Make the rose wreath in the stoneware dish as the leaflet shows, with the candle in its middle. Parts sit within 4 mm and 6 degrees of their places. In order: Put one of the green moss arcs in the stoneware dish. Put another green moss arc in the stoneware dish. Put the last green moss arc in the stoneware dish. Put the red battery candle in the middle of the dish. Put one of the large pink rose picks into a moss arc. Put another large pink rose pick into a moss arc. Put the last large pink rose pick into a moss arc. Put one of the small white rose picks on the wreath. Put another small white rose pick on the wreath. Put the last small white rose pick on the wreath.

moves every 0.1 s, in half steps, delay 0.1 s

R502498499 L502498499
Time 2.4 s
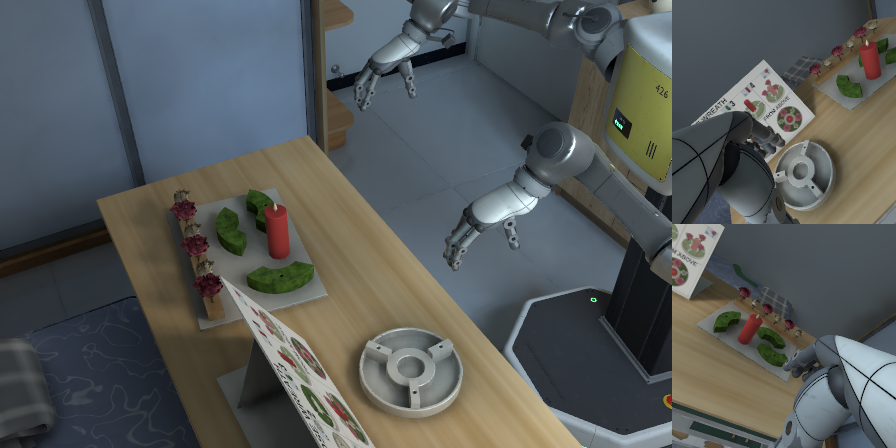C540 R527714607500600500404500472104t509490633i525612635m507613635r489613631e577691693 L561720489500600500596500528104t509510633i525388635m507387635r489387631e641688427

hold
Rr500489501
Rr499455493
Ri501500500r499436468
Rr500445443
Rr501474448
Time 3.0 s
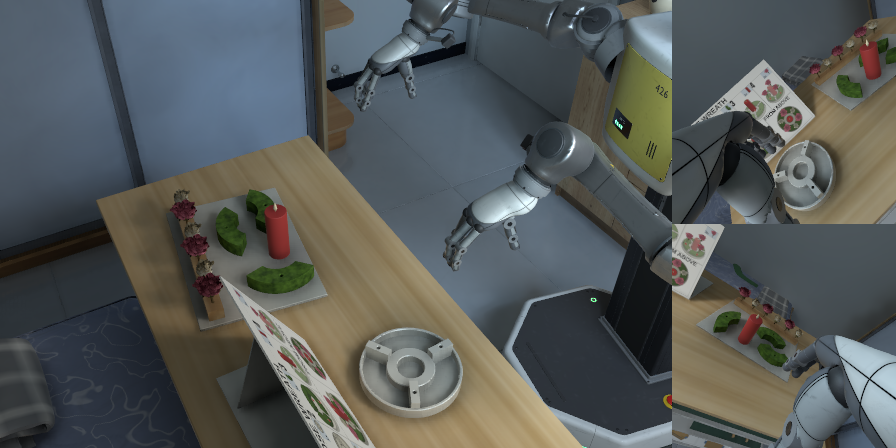C540 R527714607500600500404500472104t509490633i525612635m507613635r488557613e577691693 L561719489500600500596500528104t509510633i525388635m507387635r489387631e641688427

hold
hold
hold
B501500504
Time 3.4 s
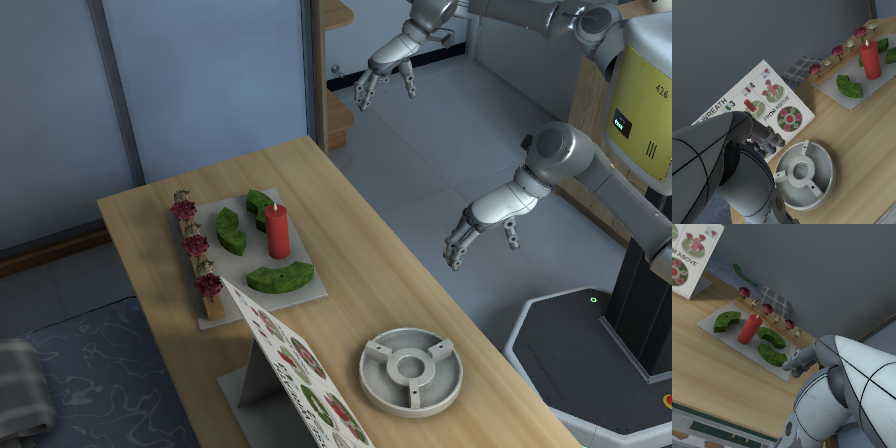C540 R527714607500600500404500472104t509490633i526612635m507613635r489543572e577691693 L561719489500600500596500528104t509510633i525388635m507387635r489387631e641688427

B505498515
B510496530
B516495544
B520495556
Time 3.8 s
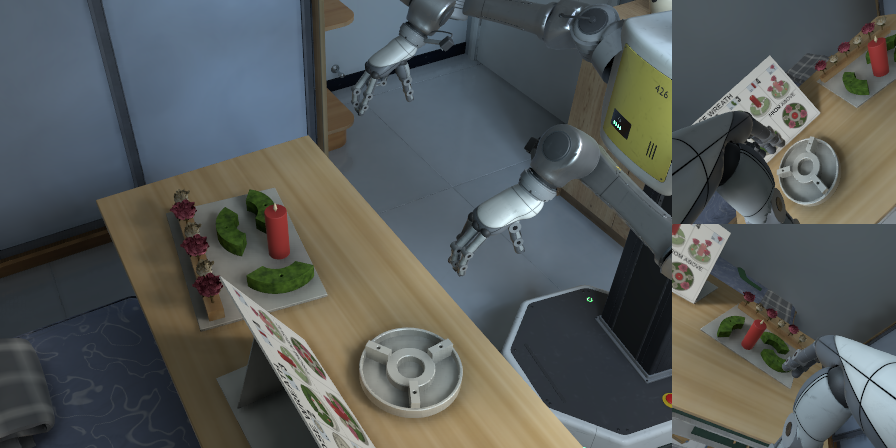C540 R523714598500600500406500467104t509490633i526612635m507613635r489543572e564691684 L564719482500600500594500533104t509510633i525388635m507387635r489387631e649688425

B523494566
B525493573
B526493575
B525493575
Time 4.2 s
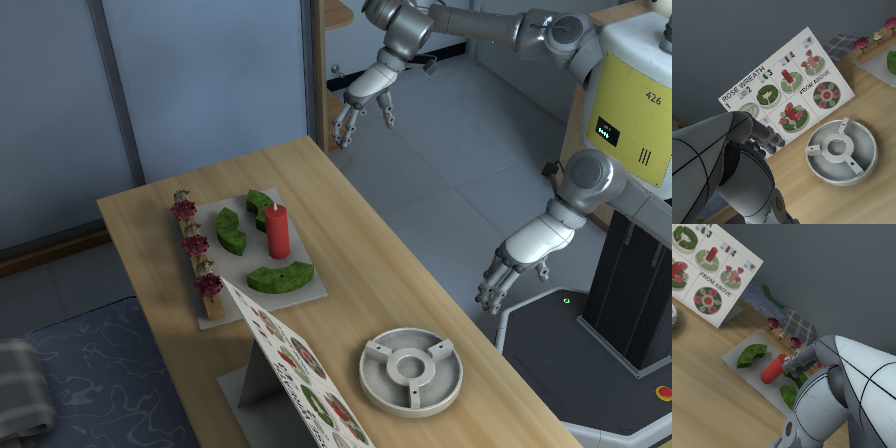C540 R511714565500600500414500449104t509490633i526612635m507613635r489543572e535691656 L574720459500600500586500551104t509510633i525388635m507387635r489387631e670688420

B524493571
B522494564
B519495554
B514496541
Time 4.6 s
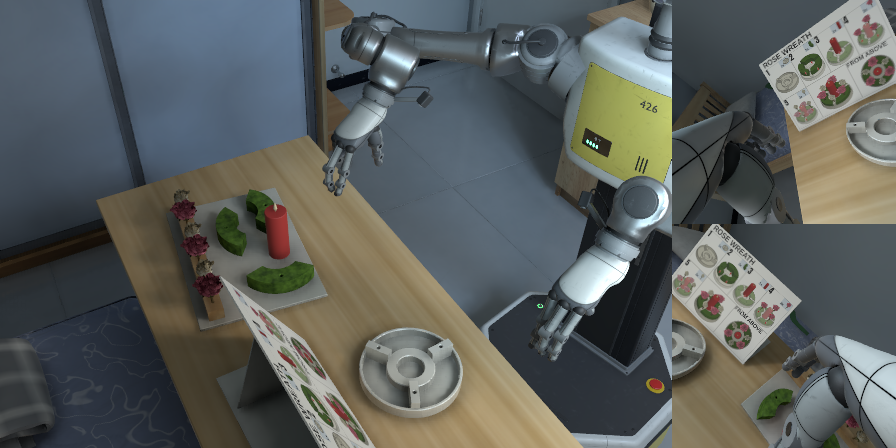C540 R507714530500600500426500433104t509490633i526612635m507613635r489543572e513691627 L590720439500600500574500567104t509510633i525388635m507387635r489387631e690688419

B508497526
hold
hold
hold
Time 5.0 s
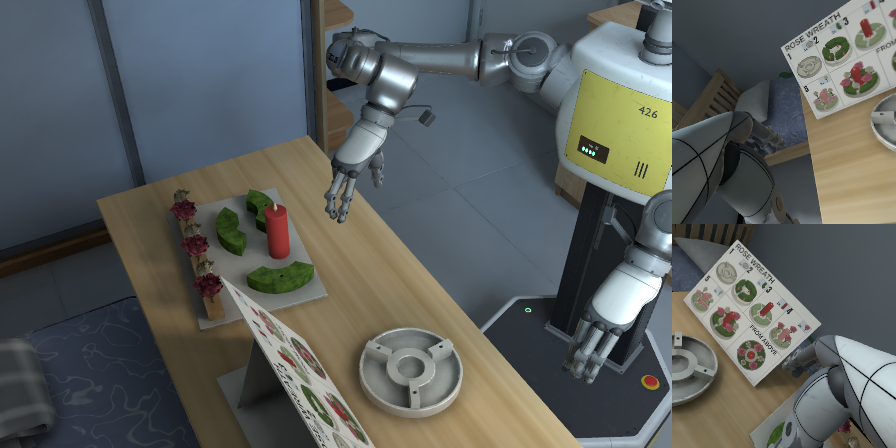C540 R508714519500600500430500428104t509490633i526612635m507613635r489543572e509691619 L596720434500600500570500571104t509510633i525388635m507387635r489387631e695688420

hold
hold
hold
hold
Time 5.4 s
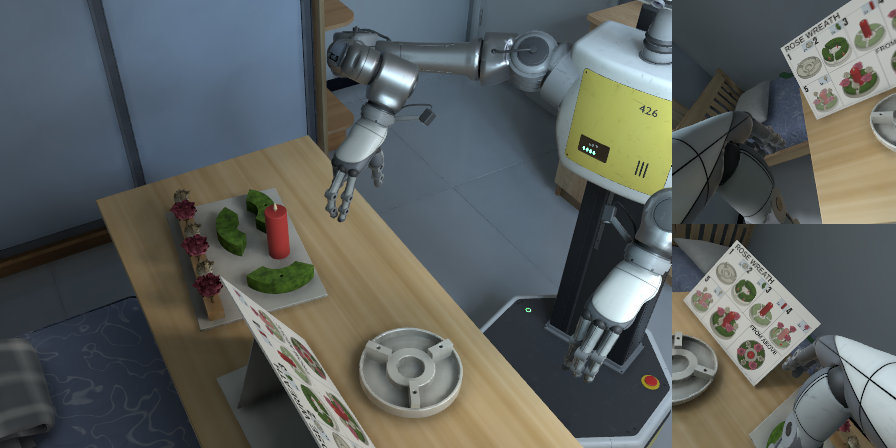C540 R507714519500600500430500429104t509490633i526612635m507613635r489543572e509691619 L595720434500600500570500571104t509510633i525388635m507387635r489387631e695688420

hold
R504498501
R508500500496502495500
R518500497494504487500e500502500
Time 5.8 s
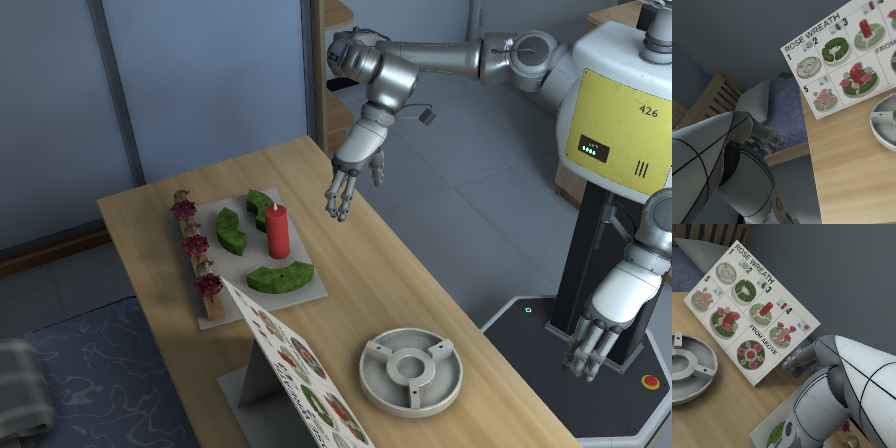C540 R508714520500600500430500429104t509490633i526612635m507613635r489543572e509691619 L595719434500600500570500571104t509510633i525388635m507387635r489387631e695688420

R529500493490504480500e501498504
R541496490485508471500e501492512
R553494488480512460500e504492513
R561488486477518451500e504494522
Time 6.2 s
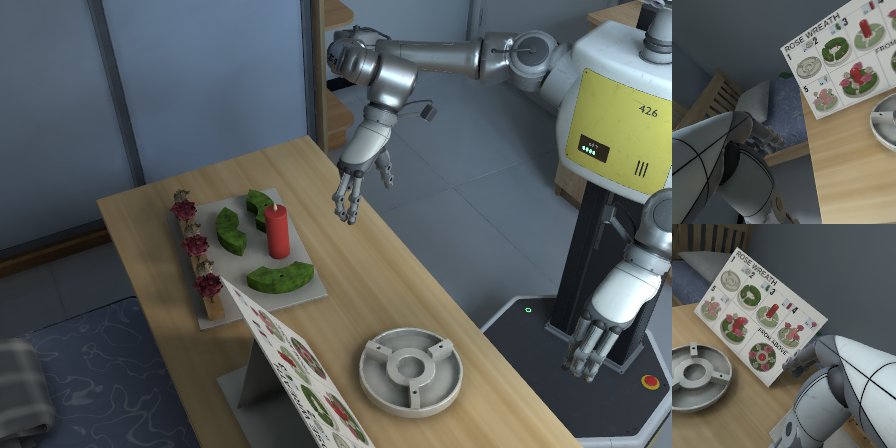C540 R515714518517598491427507432104t509490633i526612635m506613635r489543572e510690622 L595720434500600500570500571104t509510633i525388635m507387635r489387631e695688420

R569480486475524438500e506490521
R571466485476530426500e507486525
R570454483477536415500
R561438482478544406500
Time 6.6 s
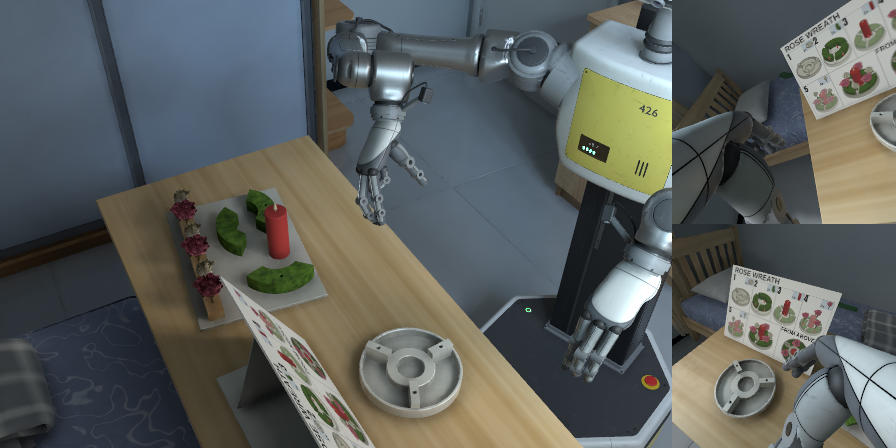C540 R531708513555578469424531443104t509490633i526612635m506613635r489543572e511688627 L595719434500600500570500571104t509510633i525388635m507387635r489387631e695688420

R546422480481550395500
R523408479484558384500e516450545 Le498500499
R494402479488564374500e521428556
R456396484492574369500e522454552
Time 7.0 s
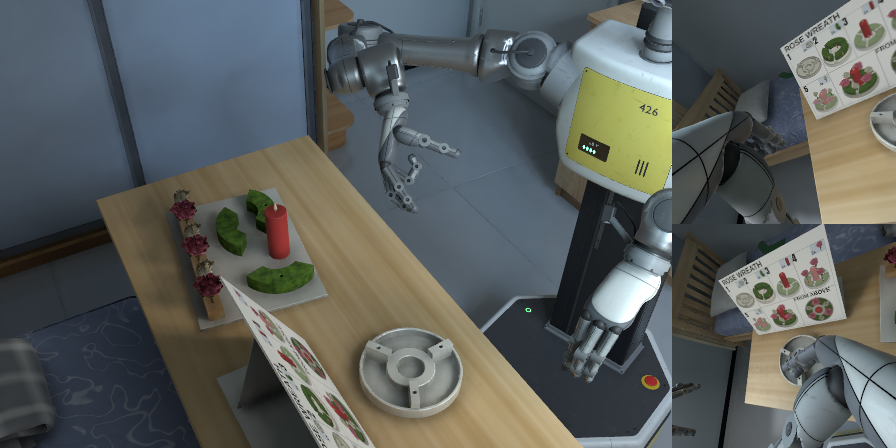C540 R539690507575519436449577463104t509490633i526612635m506613635r489543572e514682634 L595720434500600500570500571104t509510633i525388635m507387635r489387631e695688420

R423408487496576361500e518480540
R388424494498578352500e520478538
R357448505499580348500e520478532
R335476522499582348500e521478536
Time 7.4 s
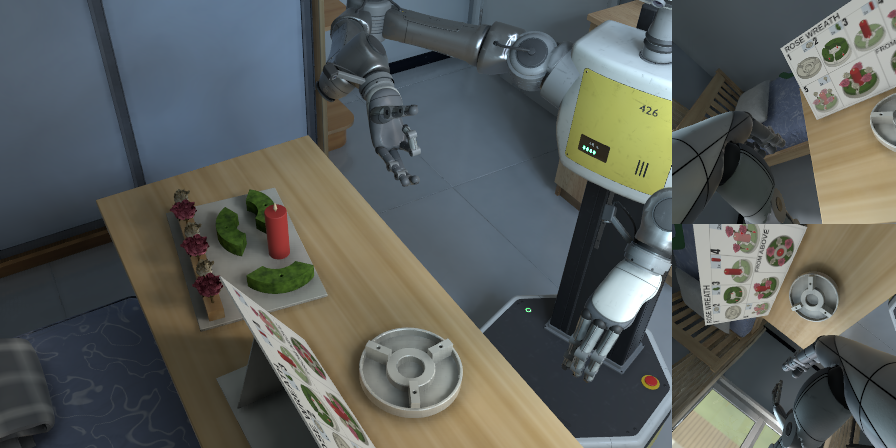C540 R519670503518466408525592471104t509490633i526612635m506613635r489543572e518676643 L595720434500600500570500571104t509510633i525388635m507387635r489387631e695688420

R325508542497586349500e522476531
R321538566492588348500e524474532
R330564588490592353500e524476531
R346586606488594360500e523478527
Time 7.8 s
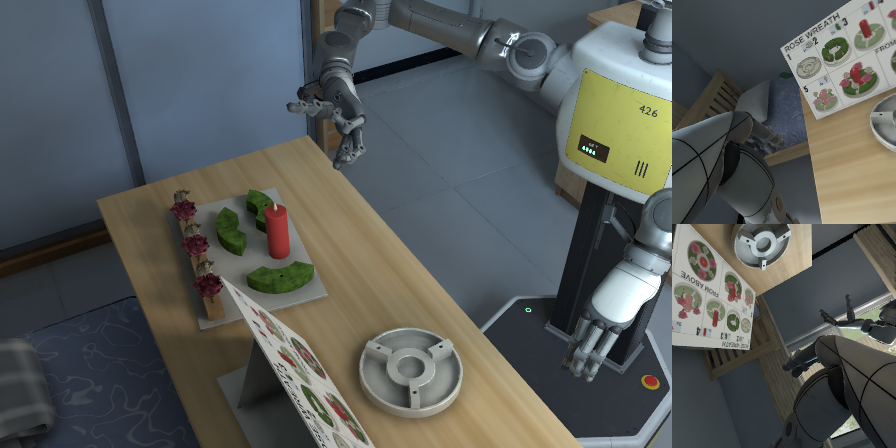C540 R479674514435494424571531437104t509490633i526612635m506613635r489543572e523670650 L595719434500600500570500571104t509510633i525388635m507387635r489387631e695688420

R367598623482596368500e524474526
R395614638481598374500
R421608642479600387500
R450604640481596399500
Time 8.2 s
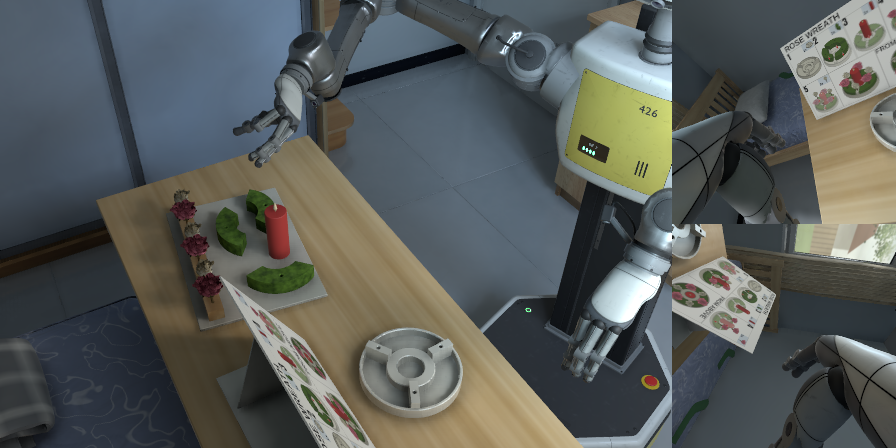C540 R452698541425560473514474404104t509490633i526612635m506613635r489543572e529665655 L595719434500600500570500571104t509510633i525388635m507387635r489387631e695688420

R473598635482592411500
R491586626484586425500
R505574615488580437500
R513560600490572447500
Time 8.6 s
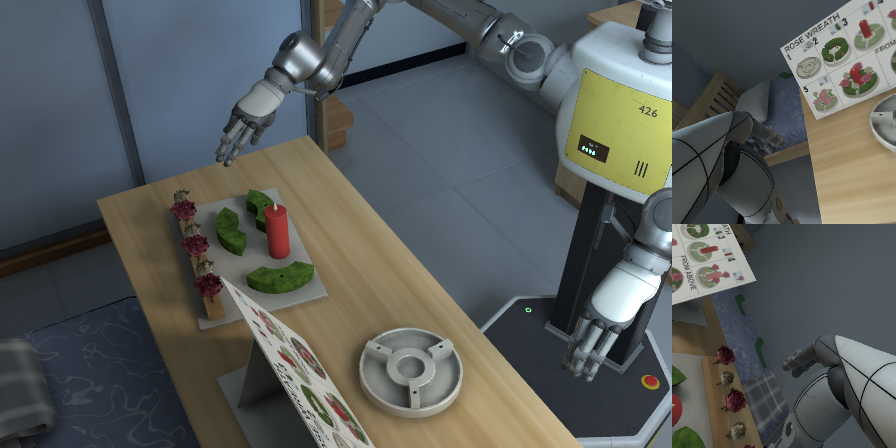C540 R448719569466594498440476424104t509490633i526612635m506613635r489543572e534660659 L595719434500600500570500571104t509510633i525388635m507387635r489387631e695688420

R519550584493560456500
R520538567496548466500
R519526549497536476500
R513514531499524484500
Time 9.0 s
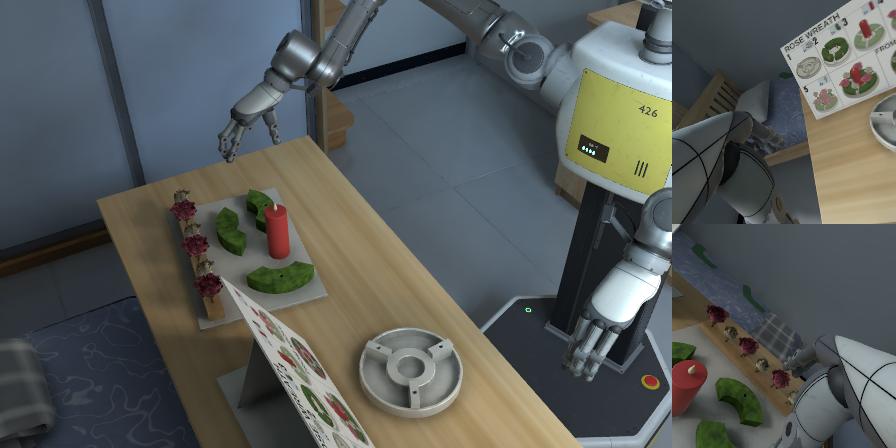C540 R452730585495600500411495455104t509490633i526612635m506613635r489543572e536657661 L595719434500600500570500571104t509510633i525388635m507387635r489387631e695688420

R508506514500512492500
hold
hold
hold
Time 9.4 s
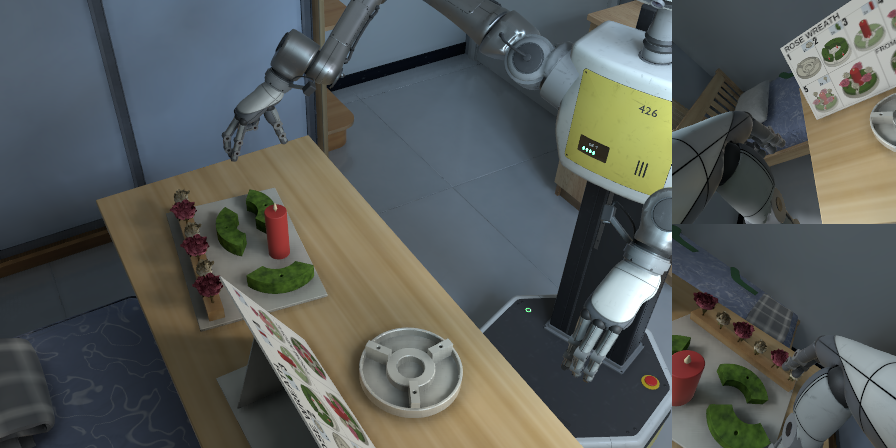C540 R453732588500600500407500462104t509490633i526612635m506613635r489543572e536657661 L595719434500600500570500571104t509510633i525388635m507387635r489387631e695688420

hold
R504496501
R506494500
hold
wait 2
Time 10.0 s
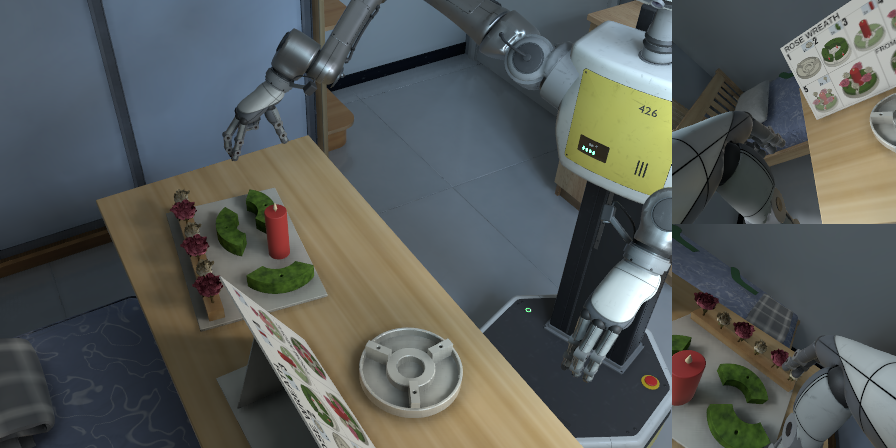C540 R454731588500600500407500462104t509490633i526612635m506613635r489543572e537656661 L595719434500600500570500571104t509510633i525388635m507387635r489387631e695688420

R502516499t501505501i500496501m500497500
R502540499t501508501i500493501m500493500
R502568499t502511500i500490500m500490500
R502586501501502502500t502511500i500490500m500489500
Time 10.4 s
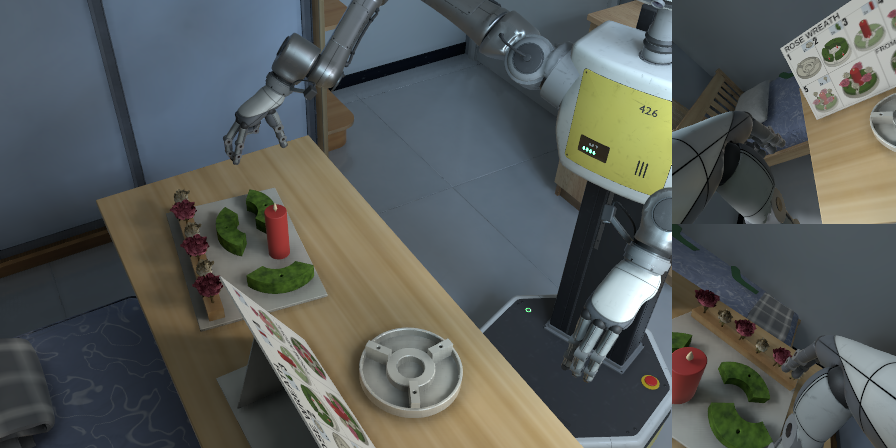C540 R453737588500600500407500462095t510496634i526606636m506608635r489543572e535659660 L595719434500600500570500571104t509510633i525388635m507387635r489387631e695688420

R504594501t502510500i500491499m500489500
R504588501t502509500i500491500m500489500
R504570501t502510500i500490500m500489500e481538491
R502548501t501504500i500495500m500495500e485528492
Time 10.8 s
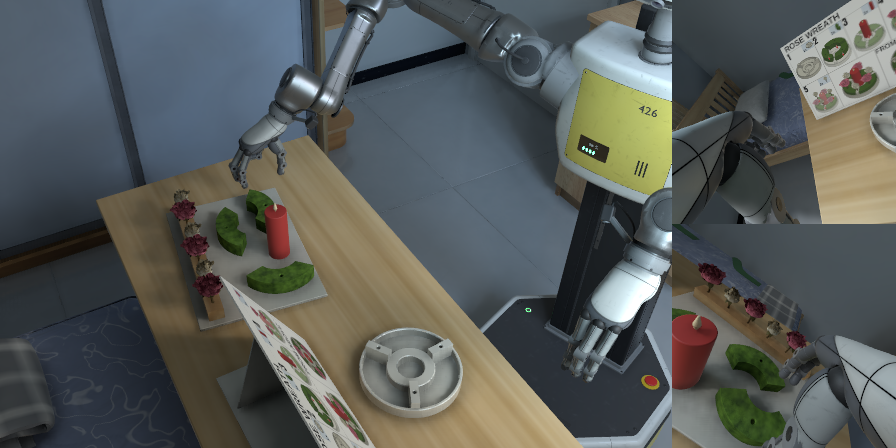C540 R454756588500600500407500463069t512509634i526594635m506594635r489543572e530668659 L595719434500600500570500571104t509510633i525388635m507387635r489387631e695688420

R502522499t501504500i500496500m500495500e489516493
Rt500503500m500498500
R502496499t500511499i499495500m500494499r500501497
Rt500501500i500498500m500499500r500501500
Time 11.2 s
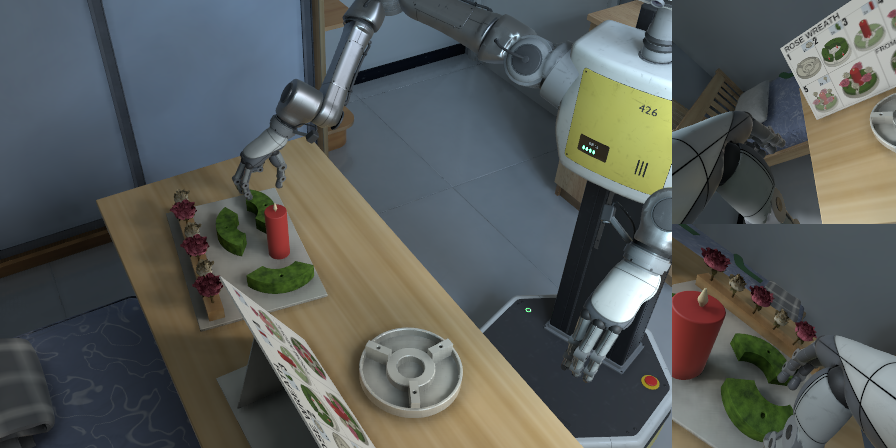C540 R453761588500600500407500463058t513514634i526589636m506588635r489543572e529670658 L595719434500600500570500571104t509510633i525388635m507387635r489387631e695688420

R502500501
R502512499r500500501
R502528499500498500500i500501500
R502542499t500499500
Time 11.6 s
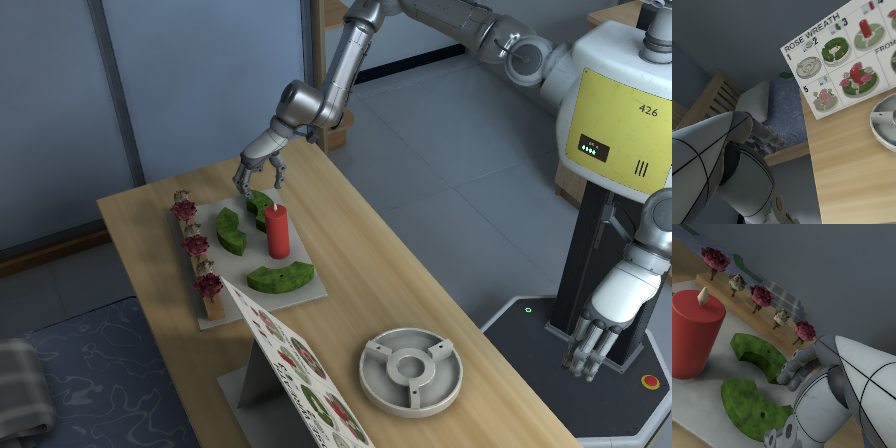C540 R453763588500600500407500463056t513515634i526587636m506587635r489544571e529672658 L595719434500600500570500571104t509510633i525388635m507387635r489387631e695688420

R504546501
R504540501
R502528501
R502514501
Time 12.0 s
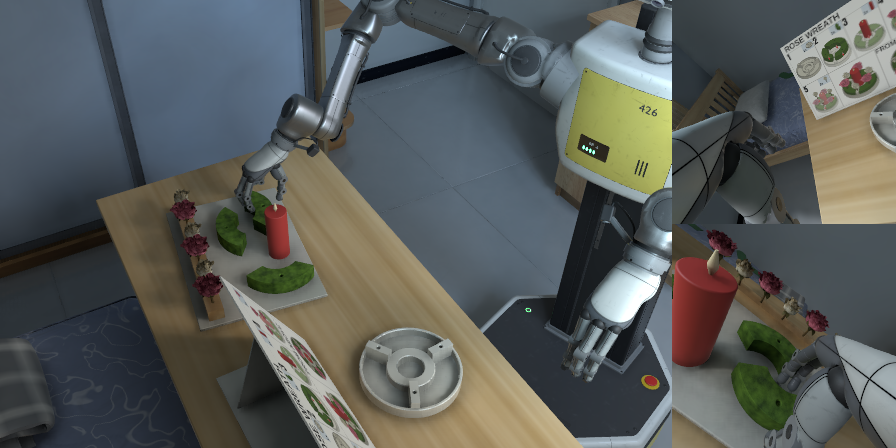C540 R453772588500600500408500462057t513514634i525588636m506588635r489544571e527677657 L595719434500600500570500571104t509510633i525388635m507387635r489387631e695688420

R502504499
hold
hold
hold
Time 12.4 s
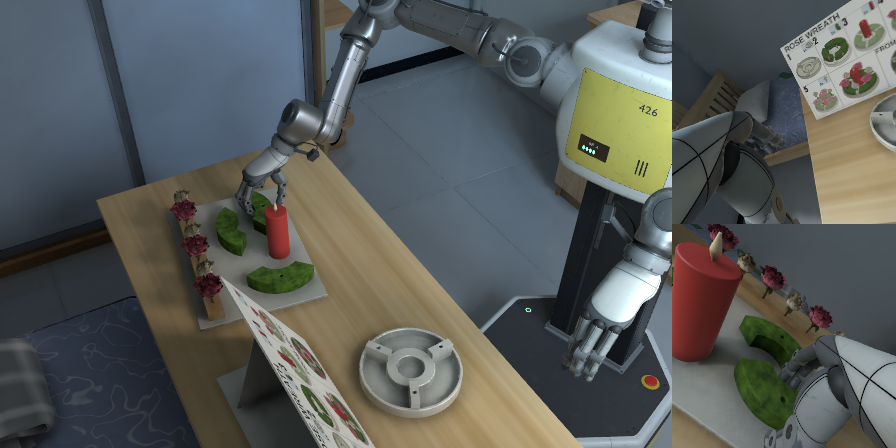C540 R453774588500600500407500462057t513514634i525588636m506588635r489544571e527678657 L595719434500600500570500571104t509510633i525388635m507387635r489387631e695688420

R504482501
R504466501
R502452499
R502448499
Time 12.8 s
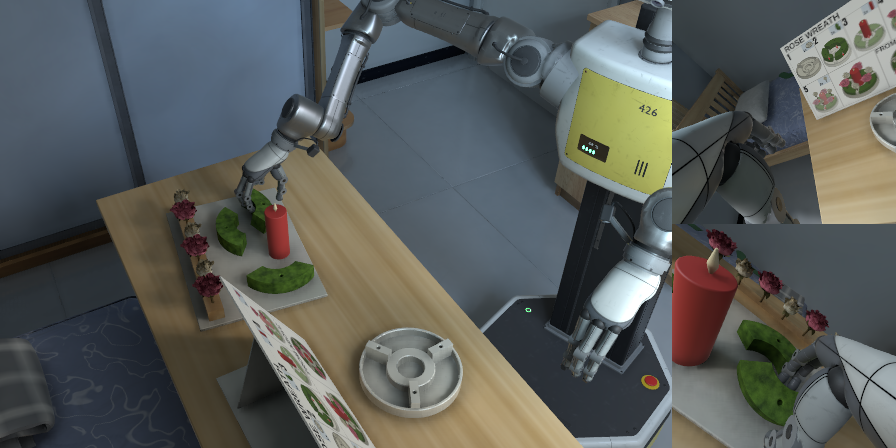C540 R453768588500600500408500462057t513514634i525588636m506588635r489544571e528674657 L595719434500600500570500571104t509510633i525388635m507387635r489387631e695688420

R502454501
R502464499
R504480499
R504492499
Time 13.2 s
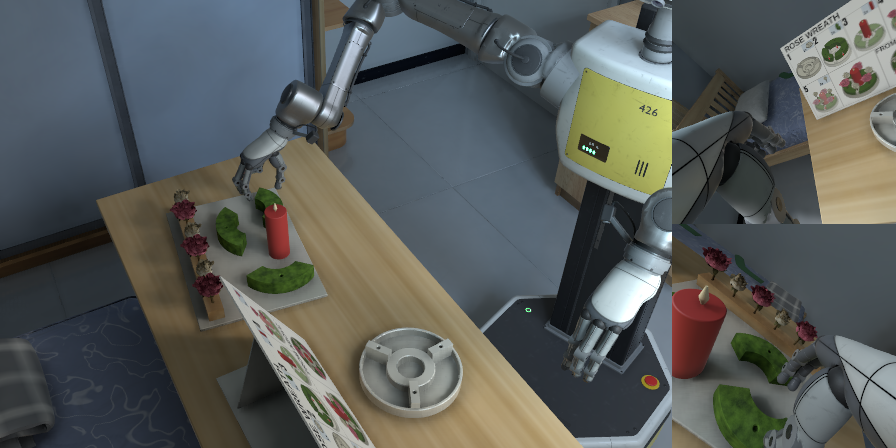C540 R453761588500600500407500462057t513514634i525588636m506588635r489544571e529670658 L595719434500600500570500571104t509510633i525388635m507387635r489387631e695688420

hold
hold
R513492502500506500500
R525488505500510500500
R527494507500510500500
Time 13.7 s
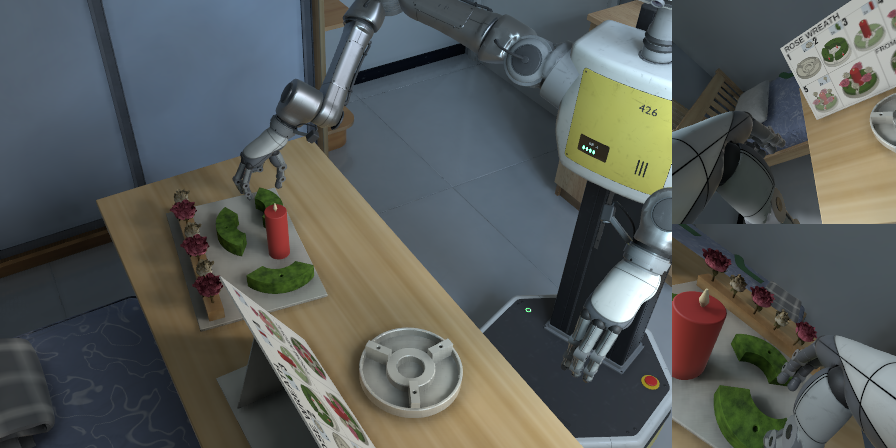C540 R455760588500600500407500464057t513514634i525588636m506588635r489544571e530668659 L595719434500600500570500571104t509510633i525388635m507387635r489387631e695688420

R523504506500506500500
R515506502500504500500
hold
hold
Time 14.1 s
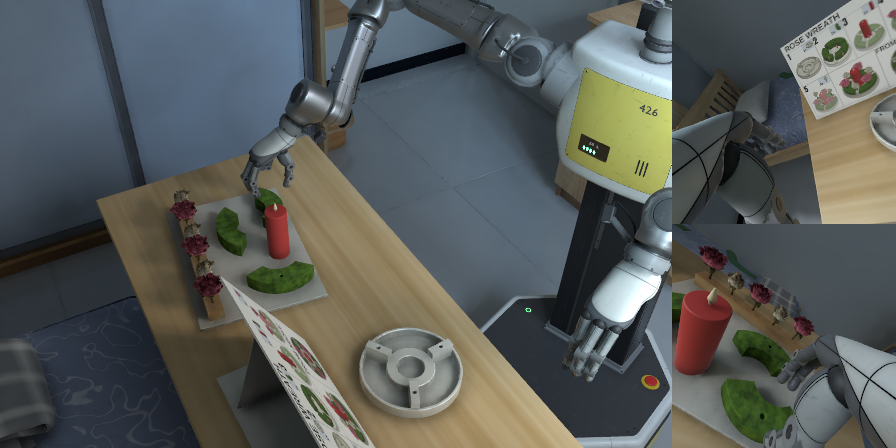C540 R458761589500600500405500469057t513514634i525588636m506588635r489544571e531668659 L595719434500600500570500571104t509510633i525388635m507387635r489387631e695688420

hold
R502512501
R502528501
R502544501
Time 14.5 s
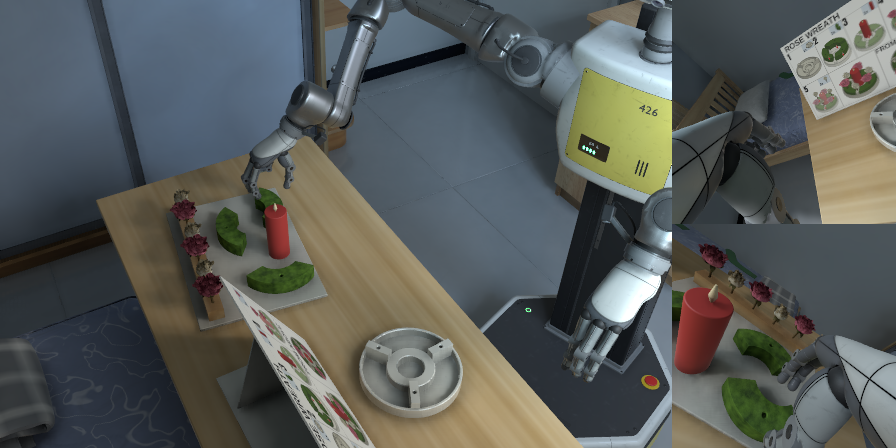C540 R458764589500600500405500469057t513514634i525588636m506588635r489544571e530670659 L595719434500600500570500571104t509510633i525388635m507387635r489387631e695688420

R502548499
R502540499
R502528501
R504514501
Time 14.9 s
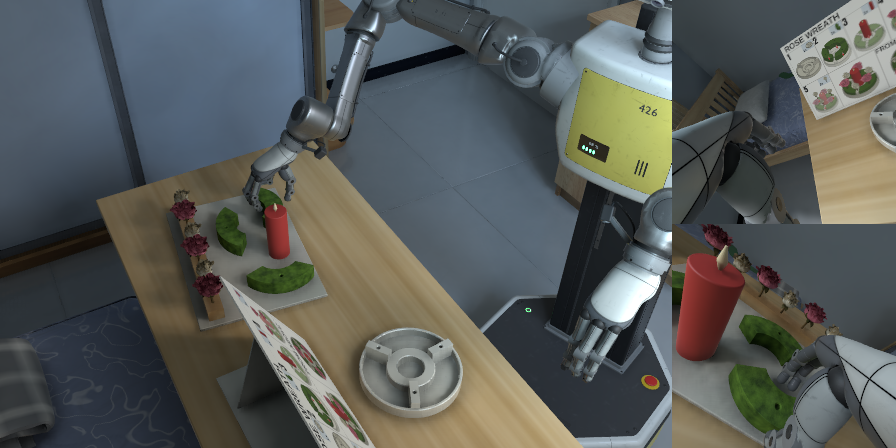C540 R458773589500600500405500469057t513514634i525588636m506588635r489544571e528676658 L595719434500600500570500571104t509510633i525388635m507387635r489387631e695688420

hold
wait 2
Rt501504500i500497500m500497500
Rt501505500i500495500m500495500
Rt501505500i500495500
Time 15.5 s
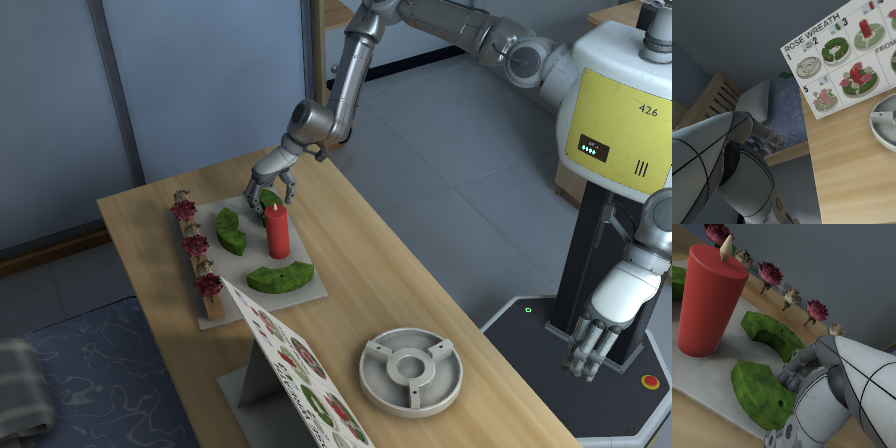C540 R458774589500600500405500469052t513517634i525585636m506585635r489544571e528676658 L595719434500600500570500571104t509510633i525388635m507387635r489387631e695688420

Rt501504500i500495500m500495500
Rt501503500i500495500m500495500
Rt501503500i500495500m500495500
Rt501503500i500495500m501495500
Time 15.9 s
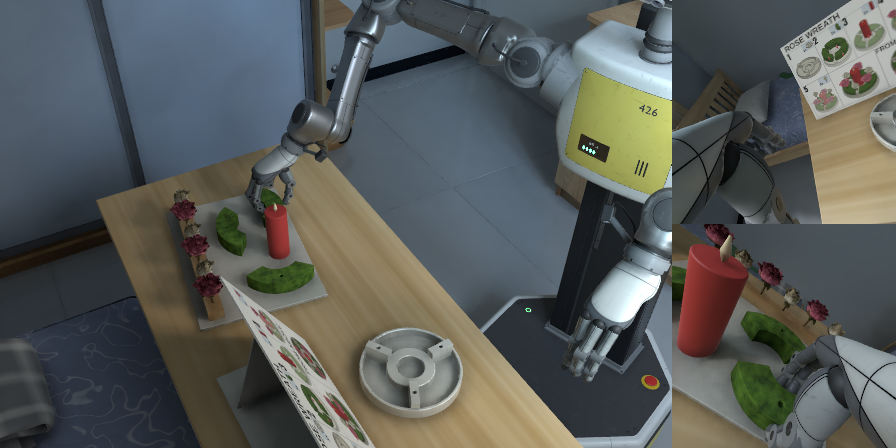C540 R458773589500600500405500469043t514520634i526580636m506579635r489544571e528676658 L595719434500600500570500571104t509510633i525388635m507387635r489387631e695688420

Rt500499500i500499500m501500500
Rt500506499i500498499m500498499
Rt501512498i499496499m499496498r500500497
Rt501515498i499494499m499494498
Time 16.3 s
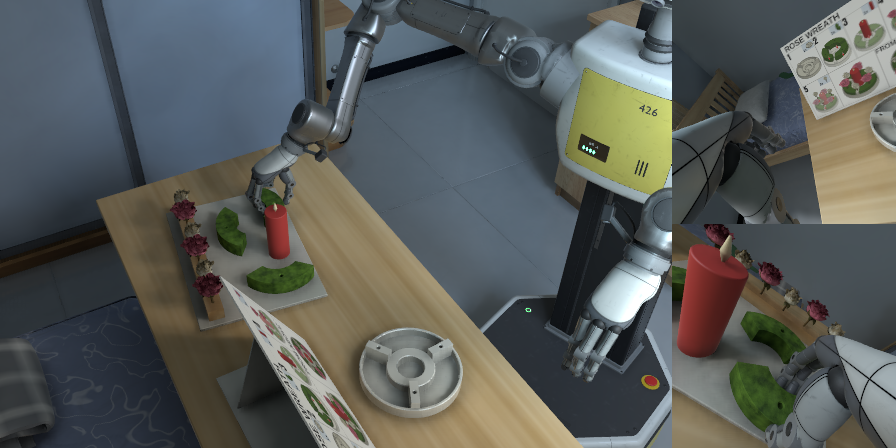C540 R458773589500600500405500469041t514521634i526578635m507578635r489544570e528676658 L595719434500600500570500571104t509510633i525388635m507387635r489387631e695688420

Rt501514498r500500497
R502486499t501514498i500492499m500493499r500500497
R502464499t501514497m500492498r500500497
R502438499t501513497r500500497
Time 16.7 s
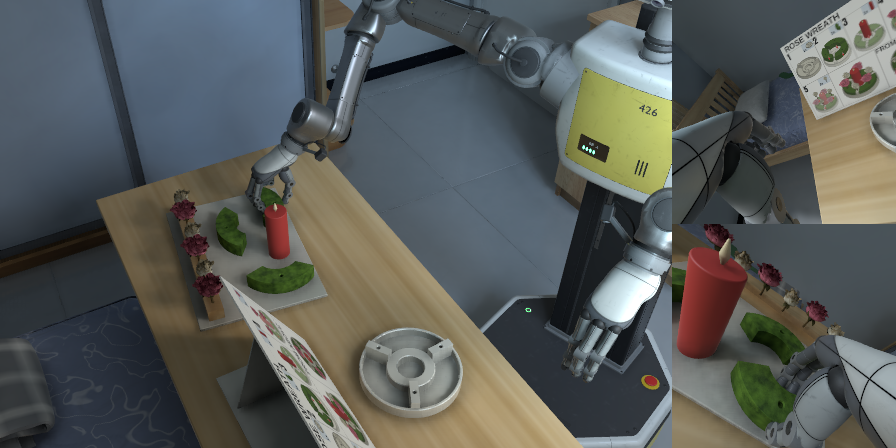C540 R458771589500600500405500469040t514522634i526578636m507578635r489544566e529674658 L595719434500600500570500571104t509510633i525388635m507387635r489387631e695688420

R504420499t501514498r500501497
R504408499t501514497r500501497
R506404498t501514497m500493498r500501497
R512408486502496499500t501514497r500501497
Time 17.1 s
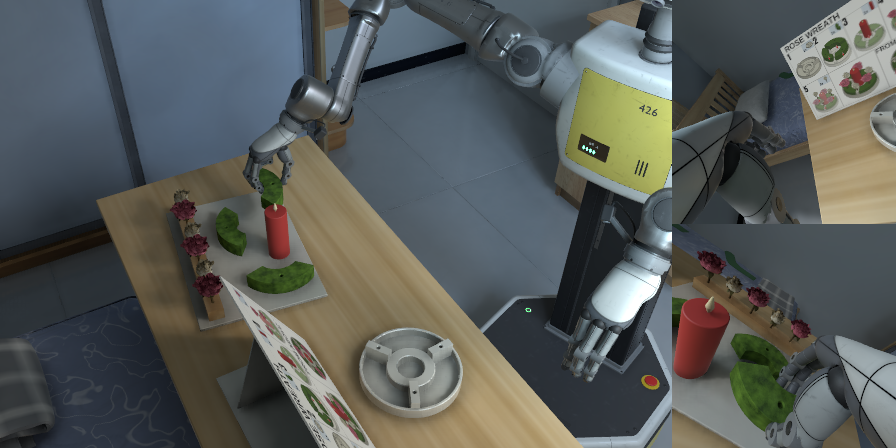C540 R458753589500600500405499469039t514522634i526578636m507578635r489545562e533663660 L595719434500600500570500571104t509510633i525388635m507387635r489387631e695688420

R526414467502488499500t501514497
R542430444500480500500t501514497r500501499
R556452423500472500500t501514497
R565472410500468500500t501514497m499493498
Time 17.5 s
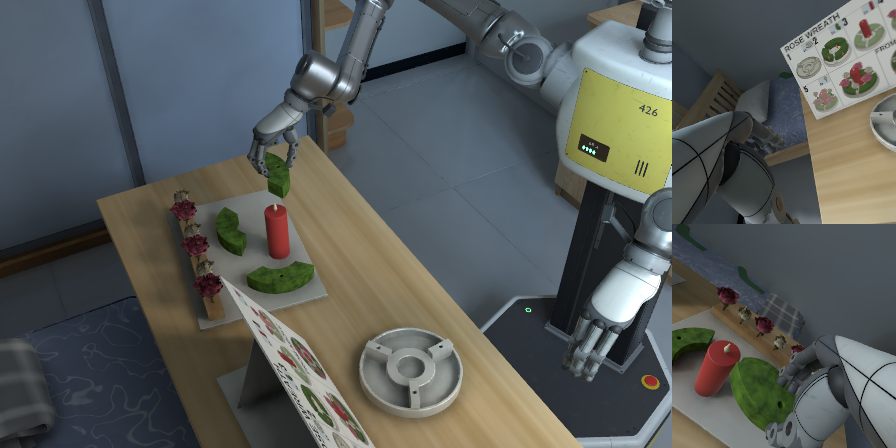C540 R466739578499600500410500456039t514522634i526578636m507578635r489546560e535658660 L595719434500600500570500571104t509510633i525388635m507387635r489387631e695688420

R570486400499466498500t501514497
R574498397499464498500t501514497
R575502394500462500500t501514497e458546464
R575504394500462500500t501514497e454550457
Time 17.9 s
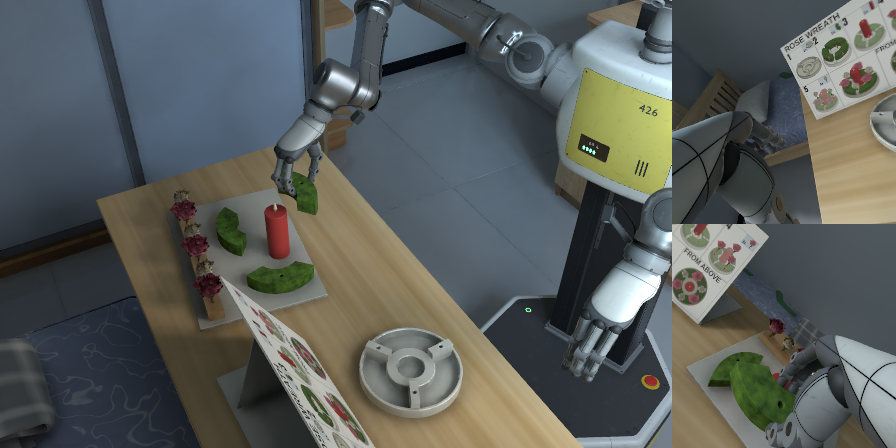C540 R481738557499600501424500435040t514522634i526578636m507578635r489546560e529665656 L595720434500600500570500571104t509510633i525388635m507387635r489387631e695688420

R576504392499464498500t501514498
R577506394499464498500t501514498
R575504394498462501500t501514498
R575502394498462501500t501514497
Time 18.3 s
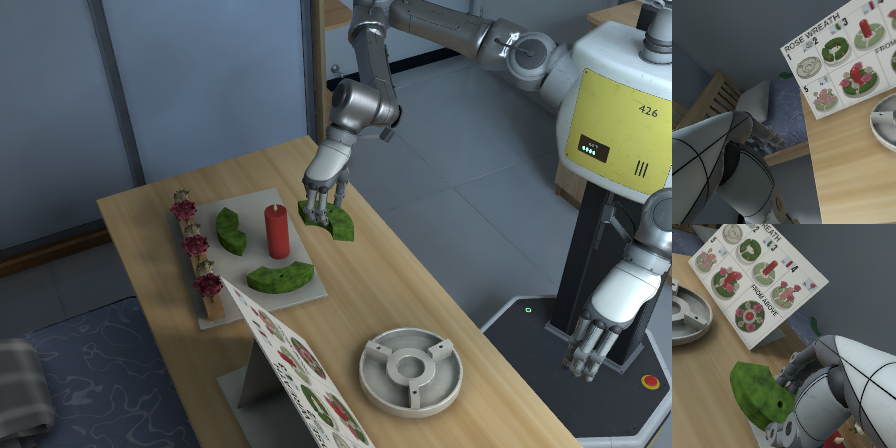C540 R496739535499600501444500417040t514522634i526578636m507578635r489546560e519677644 L595719434500600500570500571104t509510633i525388635m507387635r489387631e695688420

R575502394499464498500t501514497
R575504394499464498500t501514497
R576504396498462501500t501514497e464540398
R576504396498462501500t501514497
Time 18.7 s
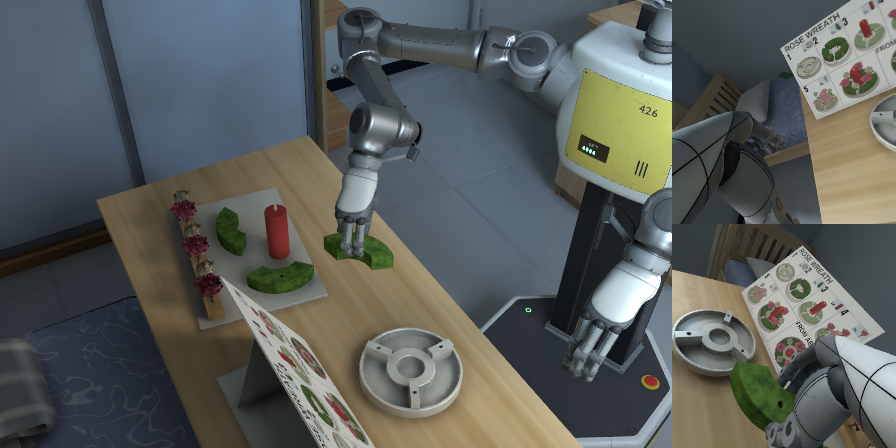C540 R512741512500600501469501405040t514522634i526578636m507578635r489546560e511688625 L595720434500600500570500571104t509510633i525388635m507387635r489387631e695688420

R576504396498464501500t501514497
R572510399499466498500t501514497
R568520407499468498500t501514497
R552530430498474501500t501514497
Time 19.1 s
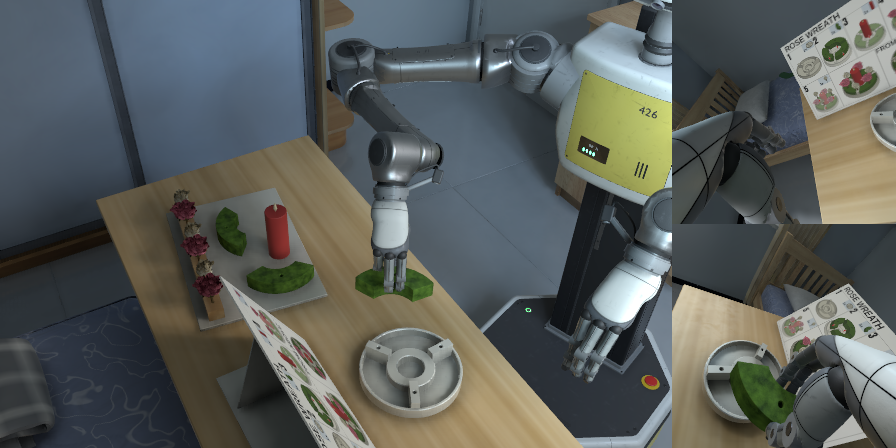C540 R527743491500600501493501400040t514522634i526578636m507578635r489546561e507695602 L595720434500600500570500571104t509510633i525388635m507387635r489387631e695688420

R528538462498486501500t501514498
R509534489t501514498
R502516501t501514498
R501502504498500501500t501514497
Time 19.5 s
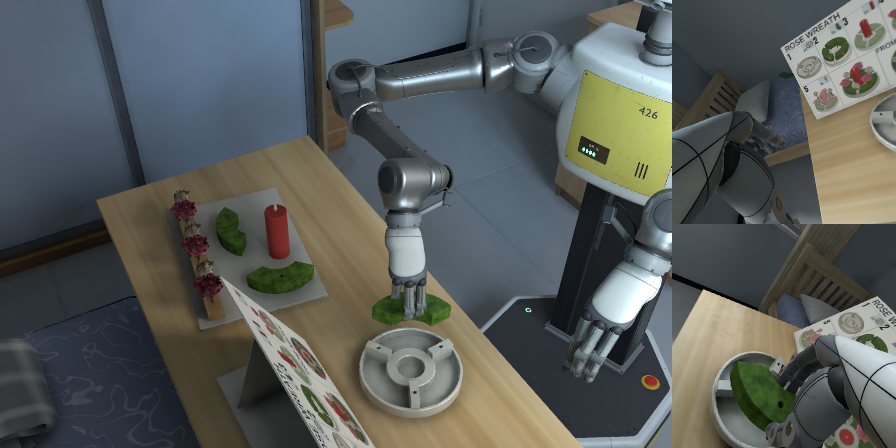C540 R530750486500600501500501400040t514522634i526578636m507578635r489546561e508700597 L595719434500600500570500571104t509510633i525388635m507387635r489387631e695688420

R501498502t501514497
Rt501514497
R499510502t501514497
R499528502498500499500t501514497
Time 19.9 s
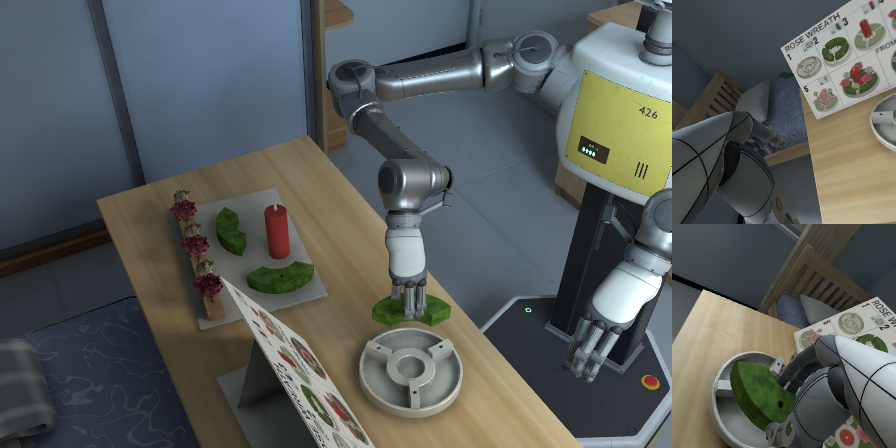C540 R530750486500600501500501400040t514522634i526578636m507578635r489546561e508700597 L596720434500600500570500571104t509510633i525388635m507387635r489387631e695688420

R499546502t501514497
R498556501498498499500t501514497
R500558500499498498500t501514497
R501550502t501514498
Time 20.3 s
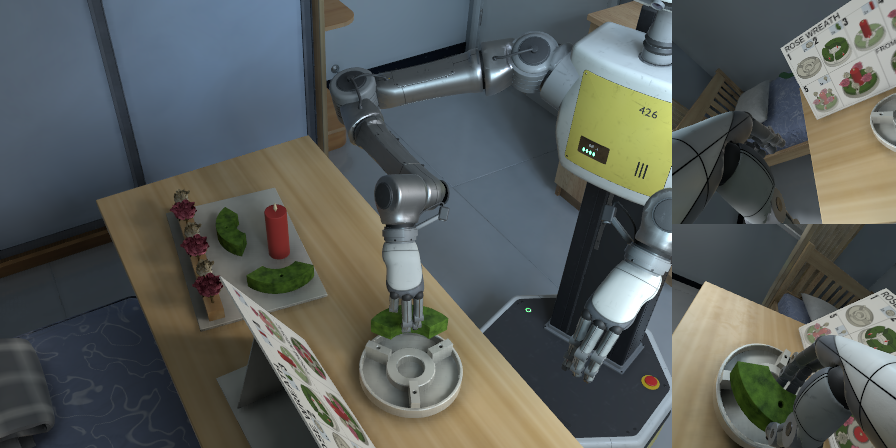C540 R530761485501600500501500400040t514522634i526578636m507578635r489546561e509708598 L595720434500600500570500571104t509510633i525388635m507387635r489387631e695688420

R501542502e506522500
R502536501
R502534501
R501532502
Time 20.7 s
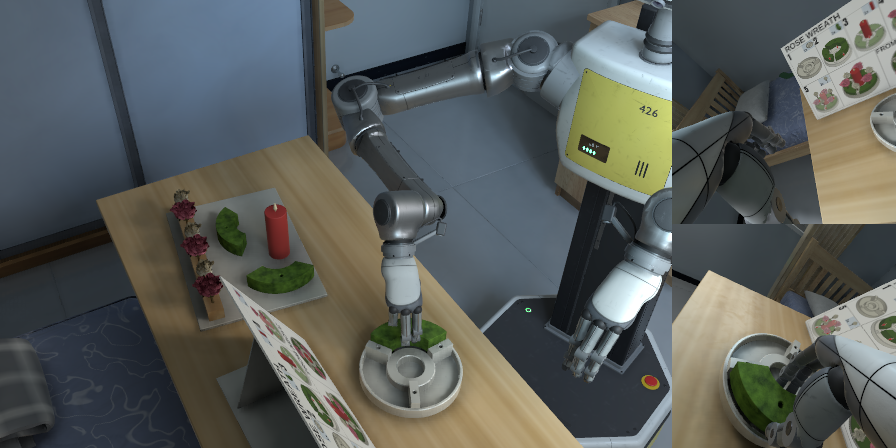C540 R530770486501600500501500400040t514522634i526578636m507578635r489546561e510712598 L596720434500600500570500571104t509510633i525388635m507387635r489387631e695688420

R501522502
R501510502
hold
hold
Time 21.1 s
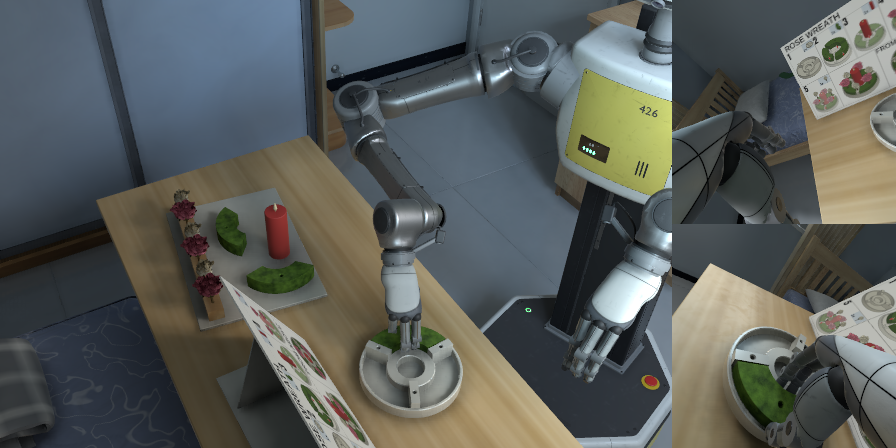C540 R530773486501600499501499400040t514522634i526578636m507578635r489546561e511714598 L596720434500600500570500571104t509510633i525388635m507387635r489387631e695688420

Rt501507499i500496499m500497499
Rt500499500i500499500m500499500
Ri500501500m500501500
Ri500501500
Rt500499500i500501500m500501500
Ri500502500m500502500
Rt499495500i500505500m500506500
Rt499493500i500508500m500508500r500498505
Rt499495500r500499506
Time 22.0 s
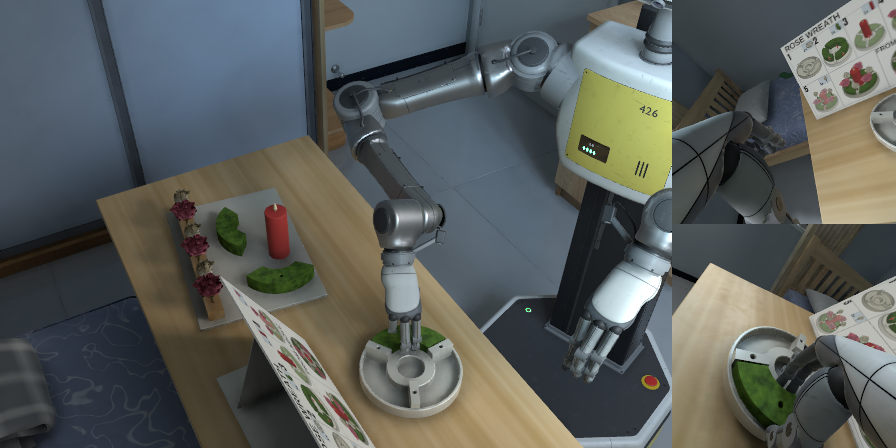C540 R530773486501600499501499400049t513517634i526582636m507583635r489546561e511714598 L596720434500600500570500571104t509510633i525388635m507387635r489387631e695688420

Rr500499507
Rr500499506
hold
R501486502r500499503
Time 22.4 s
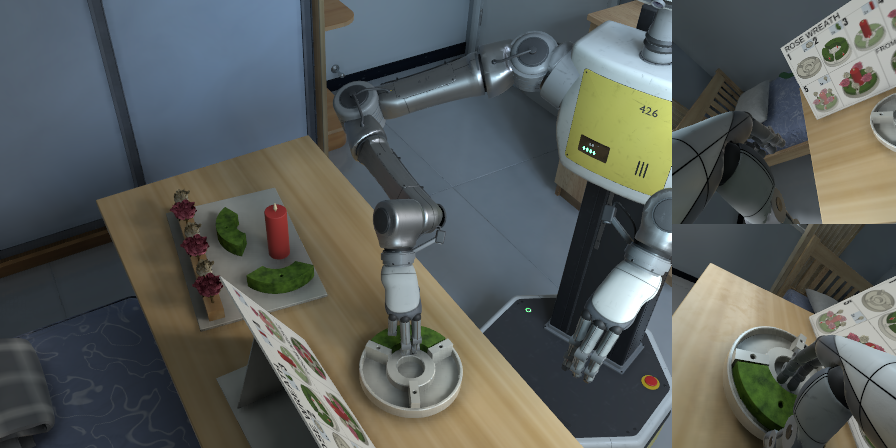C540 R530773486501600499501499400058t512513634i526587636m507588635r489544569e511714598 L596720434500600500570500571104t509510633i525388635m507387635r489387631e695688420

R499468502
R481454514500498500500
R453450533500496500500
R427458551500494500500
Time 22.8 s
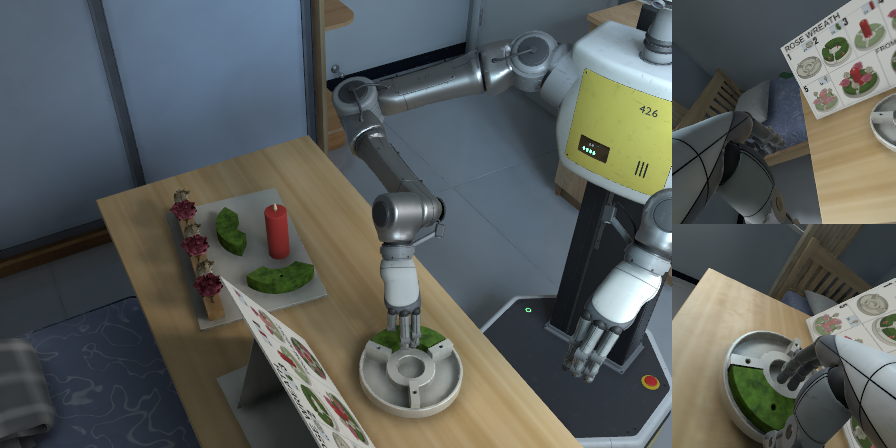C540 R527767487501600499502499400058t512513634i526587636m507588635r489543571e509707601 L596720434500600500570500571104t509510633i525388635m507387635r489387631e695688420

R411472564500494500500
R402482569500492500500
R400488569501492502500
R400490569502492501500
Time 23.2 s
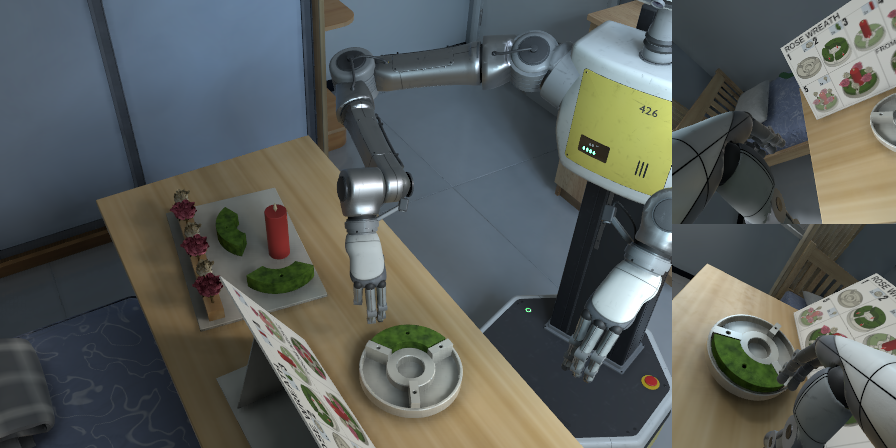C540 R508761500501600499507499400058t512513634i526587636m507588635r489543571e509696614 L595719434500600500570500571104t509510633i525388635m507387635r489387631e695688420

R398492570502492499500
R398490570502492499500
R400490569501492502500e503482518
R402492569501492502500
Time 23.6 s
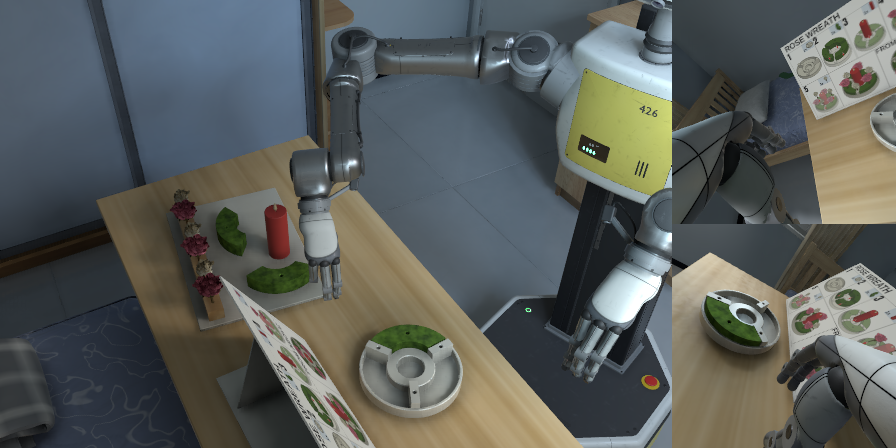C540 R486760514501600500513500401058t512513634i526587636m507588635r489543571e510691621 L595719434500600500570500571104t509510633i525388635m507387635r489387631e695688420

R405492566501492502500
R424498554502494501500
R450508536502496501500
R474512518
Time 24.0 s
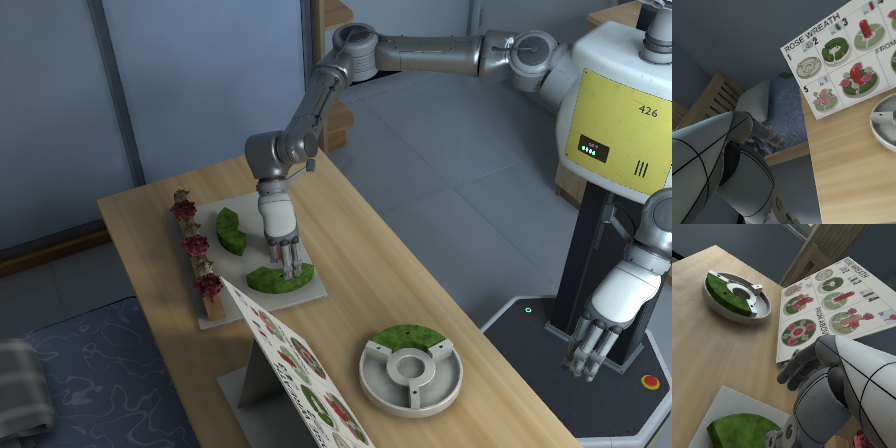C540 R468759527500600500518500402058t512513634i526587636m507588635r489543571e510692621 L595719434500600500570500571104t509510633i525388635m507387635r489387631e695688420

R492506507
hold
hold
R504512501
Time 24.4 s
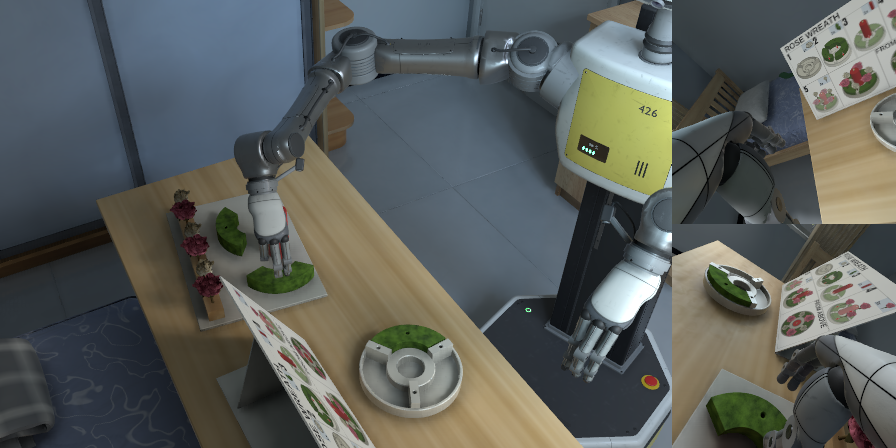C540 R466761528500600500518500402058t512513634i526587636m507588635r489543571e510693621 L595719434500600500570500571104t509510633i525388635m507387635r489387631e695688420

R503528503
R503544503
R502548501
R504542499e500520487
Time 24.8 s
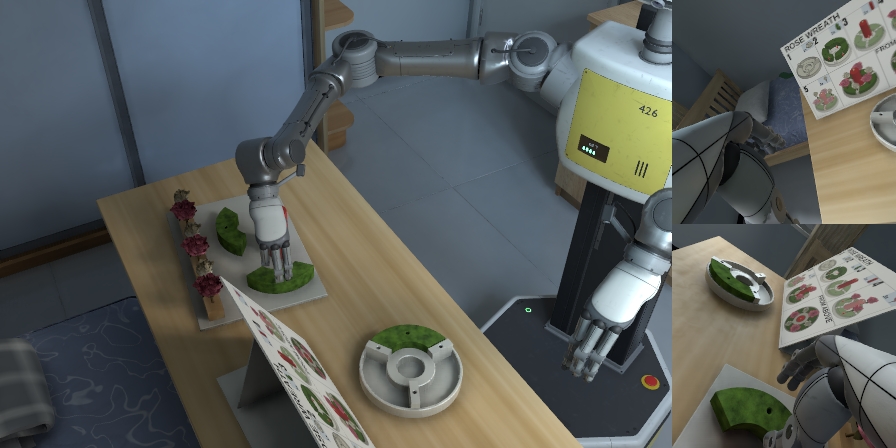C540 R466768529500600500518500402058t512513634i526587636m507588635r489543571e510697620 L595719434500600500570500571104t509510633i525388635m507387635r489387631e695688420

R502528499
R502512499
hold
R502498501
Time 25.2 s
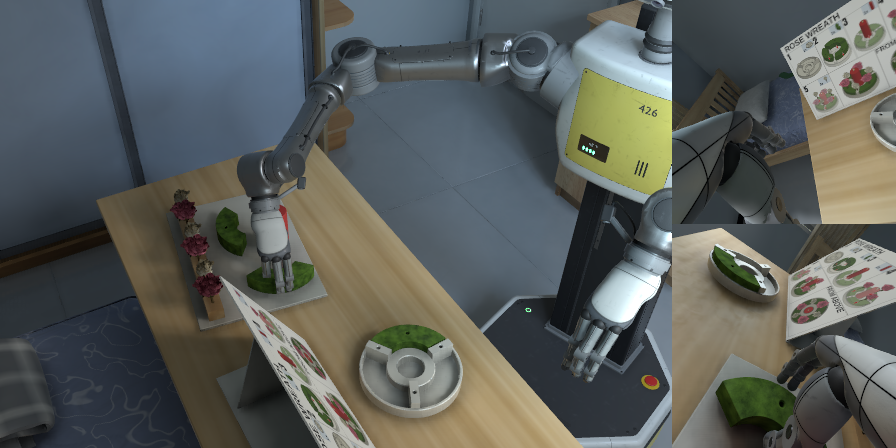C540 R466774528500600500518500402058t512513634i526587636m507588635r489543571e510699619 L595720434500600500570500571104t509510633i525388635m507387635r489387631e695688420

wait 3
Rt501504500i500496500m500496500
Rt501505500i500495500m500495500
Rt501505500i500495500m500495500
Rt501504500i500494500m500495500
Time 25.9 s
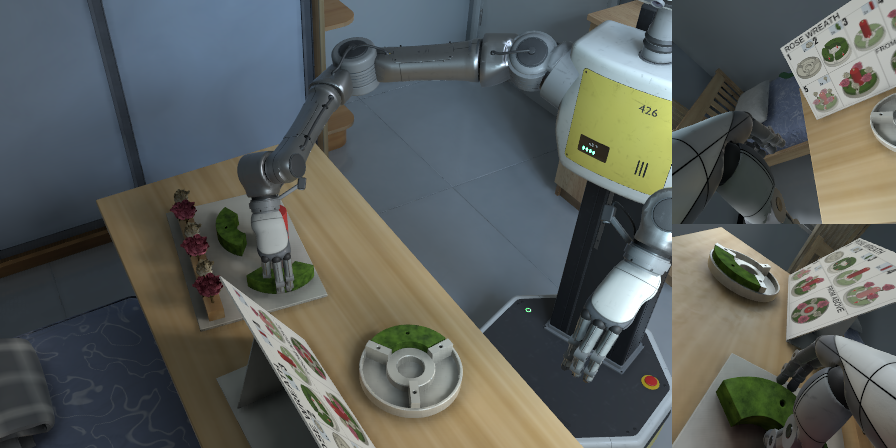C540 R466774529500600500518500402050t513517634i526584636m507584635r489543571e510699619 L595719434500600500570500571104t509510633i525388635m507387635r489387631e695688420

Rt501504500i500494500m500495500
Rt501504500i500494500m500495500
Rt501504500i500494500m500495500
Rt500499500i500499500m500495500
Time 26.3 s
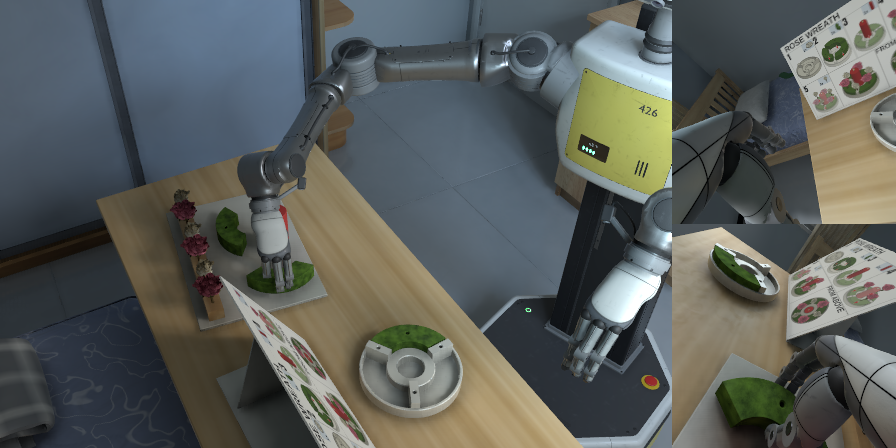C540 R466774529500600500518500402041t514520634i526578636m507578635r489543571e510699619 L595719434500600500570500571104t509510633i525388635m507387635r489387631e695688420

Rt500503499i499498499m500499499
Rt501509499i499496499m500498499r500500498
Rt501516497i499493498m500496498r500500497
Rt501516497i499492498m500494498r500500497
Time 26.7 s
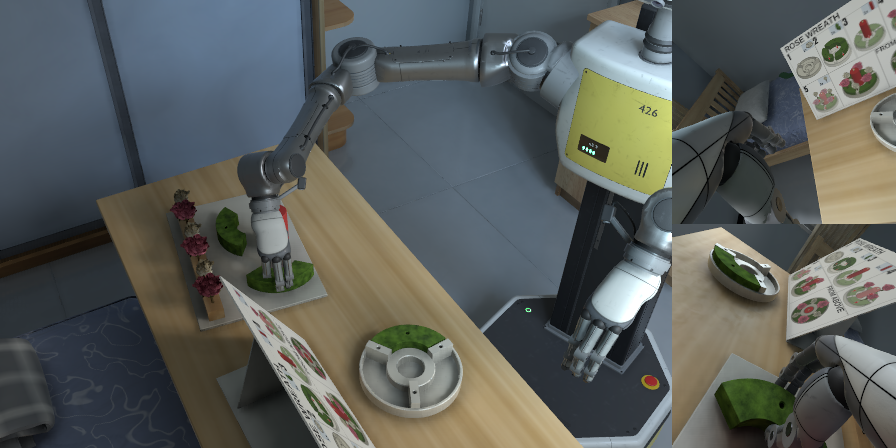C540 R466774529500600500518500402040t514521634i526576635m507577635r489543570e510699619 L595719434500600500570500571104t509510633i525388635m507387635r489387631e695688420

R504486499t501515497i499491498m500493498r500500497
R507468496500498500500t501514497r500500497
R527458479500492500500t501514497r500500497
R559462451500482500500t501514497r500501497
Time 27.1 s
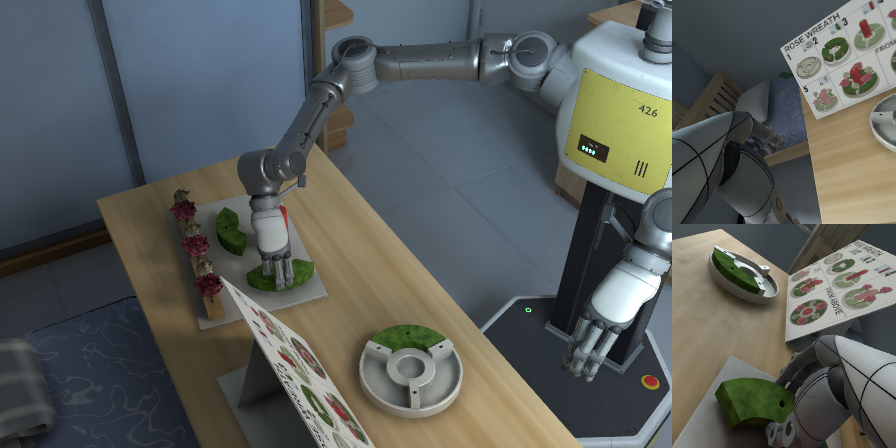C540 R467770528500600500519500402038t514522634i526576635m507577635r489544566e510696619 L595719434500600500570500571104t509510633i525388635m507387635r489387631e695688420

R581470430500476500500t501514498r500501497e491492463
R591472421500472500500t501514498r500501497
R593472420500472500500t501514498r500501497
R596472422500470500500t501515497
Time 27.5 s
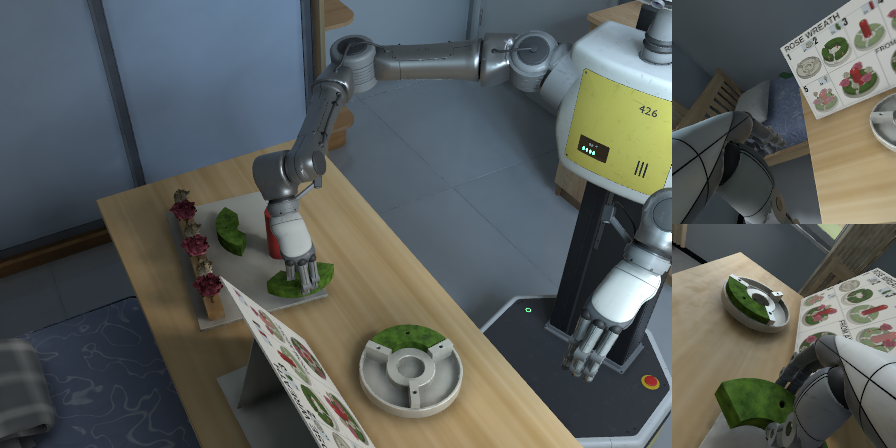C540 R483764513499600501536501407038t514521634i526576635m507577635r489545562e508695612 L595720434500600500570500571104t509510633i525388635m507387635r489387631e695688420

R596472422499470498500t501515497r500501498
R595472420499472498500t501515497r500502499e495502428
R595474420499472498500t501515497
R595472420500472500500t501515497r500501500
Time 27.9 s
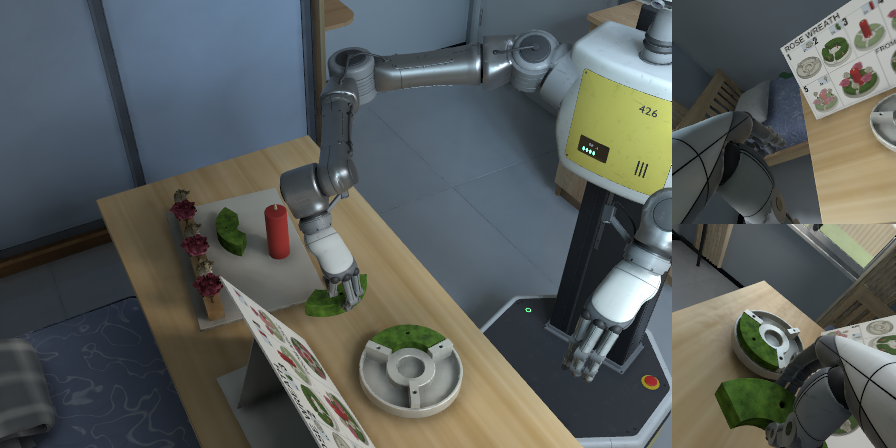C540 R503759497500600500555501416038t514522634i526576635m507577635r489546560e507696598 L595719434500600500570500571104t509510633i525388635m507387635r489387631e695688420

R593474420500472500500t501515497
R593472420500470500500t501515497e510502407
R594474422498470499500t501515497e514498400
R594472422498472499500t501515497
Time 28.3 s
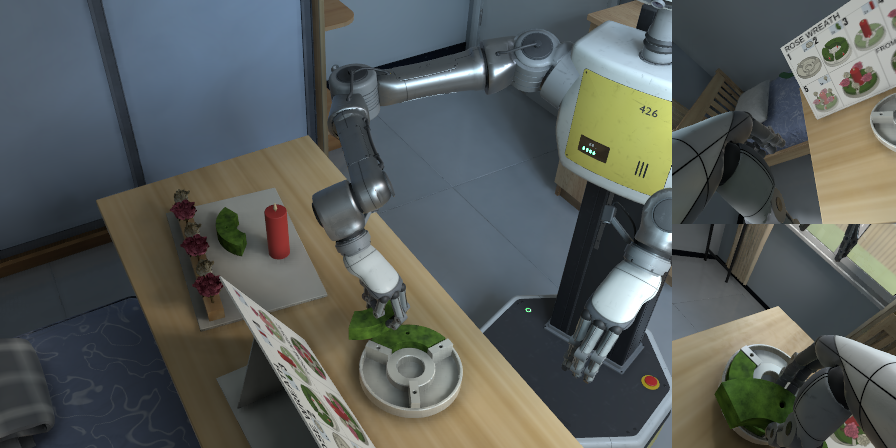C540 R522753480499600501572501430038t514522634i526576635m507577635r489547560e509696579 L595720434500600500570500571104t509510633i525388635m507387635r489387631e695688420

R592474425500474500500t501515497
R589474426500474500500t500515497
R574484439500478500500t500515497
R549498461498484501500t500515497
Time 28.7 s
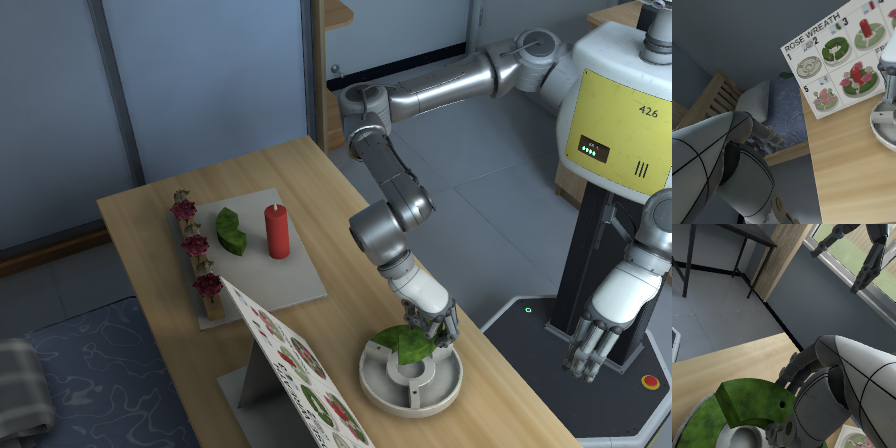C540 R541749464500600501584501445038t514522634i526576635m507577635r489547560e515696560 L596720434500600500570500571104t509510633i525388635m507387635r489387631e695688420

R526506482t500515497
R509504495t500515497
Rt500515498
Rt500515498
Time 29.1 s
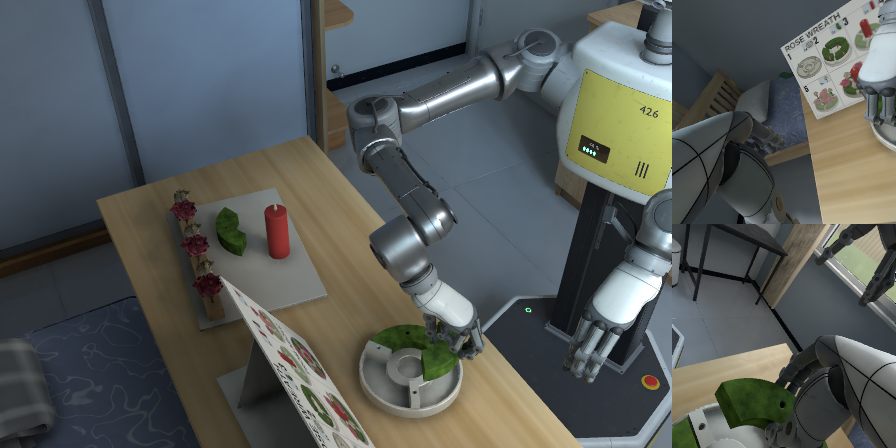C540 R546750459500600500586500450038t514522634i526576635m507577635r489547560e517697556 L596720434500600500570500571104t509510633i525388635m507387635r489387631e695688420

Rt500515497
Rt500515497
R501498504500498500500t500515497i499492499
R500500506t500515497
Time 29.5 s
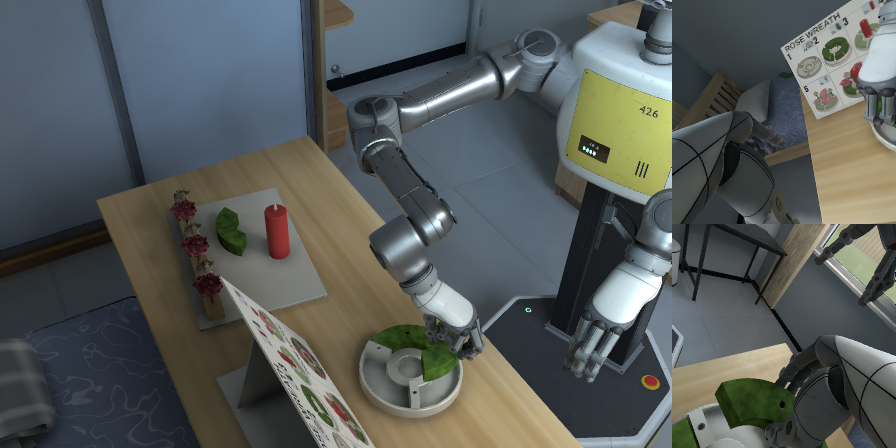C540 R546750459500600500587500450038t514522634i526576635m507577635r489547560e517697556 L596720434500600500570500571104t509510633i525388635m507387635r489387631e695688420

R500500506500500500500t500515497
R499498504t500515497
Rt500515497
Rt500515497
R501502502t500515497
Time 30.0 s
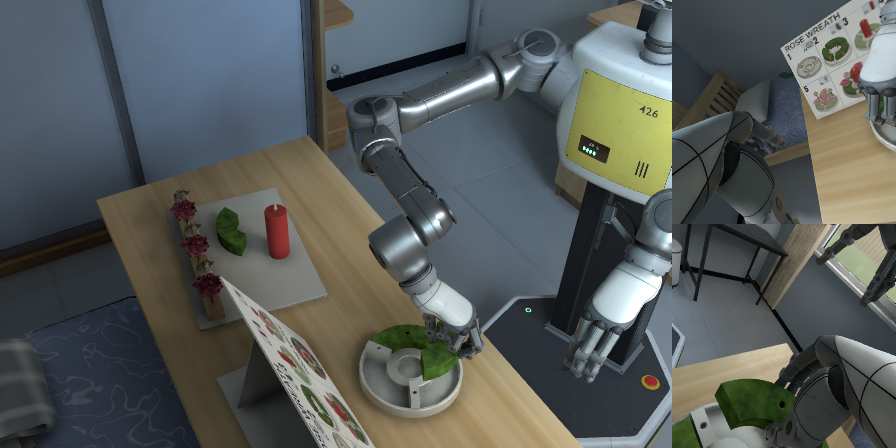C540 R545750460500600500587500450038t514522634i526576636m507577635r489547560e516697557 L596720434500600500570500571104t509510633i525388635m507387635r489387631e695688420

R501518502502502499500t500515497e504504493
R501538502504502499500t500515497
R501552502504502499500t500515497
R501556502502502499500t500515497
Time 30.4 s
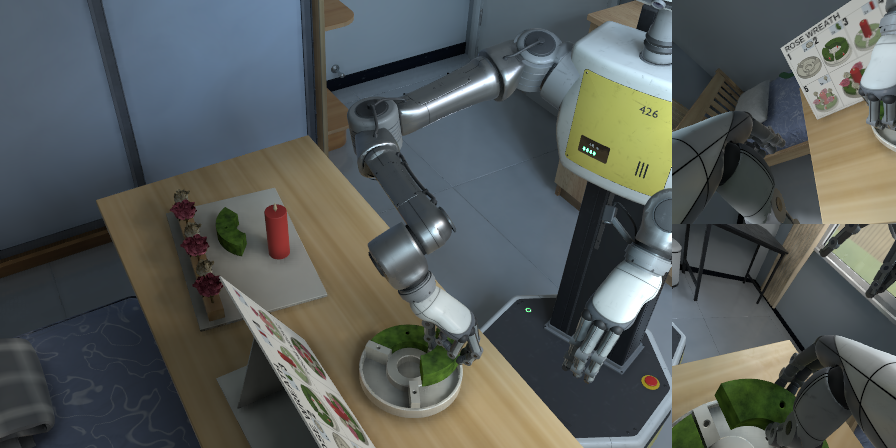C540 R545757460500600503586501449038t514522634i526576636m507577635r489547560e517700556 L596720434500600500570500571104t509510633i525388635m507387635r489387631e695688420

R501552504t500515497
R499544504t500515497
R501538504t500515497
R501534502t500515497
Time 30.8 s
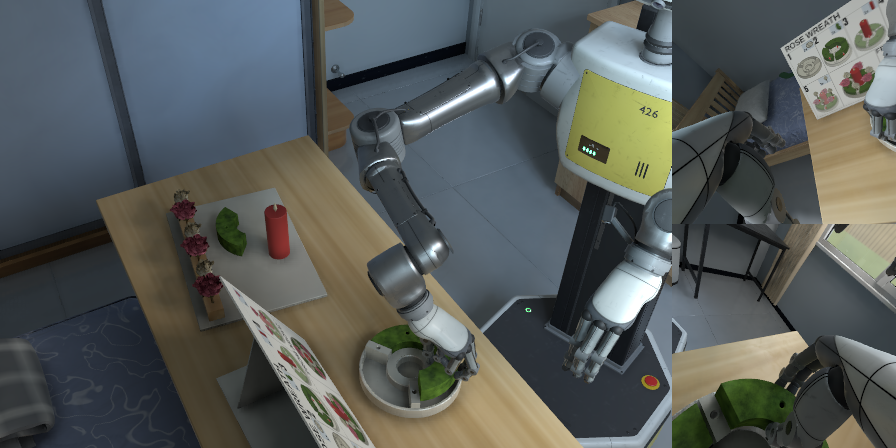C540 R545767460500600503586501448038t514522634i526576636m507577635r489547560e519706555 L596720434500600500570500571104t509510633i525388635m507387635r489387631e695688420

R501534502t500515497
R501528502t500515497
R501516504t500515497
Rt500515497e502498493
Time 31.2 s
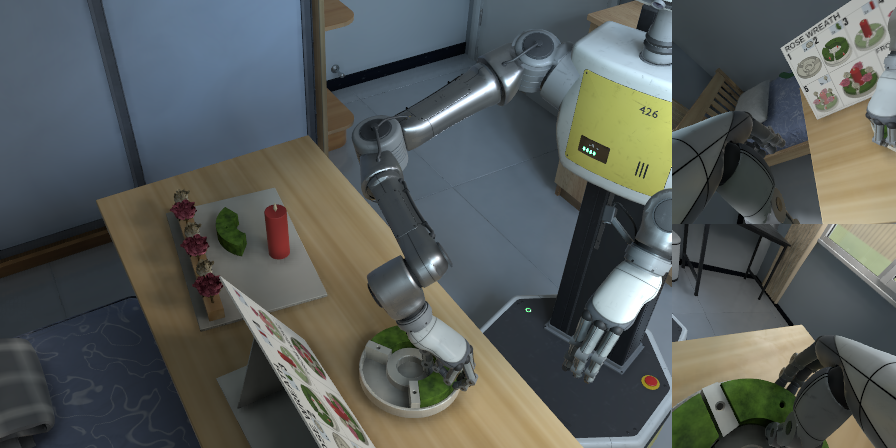C540 R545773460500600503586501448038t514522634i526576636m507577635r489547560e520709555 L596720434500600500570500571104t509510633i525388635m507387635r489387631e695688420

Rt500515497
Rt500515497
R501498502t500511498i500494499m499495499
Rt500504500i500498500m500498500
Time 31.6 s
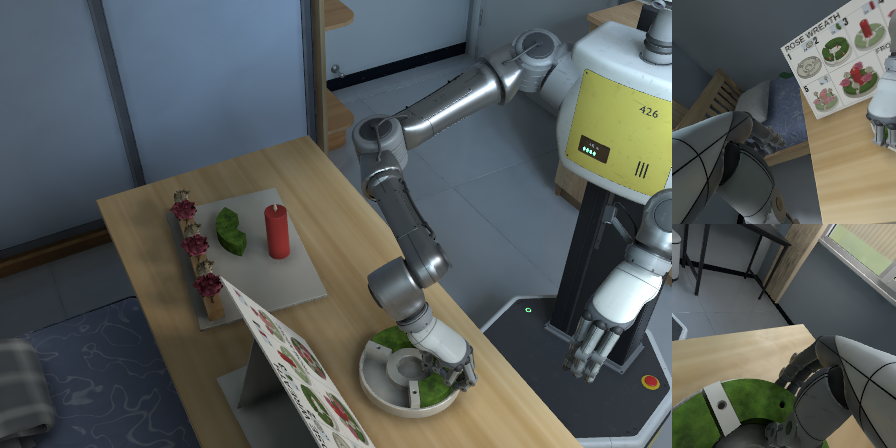C540 R545773460500600503586501448038t514522634i526576636m507577635r489547560e520708555 L596720434500600500570500571104t509510633i525388635m507387635r489387631e695688420

Rt500499500i500501500m500501500
hold
Rt500499500i500501500
Ri500501500m500501500
Rt500497500i500503500m500503500
Rt499494500i500508500m500507500r500499503
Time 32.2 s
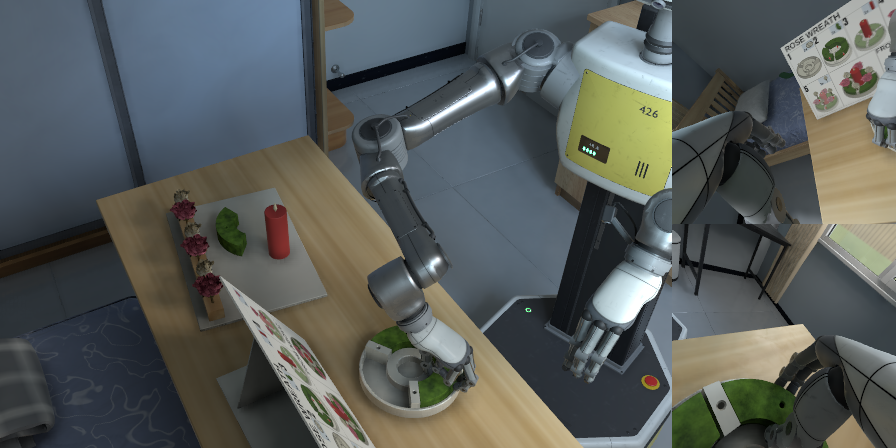C540 R545773460500600503586501448043t513519634i526578636m507579635r489547560e520708555 L596720434500600500570500571104t509510633i525388635m507387635r489387631e695688420

Rt499493500i500510500m500508500r500497507
Rt499496500r500497507
Rt500499500i500503500m500503500r500498507
hold
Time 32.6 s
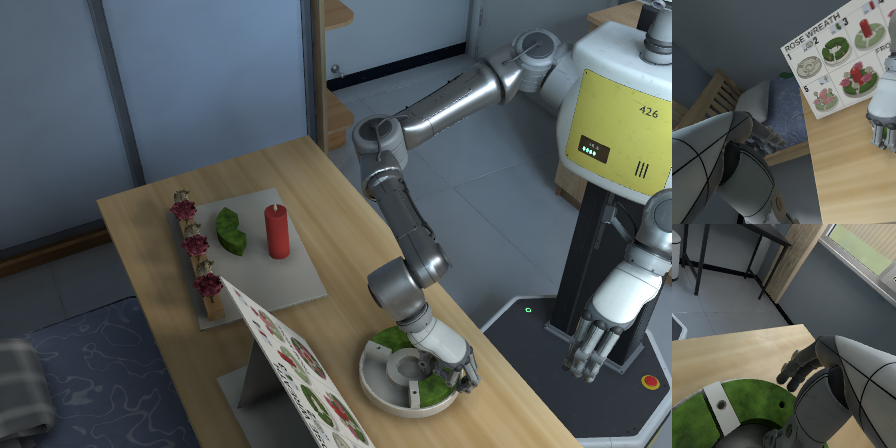C540 R545773460500600503586501448058t512513634i526588636m507587635r489544567e520708555 L596720434500600500570500571104t509510633i525388635m507387635r489387631e695688420

R501494502r500500503
R501476502r500500502
R499452504500502500500
R489428514500506500500
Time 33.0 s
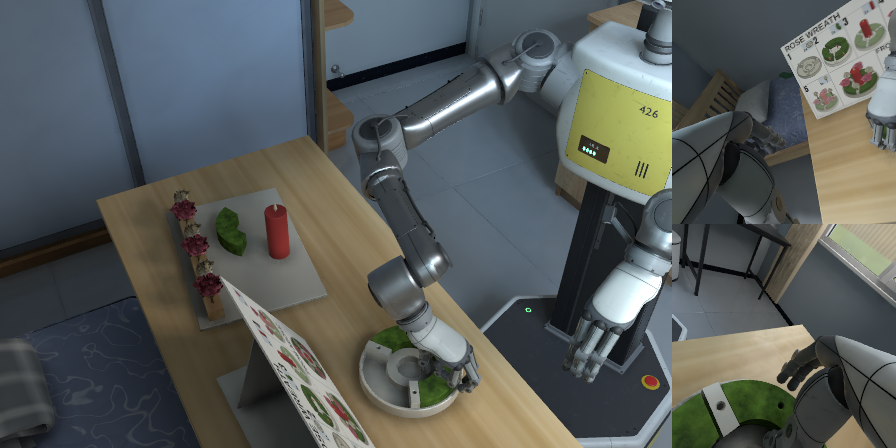C540 R545770460500600503586501448058t512514634i526588636m507587635r489544571e519706555 L596720434500600500570500571104t509510633i525388635m507387635r489387631e695688420

R474416526500512500500
R453424547500520500500e468456560
R434440565500530500500e464460582
R419458578500538500500e465468600
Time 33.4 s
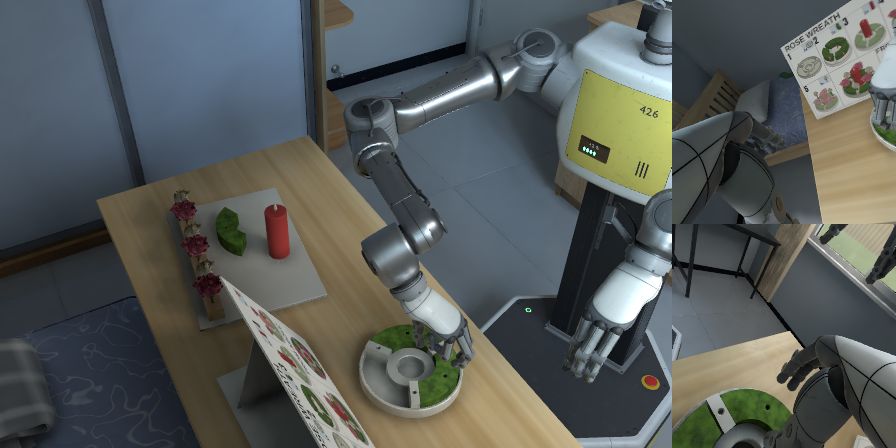C540 R538755466500600502579502439058t512514634i526588636m507587635r489544571e512697568 L596720434500600500570500571104t509510633i525388635m507387635r489387631e695688420

R410472585499540498500e472476609
R408478590499542498500e479476611
R406482592500544500500
R406484590500544500500
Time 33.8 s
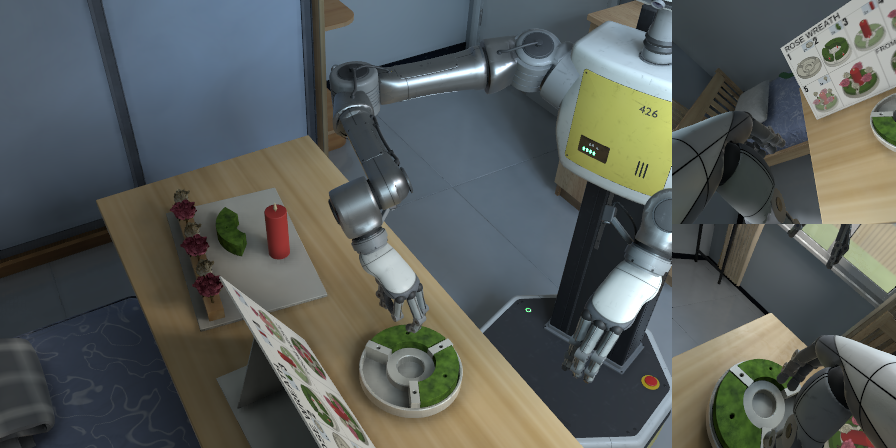C540 R520749484501600502557501418058t512514634i526588636m507587635r489544571e507691592 L595720434500600500570500571104t509510633i525388635m507387635r489387631e696688420

R406486590500542500500
R406484590500542500500
R408484590501544502500e508470583
R408484592501544502500e513468578
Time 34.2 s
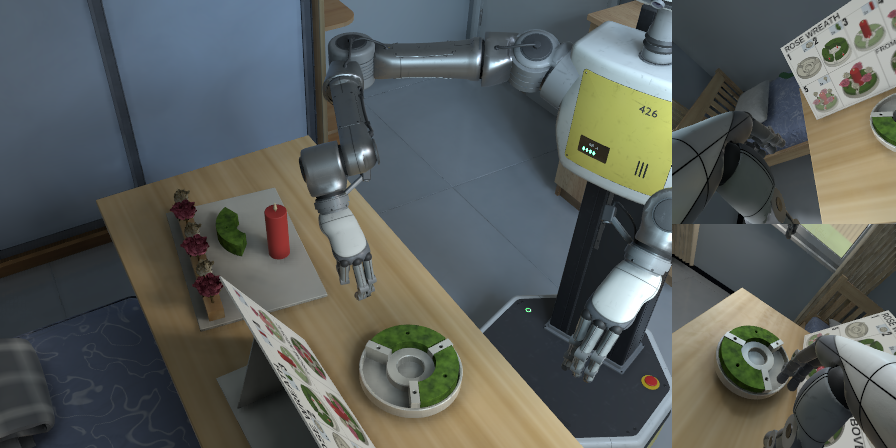C540 R499746503501600501529500404058t512514634i526588636m507587635r489544571e508686613 L595719434500600500570500571104t509510633i525388635m507387635r489387631e695688420

R406484592501544502500e518468574
R406484590501544502500
R405484589501544502500
R407482588501544502500
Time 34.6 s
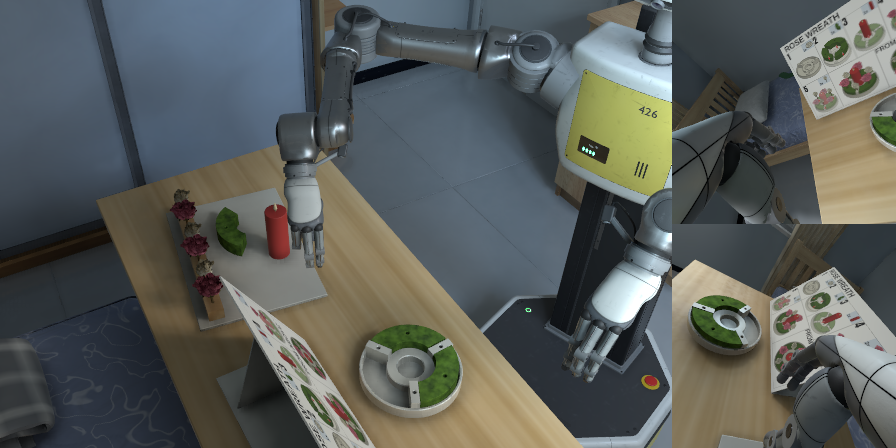C540 R479743522501600500497501400058t512514634i526588636m507587635r489544571e512680628 L595720434500600500570500571104t509510633i525388635m507387635r489387631e695688420

R408484592501544502500
R408482592501544502500
R408482590501542502500e512484526
R407484588501542502500e510484518
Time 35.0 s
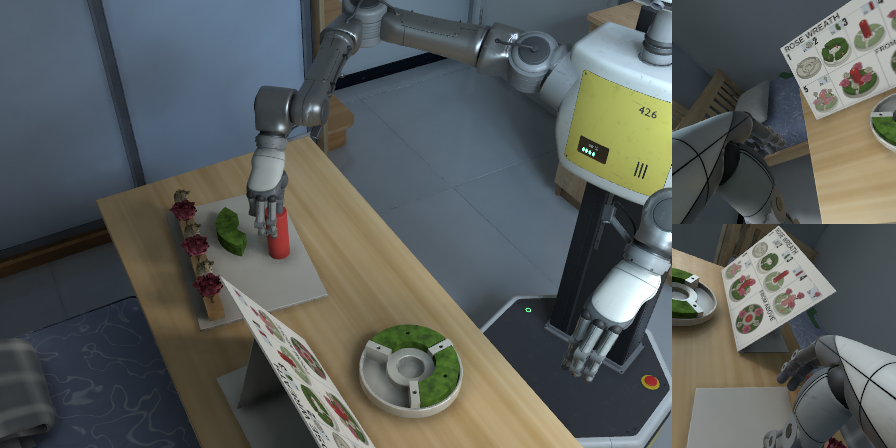C540 R459740541501600500466500406058t512514634i526588636m507587635r489544571e516676637 L595719434500600500570500571104t509510633i525388635m507387635r489387631e695688420

R410494585501542502500
R424524575501538502500
R439554560501530502500
R461580539501520502500
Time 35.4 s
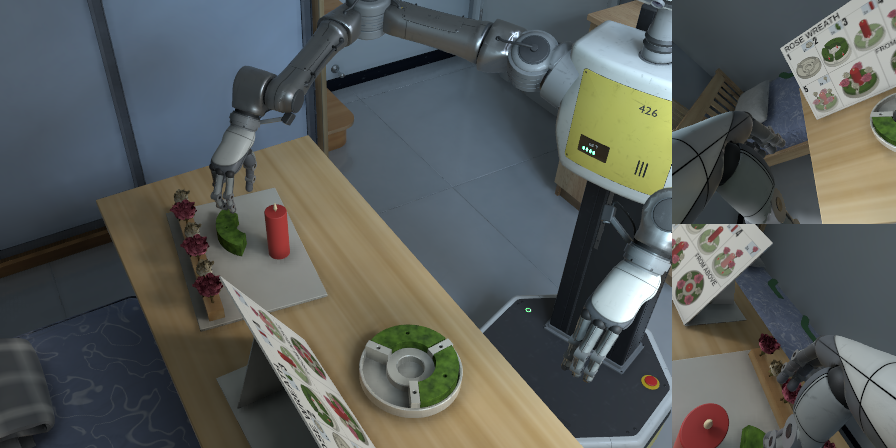C540 R441742557501600500441500420058t512514634i526588636m507587635r489544571e517677639 L595719434500600500570500571104t509510633i525388635m507387635r489387631e695688420

R479590521501510502500
R494580508501504502500
R502558501
R504528499
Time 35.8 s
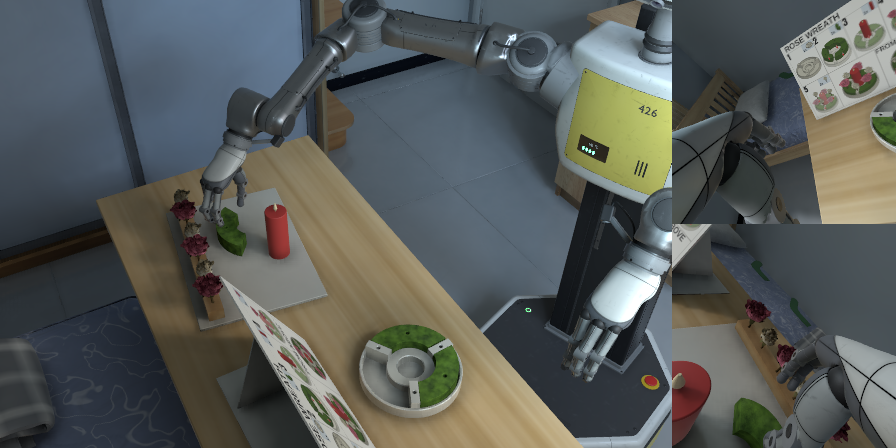C540 R436759562501600500435500424058t512514634i526588636m507587635r489544571e515684638 L595719434500600500570500571104t509510633i525388635m507387635r489387631e695688420

R504508499501500502500
hold
hold
hold
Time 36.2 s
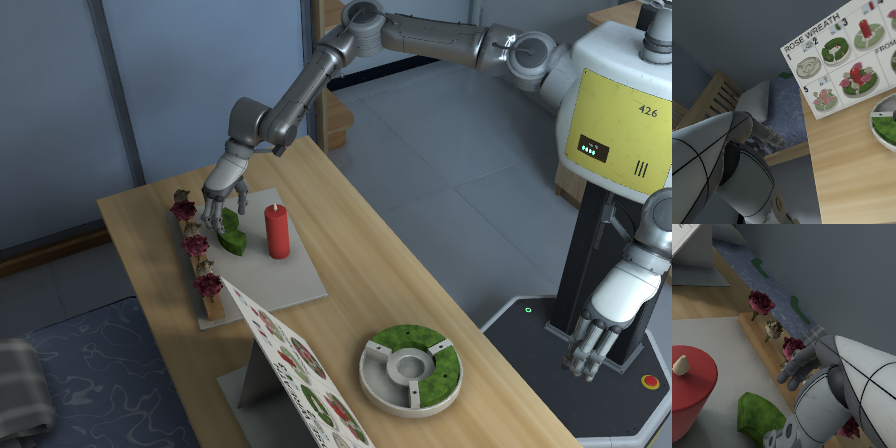C540 R436761562500600500435500424058t512514634i526588636m507587635r489544571e515684638 L595719434500600500570500571104t509510633i525388635m507387635r489387631e695688420

hold
R506496498
R505496496
hold
hold
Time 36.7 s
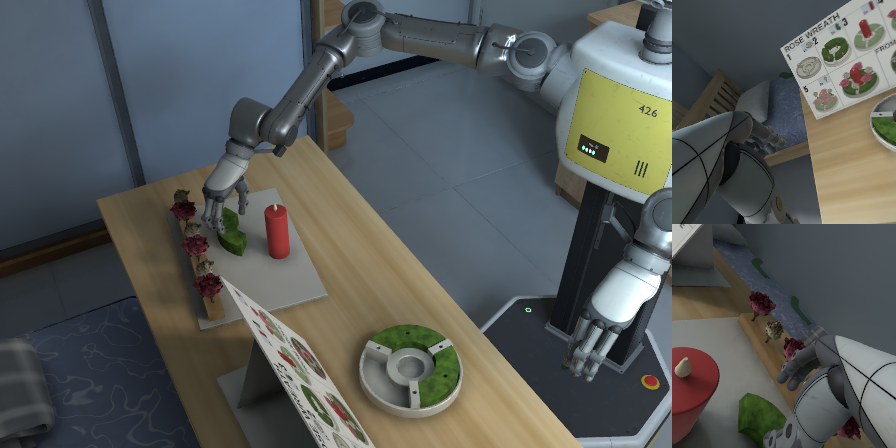C540 R437761561500600500435500424058t512514634i526588636m507587635r489544571e515685638 L595719434500600500570500571104t509510633i525388635m507387635r489387631e695688420

hold
R504512499
R504528499
R502542501e494522487
R502546501e494524485
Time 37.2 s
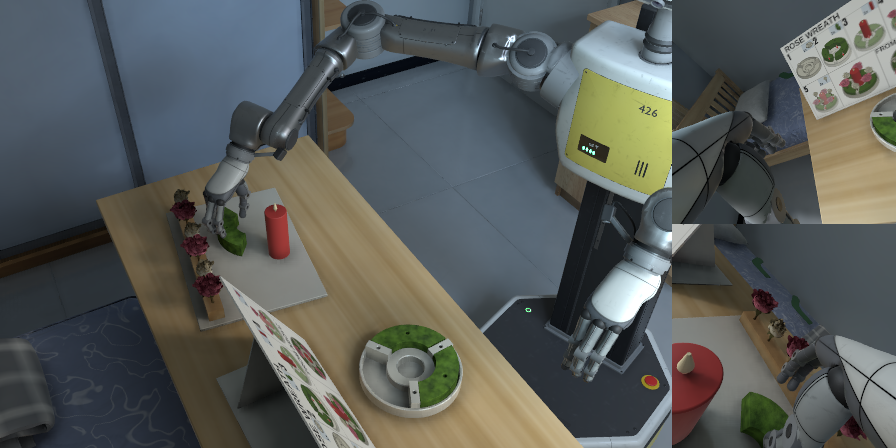C540 R437765561500600500435500424058t512514634i526588636m507587635r489544571e515687637 L595719434500600500570500571104t509510633i525388635m507387635r489387631e695688420

R502540501e494520485
R504530501
R502514499
hold
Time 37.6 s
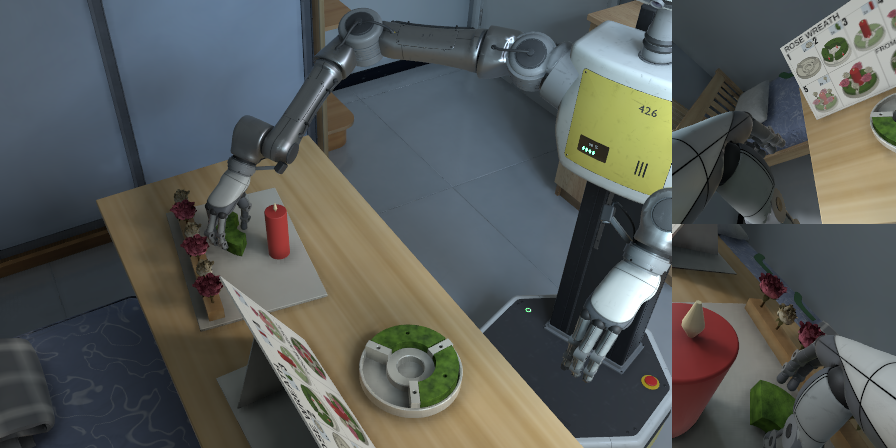C540 R437773561500600500435500424058t512514634i526588636m507587635r489544571e514690635 L595720434500600500570500571104t509510633i525388635m507387635r489387631e695688420

hold
R504496501
hold
Rt500502500i500498499m500498500
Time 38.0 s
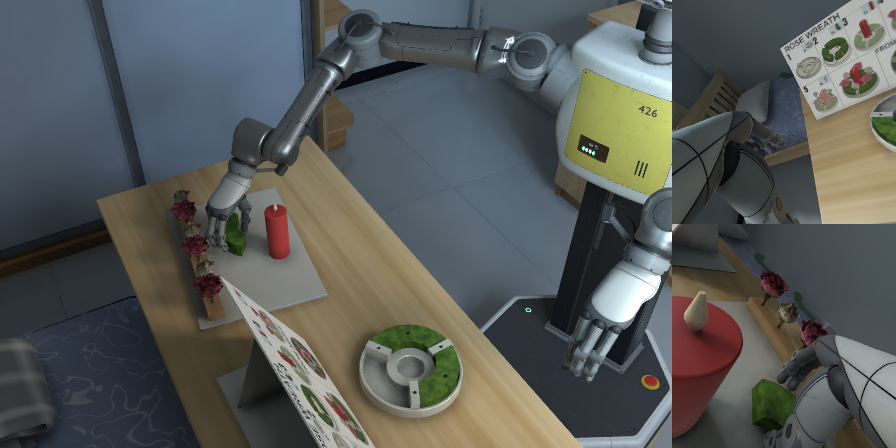C540 R437774561500600500435500424058t512514634i526588636m507587635r489544571e514690635 L595719434500600500570500571104t509510633i525388635m507387635r489387631e695688420

Rt501505500i500495499m500495500
hold
Rt501505500i500495500m500495500
Rt501504500i500495500m500495500
Rt501504500i500495500m500495500
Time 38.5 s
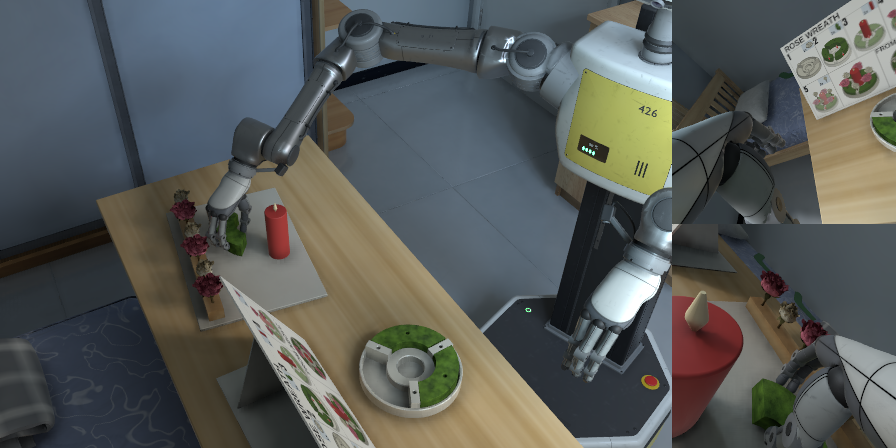C540 R437774561500600500435500424046t513519634i526582635m507582635r489544571e514690635 L595719434500600500570500571104t509510633i525388635m507387635r489387631e695688420

Rt501504500i500495500m500495500
Rt501504500i500496500m500495500
Rt500500499i500495500m499500500
Rt500506499i499499500m500498499
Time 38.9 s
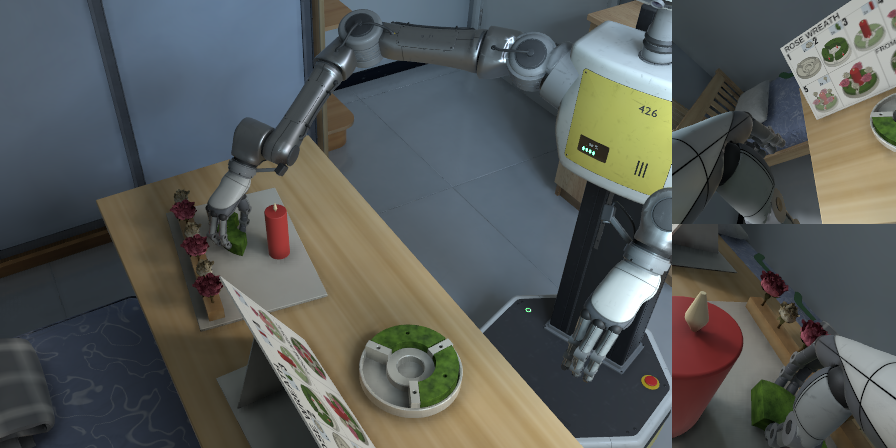C540 R437773561500600500435500424040t514521635i526577635m507577636r489544571e514690635 L595719434500600500570500571104t509510633i525388635m507387635r489387631e695688420

Rt501512498i499497499m500496498r500500497
Rt501517497i499496499m500493498
R502494499t501515497i499494499r500500497
R502474499t501515497i499493499m500492498r500500497
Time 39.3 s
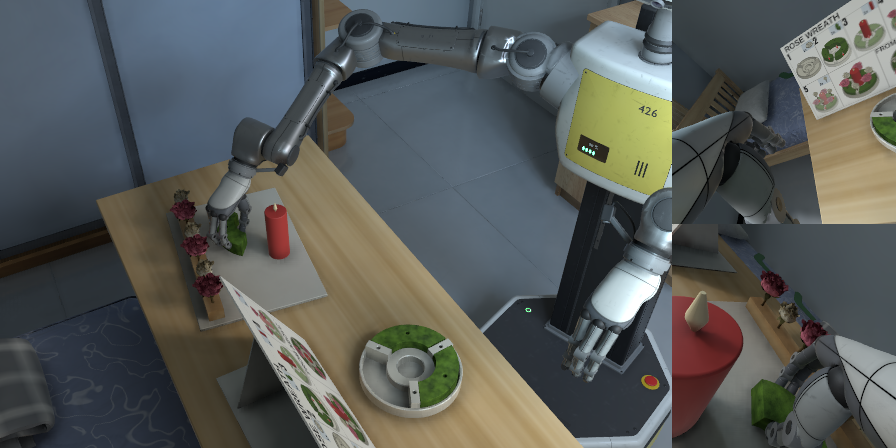C540 R437774561500600500435500424038t514523634i526577635m507578635r489544569e514690635 L595719434500600500570500571104t509510633i525388635m507387635r489387631e695688420

R502450499t501514498r500500497
R504426501t501514497r500500497
R504412501t501514497r500501497
R504404499t501515497m499492498r500501497
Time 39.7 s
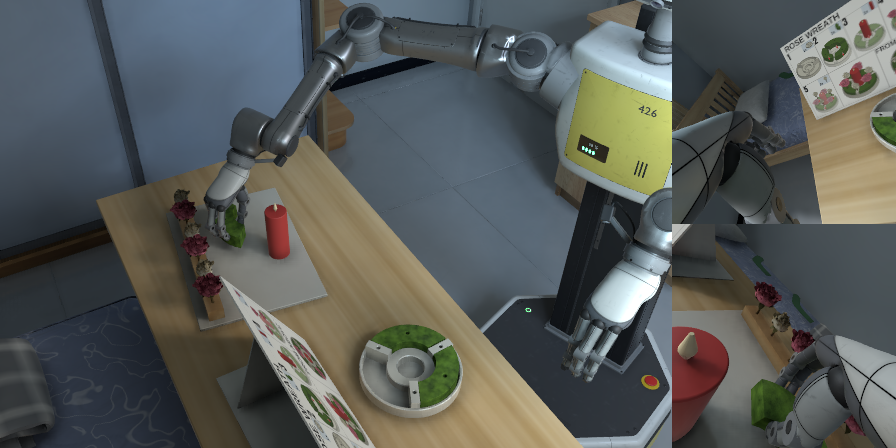C540 R437763561500600500435500424038t514523634i526577635m507577635r489544565e515683638 L595719434500600500570500571104t509510633i525388635m507387635r489387631e695688420

R508406491t501514497r500501497
R523412472500498500500t501514497r500501497
R540424453t501514497
R555440434502496499500t501514497r500501498
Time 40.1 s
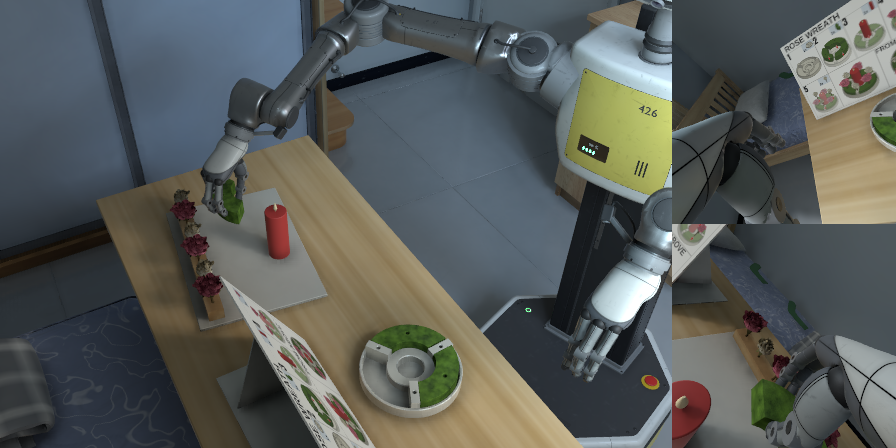C540 R440744557499600500435499424038t514523634i525577635m506577636r489545561e517677639 L595719434500600500570500571104t509510633i525388635m507387635r489387631e695688420

R565458418t500514497r500501499e488494474
R573476408500494500500t500514497e487498470
R578486404500494500500t500514497
R580492403500494500500t500514497
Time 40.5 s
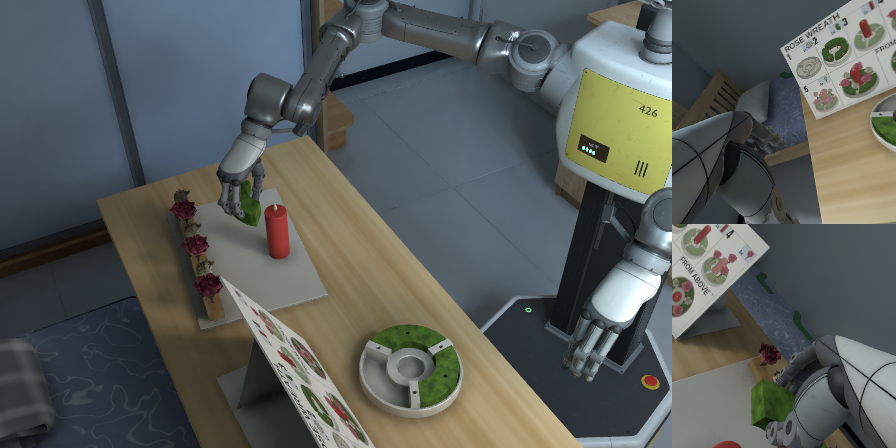C540 R453737540499600501438500422038t514523634i525577635m506577636r489546560e514676634 L595720434500600500570500571104t509510633i525388635m507387635r489387631e695688420

R581494401499494498500t500514497
R583498398499494498500t500514497
R584498396t500514497
R582498396498494501500t500514497
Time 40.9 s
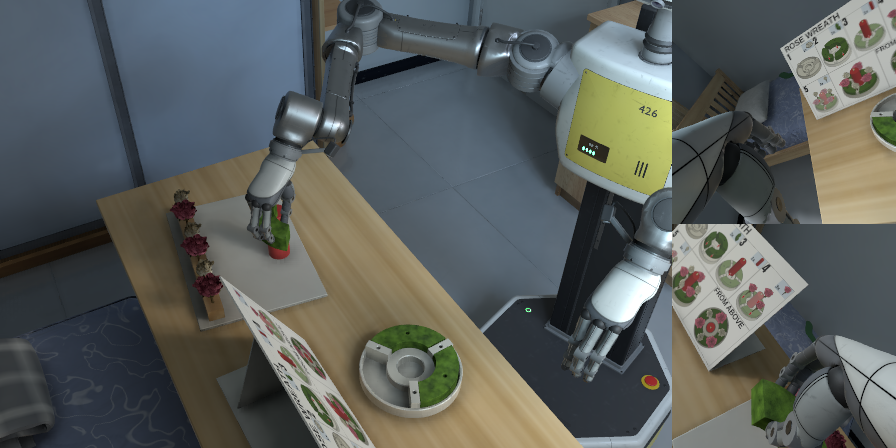C540 R470736519500600501441501420038t514523634i525577635m506577636r489546560e510681623 L595719434500600500570500571104t509510633i525388635m507387635r489387631e695688420

R583498398498494501500t500514497e482520418
R583498398500494500500t500514497
R583500400500494500500t500514497
R583498398500494500500t500514497
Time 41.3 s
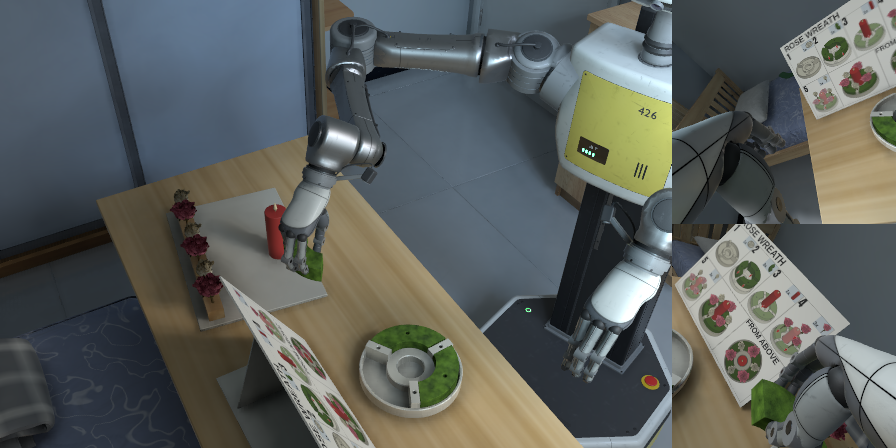C540 R487736497500600501444500417038t514523634i525577635m506577636r489546560e507685606 L595720434500600500570500571104t509510633i525388635m507387635r489387631e695688420

R583500398500494500500t500514497
R583498398t499514497
R583500400498496501500t499514497e511518388
R581500401498494501500t499514497e517510389
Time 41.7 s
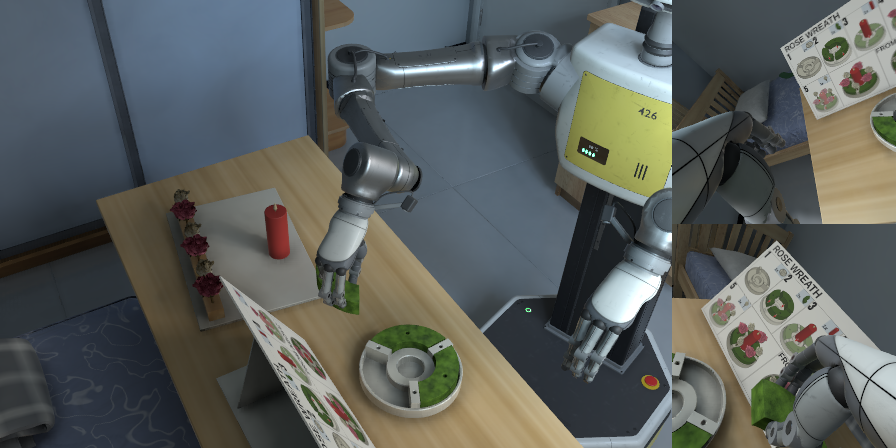C540 R504737476500600501446501416038t514523634i525577635m506577635r489546560e508689584 L595720434500600500570500571104t509510633i525388635m507387635r489387631e695688420

R580508403498494501500t499514497e523512395
R567530417498496501500t499514497
R552550437498496501500t499514497
R530556466t499514497
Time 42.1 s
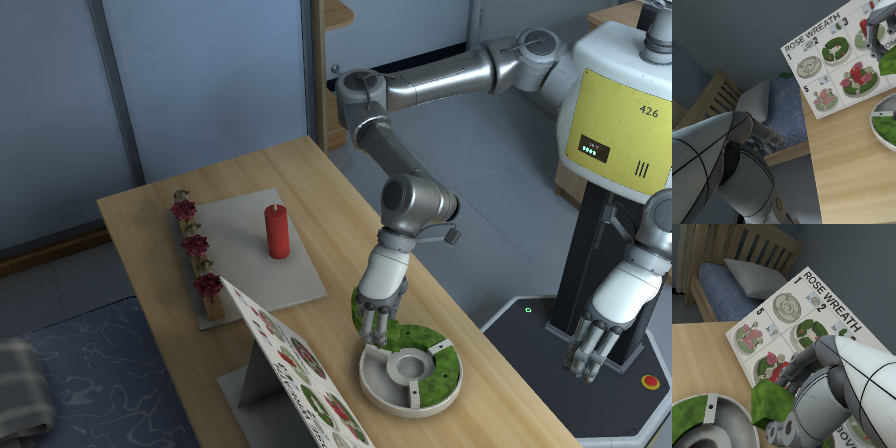C540 R519741457500600501449501414038t514523634i525577635m506577635r489546560e513694565 L596720434500600500570500571104t509510633i525388635m507387635r489387631e695688420

R513548488t499514497
R502528501t499514497
Rt499514497
Rt499514497
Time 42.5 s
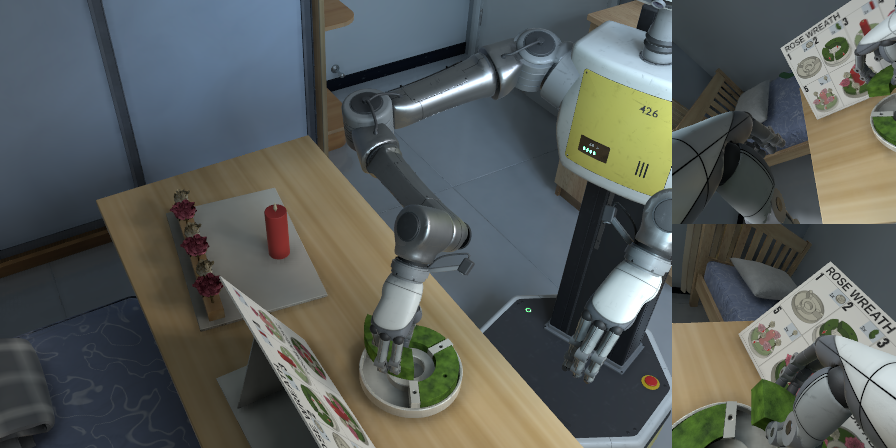C540 R522749453500600500450500413038t514523634i525577635m506577635r489546560e514699563 L596720434500600500570500571104t509510633i525388635m507387635r489387631e695688420

Rt499514497
Rt499514497i500493498
Rt498514497
R499498504t498514497
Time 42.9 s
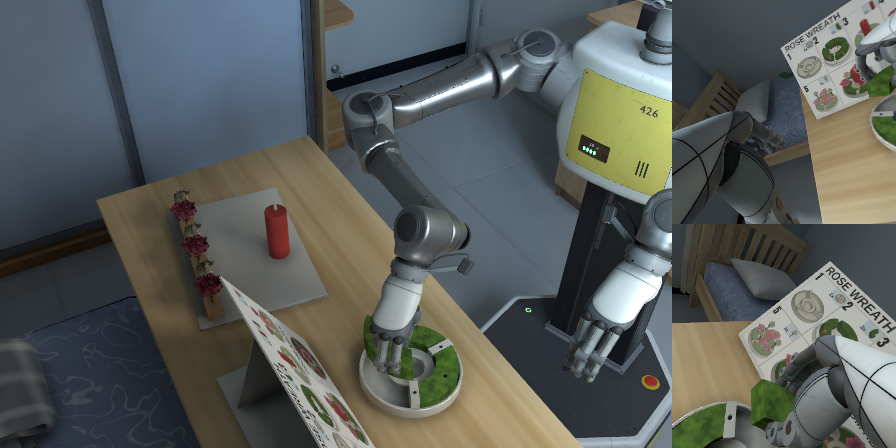C540 R522749453500600500450500413038t514523634i526576635m506577635r489546560e514699563 L596720434500600500570500571104t509510633i525388635m507387635r489387631e695688420

R497500505t498515497i499494499
Rt498515497
R499498504t498515497
Rt498514497
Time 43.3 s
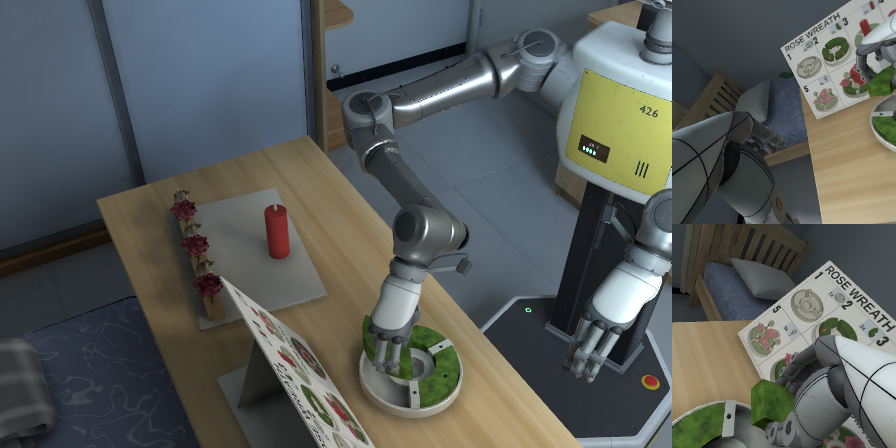C540 R521750454500600500450500413038t514523634i526577635m506577635r489546560e514699564 L596720434500600500570500571104t509510633i525388635m507387635r489387631e695688420

Rt498514498
R501506502t498514498
R502524501501502502500t498515497
R504544501t498515497
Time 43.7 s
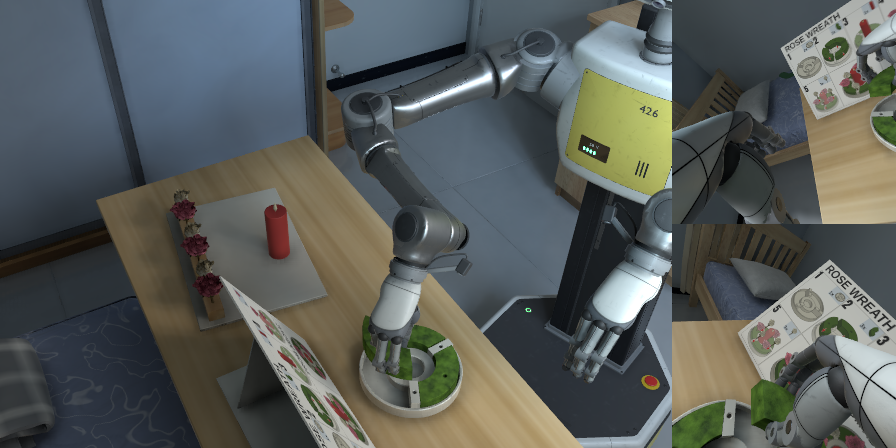C540 R521752454499600500450500413038t514522634i526576635m506577635r489546560e514700564 L596720434500600500570500571104t509510633i525388635m507387635r489387631e695688420

R504556501499500502500t498515497
R502556499499500502500t498515497
R501550502t498515497e508526493
R501542502t498515497
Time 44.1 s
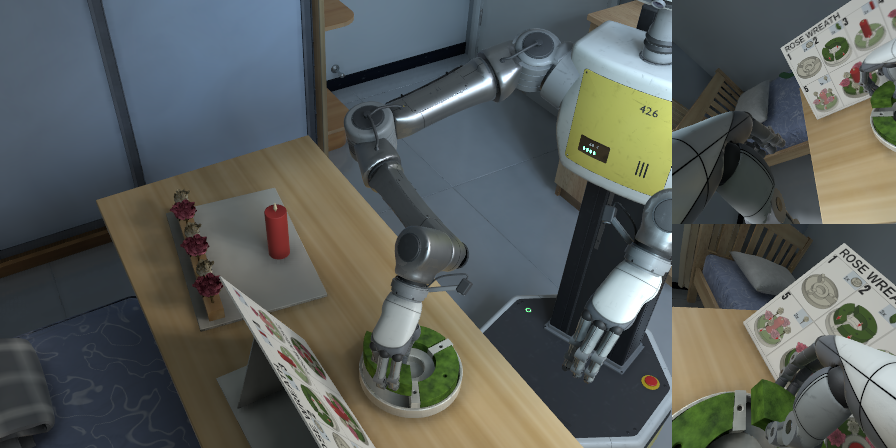C540 R521763453498600500449499414038t514523634i526577635m506577635r489546560e516707563 L596720434500600500570500571104t509510633i525388635m507387635r489387631e695688420

R501538504t498515497
R501534504t498515497
R501530502t498515497
R501526502t498515497
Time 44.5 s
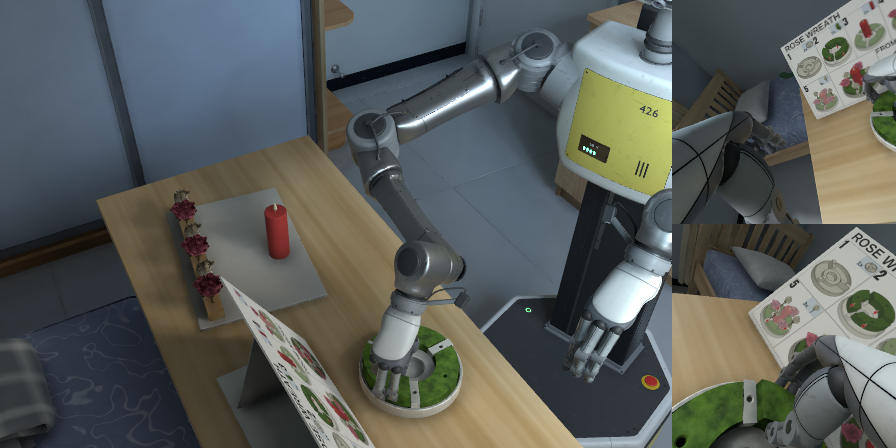C540 R522771453498600500449499414038t514523634i526577635m506577635r489546560e517711563 L596720434500600500570500571104t509510633i525388635m507387635r489387631e695688420

Rt498515497i500494499
Rt498515497
Rt498515497
Rt497514497
Rt498509498i499496499m500496498
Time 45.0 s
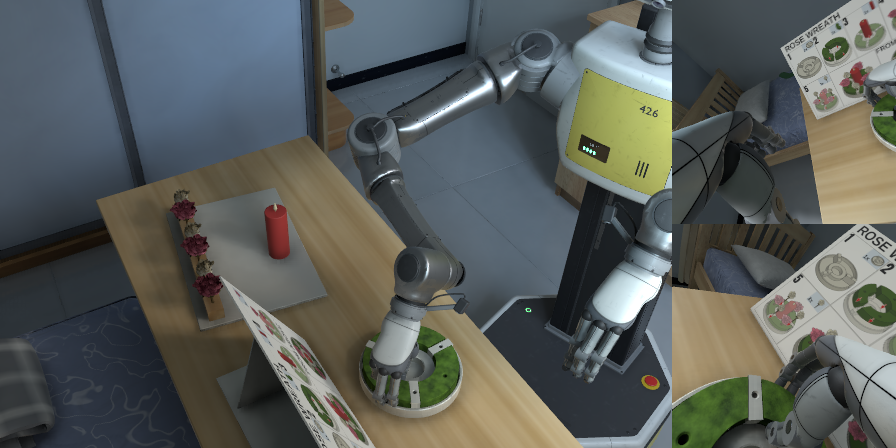C540 R522773453498600500449499414038t514523634i526576635m506577636r489546560e517713563 L596720434500600500570500571104t509510633i525388635m507387635r489387631e695688420

Rt500502500i500499500m500499500
Rt500499500i500501500m500501500
hold
Ri500501500m500501500
Rt500499500i500501500m500501500
Rt499496500i500504500m500504500
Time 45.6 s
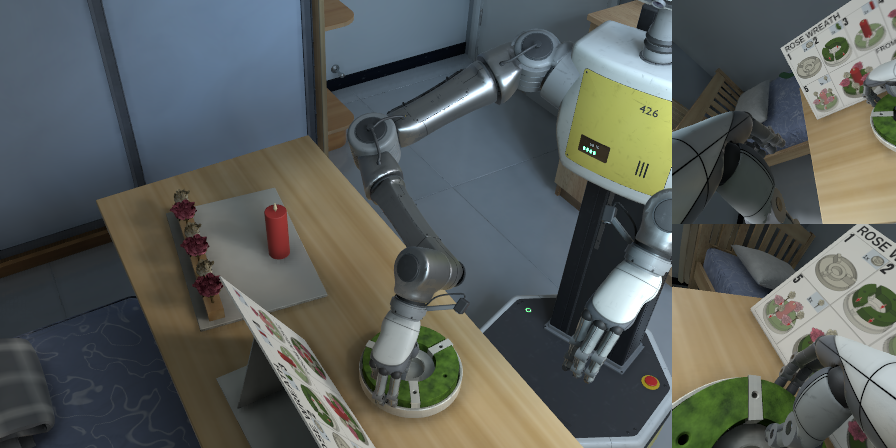C540 R522773453498600500449499414041t514521634i526578635m507579636r489546560e517713563 L596720434500600500570500571104t509510633i525388635m507387635r489387631e695688420

Rt499492500i500508500m500508500r500498504
Rt499494500i500508500m500508500r500499506
Ri499506500r500499506
Rr500499506
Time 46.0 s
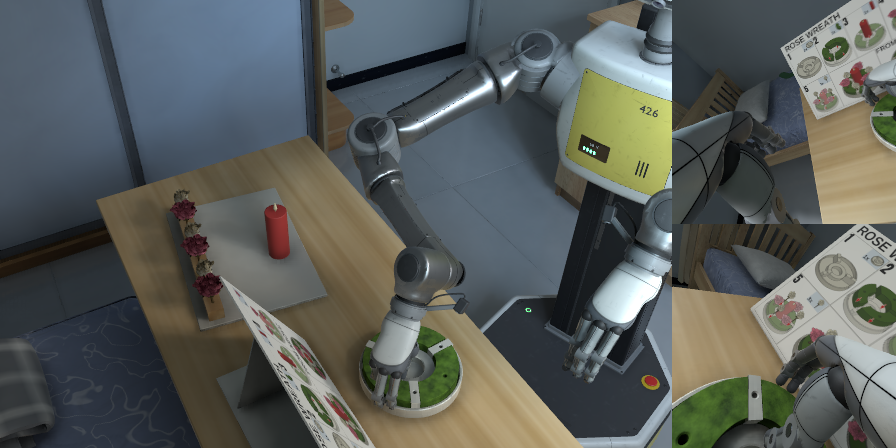C540 R522773453498600500449499414056t513514634i526586635m507587636r489545565e517713563 L596720434500600500570500571104t509510633i525388635m507387635r489387631e695688420

Rr500499505
R501490504r500499504
R499472504
R492452517
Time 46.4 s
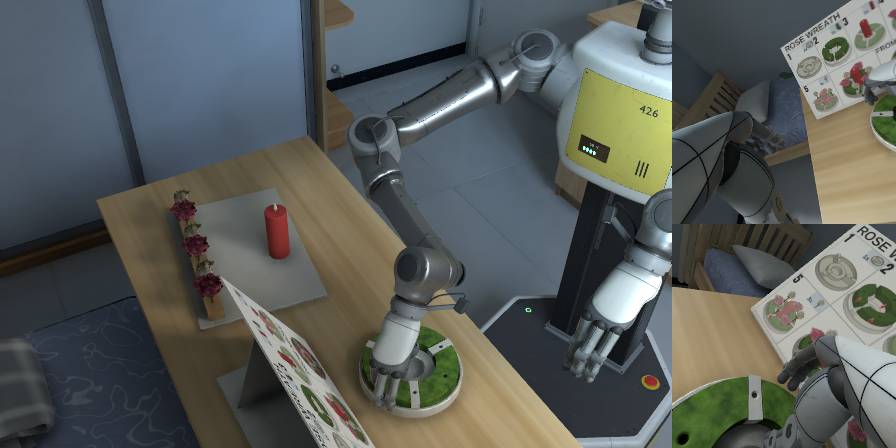C540 R522772454498600500449499414058t512513634i525588635m507588636r489544570e517711563 L596720434500600500570500571104t509510633i525388635m507387635r489387631e695688420

R476440545500502500500
R460442575500504500500e468460568
R447454595500506500500e467458587
R440464606502506499500
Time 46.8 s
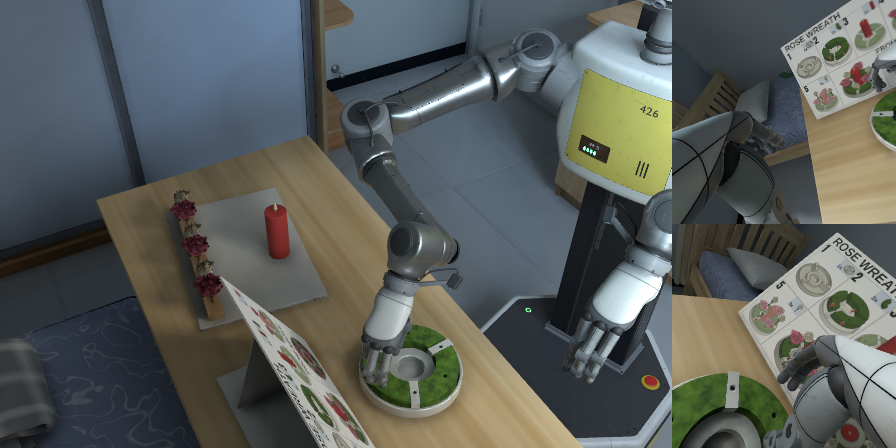C540 R516761464497600499448498415058t512514634i525588635m507588636r489544571e511704577 L596720434500600500570500571104t509510633i525388635m507387635r489387631e695688420

R437470611501506498500
R437472612501506498500
R437472612
R439470612502506499500e499454601
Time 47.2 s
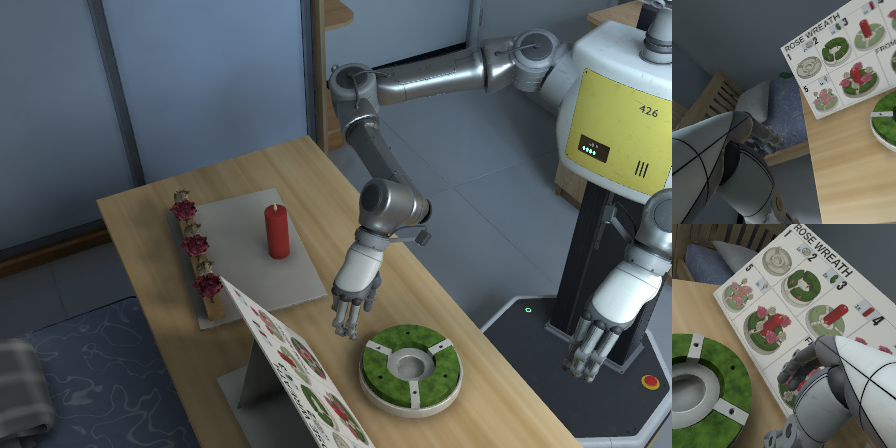C540 R502754486498600499444498417058t512514634i525588635m507588636r489544571e507697600 L596720434500600500570500571104t509510633i525388635m507387635r489387631e696688420

R439470612501506498500e505446601
R439470610501506498500
R437472611502506499500
R439470610502506499500
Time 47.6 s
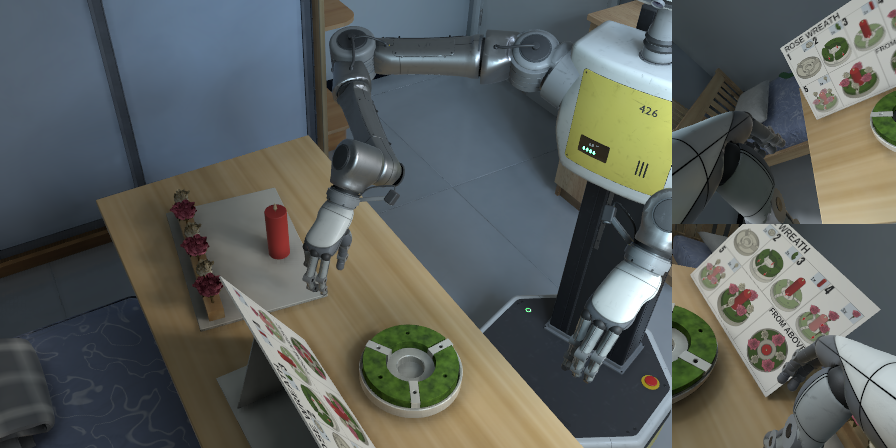C540 R489748509499600500441499419058t512514634i525588635m507588636r489544571e510686622 L595719434500600500570500571104t509510633i525388635m507387635r489387631e695688420

R439470610499506498500
R439470610499506498500
R439470610502506499500
R440470607502506499500
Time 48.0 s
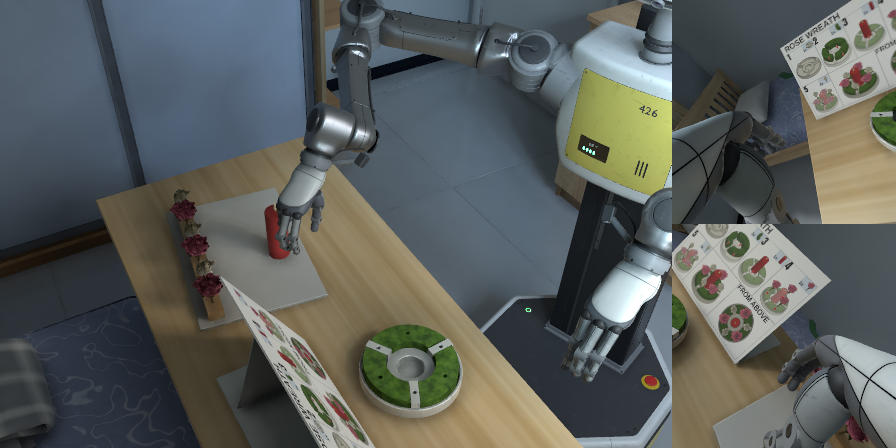C540 R476743532499600500438499422058t512514634i525588635m507588636r489544571e517676639 L595719434500600500570500571104t509510633i525388635m507387635r489387631e695688420

R443472602500506500500
R450478590
R465494567502504499500
R482504537
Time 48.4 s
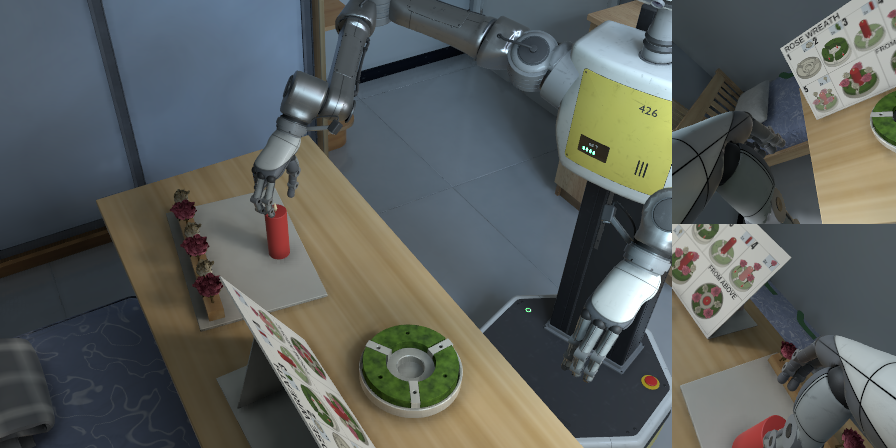C540 R464738552500600500435499424058t512514634i525588635m507588636r489544571e523669649 L595719434500600500570500571104t509510633i525388635m507387635r489387631e695688420

R494504514
R499500504
hold
hold
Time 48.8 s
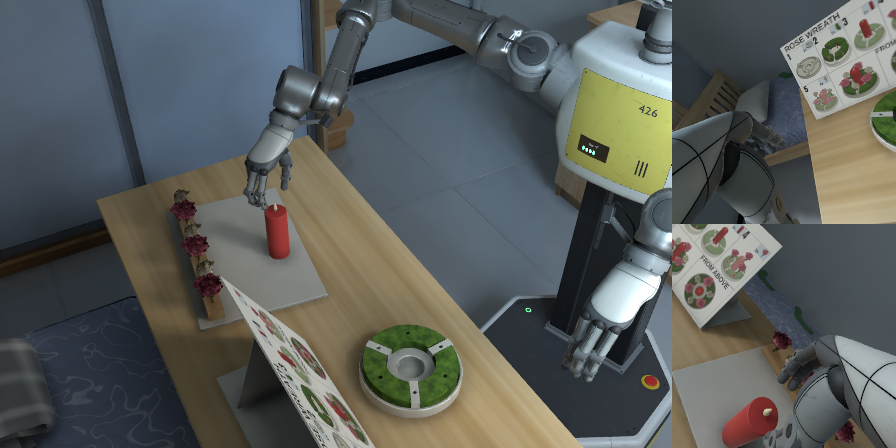C540 R462739556500600500434500425058t512514634i525588635m507588636r489544571e523668649 L595719434500600500570500571104t509510633i525388635m507387635r489387631e695688420

hold
hold
R505498496
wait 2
R504496499
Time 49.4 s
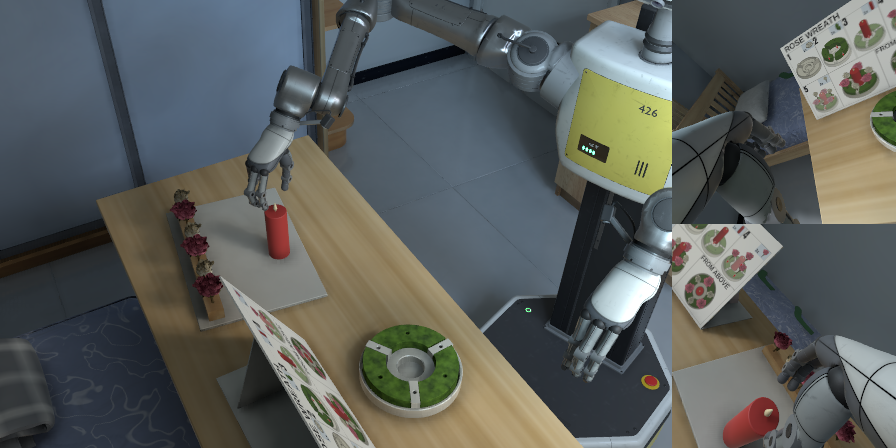C540 R463739555500600501434500425058t512514634i525588635m507588636r489544571e523669649 L595719434500600500570500571104t509510633i525388635m507387635r489387631e695688420

hold
hold
R502510501t500497500i500504500m500504500
R504528501t499496499i500505500m500505499
R504546501e491514490
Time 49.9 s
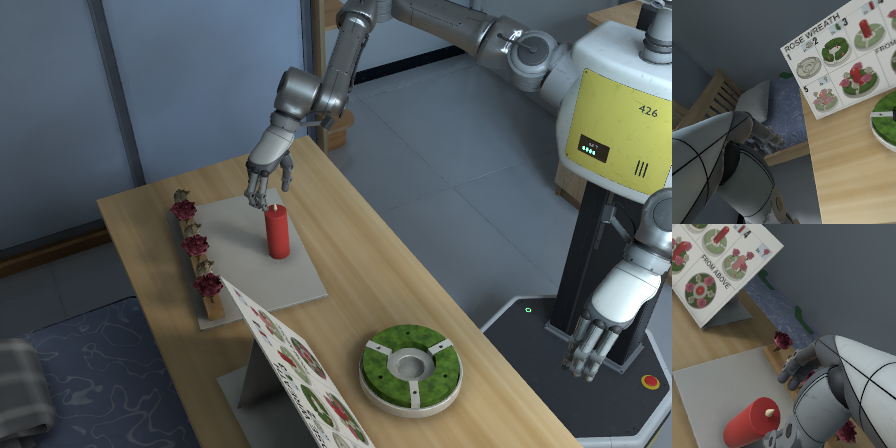C540 R463742555500600501434500424063t512512634i525591635m507591636r489544571e523670649 L595719434500600500570500571104t509510633i525388635m507387635r489387631e695688420

R502556501m500502500
R502552499t500499500
R502544501
R502526501
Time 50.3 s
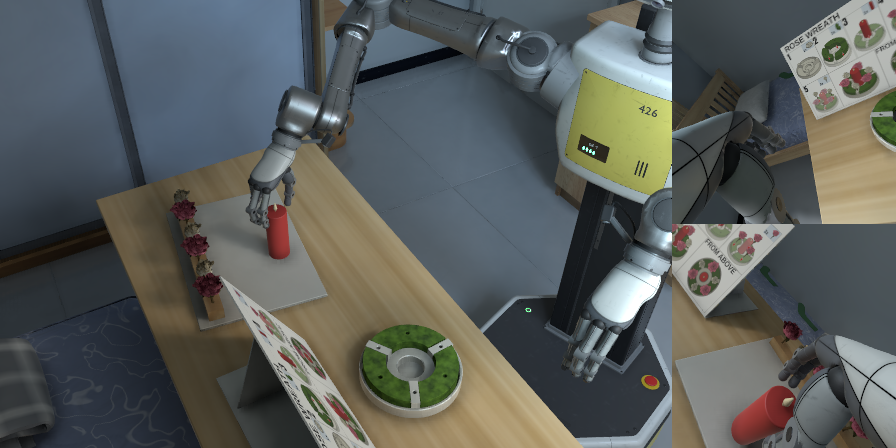C540 R463753555500600501434501425067t512509634i525592635m507593636r489544571e521673647 L595720434500600500570500571104t509510633i525388635m507387635r489387631e695688420

hold
hold
Rt500501500
Rt501505500i500496500m500496500
Rt501506500i500495500m500495500
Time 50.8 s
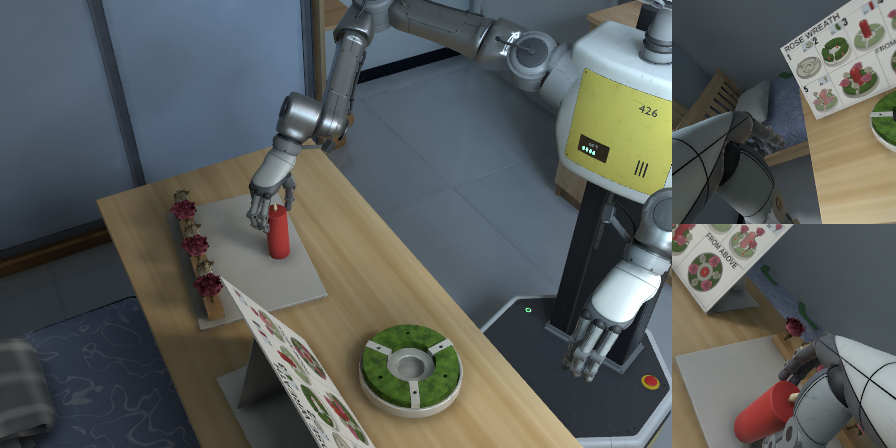C540 R463754555500600501434500425065t512510634i525592635m507592636r489544571e521674647 L595719434500600500570500571104t509510633i525388635m507387635r489387631e695688420

Ri500495500m500495500
Rt501504500i500495500m500495500
Rt501504500i500495500m500495500
Ri500495500m500495500
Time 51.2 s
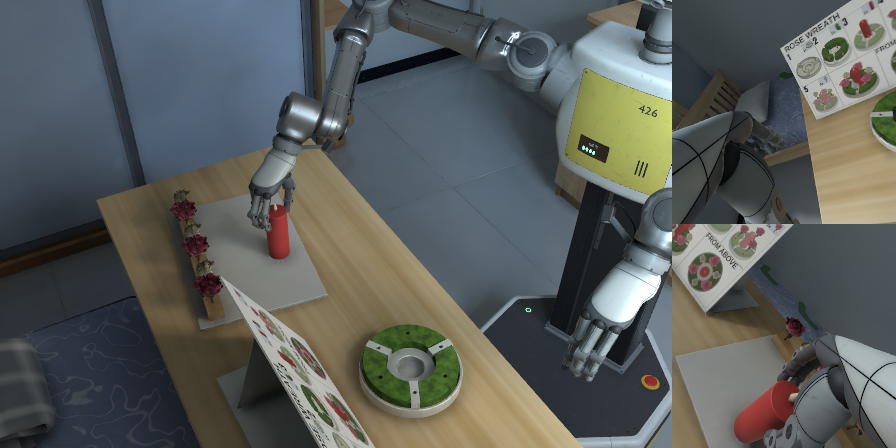C540 R463754555500600501434500425052t513516634i525585635m507585636r489544571e521674647 L595719434500600500570500571104t509510633i525388635m507387635r489387631e695688420

Rt501503501i500495500m500495500
Rt501503501i500495500m500495500
Rt501504500i500495500m500494500
Rt500500499i500495500m500499500
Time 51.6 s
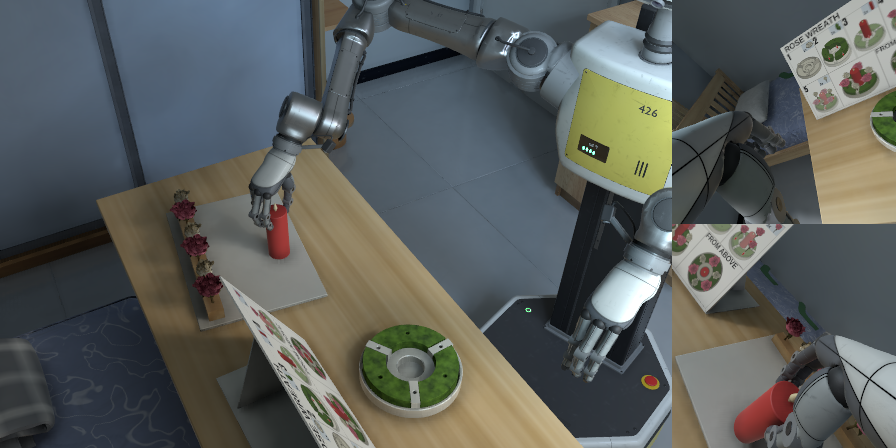C540 R463754555500600501434500425045t513519635i525580635m507580636r489544571e521674647 L595719434500600500570500571104t509510633i525388635m507387635r489387631e695688420

Rt500505499i500498500m500498499
Rt501514498i500496499m500495498r500500498
Rt502522496i499493498m500491497r500500497
Rt502522496i499491498m500490497r500500497
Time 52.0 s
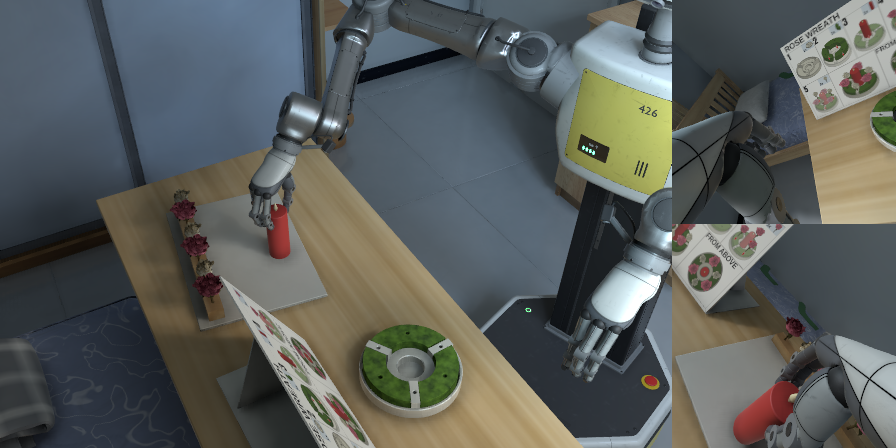C540 R463754555500600501434500425042t514521634i526579635m507580635r489544569e521674647 L595719434500600500570500571104t509510633i525388635m507387635r489387631e695688420

R504484499t502521496i499490498m500489497r500500497
R505464496t501521496r500500497
R522448475500502500500t501520496r500500497
R544446445500506500500t501520496r500501497
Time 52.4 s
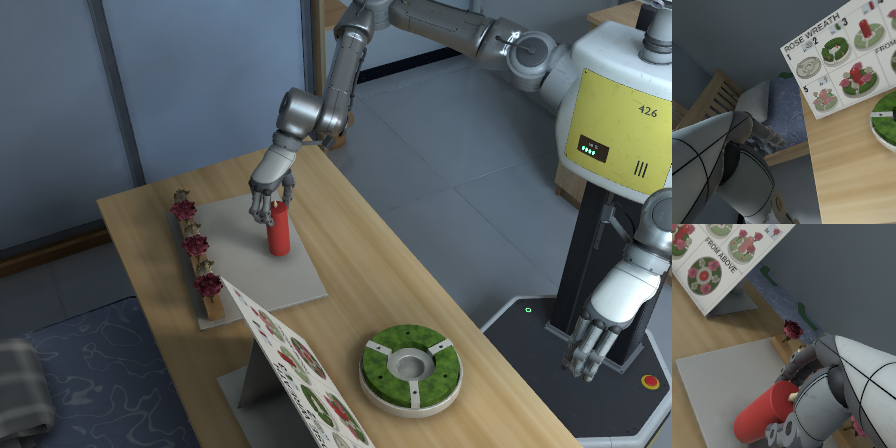C540 R464749553500600501434500425042t514521634i526579635m507580635r489544565e522672647 L595719434500600500570500571104t509510633i525388635m507387635r489387631e695688420

R564460421500510500500t501521496r500501497
R574476405500510500500t502521496r500501497
R580486397500510500500t502521496r500501497
R582490396500510500500t502520496e461536424
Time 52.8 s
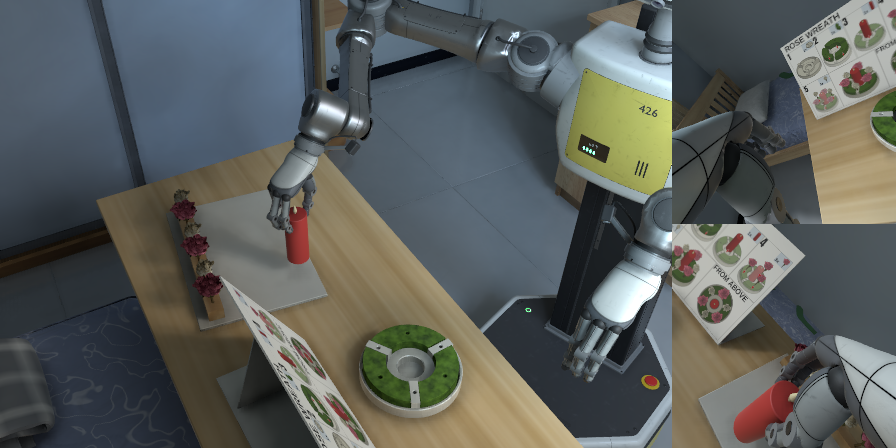C540 R479743534500600501429501430042t514521634i526579635m507580635r489545562e516677639 L595720434500600500570500571104t509510633i525388635m507387635r489387631e695688420

R583492398501510502500t502520496r500501499
R584492396501512502500t502520496r500501499
R582492396500512500500t502520496
R582492396500510500500t502520496e474538378
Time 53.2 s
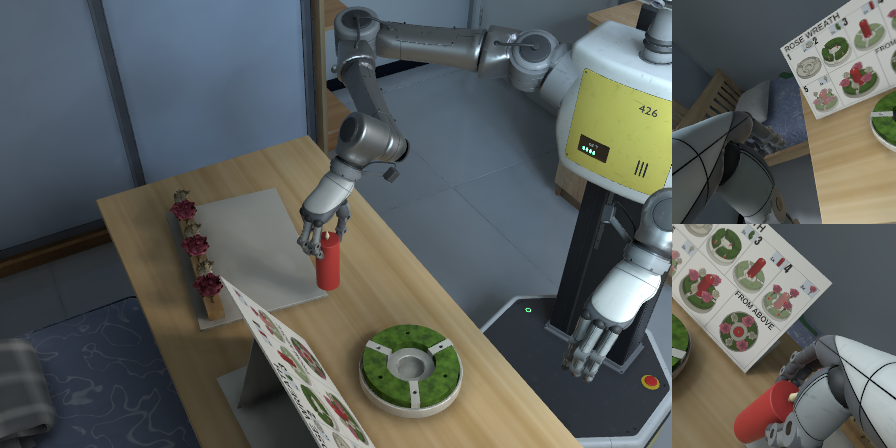C540 R496742513500600501423500437042t514521634i526579635m507580635r489546560e509686619 L595719434500600500570500571104t509510633i525388635m507387635r489387631e695688420

R583492398500510500500t502520496e481530374 Le496506501
R583492398500510500500t502520496i498490498e491526365
R583492398500510500500t502520496e501526362
R581490399498510501500t502520496e511516361
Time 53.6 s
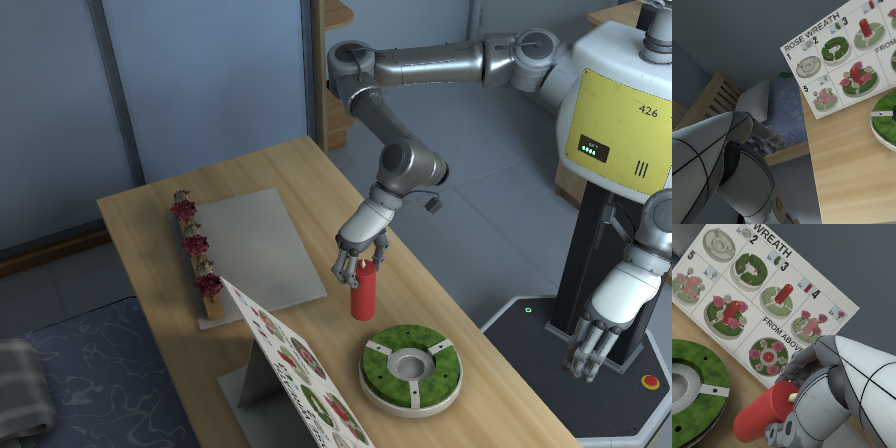C540 R512741491500600501418500443042t514521634i526579635m507580635r489546560e507691592 L595720434500600500570500571104t509510633i525388635m507387635r489387631e695688420

R581492401498510501500t502520496
R578492404498510501500t502521496
R563500423500508500500t502520496
R542510450500506500500t502520496
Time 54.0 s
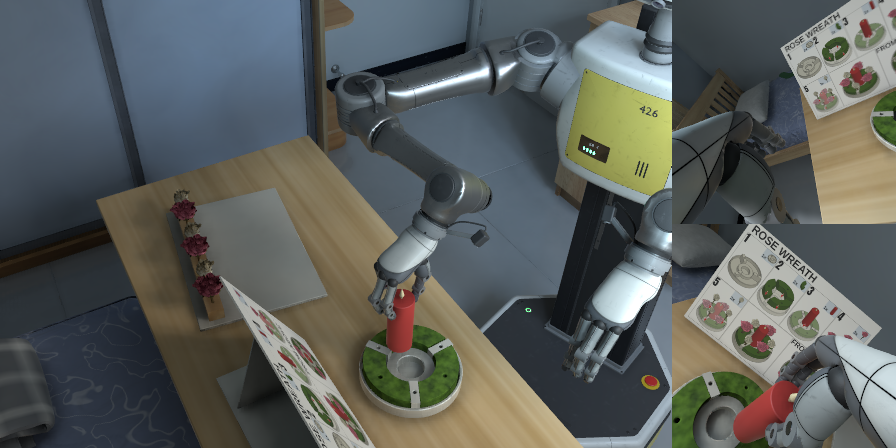C540 R528740471500600501414500449042t514521634i526579635m507580635r489546560e512694566 L596720433500600500570500571104t509510633i525388635m507387635r489387631e695688420

R522512477t502521496
R508504493t502521496
Rt502521495
Rt502520495
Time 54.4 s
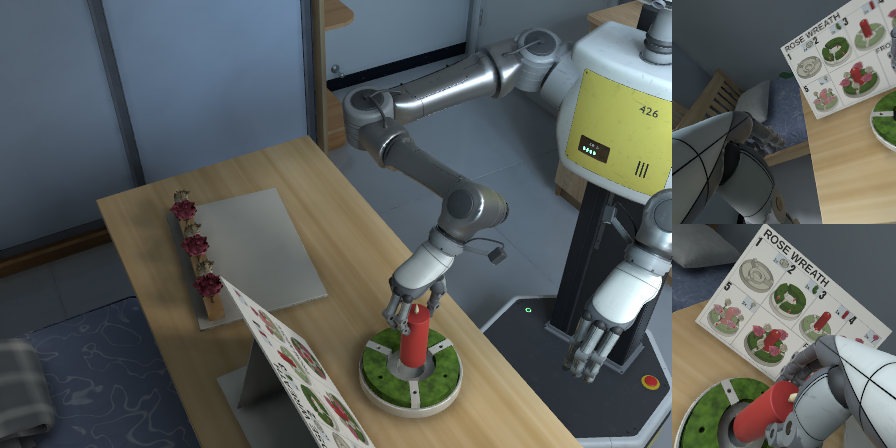C540 R531742468500600501413500450042t514521634i526579635m507580635r489546560e514696562 L596720434500600500570500571104t509510633i525388635m507387635r489387631e695688420

Rt502520495
Rt501520496
R499498502t501520496
R497498505t501520496
Rt501521496
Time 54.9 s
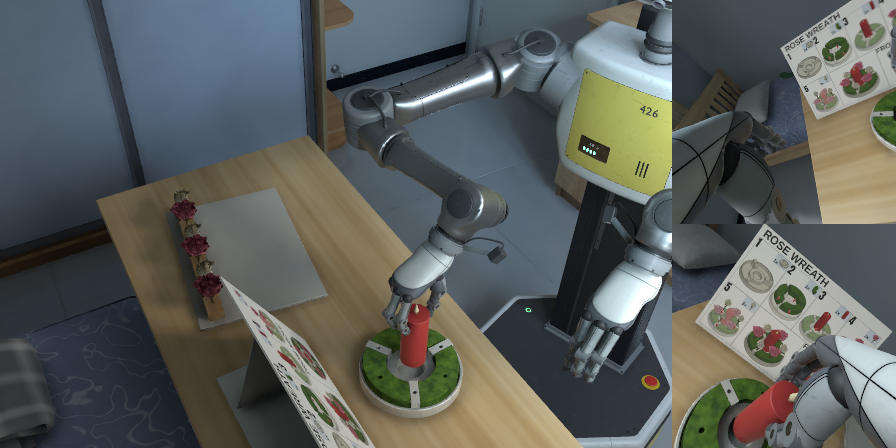C540 R531742468500600500414500450042t514521634i526579635m507579635r489546560e514696562 L596720434500600500570500571104t509510633i525388635m507387635r489387631e695688420

Rt501521496
Rt501521496
Rt501520496
R499500504t501520496
R499510504t501520496e501502498
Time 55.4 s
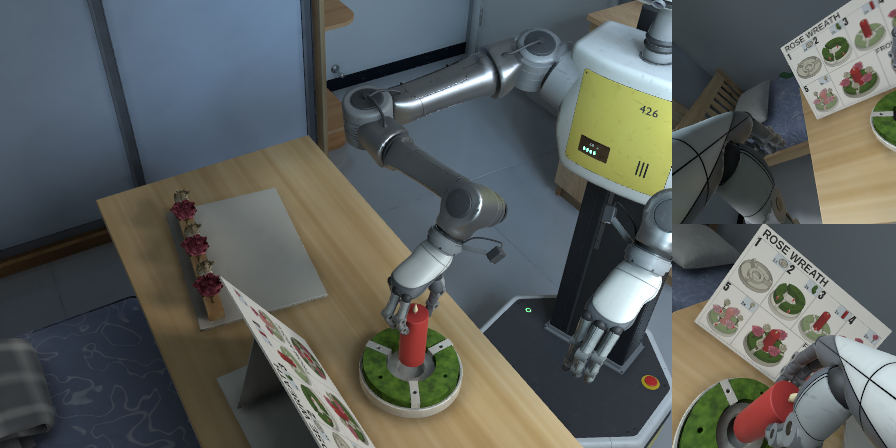C540 R530742468500600500414500450042t514521634i526579635m507579635r489546560e514696563 L596720434500600500570500571104t509510633i525388635m507387635r489387631e695688420

R499522502t501521496e503508495
R501526502t501521496
R501528504t501521496
R501526504500500500500t501520495
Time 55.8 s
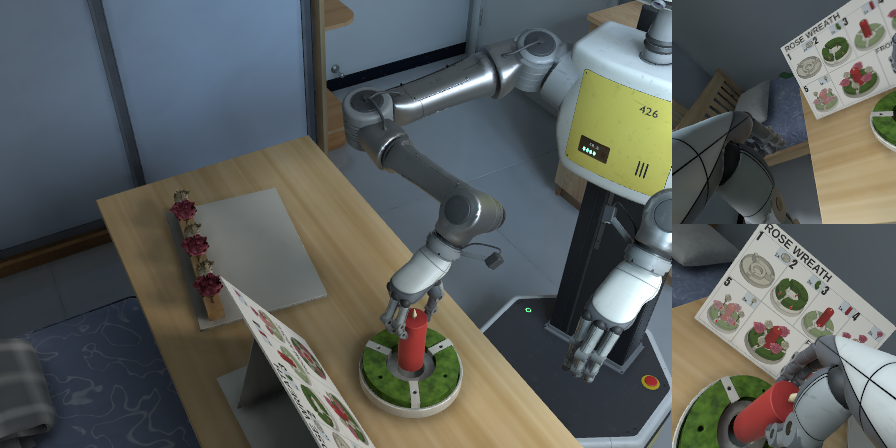C540 R530747468500600500414500450042t514521634i526579635m507579635r489546560e514698563 L596720434500600500570500571104t509510633i525388635m507387635r489387631e695688420

R501526502t501520495
R501524502t501520495
R501520502t501520496
R501512502t501520496
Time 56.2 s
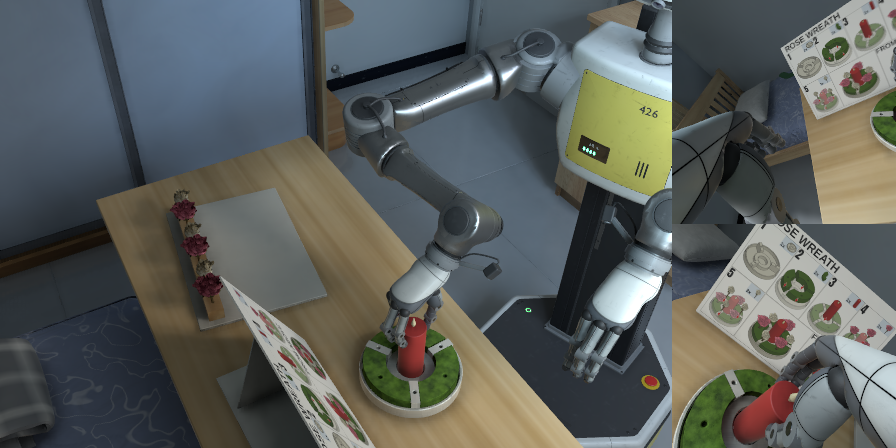C540 R530753468500600501413500450042t514521634i526579635m507579635r489546560e514702563 L596720434500600500570500571104t509510633i525388635m507387635r489387631e695688420

Rt501520496
Rt501520496
Rt501520496
Rt501515497i499492499m500492498
Rt500505499i500497499m500497499
Rt500499500i500501500m500501500
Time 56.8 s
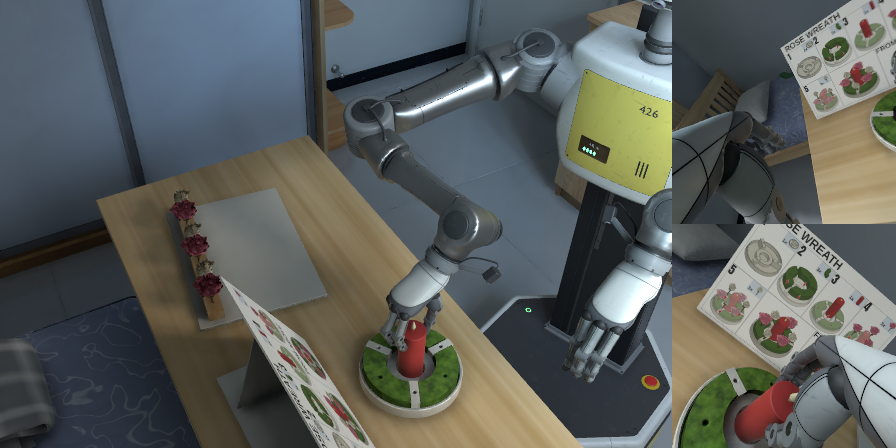C540 R530754468500600501413500450043t514520634i526579635m507580635r489546560e514702563 L596720434500600500570500571104t509510633i525388635m507387635r489387631e695688420

hold
Ri500501500m500501500
Rt500499500i500501500m500501500
Rt500498500i500503500m500503500
Rt499494500i500507500m500507500r500499503
Rt499492500i500510500m500509500r500498506
Rt499492500i500509500m500509500r500498508
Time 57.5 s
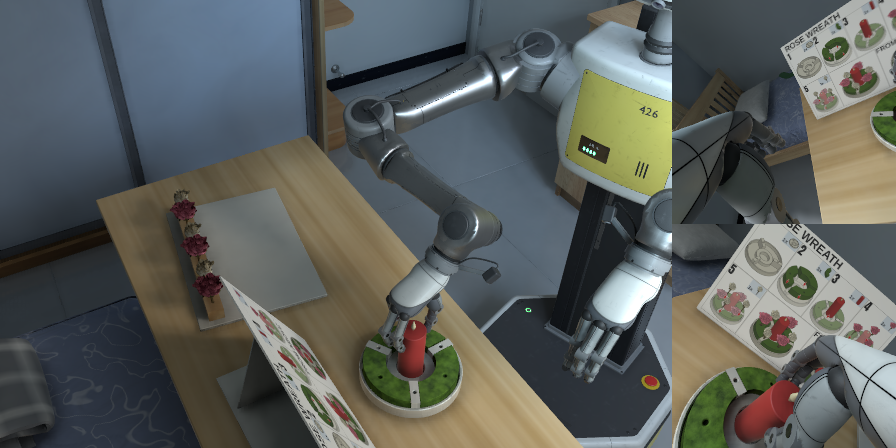C540 R530754468500600501414500450057t513514634i526587635m507587635r489545563e514702563 L596720434500600500570500571104t509510633i525388635m507387635r489387631e695688420

Ri500506500r500498507
Rr500499505
Rr500500503
hold
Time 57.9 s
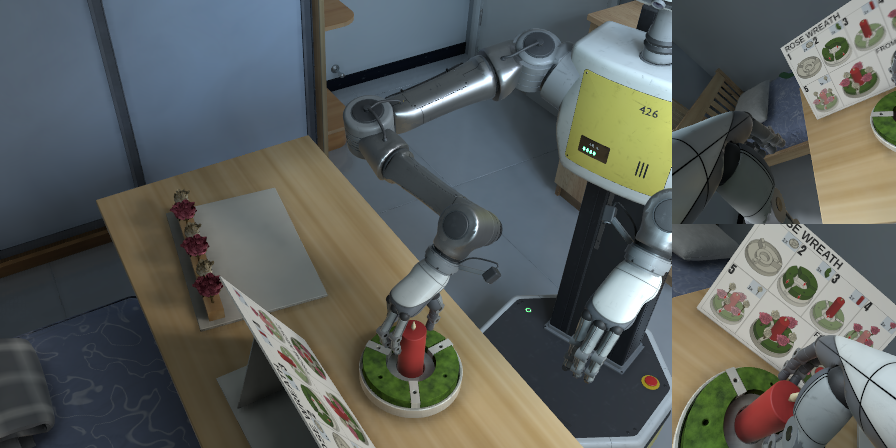C540 R530754468500600501414500450067t512509634i526592635m507593635r489543570e514702563 L596720434500600500570500571104t509510633i525388635m507387635r489387631e695688420

R501494502r500500501
R501476502
R499452502
R493428506e494456500
R484416511500502500500e491444505
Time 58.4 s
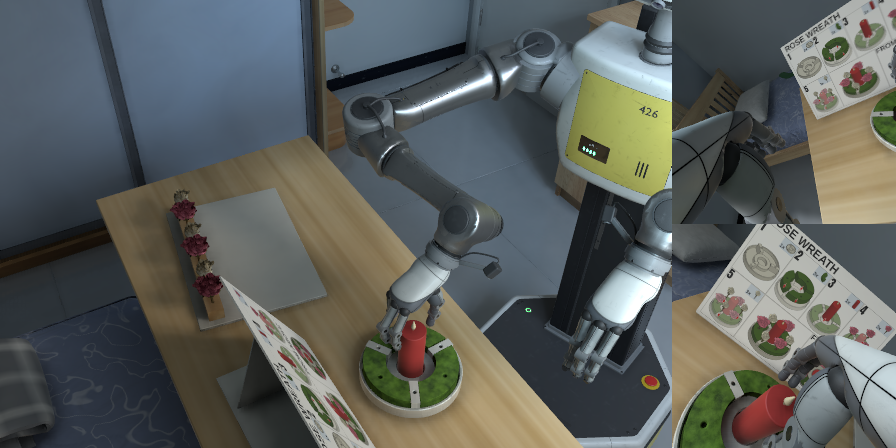C540 R530748468500600500414500450068t512509634i526593635m507593635r489543571e514697563 L596720434500600500570500571104t509510633i525388635m507387635r489387631e695688420

R460416520
R434430530500504500500
R412446541500506500500
R401458546500506500500
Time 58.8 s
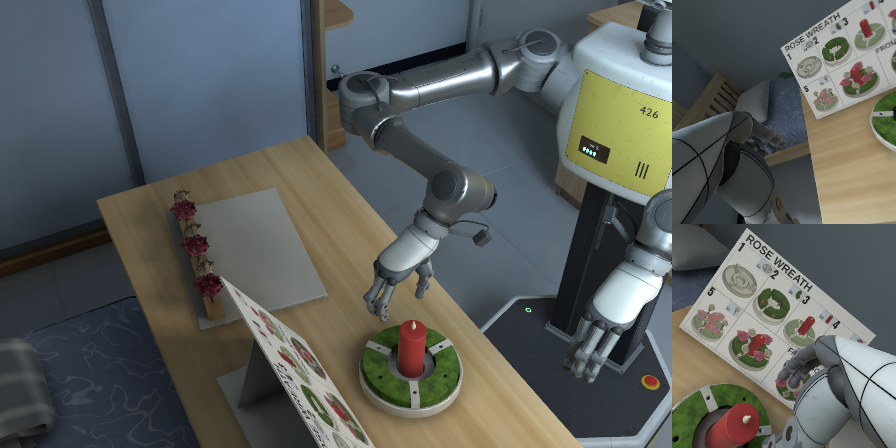C540 R520732473500600500412500452068t512509634i526593635m507593635r489543571e510688571 L596720434500600500570500571104t509510633i525388635m507387635r489387631e695688420

R392470551500506500500e483478563
R388478552500506500500e485482563
R385484555500506500500e489486562
R383488556501506502500e493492554
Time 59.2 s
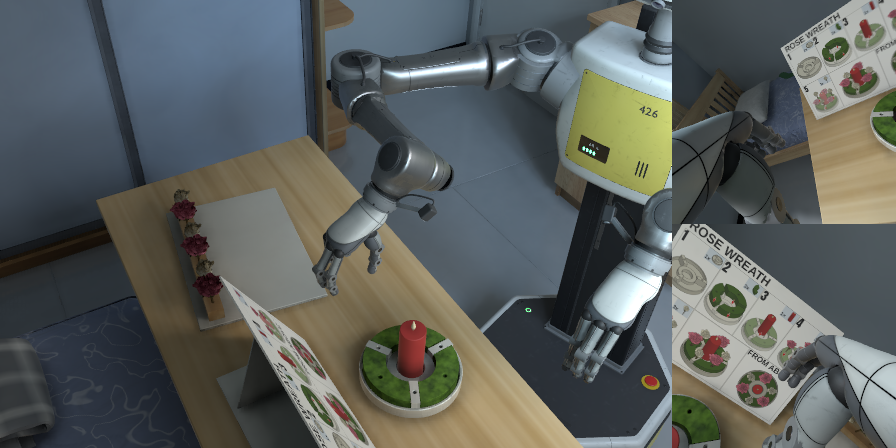C540 R497726483501600501411501455068t512509634i526593635m507593635r489543571e507684585 L596719434500600500570500571104t509510633i525388635m507387635r489387631e695688420

R382488554499508502500e495494547
R382488554499508502500e498492536
R382486554498508501500
R382488554500506500500
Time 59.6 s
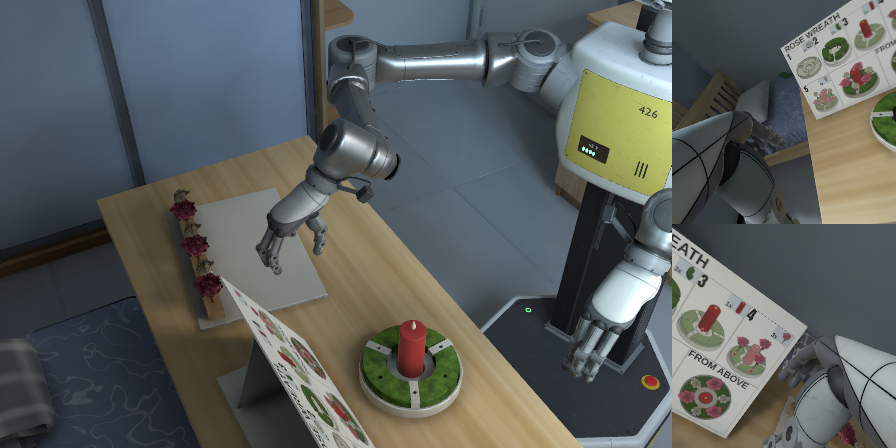C540 R472725494500600501408501460068t512509634i526593635m507593635r489543571e507682594 L595720434500600500570500571104t509510633i525388635m507387635r489387631e695689420

R380488554499506502500
R382494554499506502500
R392510551499506502500e498506494
R403532545499506502500
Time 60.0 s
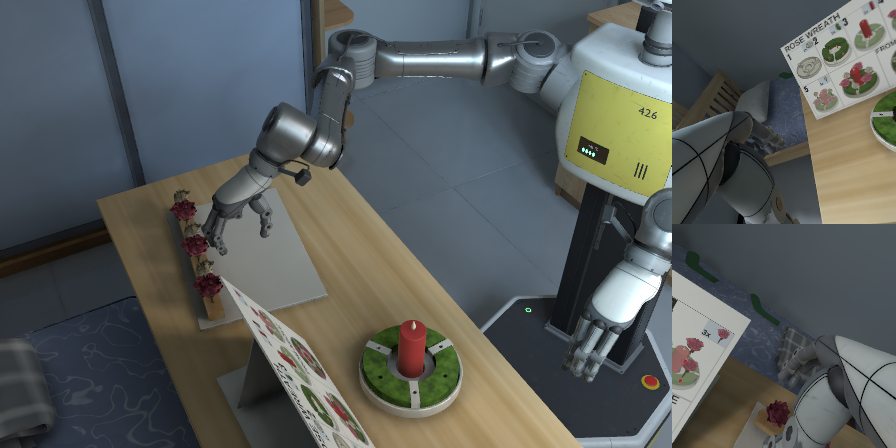C540 R446723505501600500407501464068t512509634i526593635m507593635r489543571e507682596 L595719434500600500570500571104t509510633i525388635m507387635r489387631e695688420

R425562535499506504500
R447588526
R469596513501502502500
R483596507501502502500
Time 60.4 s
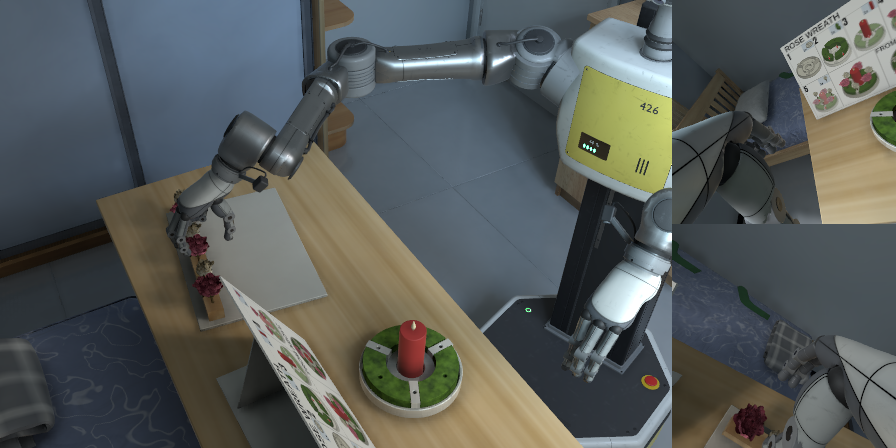C540 R431737512501600500406501467068t512509634i526593635m507593635r489543571e507689594 L595720434500600500570500571104t509510633i525388635m507387635r489387631e695688420

R497578503
R502556501e501526489
R504528499
hold
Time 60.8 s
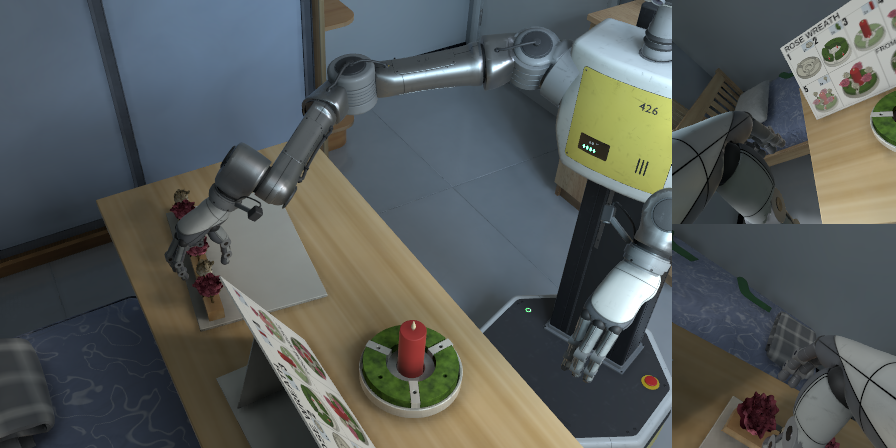C540 R429752512500600501405500468068t512509634i526593635m507593635r489543571e507695593 L595720434500600500570500571104t509510633i525388635m507387635r489387631e695688420

R504496499
hold
hold
hold
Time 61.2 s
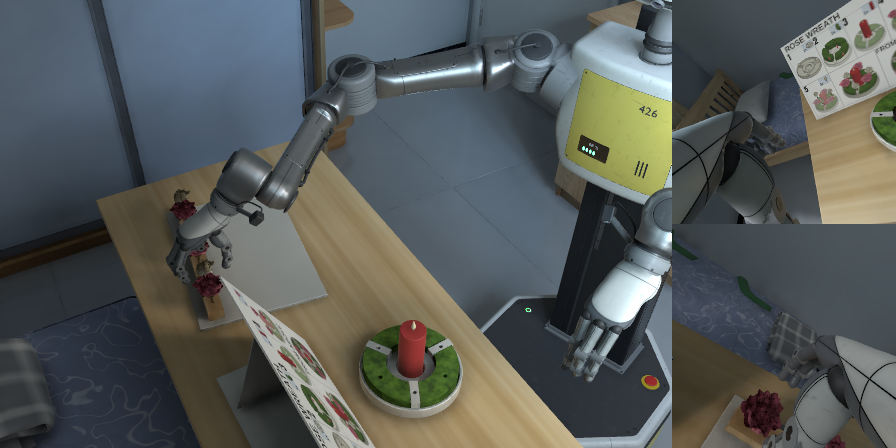C540 R430752512500600500405500468068t512509634i526593635m507593635r489543571e507695593 L595719434500600500570500571104t509510633i525388635m507387635r489387631e695688420

R504498499
hold
hold
R504496501
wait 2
Ri500501500
Rt499496501i500506501m500503500r500499505
Rt498489500i499513501m500510500r499502528
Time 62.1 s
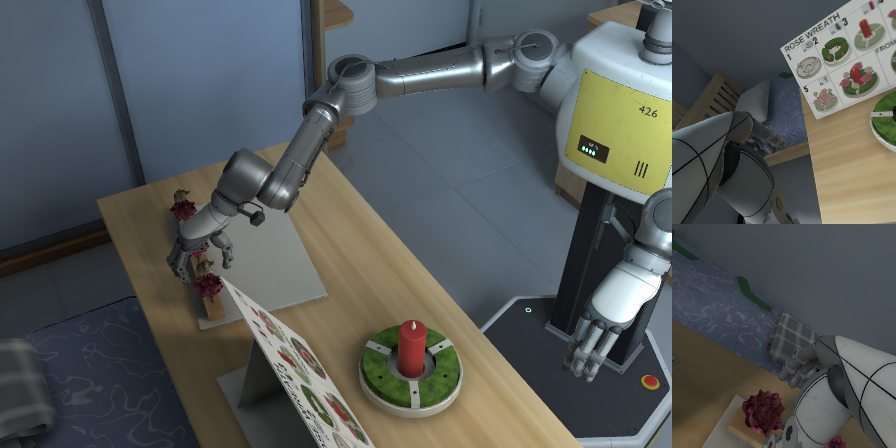C540 R430752512500600500405500467068t512509634i526593635m507593635r489543571e507695593 L595720434500600500570500571104t509510633i525388635m507387635r489387631e695688420

Rt497484499i499514500m500516500r498523552
Rt498485499i499513499m499516500r497562553
Rr500562532
Rr502543509
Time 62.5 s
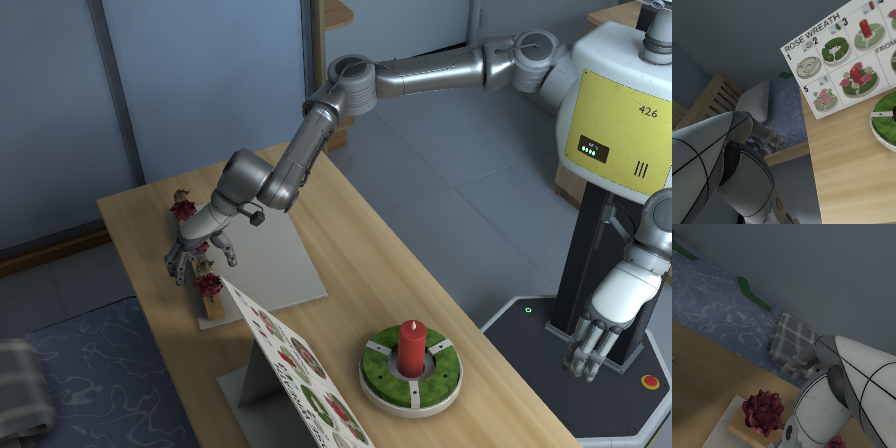C540 R430752512500600500405500467103t509491633i525610635m507610636r487580631e507695593 L595720434500600500570500571104t509510633i525388635m507387635r489387631e695688420

Rr502519499
Rr501509499
R502506501t501506501i500495501m500497500r500497499
R504518501t501510501i500491501m500494500r500490499
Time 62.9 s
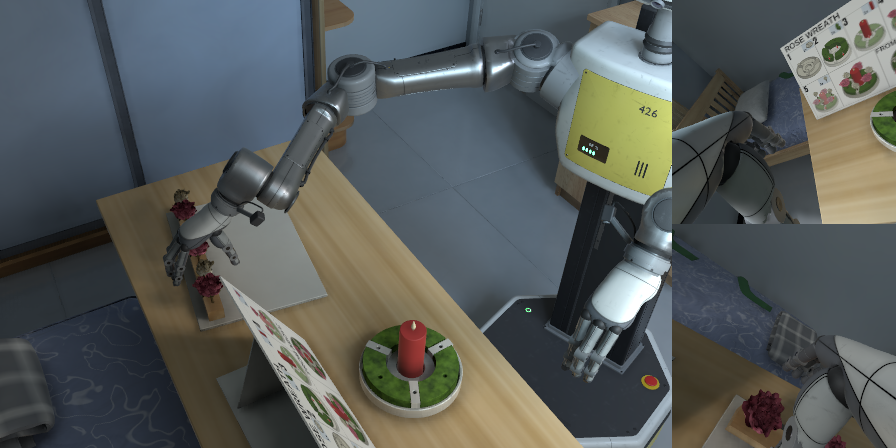C540 R430752512500600500405500467104t509490633i525612635m506612636r489612632e507695593 L595719434500600500570500571104t509510633i525388635m507387635r489387631e695688420

R504534501t502512501i500489500m500490500r500489500
R504546501t502511501i500490500m500489500r500491500
R502554501t501505500i500492500m500489500r500495500
R502552501t501505500i500496500m500495500r500496500
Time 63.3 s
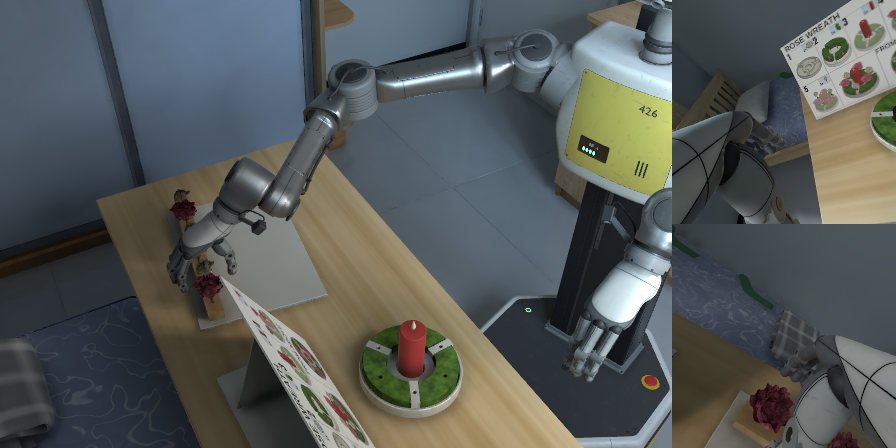C540 R430760512500600501405500467080t511504634i525599636m506601636r489598631e508700592 L595719434500600500570500571104t509510633i525388635m507387635r489387631e695688420

R502546501i500497500m500496500r500498500
R502534501t500505500m500499500
R502520501t500500499i500500499
Rt500503500i500499500m500499500
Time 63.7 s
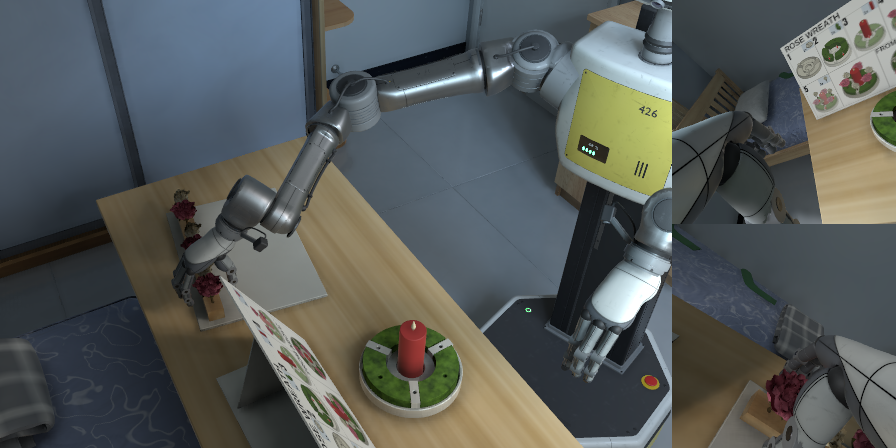C540 R430770512500600501405500467071t512508634i525595636m506596636r489596631e509705591 L595720434500600500570500571104t509510633i525388635m507387635r489387631e695688420

Rt500499500
hold
hold
R502498501t501504500i500497500m501497500r500497500
Rt501507500i500494500m501493500r500493500
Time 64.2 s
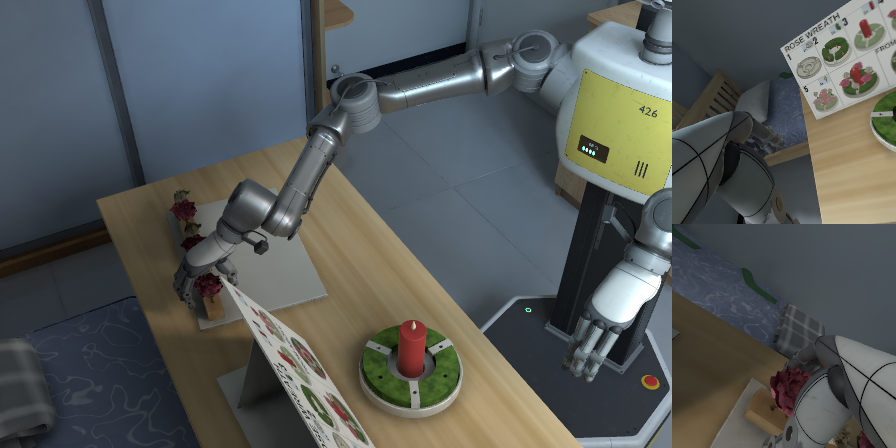C540 R430770512500600500405500467069t512508634i525594636m506595636r489595631e509705591 L595720434500600500570500571104t509510633i525388635m507387635r489387631e695688420

Rt502510500i500491500m500490500r500490500
Rt502511500i500489500m500489500r500489500
Rt502510500i500489500m500489500r500489500
Rt501509501i500489500m500489500r500489500
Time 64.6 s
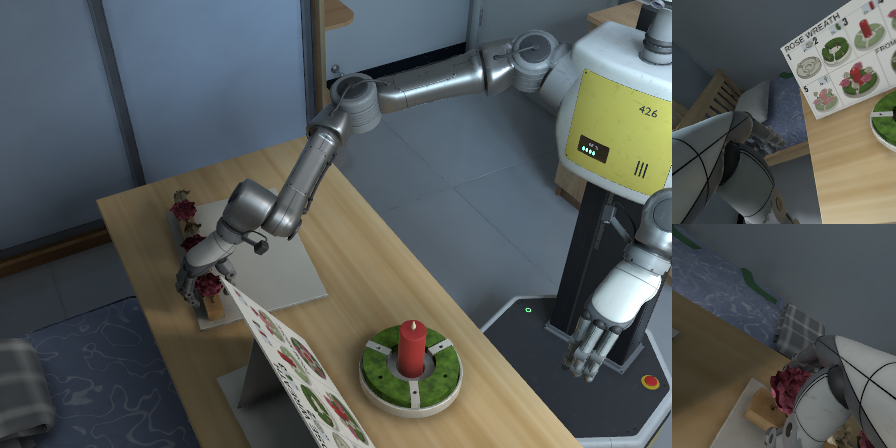C540 R430770512500600500405500467045t514521634i525582636m507582636r489582631e509705591 L595720434500600500570500571104t509510633i525388635m507387635r489387631e695688420

Rt501509501i500489500m500489500r500489500
Rt501509500i500489500m500489500r500489500
Rt502510500i500489500m500489500r500489500
Rt500500499i500499499m500494499r500495500
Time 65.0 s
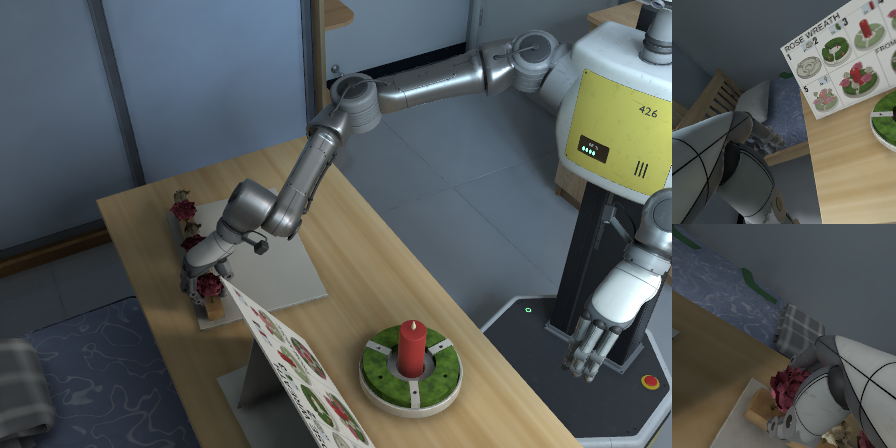C540 R430770512500600500405500468024t515529635i525570636m507568636r489569632e509705591 L595720434500600500570500571104t509510633i525388635m507387635r489387631e695688420

Rt500501499i500497499m500499499r500494500
Rt501506498i499495498m500501499
Rt501511498i499493499m500499500
Rt501512497i499492498m500498499
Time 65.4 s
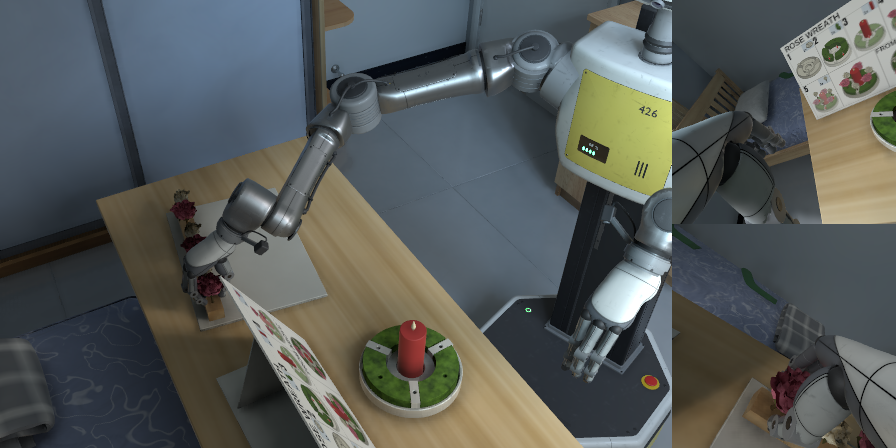C540 R430770512500600500405500467019t516532634i525568635m507566635r489563632e509705591 L595720434500600500570500571104t509510633i525388635m507387635r489387631e695688420

Rt500509498
Rt500508498
Rt500506499
Rt500506499
Rt499506499
Rt499507498
Rt499507498
R502486501t499507498
R502468501t499506499
R504448501t499506499
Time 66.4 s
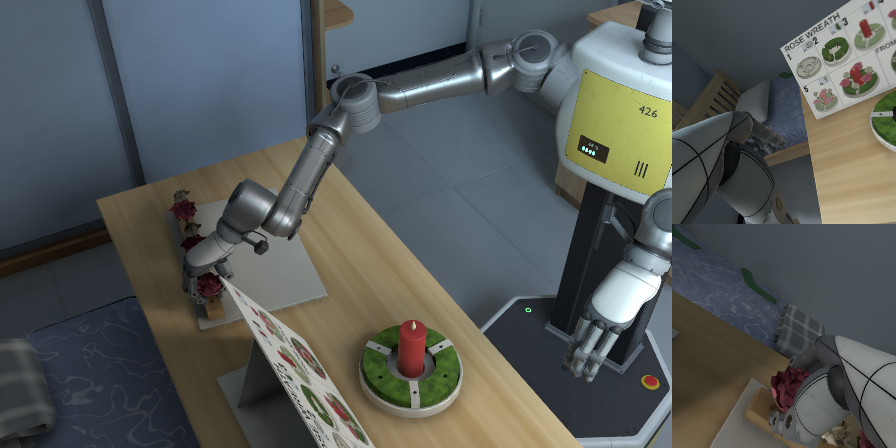C540 R430769512500600500405500468015t516534633i525568635m507564634r489563632e508704591 L595720434500600500570500571104t509510633i525388635m507387635r489387631e695688420

R506434500t499506499e494464500
R516430497t499507499
R535432492500498500500t499507498
R559442487500496500500t499507498
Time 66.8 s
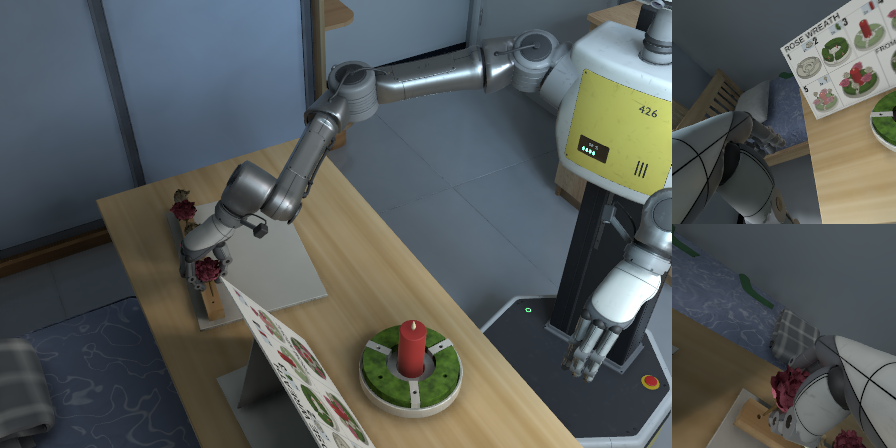C540 R432756511499600500405500468016t516534633i525567635m507564634r489563632e507697595 L595719434500600500570500571104t509510633i525388635m507387635r489387631e695688420

R578454481t499507498
R593470477501494498500t499506499
R603482474501494498500t499506499
R609490472499494498500t499506499e500496508
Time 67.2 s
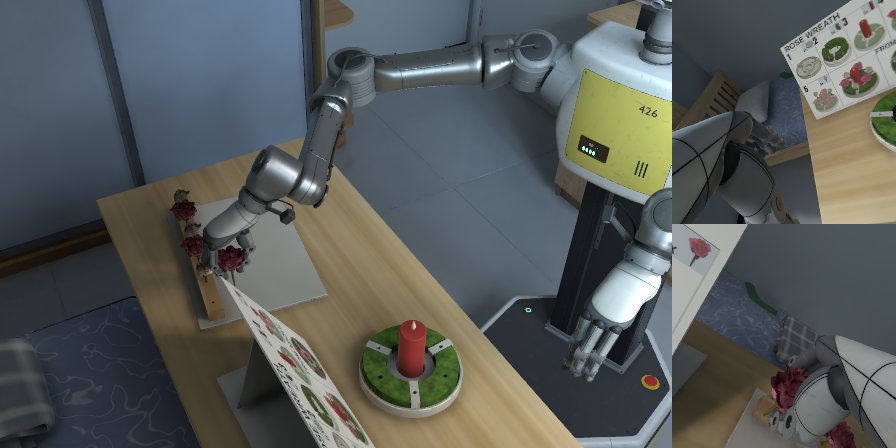C540 R449748507499600500407499464016t516534633i525567635m507564634r489563632e507694600 L595719434500600500570500571104t509510633i525388635m507387635r489387631e695688420

R615496472499494498500t499507498e501498502
R619500471501492498500t499507498e500502492
R620504469501492498500t498507499e500508485
R622508468501492498500t498506499
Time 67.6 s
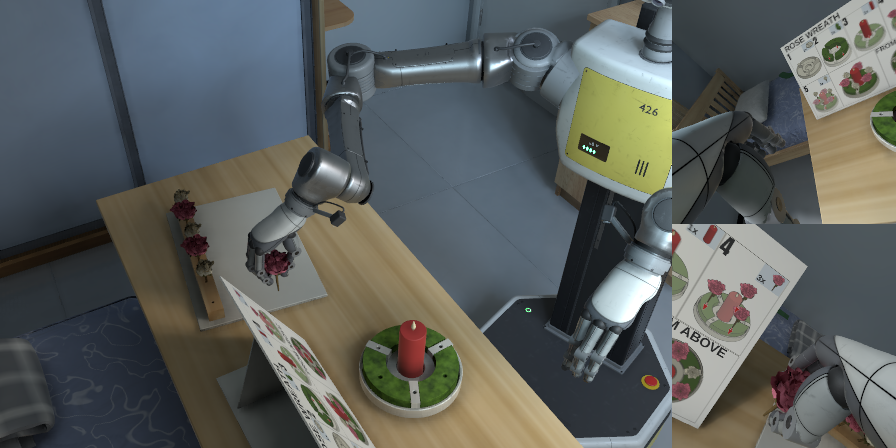C540 R472747501499600500408499460015t516534633i525567635m507564634r489563632e507694601 L596720434500600500570500571104t509510633i525388635m507387635r489387631e695688420

R624506467501492498500t498506499
R624506469501494498500t498507498
R624506467499494498500t498507498
R624506467499492498500t498507499e505518446
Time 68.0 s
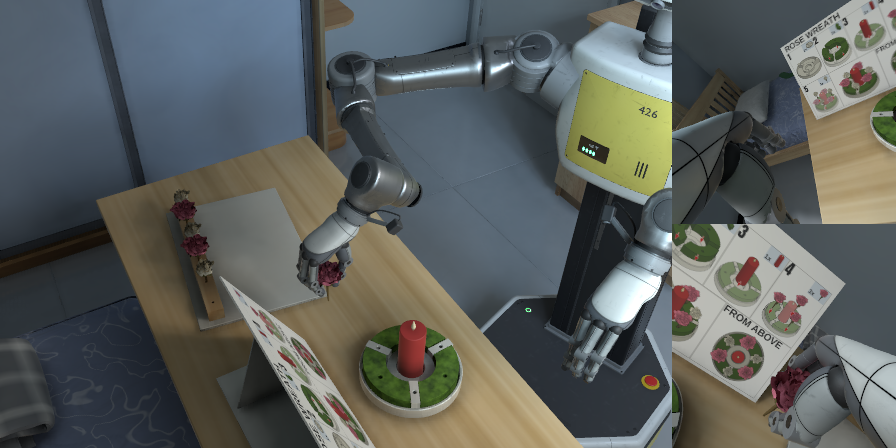C540 R497749495499600500410499456016t516534633i525567635m507564634r489563632e507698594 L595719434500600500570500571104t509510633i525388635m507387635r489387631e695688420

R622506468502492499500t498506499e507514438
R617512472502494499500t498506499
R607526474501494498500t498507498
R580534481t498507498
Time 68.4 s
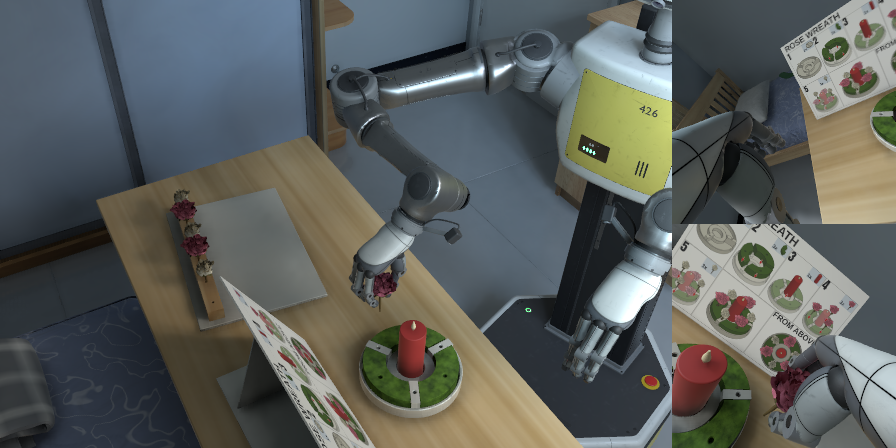C540 R521751488499600500412499452016t516533633i525567635m507564634r489563632e509703582 L596720434500600500570500571104t509510633i525388635m507387635r489387631e695688420

R545538491t498507498
R518530497500498500500t498506499
R504516501t498506499
Rt497506499
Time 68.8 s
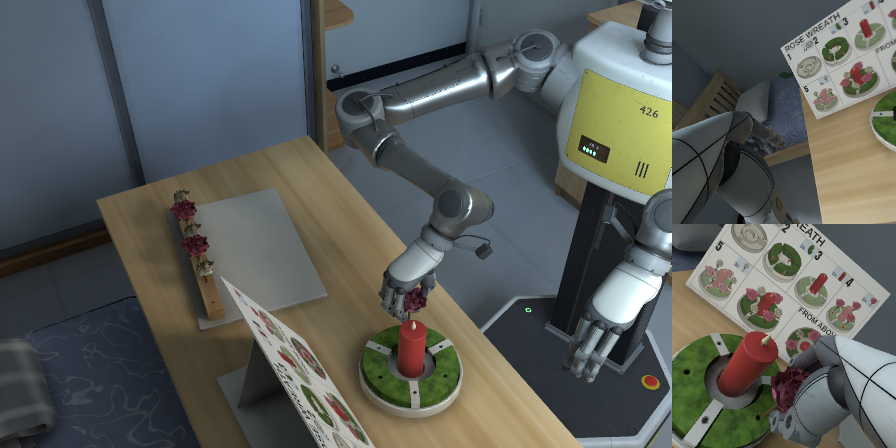C540 R530758486499600501413500450016t516534633i525567635m507564634r489563632e511708578 L596720434500600500570500571104t509510633i525388635m507387635r489387631e695688420

Rt498507498
Rt498507498
Rt497507498
Rt497506499
R499498504t497506499
Rt497506499
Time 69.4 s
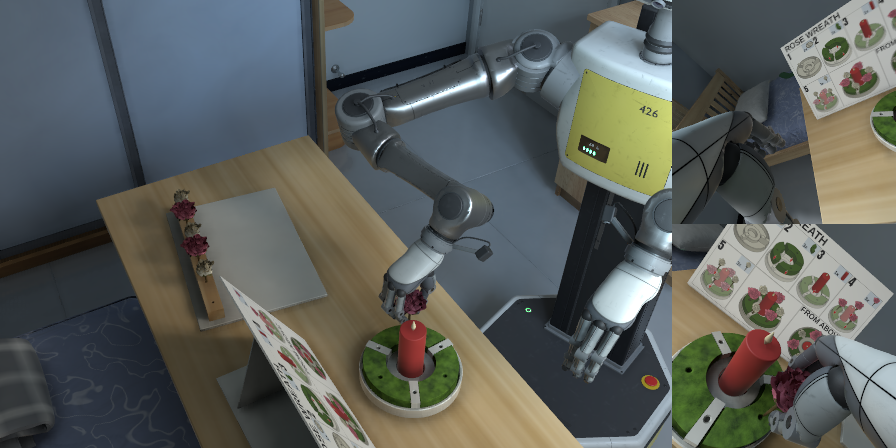C540 R530758486500600501413500450016t516533633i525567635m507564634r489563632e511708579 L596720434500600500570500571104t509510633i525388635m507387635r489387631e695688420

Rt497507498
Rt497507498
Rt497507498
R501500502t497506499
R501508502496500501500t497506499
R501514504495500504500t497506499
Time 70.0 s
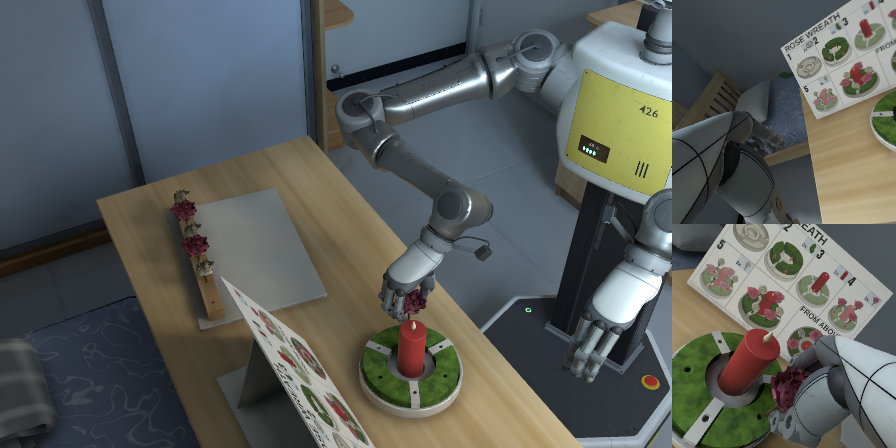C540 R530759486499600500413499450016t516533633i525567635m507564634r489563632e511708579 L596720434500600500570500571104t509510633i525388635m507387635r489387631e695688420

R501520504t497507498
R501522502498500501500t497507498
R500526500t497507498e502510501
R501530502t496506499
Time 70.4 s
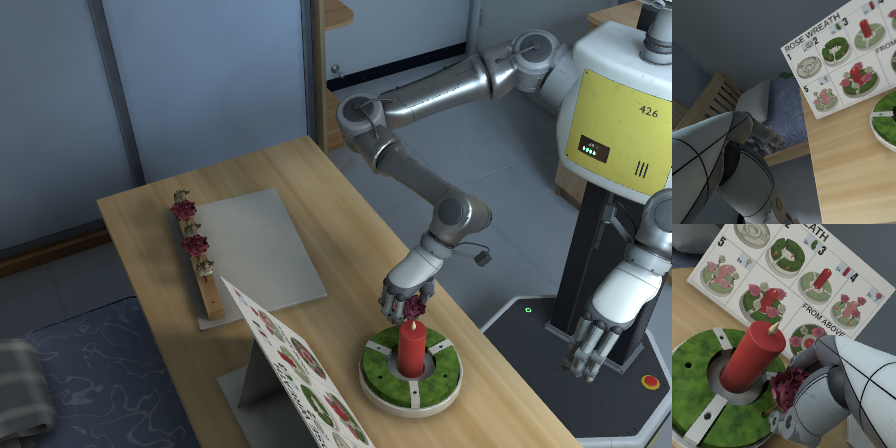C540 R530764486498600498413498450015t516534633i525567635m507564634r489563632e512711580 L596720434500600500570500571104t509510633i525388635m507387635r489387631e695688420

R501530502498500501500t496506499
R501530504t496506499
Rt496507498
R501506502t496507498
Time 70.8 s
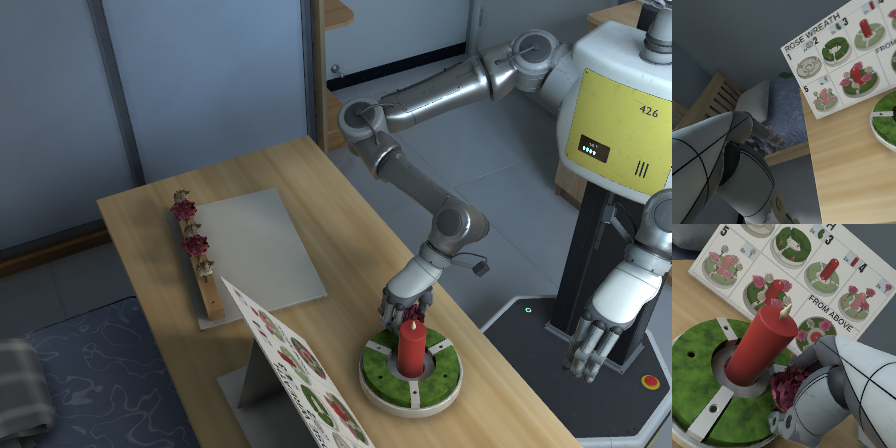C540 R530769486498600498413497450016t516533633i525567635m507564634r489563632e512714581 L596720434500600500570500571104t509510633i525388635m507387635r489387631e695688420

Rt496507498
Rt496506499
Rt497505499i500496499
Rt499502500i500499500
Rt500499500i500501500
Rm500501500r500501500
Rt500499500m500502500r500502500
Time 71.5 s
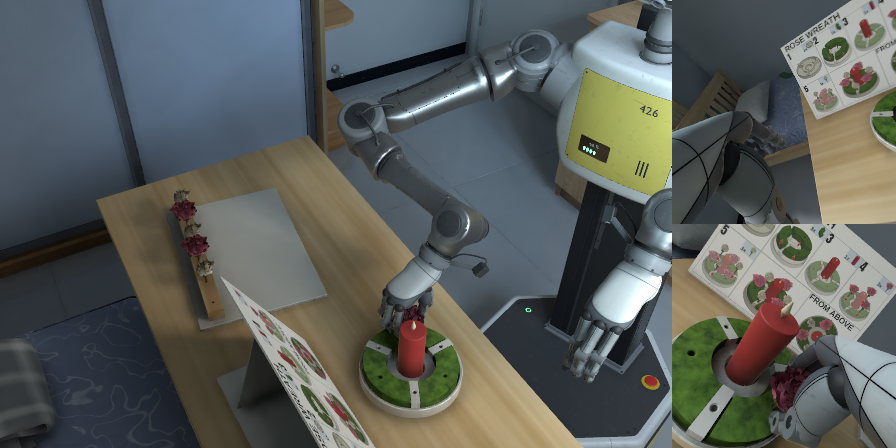C540 R529770486498600497413497450017t516533633i525569635m507564634r489563632e513714581 L596720434500600500570500571104t509510633i525388635m507387635r489387631e695688420

Rt500498500i500501500
Rt499496500i500503500m500504500r500504500
Rt498491501i500508500m500509501r500508500
Rt497485501i499513500m500513501r500510500
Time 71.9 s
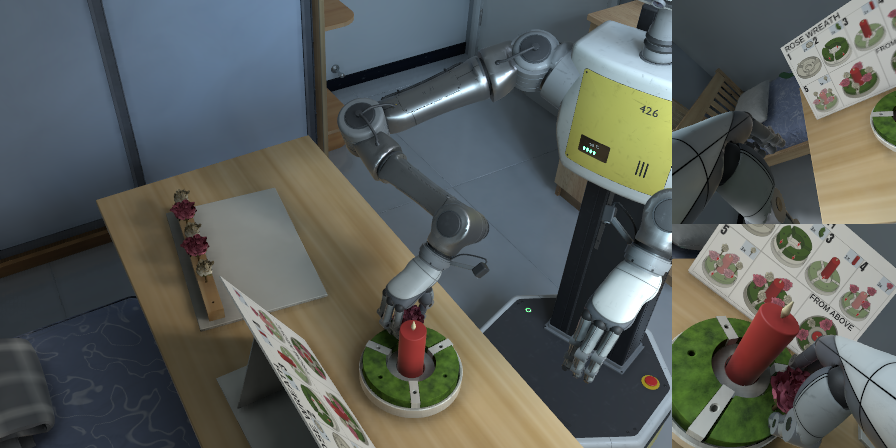C540 R529770486498600497413497450024t515531633i525572635m507569634r489567631e513714581 L596720434500600500570500571104t509510633i525388635m507387635r489387631e695688420

Rt497480501i499513500m500515501r500515500
Rt496476500i500511501m500514501r500518500
Rt496475498i500510500m500513500r500516500
Rt498488499i500509500m500510500r500513500
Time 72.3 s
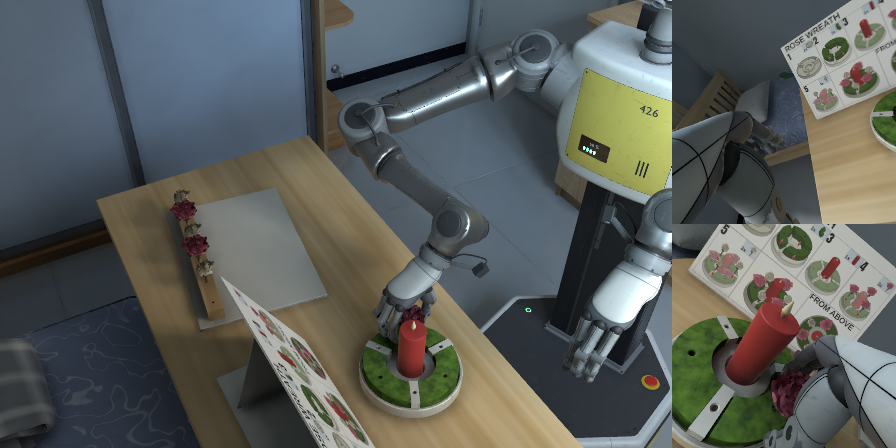C540 R530770486498600497413497450065t511505633i525588636m507586635r489587632e513715581 L596720434500600500570500571104t509510633i525388635m507387635r489387631e695688420

R501498502t500501500m500509500
Rt501507501i500503500m500506500
Rt501506501m500504500
Rm500500501
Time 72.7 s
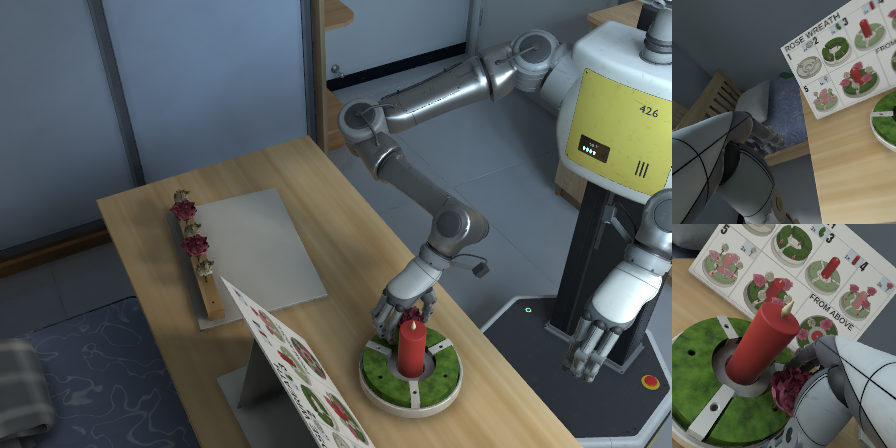C540 R530770486498600497413497450072t511507634i525594635m507596635r489594632e513715581 L596720434500600500570500571104t509510633i525388635m507387635r489387631e695688420

Rm500498500
R501494502t500501500
R501476502
R501454502
R499430502e489456493
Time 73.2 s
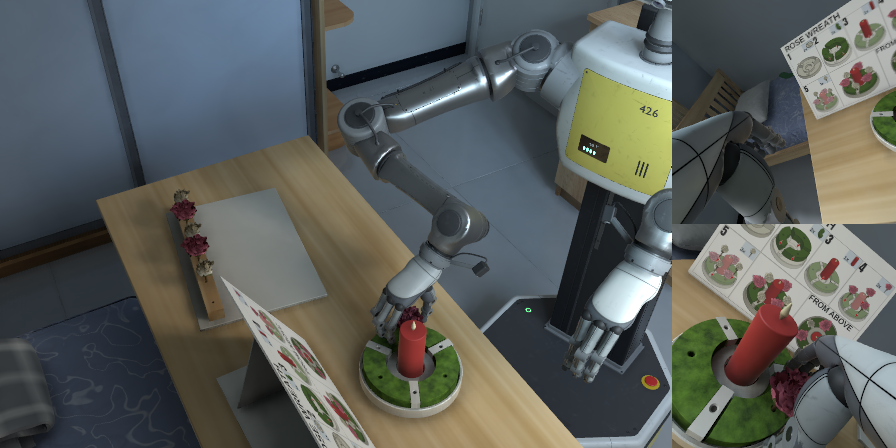C540 R530767486498600497414497450069t512508634i525594635m507594635r489594632e512712581 L596720434500600500570500571104t509510633i525388635m507387635r489387631e695688420

R492416507
R461426522502502499500
R428448540502504499500
R401472552500506500500
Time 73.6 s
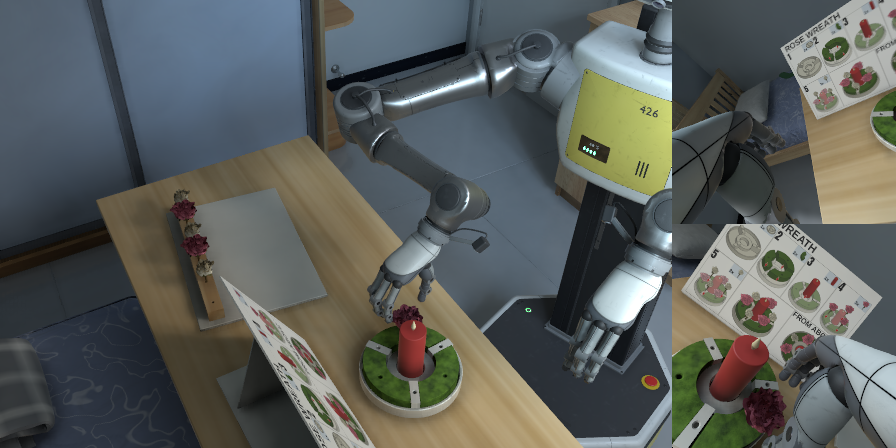C540 R524752489498600498413497451069t512508634i525594635m507594635r489594632e509702586 L596720434500600500570500571104t509510633i525388635m507387635r489387631e695688420

R388488558500506500500e490470586
R385496561502506499500e495470581
R385498561502506499500e499472573
R387498561500506500500e502474570
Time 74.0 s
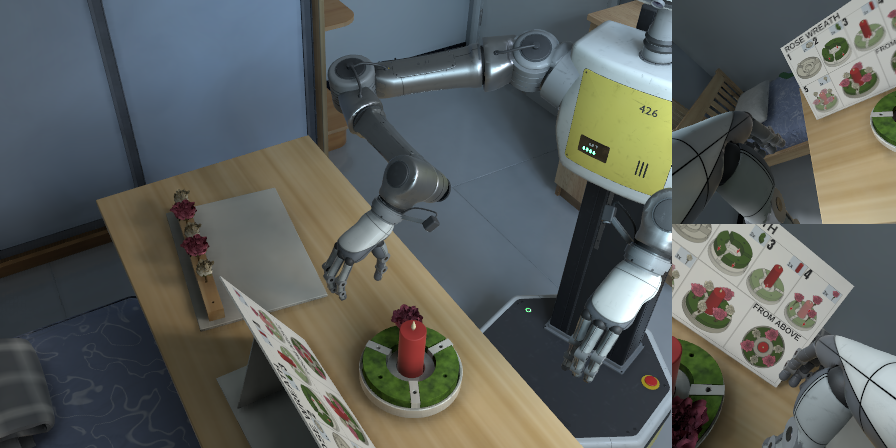C540 R501750501499600499411499454069t512508634i525594635m507594635r489594632e507696604 L595719434500600500570500571104t509510633i525388635m507387635r489387631e695688420

R387498561498506501500
R387498561500506500500
R387498561500506500500
R385498561501506502500
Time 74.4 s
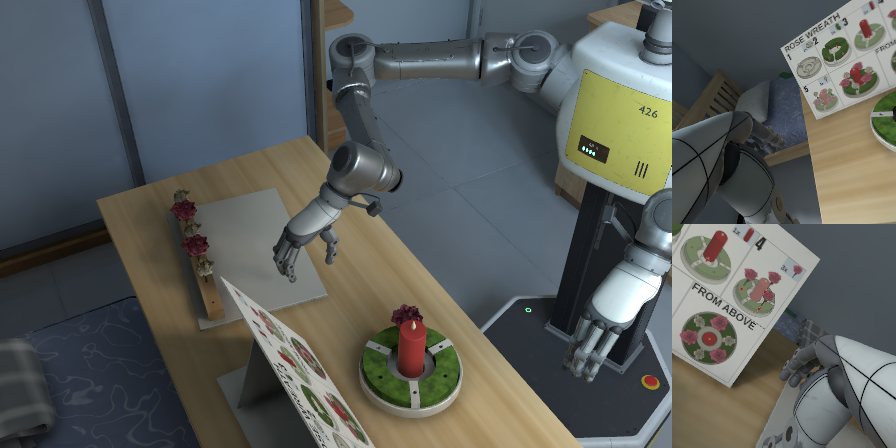C540 R477750513500600499409499458069t512508634i525594635m507594635r489594632e508692615 L595719434500600500570500571104t509510633i525388635m507387635r489387631e695688420

R387498561501506502500e505488524
R387496561501506502500e501488510
R386496559501506502500e501492502
R384498559501506502500
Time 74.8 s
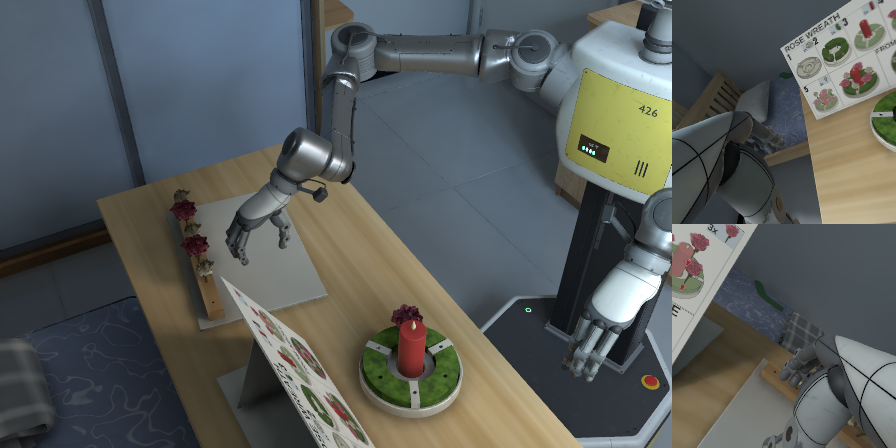C540 R452750526500600500408500461069t512508634i525594635m507594635r489594632e509689619 L595719434500600500570500571104t509510633i525388635m507387635r489387631e695688420

R386498559501506502500
R390498558501506502500
R401500552501506502500
R428508538
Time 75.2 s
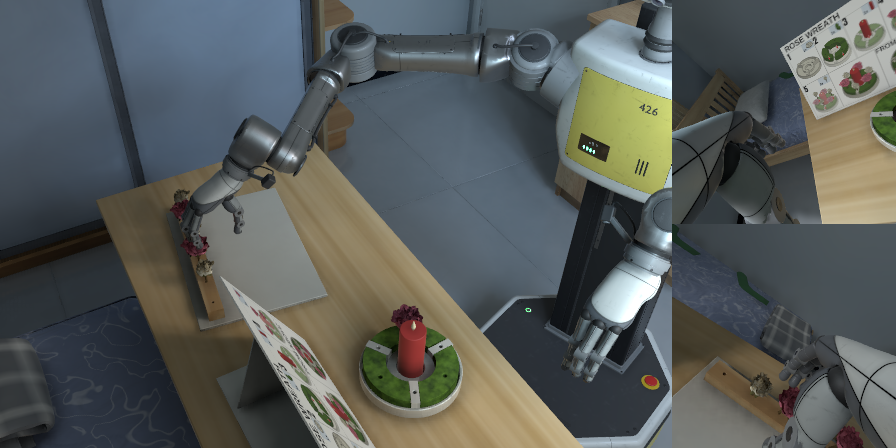C540 R428750538501600500406501465069t512508634i525594635m507594635r489594632e508690615 L595720434500600500570500571104t509510633i525388635m507387635r489387631e695688420

R457514523
R482512510501502502500
hold
hold
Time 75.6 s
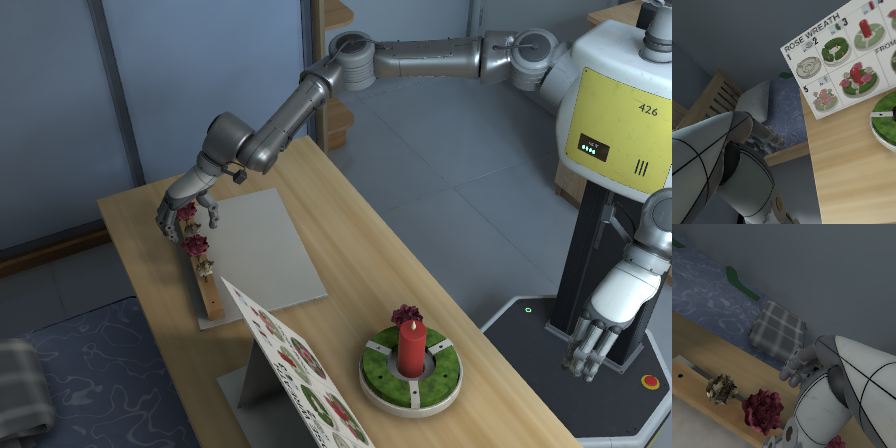C540 R419752542501600500406501467069t512508634i525594635m507594635r489594632e508692612 L595720434500600500570500571104t509510633i525388635m507387635r489387631e695688420

hold
hold
hold
R505496496
hold
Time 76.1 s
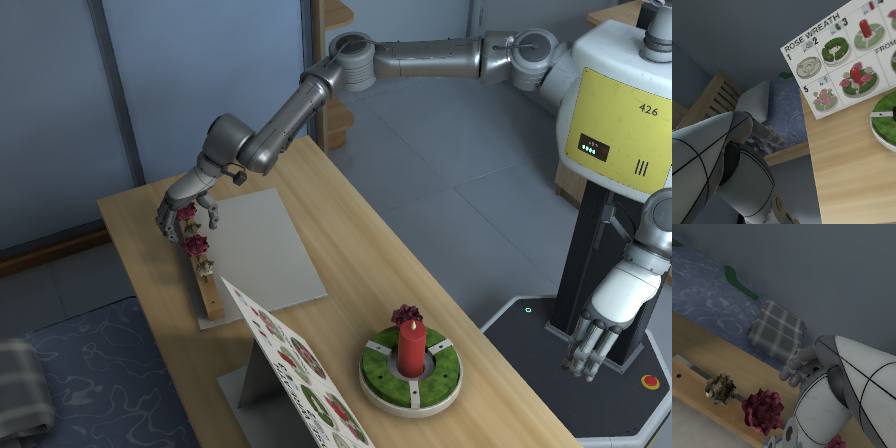C540 R419752542500600501406500467069t512508634i525594635m507594635r489594632e508692612 L595719434500600500570500571104t509510633i525388635m507387635r489387631e695688420

hold
hold
R504512501t500499500i500501500m500501500r500501500
R504528501
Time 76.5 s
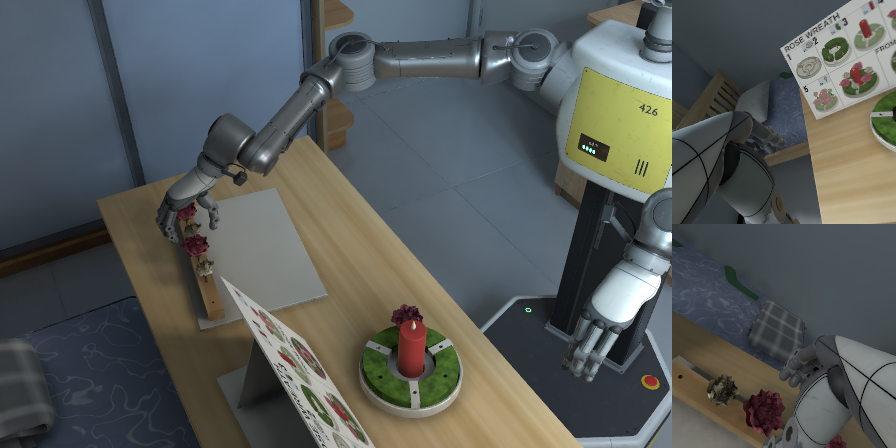C540 R420753542500600501406500467069t512508634i525594635m507594635r489594632e508692612 L595719434500600500570500571104t509510633i525388635m507387635r489387631e695688420

R502542501e500520487
R502548499e499524484
R502552499e501528483
R502550501
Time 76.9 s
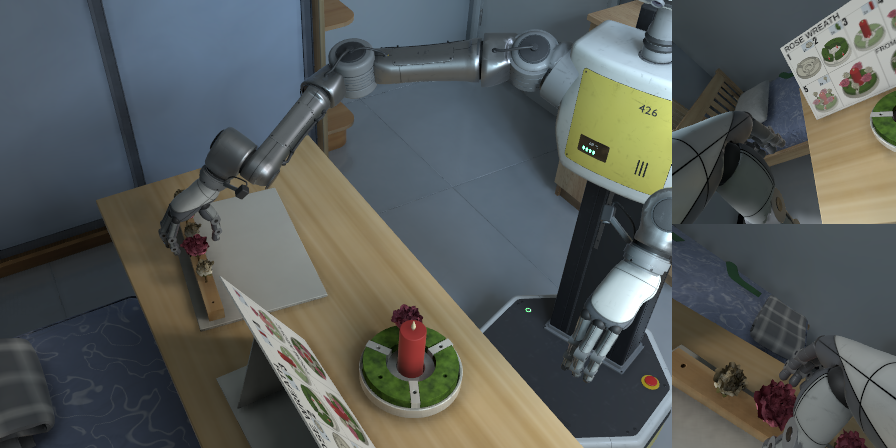C540 R420763542500600501406500467071t512507634i525594635m507595635r489595632e508697611 L595719434500600500570500571104t509510633i525388635m507387635r489387631e695688420

R504540501
R502526501
R502512501
hold
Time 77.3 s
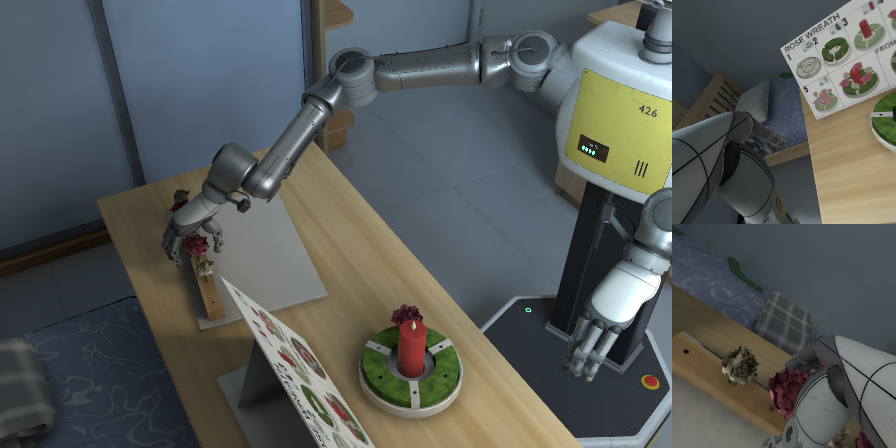C540 R420770542500600501406500467071t512507634i525594635m507595635r489595632e508700610 L595719434500600500570500571104t509510633i525388635m507387635r489387631e695688420

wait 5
R502496501
hold
hold
hold
Rt501504500i500496500m500497500r500497500
Rt501507500i500493500m500493500r500494500
Rt502510500i500490500m500490500r500491500
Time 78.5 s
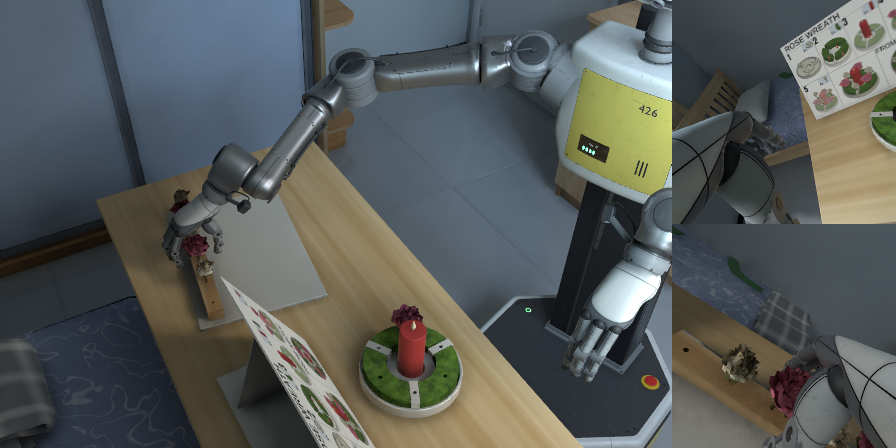C540 R419770542500600501406500467065t512511634i525591635m507592635r489592632e508701610 L595719434500600500570500571104t509510633i525388635m507387635r489387631e695688420

Rt502511500i500489500m500489500r500489500
Rt502511500i500489500m500489500r500489500
Rt502510500i500489500m500489500r500489500
Rt501508500i500489500m500489500r500489500
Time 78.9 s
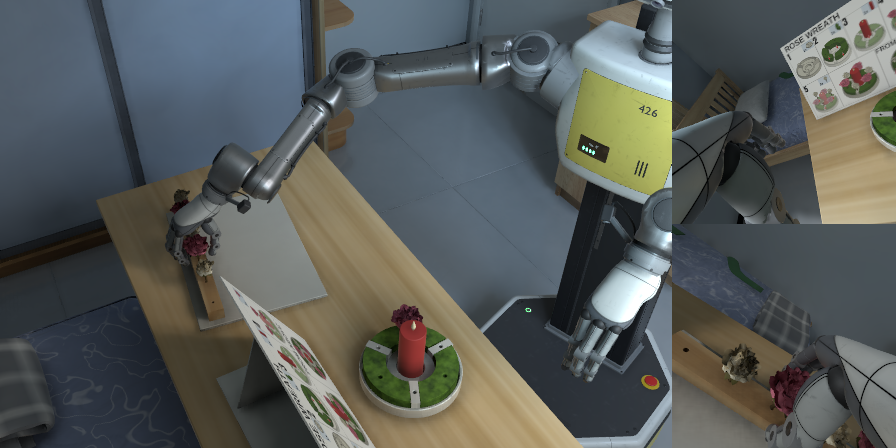C540 R419770542500600501406500467038t514523634i525577635m507578635r489579632e508701610 L595719434500600500570500571104t509510633i525388635m507387635r489387631e695688420

Rt501508500i500489500m500489500r500489500
Rt501508500i500489500m500489500r500489500
Rt501509501i500495500m500495500r500494500
Rt499496500i500500499m500495500r500495499
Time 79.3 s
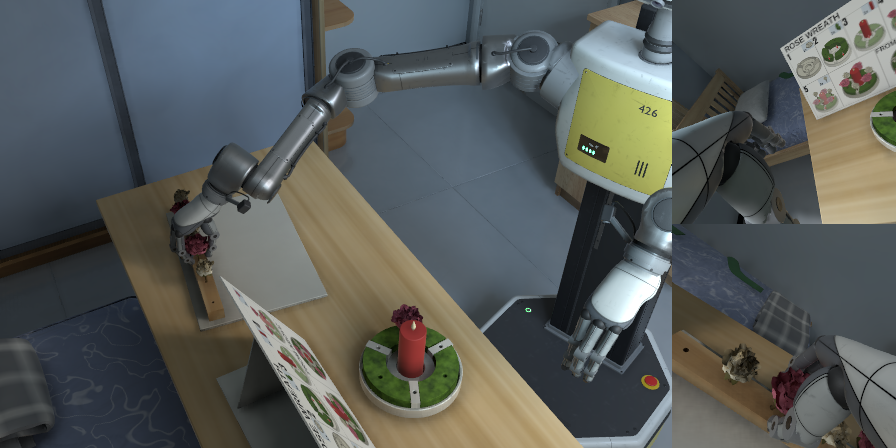C540 R419770542500600501406500467021t515529635i525569636m507565635r489566632e508701610 L595719434500600500570500571104t509510633i525388635m507387635r489387631e695688420

Rt500503499i499496499m500501500r500496500
Rt501507497i499493498m500500499
Rt501513497i499492498m500500499
Rt501510498
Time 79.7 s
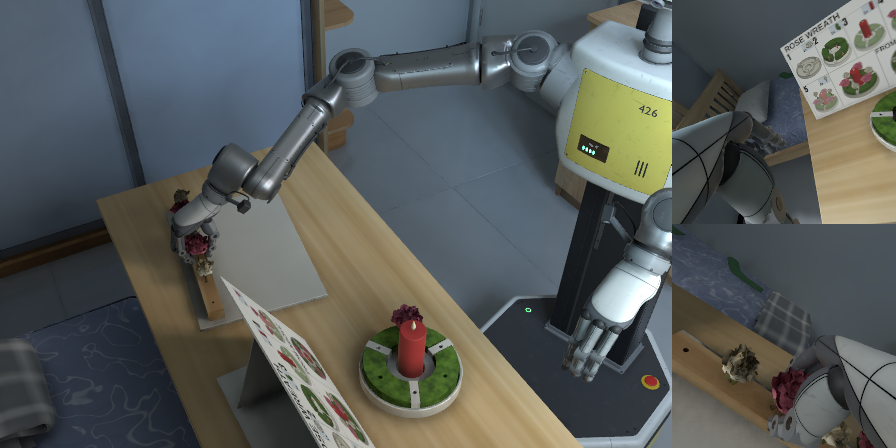C540 R419770542500600501406500467018t516532633i525567635m507565634r489563632e508701610 L595720434500600500570500571104t509510633i525388635m507387635r489387631e695688420

Rt500508498i499492498m500498499r500498500
Rt500507499m500499500
Rt500507499
Rt500507498
Rt500507498
Rt500507499
R504486501t500507499
R504466501t500507499
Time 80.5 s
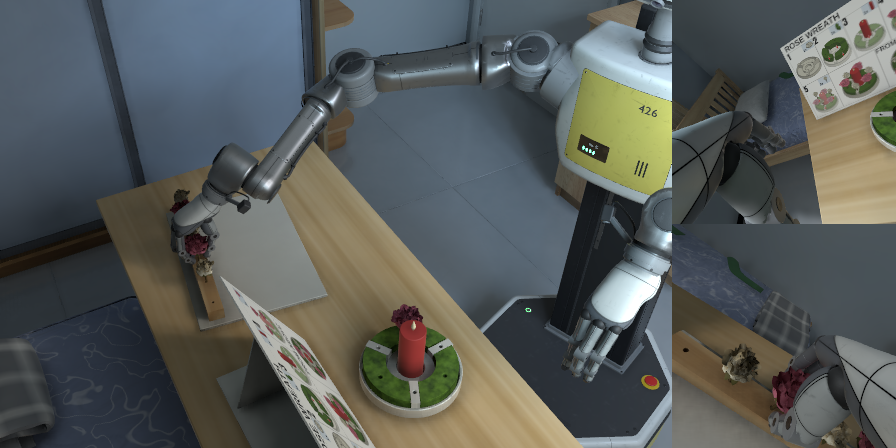C540 R419770542500600501406500467016t516533633i525567635m507564634r489561632e508700610 L595720434500600500570500571104t509510633i525388635m507387635r489387631e695688420

R504446499t500508498
R506432498t500508498
R512424492500496500500t500508498
R524422482500492500500t499507499i499494499
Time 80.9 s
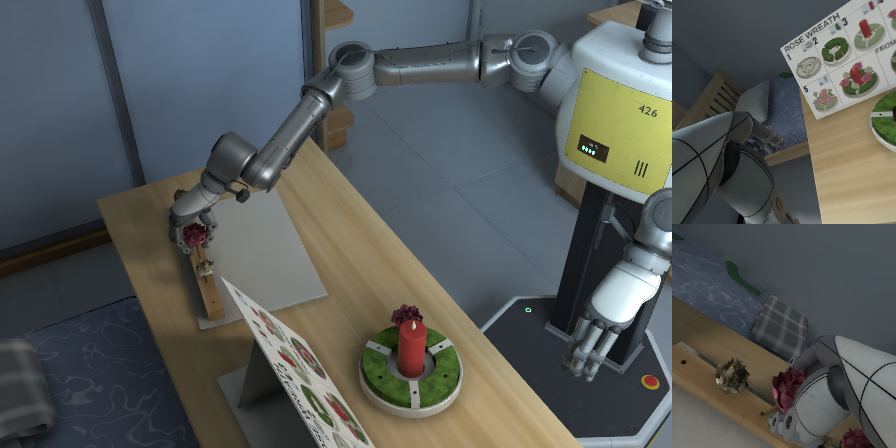C540 R420759542500600500406500467015t516533633i525566635m507564634r489561632e508694613 L595719434500600500570500571104t509510633i525388635m507387635r489387631e695688420

R538428468500486500500t499507499e500462506
R555436454500480500500t499507499
R568446442499476498500t499507498
R578454433499472498500t499508498
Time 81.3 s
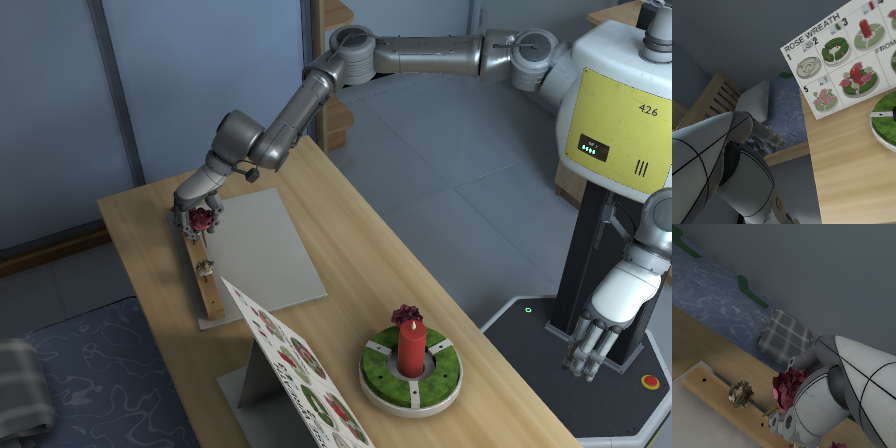C540 R429745534499600500410499456016t516533633i525566635m507564634r489561632e508687615 L595719434500600500570500571104t509510633i525388635m507387635r489387631e695688420

R585464427499468498500t499508498
R591468421499466498500t499507498e497488484
R595472420499466498500t499507498e496488474
R596474417502464499500t499507498e495492468
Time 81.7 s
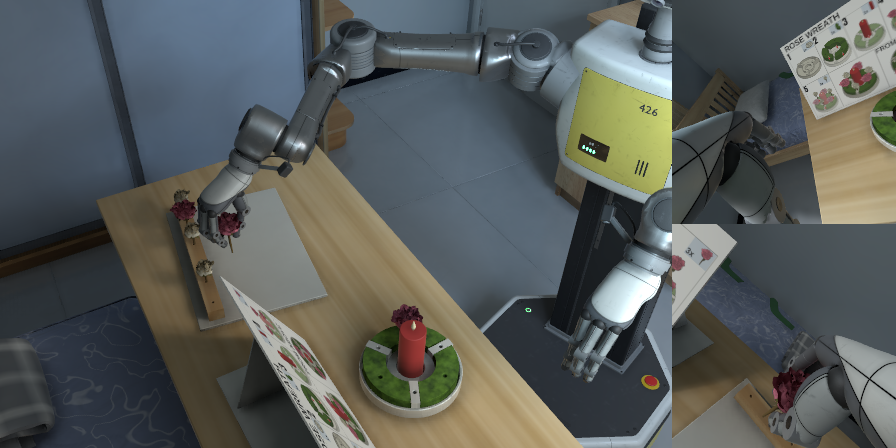C540 R446738519499600500422500437016t516533633i525566635m507564634r489561632e508684614 L595720434500600500570500571104t509510633i525388635m507387635r489387631e695688420

R596474417499464498500t499507499e494498460
R596474417499464498500t499507499e494498460
R595476420499464498500t499507499e495500454
R596474417499464498500t499508498e494496445 Le498500499
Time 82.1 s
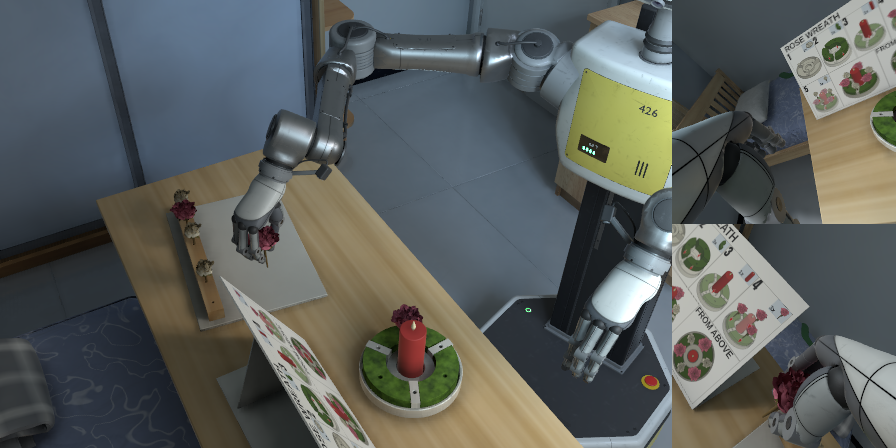C540 R466733502499600501441500419016t516532633i525566635m507564634r489561632e507683607 L595719434500600500570500571104t509510633i525388635m507387635r489387631e695688420

R595474418499466498500t499508498e496498438
R595472420500466500500t499508498e498496438
R595472420500466500500t499507499
R595474420499464498500t498507499
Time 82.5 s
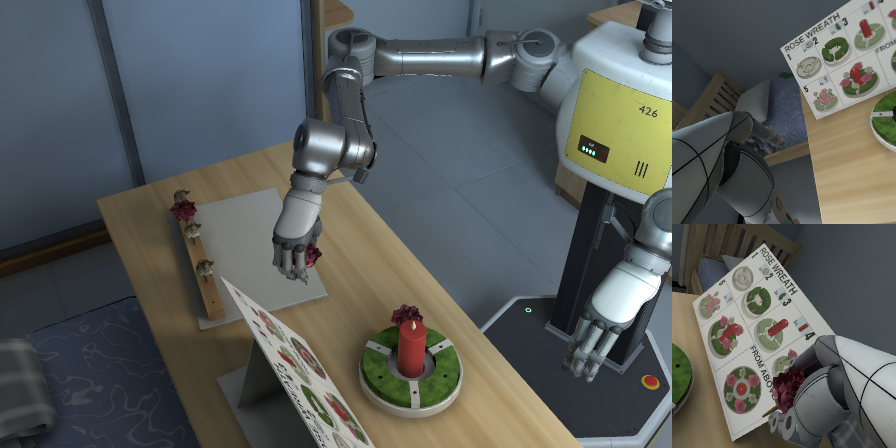C540 R485728484499600501463500407016t516533633i525566635m507564634r489561632e507682594 L595720434500600500570500571104t509510633i525388635m507387635r489387631e695688420

R595478420499464498500t498507499
R593484420500466500500t499508498
R581512430500470500500t499508498e511508430
R565548445498476499500t498508498
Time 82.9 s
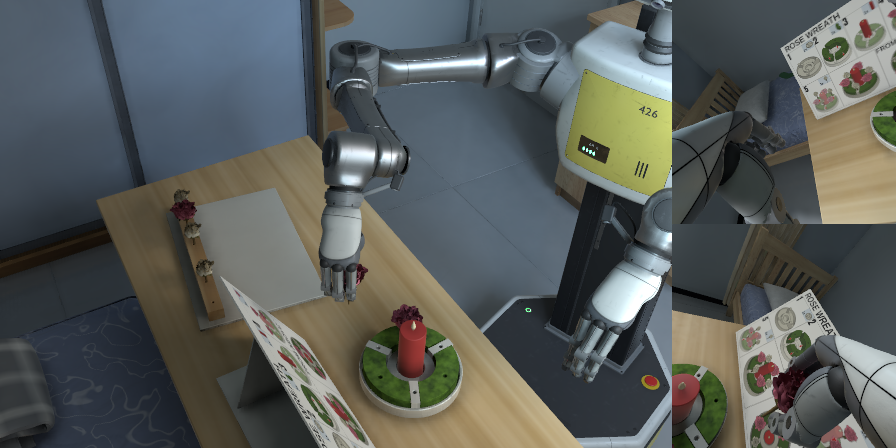C540 R505725467499600501488501401016t516533633i525566635m507564634r489561632e508682579 L596719434500600500570500571104t509510633i525388635m507387635r489387631e695688420

R546578464498484499500t498507498
R529594479499490498500t498507498
R516596491498494501500t498507498
R508594498498496501500t498507499
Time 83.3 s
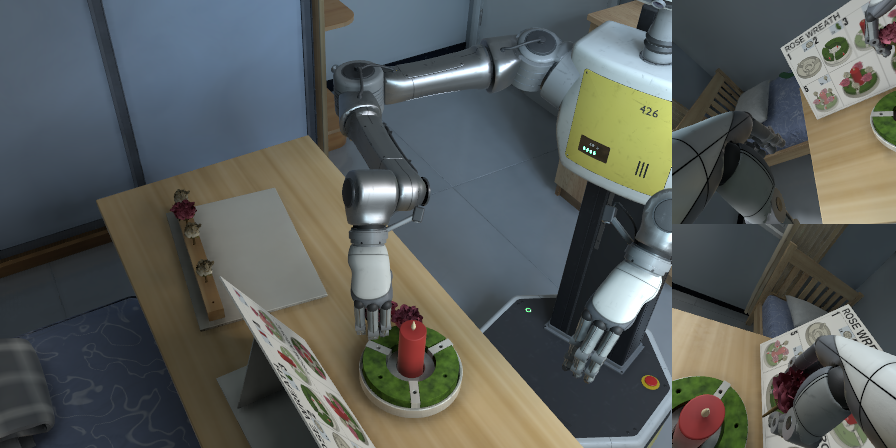C540 R514741460500600501499501400016t516533633i525566635m507564634r489561632e510692573 L596720434500600500570500571104t509510633i525388635m507387635r489387631e695688420

R504582501t498507499
R502562501t498507499
R502538501t498508498
R501516502t498508498
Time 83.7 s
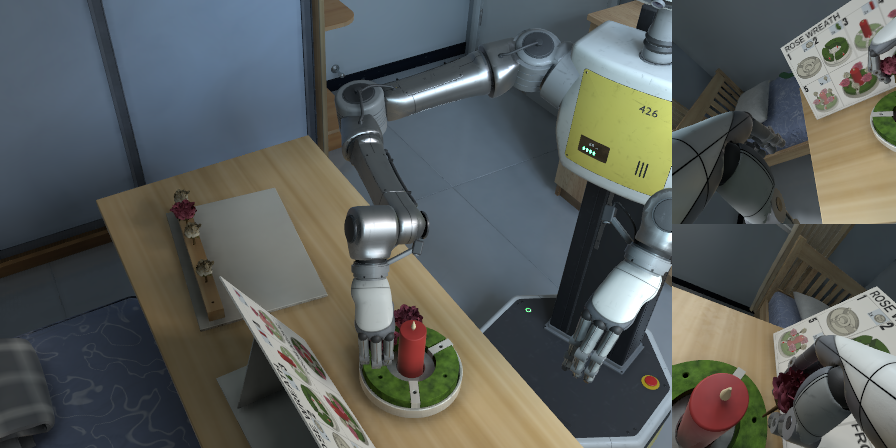C540 R514757459500600501500501400016t516532633i525566635m507564634r489561632e511701573 L596720434500600500570500571104t509510633i525388635m507387635r489387631e695688420

Rt498508498
Rt498507499
Rt498507499
Rt498507498
Rt498508498
R501498504t498508498
R499498504t497507499
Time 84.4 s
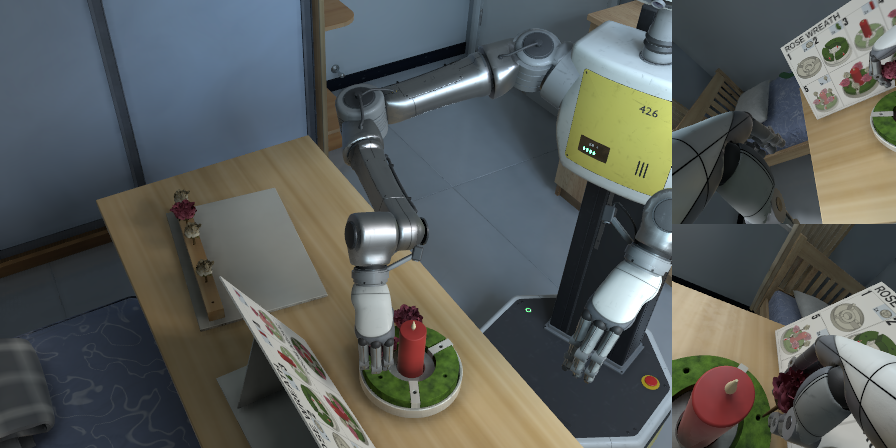C540 R514758459500600500500500400016t516533633i525566635m507564634r489561632e511701573 L596720434500600500570500571104t509510633i525388635m507387635r489387631e695688420

Rt497507499
R501498502t497507498
Rt497508498
Rt497508498
R505504503494500502500t497507499
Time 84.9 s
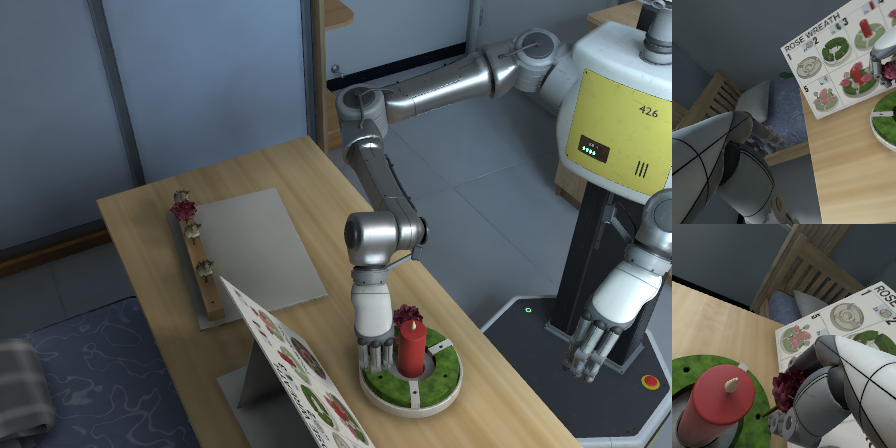C540 R514758459500600500500500400016t516533633i525566635m507564634r489561632e511701573 L596720434500600500570500571104t509510633i525388635m507387635r489387631e695688420

R507510504490500503500t497507499
R506516505492500502500t497507498
R503520503t497508498e502512501
R502526501t497508498
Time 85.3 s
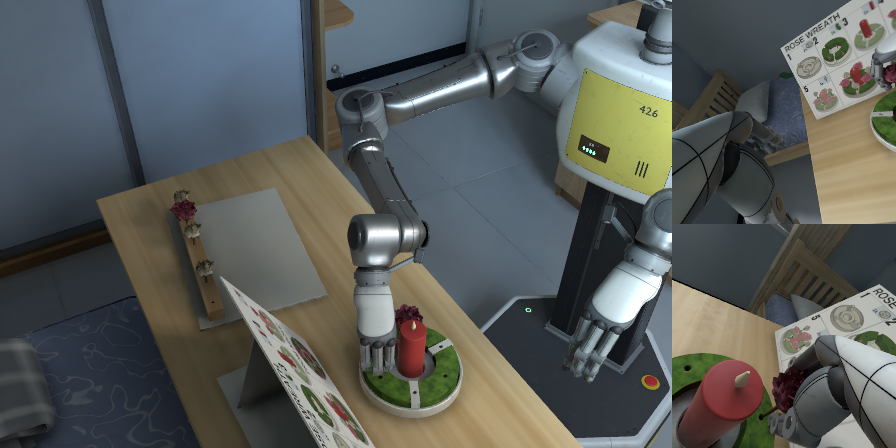C540 R515762460499600496500496400016t516533633i525566635m507564634r489561632e511705575 L596719434500600500570500571104t509510633i525388635m507387635r489387631e695688420

R501530502t497507498
R501532502t497507499
R502530501t497507499
R502518501t497507499
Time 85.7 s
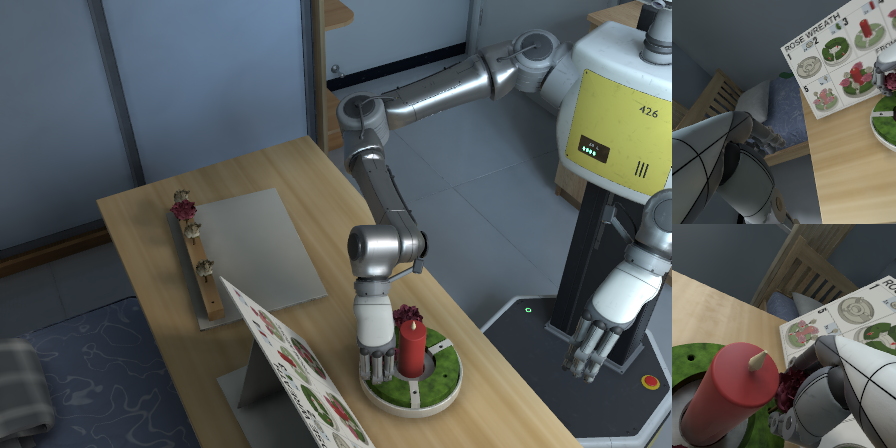C540 R515768459499600496500496400016t516532633i525566635m507564634r489561632e512708575 L596720434500600500570500571104t509510633i525388635m507387635r489387631e695688420

R501506502t497508498
Rt497508498
Rt497508498
Rt497506499i500496499
Rt499502500i500499500
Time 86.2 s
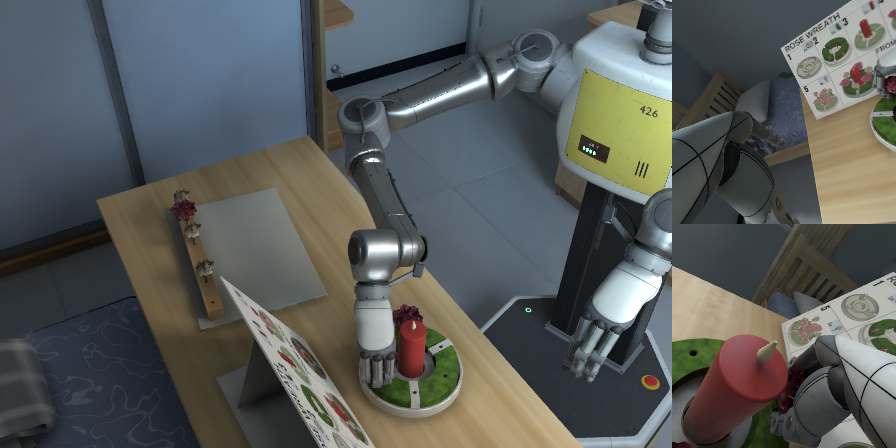C540 R515769460498600496500496400016t516532633i525566635m507564634r489561632e512709575 L596720434500600500570500571104t509510633i525388635m507387635r489387631e695688420

Rt500499500i500501500
Rm500501500r500501500
Rt500499500m500502500r500502500
Rt500499500i499500500
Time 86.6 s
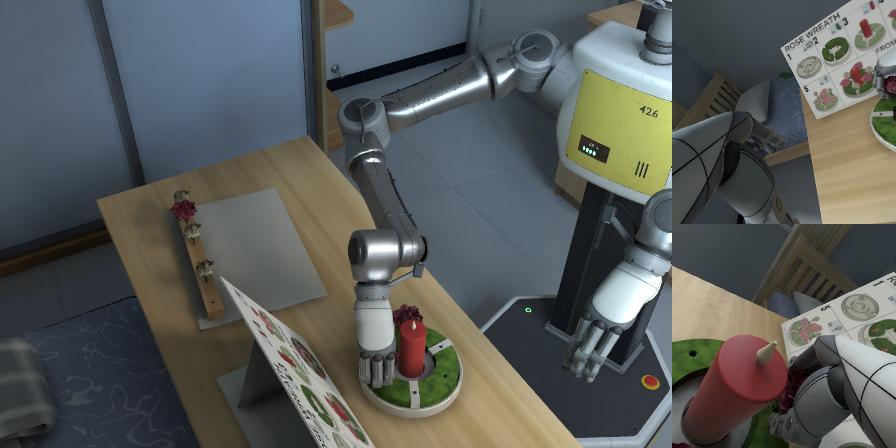C540 R515769459498600496500496400019t515531633i525568635m507565634r489562632e512709575 L596720434500600500570500571104t509510633i525388635m507387635r489387631e695688420

Rt499496500i500503500m500504500r500504500
Rt499492500i500509499m500509500r500508500
Rt498486501i500514500m500513501r500512500
Rt497482500i500514500m500514501r500516500
Rt497479500i500511501m500513501r500518500
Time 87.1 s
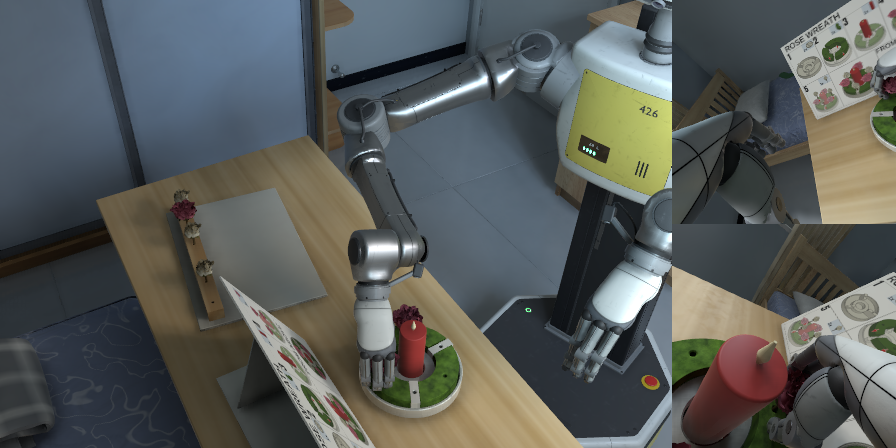C540 R515769459498600496500496400038t514523633i525579635m507576635r489572632e512709575 L596720434500600500570500571104t509510633i525388635m507387635r489387631e695688420

Rt497479499i500509500m500512500r500515500
Rt497480498i500509500m500512500r500513500
Rt498485498r500509499
Rt499492499i500504500
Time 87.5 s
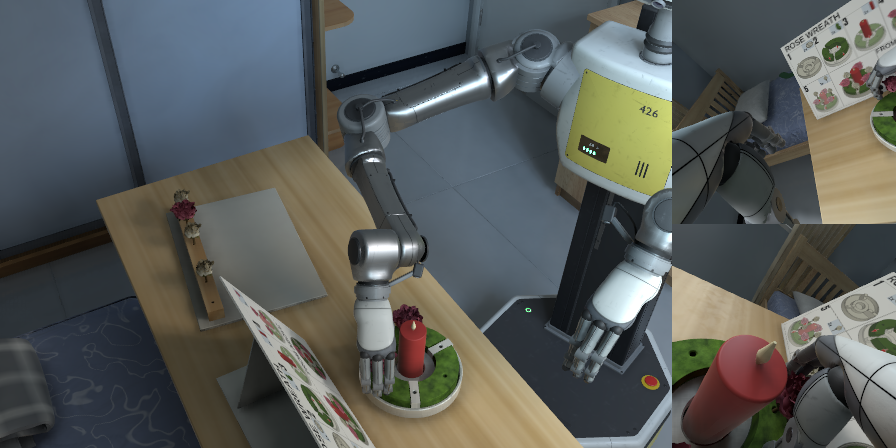C540 R515769459498600496500496400077t510498632i525591636m507591635r489591632e512709575 L596720434500600500570500571104t509510633i525388635m507387635r489387631e695688420

Rt501506501
Rt502512502
Rt502513502
R501494502t502511501
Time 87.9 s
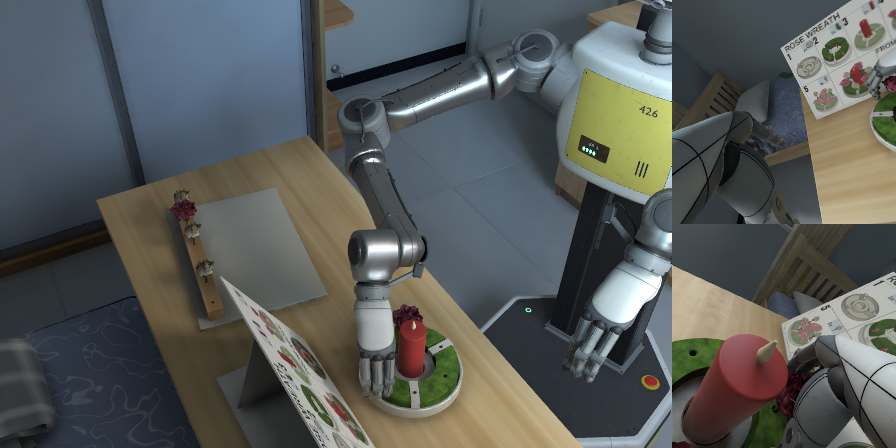C540 R515769460498600496500496400076t511501633i525593636m507594635r489595631e512709575 L596719434500600500570500571104t509510633i525388635m507387635r489387631e695688420

R501476502t501508501
R501452502
R502426501t500499500
R501412504
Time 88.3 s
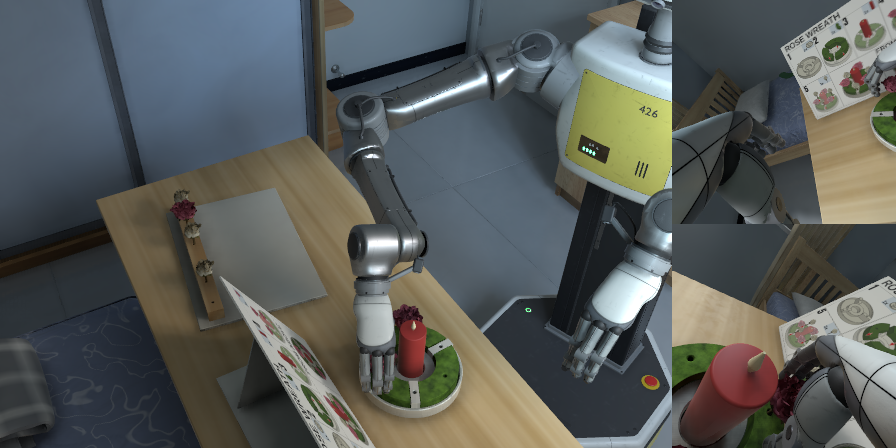C540 R515763460498600496500496400067t512510634i525593636m507594635r489595631e511704575 L595720434500600500570500571104t509510633i525388635m507387635r489387631e695688420

R488406516500504500500e488442510
R474410531500510500500
R451428554500516500500
R436452573502522499500
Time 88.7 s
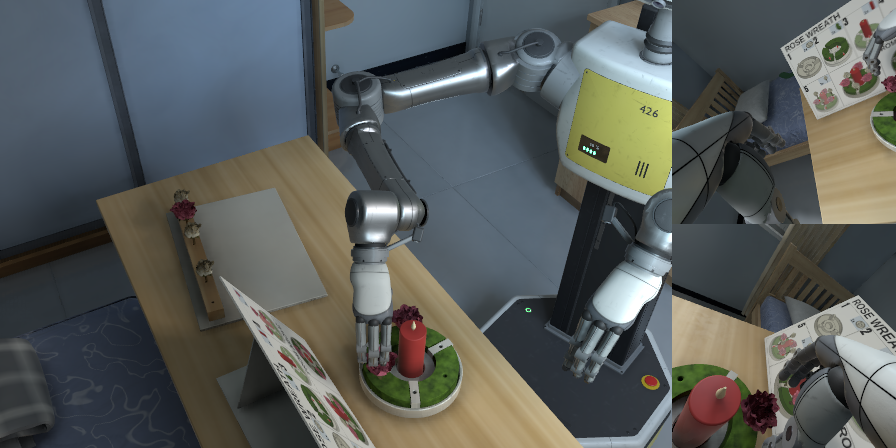C540 R511744464498600495495495400069t512508634i525593636m507594635r489595631e508693582 L596720434500600500570500571104t509510633i525388635m507387635r489387631e695688420

R423474585501526498500
R417486591502528499500
R412496597502528499500e497484576
R412502597502530499500e501482575 Le494508500
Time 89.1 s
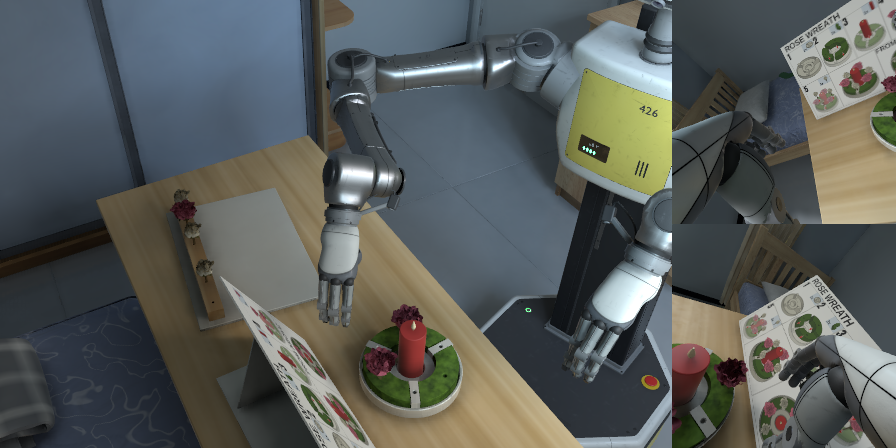C540 R494739481497600496476496403069t512508634i525593636m507594635r489595631e507690599 L595720434500600500570500571104t509510633i525388635m507387635r489387631e696688420

R410504598502530499500
R412504597502530499500
R412502597502530499500
R413504599502530499500
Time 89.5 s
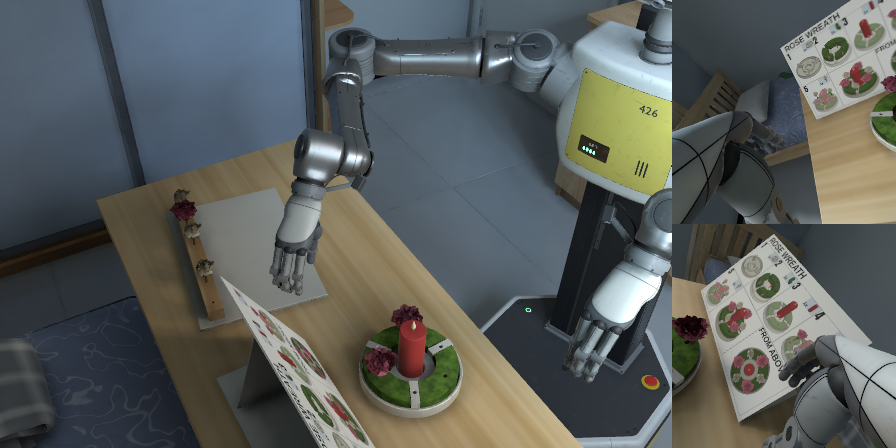C540 R475740502498600498456497410069t512508634i525593636m507594635r489595631e508687614 L595720434500600500570500571104t509510633i525388635m507387635r489387631e695688420

R411504600502532499500
R412504597500532500500e511488543
R412504597502530499500e509488537
R412502597502530501500e509494529
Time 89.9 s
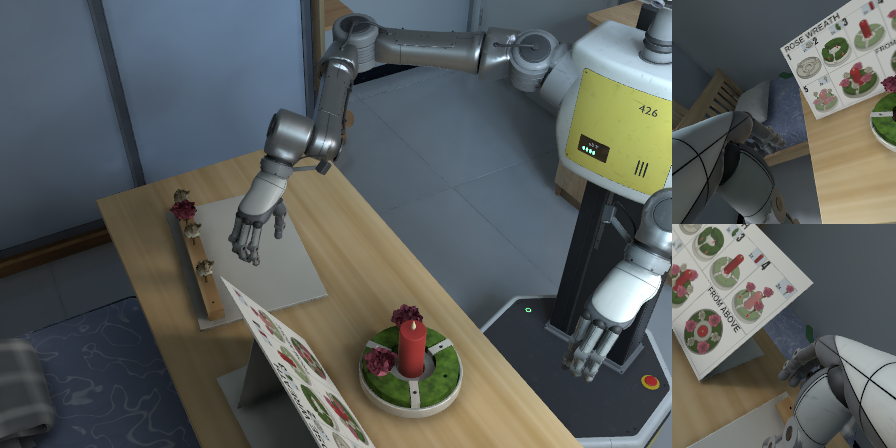C540 R456742522499600498437498423069t512508634i525593636m507594635r489595631e510684625 L595719434500600500570500571104t509510633i525388635m507387635r489387631e695688420

R412502597502530501500e506498519
R412504597502530499500e505498515 Le498502499
R412504597500530500500e502496506
R412504597501532502500
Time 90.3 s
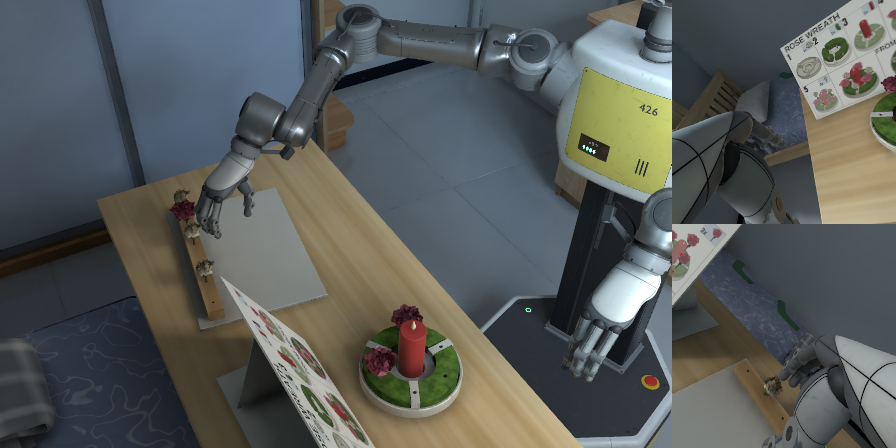C540 R437743543500600500421499438069t512508634i525593636m507594635r489595631e512683629 L595720434500600500570500571104t509510633i525388635m507387635r489387631e695688420

R410500598501532502500
R412504597502530499500
R418514591502528499500
R428524580501526502500
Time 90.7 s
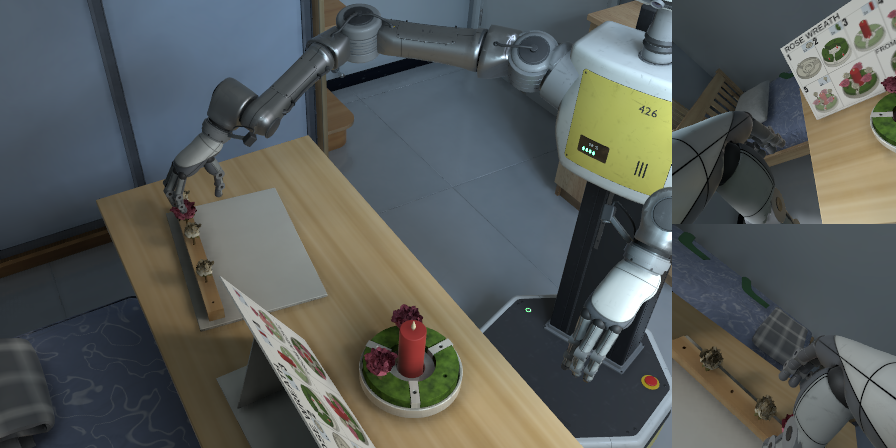C540 R418744563501600500410500457069t512508634i525593636m507594635r489595631e511685627 L595719434500600500570500571104t509510633i525388635m507387635r489387631e695688420

R453534552501518502500
R480536525
R497524505
hold
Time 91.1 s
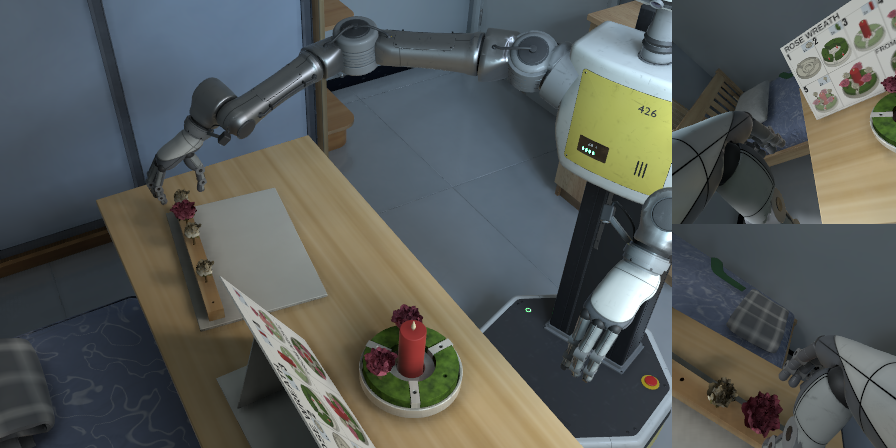C540 R409752573501600500406501466069t512508634i525593636m507594635r489595631e510690624 L595720434500600500570500571104t509510633i525388635m507387635r489387631e695688420

R504498499501502502500
hold
hold
hold
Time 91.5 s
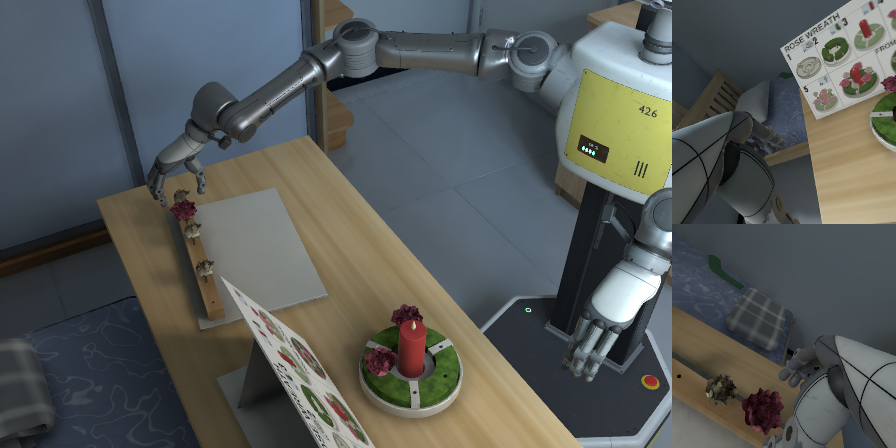C540 R409752573500600500406500467069t512508634i525593636m507594635r489595631e510690624 L595719434500600500570500571104t509510633i525388635m507387635r489387631e695688420

hold
R503496497
R505496496
R505496496
hold
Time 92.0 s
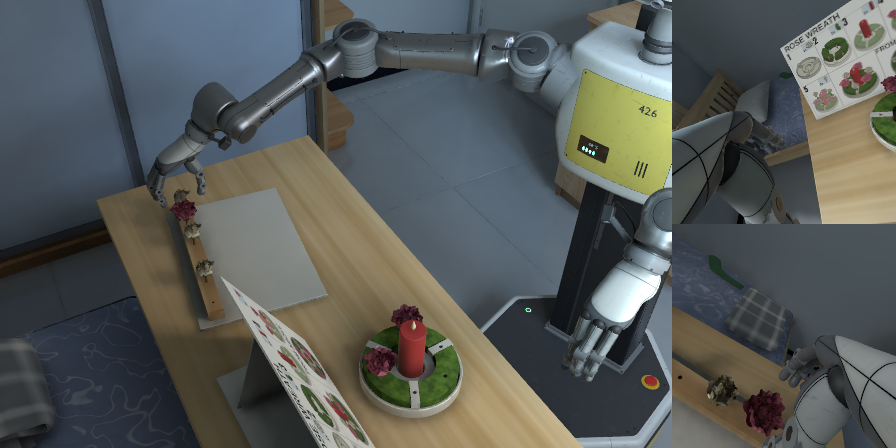C540 R409752572500600500406500467069t512508634i525593636m507594635r489595631e510690624 L595719434500600500570500571104t509510633i525388635m507387635r489387631e695688420

hold
R504510499t500499500i500501500m500501500r500501500
R504526499
R504542499
R502548501
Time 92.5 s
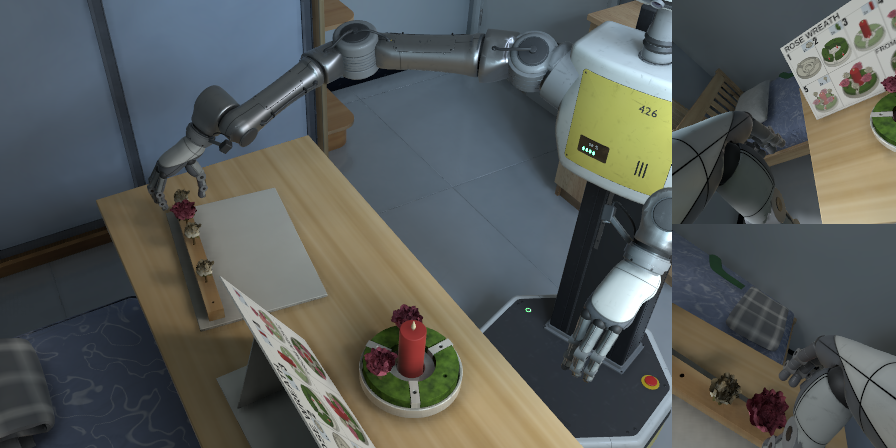C540 R409756572500600500406500467071t512507634i525594636m507595635r489595631e510693623 L595719434500600500570500571104t509510633i525388635m507387635r489387631e695688420

R502552501e496526480
R504548499
R504538501
R504528501
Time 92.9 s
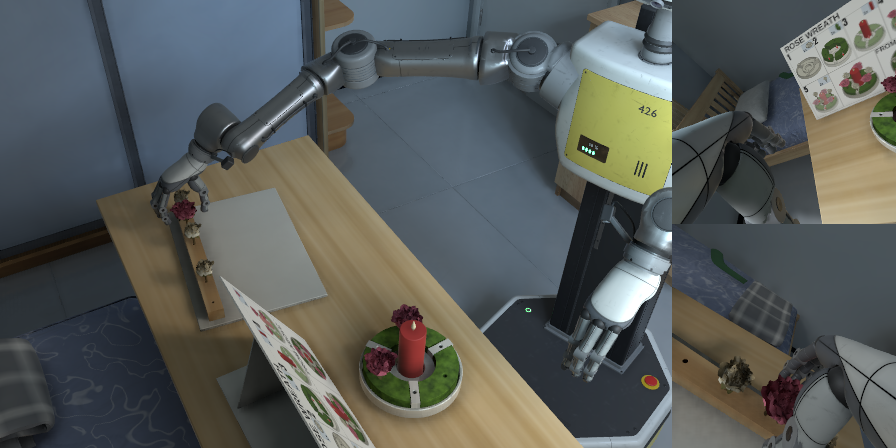C540 R409767572500600500406500467071t511507634i525594636m507595635r489595631e510697621 L595719434500600500570500571104t509510633i525388635m507387635r489387631e695688420

R502514501
hold
hold
hold
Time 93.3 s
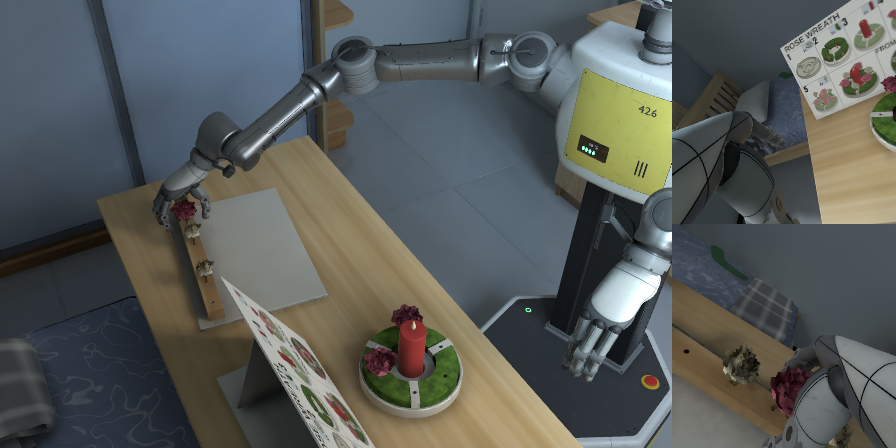C540 R409770572500600500406500467071t511507634i525594636m507595635r489595631e510699620 L595719434500600500570500571104t509510633i525388635m507387635r489387631e695688420

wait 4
Rt501503500i500497500m500496500r500496500
Rt501507500i500494500m500493500r500492500
Rt502510500i500490500m500490500r500490500
Rt502511500i500489500m500489500r500489500
Rt502510500i500489500m500489500r500489500
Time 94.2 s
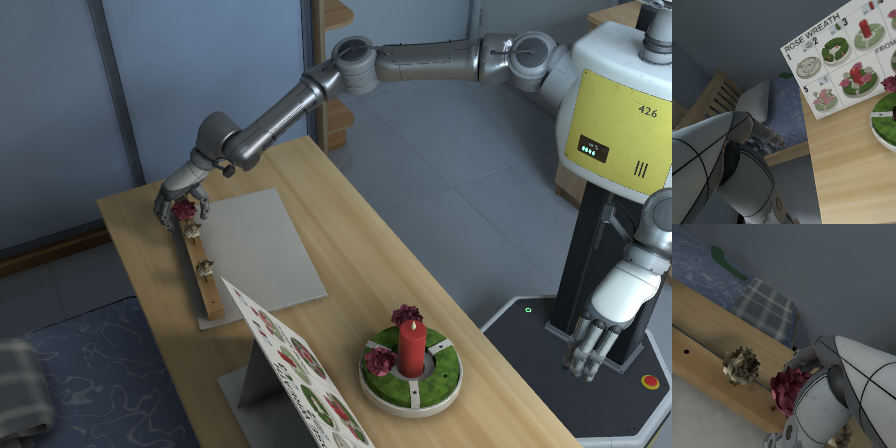C540 R409770572500600500406500467055t513515634i525587636m507587635r489587631e510699620 L595719434500600500570500571104t509510633i525388635m507387635r489387631e695688420

Rt502510500i500489500m500489500r500489500
Rt501509500i500489500m500489500r500489500
Rt501509500i500489500m500489500r500489500
Rt501509500i500489500m500489500r500489500
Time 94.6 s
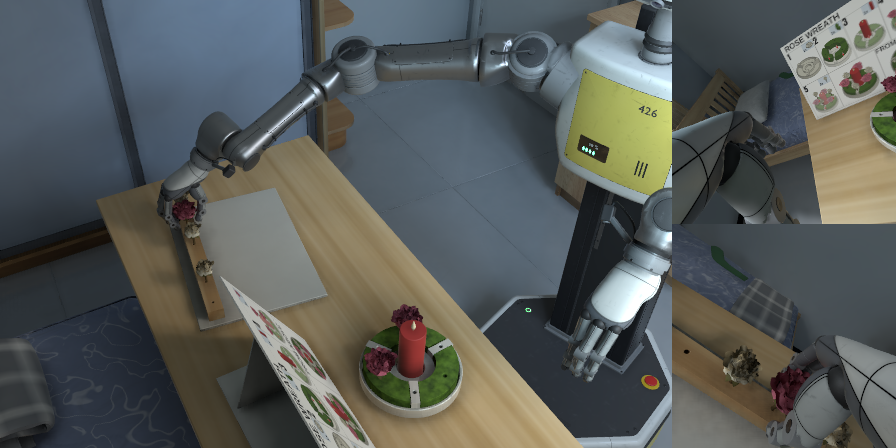C540 R409770572500600500406500467030t515527634i525573636m507573635r489573631e510699620 L595719434500600500570500571104t509510633i525388635m507387635r489387631e695688420

Rt502509501i500494500m500495500r500496500
Rt500499500i499498500m500500499r500496500
Rt500504498i499495498m500501499r500497500
Rt501509497i499492497m500499499
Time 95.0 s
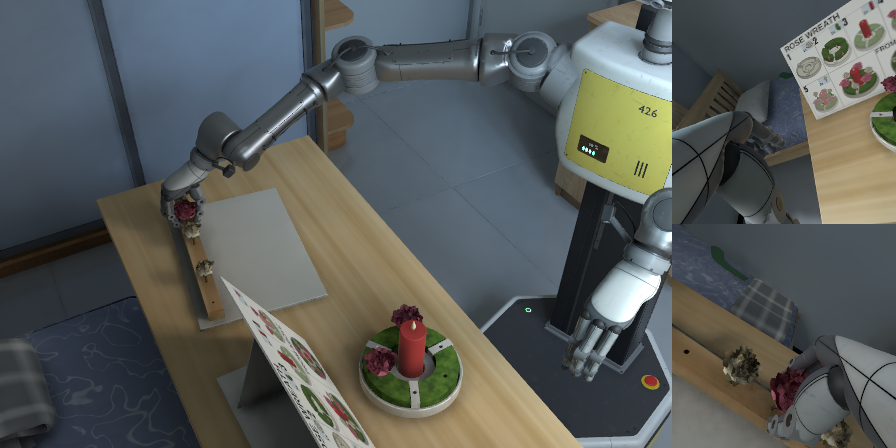C540 R409770572500600500406500467024t515528635i525570636m507566635r489565631e510699620 L595719434500600500570500571104t509510633i525388635m507387635r489387631e695688420

R502496501t501512497
Rt500510498
Rt500508499i499494499m500498500r500499500
Rt500506499i498493499
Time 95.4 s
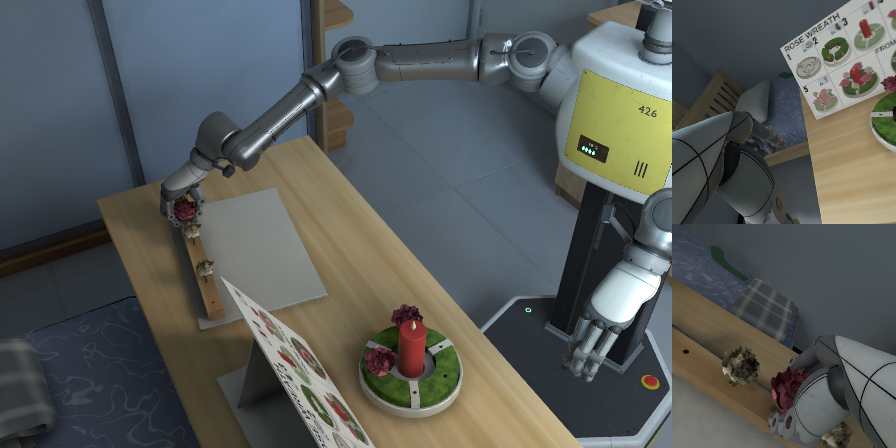C540 R409770572500600500406500467016t516533633i526567635m507564634r489563631e510699620 L595719434500600500570500571104t509510633i525388635m507387635r489387631e695688420

Rt500506499
Rt500507498i499493498
Rt500507498
Rt500507498
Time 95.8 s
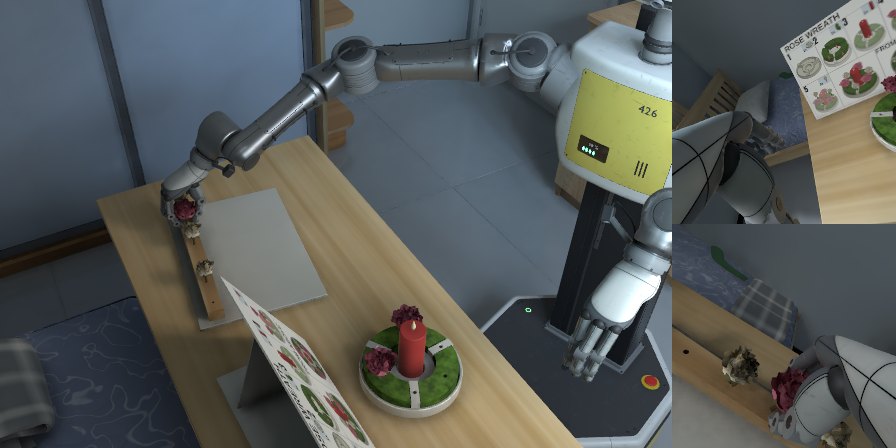C540 R409770572500600500406500467015t516533633i525567635m507563634r489562631e510699620 L595719434500600500570500571104t509510633i525388635m507387635r489387631e695688420

R504484501t499507499
R504464501t499506499
R504442501t499506499
R504428501t499507499
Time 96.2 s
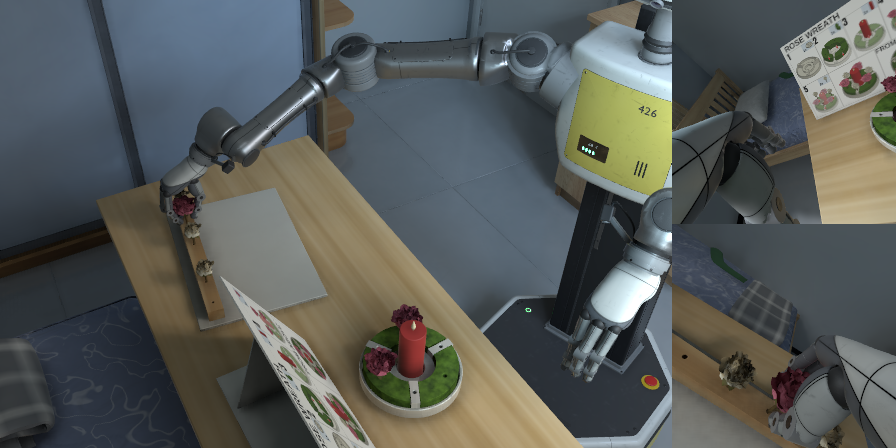C540 R409764572500600500406500467016t516533633i525567635m507563634r489562631e510695622 L595719434500600500570500571104t509510633i525388635m507387635r489387631e695688420

R508424498t499507499
R510420493500498500500t499507499
R522424483502494499500t499507498
R540428467500490500500t499507498e505458517 Le494502500
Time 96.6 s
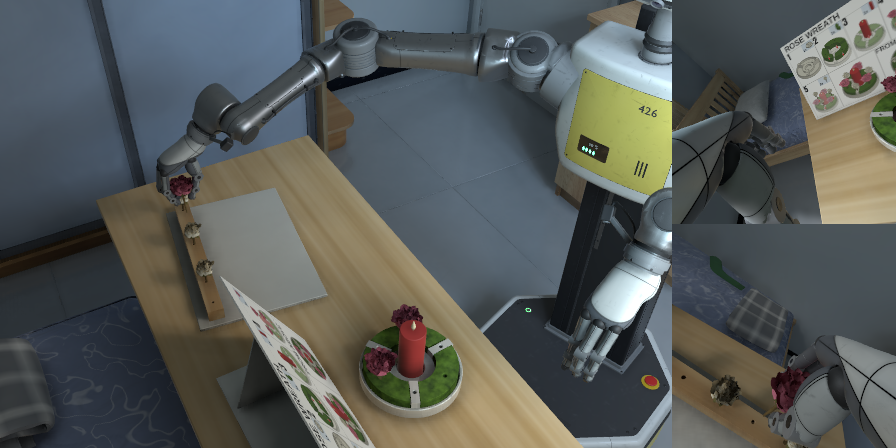C540 R411749570500600500406500466016t516533634i525567635m507563634r489562631e511688626 L595719434500600500570500571104t509510633i525388635m507387635r489387631e695688420

R561438453500488500500t499507498
R575450442499484498500t499506499
R586464433499482498500t499506499
R592476425499480498500t499506499
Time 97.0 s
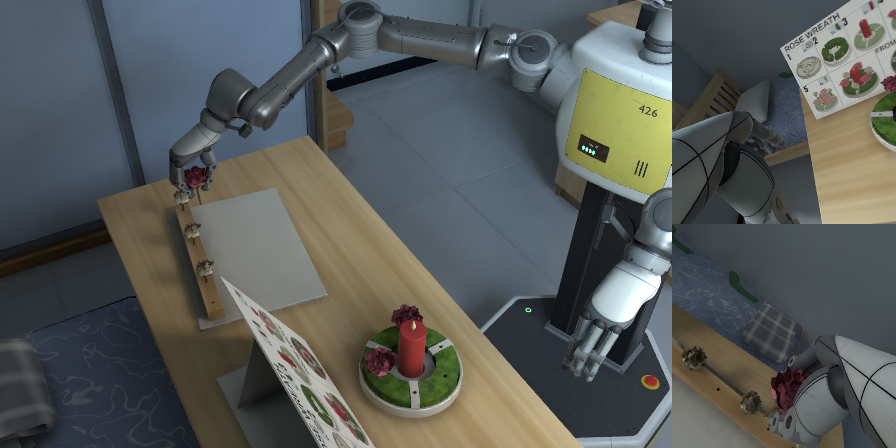C540 R425738559499600500410499456016t516533633i525567635m507563634r489562631e513680632 L595719434500600500570500571104t509510633i525388635m507387635r489387631e695688420

R599482419499478498500t499507499
R602486415499476498500t499507499
R605490417499476498500t499507498e498492492
R606490414499476498500t499507498
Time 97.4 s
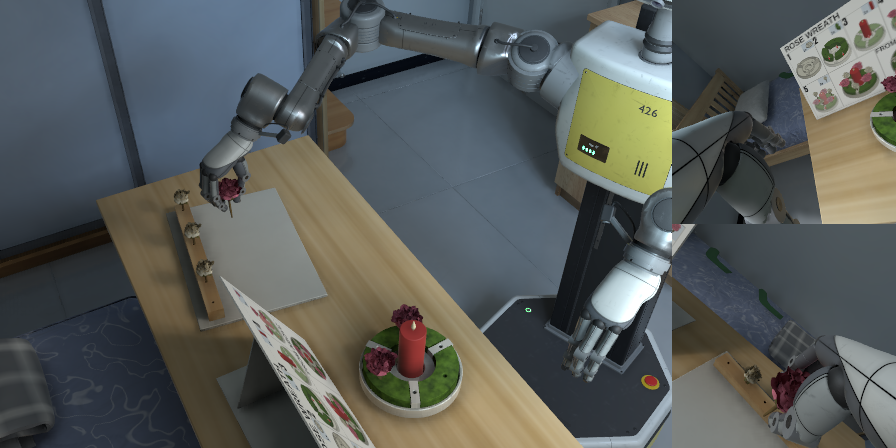C540 R445735542499600501419499442016t516533633i525567635m507563634r489562631e514678633 L595719434500600500570500571104t509510633i525388635m507387635r489387631e695688420

R605490412499476498500t499507498
R605490412499476498500t499506499
R606490414499476498500t499506499
R606490414499476498500t498506499
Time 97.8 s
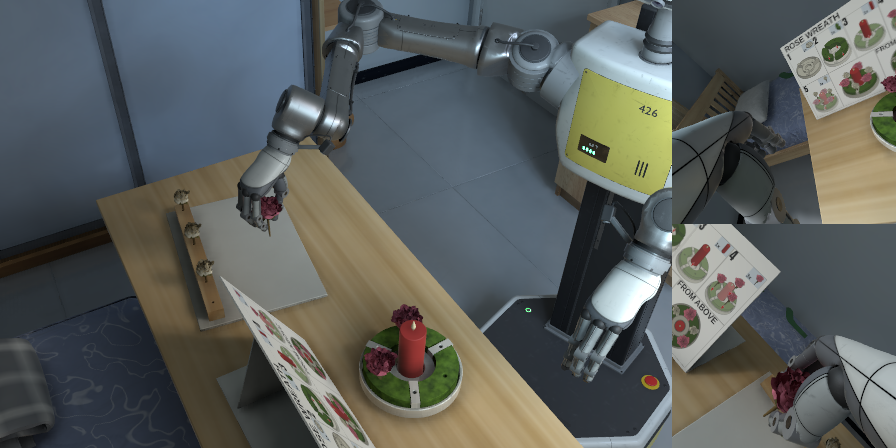C540 R467733524499600500430500429016t516533633i525567635m507563634r489562631e512680628 L595720434500600500570500571104t509510633i525388635m507387635r489387631e695688420

R604490415499478498500t499507499e484508444
R604490415499478498500t499507499
R603488417499476498500t498507498
R603490417499476498500t498507498
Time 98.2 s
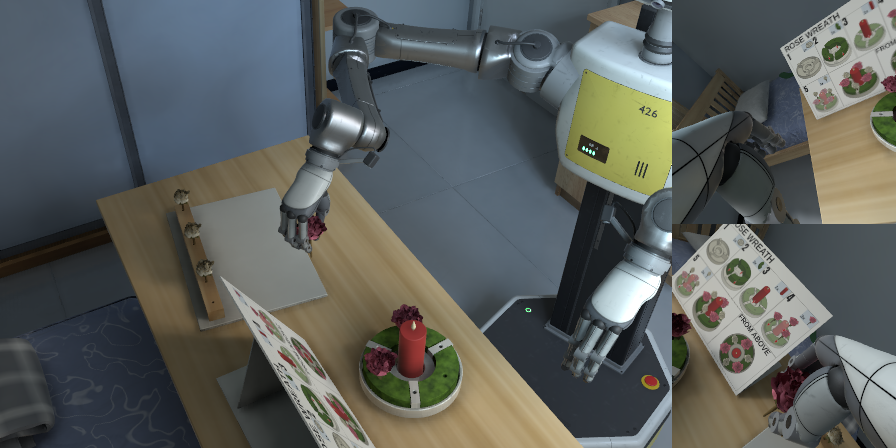C540 R488732506500600500442500418016t516533633i525567635m507563634r489562631e509682617 L595720434500600500570500571104t509510633i525388635m507387635r489387631e695688420

R603490417500478500500t498507498
R605490417500478500500t498506499
R604488415499476498500t498506499e494508410
R605488417499476498500t498506499
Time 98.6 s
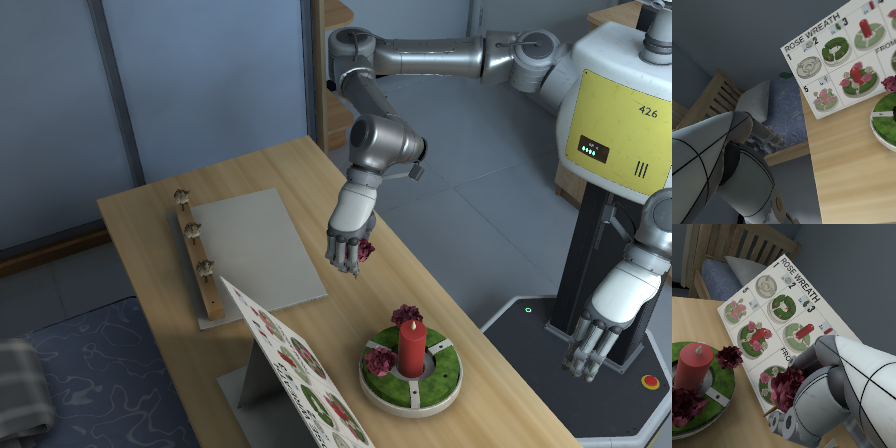C540 R510730489500600501456500410016t516533633i525567635m507563634r489562631e507685600 L595719434500600500570500571104t509510633i525388635m507387635r489387631e695688420

R603488417500476500500t498507499
R603490417498478501500t498507498
R599500420498478499500t498507498
R593520427499480498500t498507498e518522407
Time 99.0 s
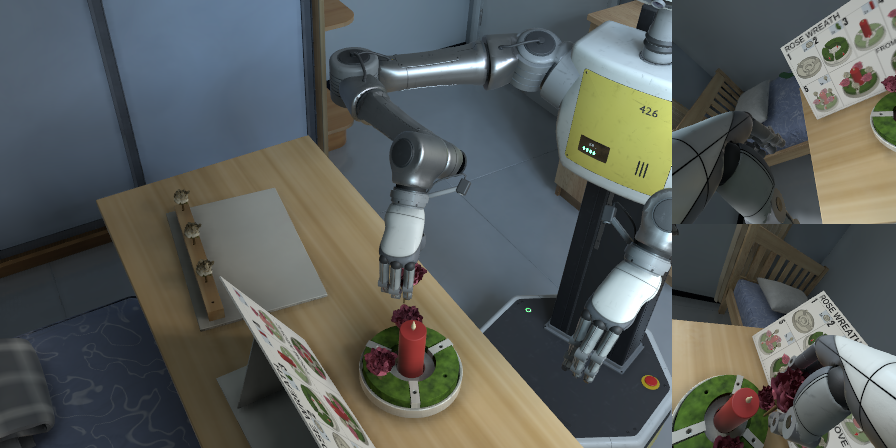C540 R531729471500600500472500404015t516533633i525567635m507563634r489562631e508687579 L596720434500600500570500571104t509510633i525388635m507387635r489387631e695688420

R576546440500482500500t498506499e520532421
R556572456498488501500t498506499e519552444
R534592475498492499500t498506499e516564468
R519598488t498507499e514568483
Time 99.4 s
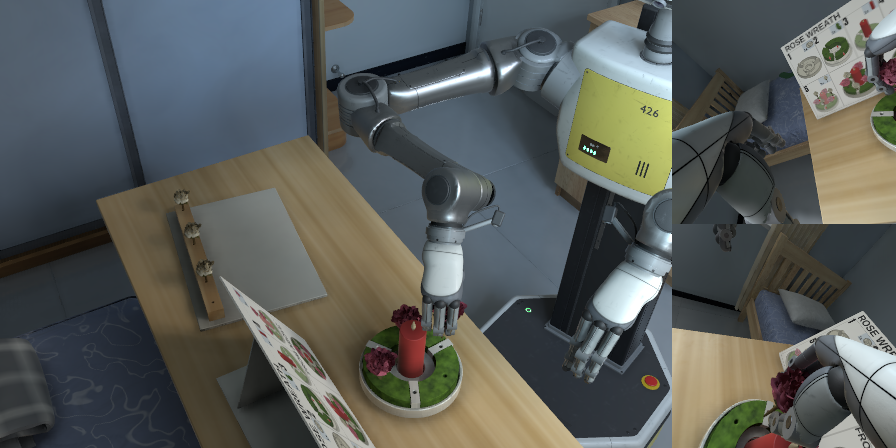C540 R544742460500600501482501402016t516533633i525566635m507563634r489562631e512696567 L596720434500600500570500571104t509510633i525388635m507387635r489387631e695688420

R509588495498498501500t498507498e511560495
R504570501t498507498
R501544502t498507498
R501518504t497506499
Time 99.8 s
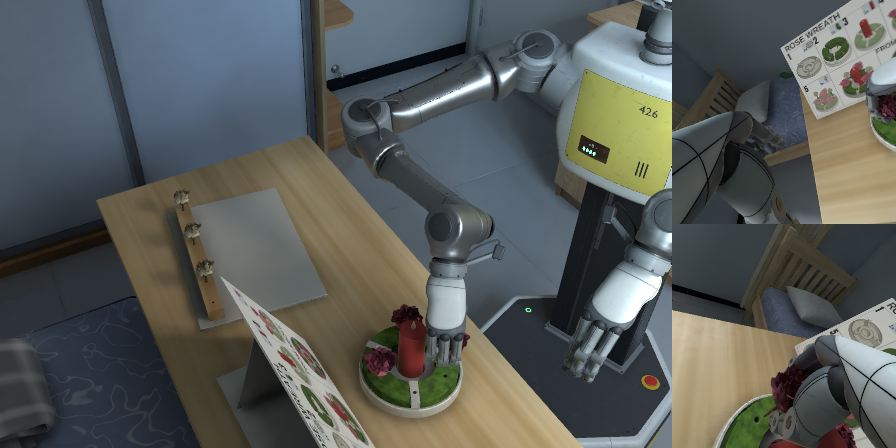C540 R545757459500600501483500402015t516534633i525566635m507563634r489562631e514705566 L596720434500600500570500571104t509510633i525388635m507387635r489387631e695688420

Rt497506499
Rt497506499
R499498502t497507498
Rt497507498
Rt497507498
R497500505t497506499
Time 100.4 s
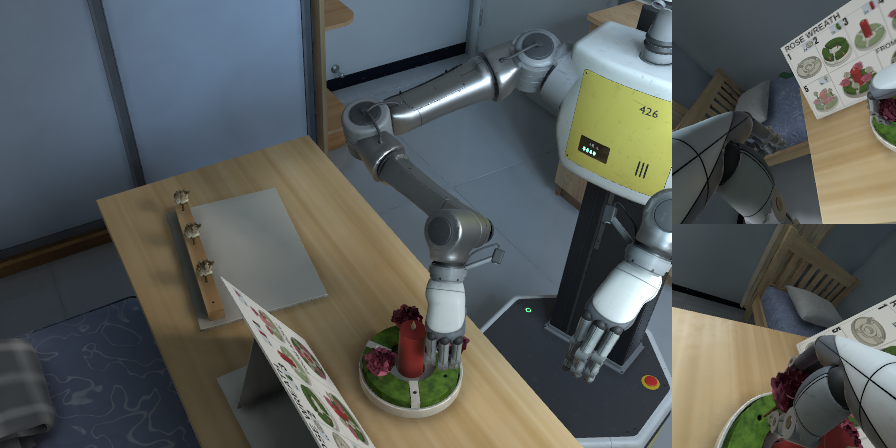C540 R545758460500600500482500402015t516533633i525566635m507563634r489562631e514706567 L596720434500600500570500571104t509510633i525388635m507387635r489387631e695688420

Rt497506499
Rt497506499
R501498502t497507498
Rt497507498
Rt497507498
R502502501498500499500t497506499
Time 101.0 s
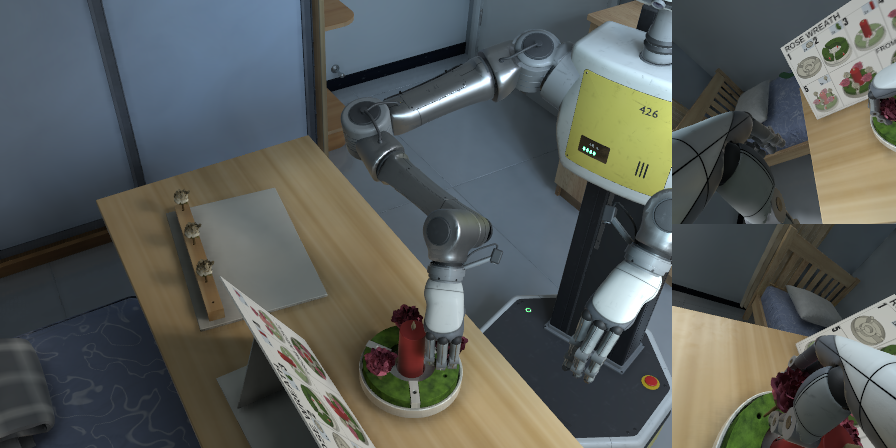C540 R545758460500600500482500402015t516534633i525566635m507563634r489562631e514706567 L596720434500600500570500571104t509510633i525388635m507387635r489387631e695688420

R504510501494500500500t497506499
R505516503494500500500t497506499
R503520503496500499500t497507498
R501526502t497507498
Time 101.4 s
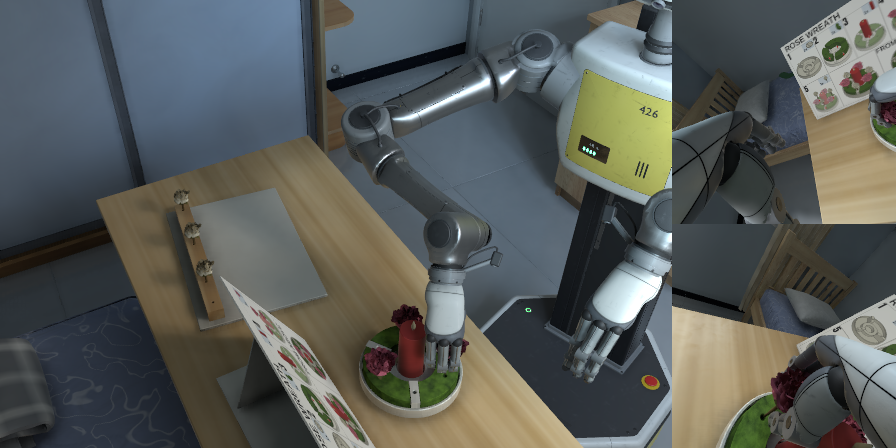C540 R545761460500600497482497402015t516533633i525566635m507563634r489562631e514710569 L596720434500600500570500571104t509510633i525388635m507387635r489387631e695688420

R499532502t497507498
R499534502t496506499
R501532502t496506499
R503522503t496506499
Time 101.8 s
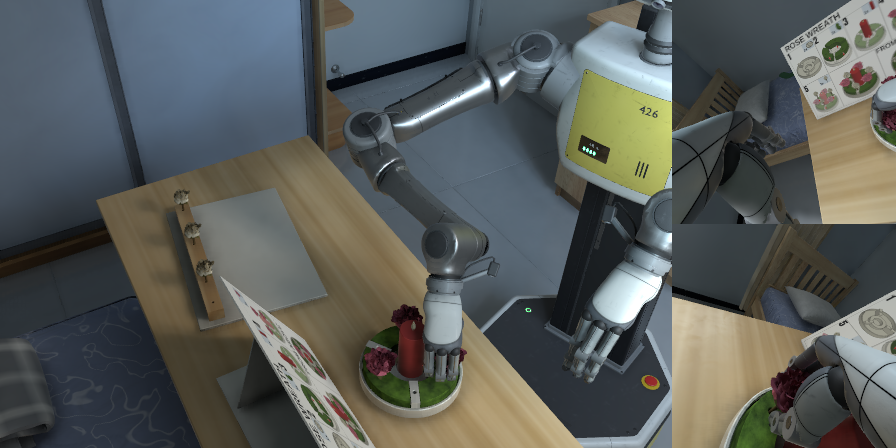C540 R545768460500600497482497402015t516533633i525566635m507563634r489562631e515715569 L596720434500600500570500571104t509510633i525388635m507387635r489387631e695688420

Rt496507498
R501500502t496507498
Rt496506498
Rt497506499i499495499
Rt498503500i500498500
Rt500500501i500501500
Rt500499500m500501500r500501500
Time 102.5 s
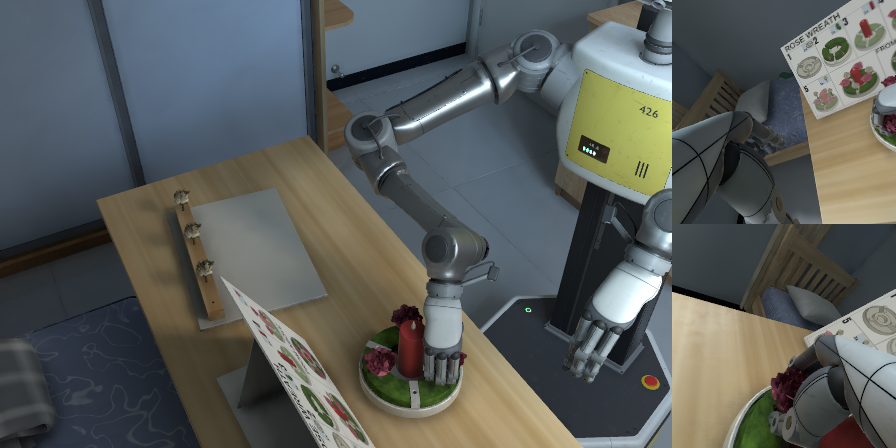C540 R545769460500600497482497402016t516533633i525567635m507563634r489562631e516715569 L596720434500600500570500571104t509510633i525388635m507387635r489387631e695688420

Ri500500499
Rt500499500i500500499m500502500r500502500
Rt500497500i500502500m500503500r500503500
Rt499493500i500507500m500507500r500507500
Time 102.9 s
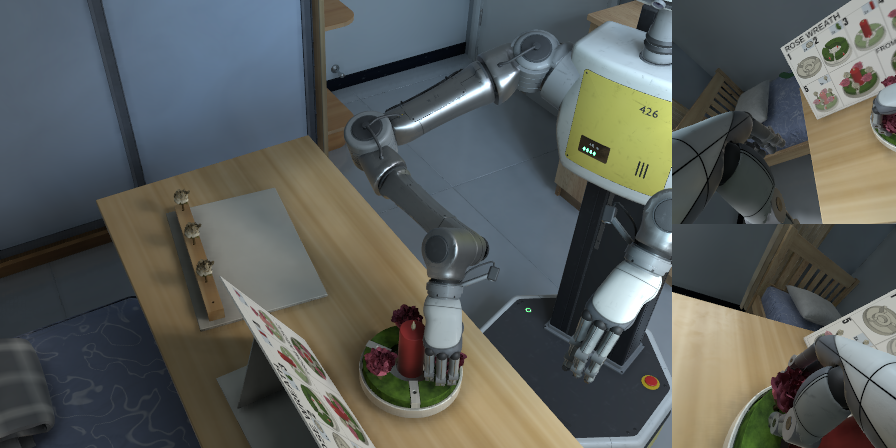C540 R545770460500600497482497402018t516532633i526568634m507565634r489563631e516715569 L596720434500600500570500571104t509510633i525388635m507387635r489387631e695688420

Rt498486501i499512501m500513501r500510500
Rt497481501i499513501m500515501r500516500
Rt496477501i500512501m500515501
Rt496476499i500510500m500513500r500516500
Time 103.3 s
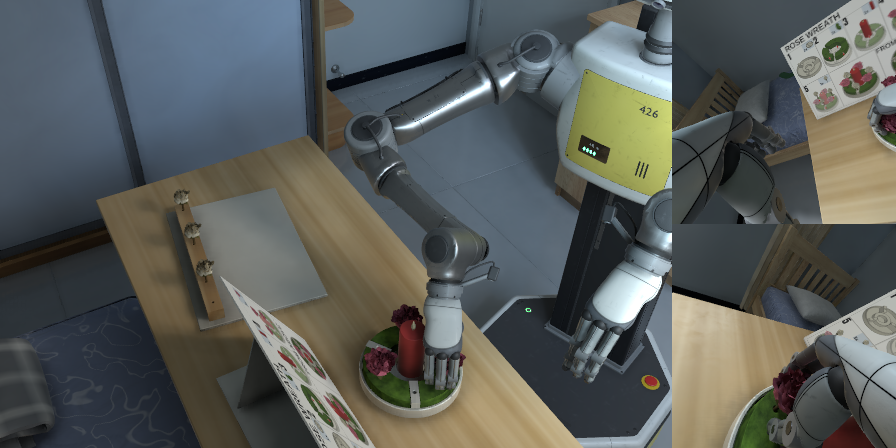C540 R545769460500600497482497402044t514520633i525581635m507579635r489577631e516715569 L596720434500600500570500571104t509510633i525388635m507387635r489387631e695688420

Rt496476498i500510500m500512500r500515500
Rt497481497
Rm500505500
Rt500501500i500502500
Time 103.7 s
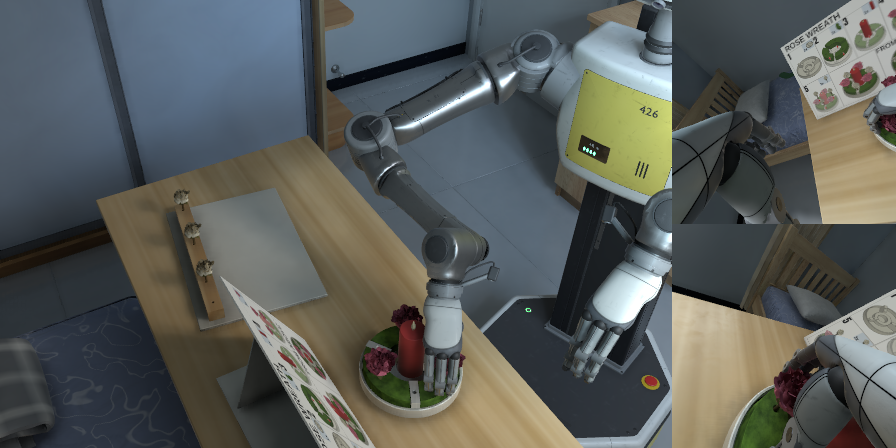C540 R545770460500600497482497402082t509493632i525592636m507592635r489593631e516716569 L596720434500600500570500571104t509510633i525388635m507387635r489387631e695688420

Rt502512502
Rt502515503
Rt501509502
R501484502t500506501i500497500m500499500
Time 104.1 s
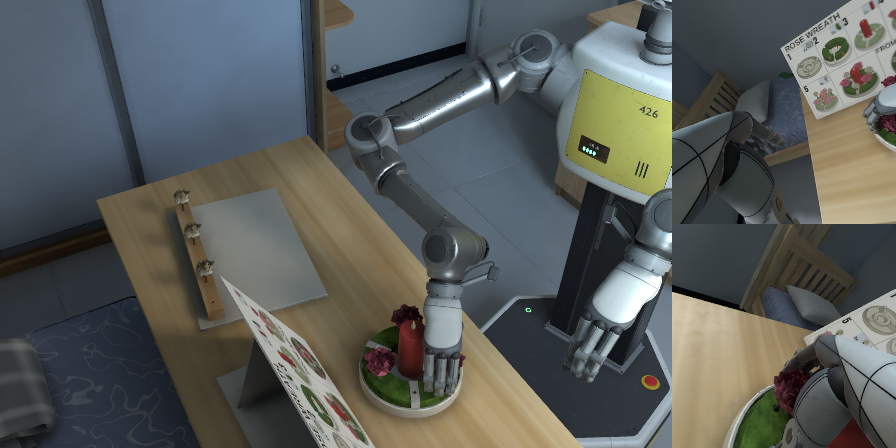C540 R545769460500600497482497402076t511501633i525594636m507594635r489594631e516715569 L596719434500600500570500571104t509510633i525388635m507387635r489387631e695688420

R501464502t500509501i500495500m500497500
R500438500t500511501i500493500m500496500e490458495
R501418502t500499500i500502500m500501500e488444493
R492408507t500499499e484438503
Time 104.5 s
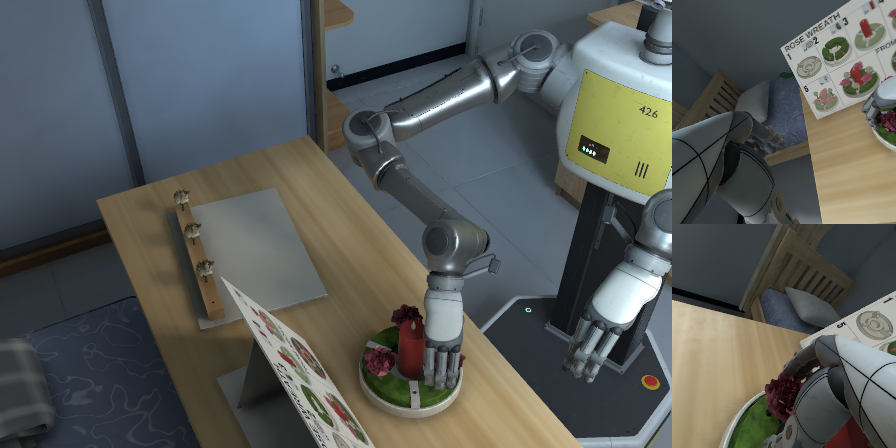C540 R545761459500600496482497402062t512511635i525588636m507591635r489594631e514708569 L596720434500600500570500571104t509510633i525388635m507387635r489387631e695688420

R478410517500502500500
R454422528502506499500i500502500
R433438541502510499500
R413454551502512499500
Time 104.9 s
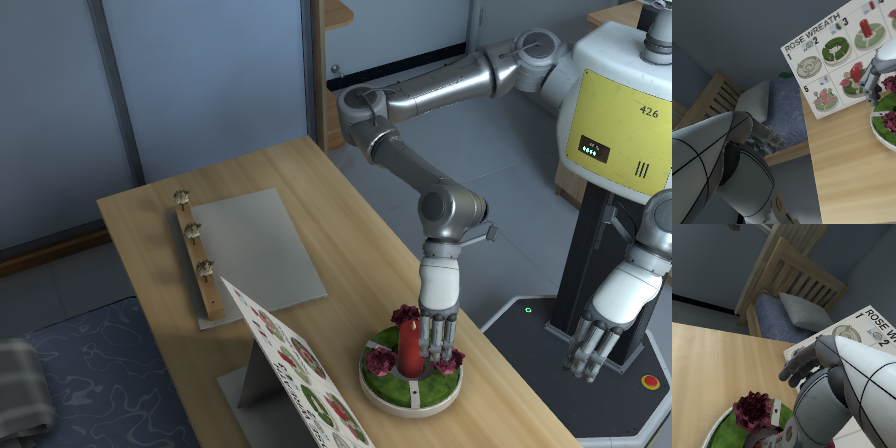C540 R538744463500600497480497402068t512509634i525593636m507594635r489594631e510696575 L596720434500600500570500571104t509510633i525388635m507387635r489387631e695688420

R404468556500512500500
R399480559501512502500e488472570
R395488562502514501500e491470567
R392490563502514499500
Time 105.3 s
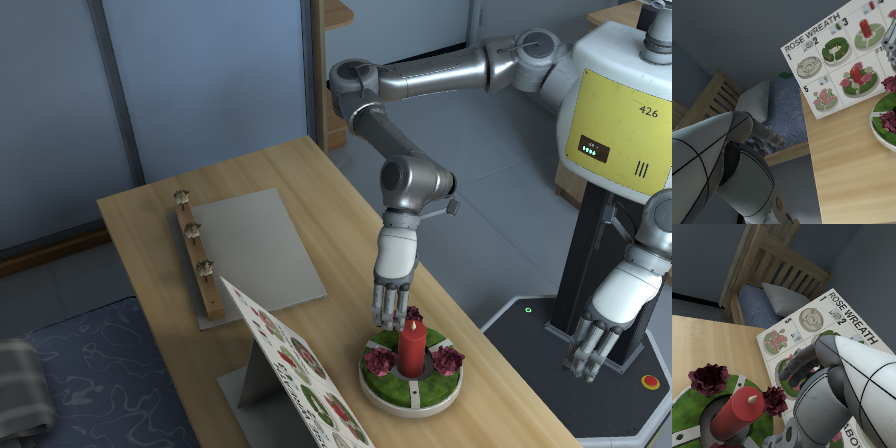C540 R518738475500600497471497404068t512509634i525593636m507594635r489594631e507690590 L596719434500600500570500571104t509510633i525388635m507387635r489387631e695688420

R390492564502514499500
R388494565500516500500
R390494564501516502500
R390496564502514501500
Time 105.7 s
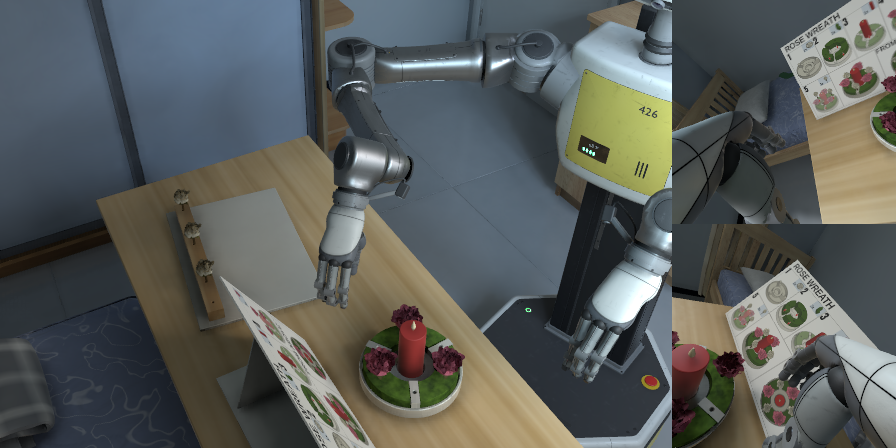C540 R494737488500600498461498408068t512509634i525593636m507594635r489594631e507687603 L596719434500600500570500571104t509510633i525388635m507387635r489387631e695688420

R389494562502514501500
R390494564500516500500e504482528
R390494564501516502500e503486524
R392494563501514502500e502494514
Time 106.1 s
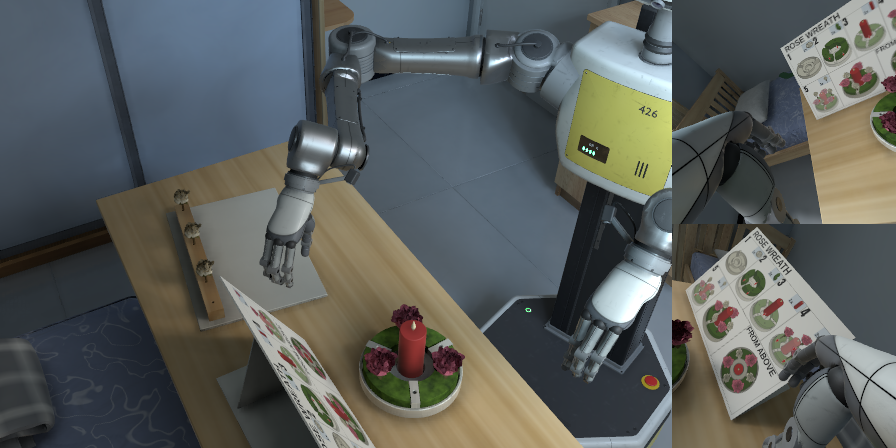C540 R471736501500600499451499413068t512509634i525593636m507594635r489594631e507683610 L595719434500600500570500571104t509510633i525388635m507387635r489387631e695688420

R392494563502514501500e501500504
R390492564502516501500e499500496
R392494563502516501500e498502486 Le498498499
R397506560501514502500e496510478
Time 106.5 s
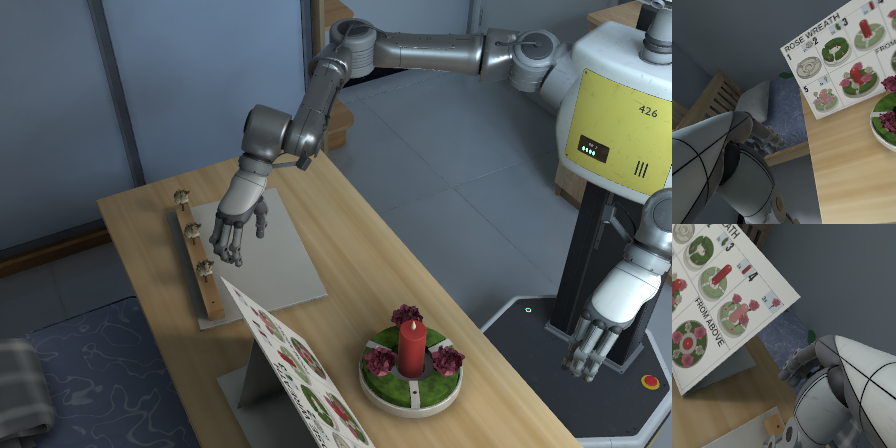C540 R447735514500600500442500418068t512509634i525593636m507594635r489594631e507683611 L595719434500600500570500571104t509510633i525388635m507387635r489387631e695687420

R404524556501512502500e495520470 Le494510500
R425546543501510502500
R451572531501508502500
R475572516
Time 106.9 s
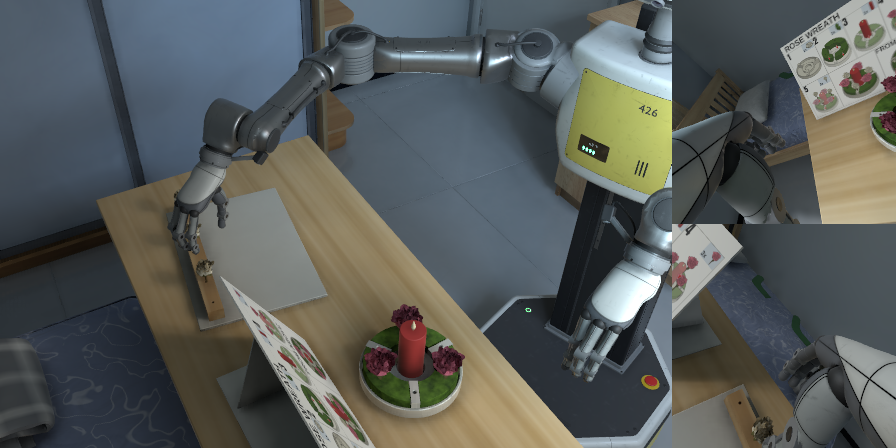C540 R429742525501600500436500423068t512509634i525593636m507594635r489594631e507688606 L595720434500600500570500571104t509510633i525388635m507387635r489387631e695689420

R492558507501502502500
R500534500
R504512499
hold
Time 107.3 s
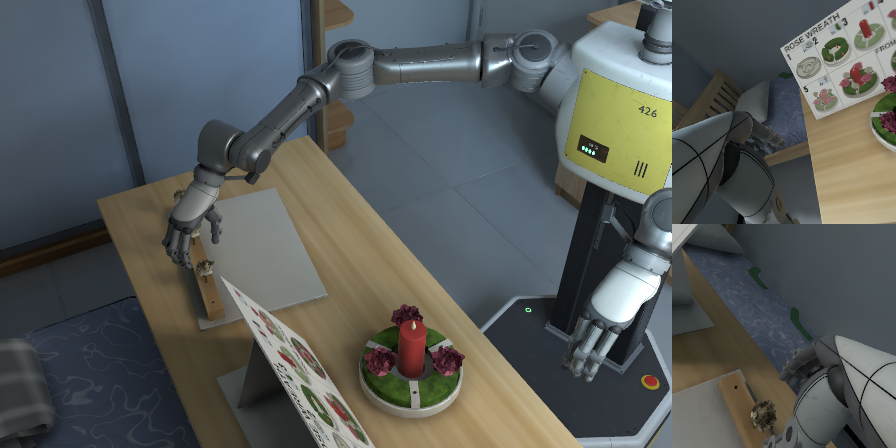C540 R426753526500600500435500424068t512509634i525593636m507594635r489594631e507693605 L595719434500600500570500571104t509510633i525388635m507387635r489387631e695688420

hold
hold
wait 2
R506496498
R508496498
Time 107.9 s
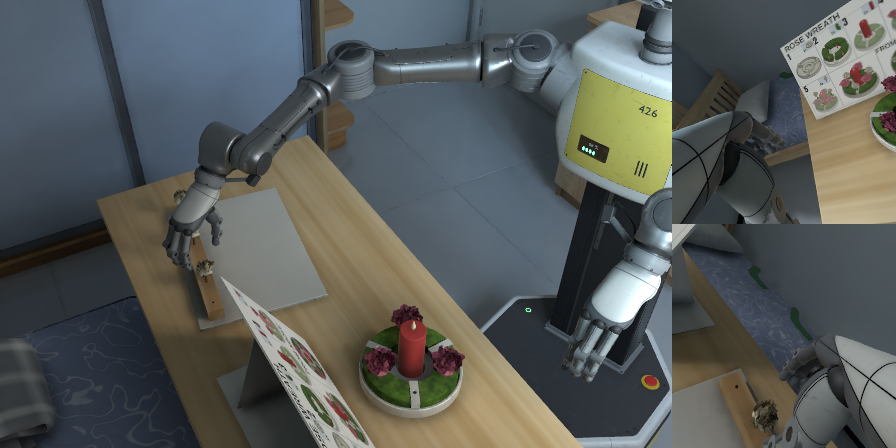C540 R426753526500600500435500424068t512509634i525593636m507594635r489594631e507693605 L595719434500600500570500571104t509510633i525388635m507387635r489387631e695688420

hold
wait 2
Rt500499500i500501500
Rt499496501i500505501m500503500r499494499
Rt498490501i500508501m500509501r499475491
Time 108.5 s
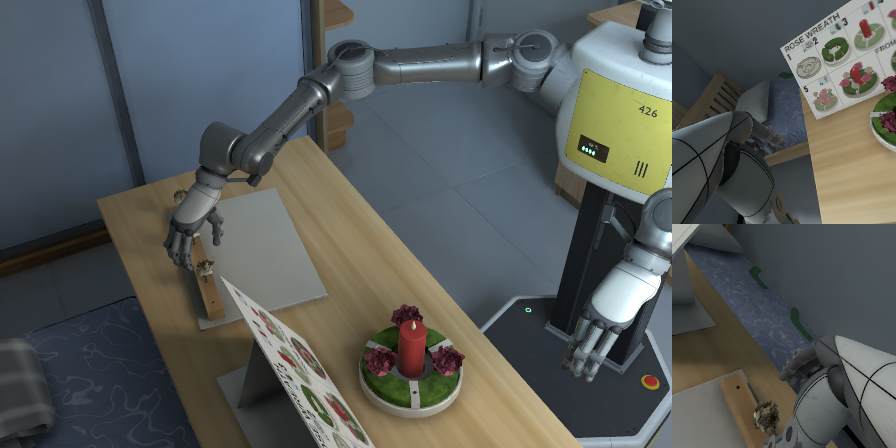C540 R426753526500600500435500424069t512508634i525594636m507594635r489594631e507693605 L595719434500600500570500571104t509510633i525388635m507387635r489387631e695688420

Rt498487500i500515499m500515500r499453468
Rt498486499i501514499m500515500r501458449
Rm500510499r501476455
Rt499495499
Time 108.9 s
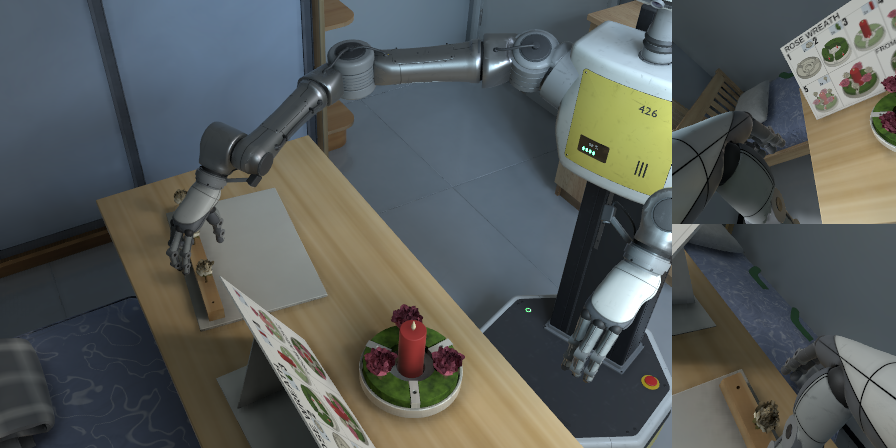C540 R426753526500600500435500424101t509493634i525610635m507610636r488545590e507693605 L595719434500600500570500571104t509510633i525388635m507387635r489387631e695688420

Rm500502500r501499492
Rm500501500r500500494
R502502501t501505501i500494501m500497500
R502514501t501509501i500491501m500492500
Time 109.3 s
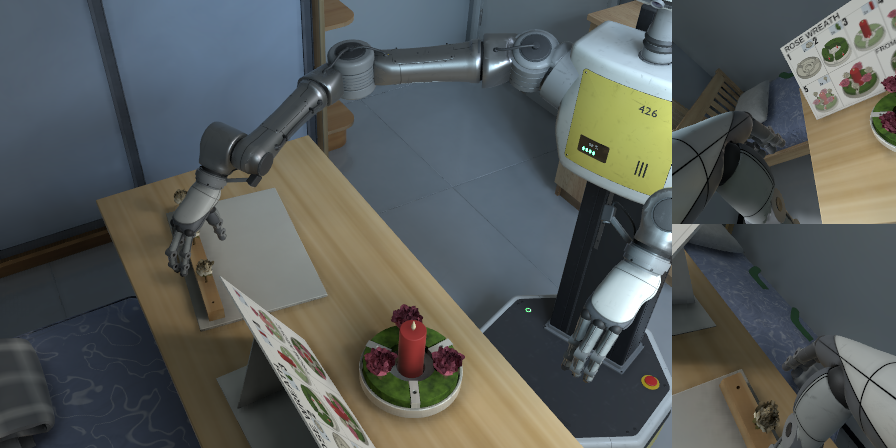C540 R426753526500600500435500424104t509490633i526612635m507613635r489543573e507693605 L595719434500600500570500571104t509510633i525388635m507387635r489387631e695688420

R505526503t502511501i500489501m500490500
R504534501t502510500i500489500m500489500
R502536501t502509500i500490500m500489500
R502530501t502509500i500490500m500489500
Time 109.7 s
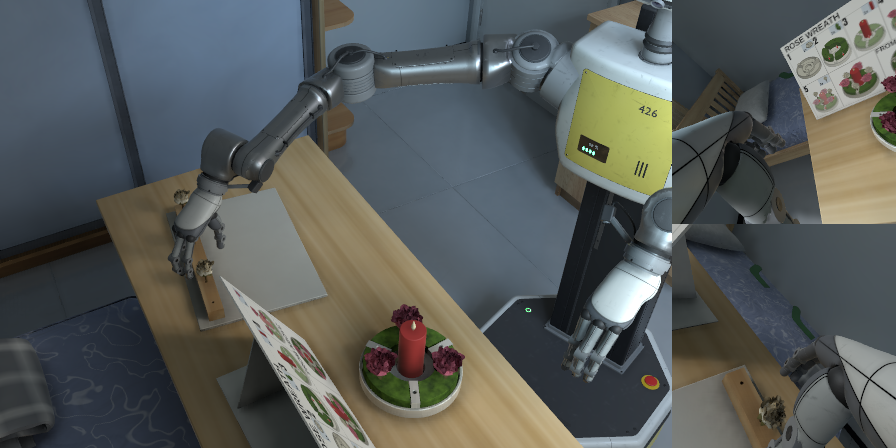C540 R427759526500600500435500424080t511503634i526598636m507601635r489543571e507696604 L595719434500600500570500571104t509510633i525388635m507387635r489387631e695688420

R502518501t502510500i500490500m500489500
Rt502510500i500491500m500489500
Rt500502500i500500499m500498500
Ri500499500m500499500
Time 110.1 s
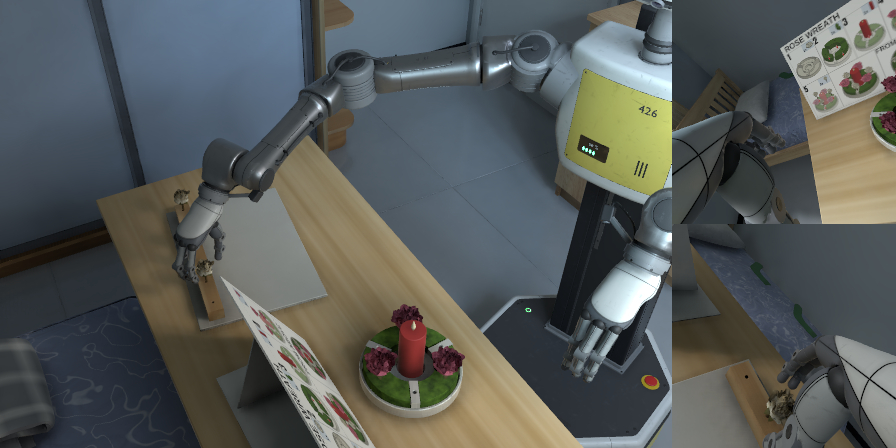C540 R426763526500600500435500424056t513515634i526586636m507587635r489543571e507698604 L595719434500600500570500571104t509510633i525388635m507387635r489387631e695688420

Rt500500499i500498500m500498500
Rt500500499i500499500m500499500
Rt500506500i500498500m500497500r500500499
Rt500502501i500498500r500500501
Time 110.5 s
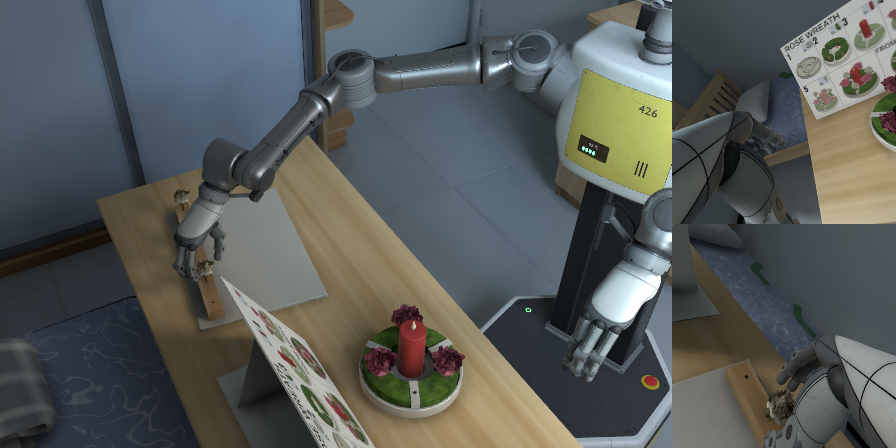C540 R426763526500600500435500424056t513514633i526586635m507586635r489543571e507698604 L595719434500600500570500571104t509510633i525388635m507387635r489387631e695688420

Rt501505501i500494500m500495500
Rt501506500i500492500m500492500r500500501
Rt501509500i500490500m500490500
Rt502510500m500489500
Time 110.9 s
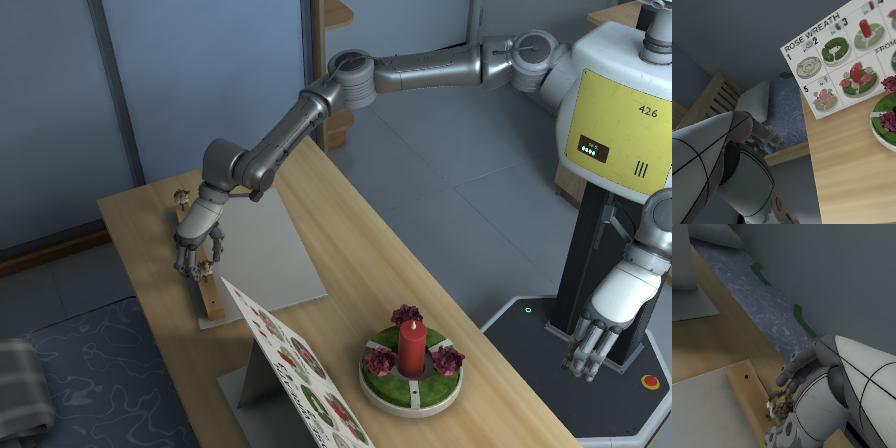C540 R426763526500600500435500424043t514520634i526579636m507580635r489543572e507698604 L595719434500600500570500571104t509510633i525388635m507387635r489387631e695688420

Rt502509500i500494500m500495500
Rt500500499i500499500m500499500
Rt500503499i499498500m500497499r500500498
R504498501t500502499i499499499m500496498r500500497
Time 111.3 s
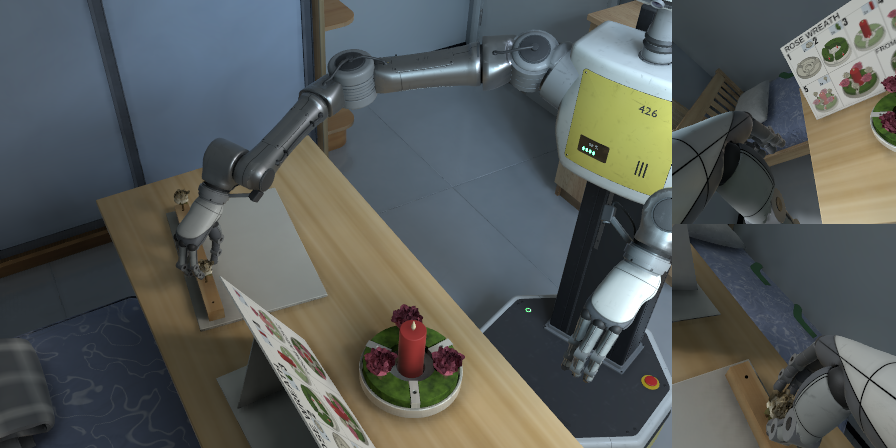C540 R426763526500600500435500424033t514525634i526573636m507575636r489543572e507698604 L595719434500600500570500571104t509510633i525388635m507387635r489387631e695688420

Rt500505499i500497499m500495498r500500497
Rm500496499r500500497
Rt500505499r500500497
Rt500505499r500501497
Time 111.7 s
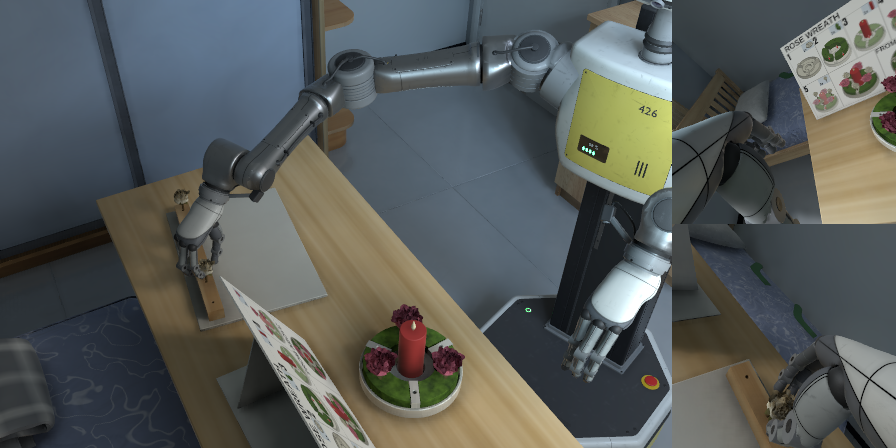C540 R427763526500600500435500424031t514525634i526572635m507574635r489543568e508698604 L595719434500600500570500571104t509510633i525388635m507387635r489387631e695688420

Rt500505499
hold
R502492501
R502474501
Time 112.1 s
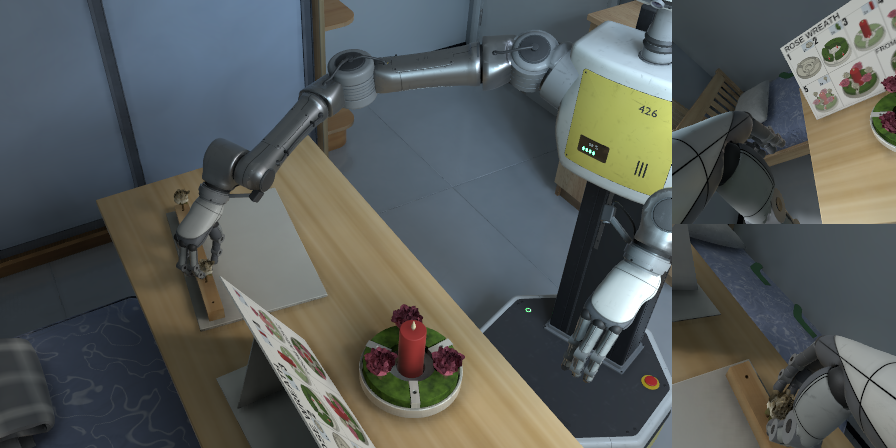C540 R427763526500600500435500424031t514526634i526572635m507574636r489544566e507698604 L595720434500600500570500571104t509510633i525388635m507387635r489387631e695688420

R504452501e498474499
R508434498e499464502
R515424494
R535428483
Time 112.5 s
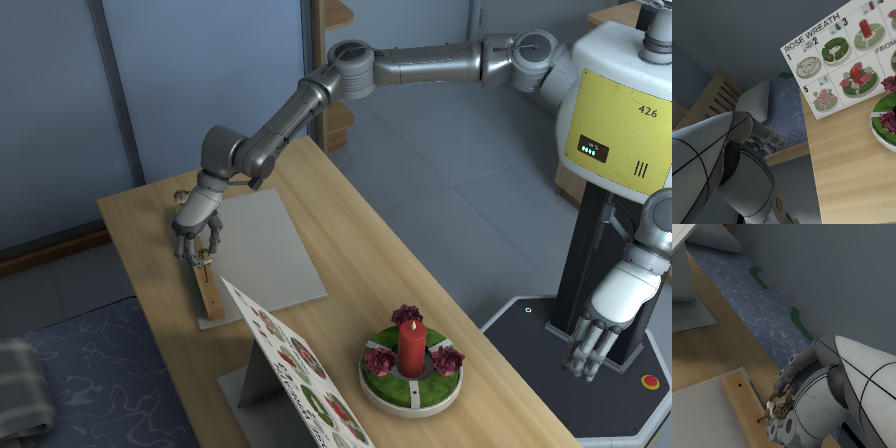C540 R428751525500600500435500424031t514526634i526572635m507574636r489544566e507691606 L595719434500600500570500571104t509510633i525388635m507387635r489387631e695689420

R554438471
R575456459
R588472453
R599488448
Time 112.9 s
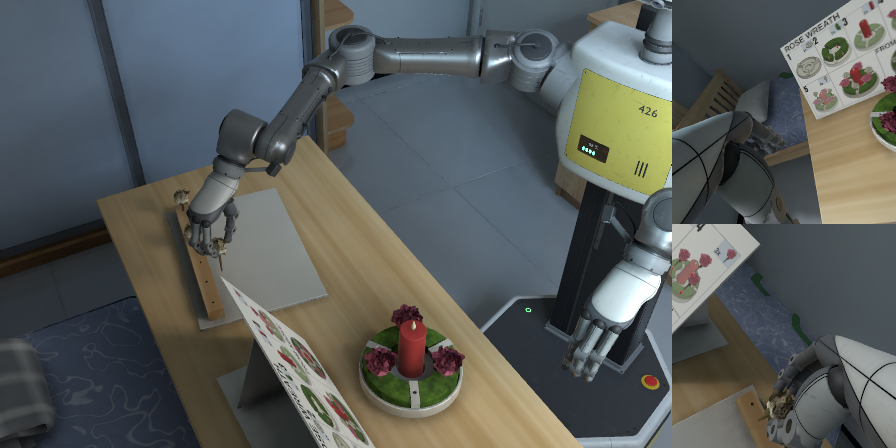C540 R442741518499600500435500424031t514526634i526572635m507574636r489544566e508686611 L595719434500600500570500571104t509510633i525388635m507387635r489387631e695689420

R606496443e499498496
R611504440
R615506439
R617512438
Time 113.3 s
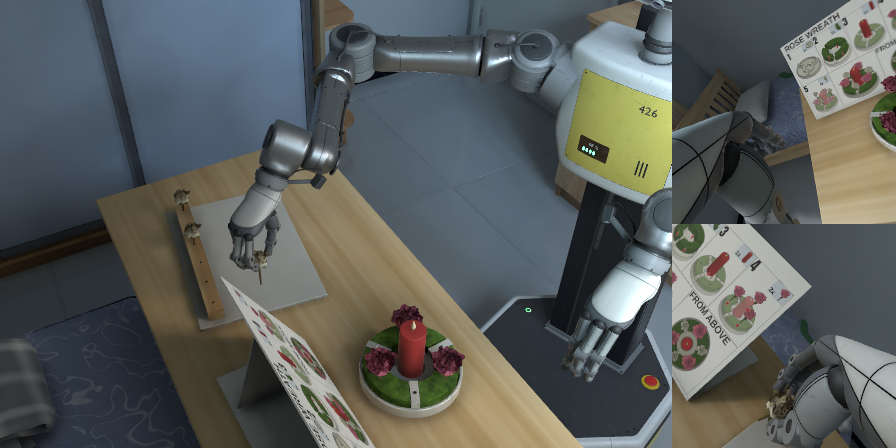C540 R464742505499600500435500424031t515526634i526572635m507574636r489544566e507687611 L595720434500600500570500571104t509510633i525388635m507387635r489387631e695689420

R615512439
R615512437e496518451
R615510437502498499500
R617510438
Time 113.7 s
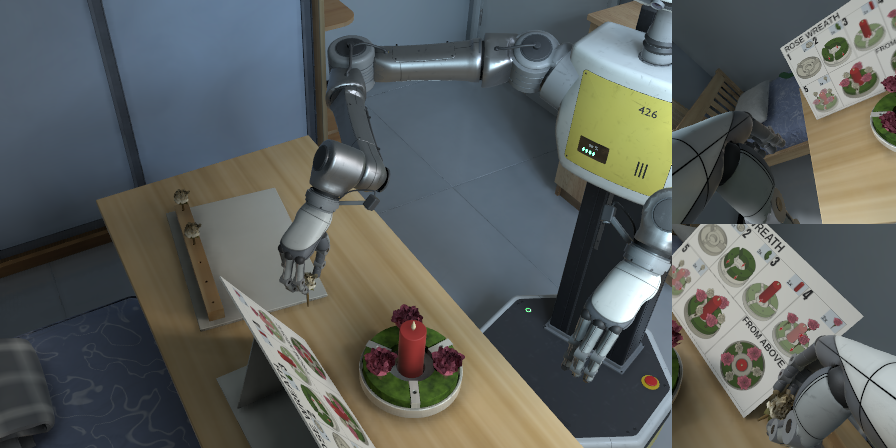C540 R488745492499600500435500424031t515526634i526572635m507574636r489544566e507691602 L595720434500600500570500571104t509510633i525388635m507387635r489387631e695689420

R615510439
R611512440
R601514447
R574518461499498498500
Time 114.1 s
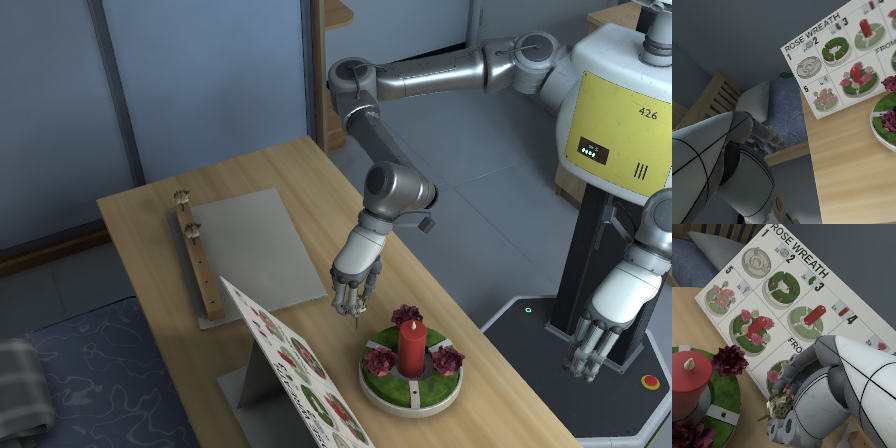C540 R511748480499600501435500424031t515526634i526572635m507574636r489544566e508697587 L596720434500600500570500571104t509510633i525388635m507387635r489387631e695689420

R546520478
R519512492e504508486
Ri499499500m500495498e502498493
R501498502
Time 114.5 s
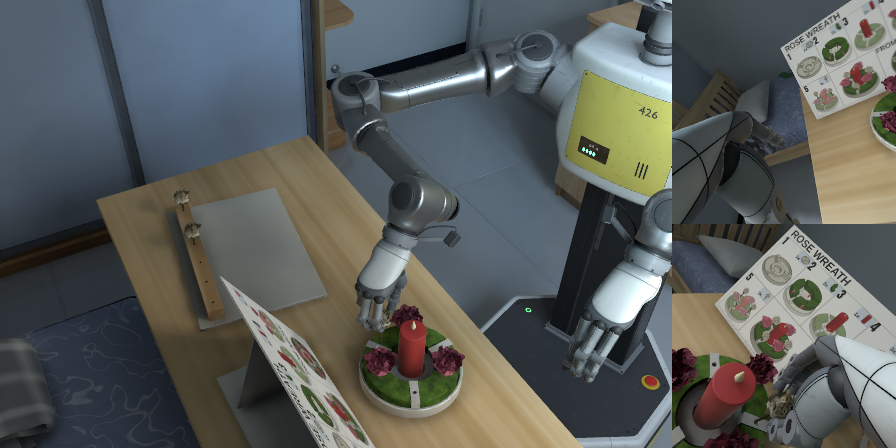C540 R517750477500600501436500423031t514526634i526572635m507574636r489544566e509699583 L595719434500600500570500571104t509510633i525388635m507387635r489387631e695688420

hold
Rt500504500i500499500m500496499
hold
R499498504
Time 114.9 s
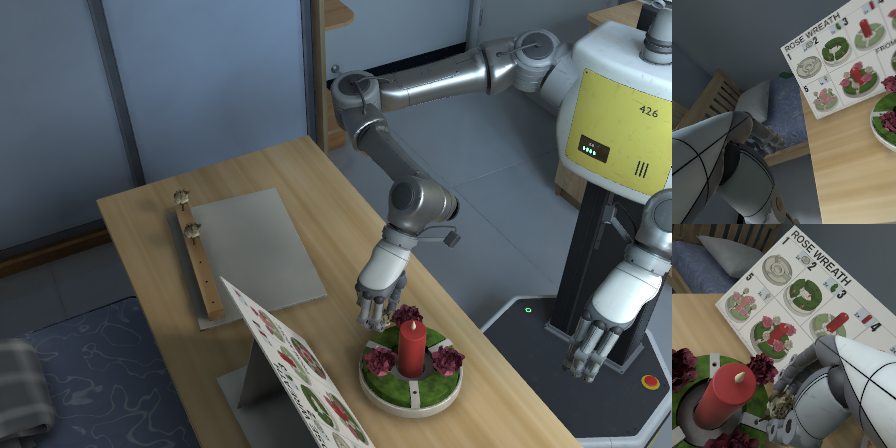C540 R517750477500600501436501423031t514525634i525572635m507574635r489544566e509699583 L596720434500600500570500571104t509510633i525388635m507387635r489387631e695688420

R497498505
hold
hold
R501500502
R502508499
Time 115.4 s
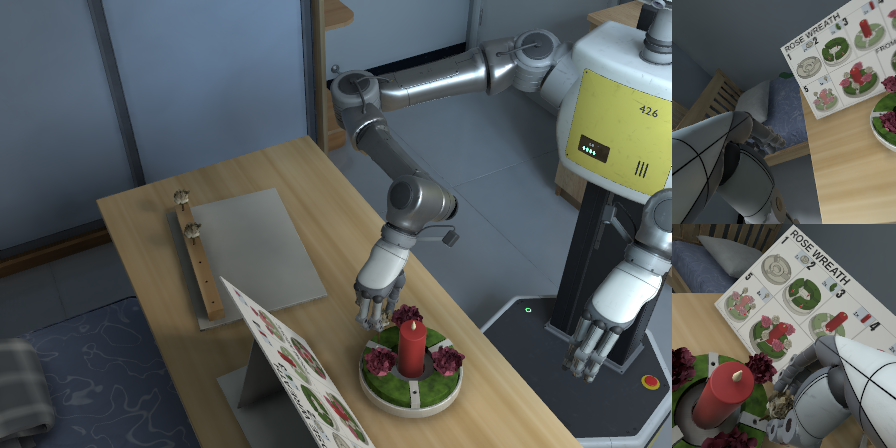C540 R516750477500600501436501423031t514525634i525571635m507574635r489544566e509699583 L596720434500600500570500571104t509510633i525388635m507387635r489387631e695688420

R502516499
R502520501
R501522502
R501526502
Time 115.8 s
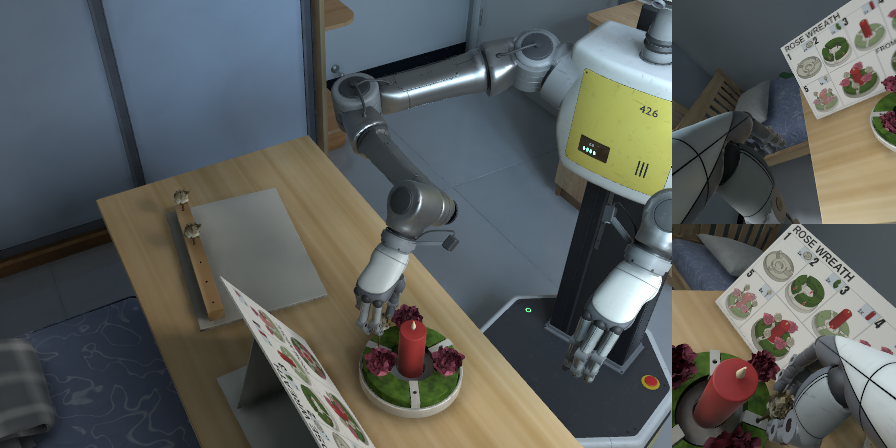C540 R516754477500600501436501423031t514525634i525571635m507574635r489544566e509702583 L596720434500600500570500571104t509510633i525388635m507387635r489387631e695688420

R502532501
R502534501
R501530502
R501518502
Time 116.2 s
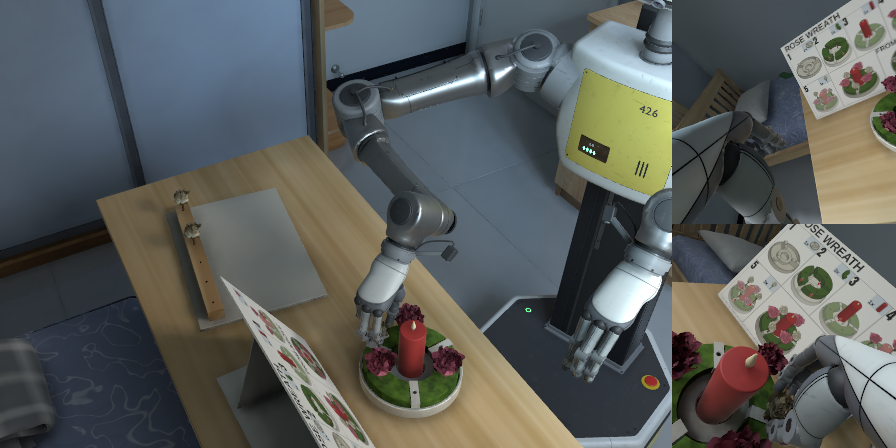C540 R516761477500600501436501423031t514525634i525571635m507574635r489544566e510706583 L596720434500600500570500571104t509510633i525388635m507387635r489387631e695688420

hold
hold
hold
Rt500502499m500498499
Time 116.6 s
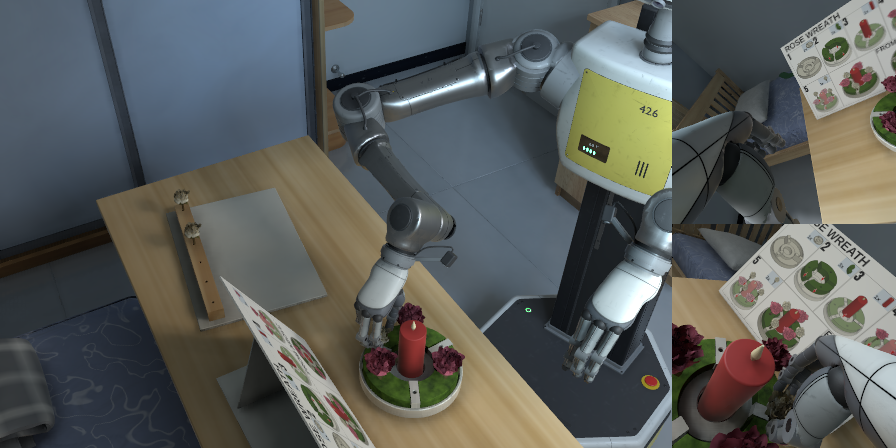C540 R516763477500600501436501423031t514525634i525571635m507574635r489544566e510707583 L596720434500600500570500571104t509510633i525388635m507387635r489387631e695688420

Rt500499500i500499500m500499500
Ri500501500m500501500
Rm500501500
Rt500499500i500502500m500502500
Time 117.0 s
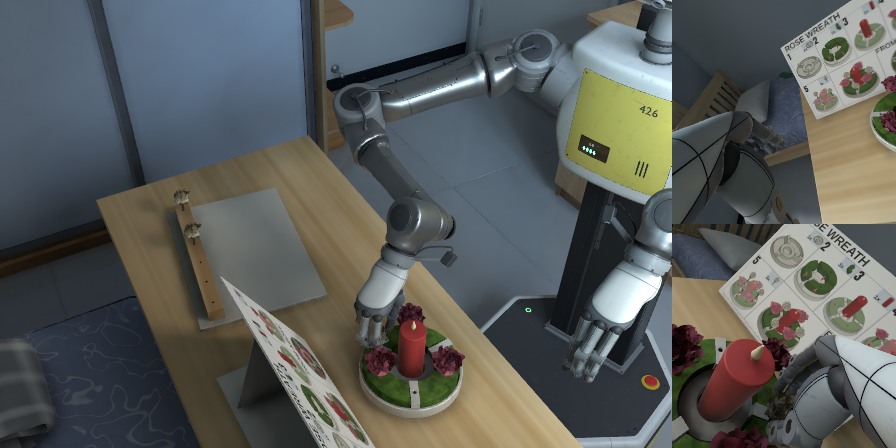C540 R516763477500600501436501423034t514523634i526572635m507575635r489544566e510707583 L596720434500600500570500571104t509510633i525388635m507387635r489387631e695688420

Ri500502500
Rt499495500i500506500m500505500
Ri500508500m500505500r500499503
Rr500499504
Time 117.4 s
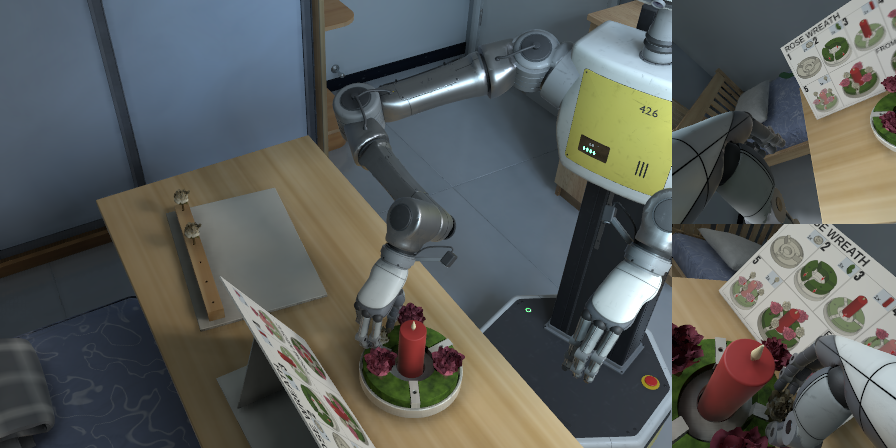C540 R516762477500600501436501423042t514520634i526578635m507579635r489544566e510707583 L596720434500600500570500571104t509510633i525388635m507387635r489387631e695688420

Rr500499504
Rr500500503
hold
R501488504
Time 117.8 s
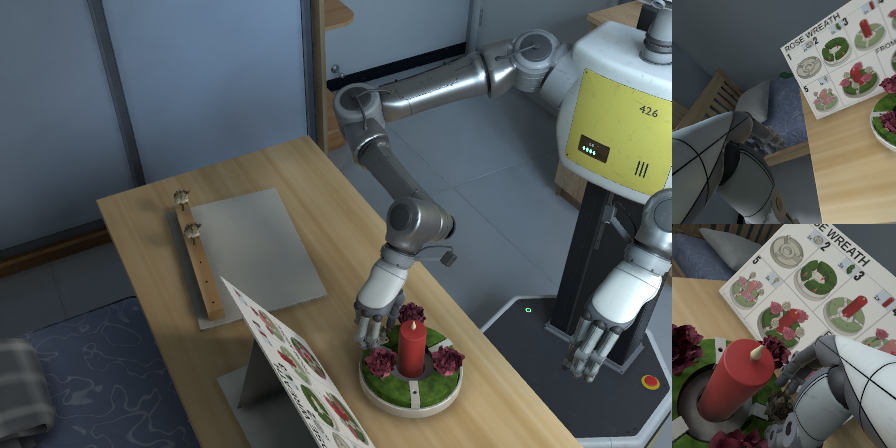C540 R516762477500600501436501423045t513519634i526581635m507581635r489543571e510707583 L596720434500600500570500571104t509510633i525388635m507387635r489387631e695688420

R499468504t500500499
R482454516e491466513
R457452538t500501500e487458541
R432462558e488462564
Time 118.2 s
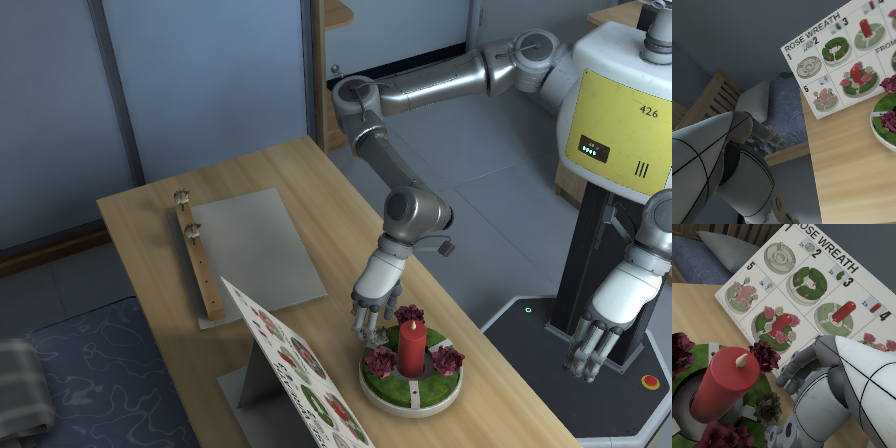C540 R512755480500600501436500423045t513519634i526581635m507581635r489543571e508701588 L596720434500600500570500571104t509510633i525388635m507387635r489387631e695689420

R415478571e492468578
R406490576t500501500e496474578
R406494578e500474577
R404496578e503478568
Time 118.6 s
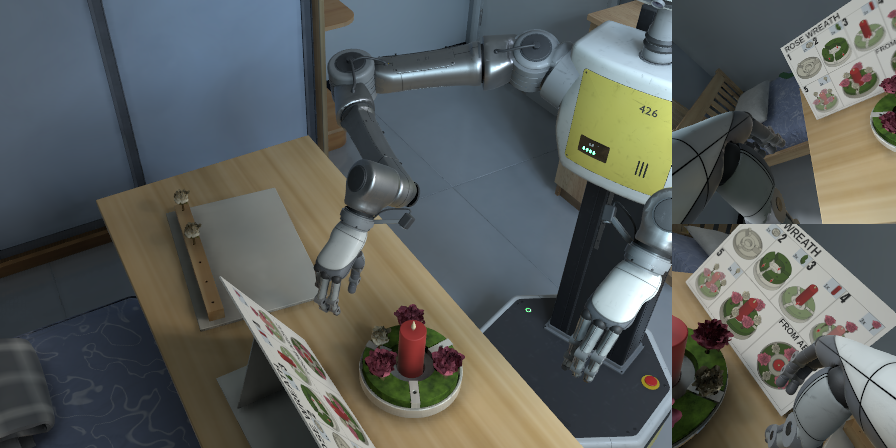C540 R493752495500600501436501423045t514520634i526581635m507581635r489543571e507694604 L595720434500600500570500571104t509510633i525388635m507387635r489387631e695689420

R404494578e506478561
R406496578e506474555
R406498578499502502500
R404494577
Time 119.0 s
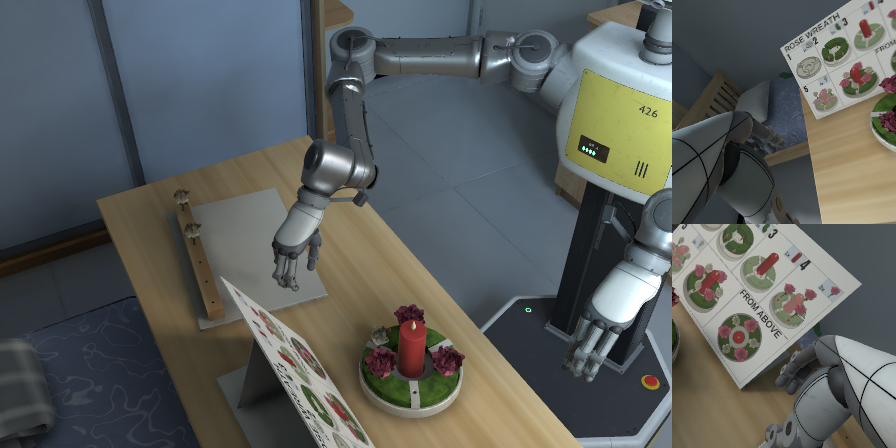C540 R473752511500600500436500423044t514520634i526581635m507581635r489543571e509689617 L596720434500600500570500571104t509510633i525388635m507387635r489387631e695689420

R404494578500502500500
R406496578
R406494578
R406494578e503486510
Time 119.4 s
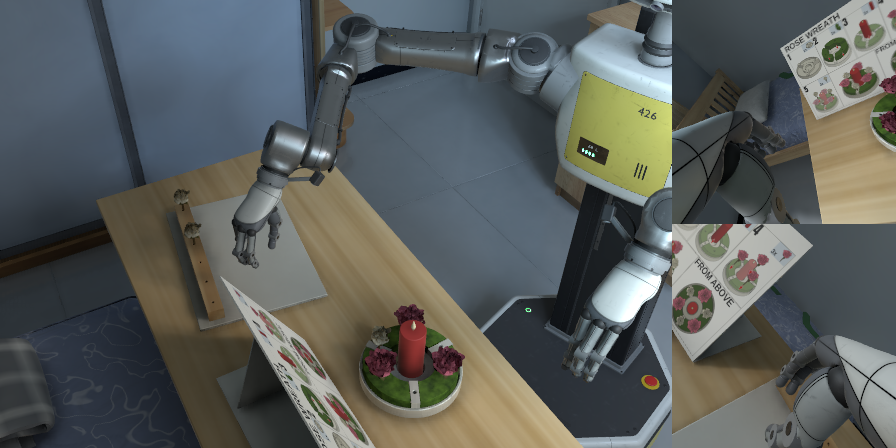C540 R453751527500600500435500424044t514520634i526581635m507581635r489543571e510686624 L595719434500600500570500571104t509510633i525388635m507387635r489387631e695689420

R406496578e499492498
R406496578e497500490
R406498578e497510482
R409494573e492512473
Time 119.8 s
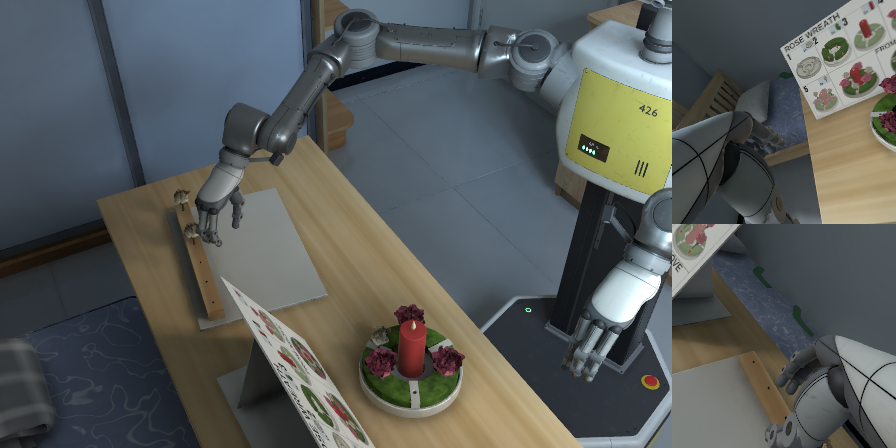C540 R432751543501600500435500424044t514520634i526581635m507581635r489543571e510685624 L595720434500600500570500571104t509510633i525388635m507387635r489387631e695688420

R414494569e490516459
R430500560
R454510541
R477514521
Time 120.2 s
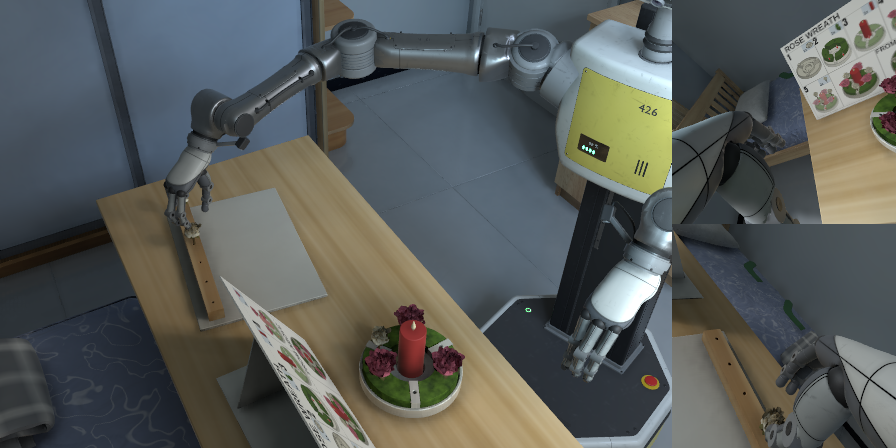C540 R417752556501600500435500424044t514520634i526581635m507581635r489543571e509688617 L595720434500600500570500571104t509510633i525388635m507387635r489387631e695688420

hold
hold
hold
hold
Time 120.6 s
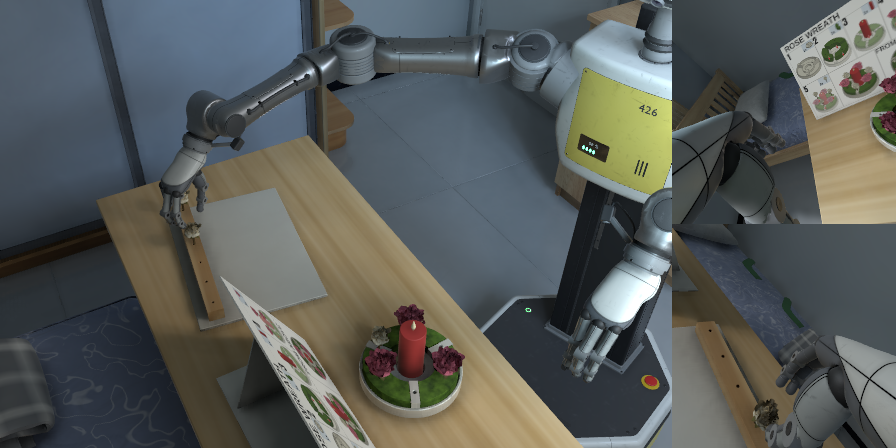C540 R416753556500600500435500424044t514520634i526581635m507581635r489543571e508689616 L595719434500600500570500571104t509510633i525388635m507387635r489387631e695688420

hold
R504496499
R506494498
hold
hold
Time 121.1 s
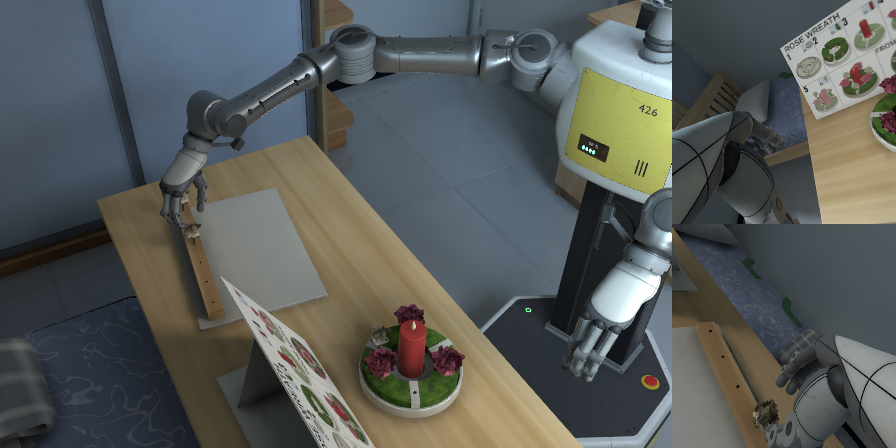C540 R416753556500600500435500424044t514520634i526581635m507581635r489543571e508689616 L595719434500600500570500571104t509510633i525388635m507387635r489387631e695688420

hold
R504510499t500498500i500502500m499502500
R504522499t499497500i500503500m499504500
R504534501i500503500
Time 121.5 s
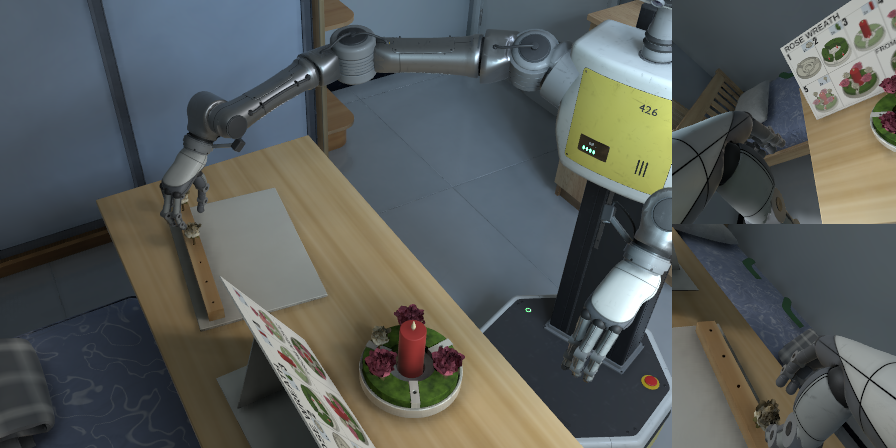C540 R416755556500600500435500424047t513519634i526583635m507583636r489543571e508690616 L595719434500600500570500571104t509510633i525388635m507387635r489387631e695688420

R502536501m500502500
R504532499
R504522499
hold
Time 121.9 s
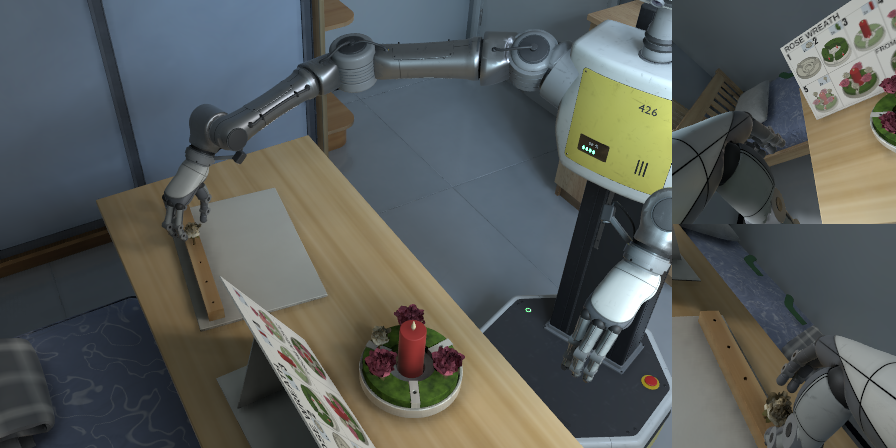C540 R416762556500600500435500424051t513517634i526584635m507585636r489543571e508694614 L595719434500600500570500571104t509510633i525388635m507387635r489387631e695688420

R504500499
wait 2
Rt500502500i500498500m500498500
Rt501506500i500495500m500494500
Rt501509500i500492500m500491500
Rt502511500i500490500m500489500
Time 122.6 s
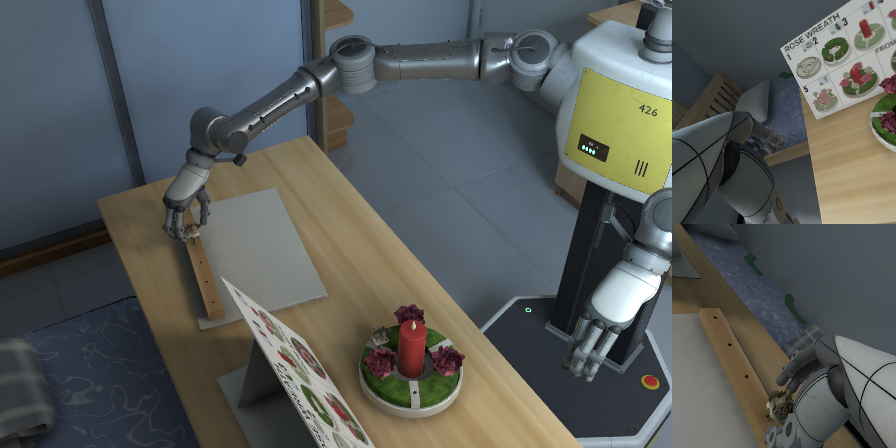C540 R416763556500600500435500424044t514521634i526581635m507581636r489543571e508695614 L595719434500600500570500571104t509510633i525388635m507387635r489387631e695688420

Rt500501500i500499500m500499500
Rt500503499i500499500m500498499r500500499
Rt500503499r500500497
Rt500505499i500497500m500496499
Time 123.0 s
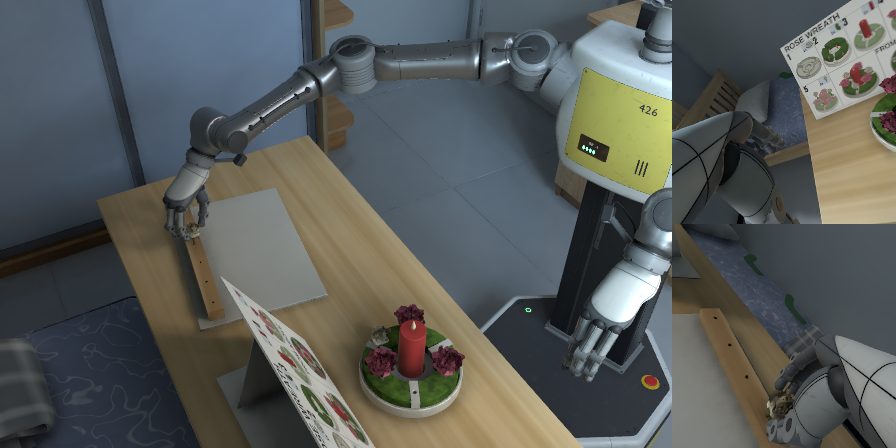C540 R416763556500600500435500424034t515526634i526576635m507576635r489543570e508695614 L595719434500600500570500571104t509510633i525388635m507387635r489387631e695688420

R502492501r500500497
R504474501t500503500r500501497
R504454501t500503500
R506436498m500496499
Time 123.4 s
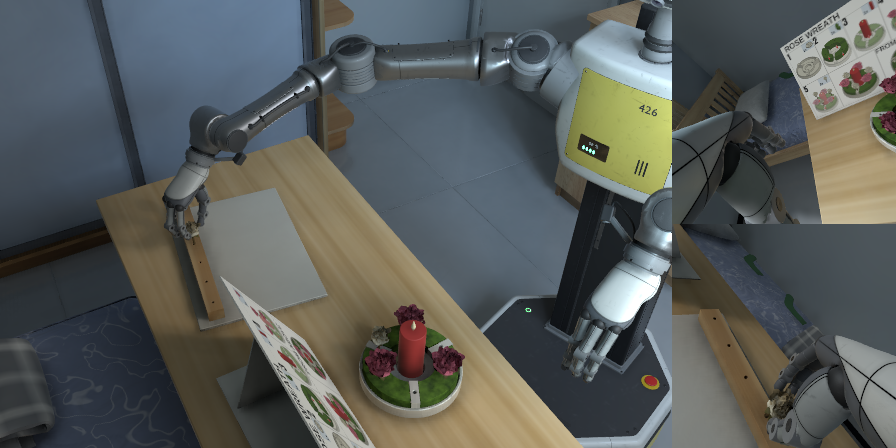C540 R416760556500600500435500424032t515527634i526574635m507576635r489544566e508692615 L595720434500600500570500571104t509510633i525388635m507387635r489387631e695688420

R511426495t500504499i500499499
R525426480e500460515
R542432465e503460518
R560444449e506464521
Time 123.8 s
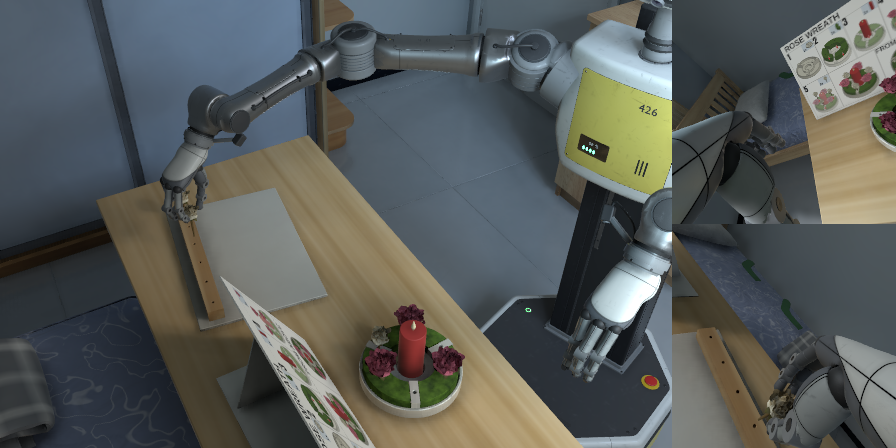C540 R419746553500600500435500424031t515527634i526573635m507576635r489544566e509684620 L595720434500600500570500571104t509510633i525388635m507387635r489387631e695688420

R571454437500498500500e505474515
R581468428e505480511
R587478422e503486503
R593484418499498498500
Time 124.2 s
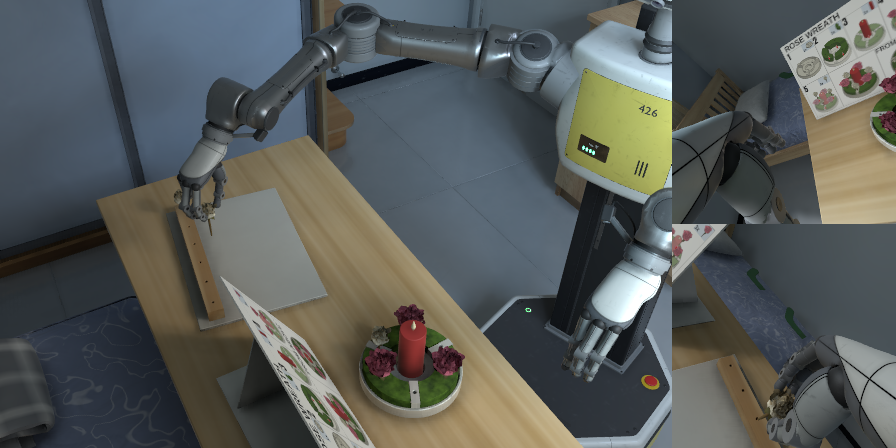C540 R434738540499600501435500424031t515527634i526573635m507576635r489544566e510679624 L595719434500600500570500571104t509510633i525388635m507387635r489387631e695688420

R596488415499496498500
R597492413
R599492412
R599494412499498498500e489508455
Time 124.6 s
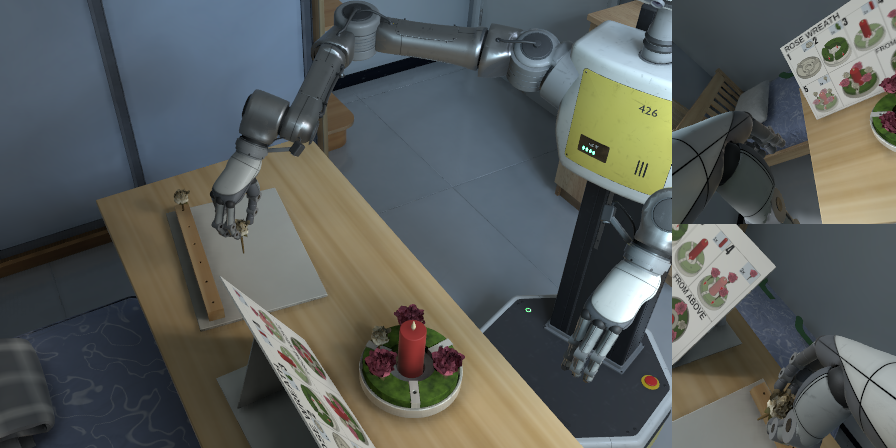C540 R453736522499600501437500423031t515527634i526573635m507576635r489544566e509679620 L595719434500600500570500571104t509510633i525388635m507387635r489387631e695688420

R599494412e488506447
R599494412500496500500
R597492413
R597492413
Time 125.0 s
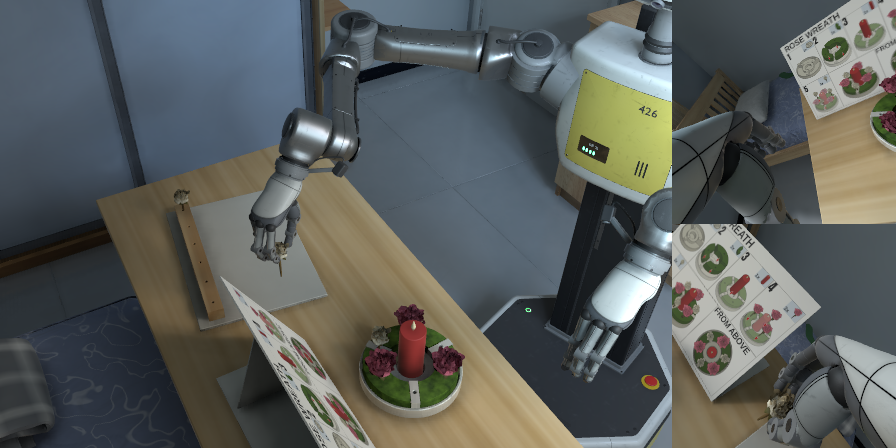C540 R474735503499600501438500422031t515527634i526573635m507576635r489544566e507681610 L595720434500600500570500571104t509510633i525388635m507387635r489387631e695689420

R599494412499498498500
R599494412499496498500e496512416
R599492412e499508411
R597492413e505510403
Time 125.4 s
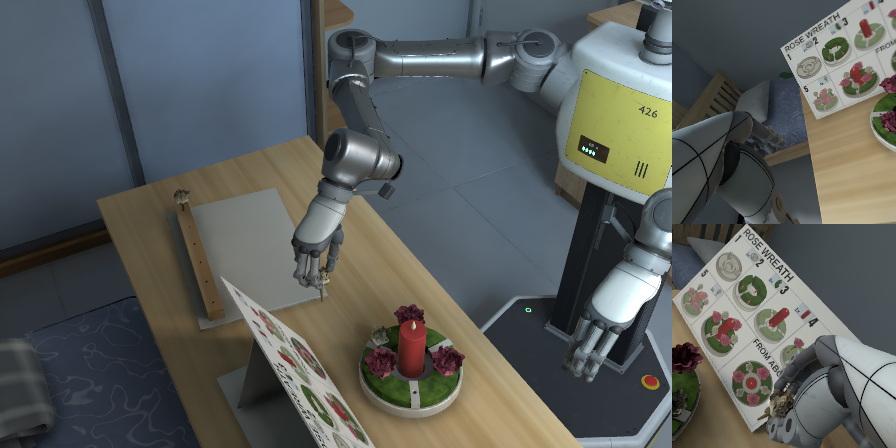C540 R494734485500600500439500421031t515527634i526573635m507576635r489544566e507683593 L595719434500600500570500571104t509510633i525388635m507387635r489387631e695688420

R597494413500498500500e509512397
R597494413e517508395
R598496415498498501500
R593508418498498501500t500504499
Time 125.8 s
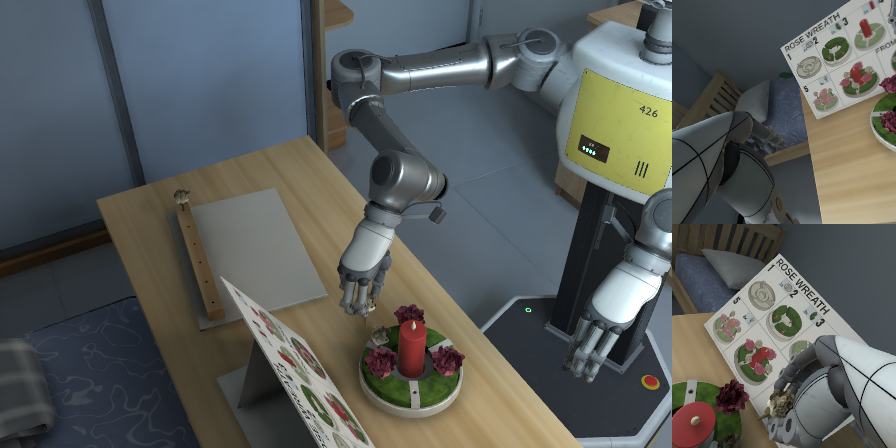C540 R514733466500600501440501420031t515527634i526573635m507576635r489544566e510685572 L596720434500600500570500571104t509510633i525388635m507387635r489387631e695688420

R583528427t500504499m500496499
R563554444500498500500t499504499
R544574464t499504499e524548453
R523572485498498501500t499504499e514542477
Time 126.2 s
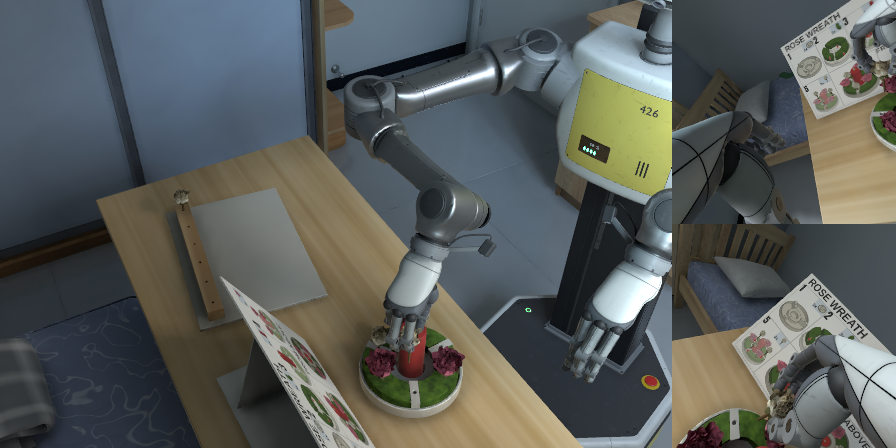C540 R530741452500600501441501419031t515527634i526573635m507575635r489544566e516693557 L596720433500600500570500571104t509510633i525388635m507387635r489387631e695688420

R508554498t499504499
R501528502t499504499
Rt499504499
Rt499504500
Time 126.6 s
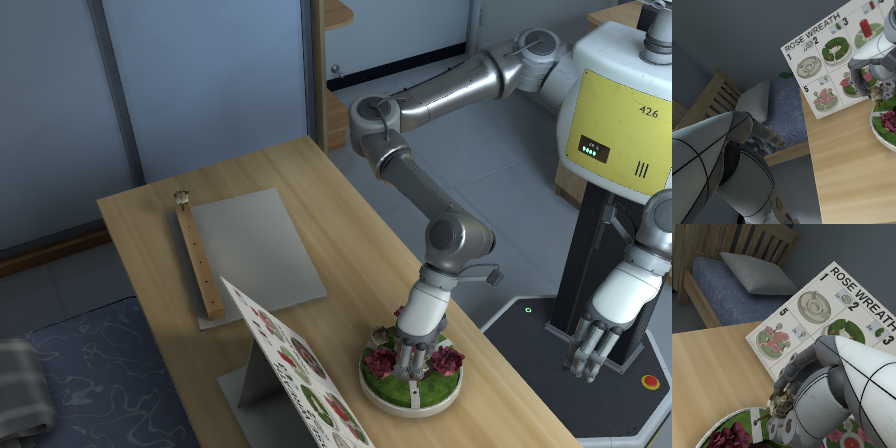C540 R532750450500600500441500419031t515527633i526573635m507575635r489544566e517697556 L596720434500600500570500571104t509510633i525388635m507387635r489387631e695688420

Rt499504500
Rt499504500
Rt499505499
R497500505t499505499
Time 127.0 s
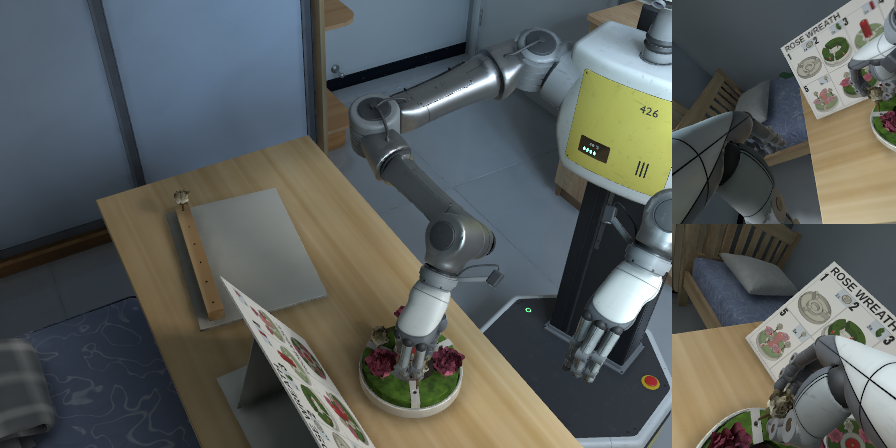C540 R532750450500600500441500419031t515527634i526573635m507575635r489544566e517697556 L596720434500600500570500571104t509510633i525388635m507387635r489387631e695688420

R498500507t499505499
Rt499504499
Rt499504499
Rt499504499
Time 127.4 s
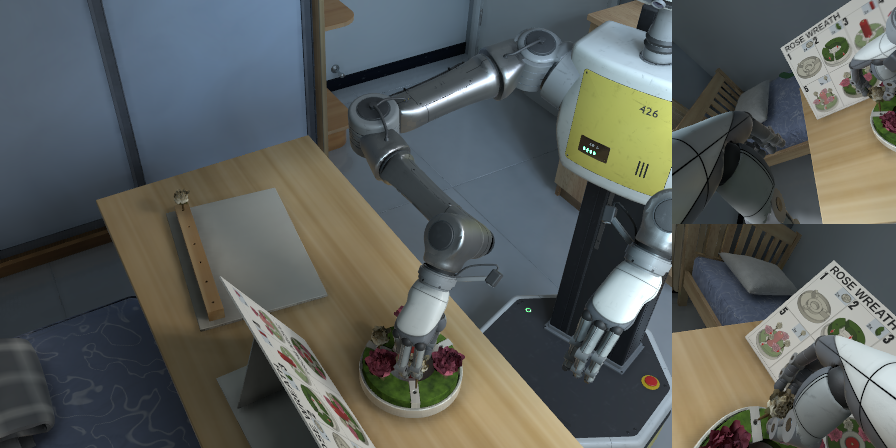C540 R532751451500600500441500419031t515527634i526573635m507575635r489544566e516697557 L596720434500600500570500571104t509510633i525388635m507387635r489387631e695688420

Rt499504499
R499502502t499504499
R499508502503502503500t499504499
R501516502505502503500t499504499
R502518499t499504499
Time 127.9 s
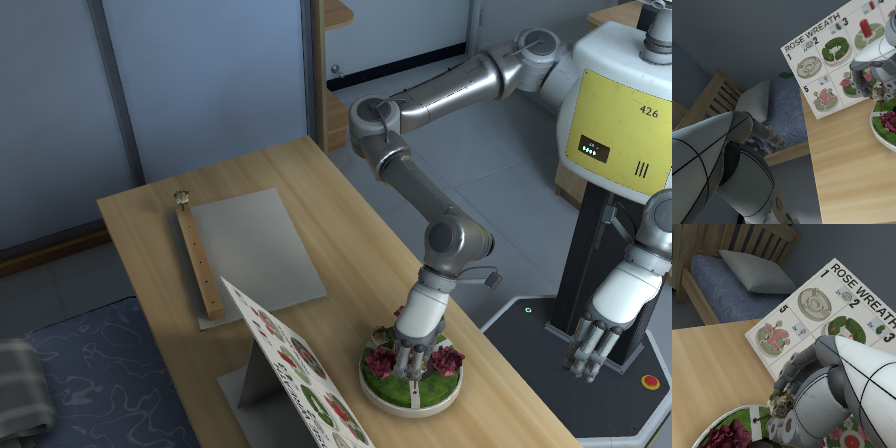C540 R531753451499600502441501419031t515527634i526573635m507575635r489544566e517698556 L596720434500600500570500571104t509510633i525388635m507387635r489387631e695688420

R502524501t499504499
R501528502t499504499
R499532504t499504499
R499532504t499504499
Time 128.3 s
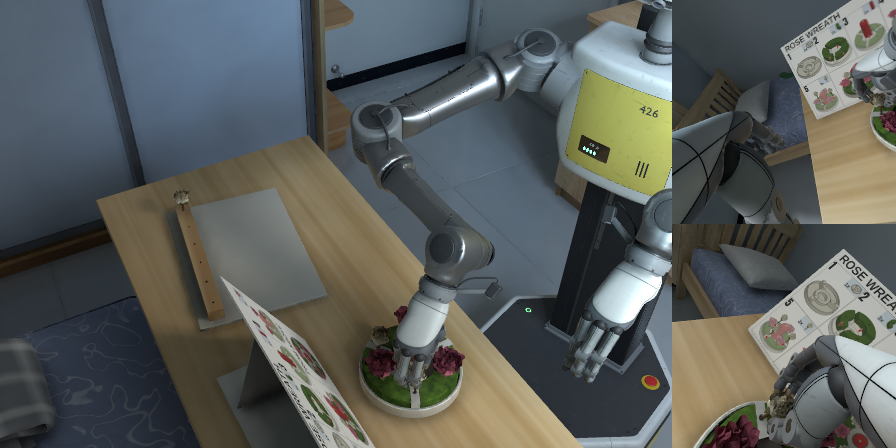C540 R531759451499600503441501419031t515527634i526573635m507575635r489544566e518702555 L596720434500600500570500571104t509510633i525388635m507387635r489387631e695688420

R501526502t499504499
R501512502t499504500
Rt499504500
Rt499504499
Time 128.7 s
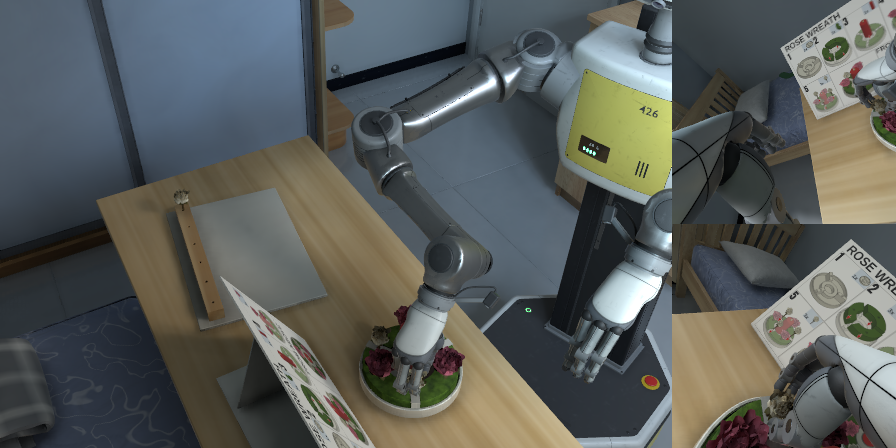C540 R531762451499600503441501419032t515526634i526573635m507575635r489544566e518704555 L596720434500600500570500571104t509510633i525388635m507387635r489387631e695688420

Rt499505499
Rt499503499m500498499
Rt500500501m500499500
Rt500499500i500501500m500501500
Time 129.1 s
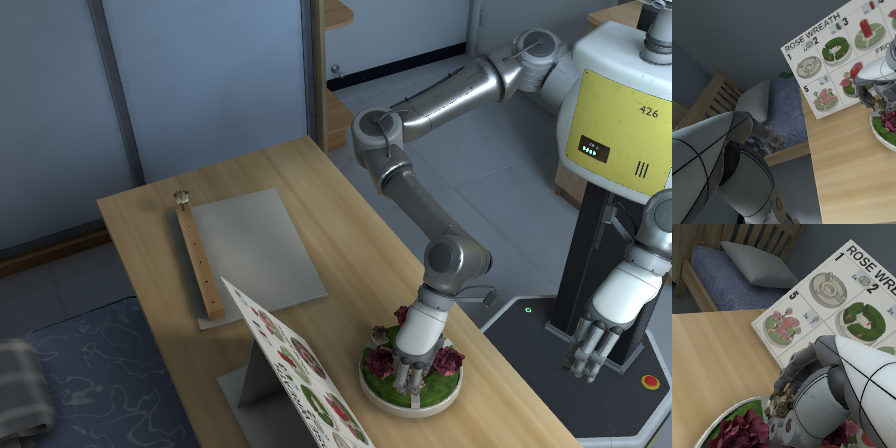C540 R531762451499600503441501419032t515526634i526573635m507576635r489544566e518704555 L596720434500600500570500571104t509510633i525388635m507387635r489387631e695688420

Rt500499500
Rt500499500i500502500m500501500
Rt500499500i500502500m500501500
Rt499496500i500505500m500504500
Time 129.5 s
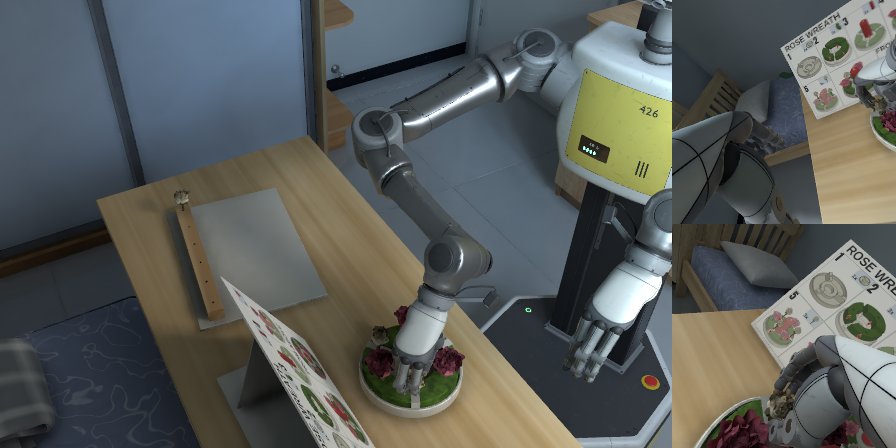C540 R531762451499600503441501419035t514525634i526575635m507577635r489544566e518704555 L596720434500600500570500571104t509510633i525388635m507387635r489387631e695688420

Rt499496500i500504500m500504500r500500501
Ri500504501r500499503
Rr500499504
R501490502r500499504
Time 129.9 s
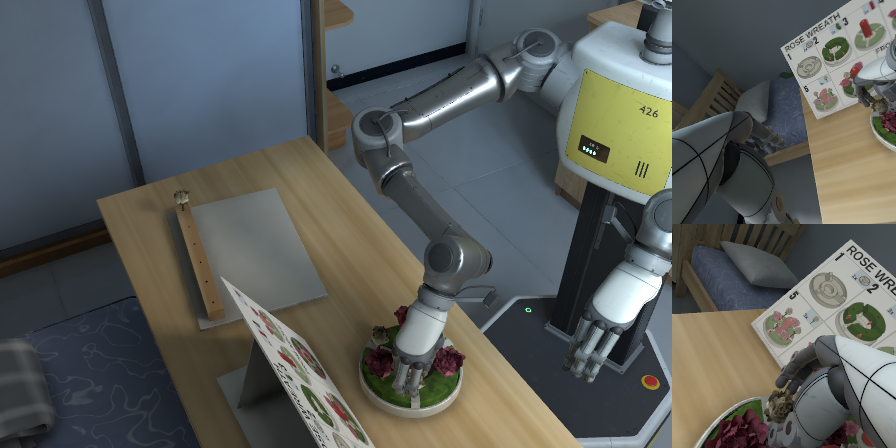C540 R531762451499600503441501419043t514521634i526580635m507581636r489544568e518704555 L596720434500600500570500571104t509510633i525388635m507387635r489387631e695688420

R501470502i500501500e498480494
R501444502r500500502e494460495
R501420502
R495408510
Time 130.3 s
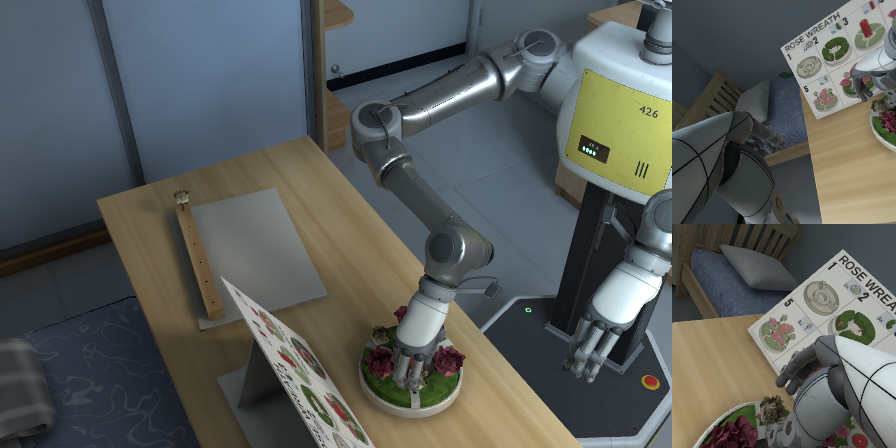C540 R531752451499600502441501420044t514521634i526581635m507581636r489543571e517697555 L596720434500600500570500571104t509510633i525388635m507387635r489387631e695688420

R483408522
R464420542500502500500
R443444563500504500500
R428464580500506500500e471472579 Le496502499
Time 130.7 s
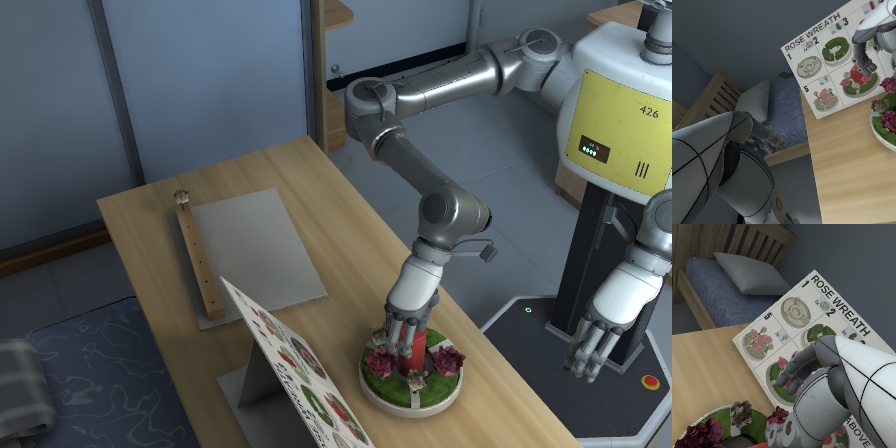C540 R524736458498600502440500420044t514521634i526581635m507581636r489543571e513688564 L596720434500600500570500571104t509510633i525388635m507387635r489387631e695688420

R420484590502506499500e473480591
R415494594502506499500e476486595
R414504596499508498500e479496598
R412508597500508500500e485496598
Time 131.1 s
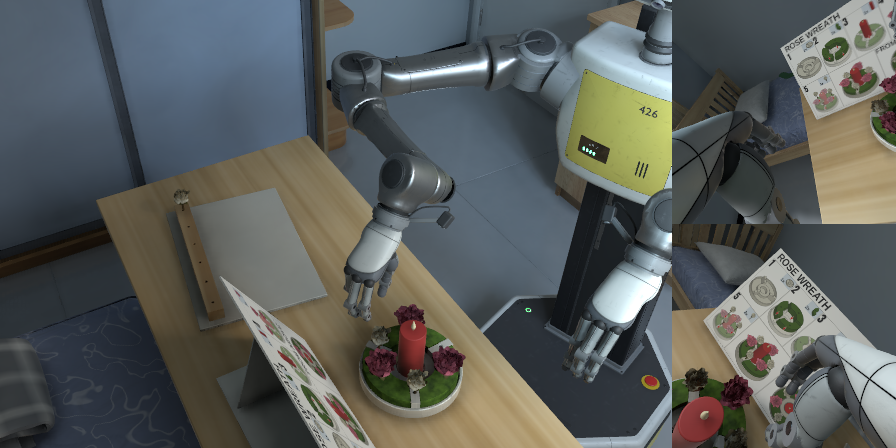C540 R507735477499600502436501423044t514521634i526581635m507581636r489543571e507685585 L596720434500600500570500571104t509510633i525388635m507387635r489387631e695689420

R413512599500508500500e492496598
R411512600500506500500e497494597
R411512600500506500500e504490591
R411512600500508500500
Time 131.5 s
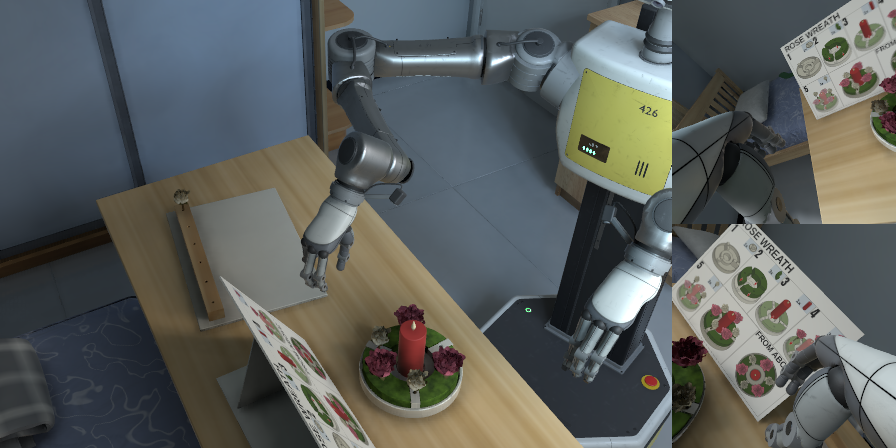C540 R488737497499600502432500426044t514521634i526581635m507581636r489543571e507683606 L595719434500600500570500571104t509510633i525388635m507387635r489387631e695688420

R413512599500508500500
R412510597500508500500
R412512597500508500500
R413512599500508500500
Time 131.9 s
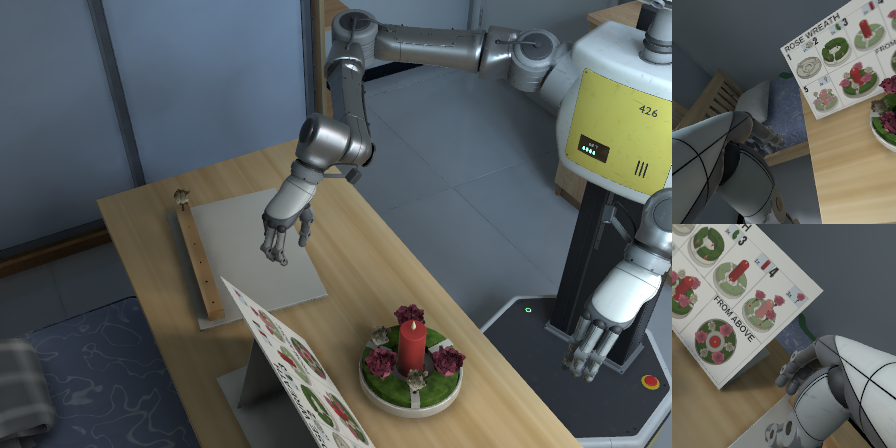C540 R469741518499600502428501430044t514521634i526581635m507581636r489543571e510681622 L595719434500600500570500571104t509510633i525388635m507387635r489387631e695688420

R413510599500506500500e514488548
R413510599500506500500e513486538
R412510597498508501500e510492528
R414512596499508502500e509496522
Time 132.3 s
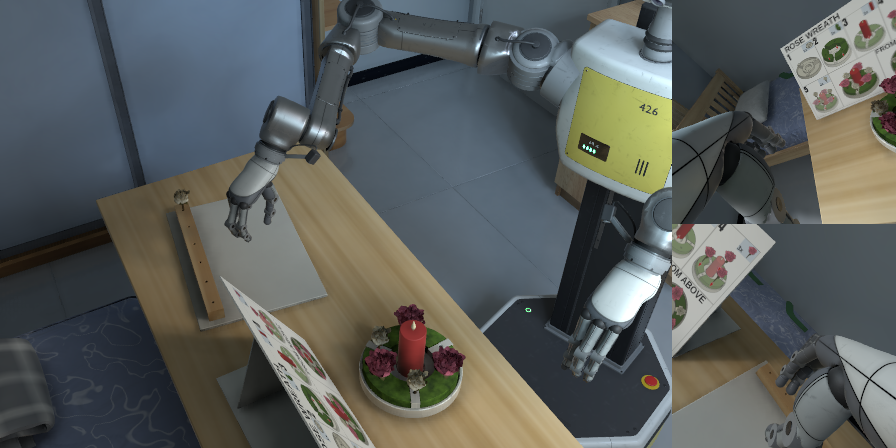C540 R450744538500600501425501434044t514521634i526581635m507581636r489543571e513678631 L595720434500600500570500571104t509510633i525388635m507387635r489387631e695689420

R414510596501508502500
R414510598501508502500
R414512598500508500500
R414510596500508500500
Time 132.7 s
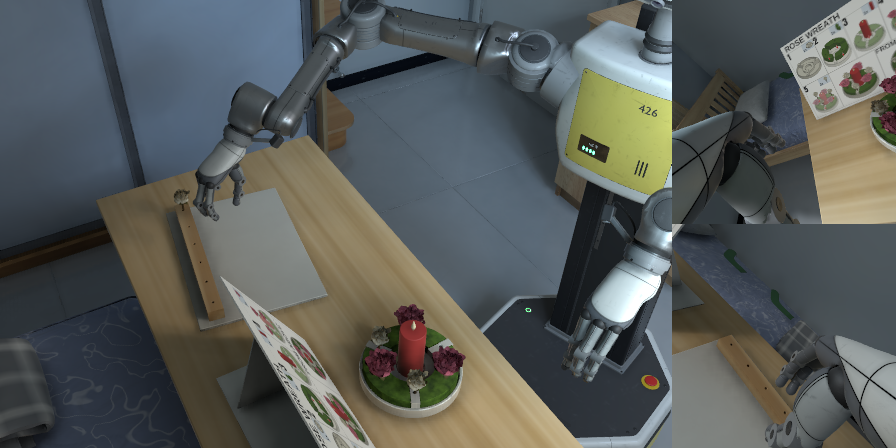C540 R431746558500600501422501438044t514521634i526581635m507581636r489543571e514678634 L595719434500600500570500571104t509510633i525388635m507387635r489387631e695688420

R414510596501508502500
R413510595501506502500
R417510593501506502500
R428512582501506502500
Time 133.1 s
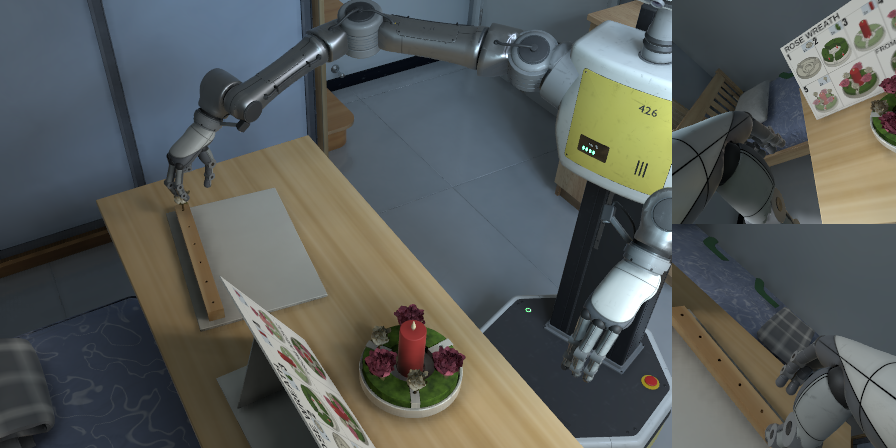C540 R413749578501600500419500441044t514521634i526581635m507581636r489543571e512684629 L595719434500600500570500571104t509510633i525388635m507387635r489387631e695688420

R450518557501506502500
R474518531
R491510511
hold
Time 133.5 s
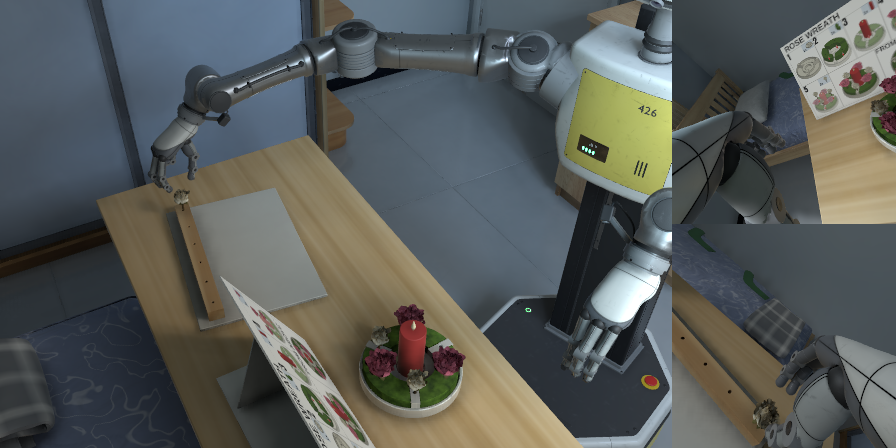C540 R405753587500600500418500443044t514521634i526581635m507581636r489543571e510689621 L595720434500600500570500571104t509510633i525388635m507387635r489387631e695688420

R506496498
hold
hold
hold
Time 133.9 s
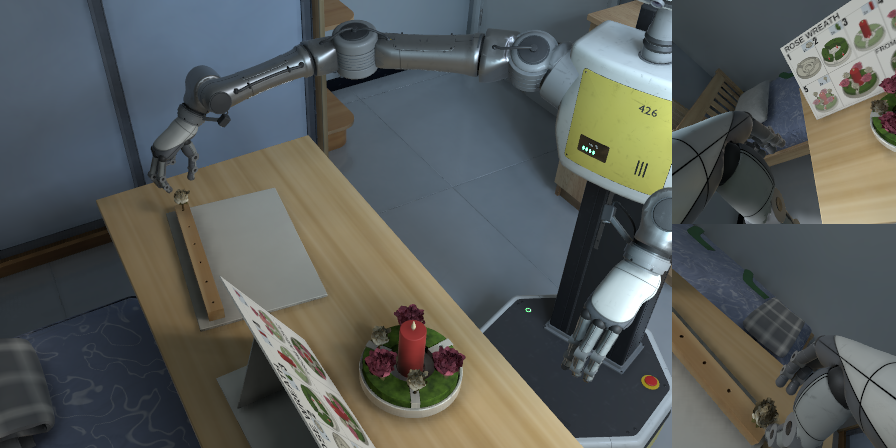C540 R405753587500600500418500443044t514521634i526581635m507581636r489543571e510689621 L595719434500600500570500571104t509510633i525388635m507387635r489387631e695688420

hold
R506494498
R507494496
hold
hold
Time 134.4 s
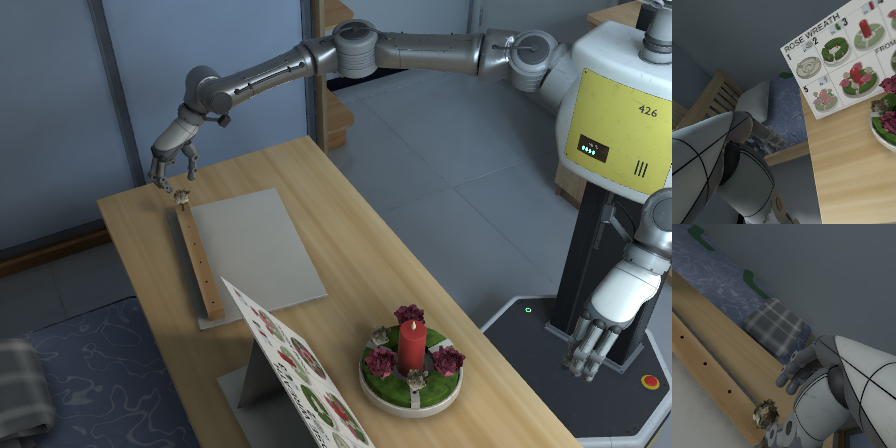C540 R405753586500600500418500443044t514521634i526581635m507581636r489543571e510689622 L595719434500600500570500571104t509510633i525388635m507387635r489387631e695688420

hold
R504508501t500498500i500502500m500503500
R504520501t499496500i500503500m500504500
R504532501i500503500
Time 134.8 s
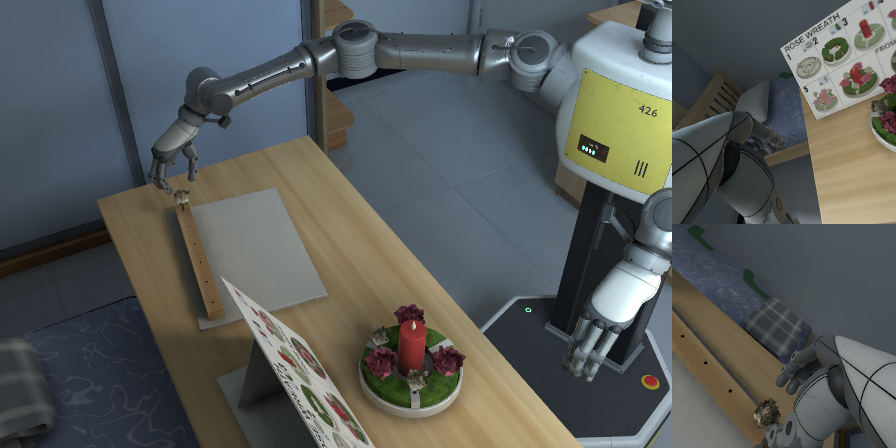C540 R405755586500600500418500443048t513519634i526583635m507583636r489543571e510690622 L595719434500600500570500571104t509510633i525388635m507387635r489387631e695688420

R504538499e496522478
R504534499e495518476
R504520499
R504508501
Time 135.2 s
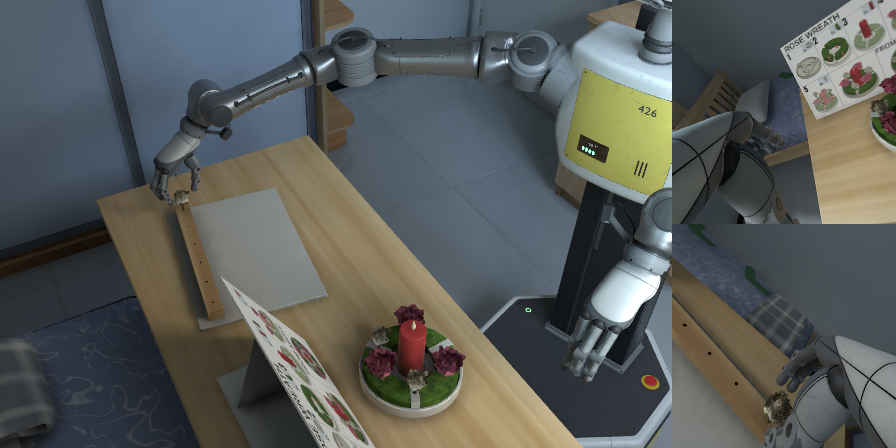C540 R405762586500600500418500443051t513517634i526584635m507585636r489543571e509693619 L595719434500600500570500571104t509510633i525388635m507387635r489387631e695688420

hold
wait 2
Rt501505500i500497500m500496500
Rt501508500i500493500m500493500
Rt502511500i500490500m500490500
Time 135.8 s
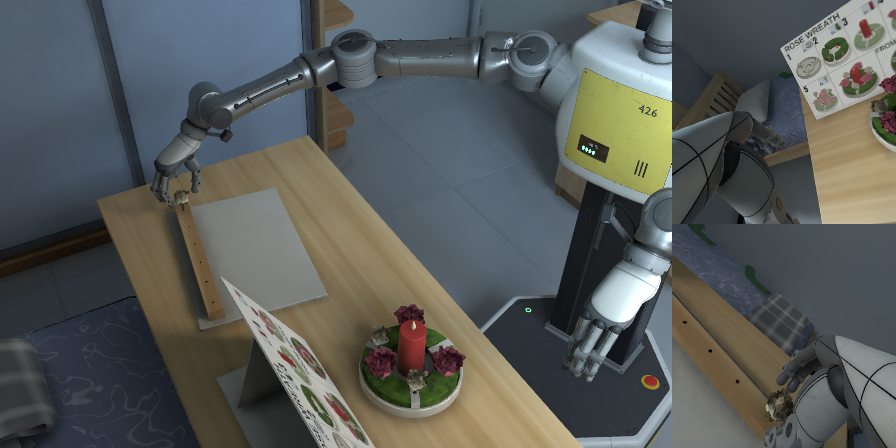C540 R405763586500600500418500443048t513519634i526583635m507583636r489543571e509694619 L595719434500600500570500571104t509510633i525388635m507387635r489387631e695688420

Rt502511500i500489500m500489500
Rt500503499i500499500m500498499r500500499
Rt500503499i499500500m500498499r500500497
Rt500503499m500499499
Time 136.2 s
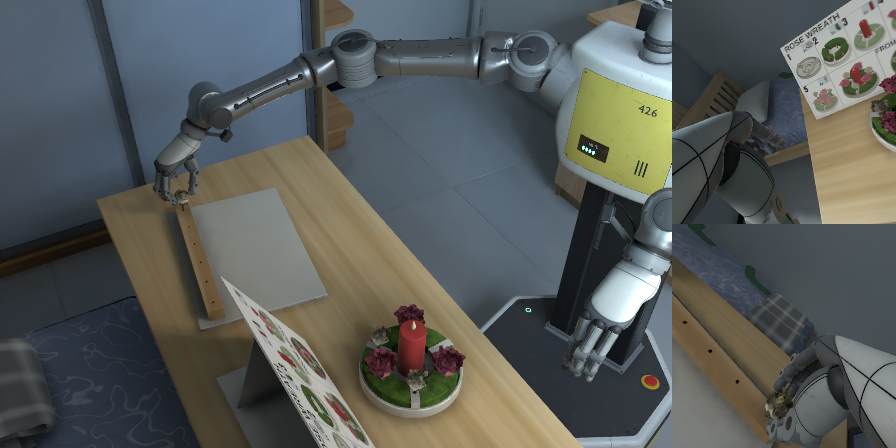C540 R405763586500600500418500443033t515526634i526575636m507576636r489543571e509694619 L595719434500600500570500571104t509510633i525388635m507387635r489387631e695688420

Rt500505499i500497499m500496499r500500497
R504486501r500501497
R504466501m500496499
R508444498i500498500
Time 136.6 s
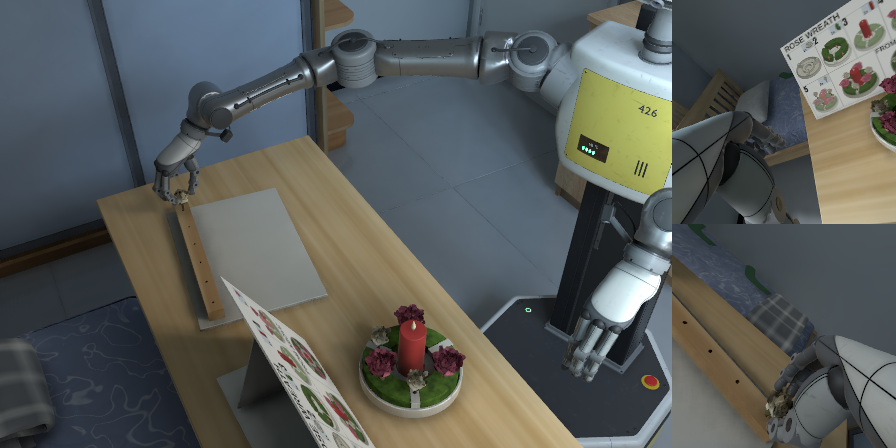C540 R405761586500600500418500443031t515527634i526574635m507575635r489544567e509692620 L595720434500600500570500571104t509510633i525388635m507387635r489387631e695688420

R511430495500498500500
R530432481500486500500t500505499r500500499
R562448455500470500500
R587468435500458500500e519462549
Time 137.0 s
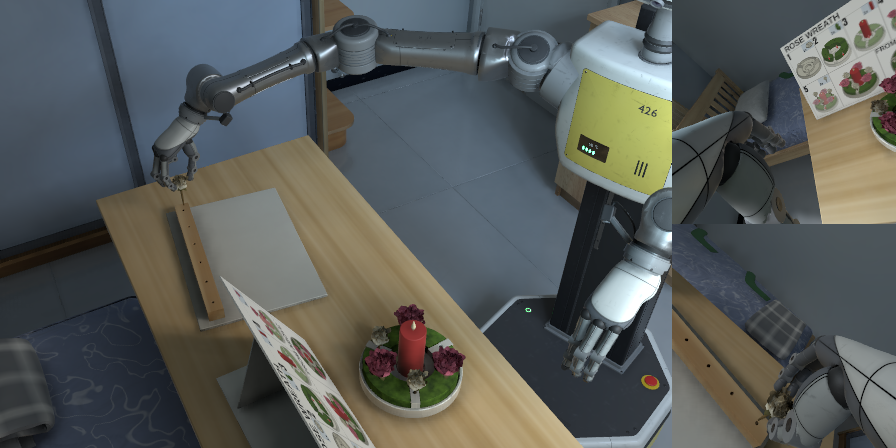C540 R409749583500600500421500438031t515527634i526574635m507575635r489544566e512684628 L595720434500600500570500571104t509510633i525388635m507387635r489387631e695688420

R601480424500452500500
R606484421499448498500
R607488418499448496500
R605488419499448496500
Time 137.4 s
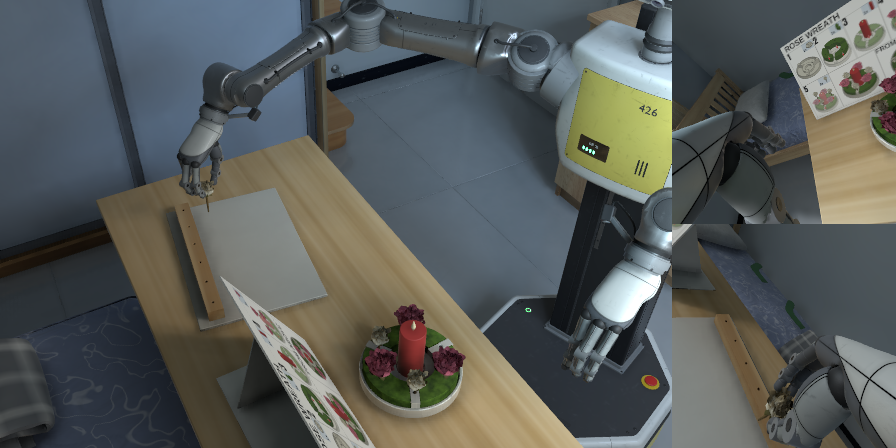C540 R429745568499600501447500415031t515527634i526574635m507575635r489544565e515679636 L595719434500600500570500571104t509510633i525388635m507387635r489387631e695688420

R605488419499448498500
R608486420499446498500
R607486418499446496500e492498479
R605486419499448496500
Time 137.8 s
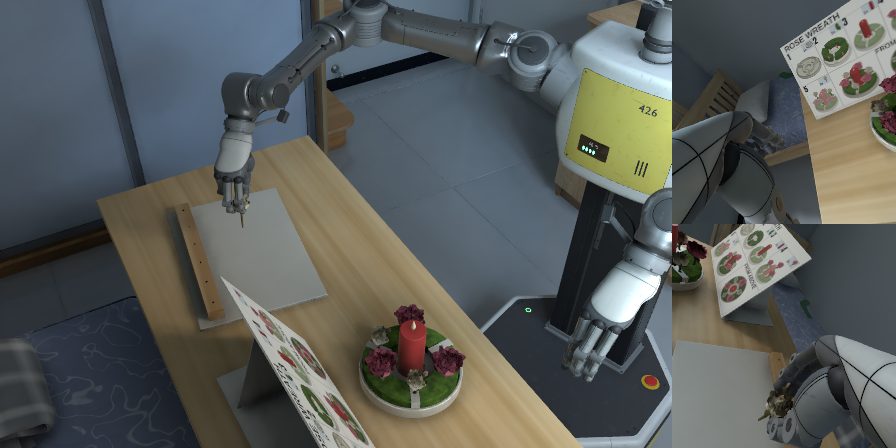C540 R451742551499600501482501402031t515527634i526574635m507575635r489544565e515678636 L595719434500600500570500571104t509510633i525388635m507387635r489387631e695688420

R605486417499448498500
R605486419499448498500
R605486419499448498500
R605486419499448498500
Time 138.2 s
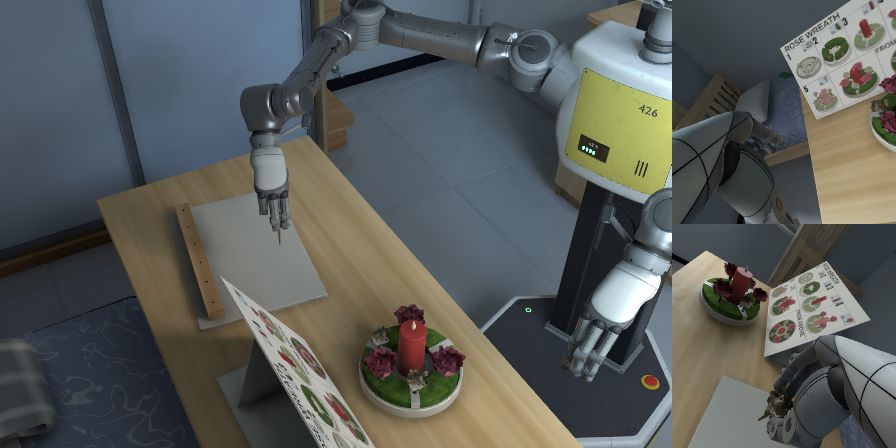C540 R472740535499600501519501402031t515527634i526574635m507575635r489544565e512679630 L595719434500600500570500571104t509510633i525388635m507387635r489387631e695688420

R605486419499448498500e478514433
R607488418499448498500
R605486419499448498500
R605488419501448498500
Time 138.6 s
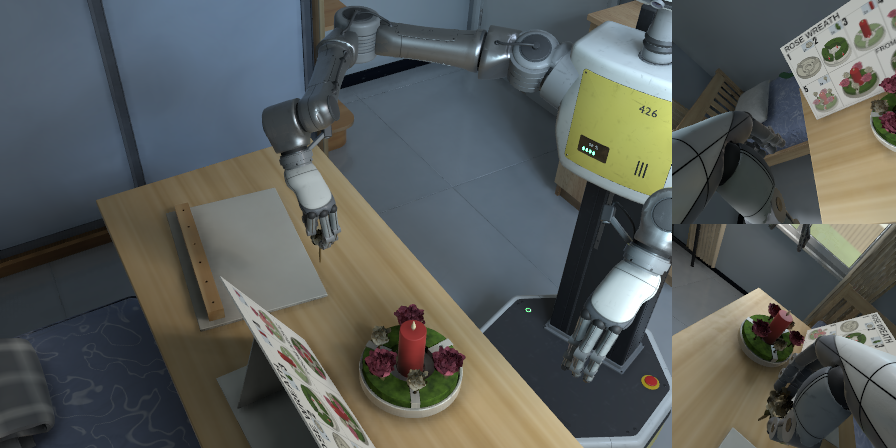C540 R494738518499600500554501416031t515527634i526574635m507575635r489544565e508682616 L595720434500600500570500571104t509510633i525388635m507387635r489387631e695689420

R603486419501448498500e484520398
R604488421499448498500e490516397
R606486421499448498500e496512388
R604488421500450500500e504514380
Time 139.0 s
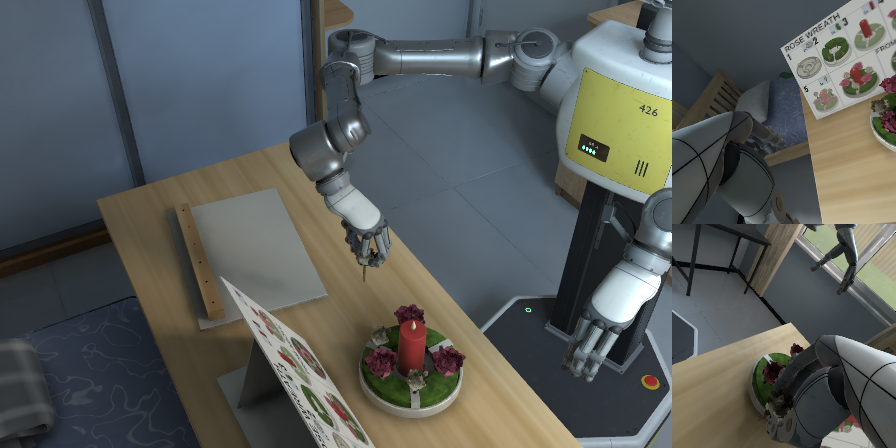C540 R515735501499600500581501442031t515527634i526574635m507575635r489544565e507686596 L595720434500600500570500571104t509510633i525388635m507387635r489387631e695688420

R602484422500450500500e512512378
R601492424499450498500e521512373
R595504428499454498500e527514381
R577536444500464500500e529530402
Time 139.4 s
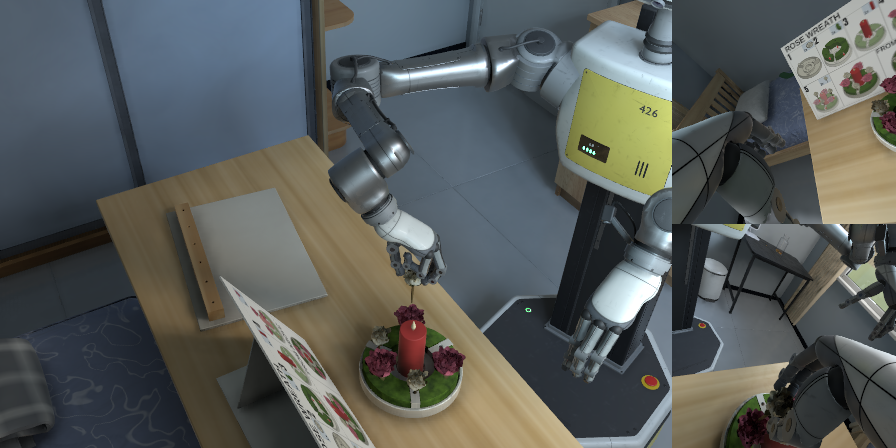C540 R536734484500600501597500475031t515527634i526574635m507575635r489544565e510688571 L596720434500600500570500571104t509510633i525388635m507387635r489387631e695688420

R546566465500478500500e523540437
R521578487498490501500
R506566500498496499500
R503540503
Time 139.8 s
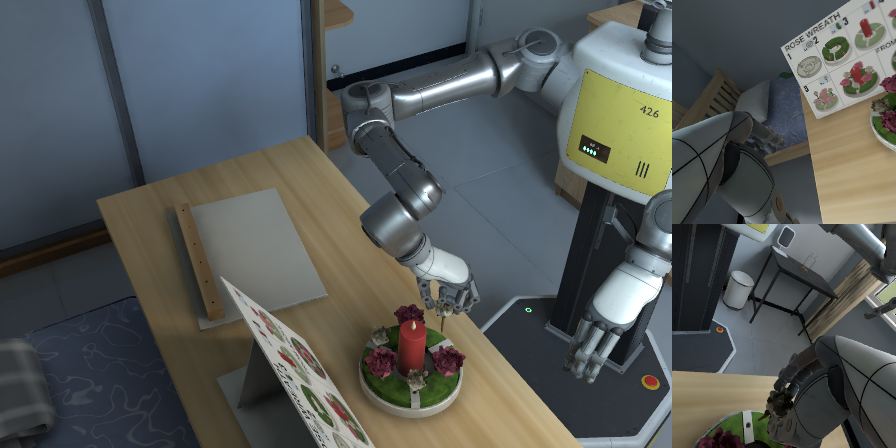C540 R545747478500600501599500489031t515527634i526574635m507575635r489544565e514696563 L596720434500600500570500571104t509510633i525388635m507387635r489387631e695688420

hold
R501502502
hold
hold
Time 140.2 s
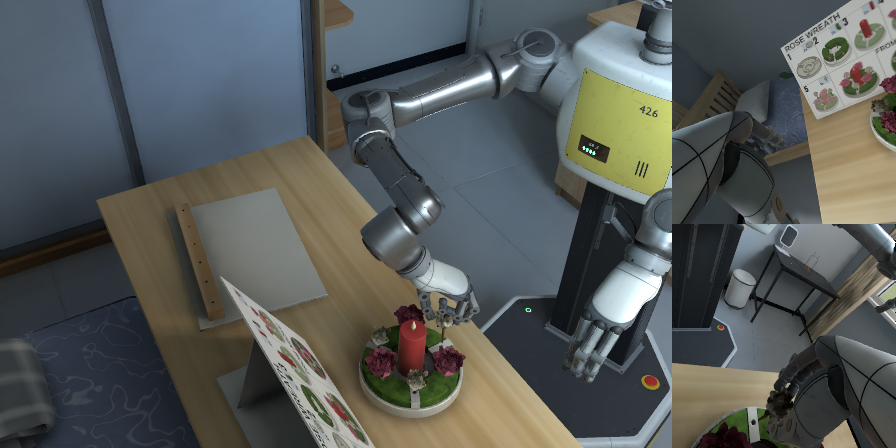C540 R545751478500600500599500490031t515527634i526574635m507575635r489544565e514697563 L596720434500600500570500571104t509510633i525388635m507387635r489387631e695688420

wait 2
R497498505
R497500505501500502500
hold
R501498504
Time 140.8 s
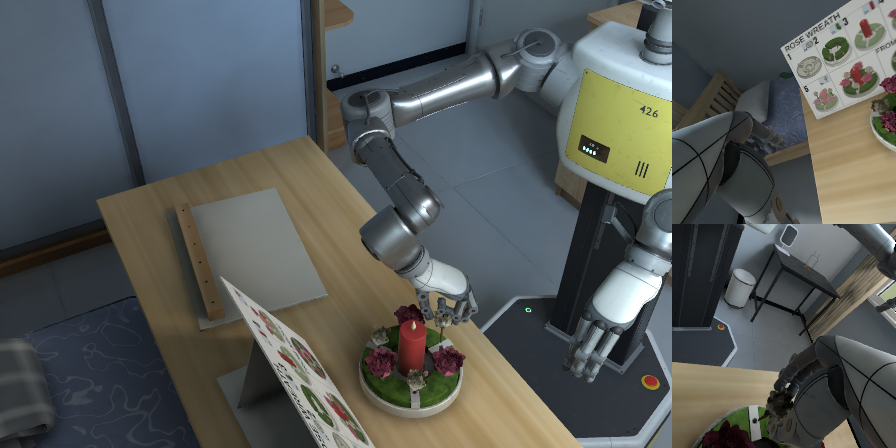C540 R544751478500600500599500489031t515527634i526574635m507575635r489544565e514697563 L596720434500600500570500571104t509510633i525388635m507387635r489387631e695688420

hold
hold
R501504502
R503512503
R503518503
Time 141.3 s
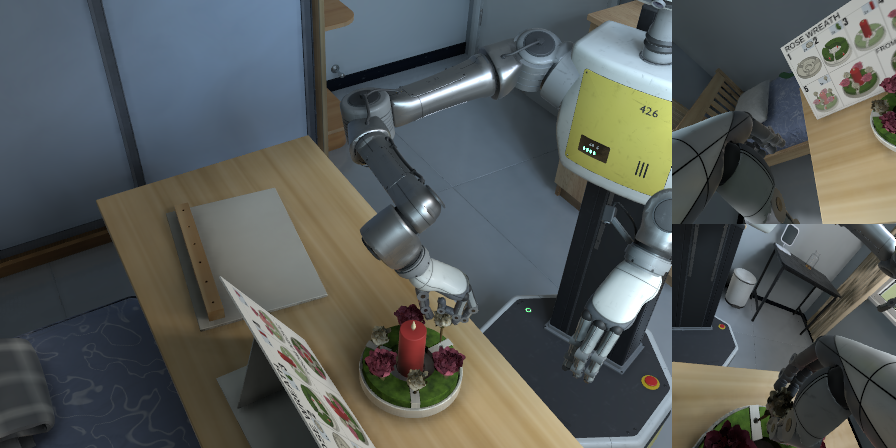C540 R544751478499600501599501489031t515527634i526574635m507575635r489544565e514698563 L596720434500600500570500571104t509510633i525388635m507387635r489387631e695688420

R503520503
R501524504
R501530504
R501532502
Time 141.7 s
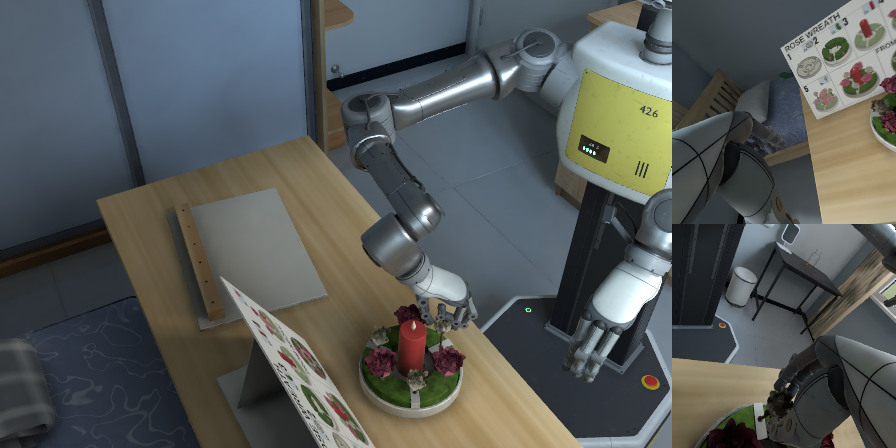C540 R545756478500600501599501489031t515527634i526574635m507575635r489544565e514701564 L596720434500600500570500571104t509510633i525388635m507387635r489387631e695688420

R501530502
R501520502
hold
hold
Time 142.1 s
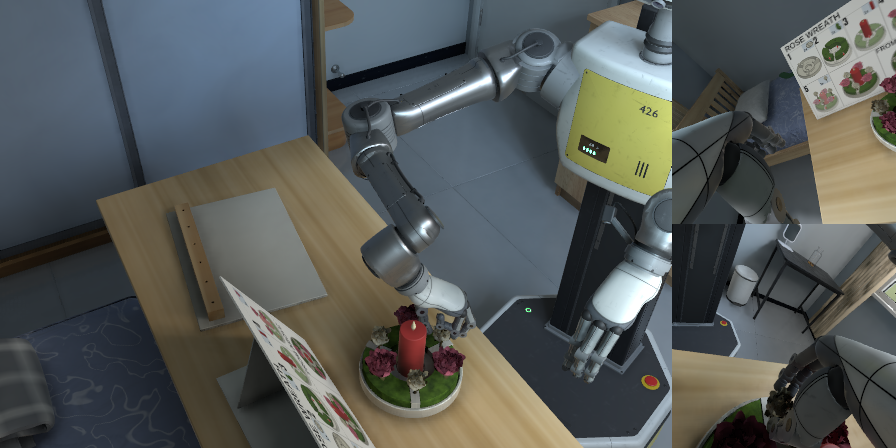C540 R545762478500600501599500490031t515527634i526574635m507575635r489544565e515704563 L596720434500600500570500571104t509510633i525388635m507387635r489387631e695688420

hold
hold
Rt501503500m500498500
Rt500501500i500499500m500499500
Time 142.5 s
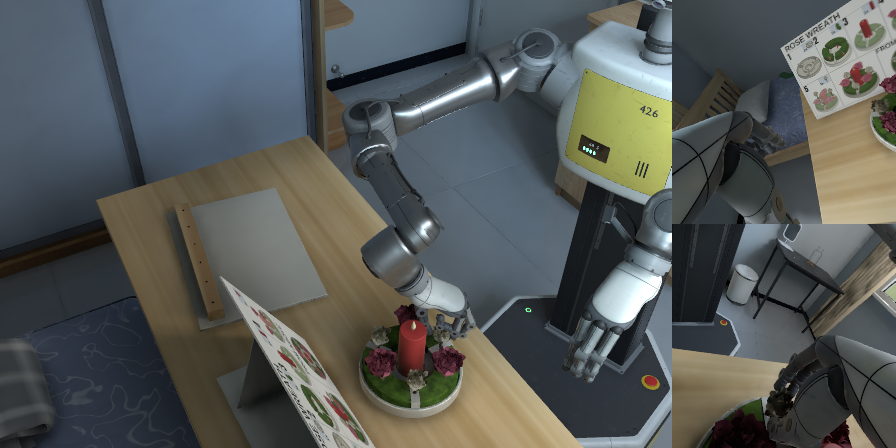C540 R545762478499600501599501489031t515527634i526574635m507575635r489544565e515704563 L596720434500600500570500571104t509510633i525388635m507387635r489387631e695688420

Rt500499500i500501500m500501500
hold
Rt500499500i500502500m500501500
Rm500501500
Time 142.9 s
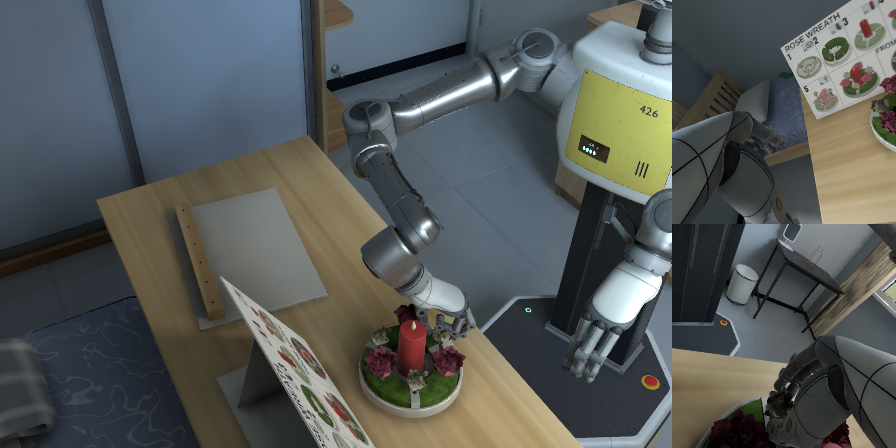C540 R545762478499600501599501489034t514526634i526575635m507576635r489544565e515704563 L596720434500600500570500571104t509510633i525388635m507387635r489387631e695688420

Rt500497500i500503500m500503500
Rt499496500i500505500m500504500r500500502
Rm500504500r500499504
Rt500497500r500499505
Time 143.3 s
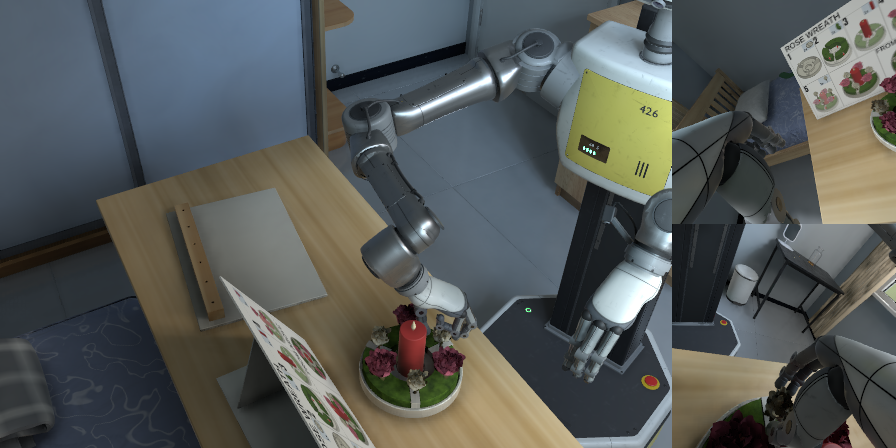C540 R545762478499600501599501489042t514522634i526580635m507580636r489544567e515704563 L596720434500600500570500571104t509510633i525388635m507387635r489387631e695688420

hold
Rr500500502
R501496502r500500501
R501480502e499486496
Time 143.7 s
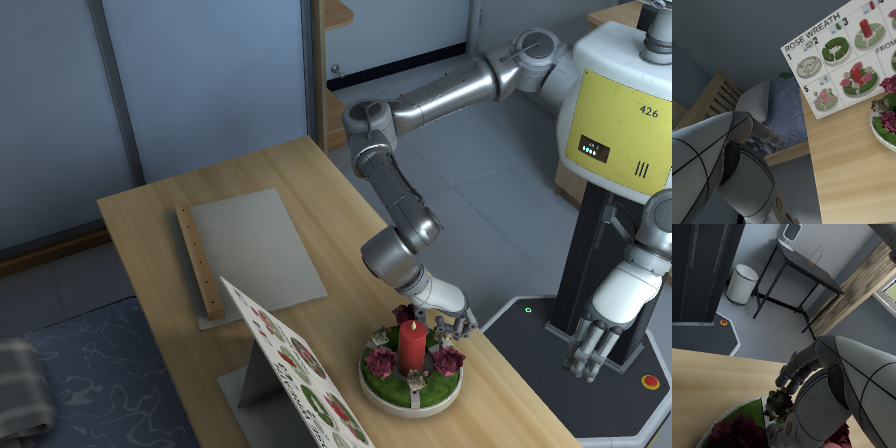C540 R545762478499600501599501489044t514521634i526581635m507581636r489543571e515704563 L596720434500600500570500571104t509510633i525388635m507387635r489387631e695688420

R501458502e496472495
R503434495
R505420488
R504412472
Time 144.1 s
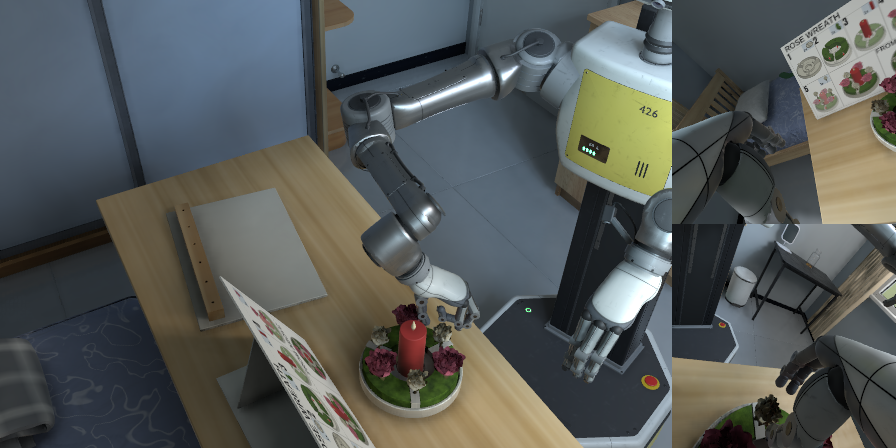C540 R545750477499600500599501489044t514521634i526581635m507581636r489543571e514697562 L596720434500600500570500571104t509510633i525388635m507387635r489387631e695688420

R506414457
R507416439
R508422429e539454420
R511424417e550450408
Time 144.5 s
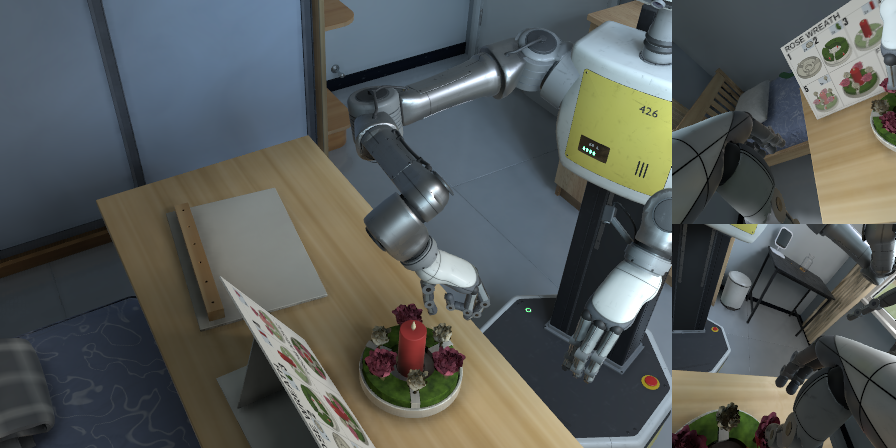C540 R546733465500600501599500489044t514521634i526581635m507581636r489543571e519688550 L596720434500600500570500571104t509510633i525388635m507387635r489387631e695688420

R512426413e565448402
R512432413
R509438418
R507462439
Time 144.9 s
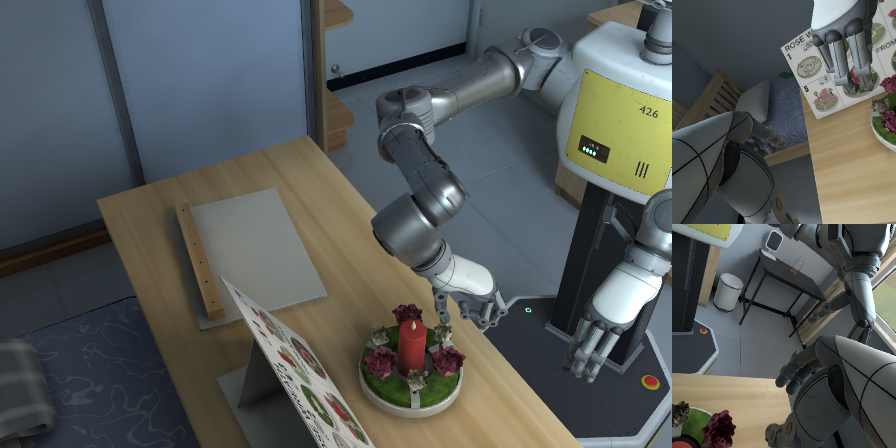C540 R548719446500600501599500490044t514521634i526581635m507581636r489543571e534677530 L596720433500600500570500571104t509510633i525388635m507387635r489387631e695688420

R506486463
R502498485
hold
hold
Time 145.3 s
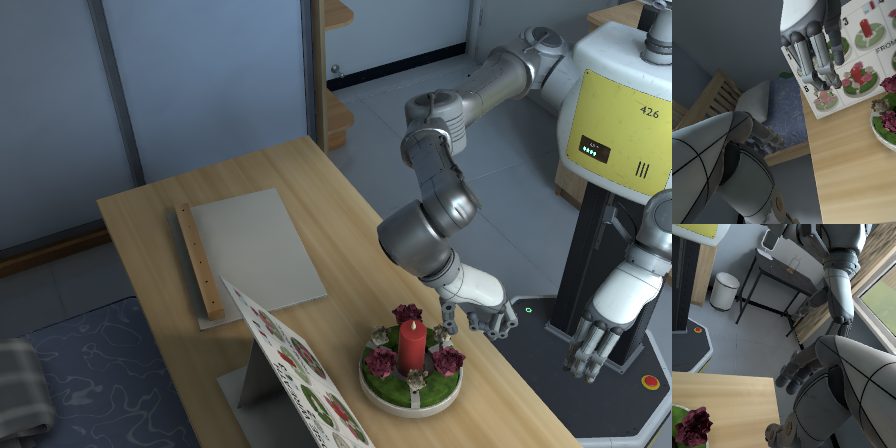C540 R549717441500600501599500490044t514521634i526581635m507581636r489543571e541675523 L596720434500600500570500571104t509510633i525388635m507387635r489387631e695688420

hold
hold
hold
hold
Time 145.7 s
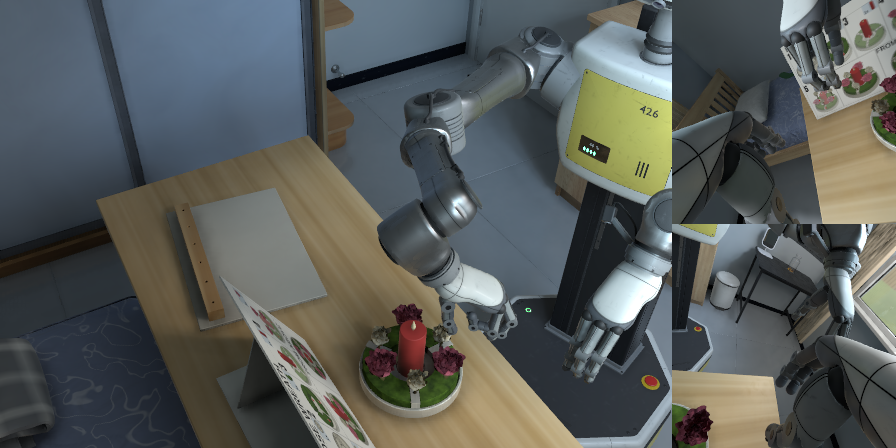C540 R549717441499600501599501490044t514521634i526581635m507581636r489543571e541675524 L596720434500600500570500571104t509510633i525388635m507387635r489387631e695688420

R502498508
hold
hold
hold
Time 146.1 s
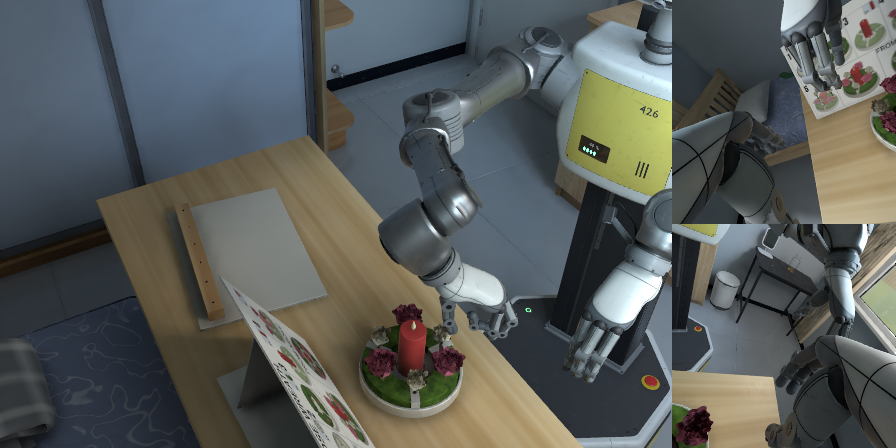C540 R549717441499600501599501490044t514521634i526581635m507581636r489543571e541675524 L596720434500600500570500571104t509510633i525388635m507387635r489387631e695688420

hold
hold
hold
hold
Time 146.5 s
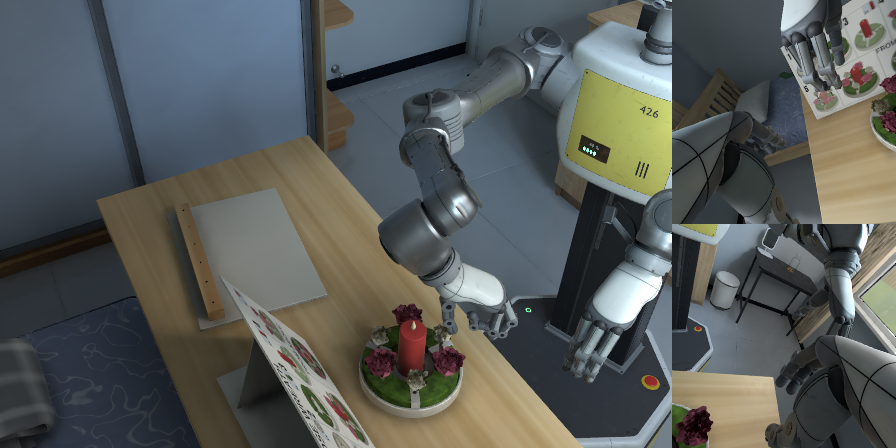C540 R549717441499600501599501489044t514521634i526581635m507581636r489543571e541675524 L596720434500600500570500571104t509510633i525388635m507387635r489387631e695688420

hold
hold
hold
hold
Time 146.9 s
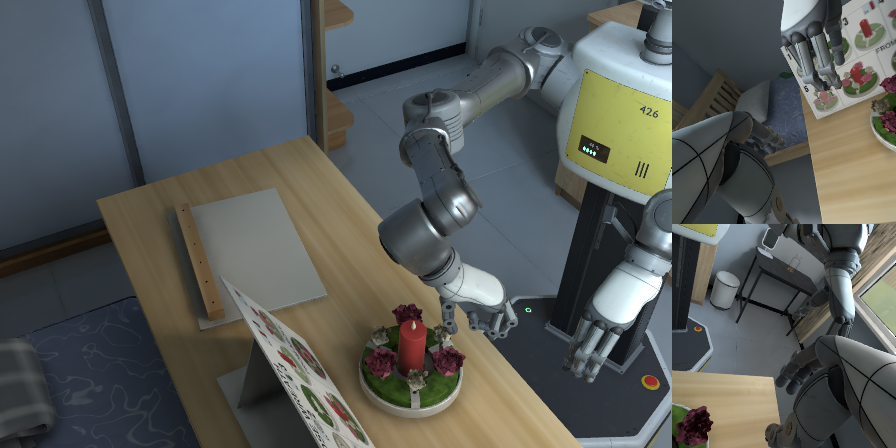C540 R549717441499600501599501489044t514521634i526581635m507581636r489543571e541675524 L596720434500600500570500571104t509510633i525388635m507387635r489387631e695688420

done
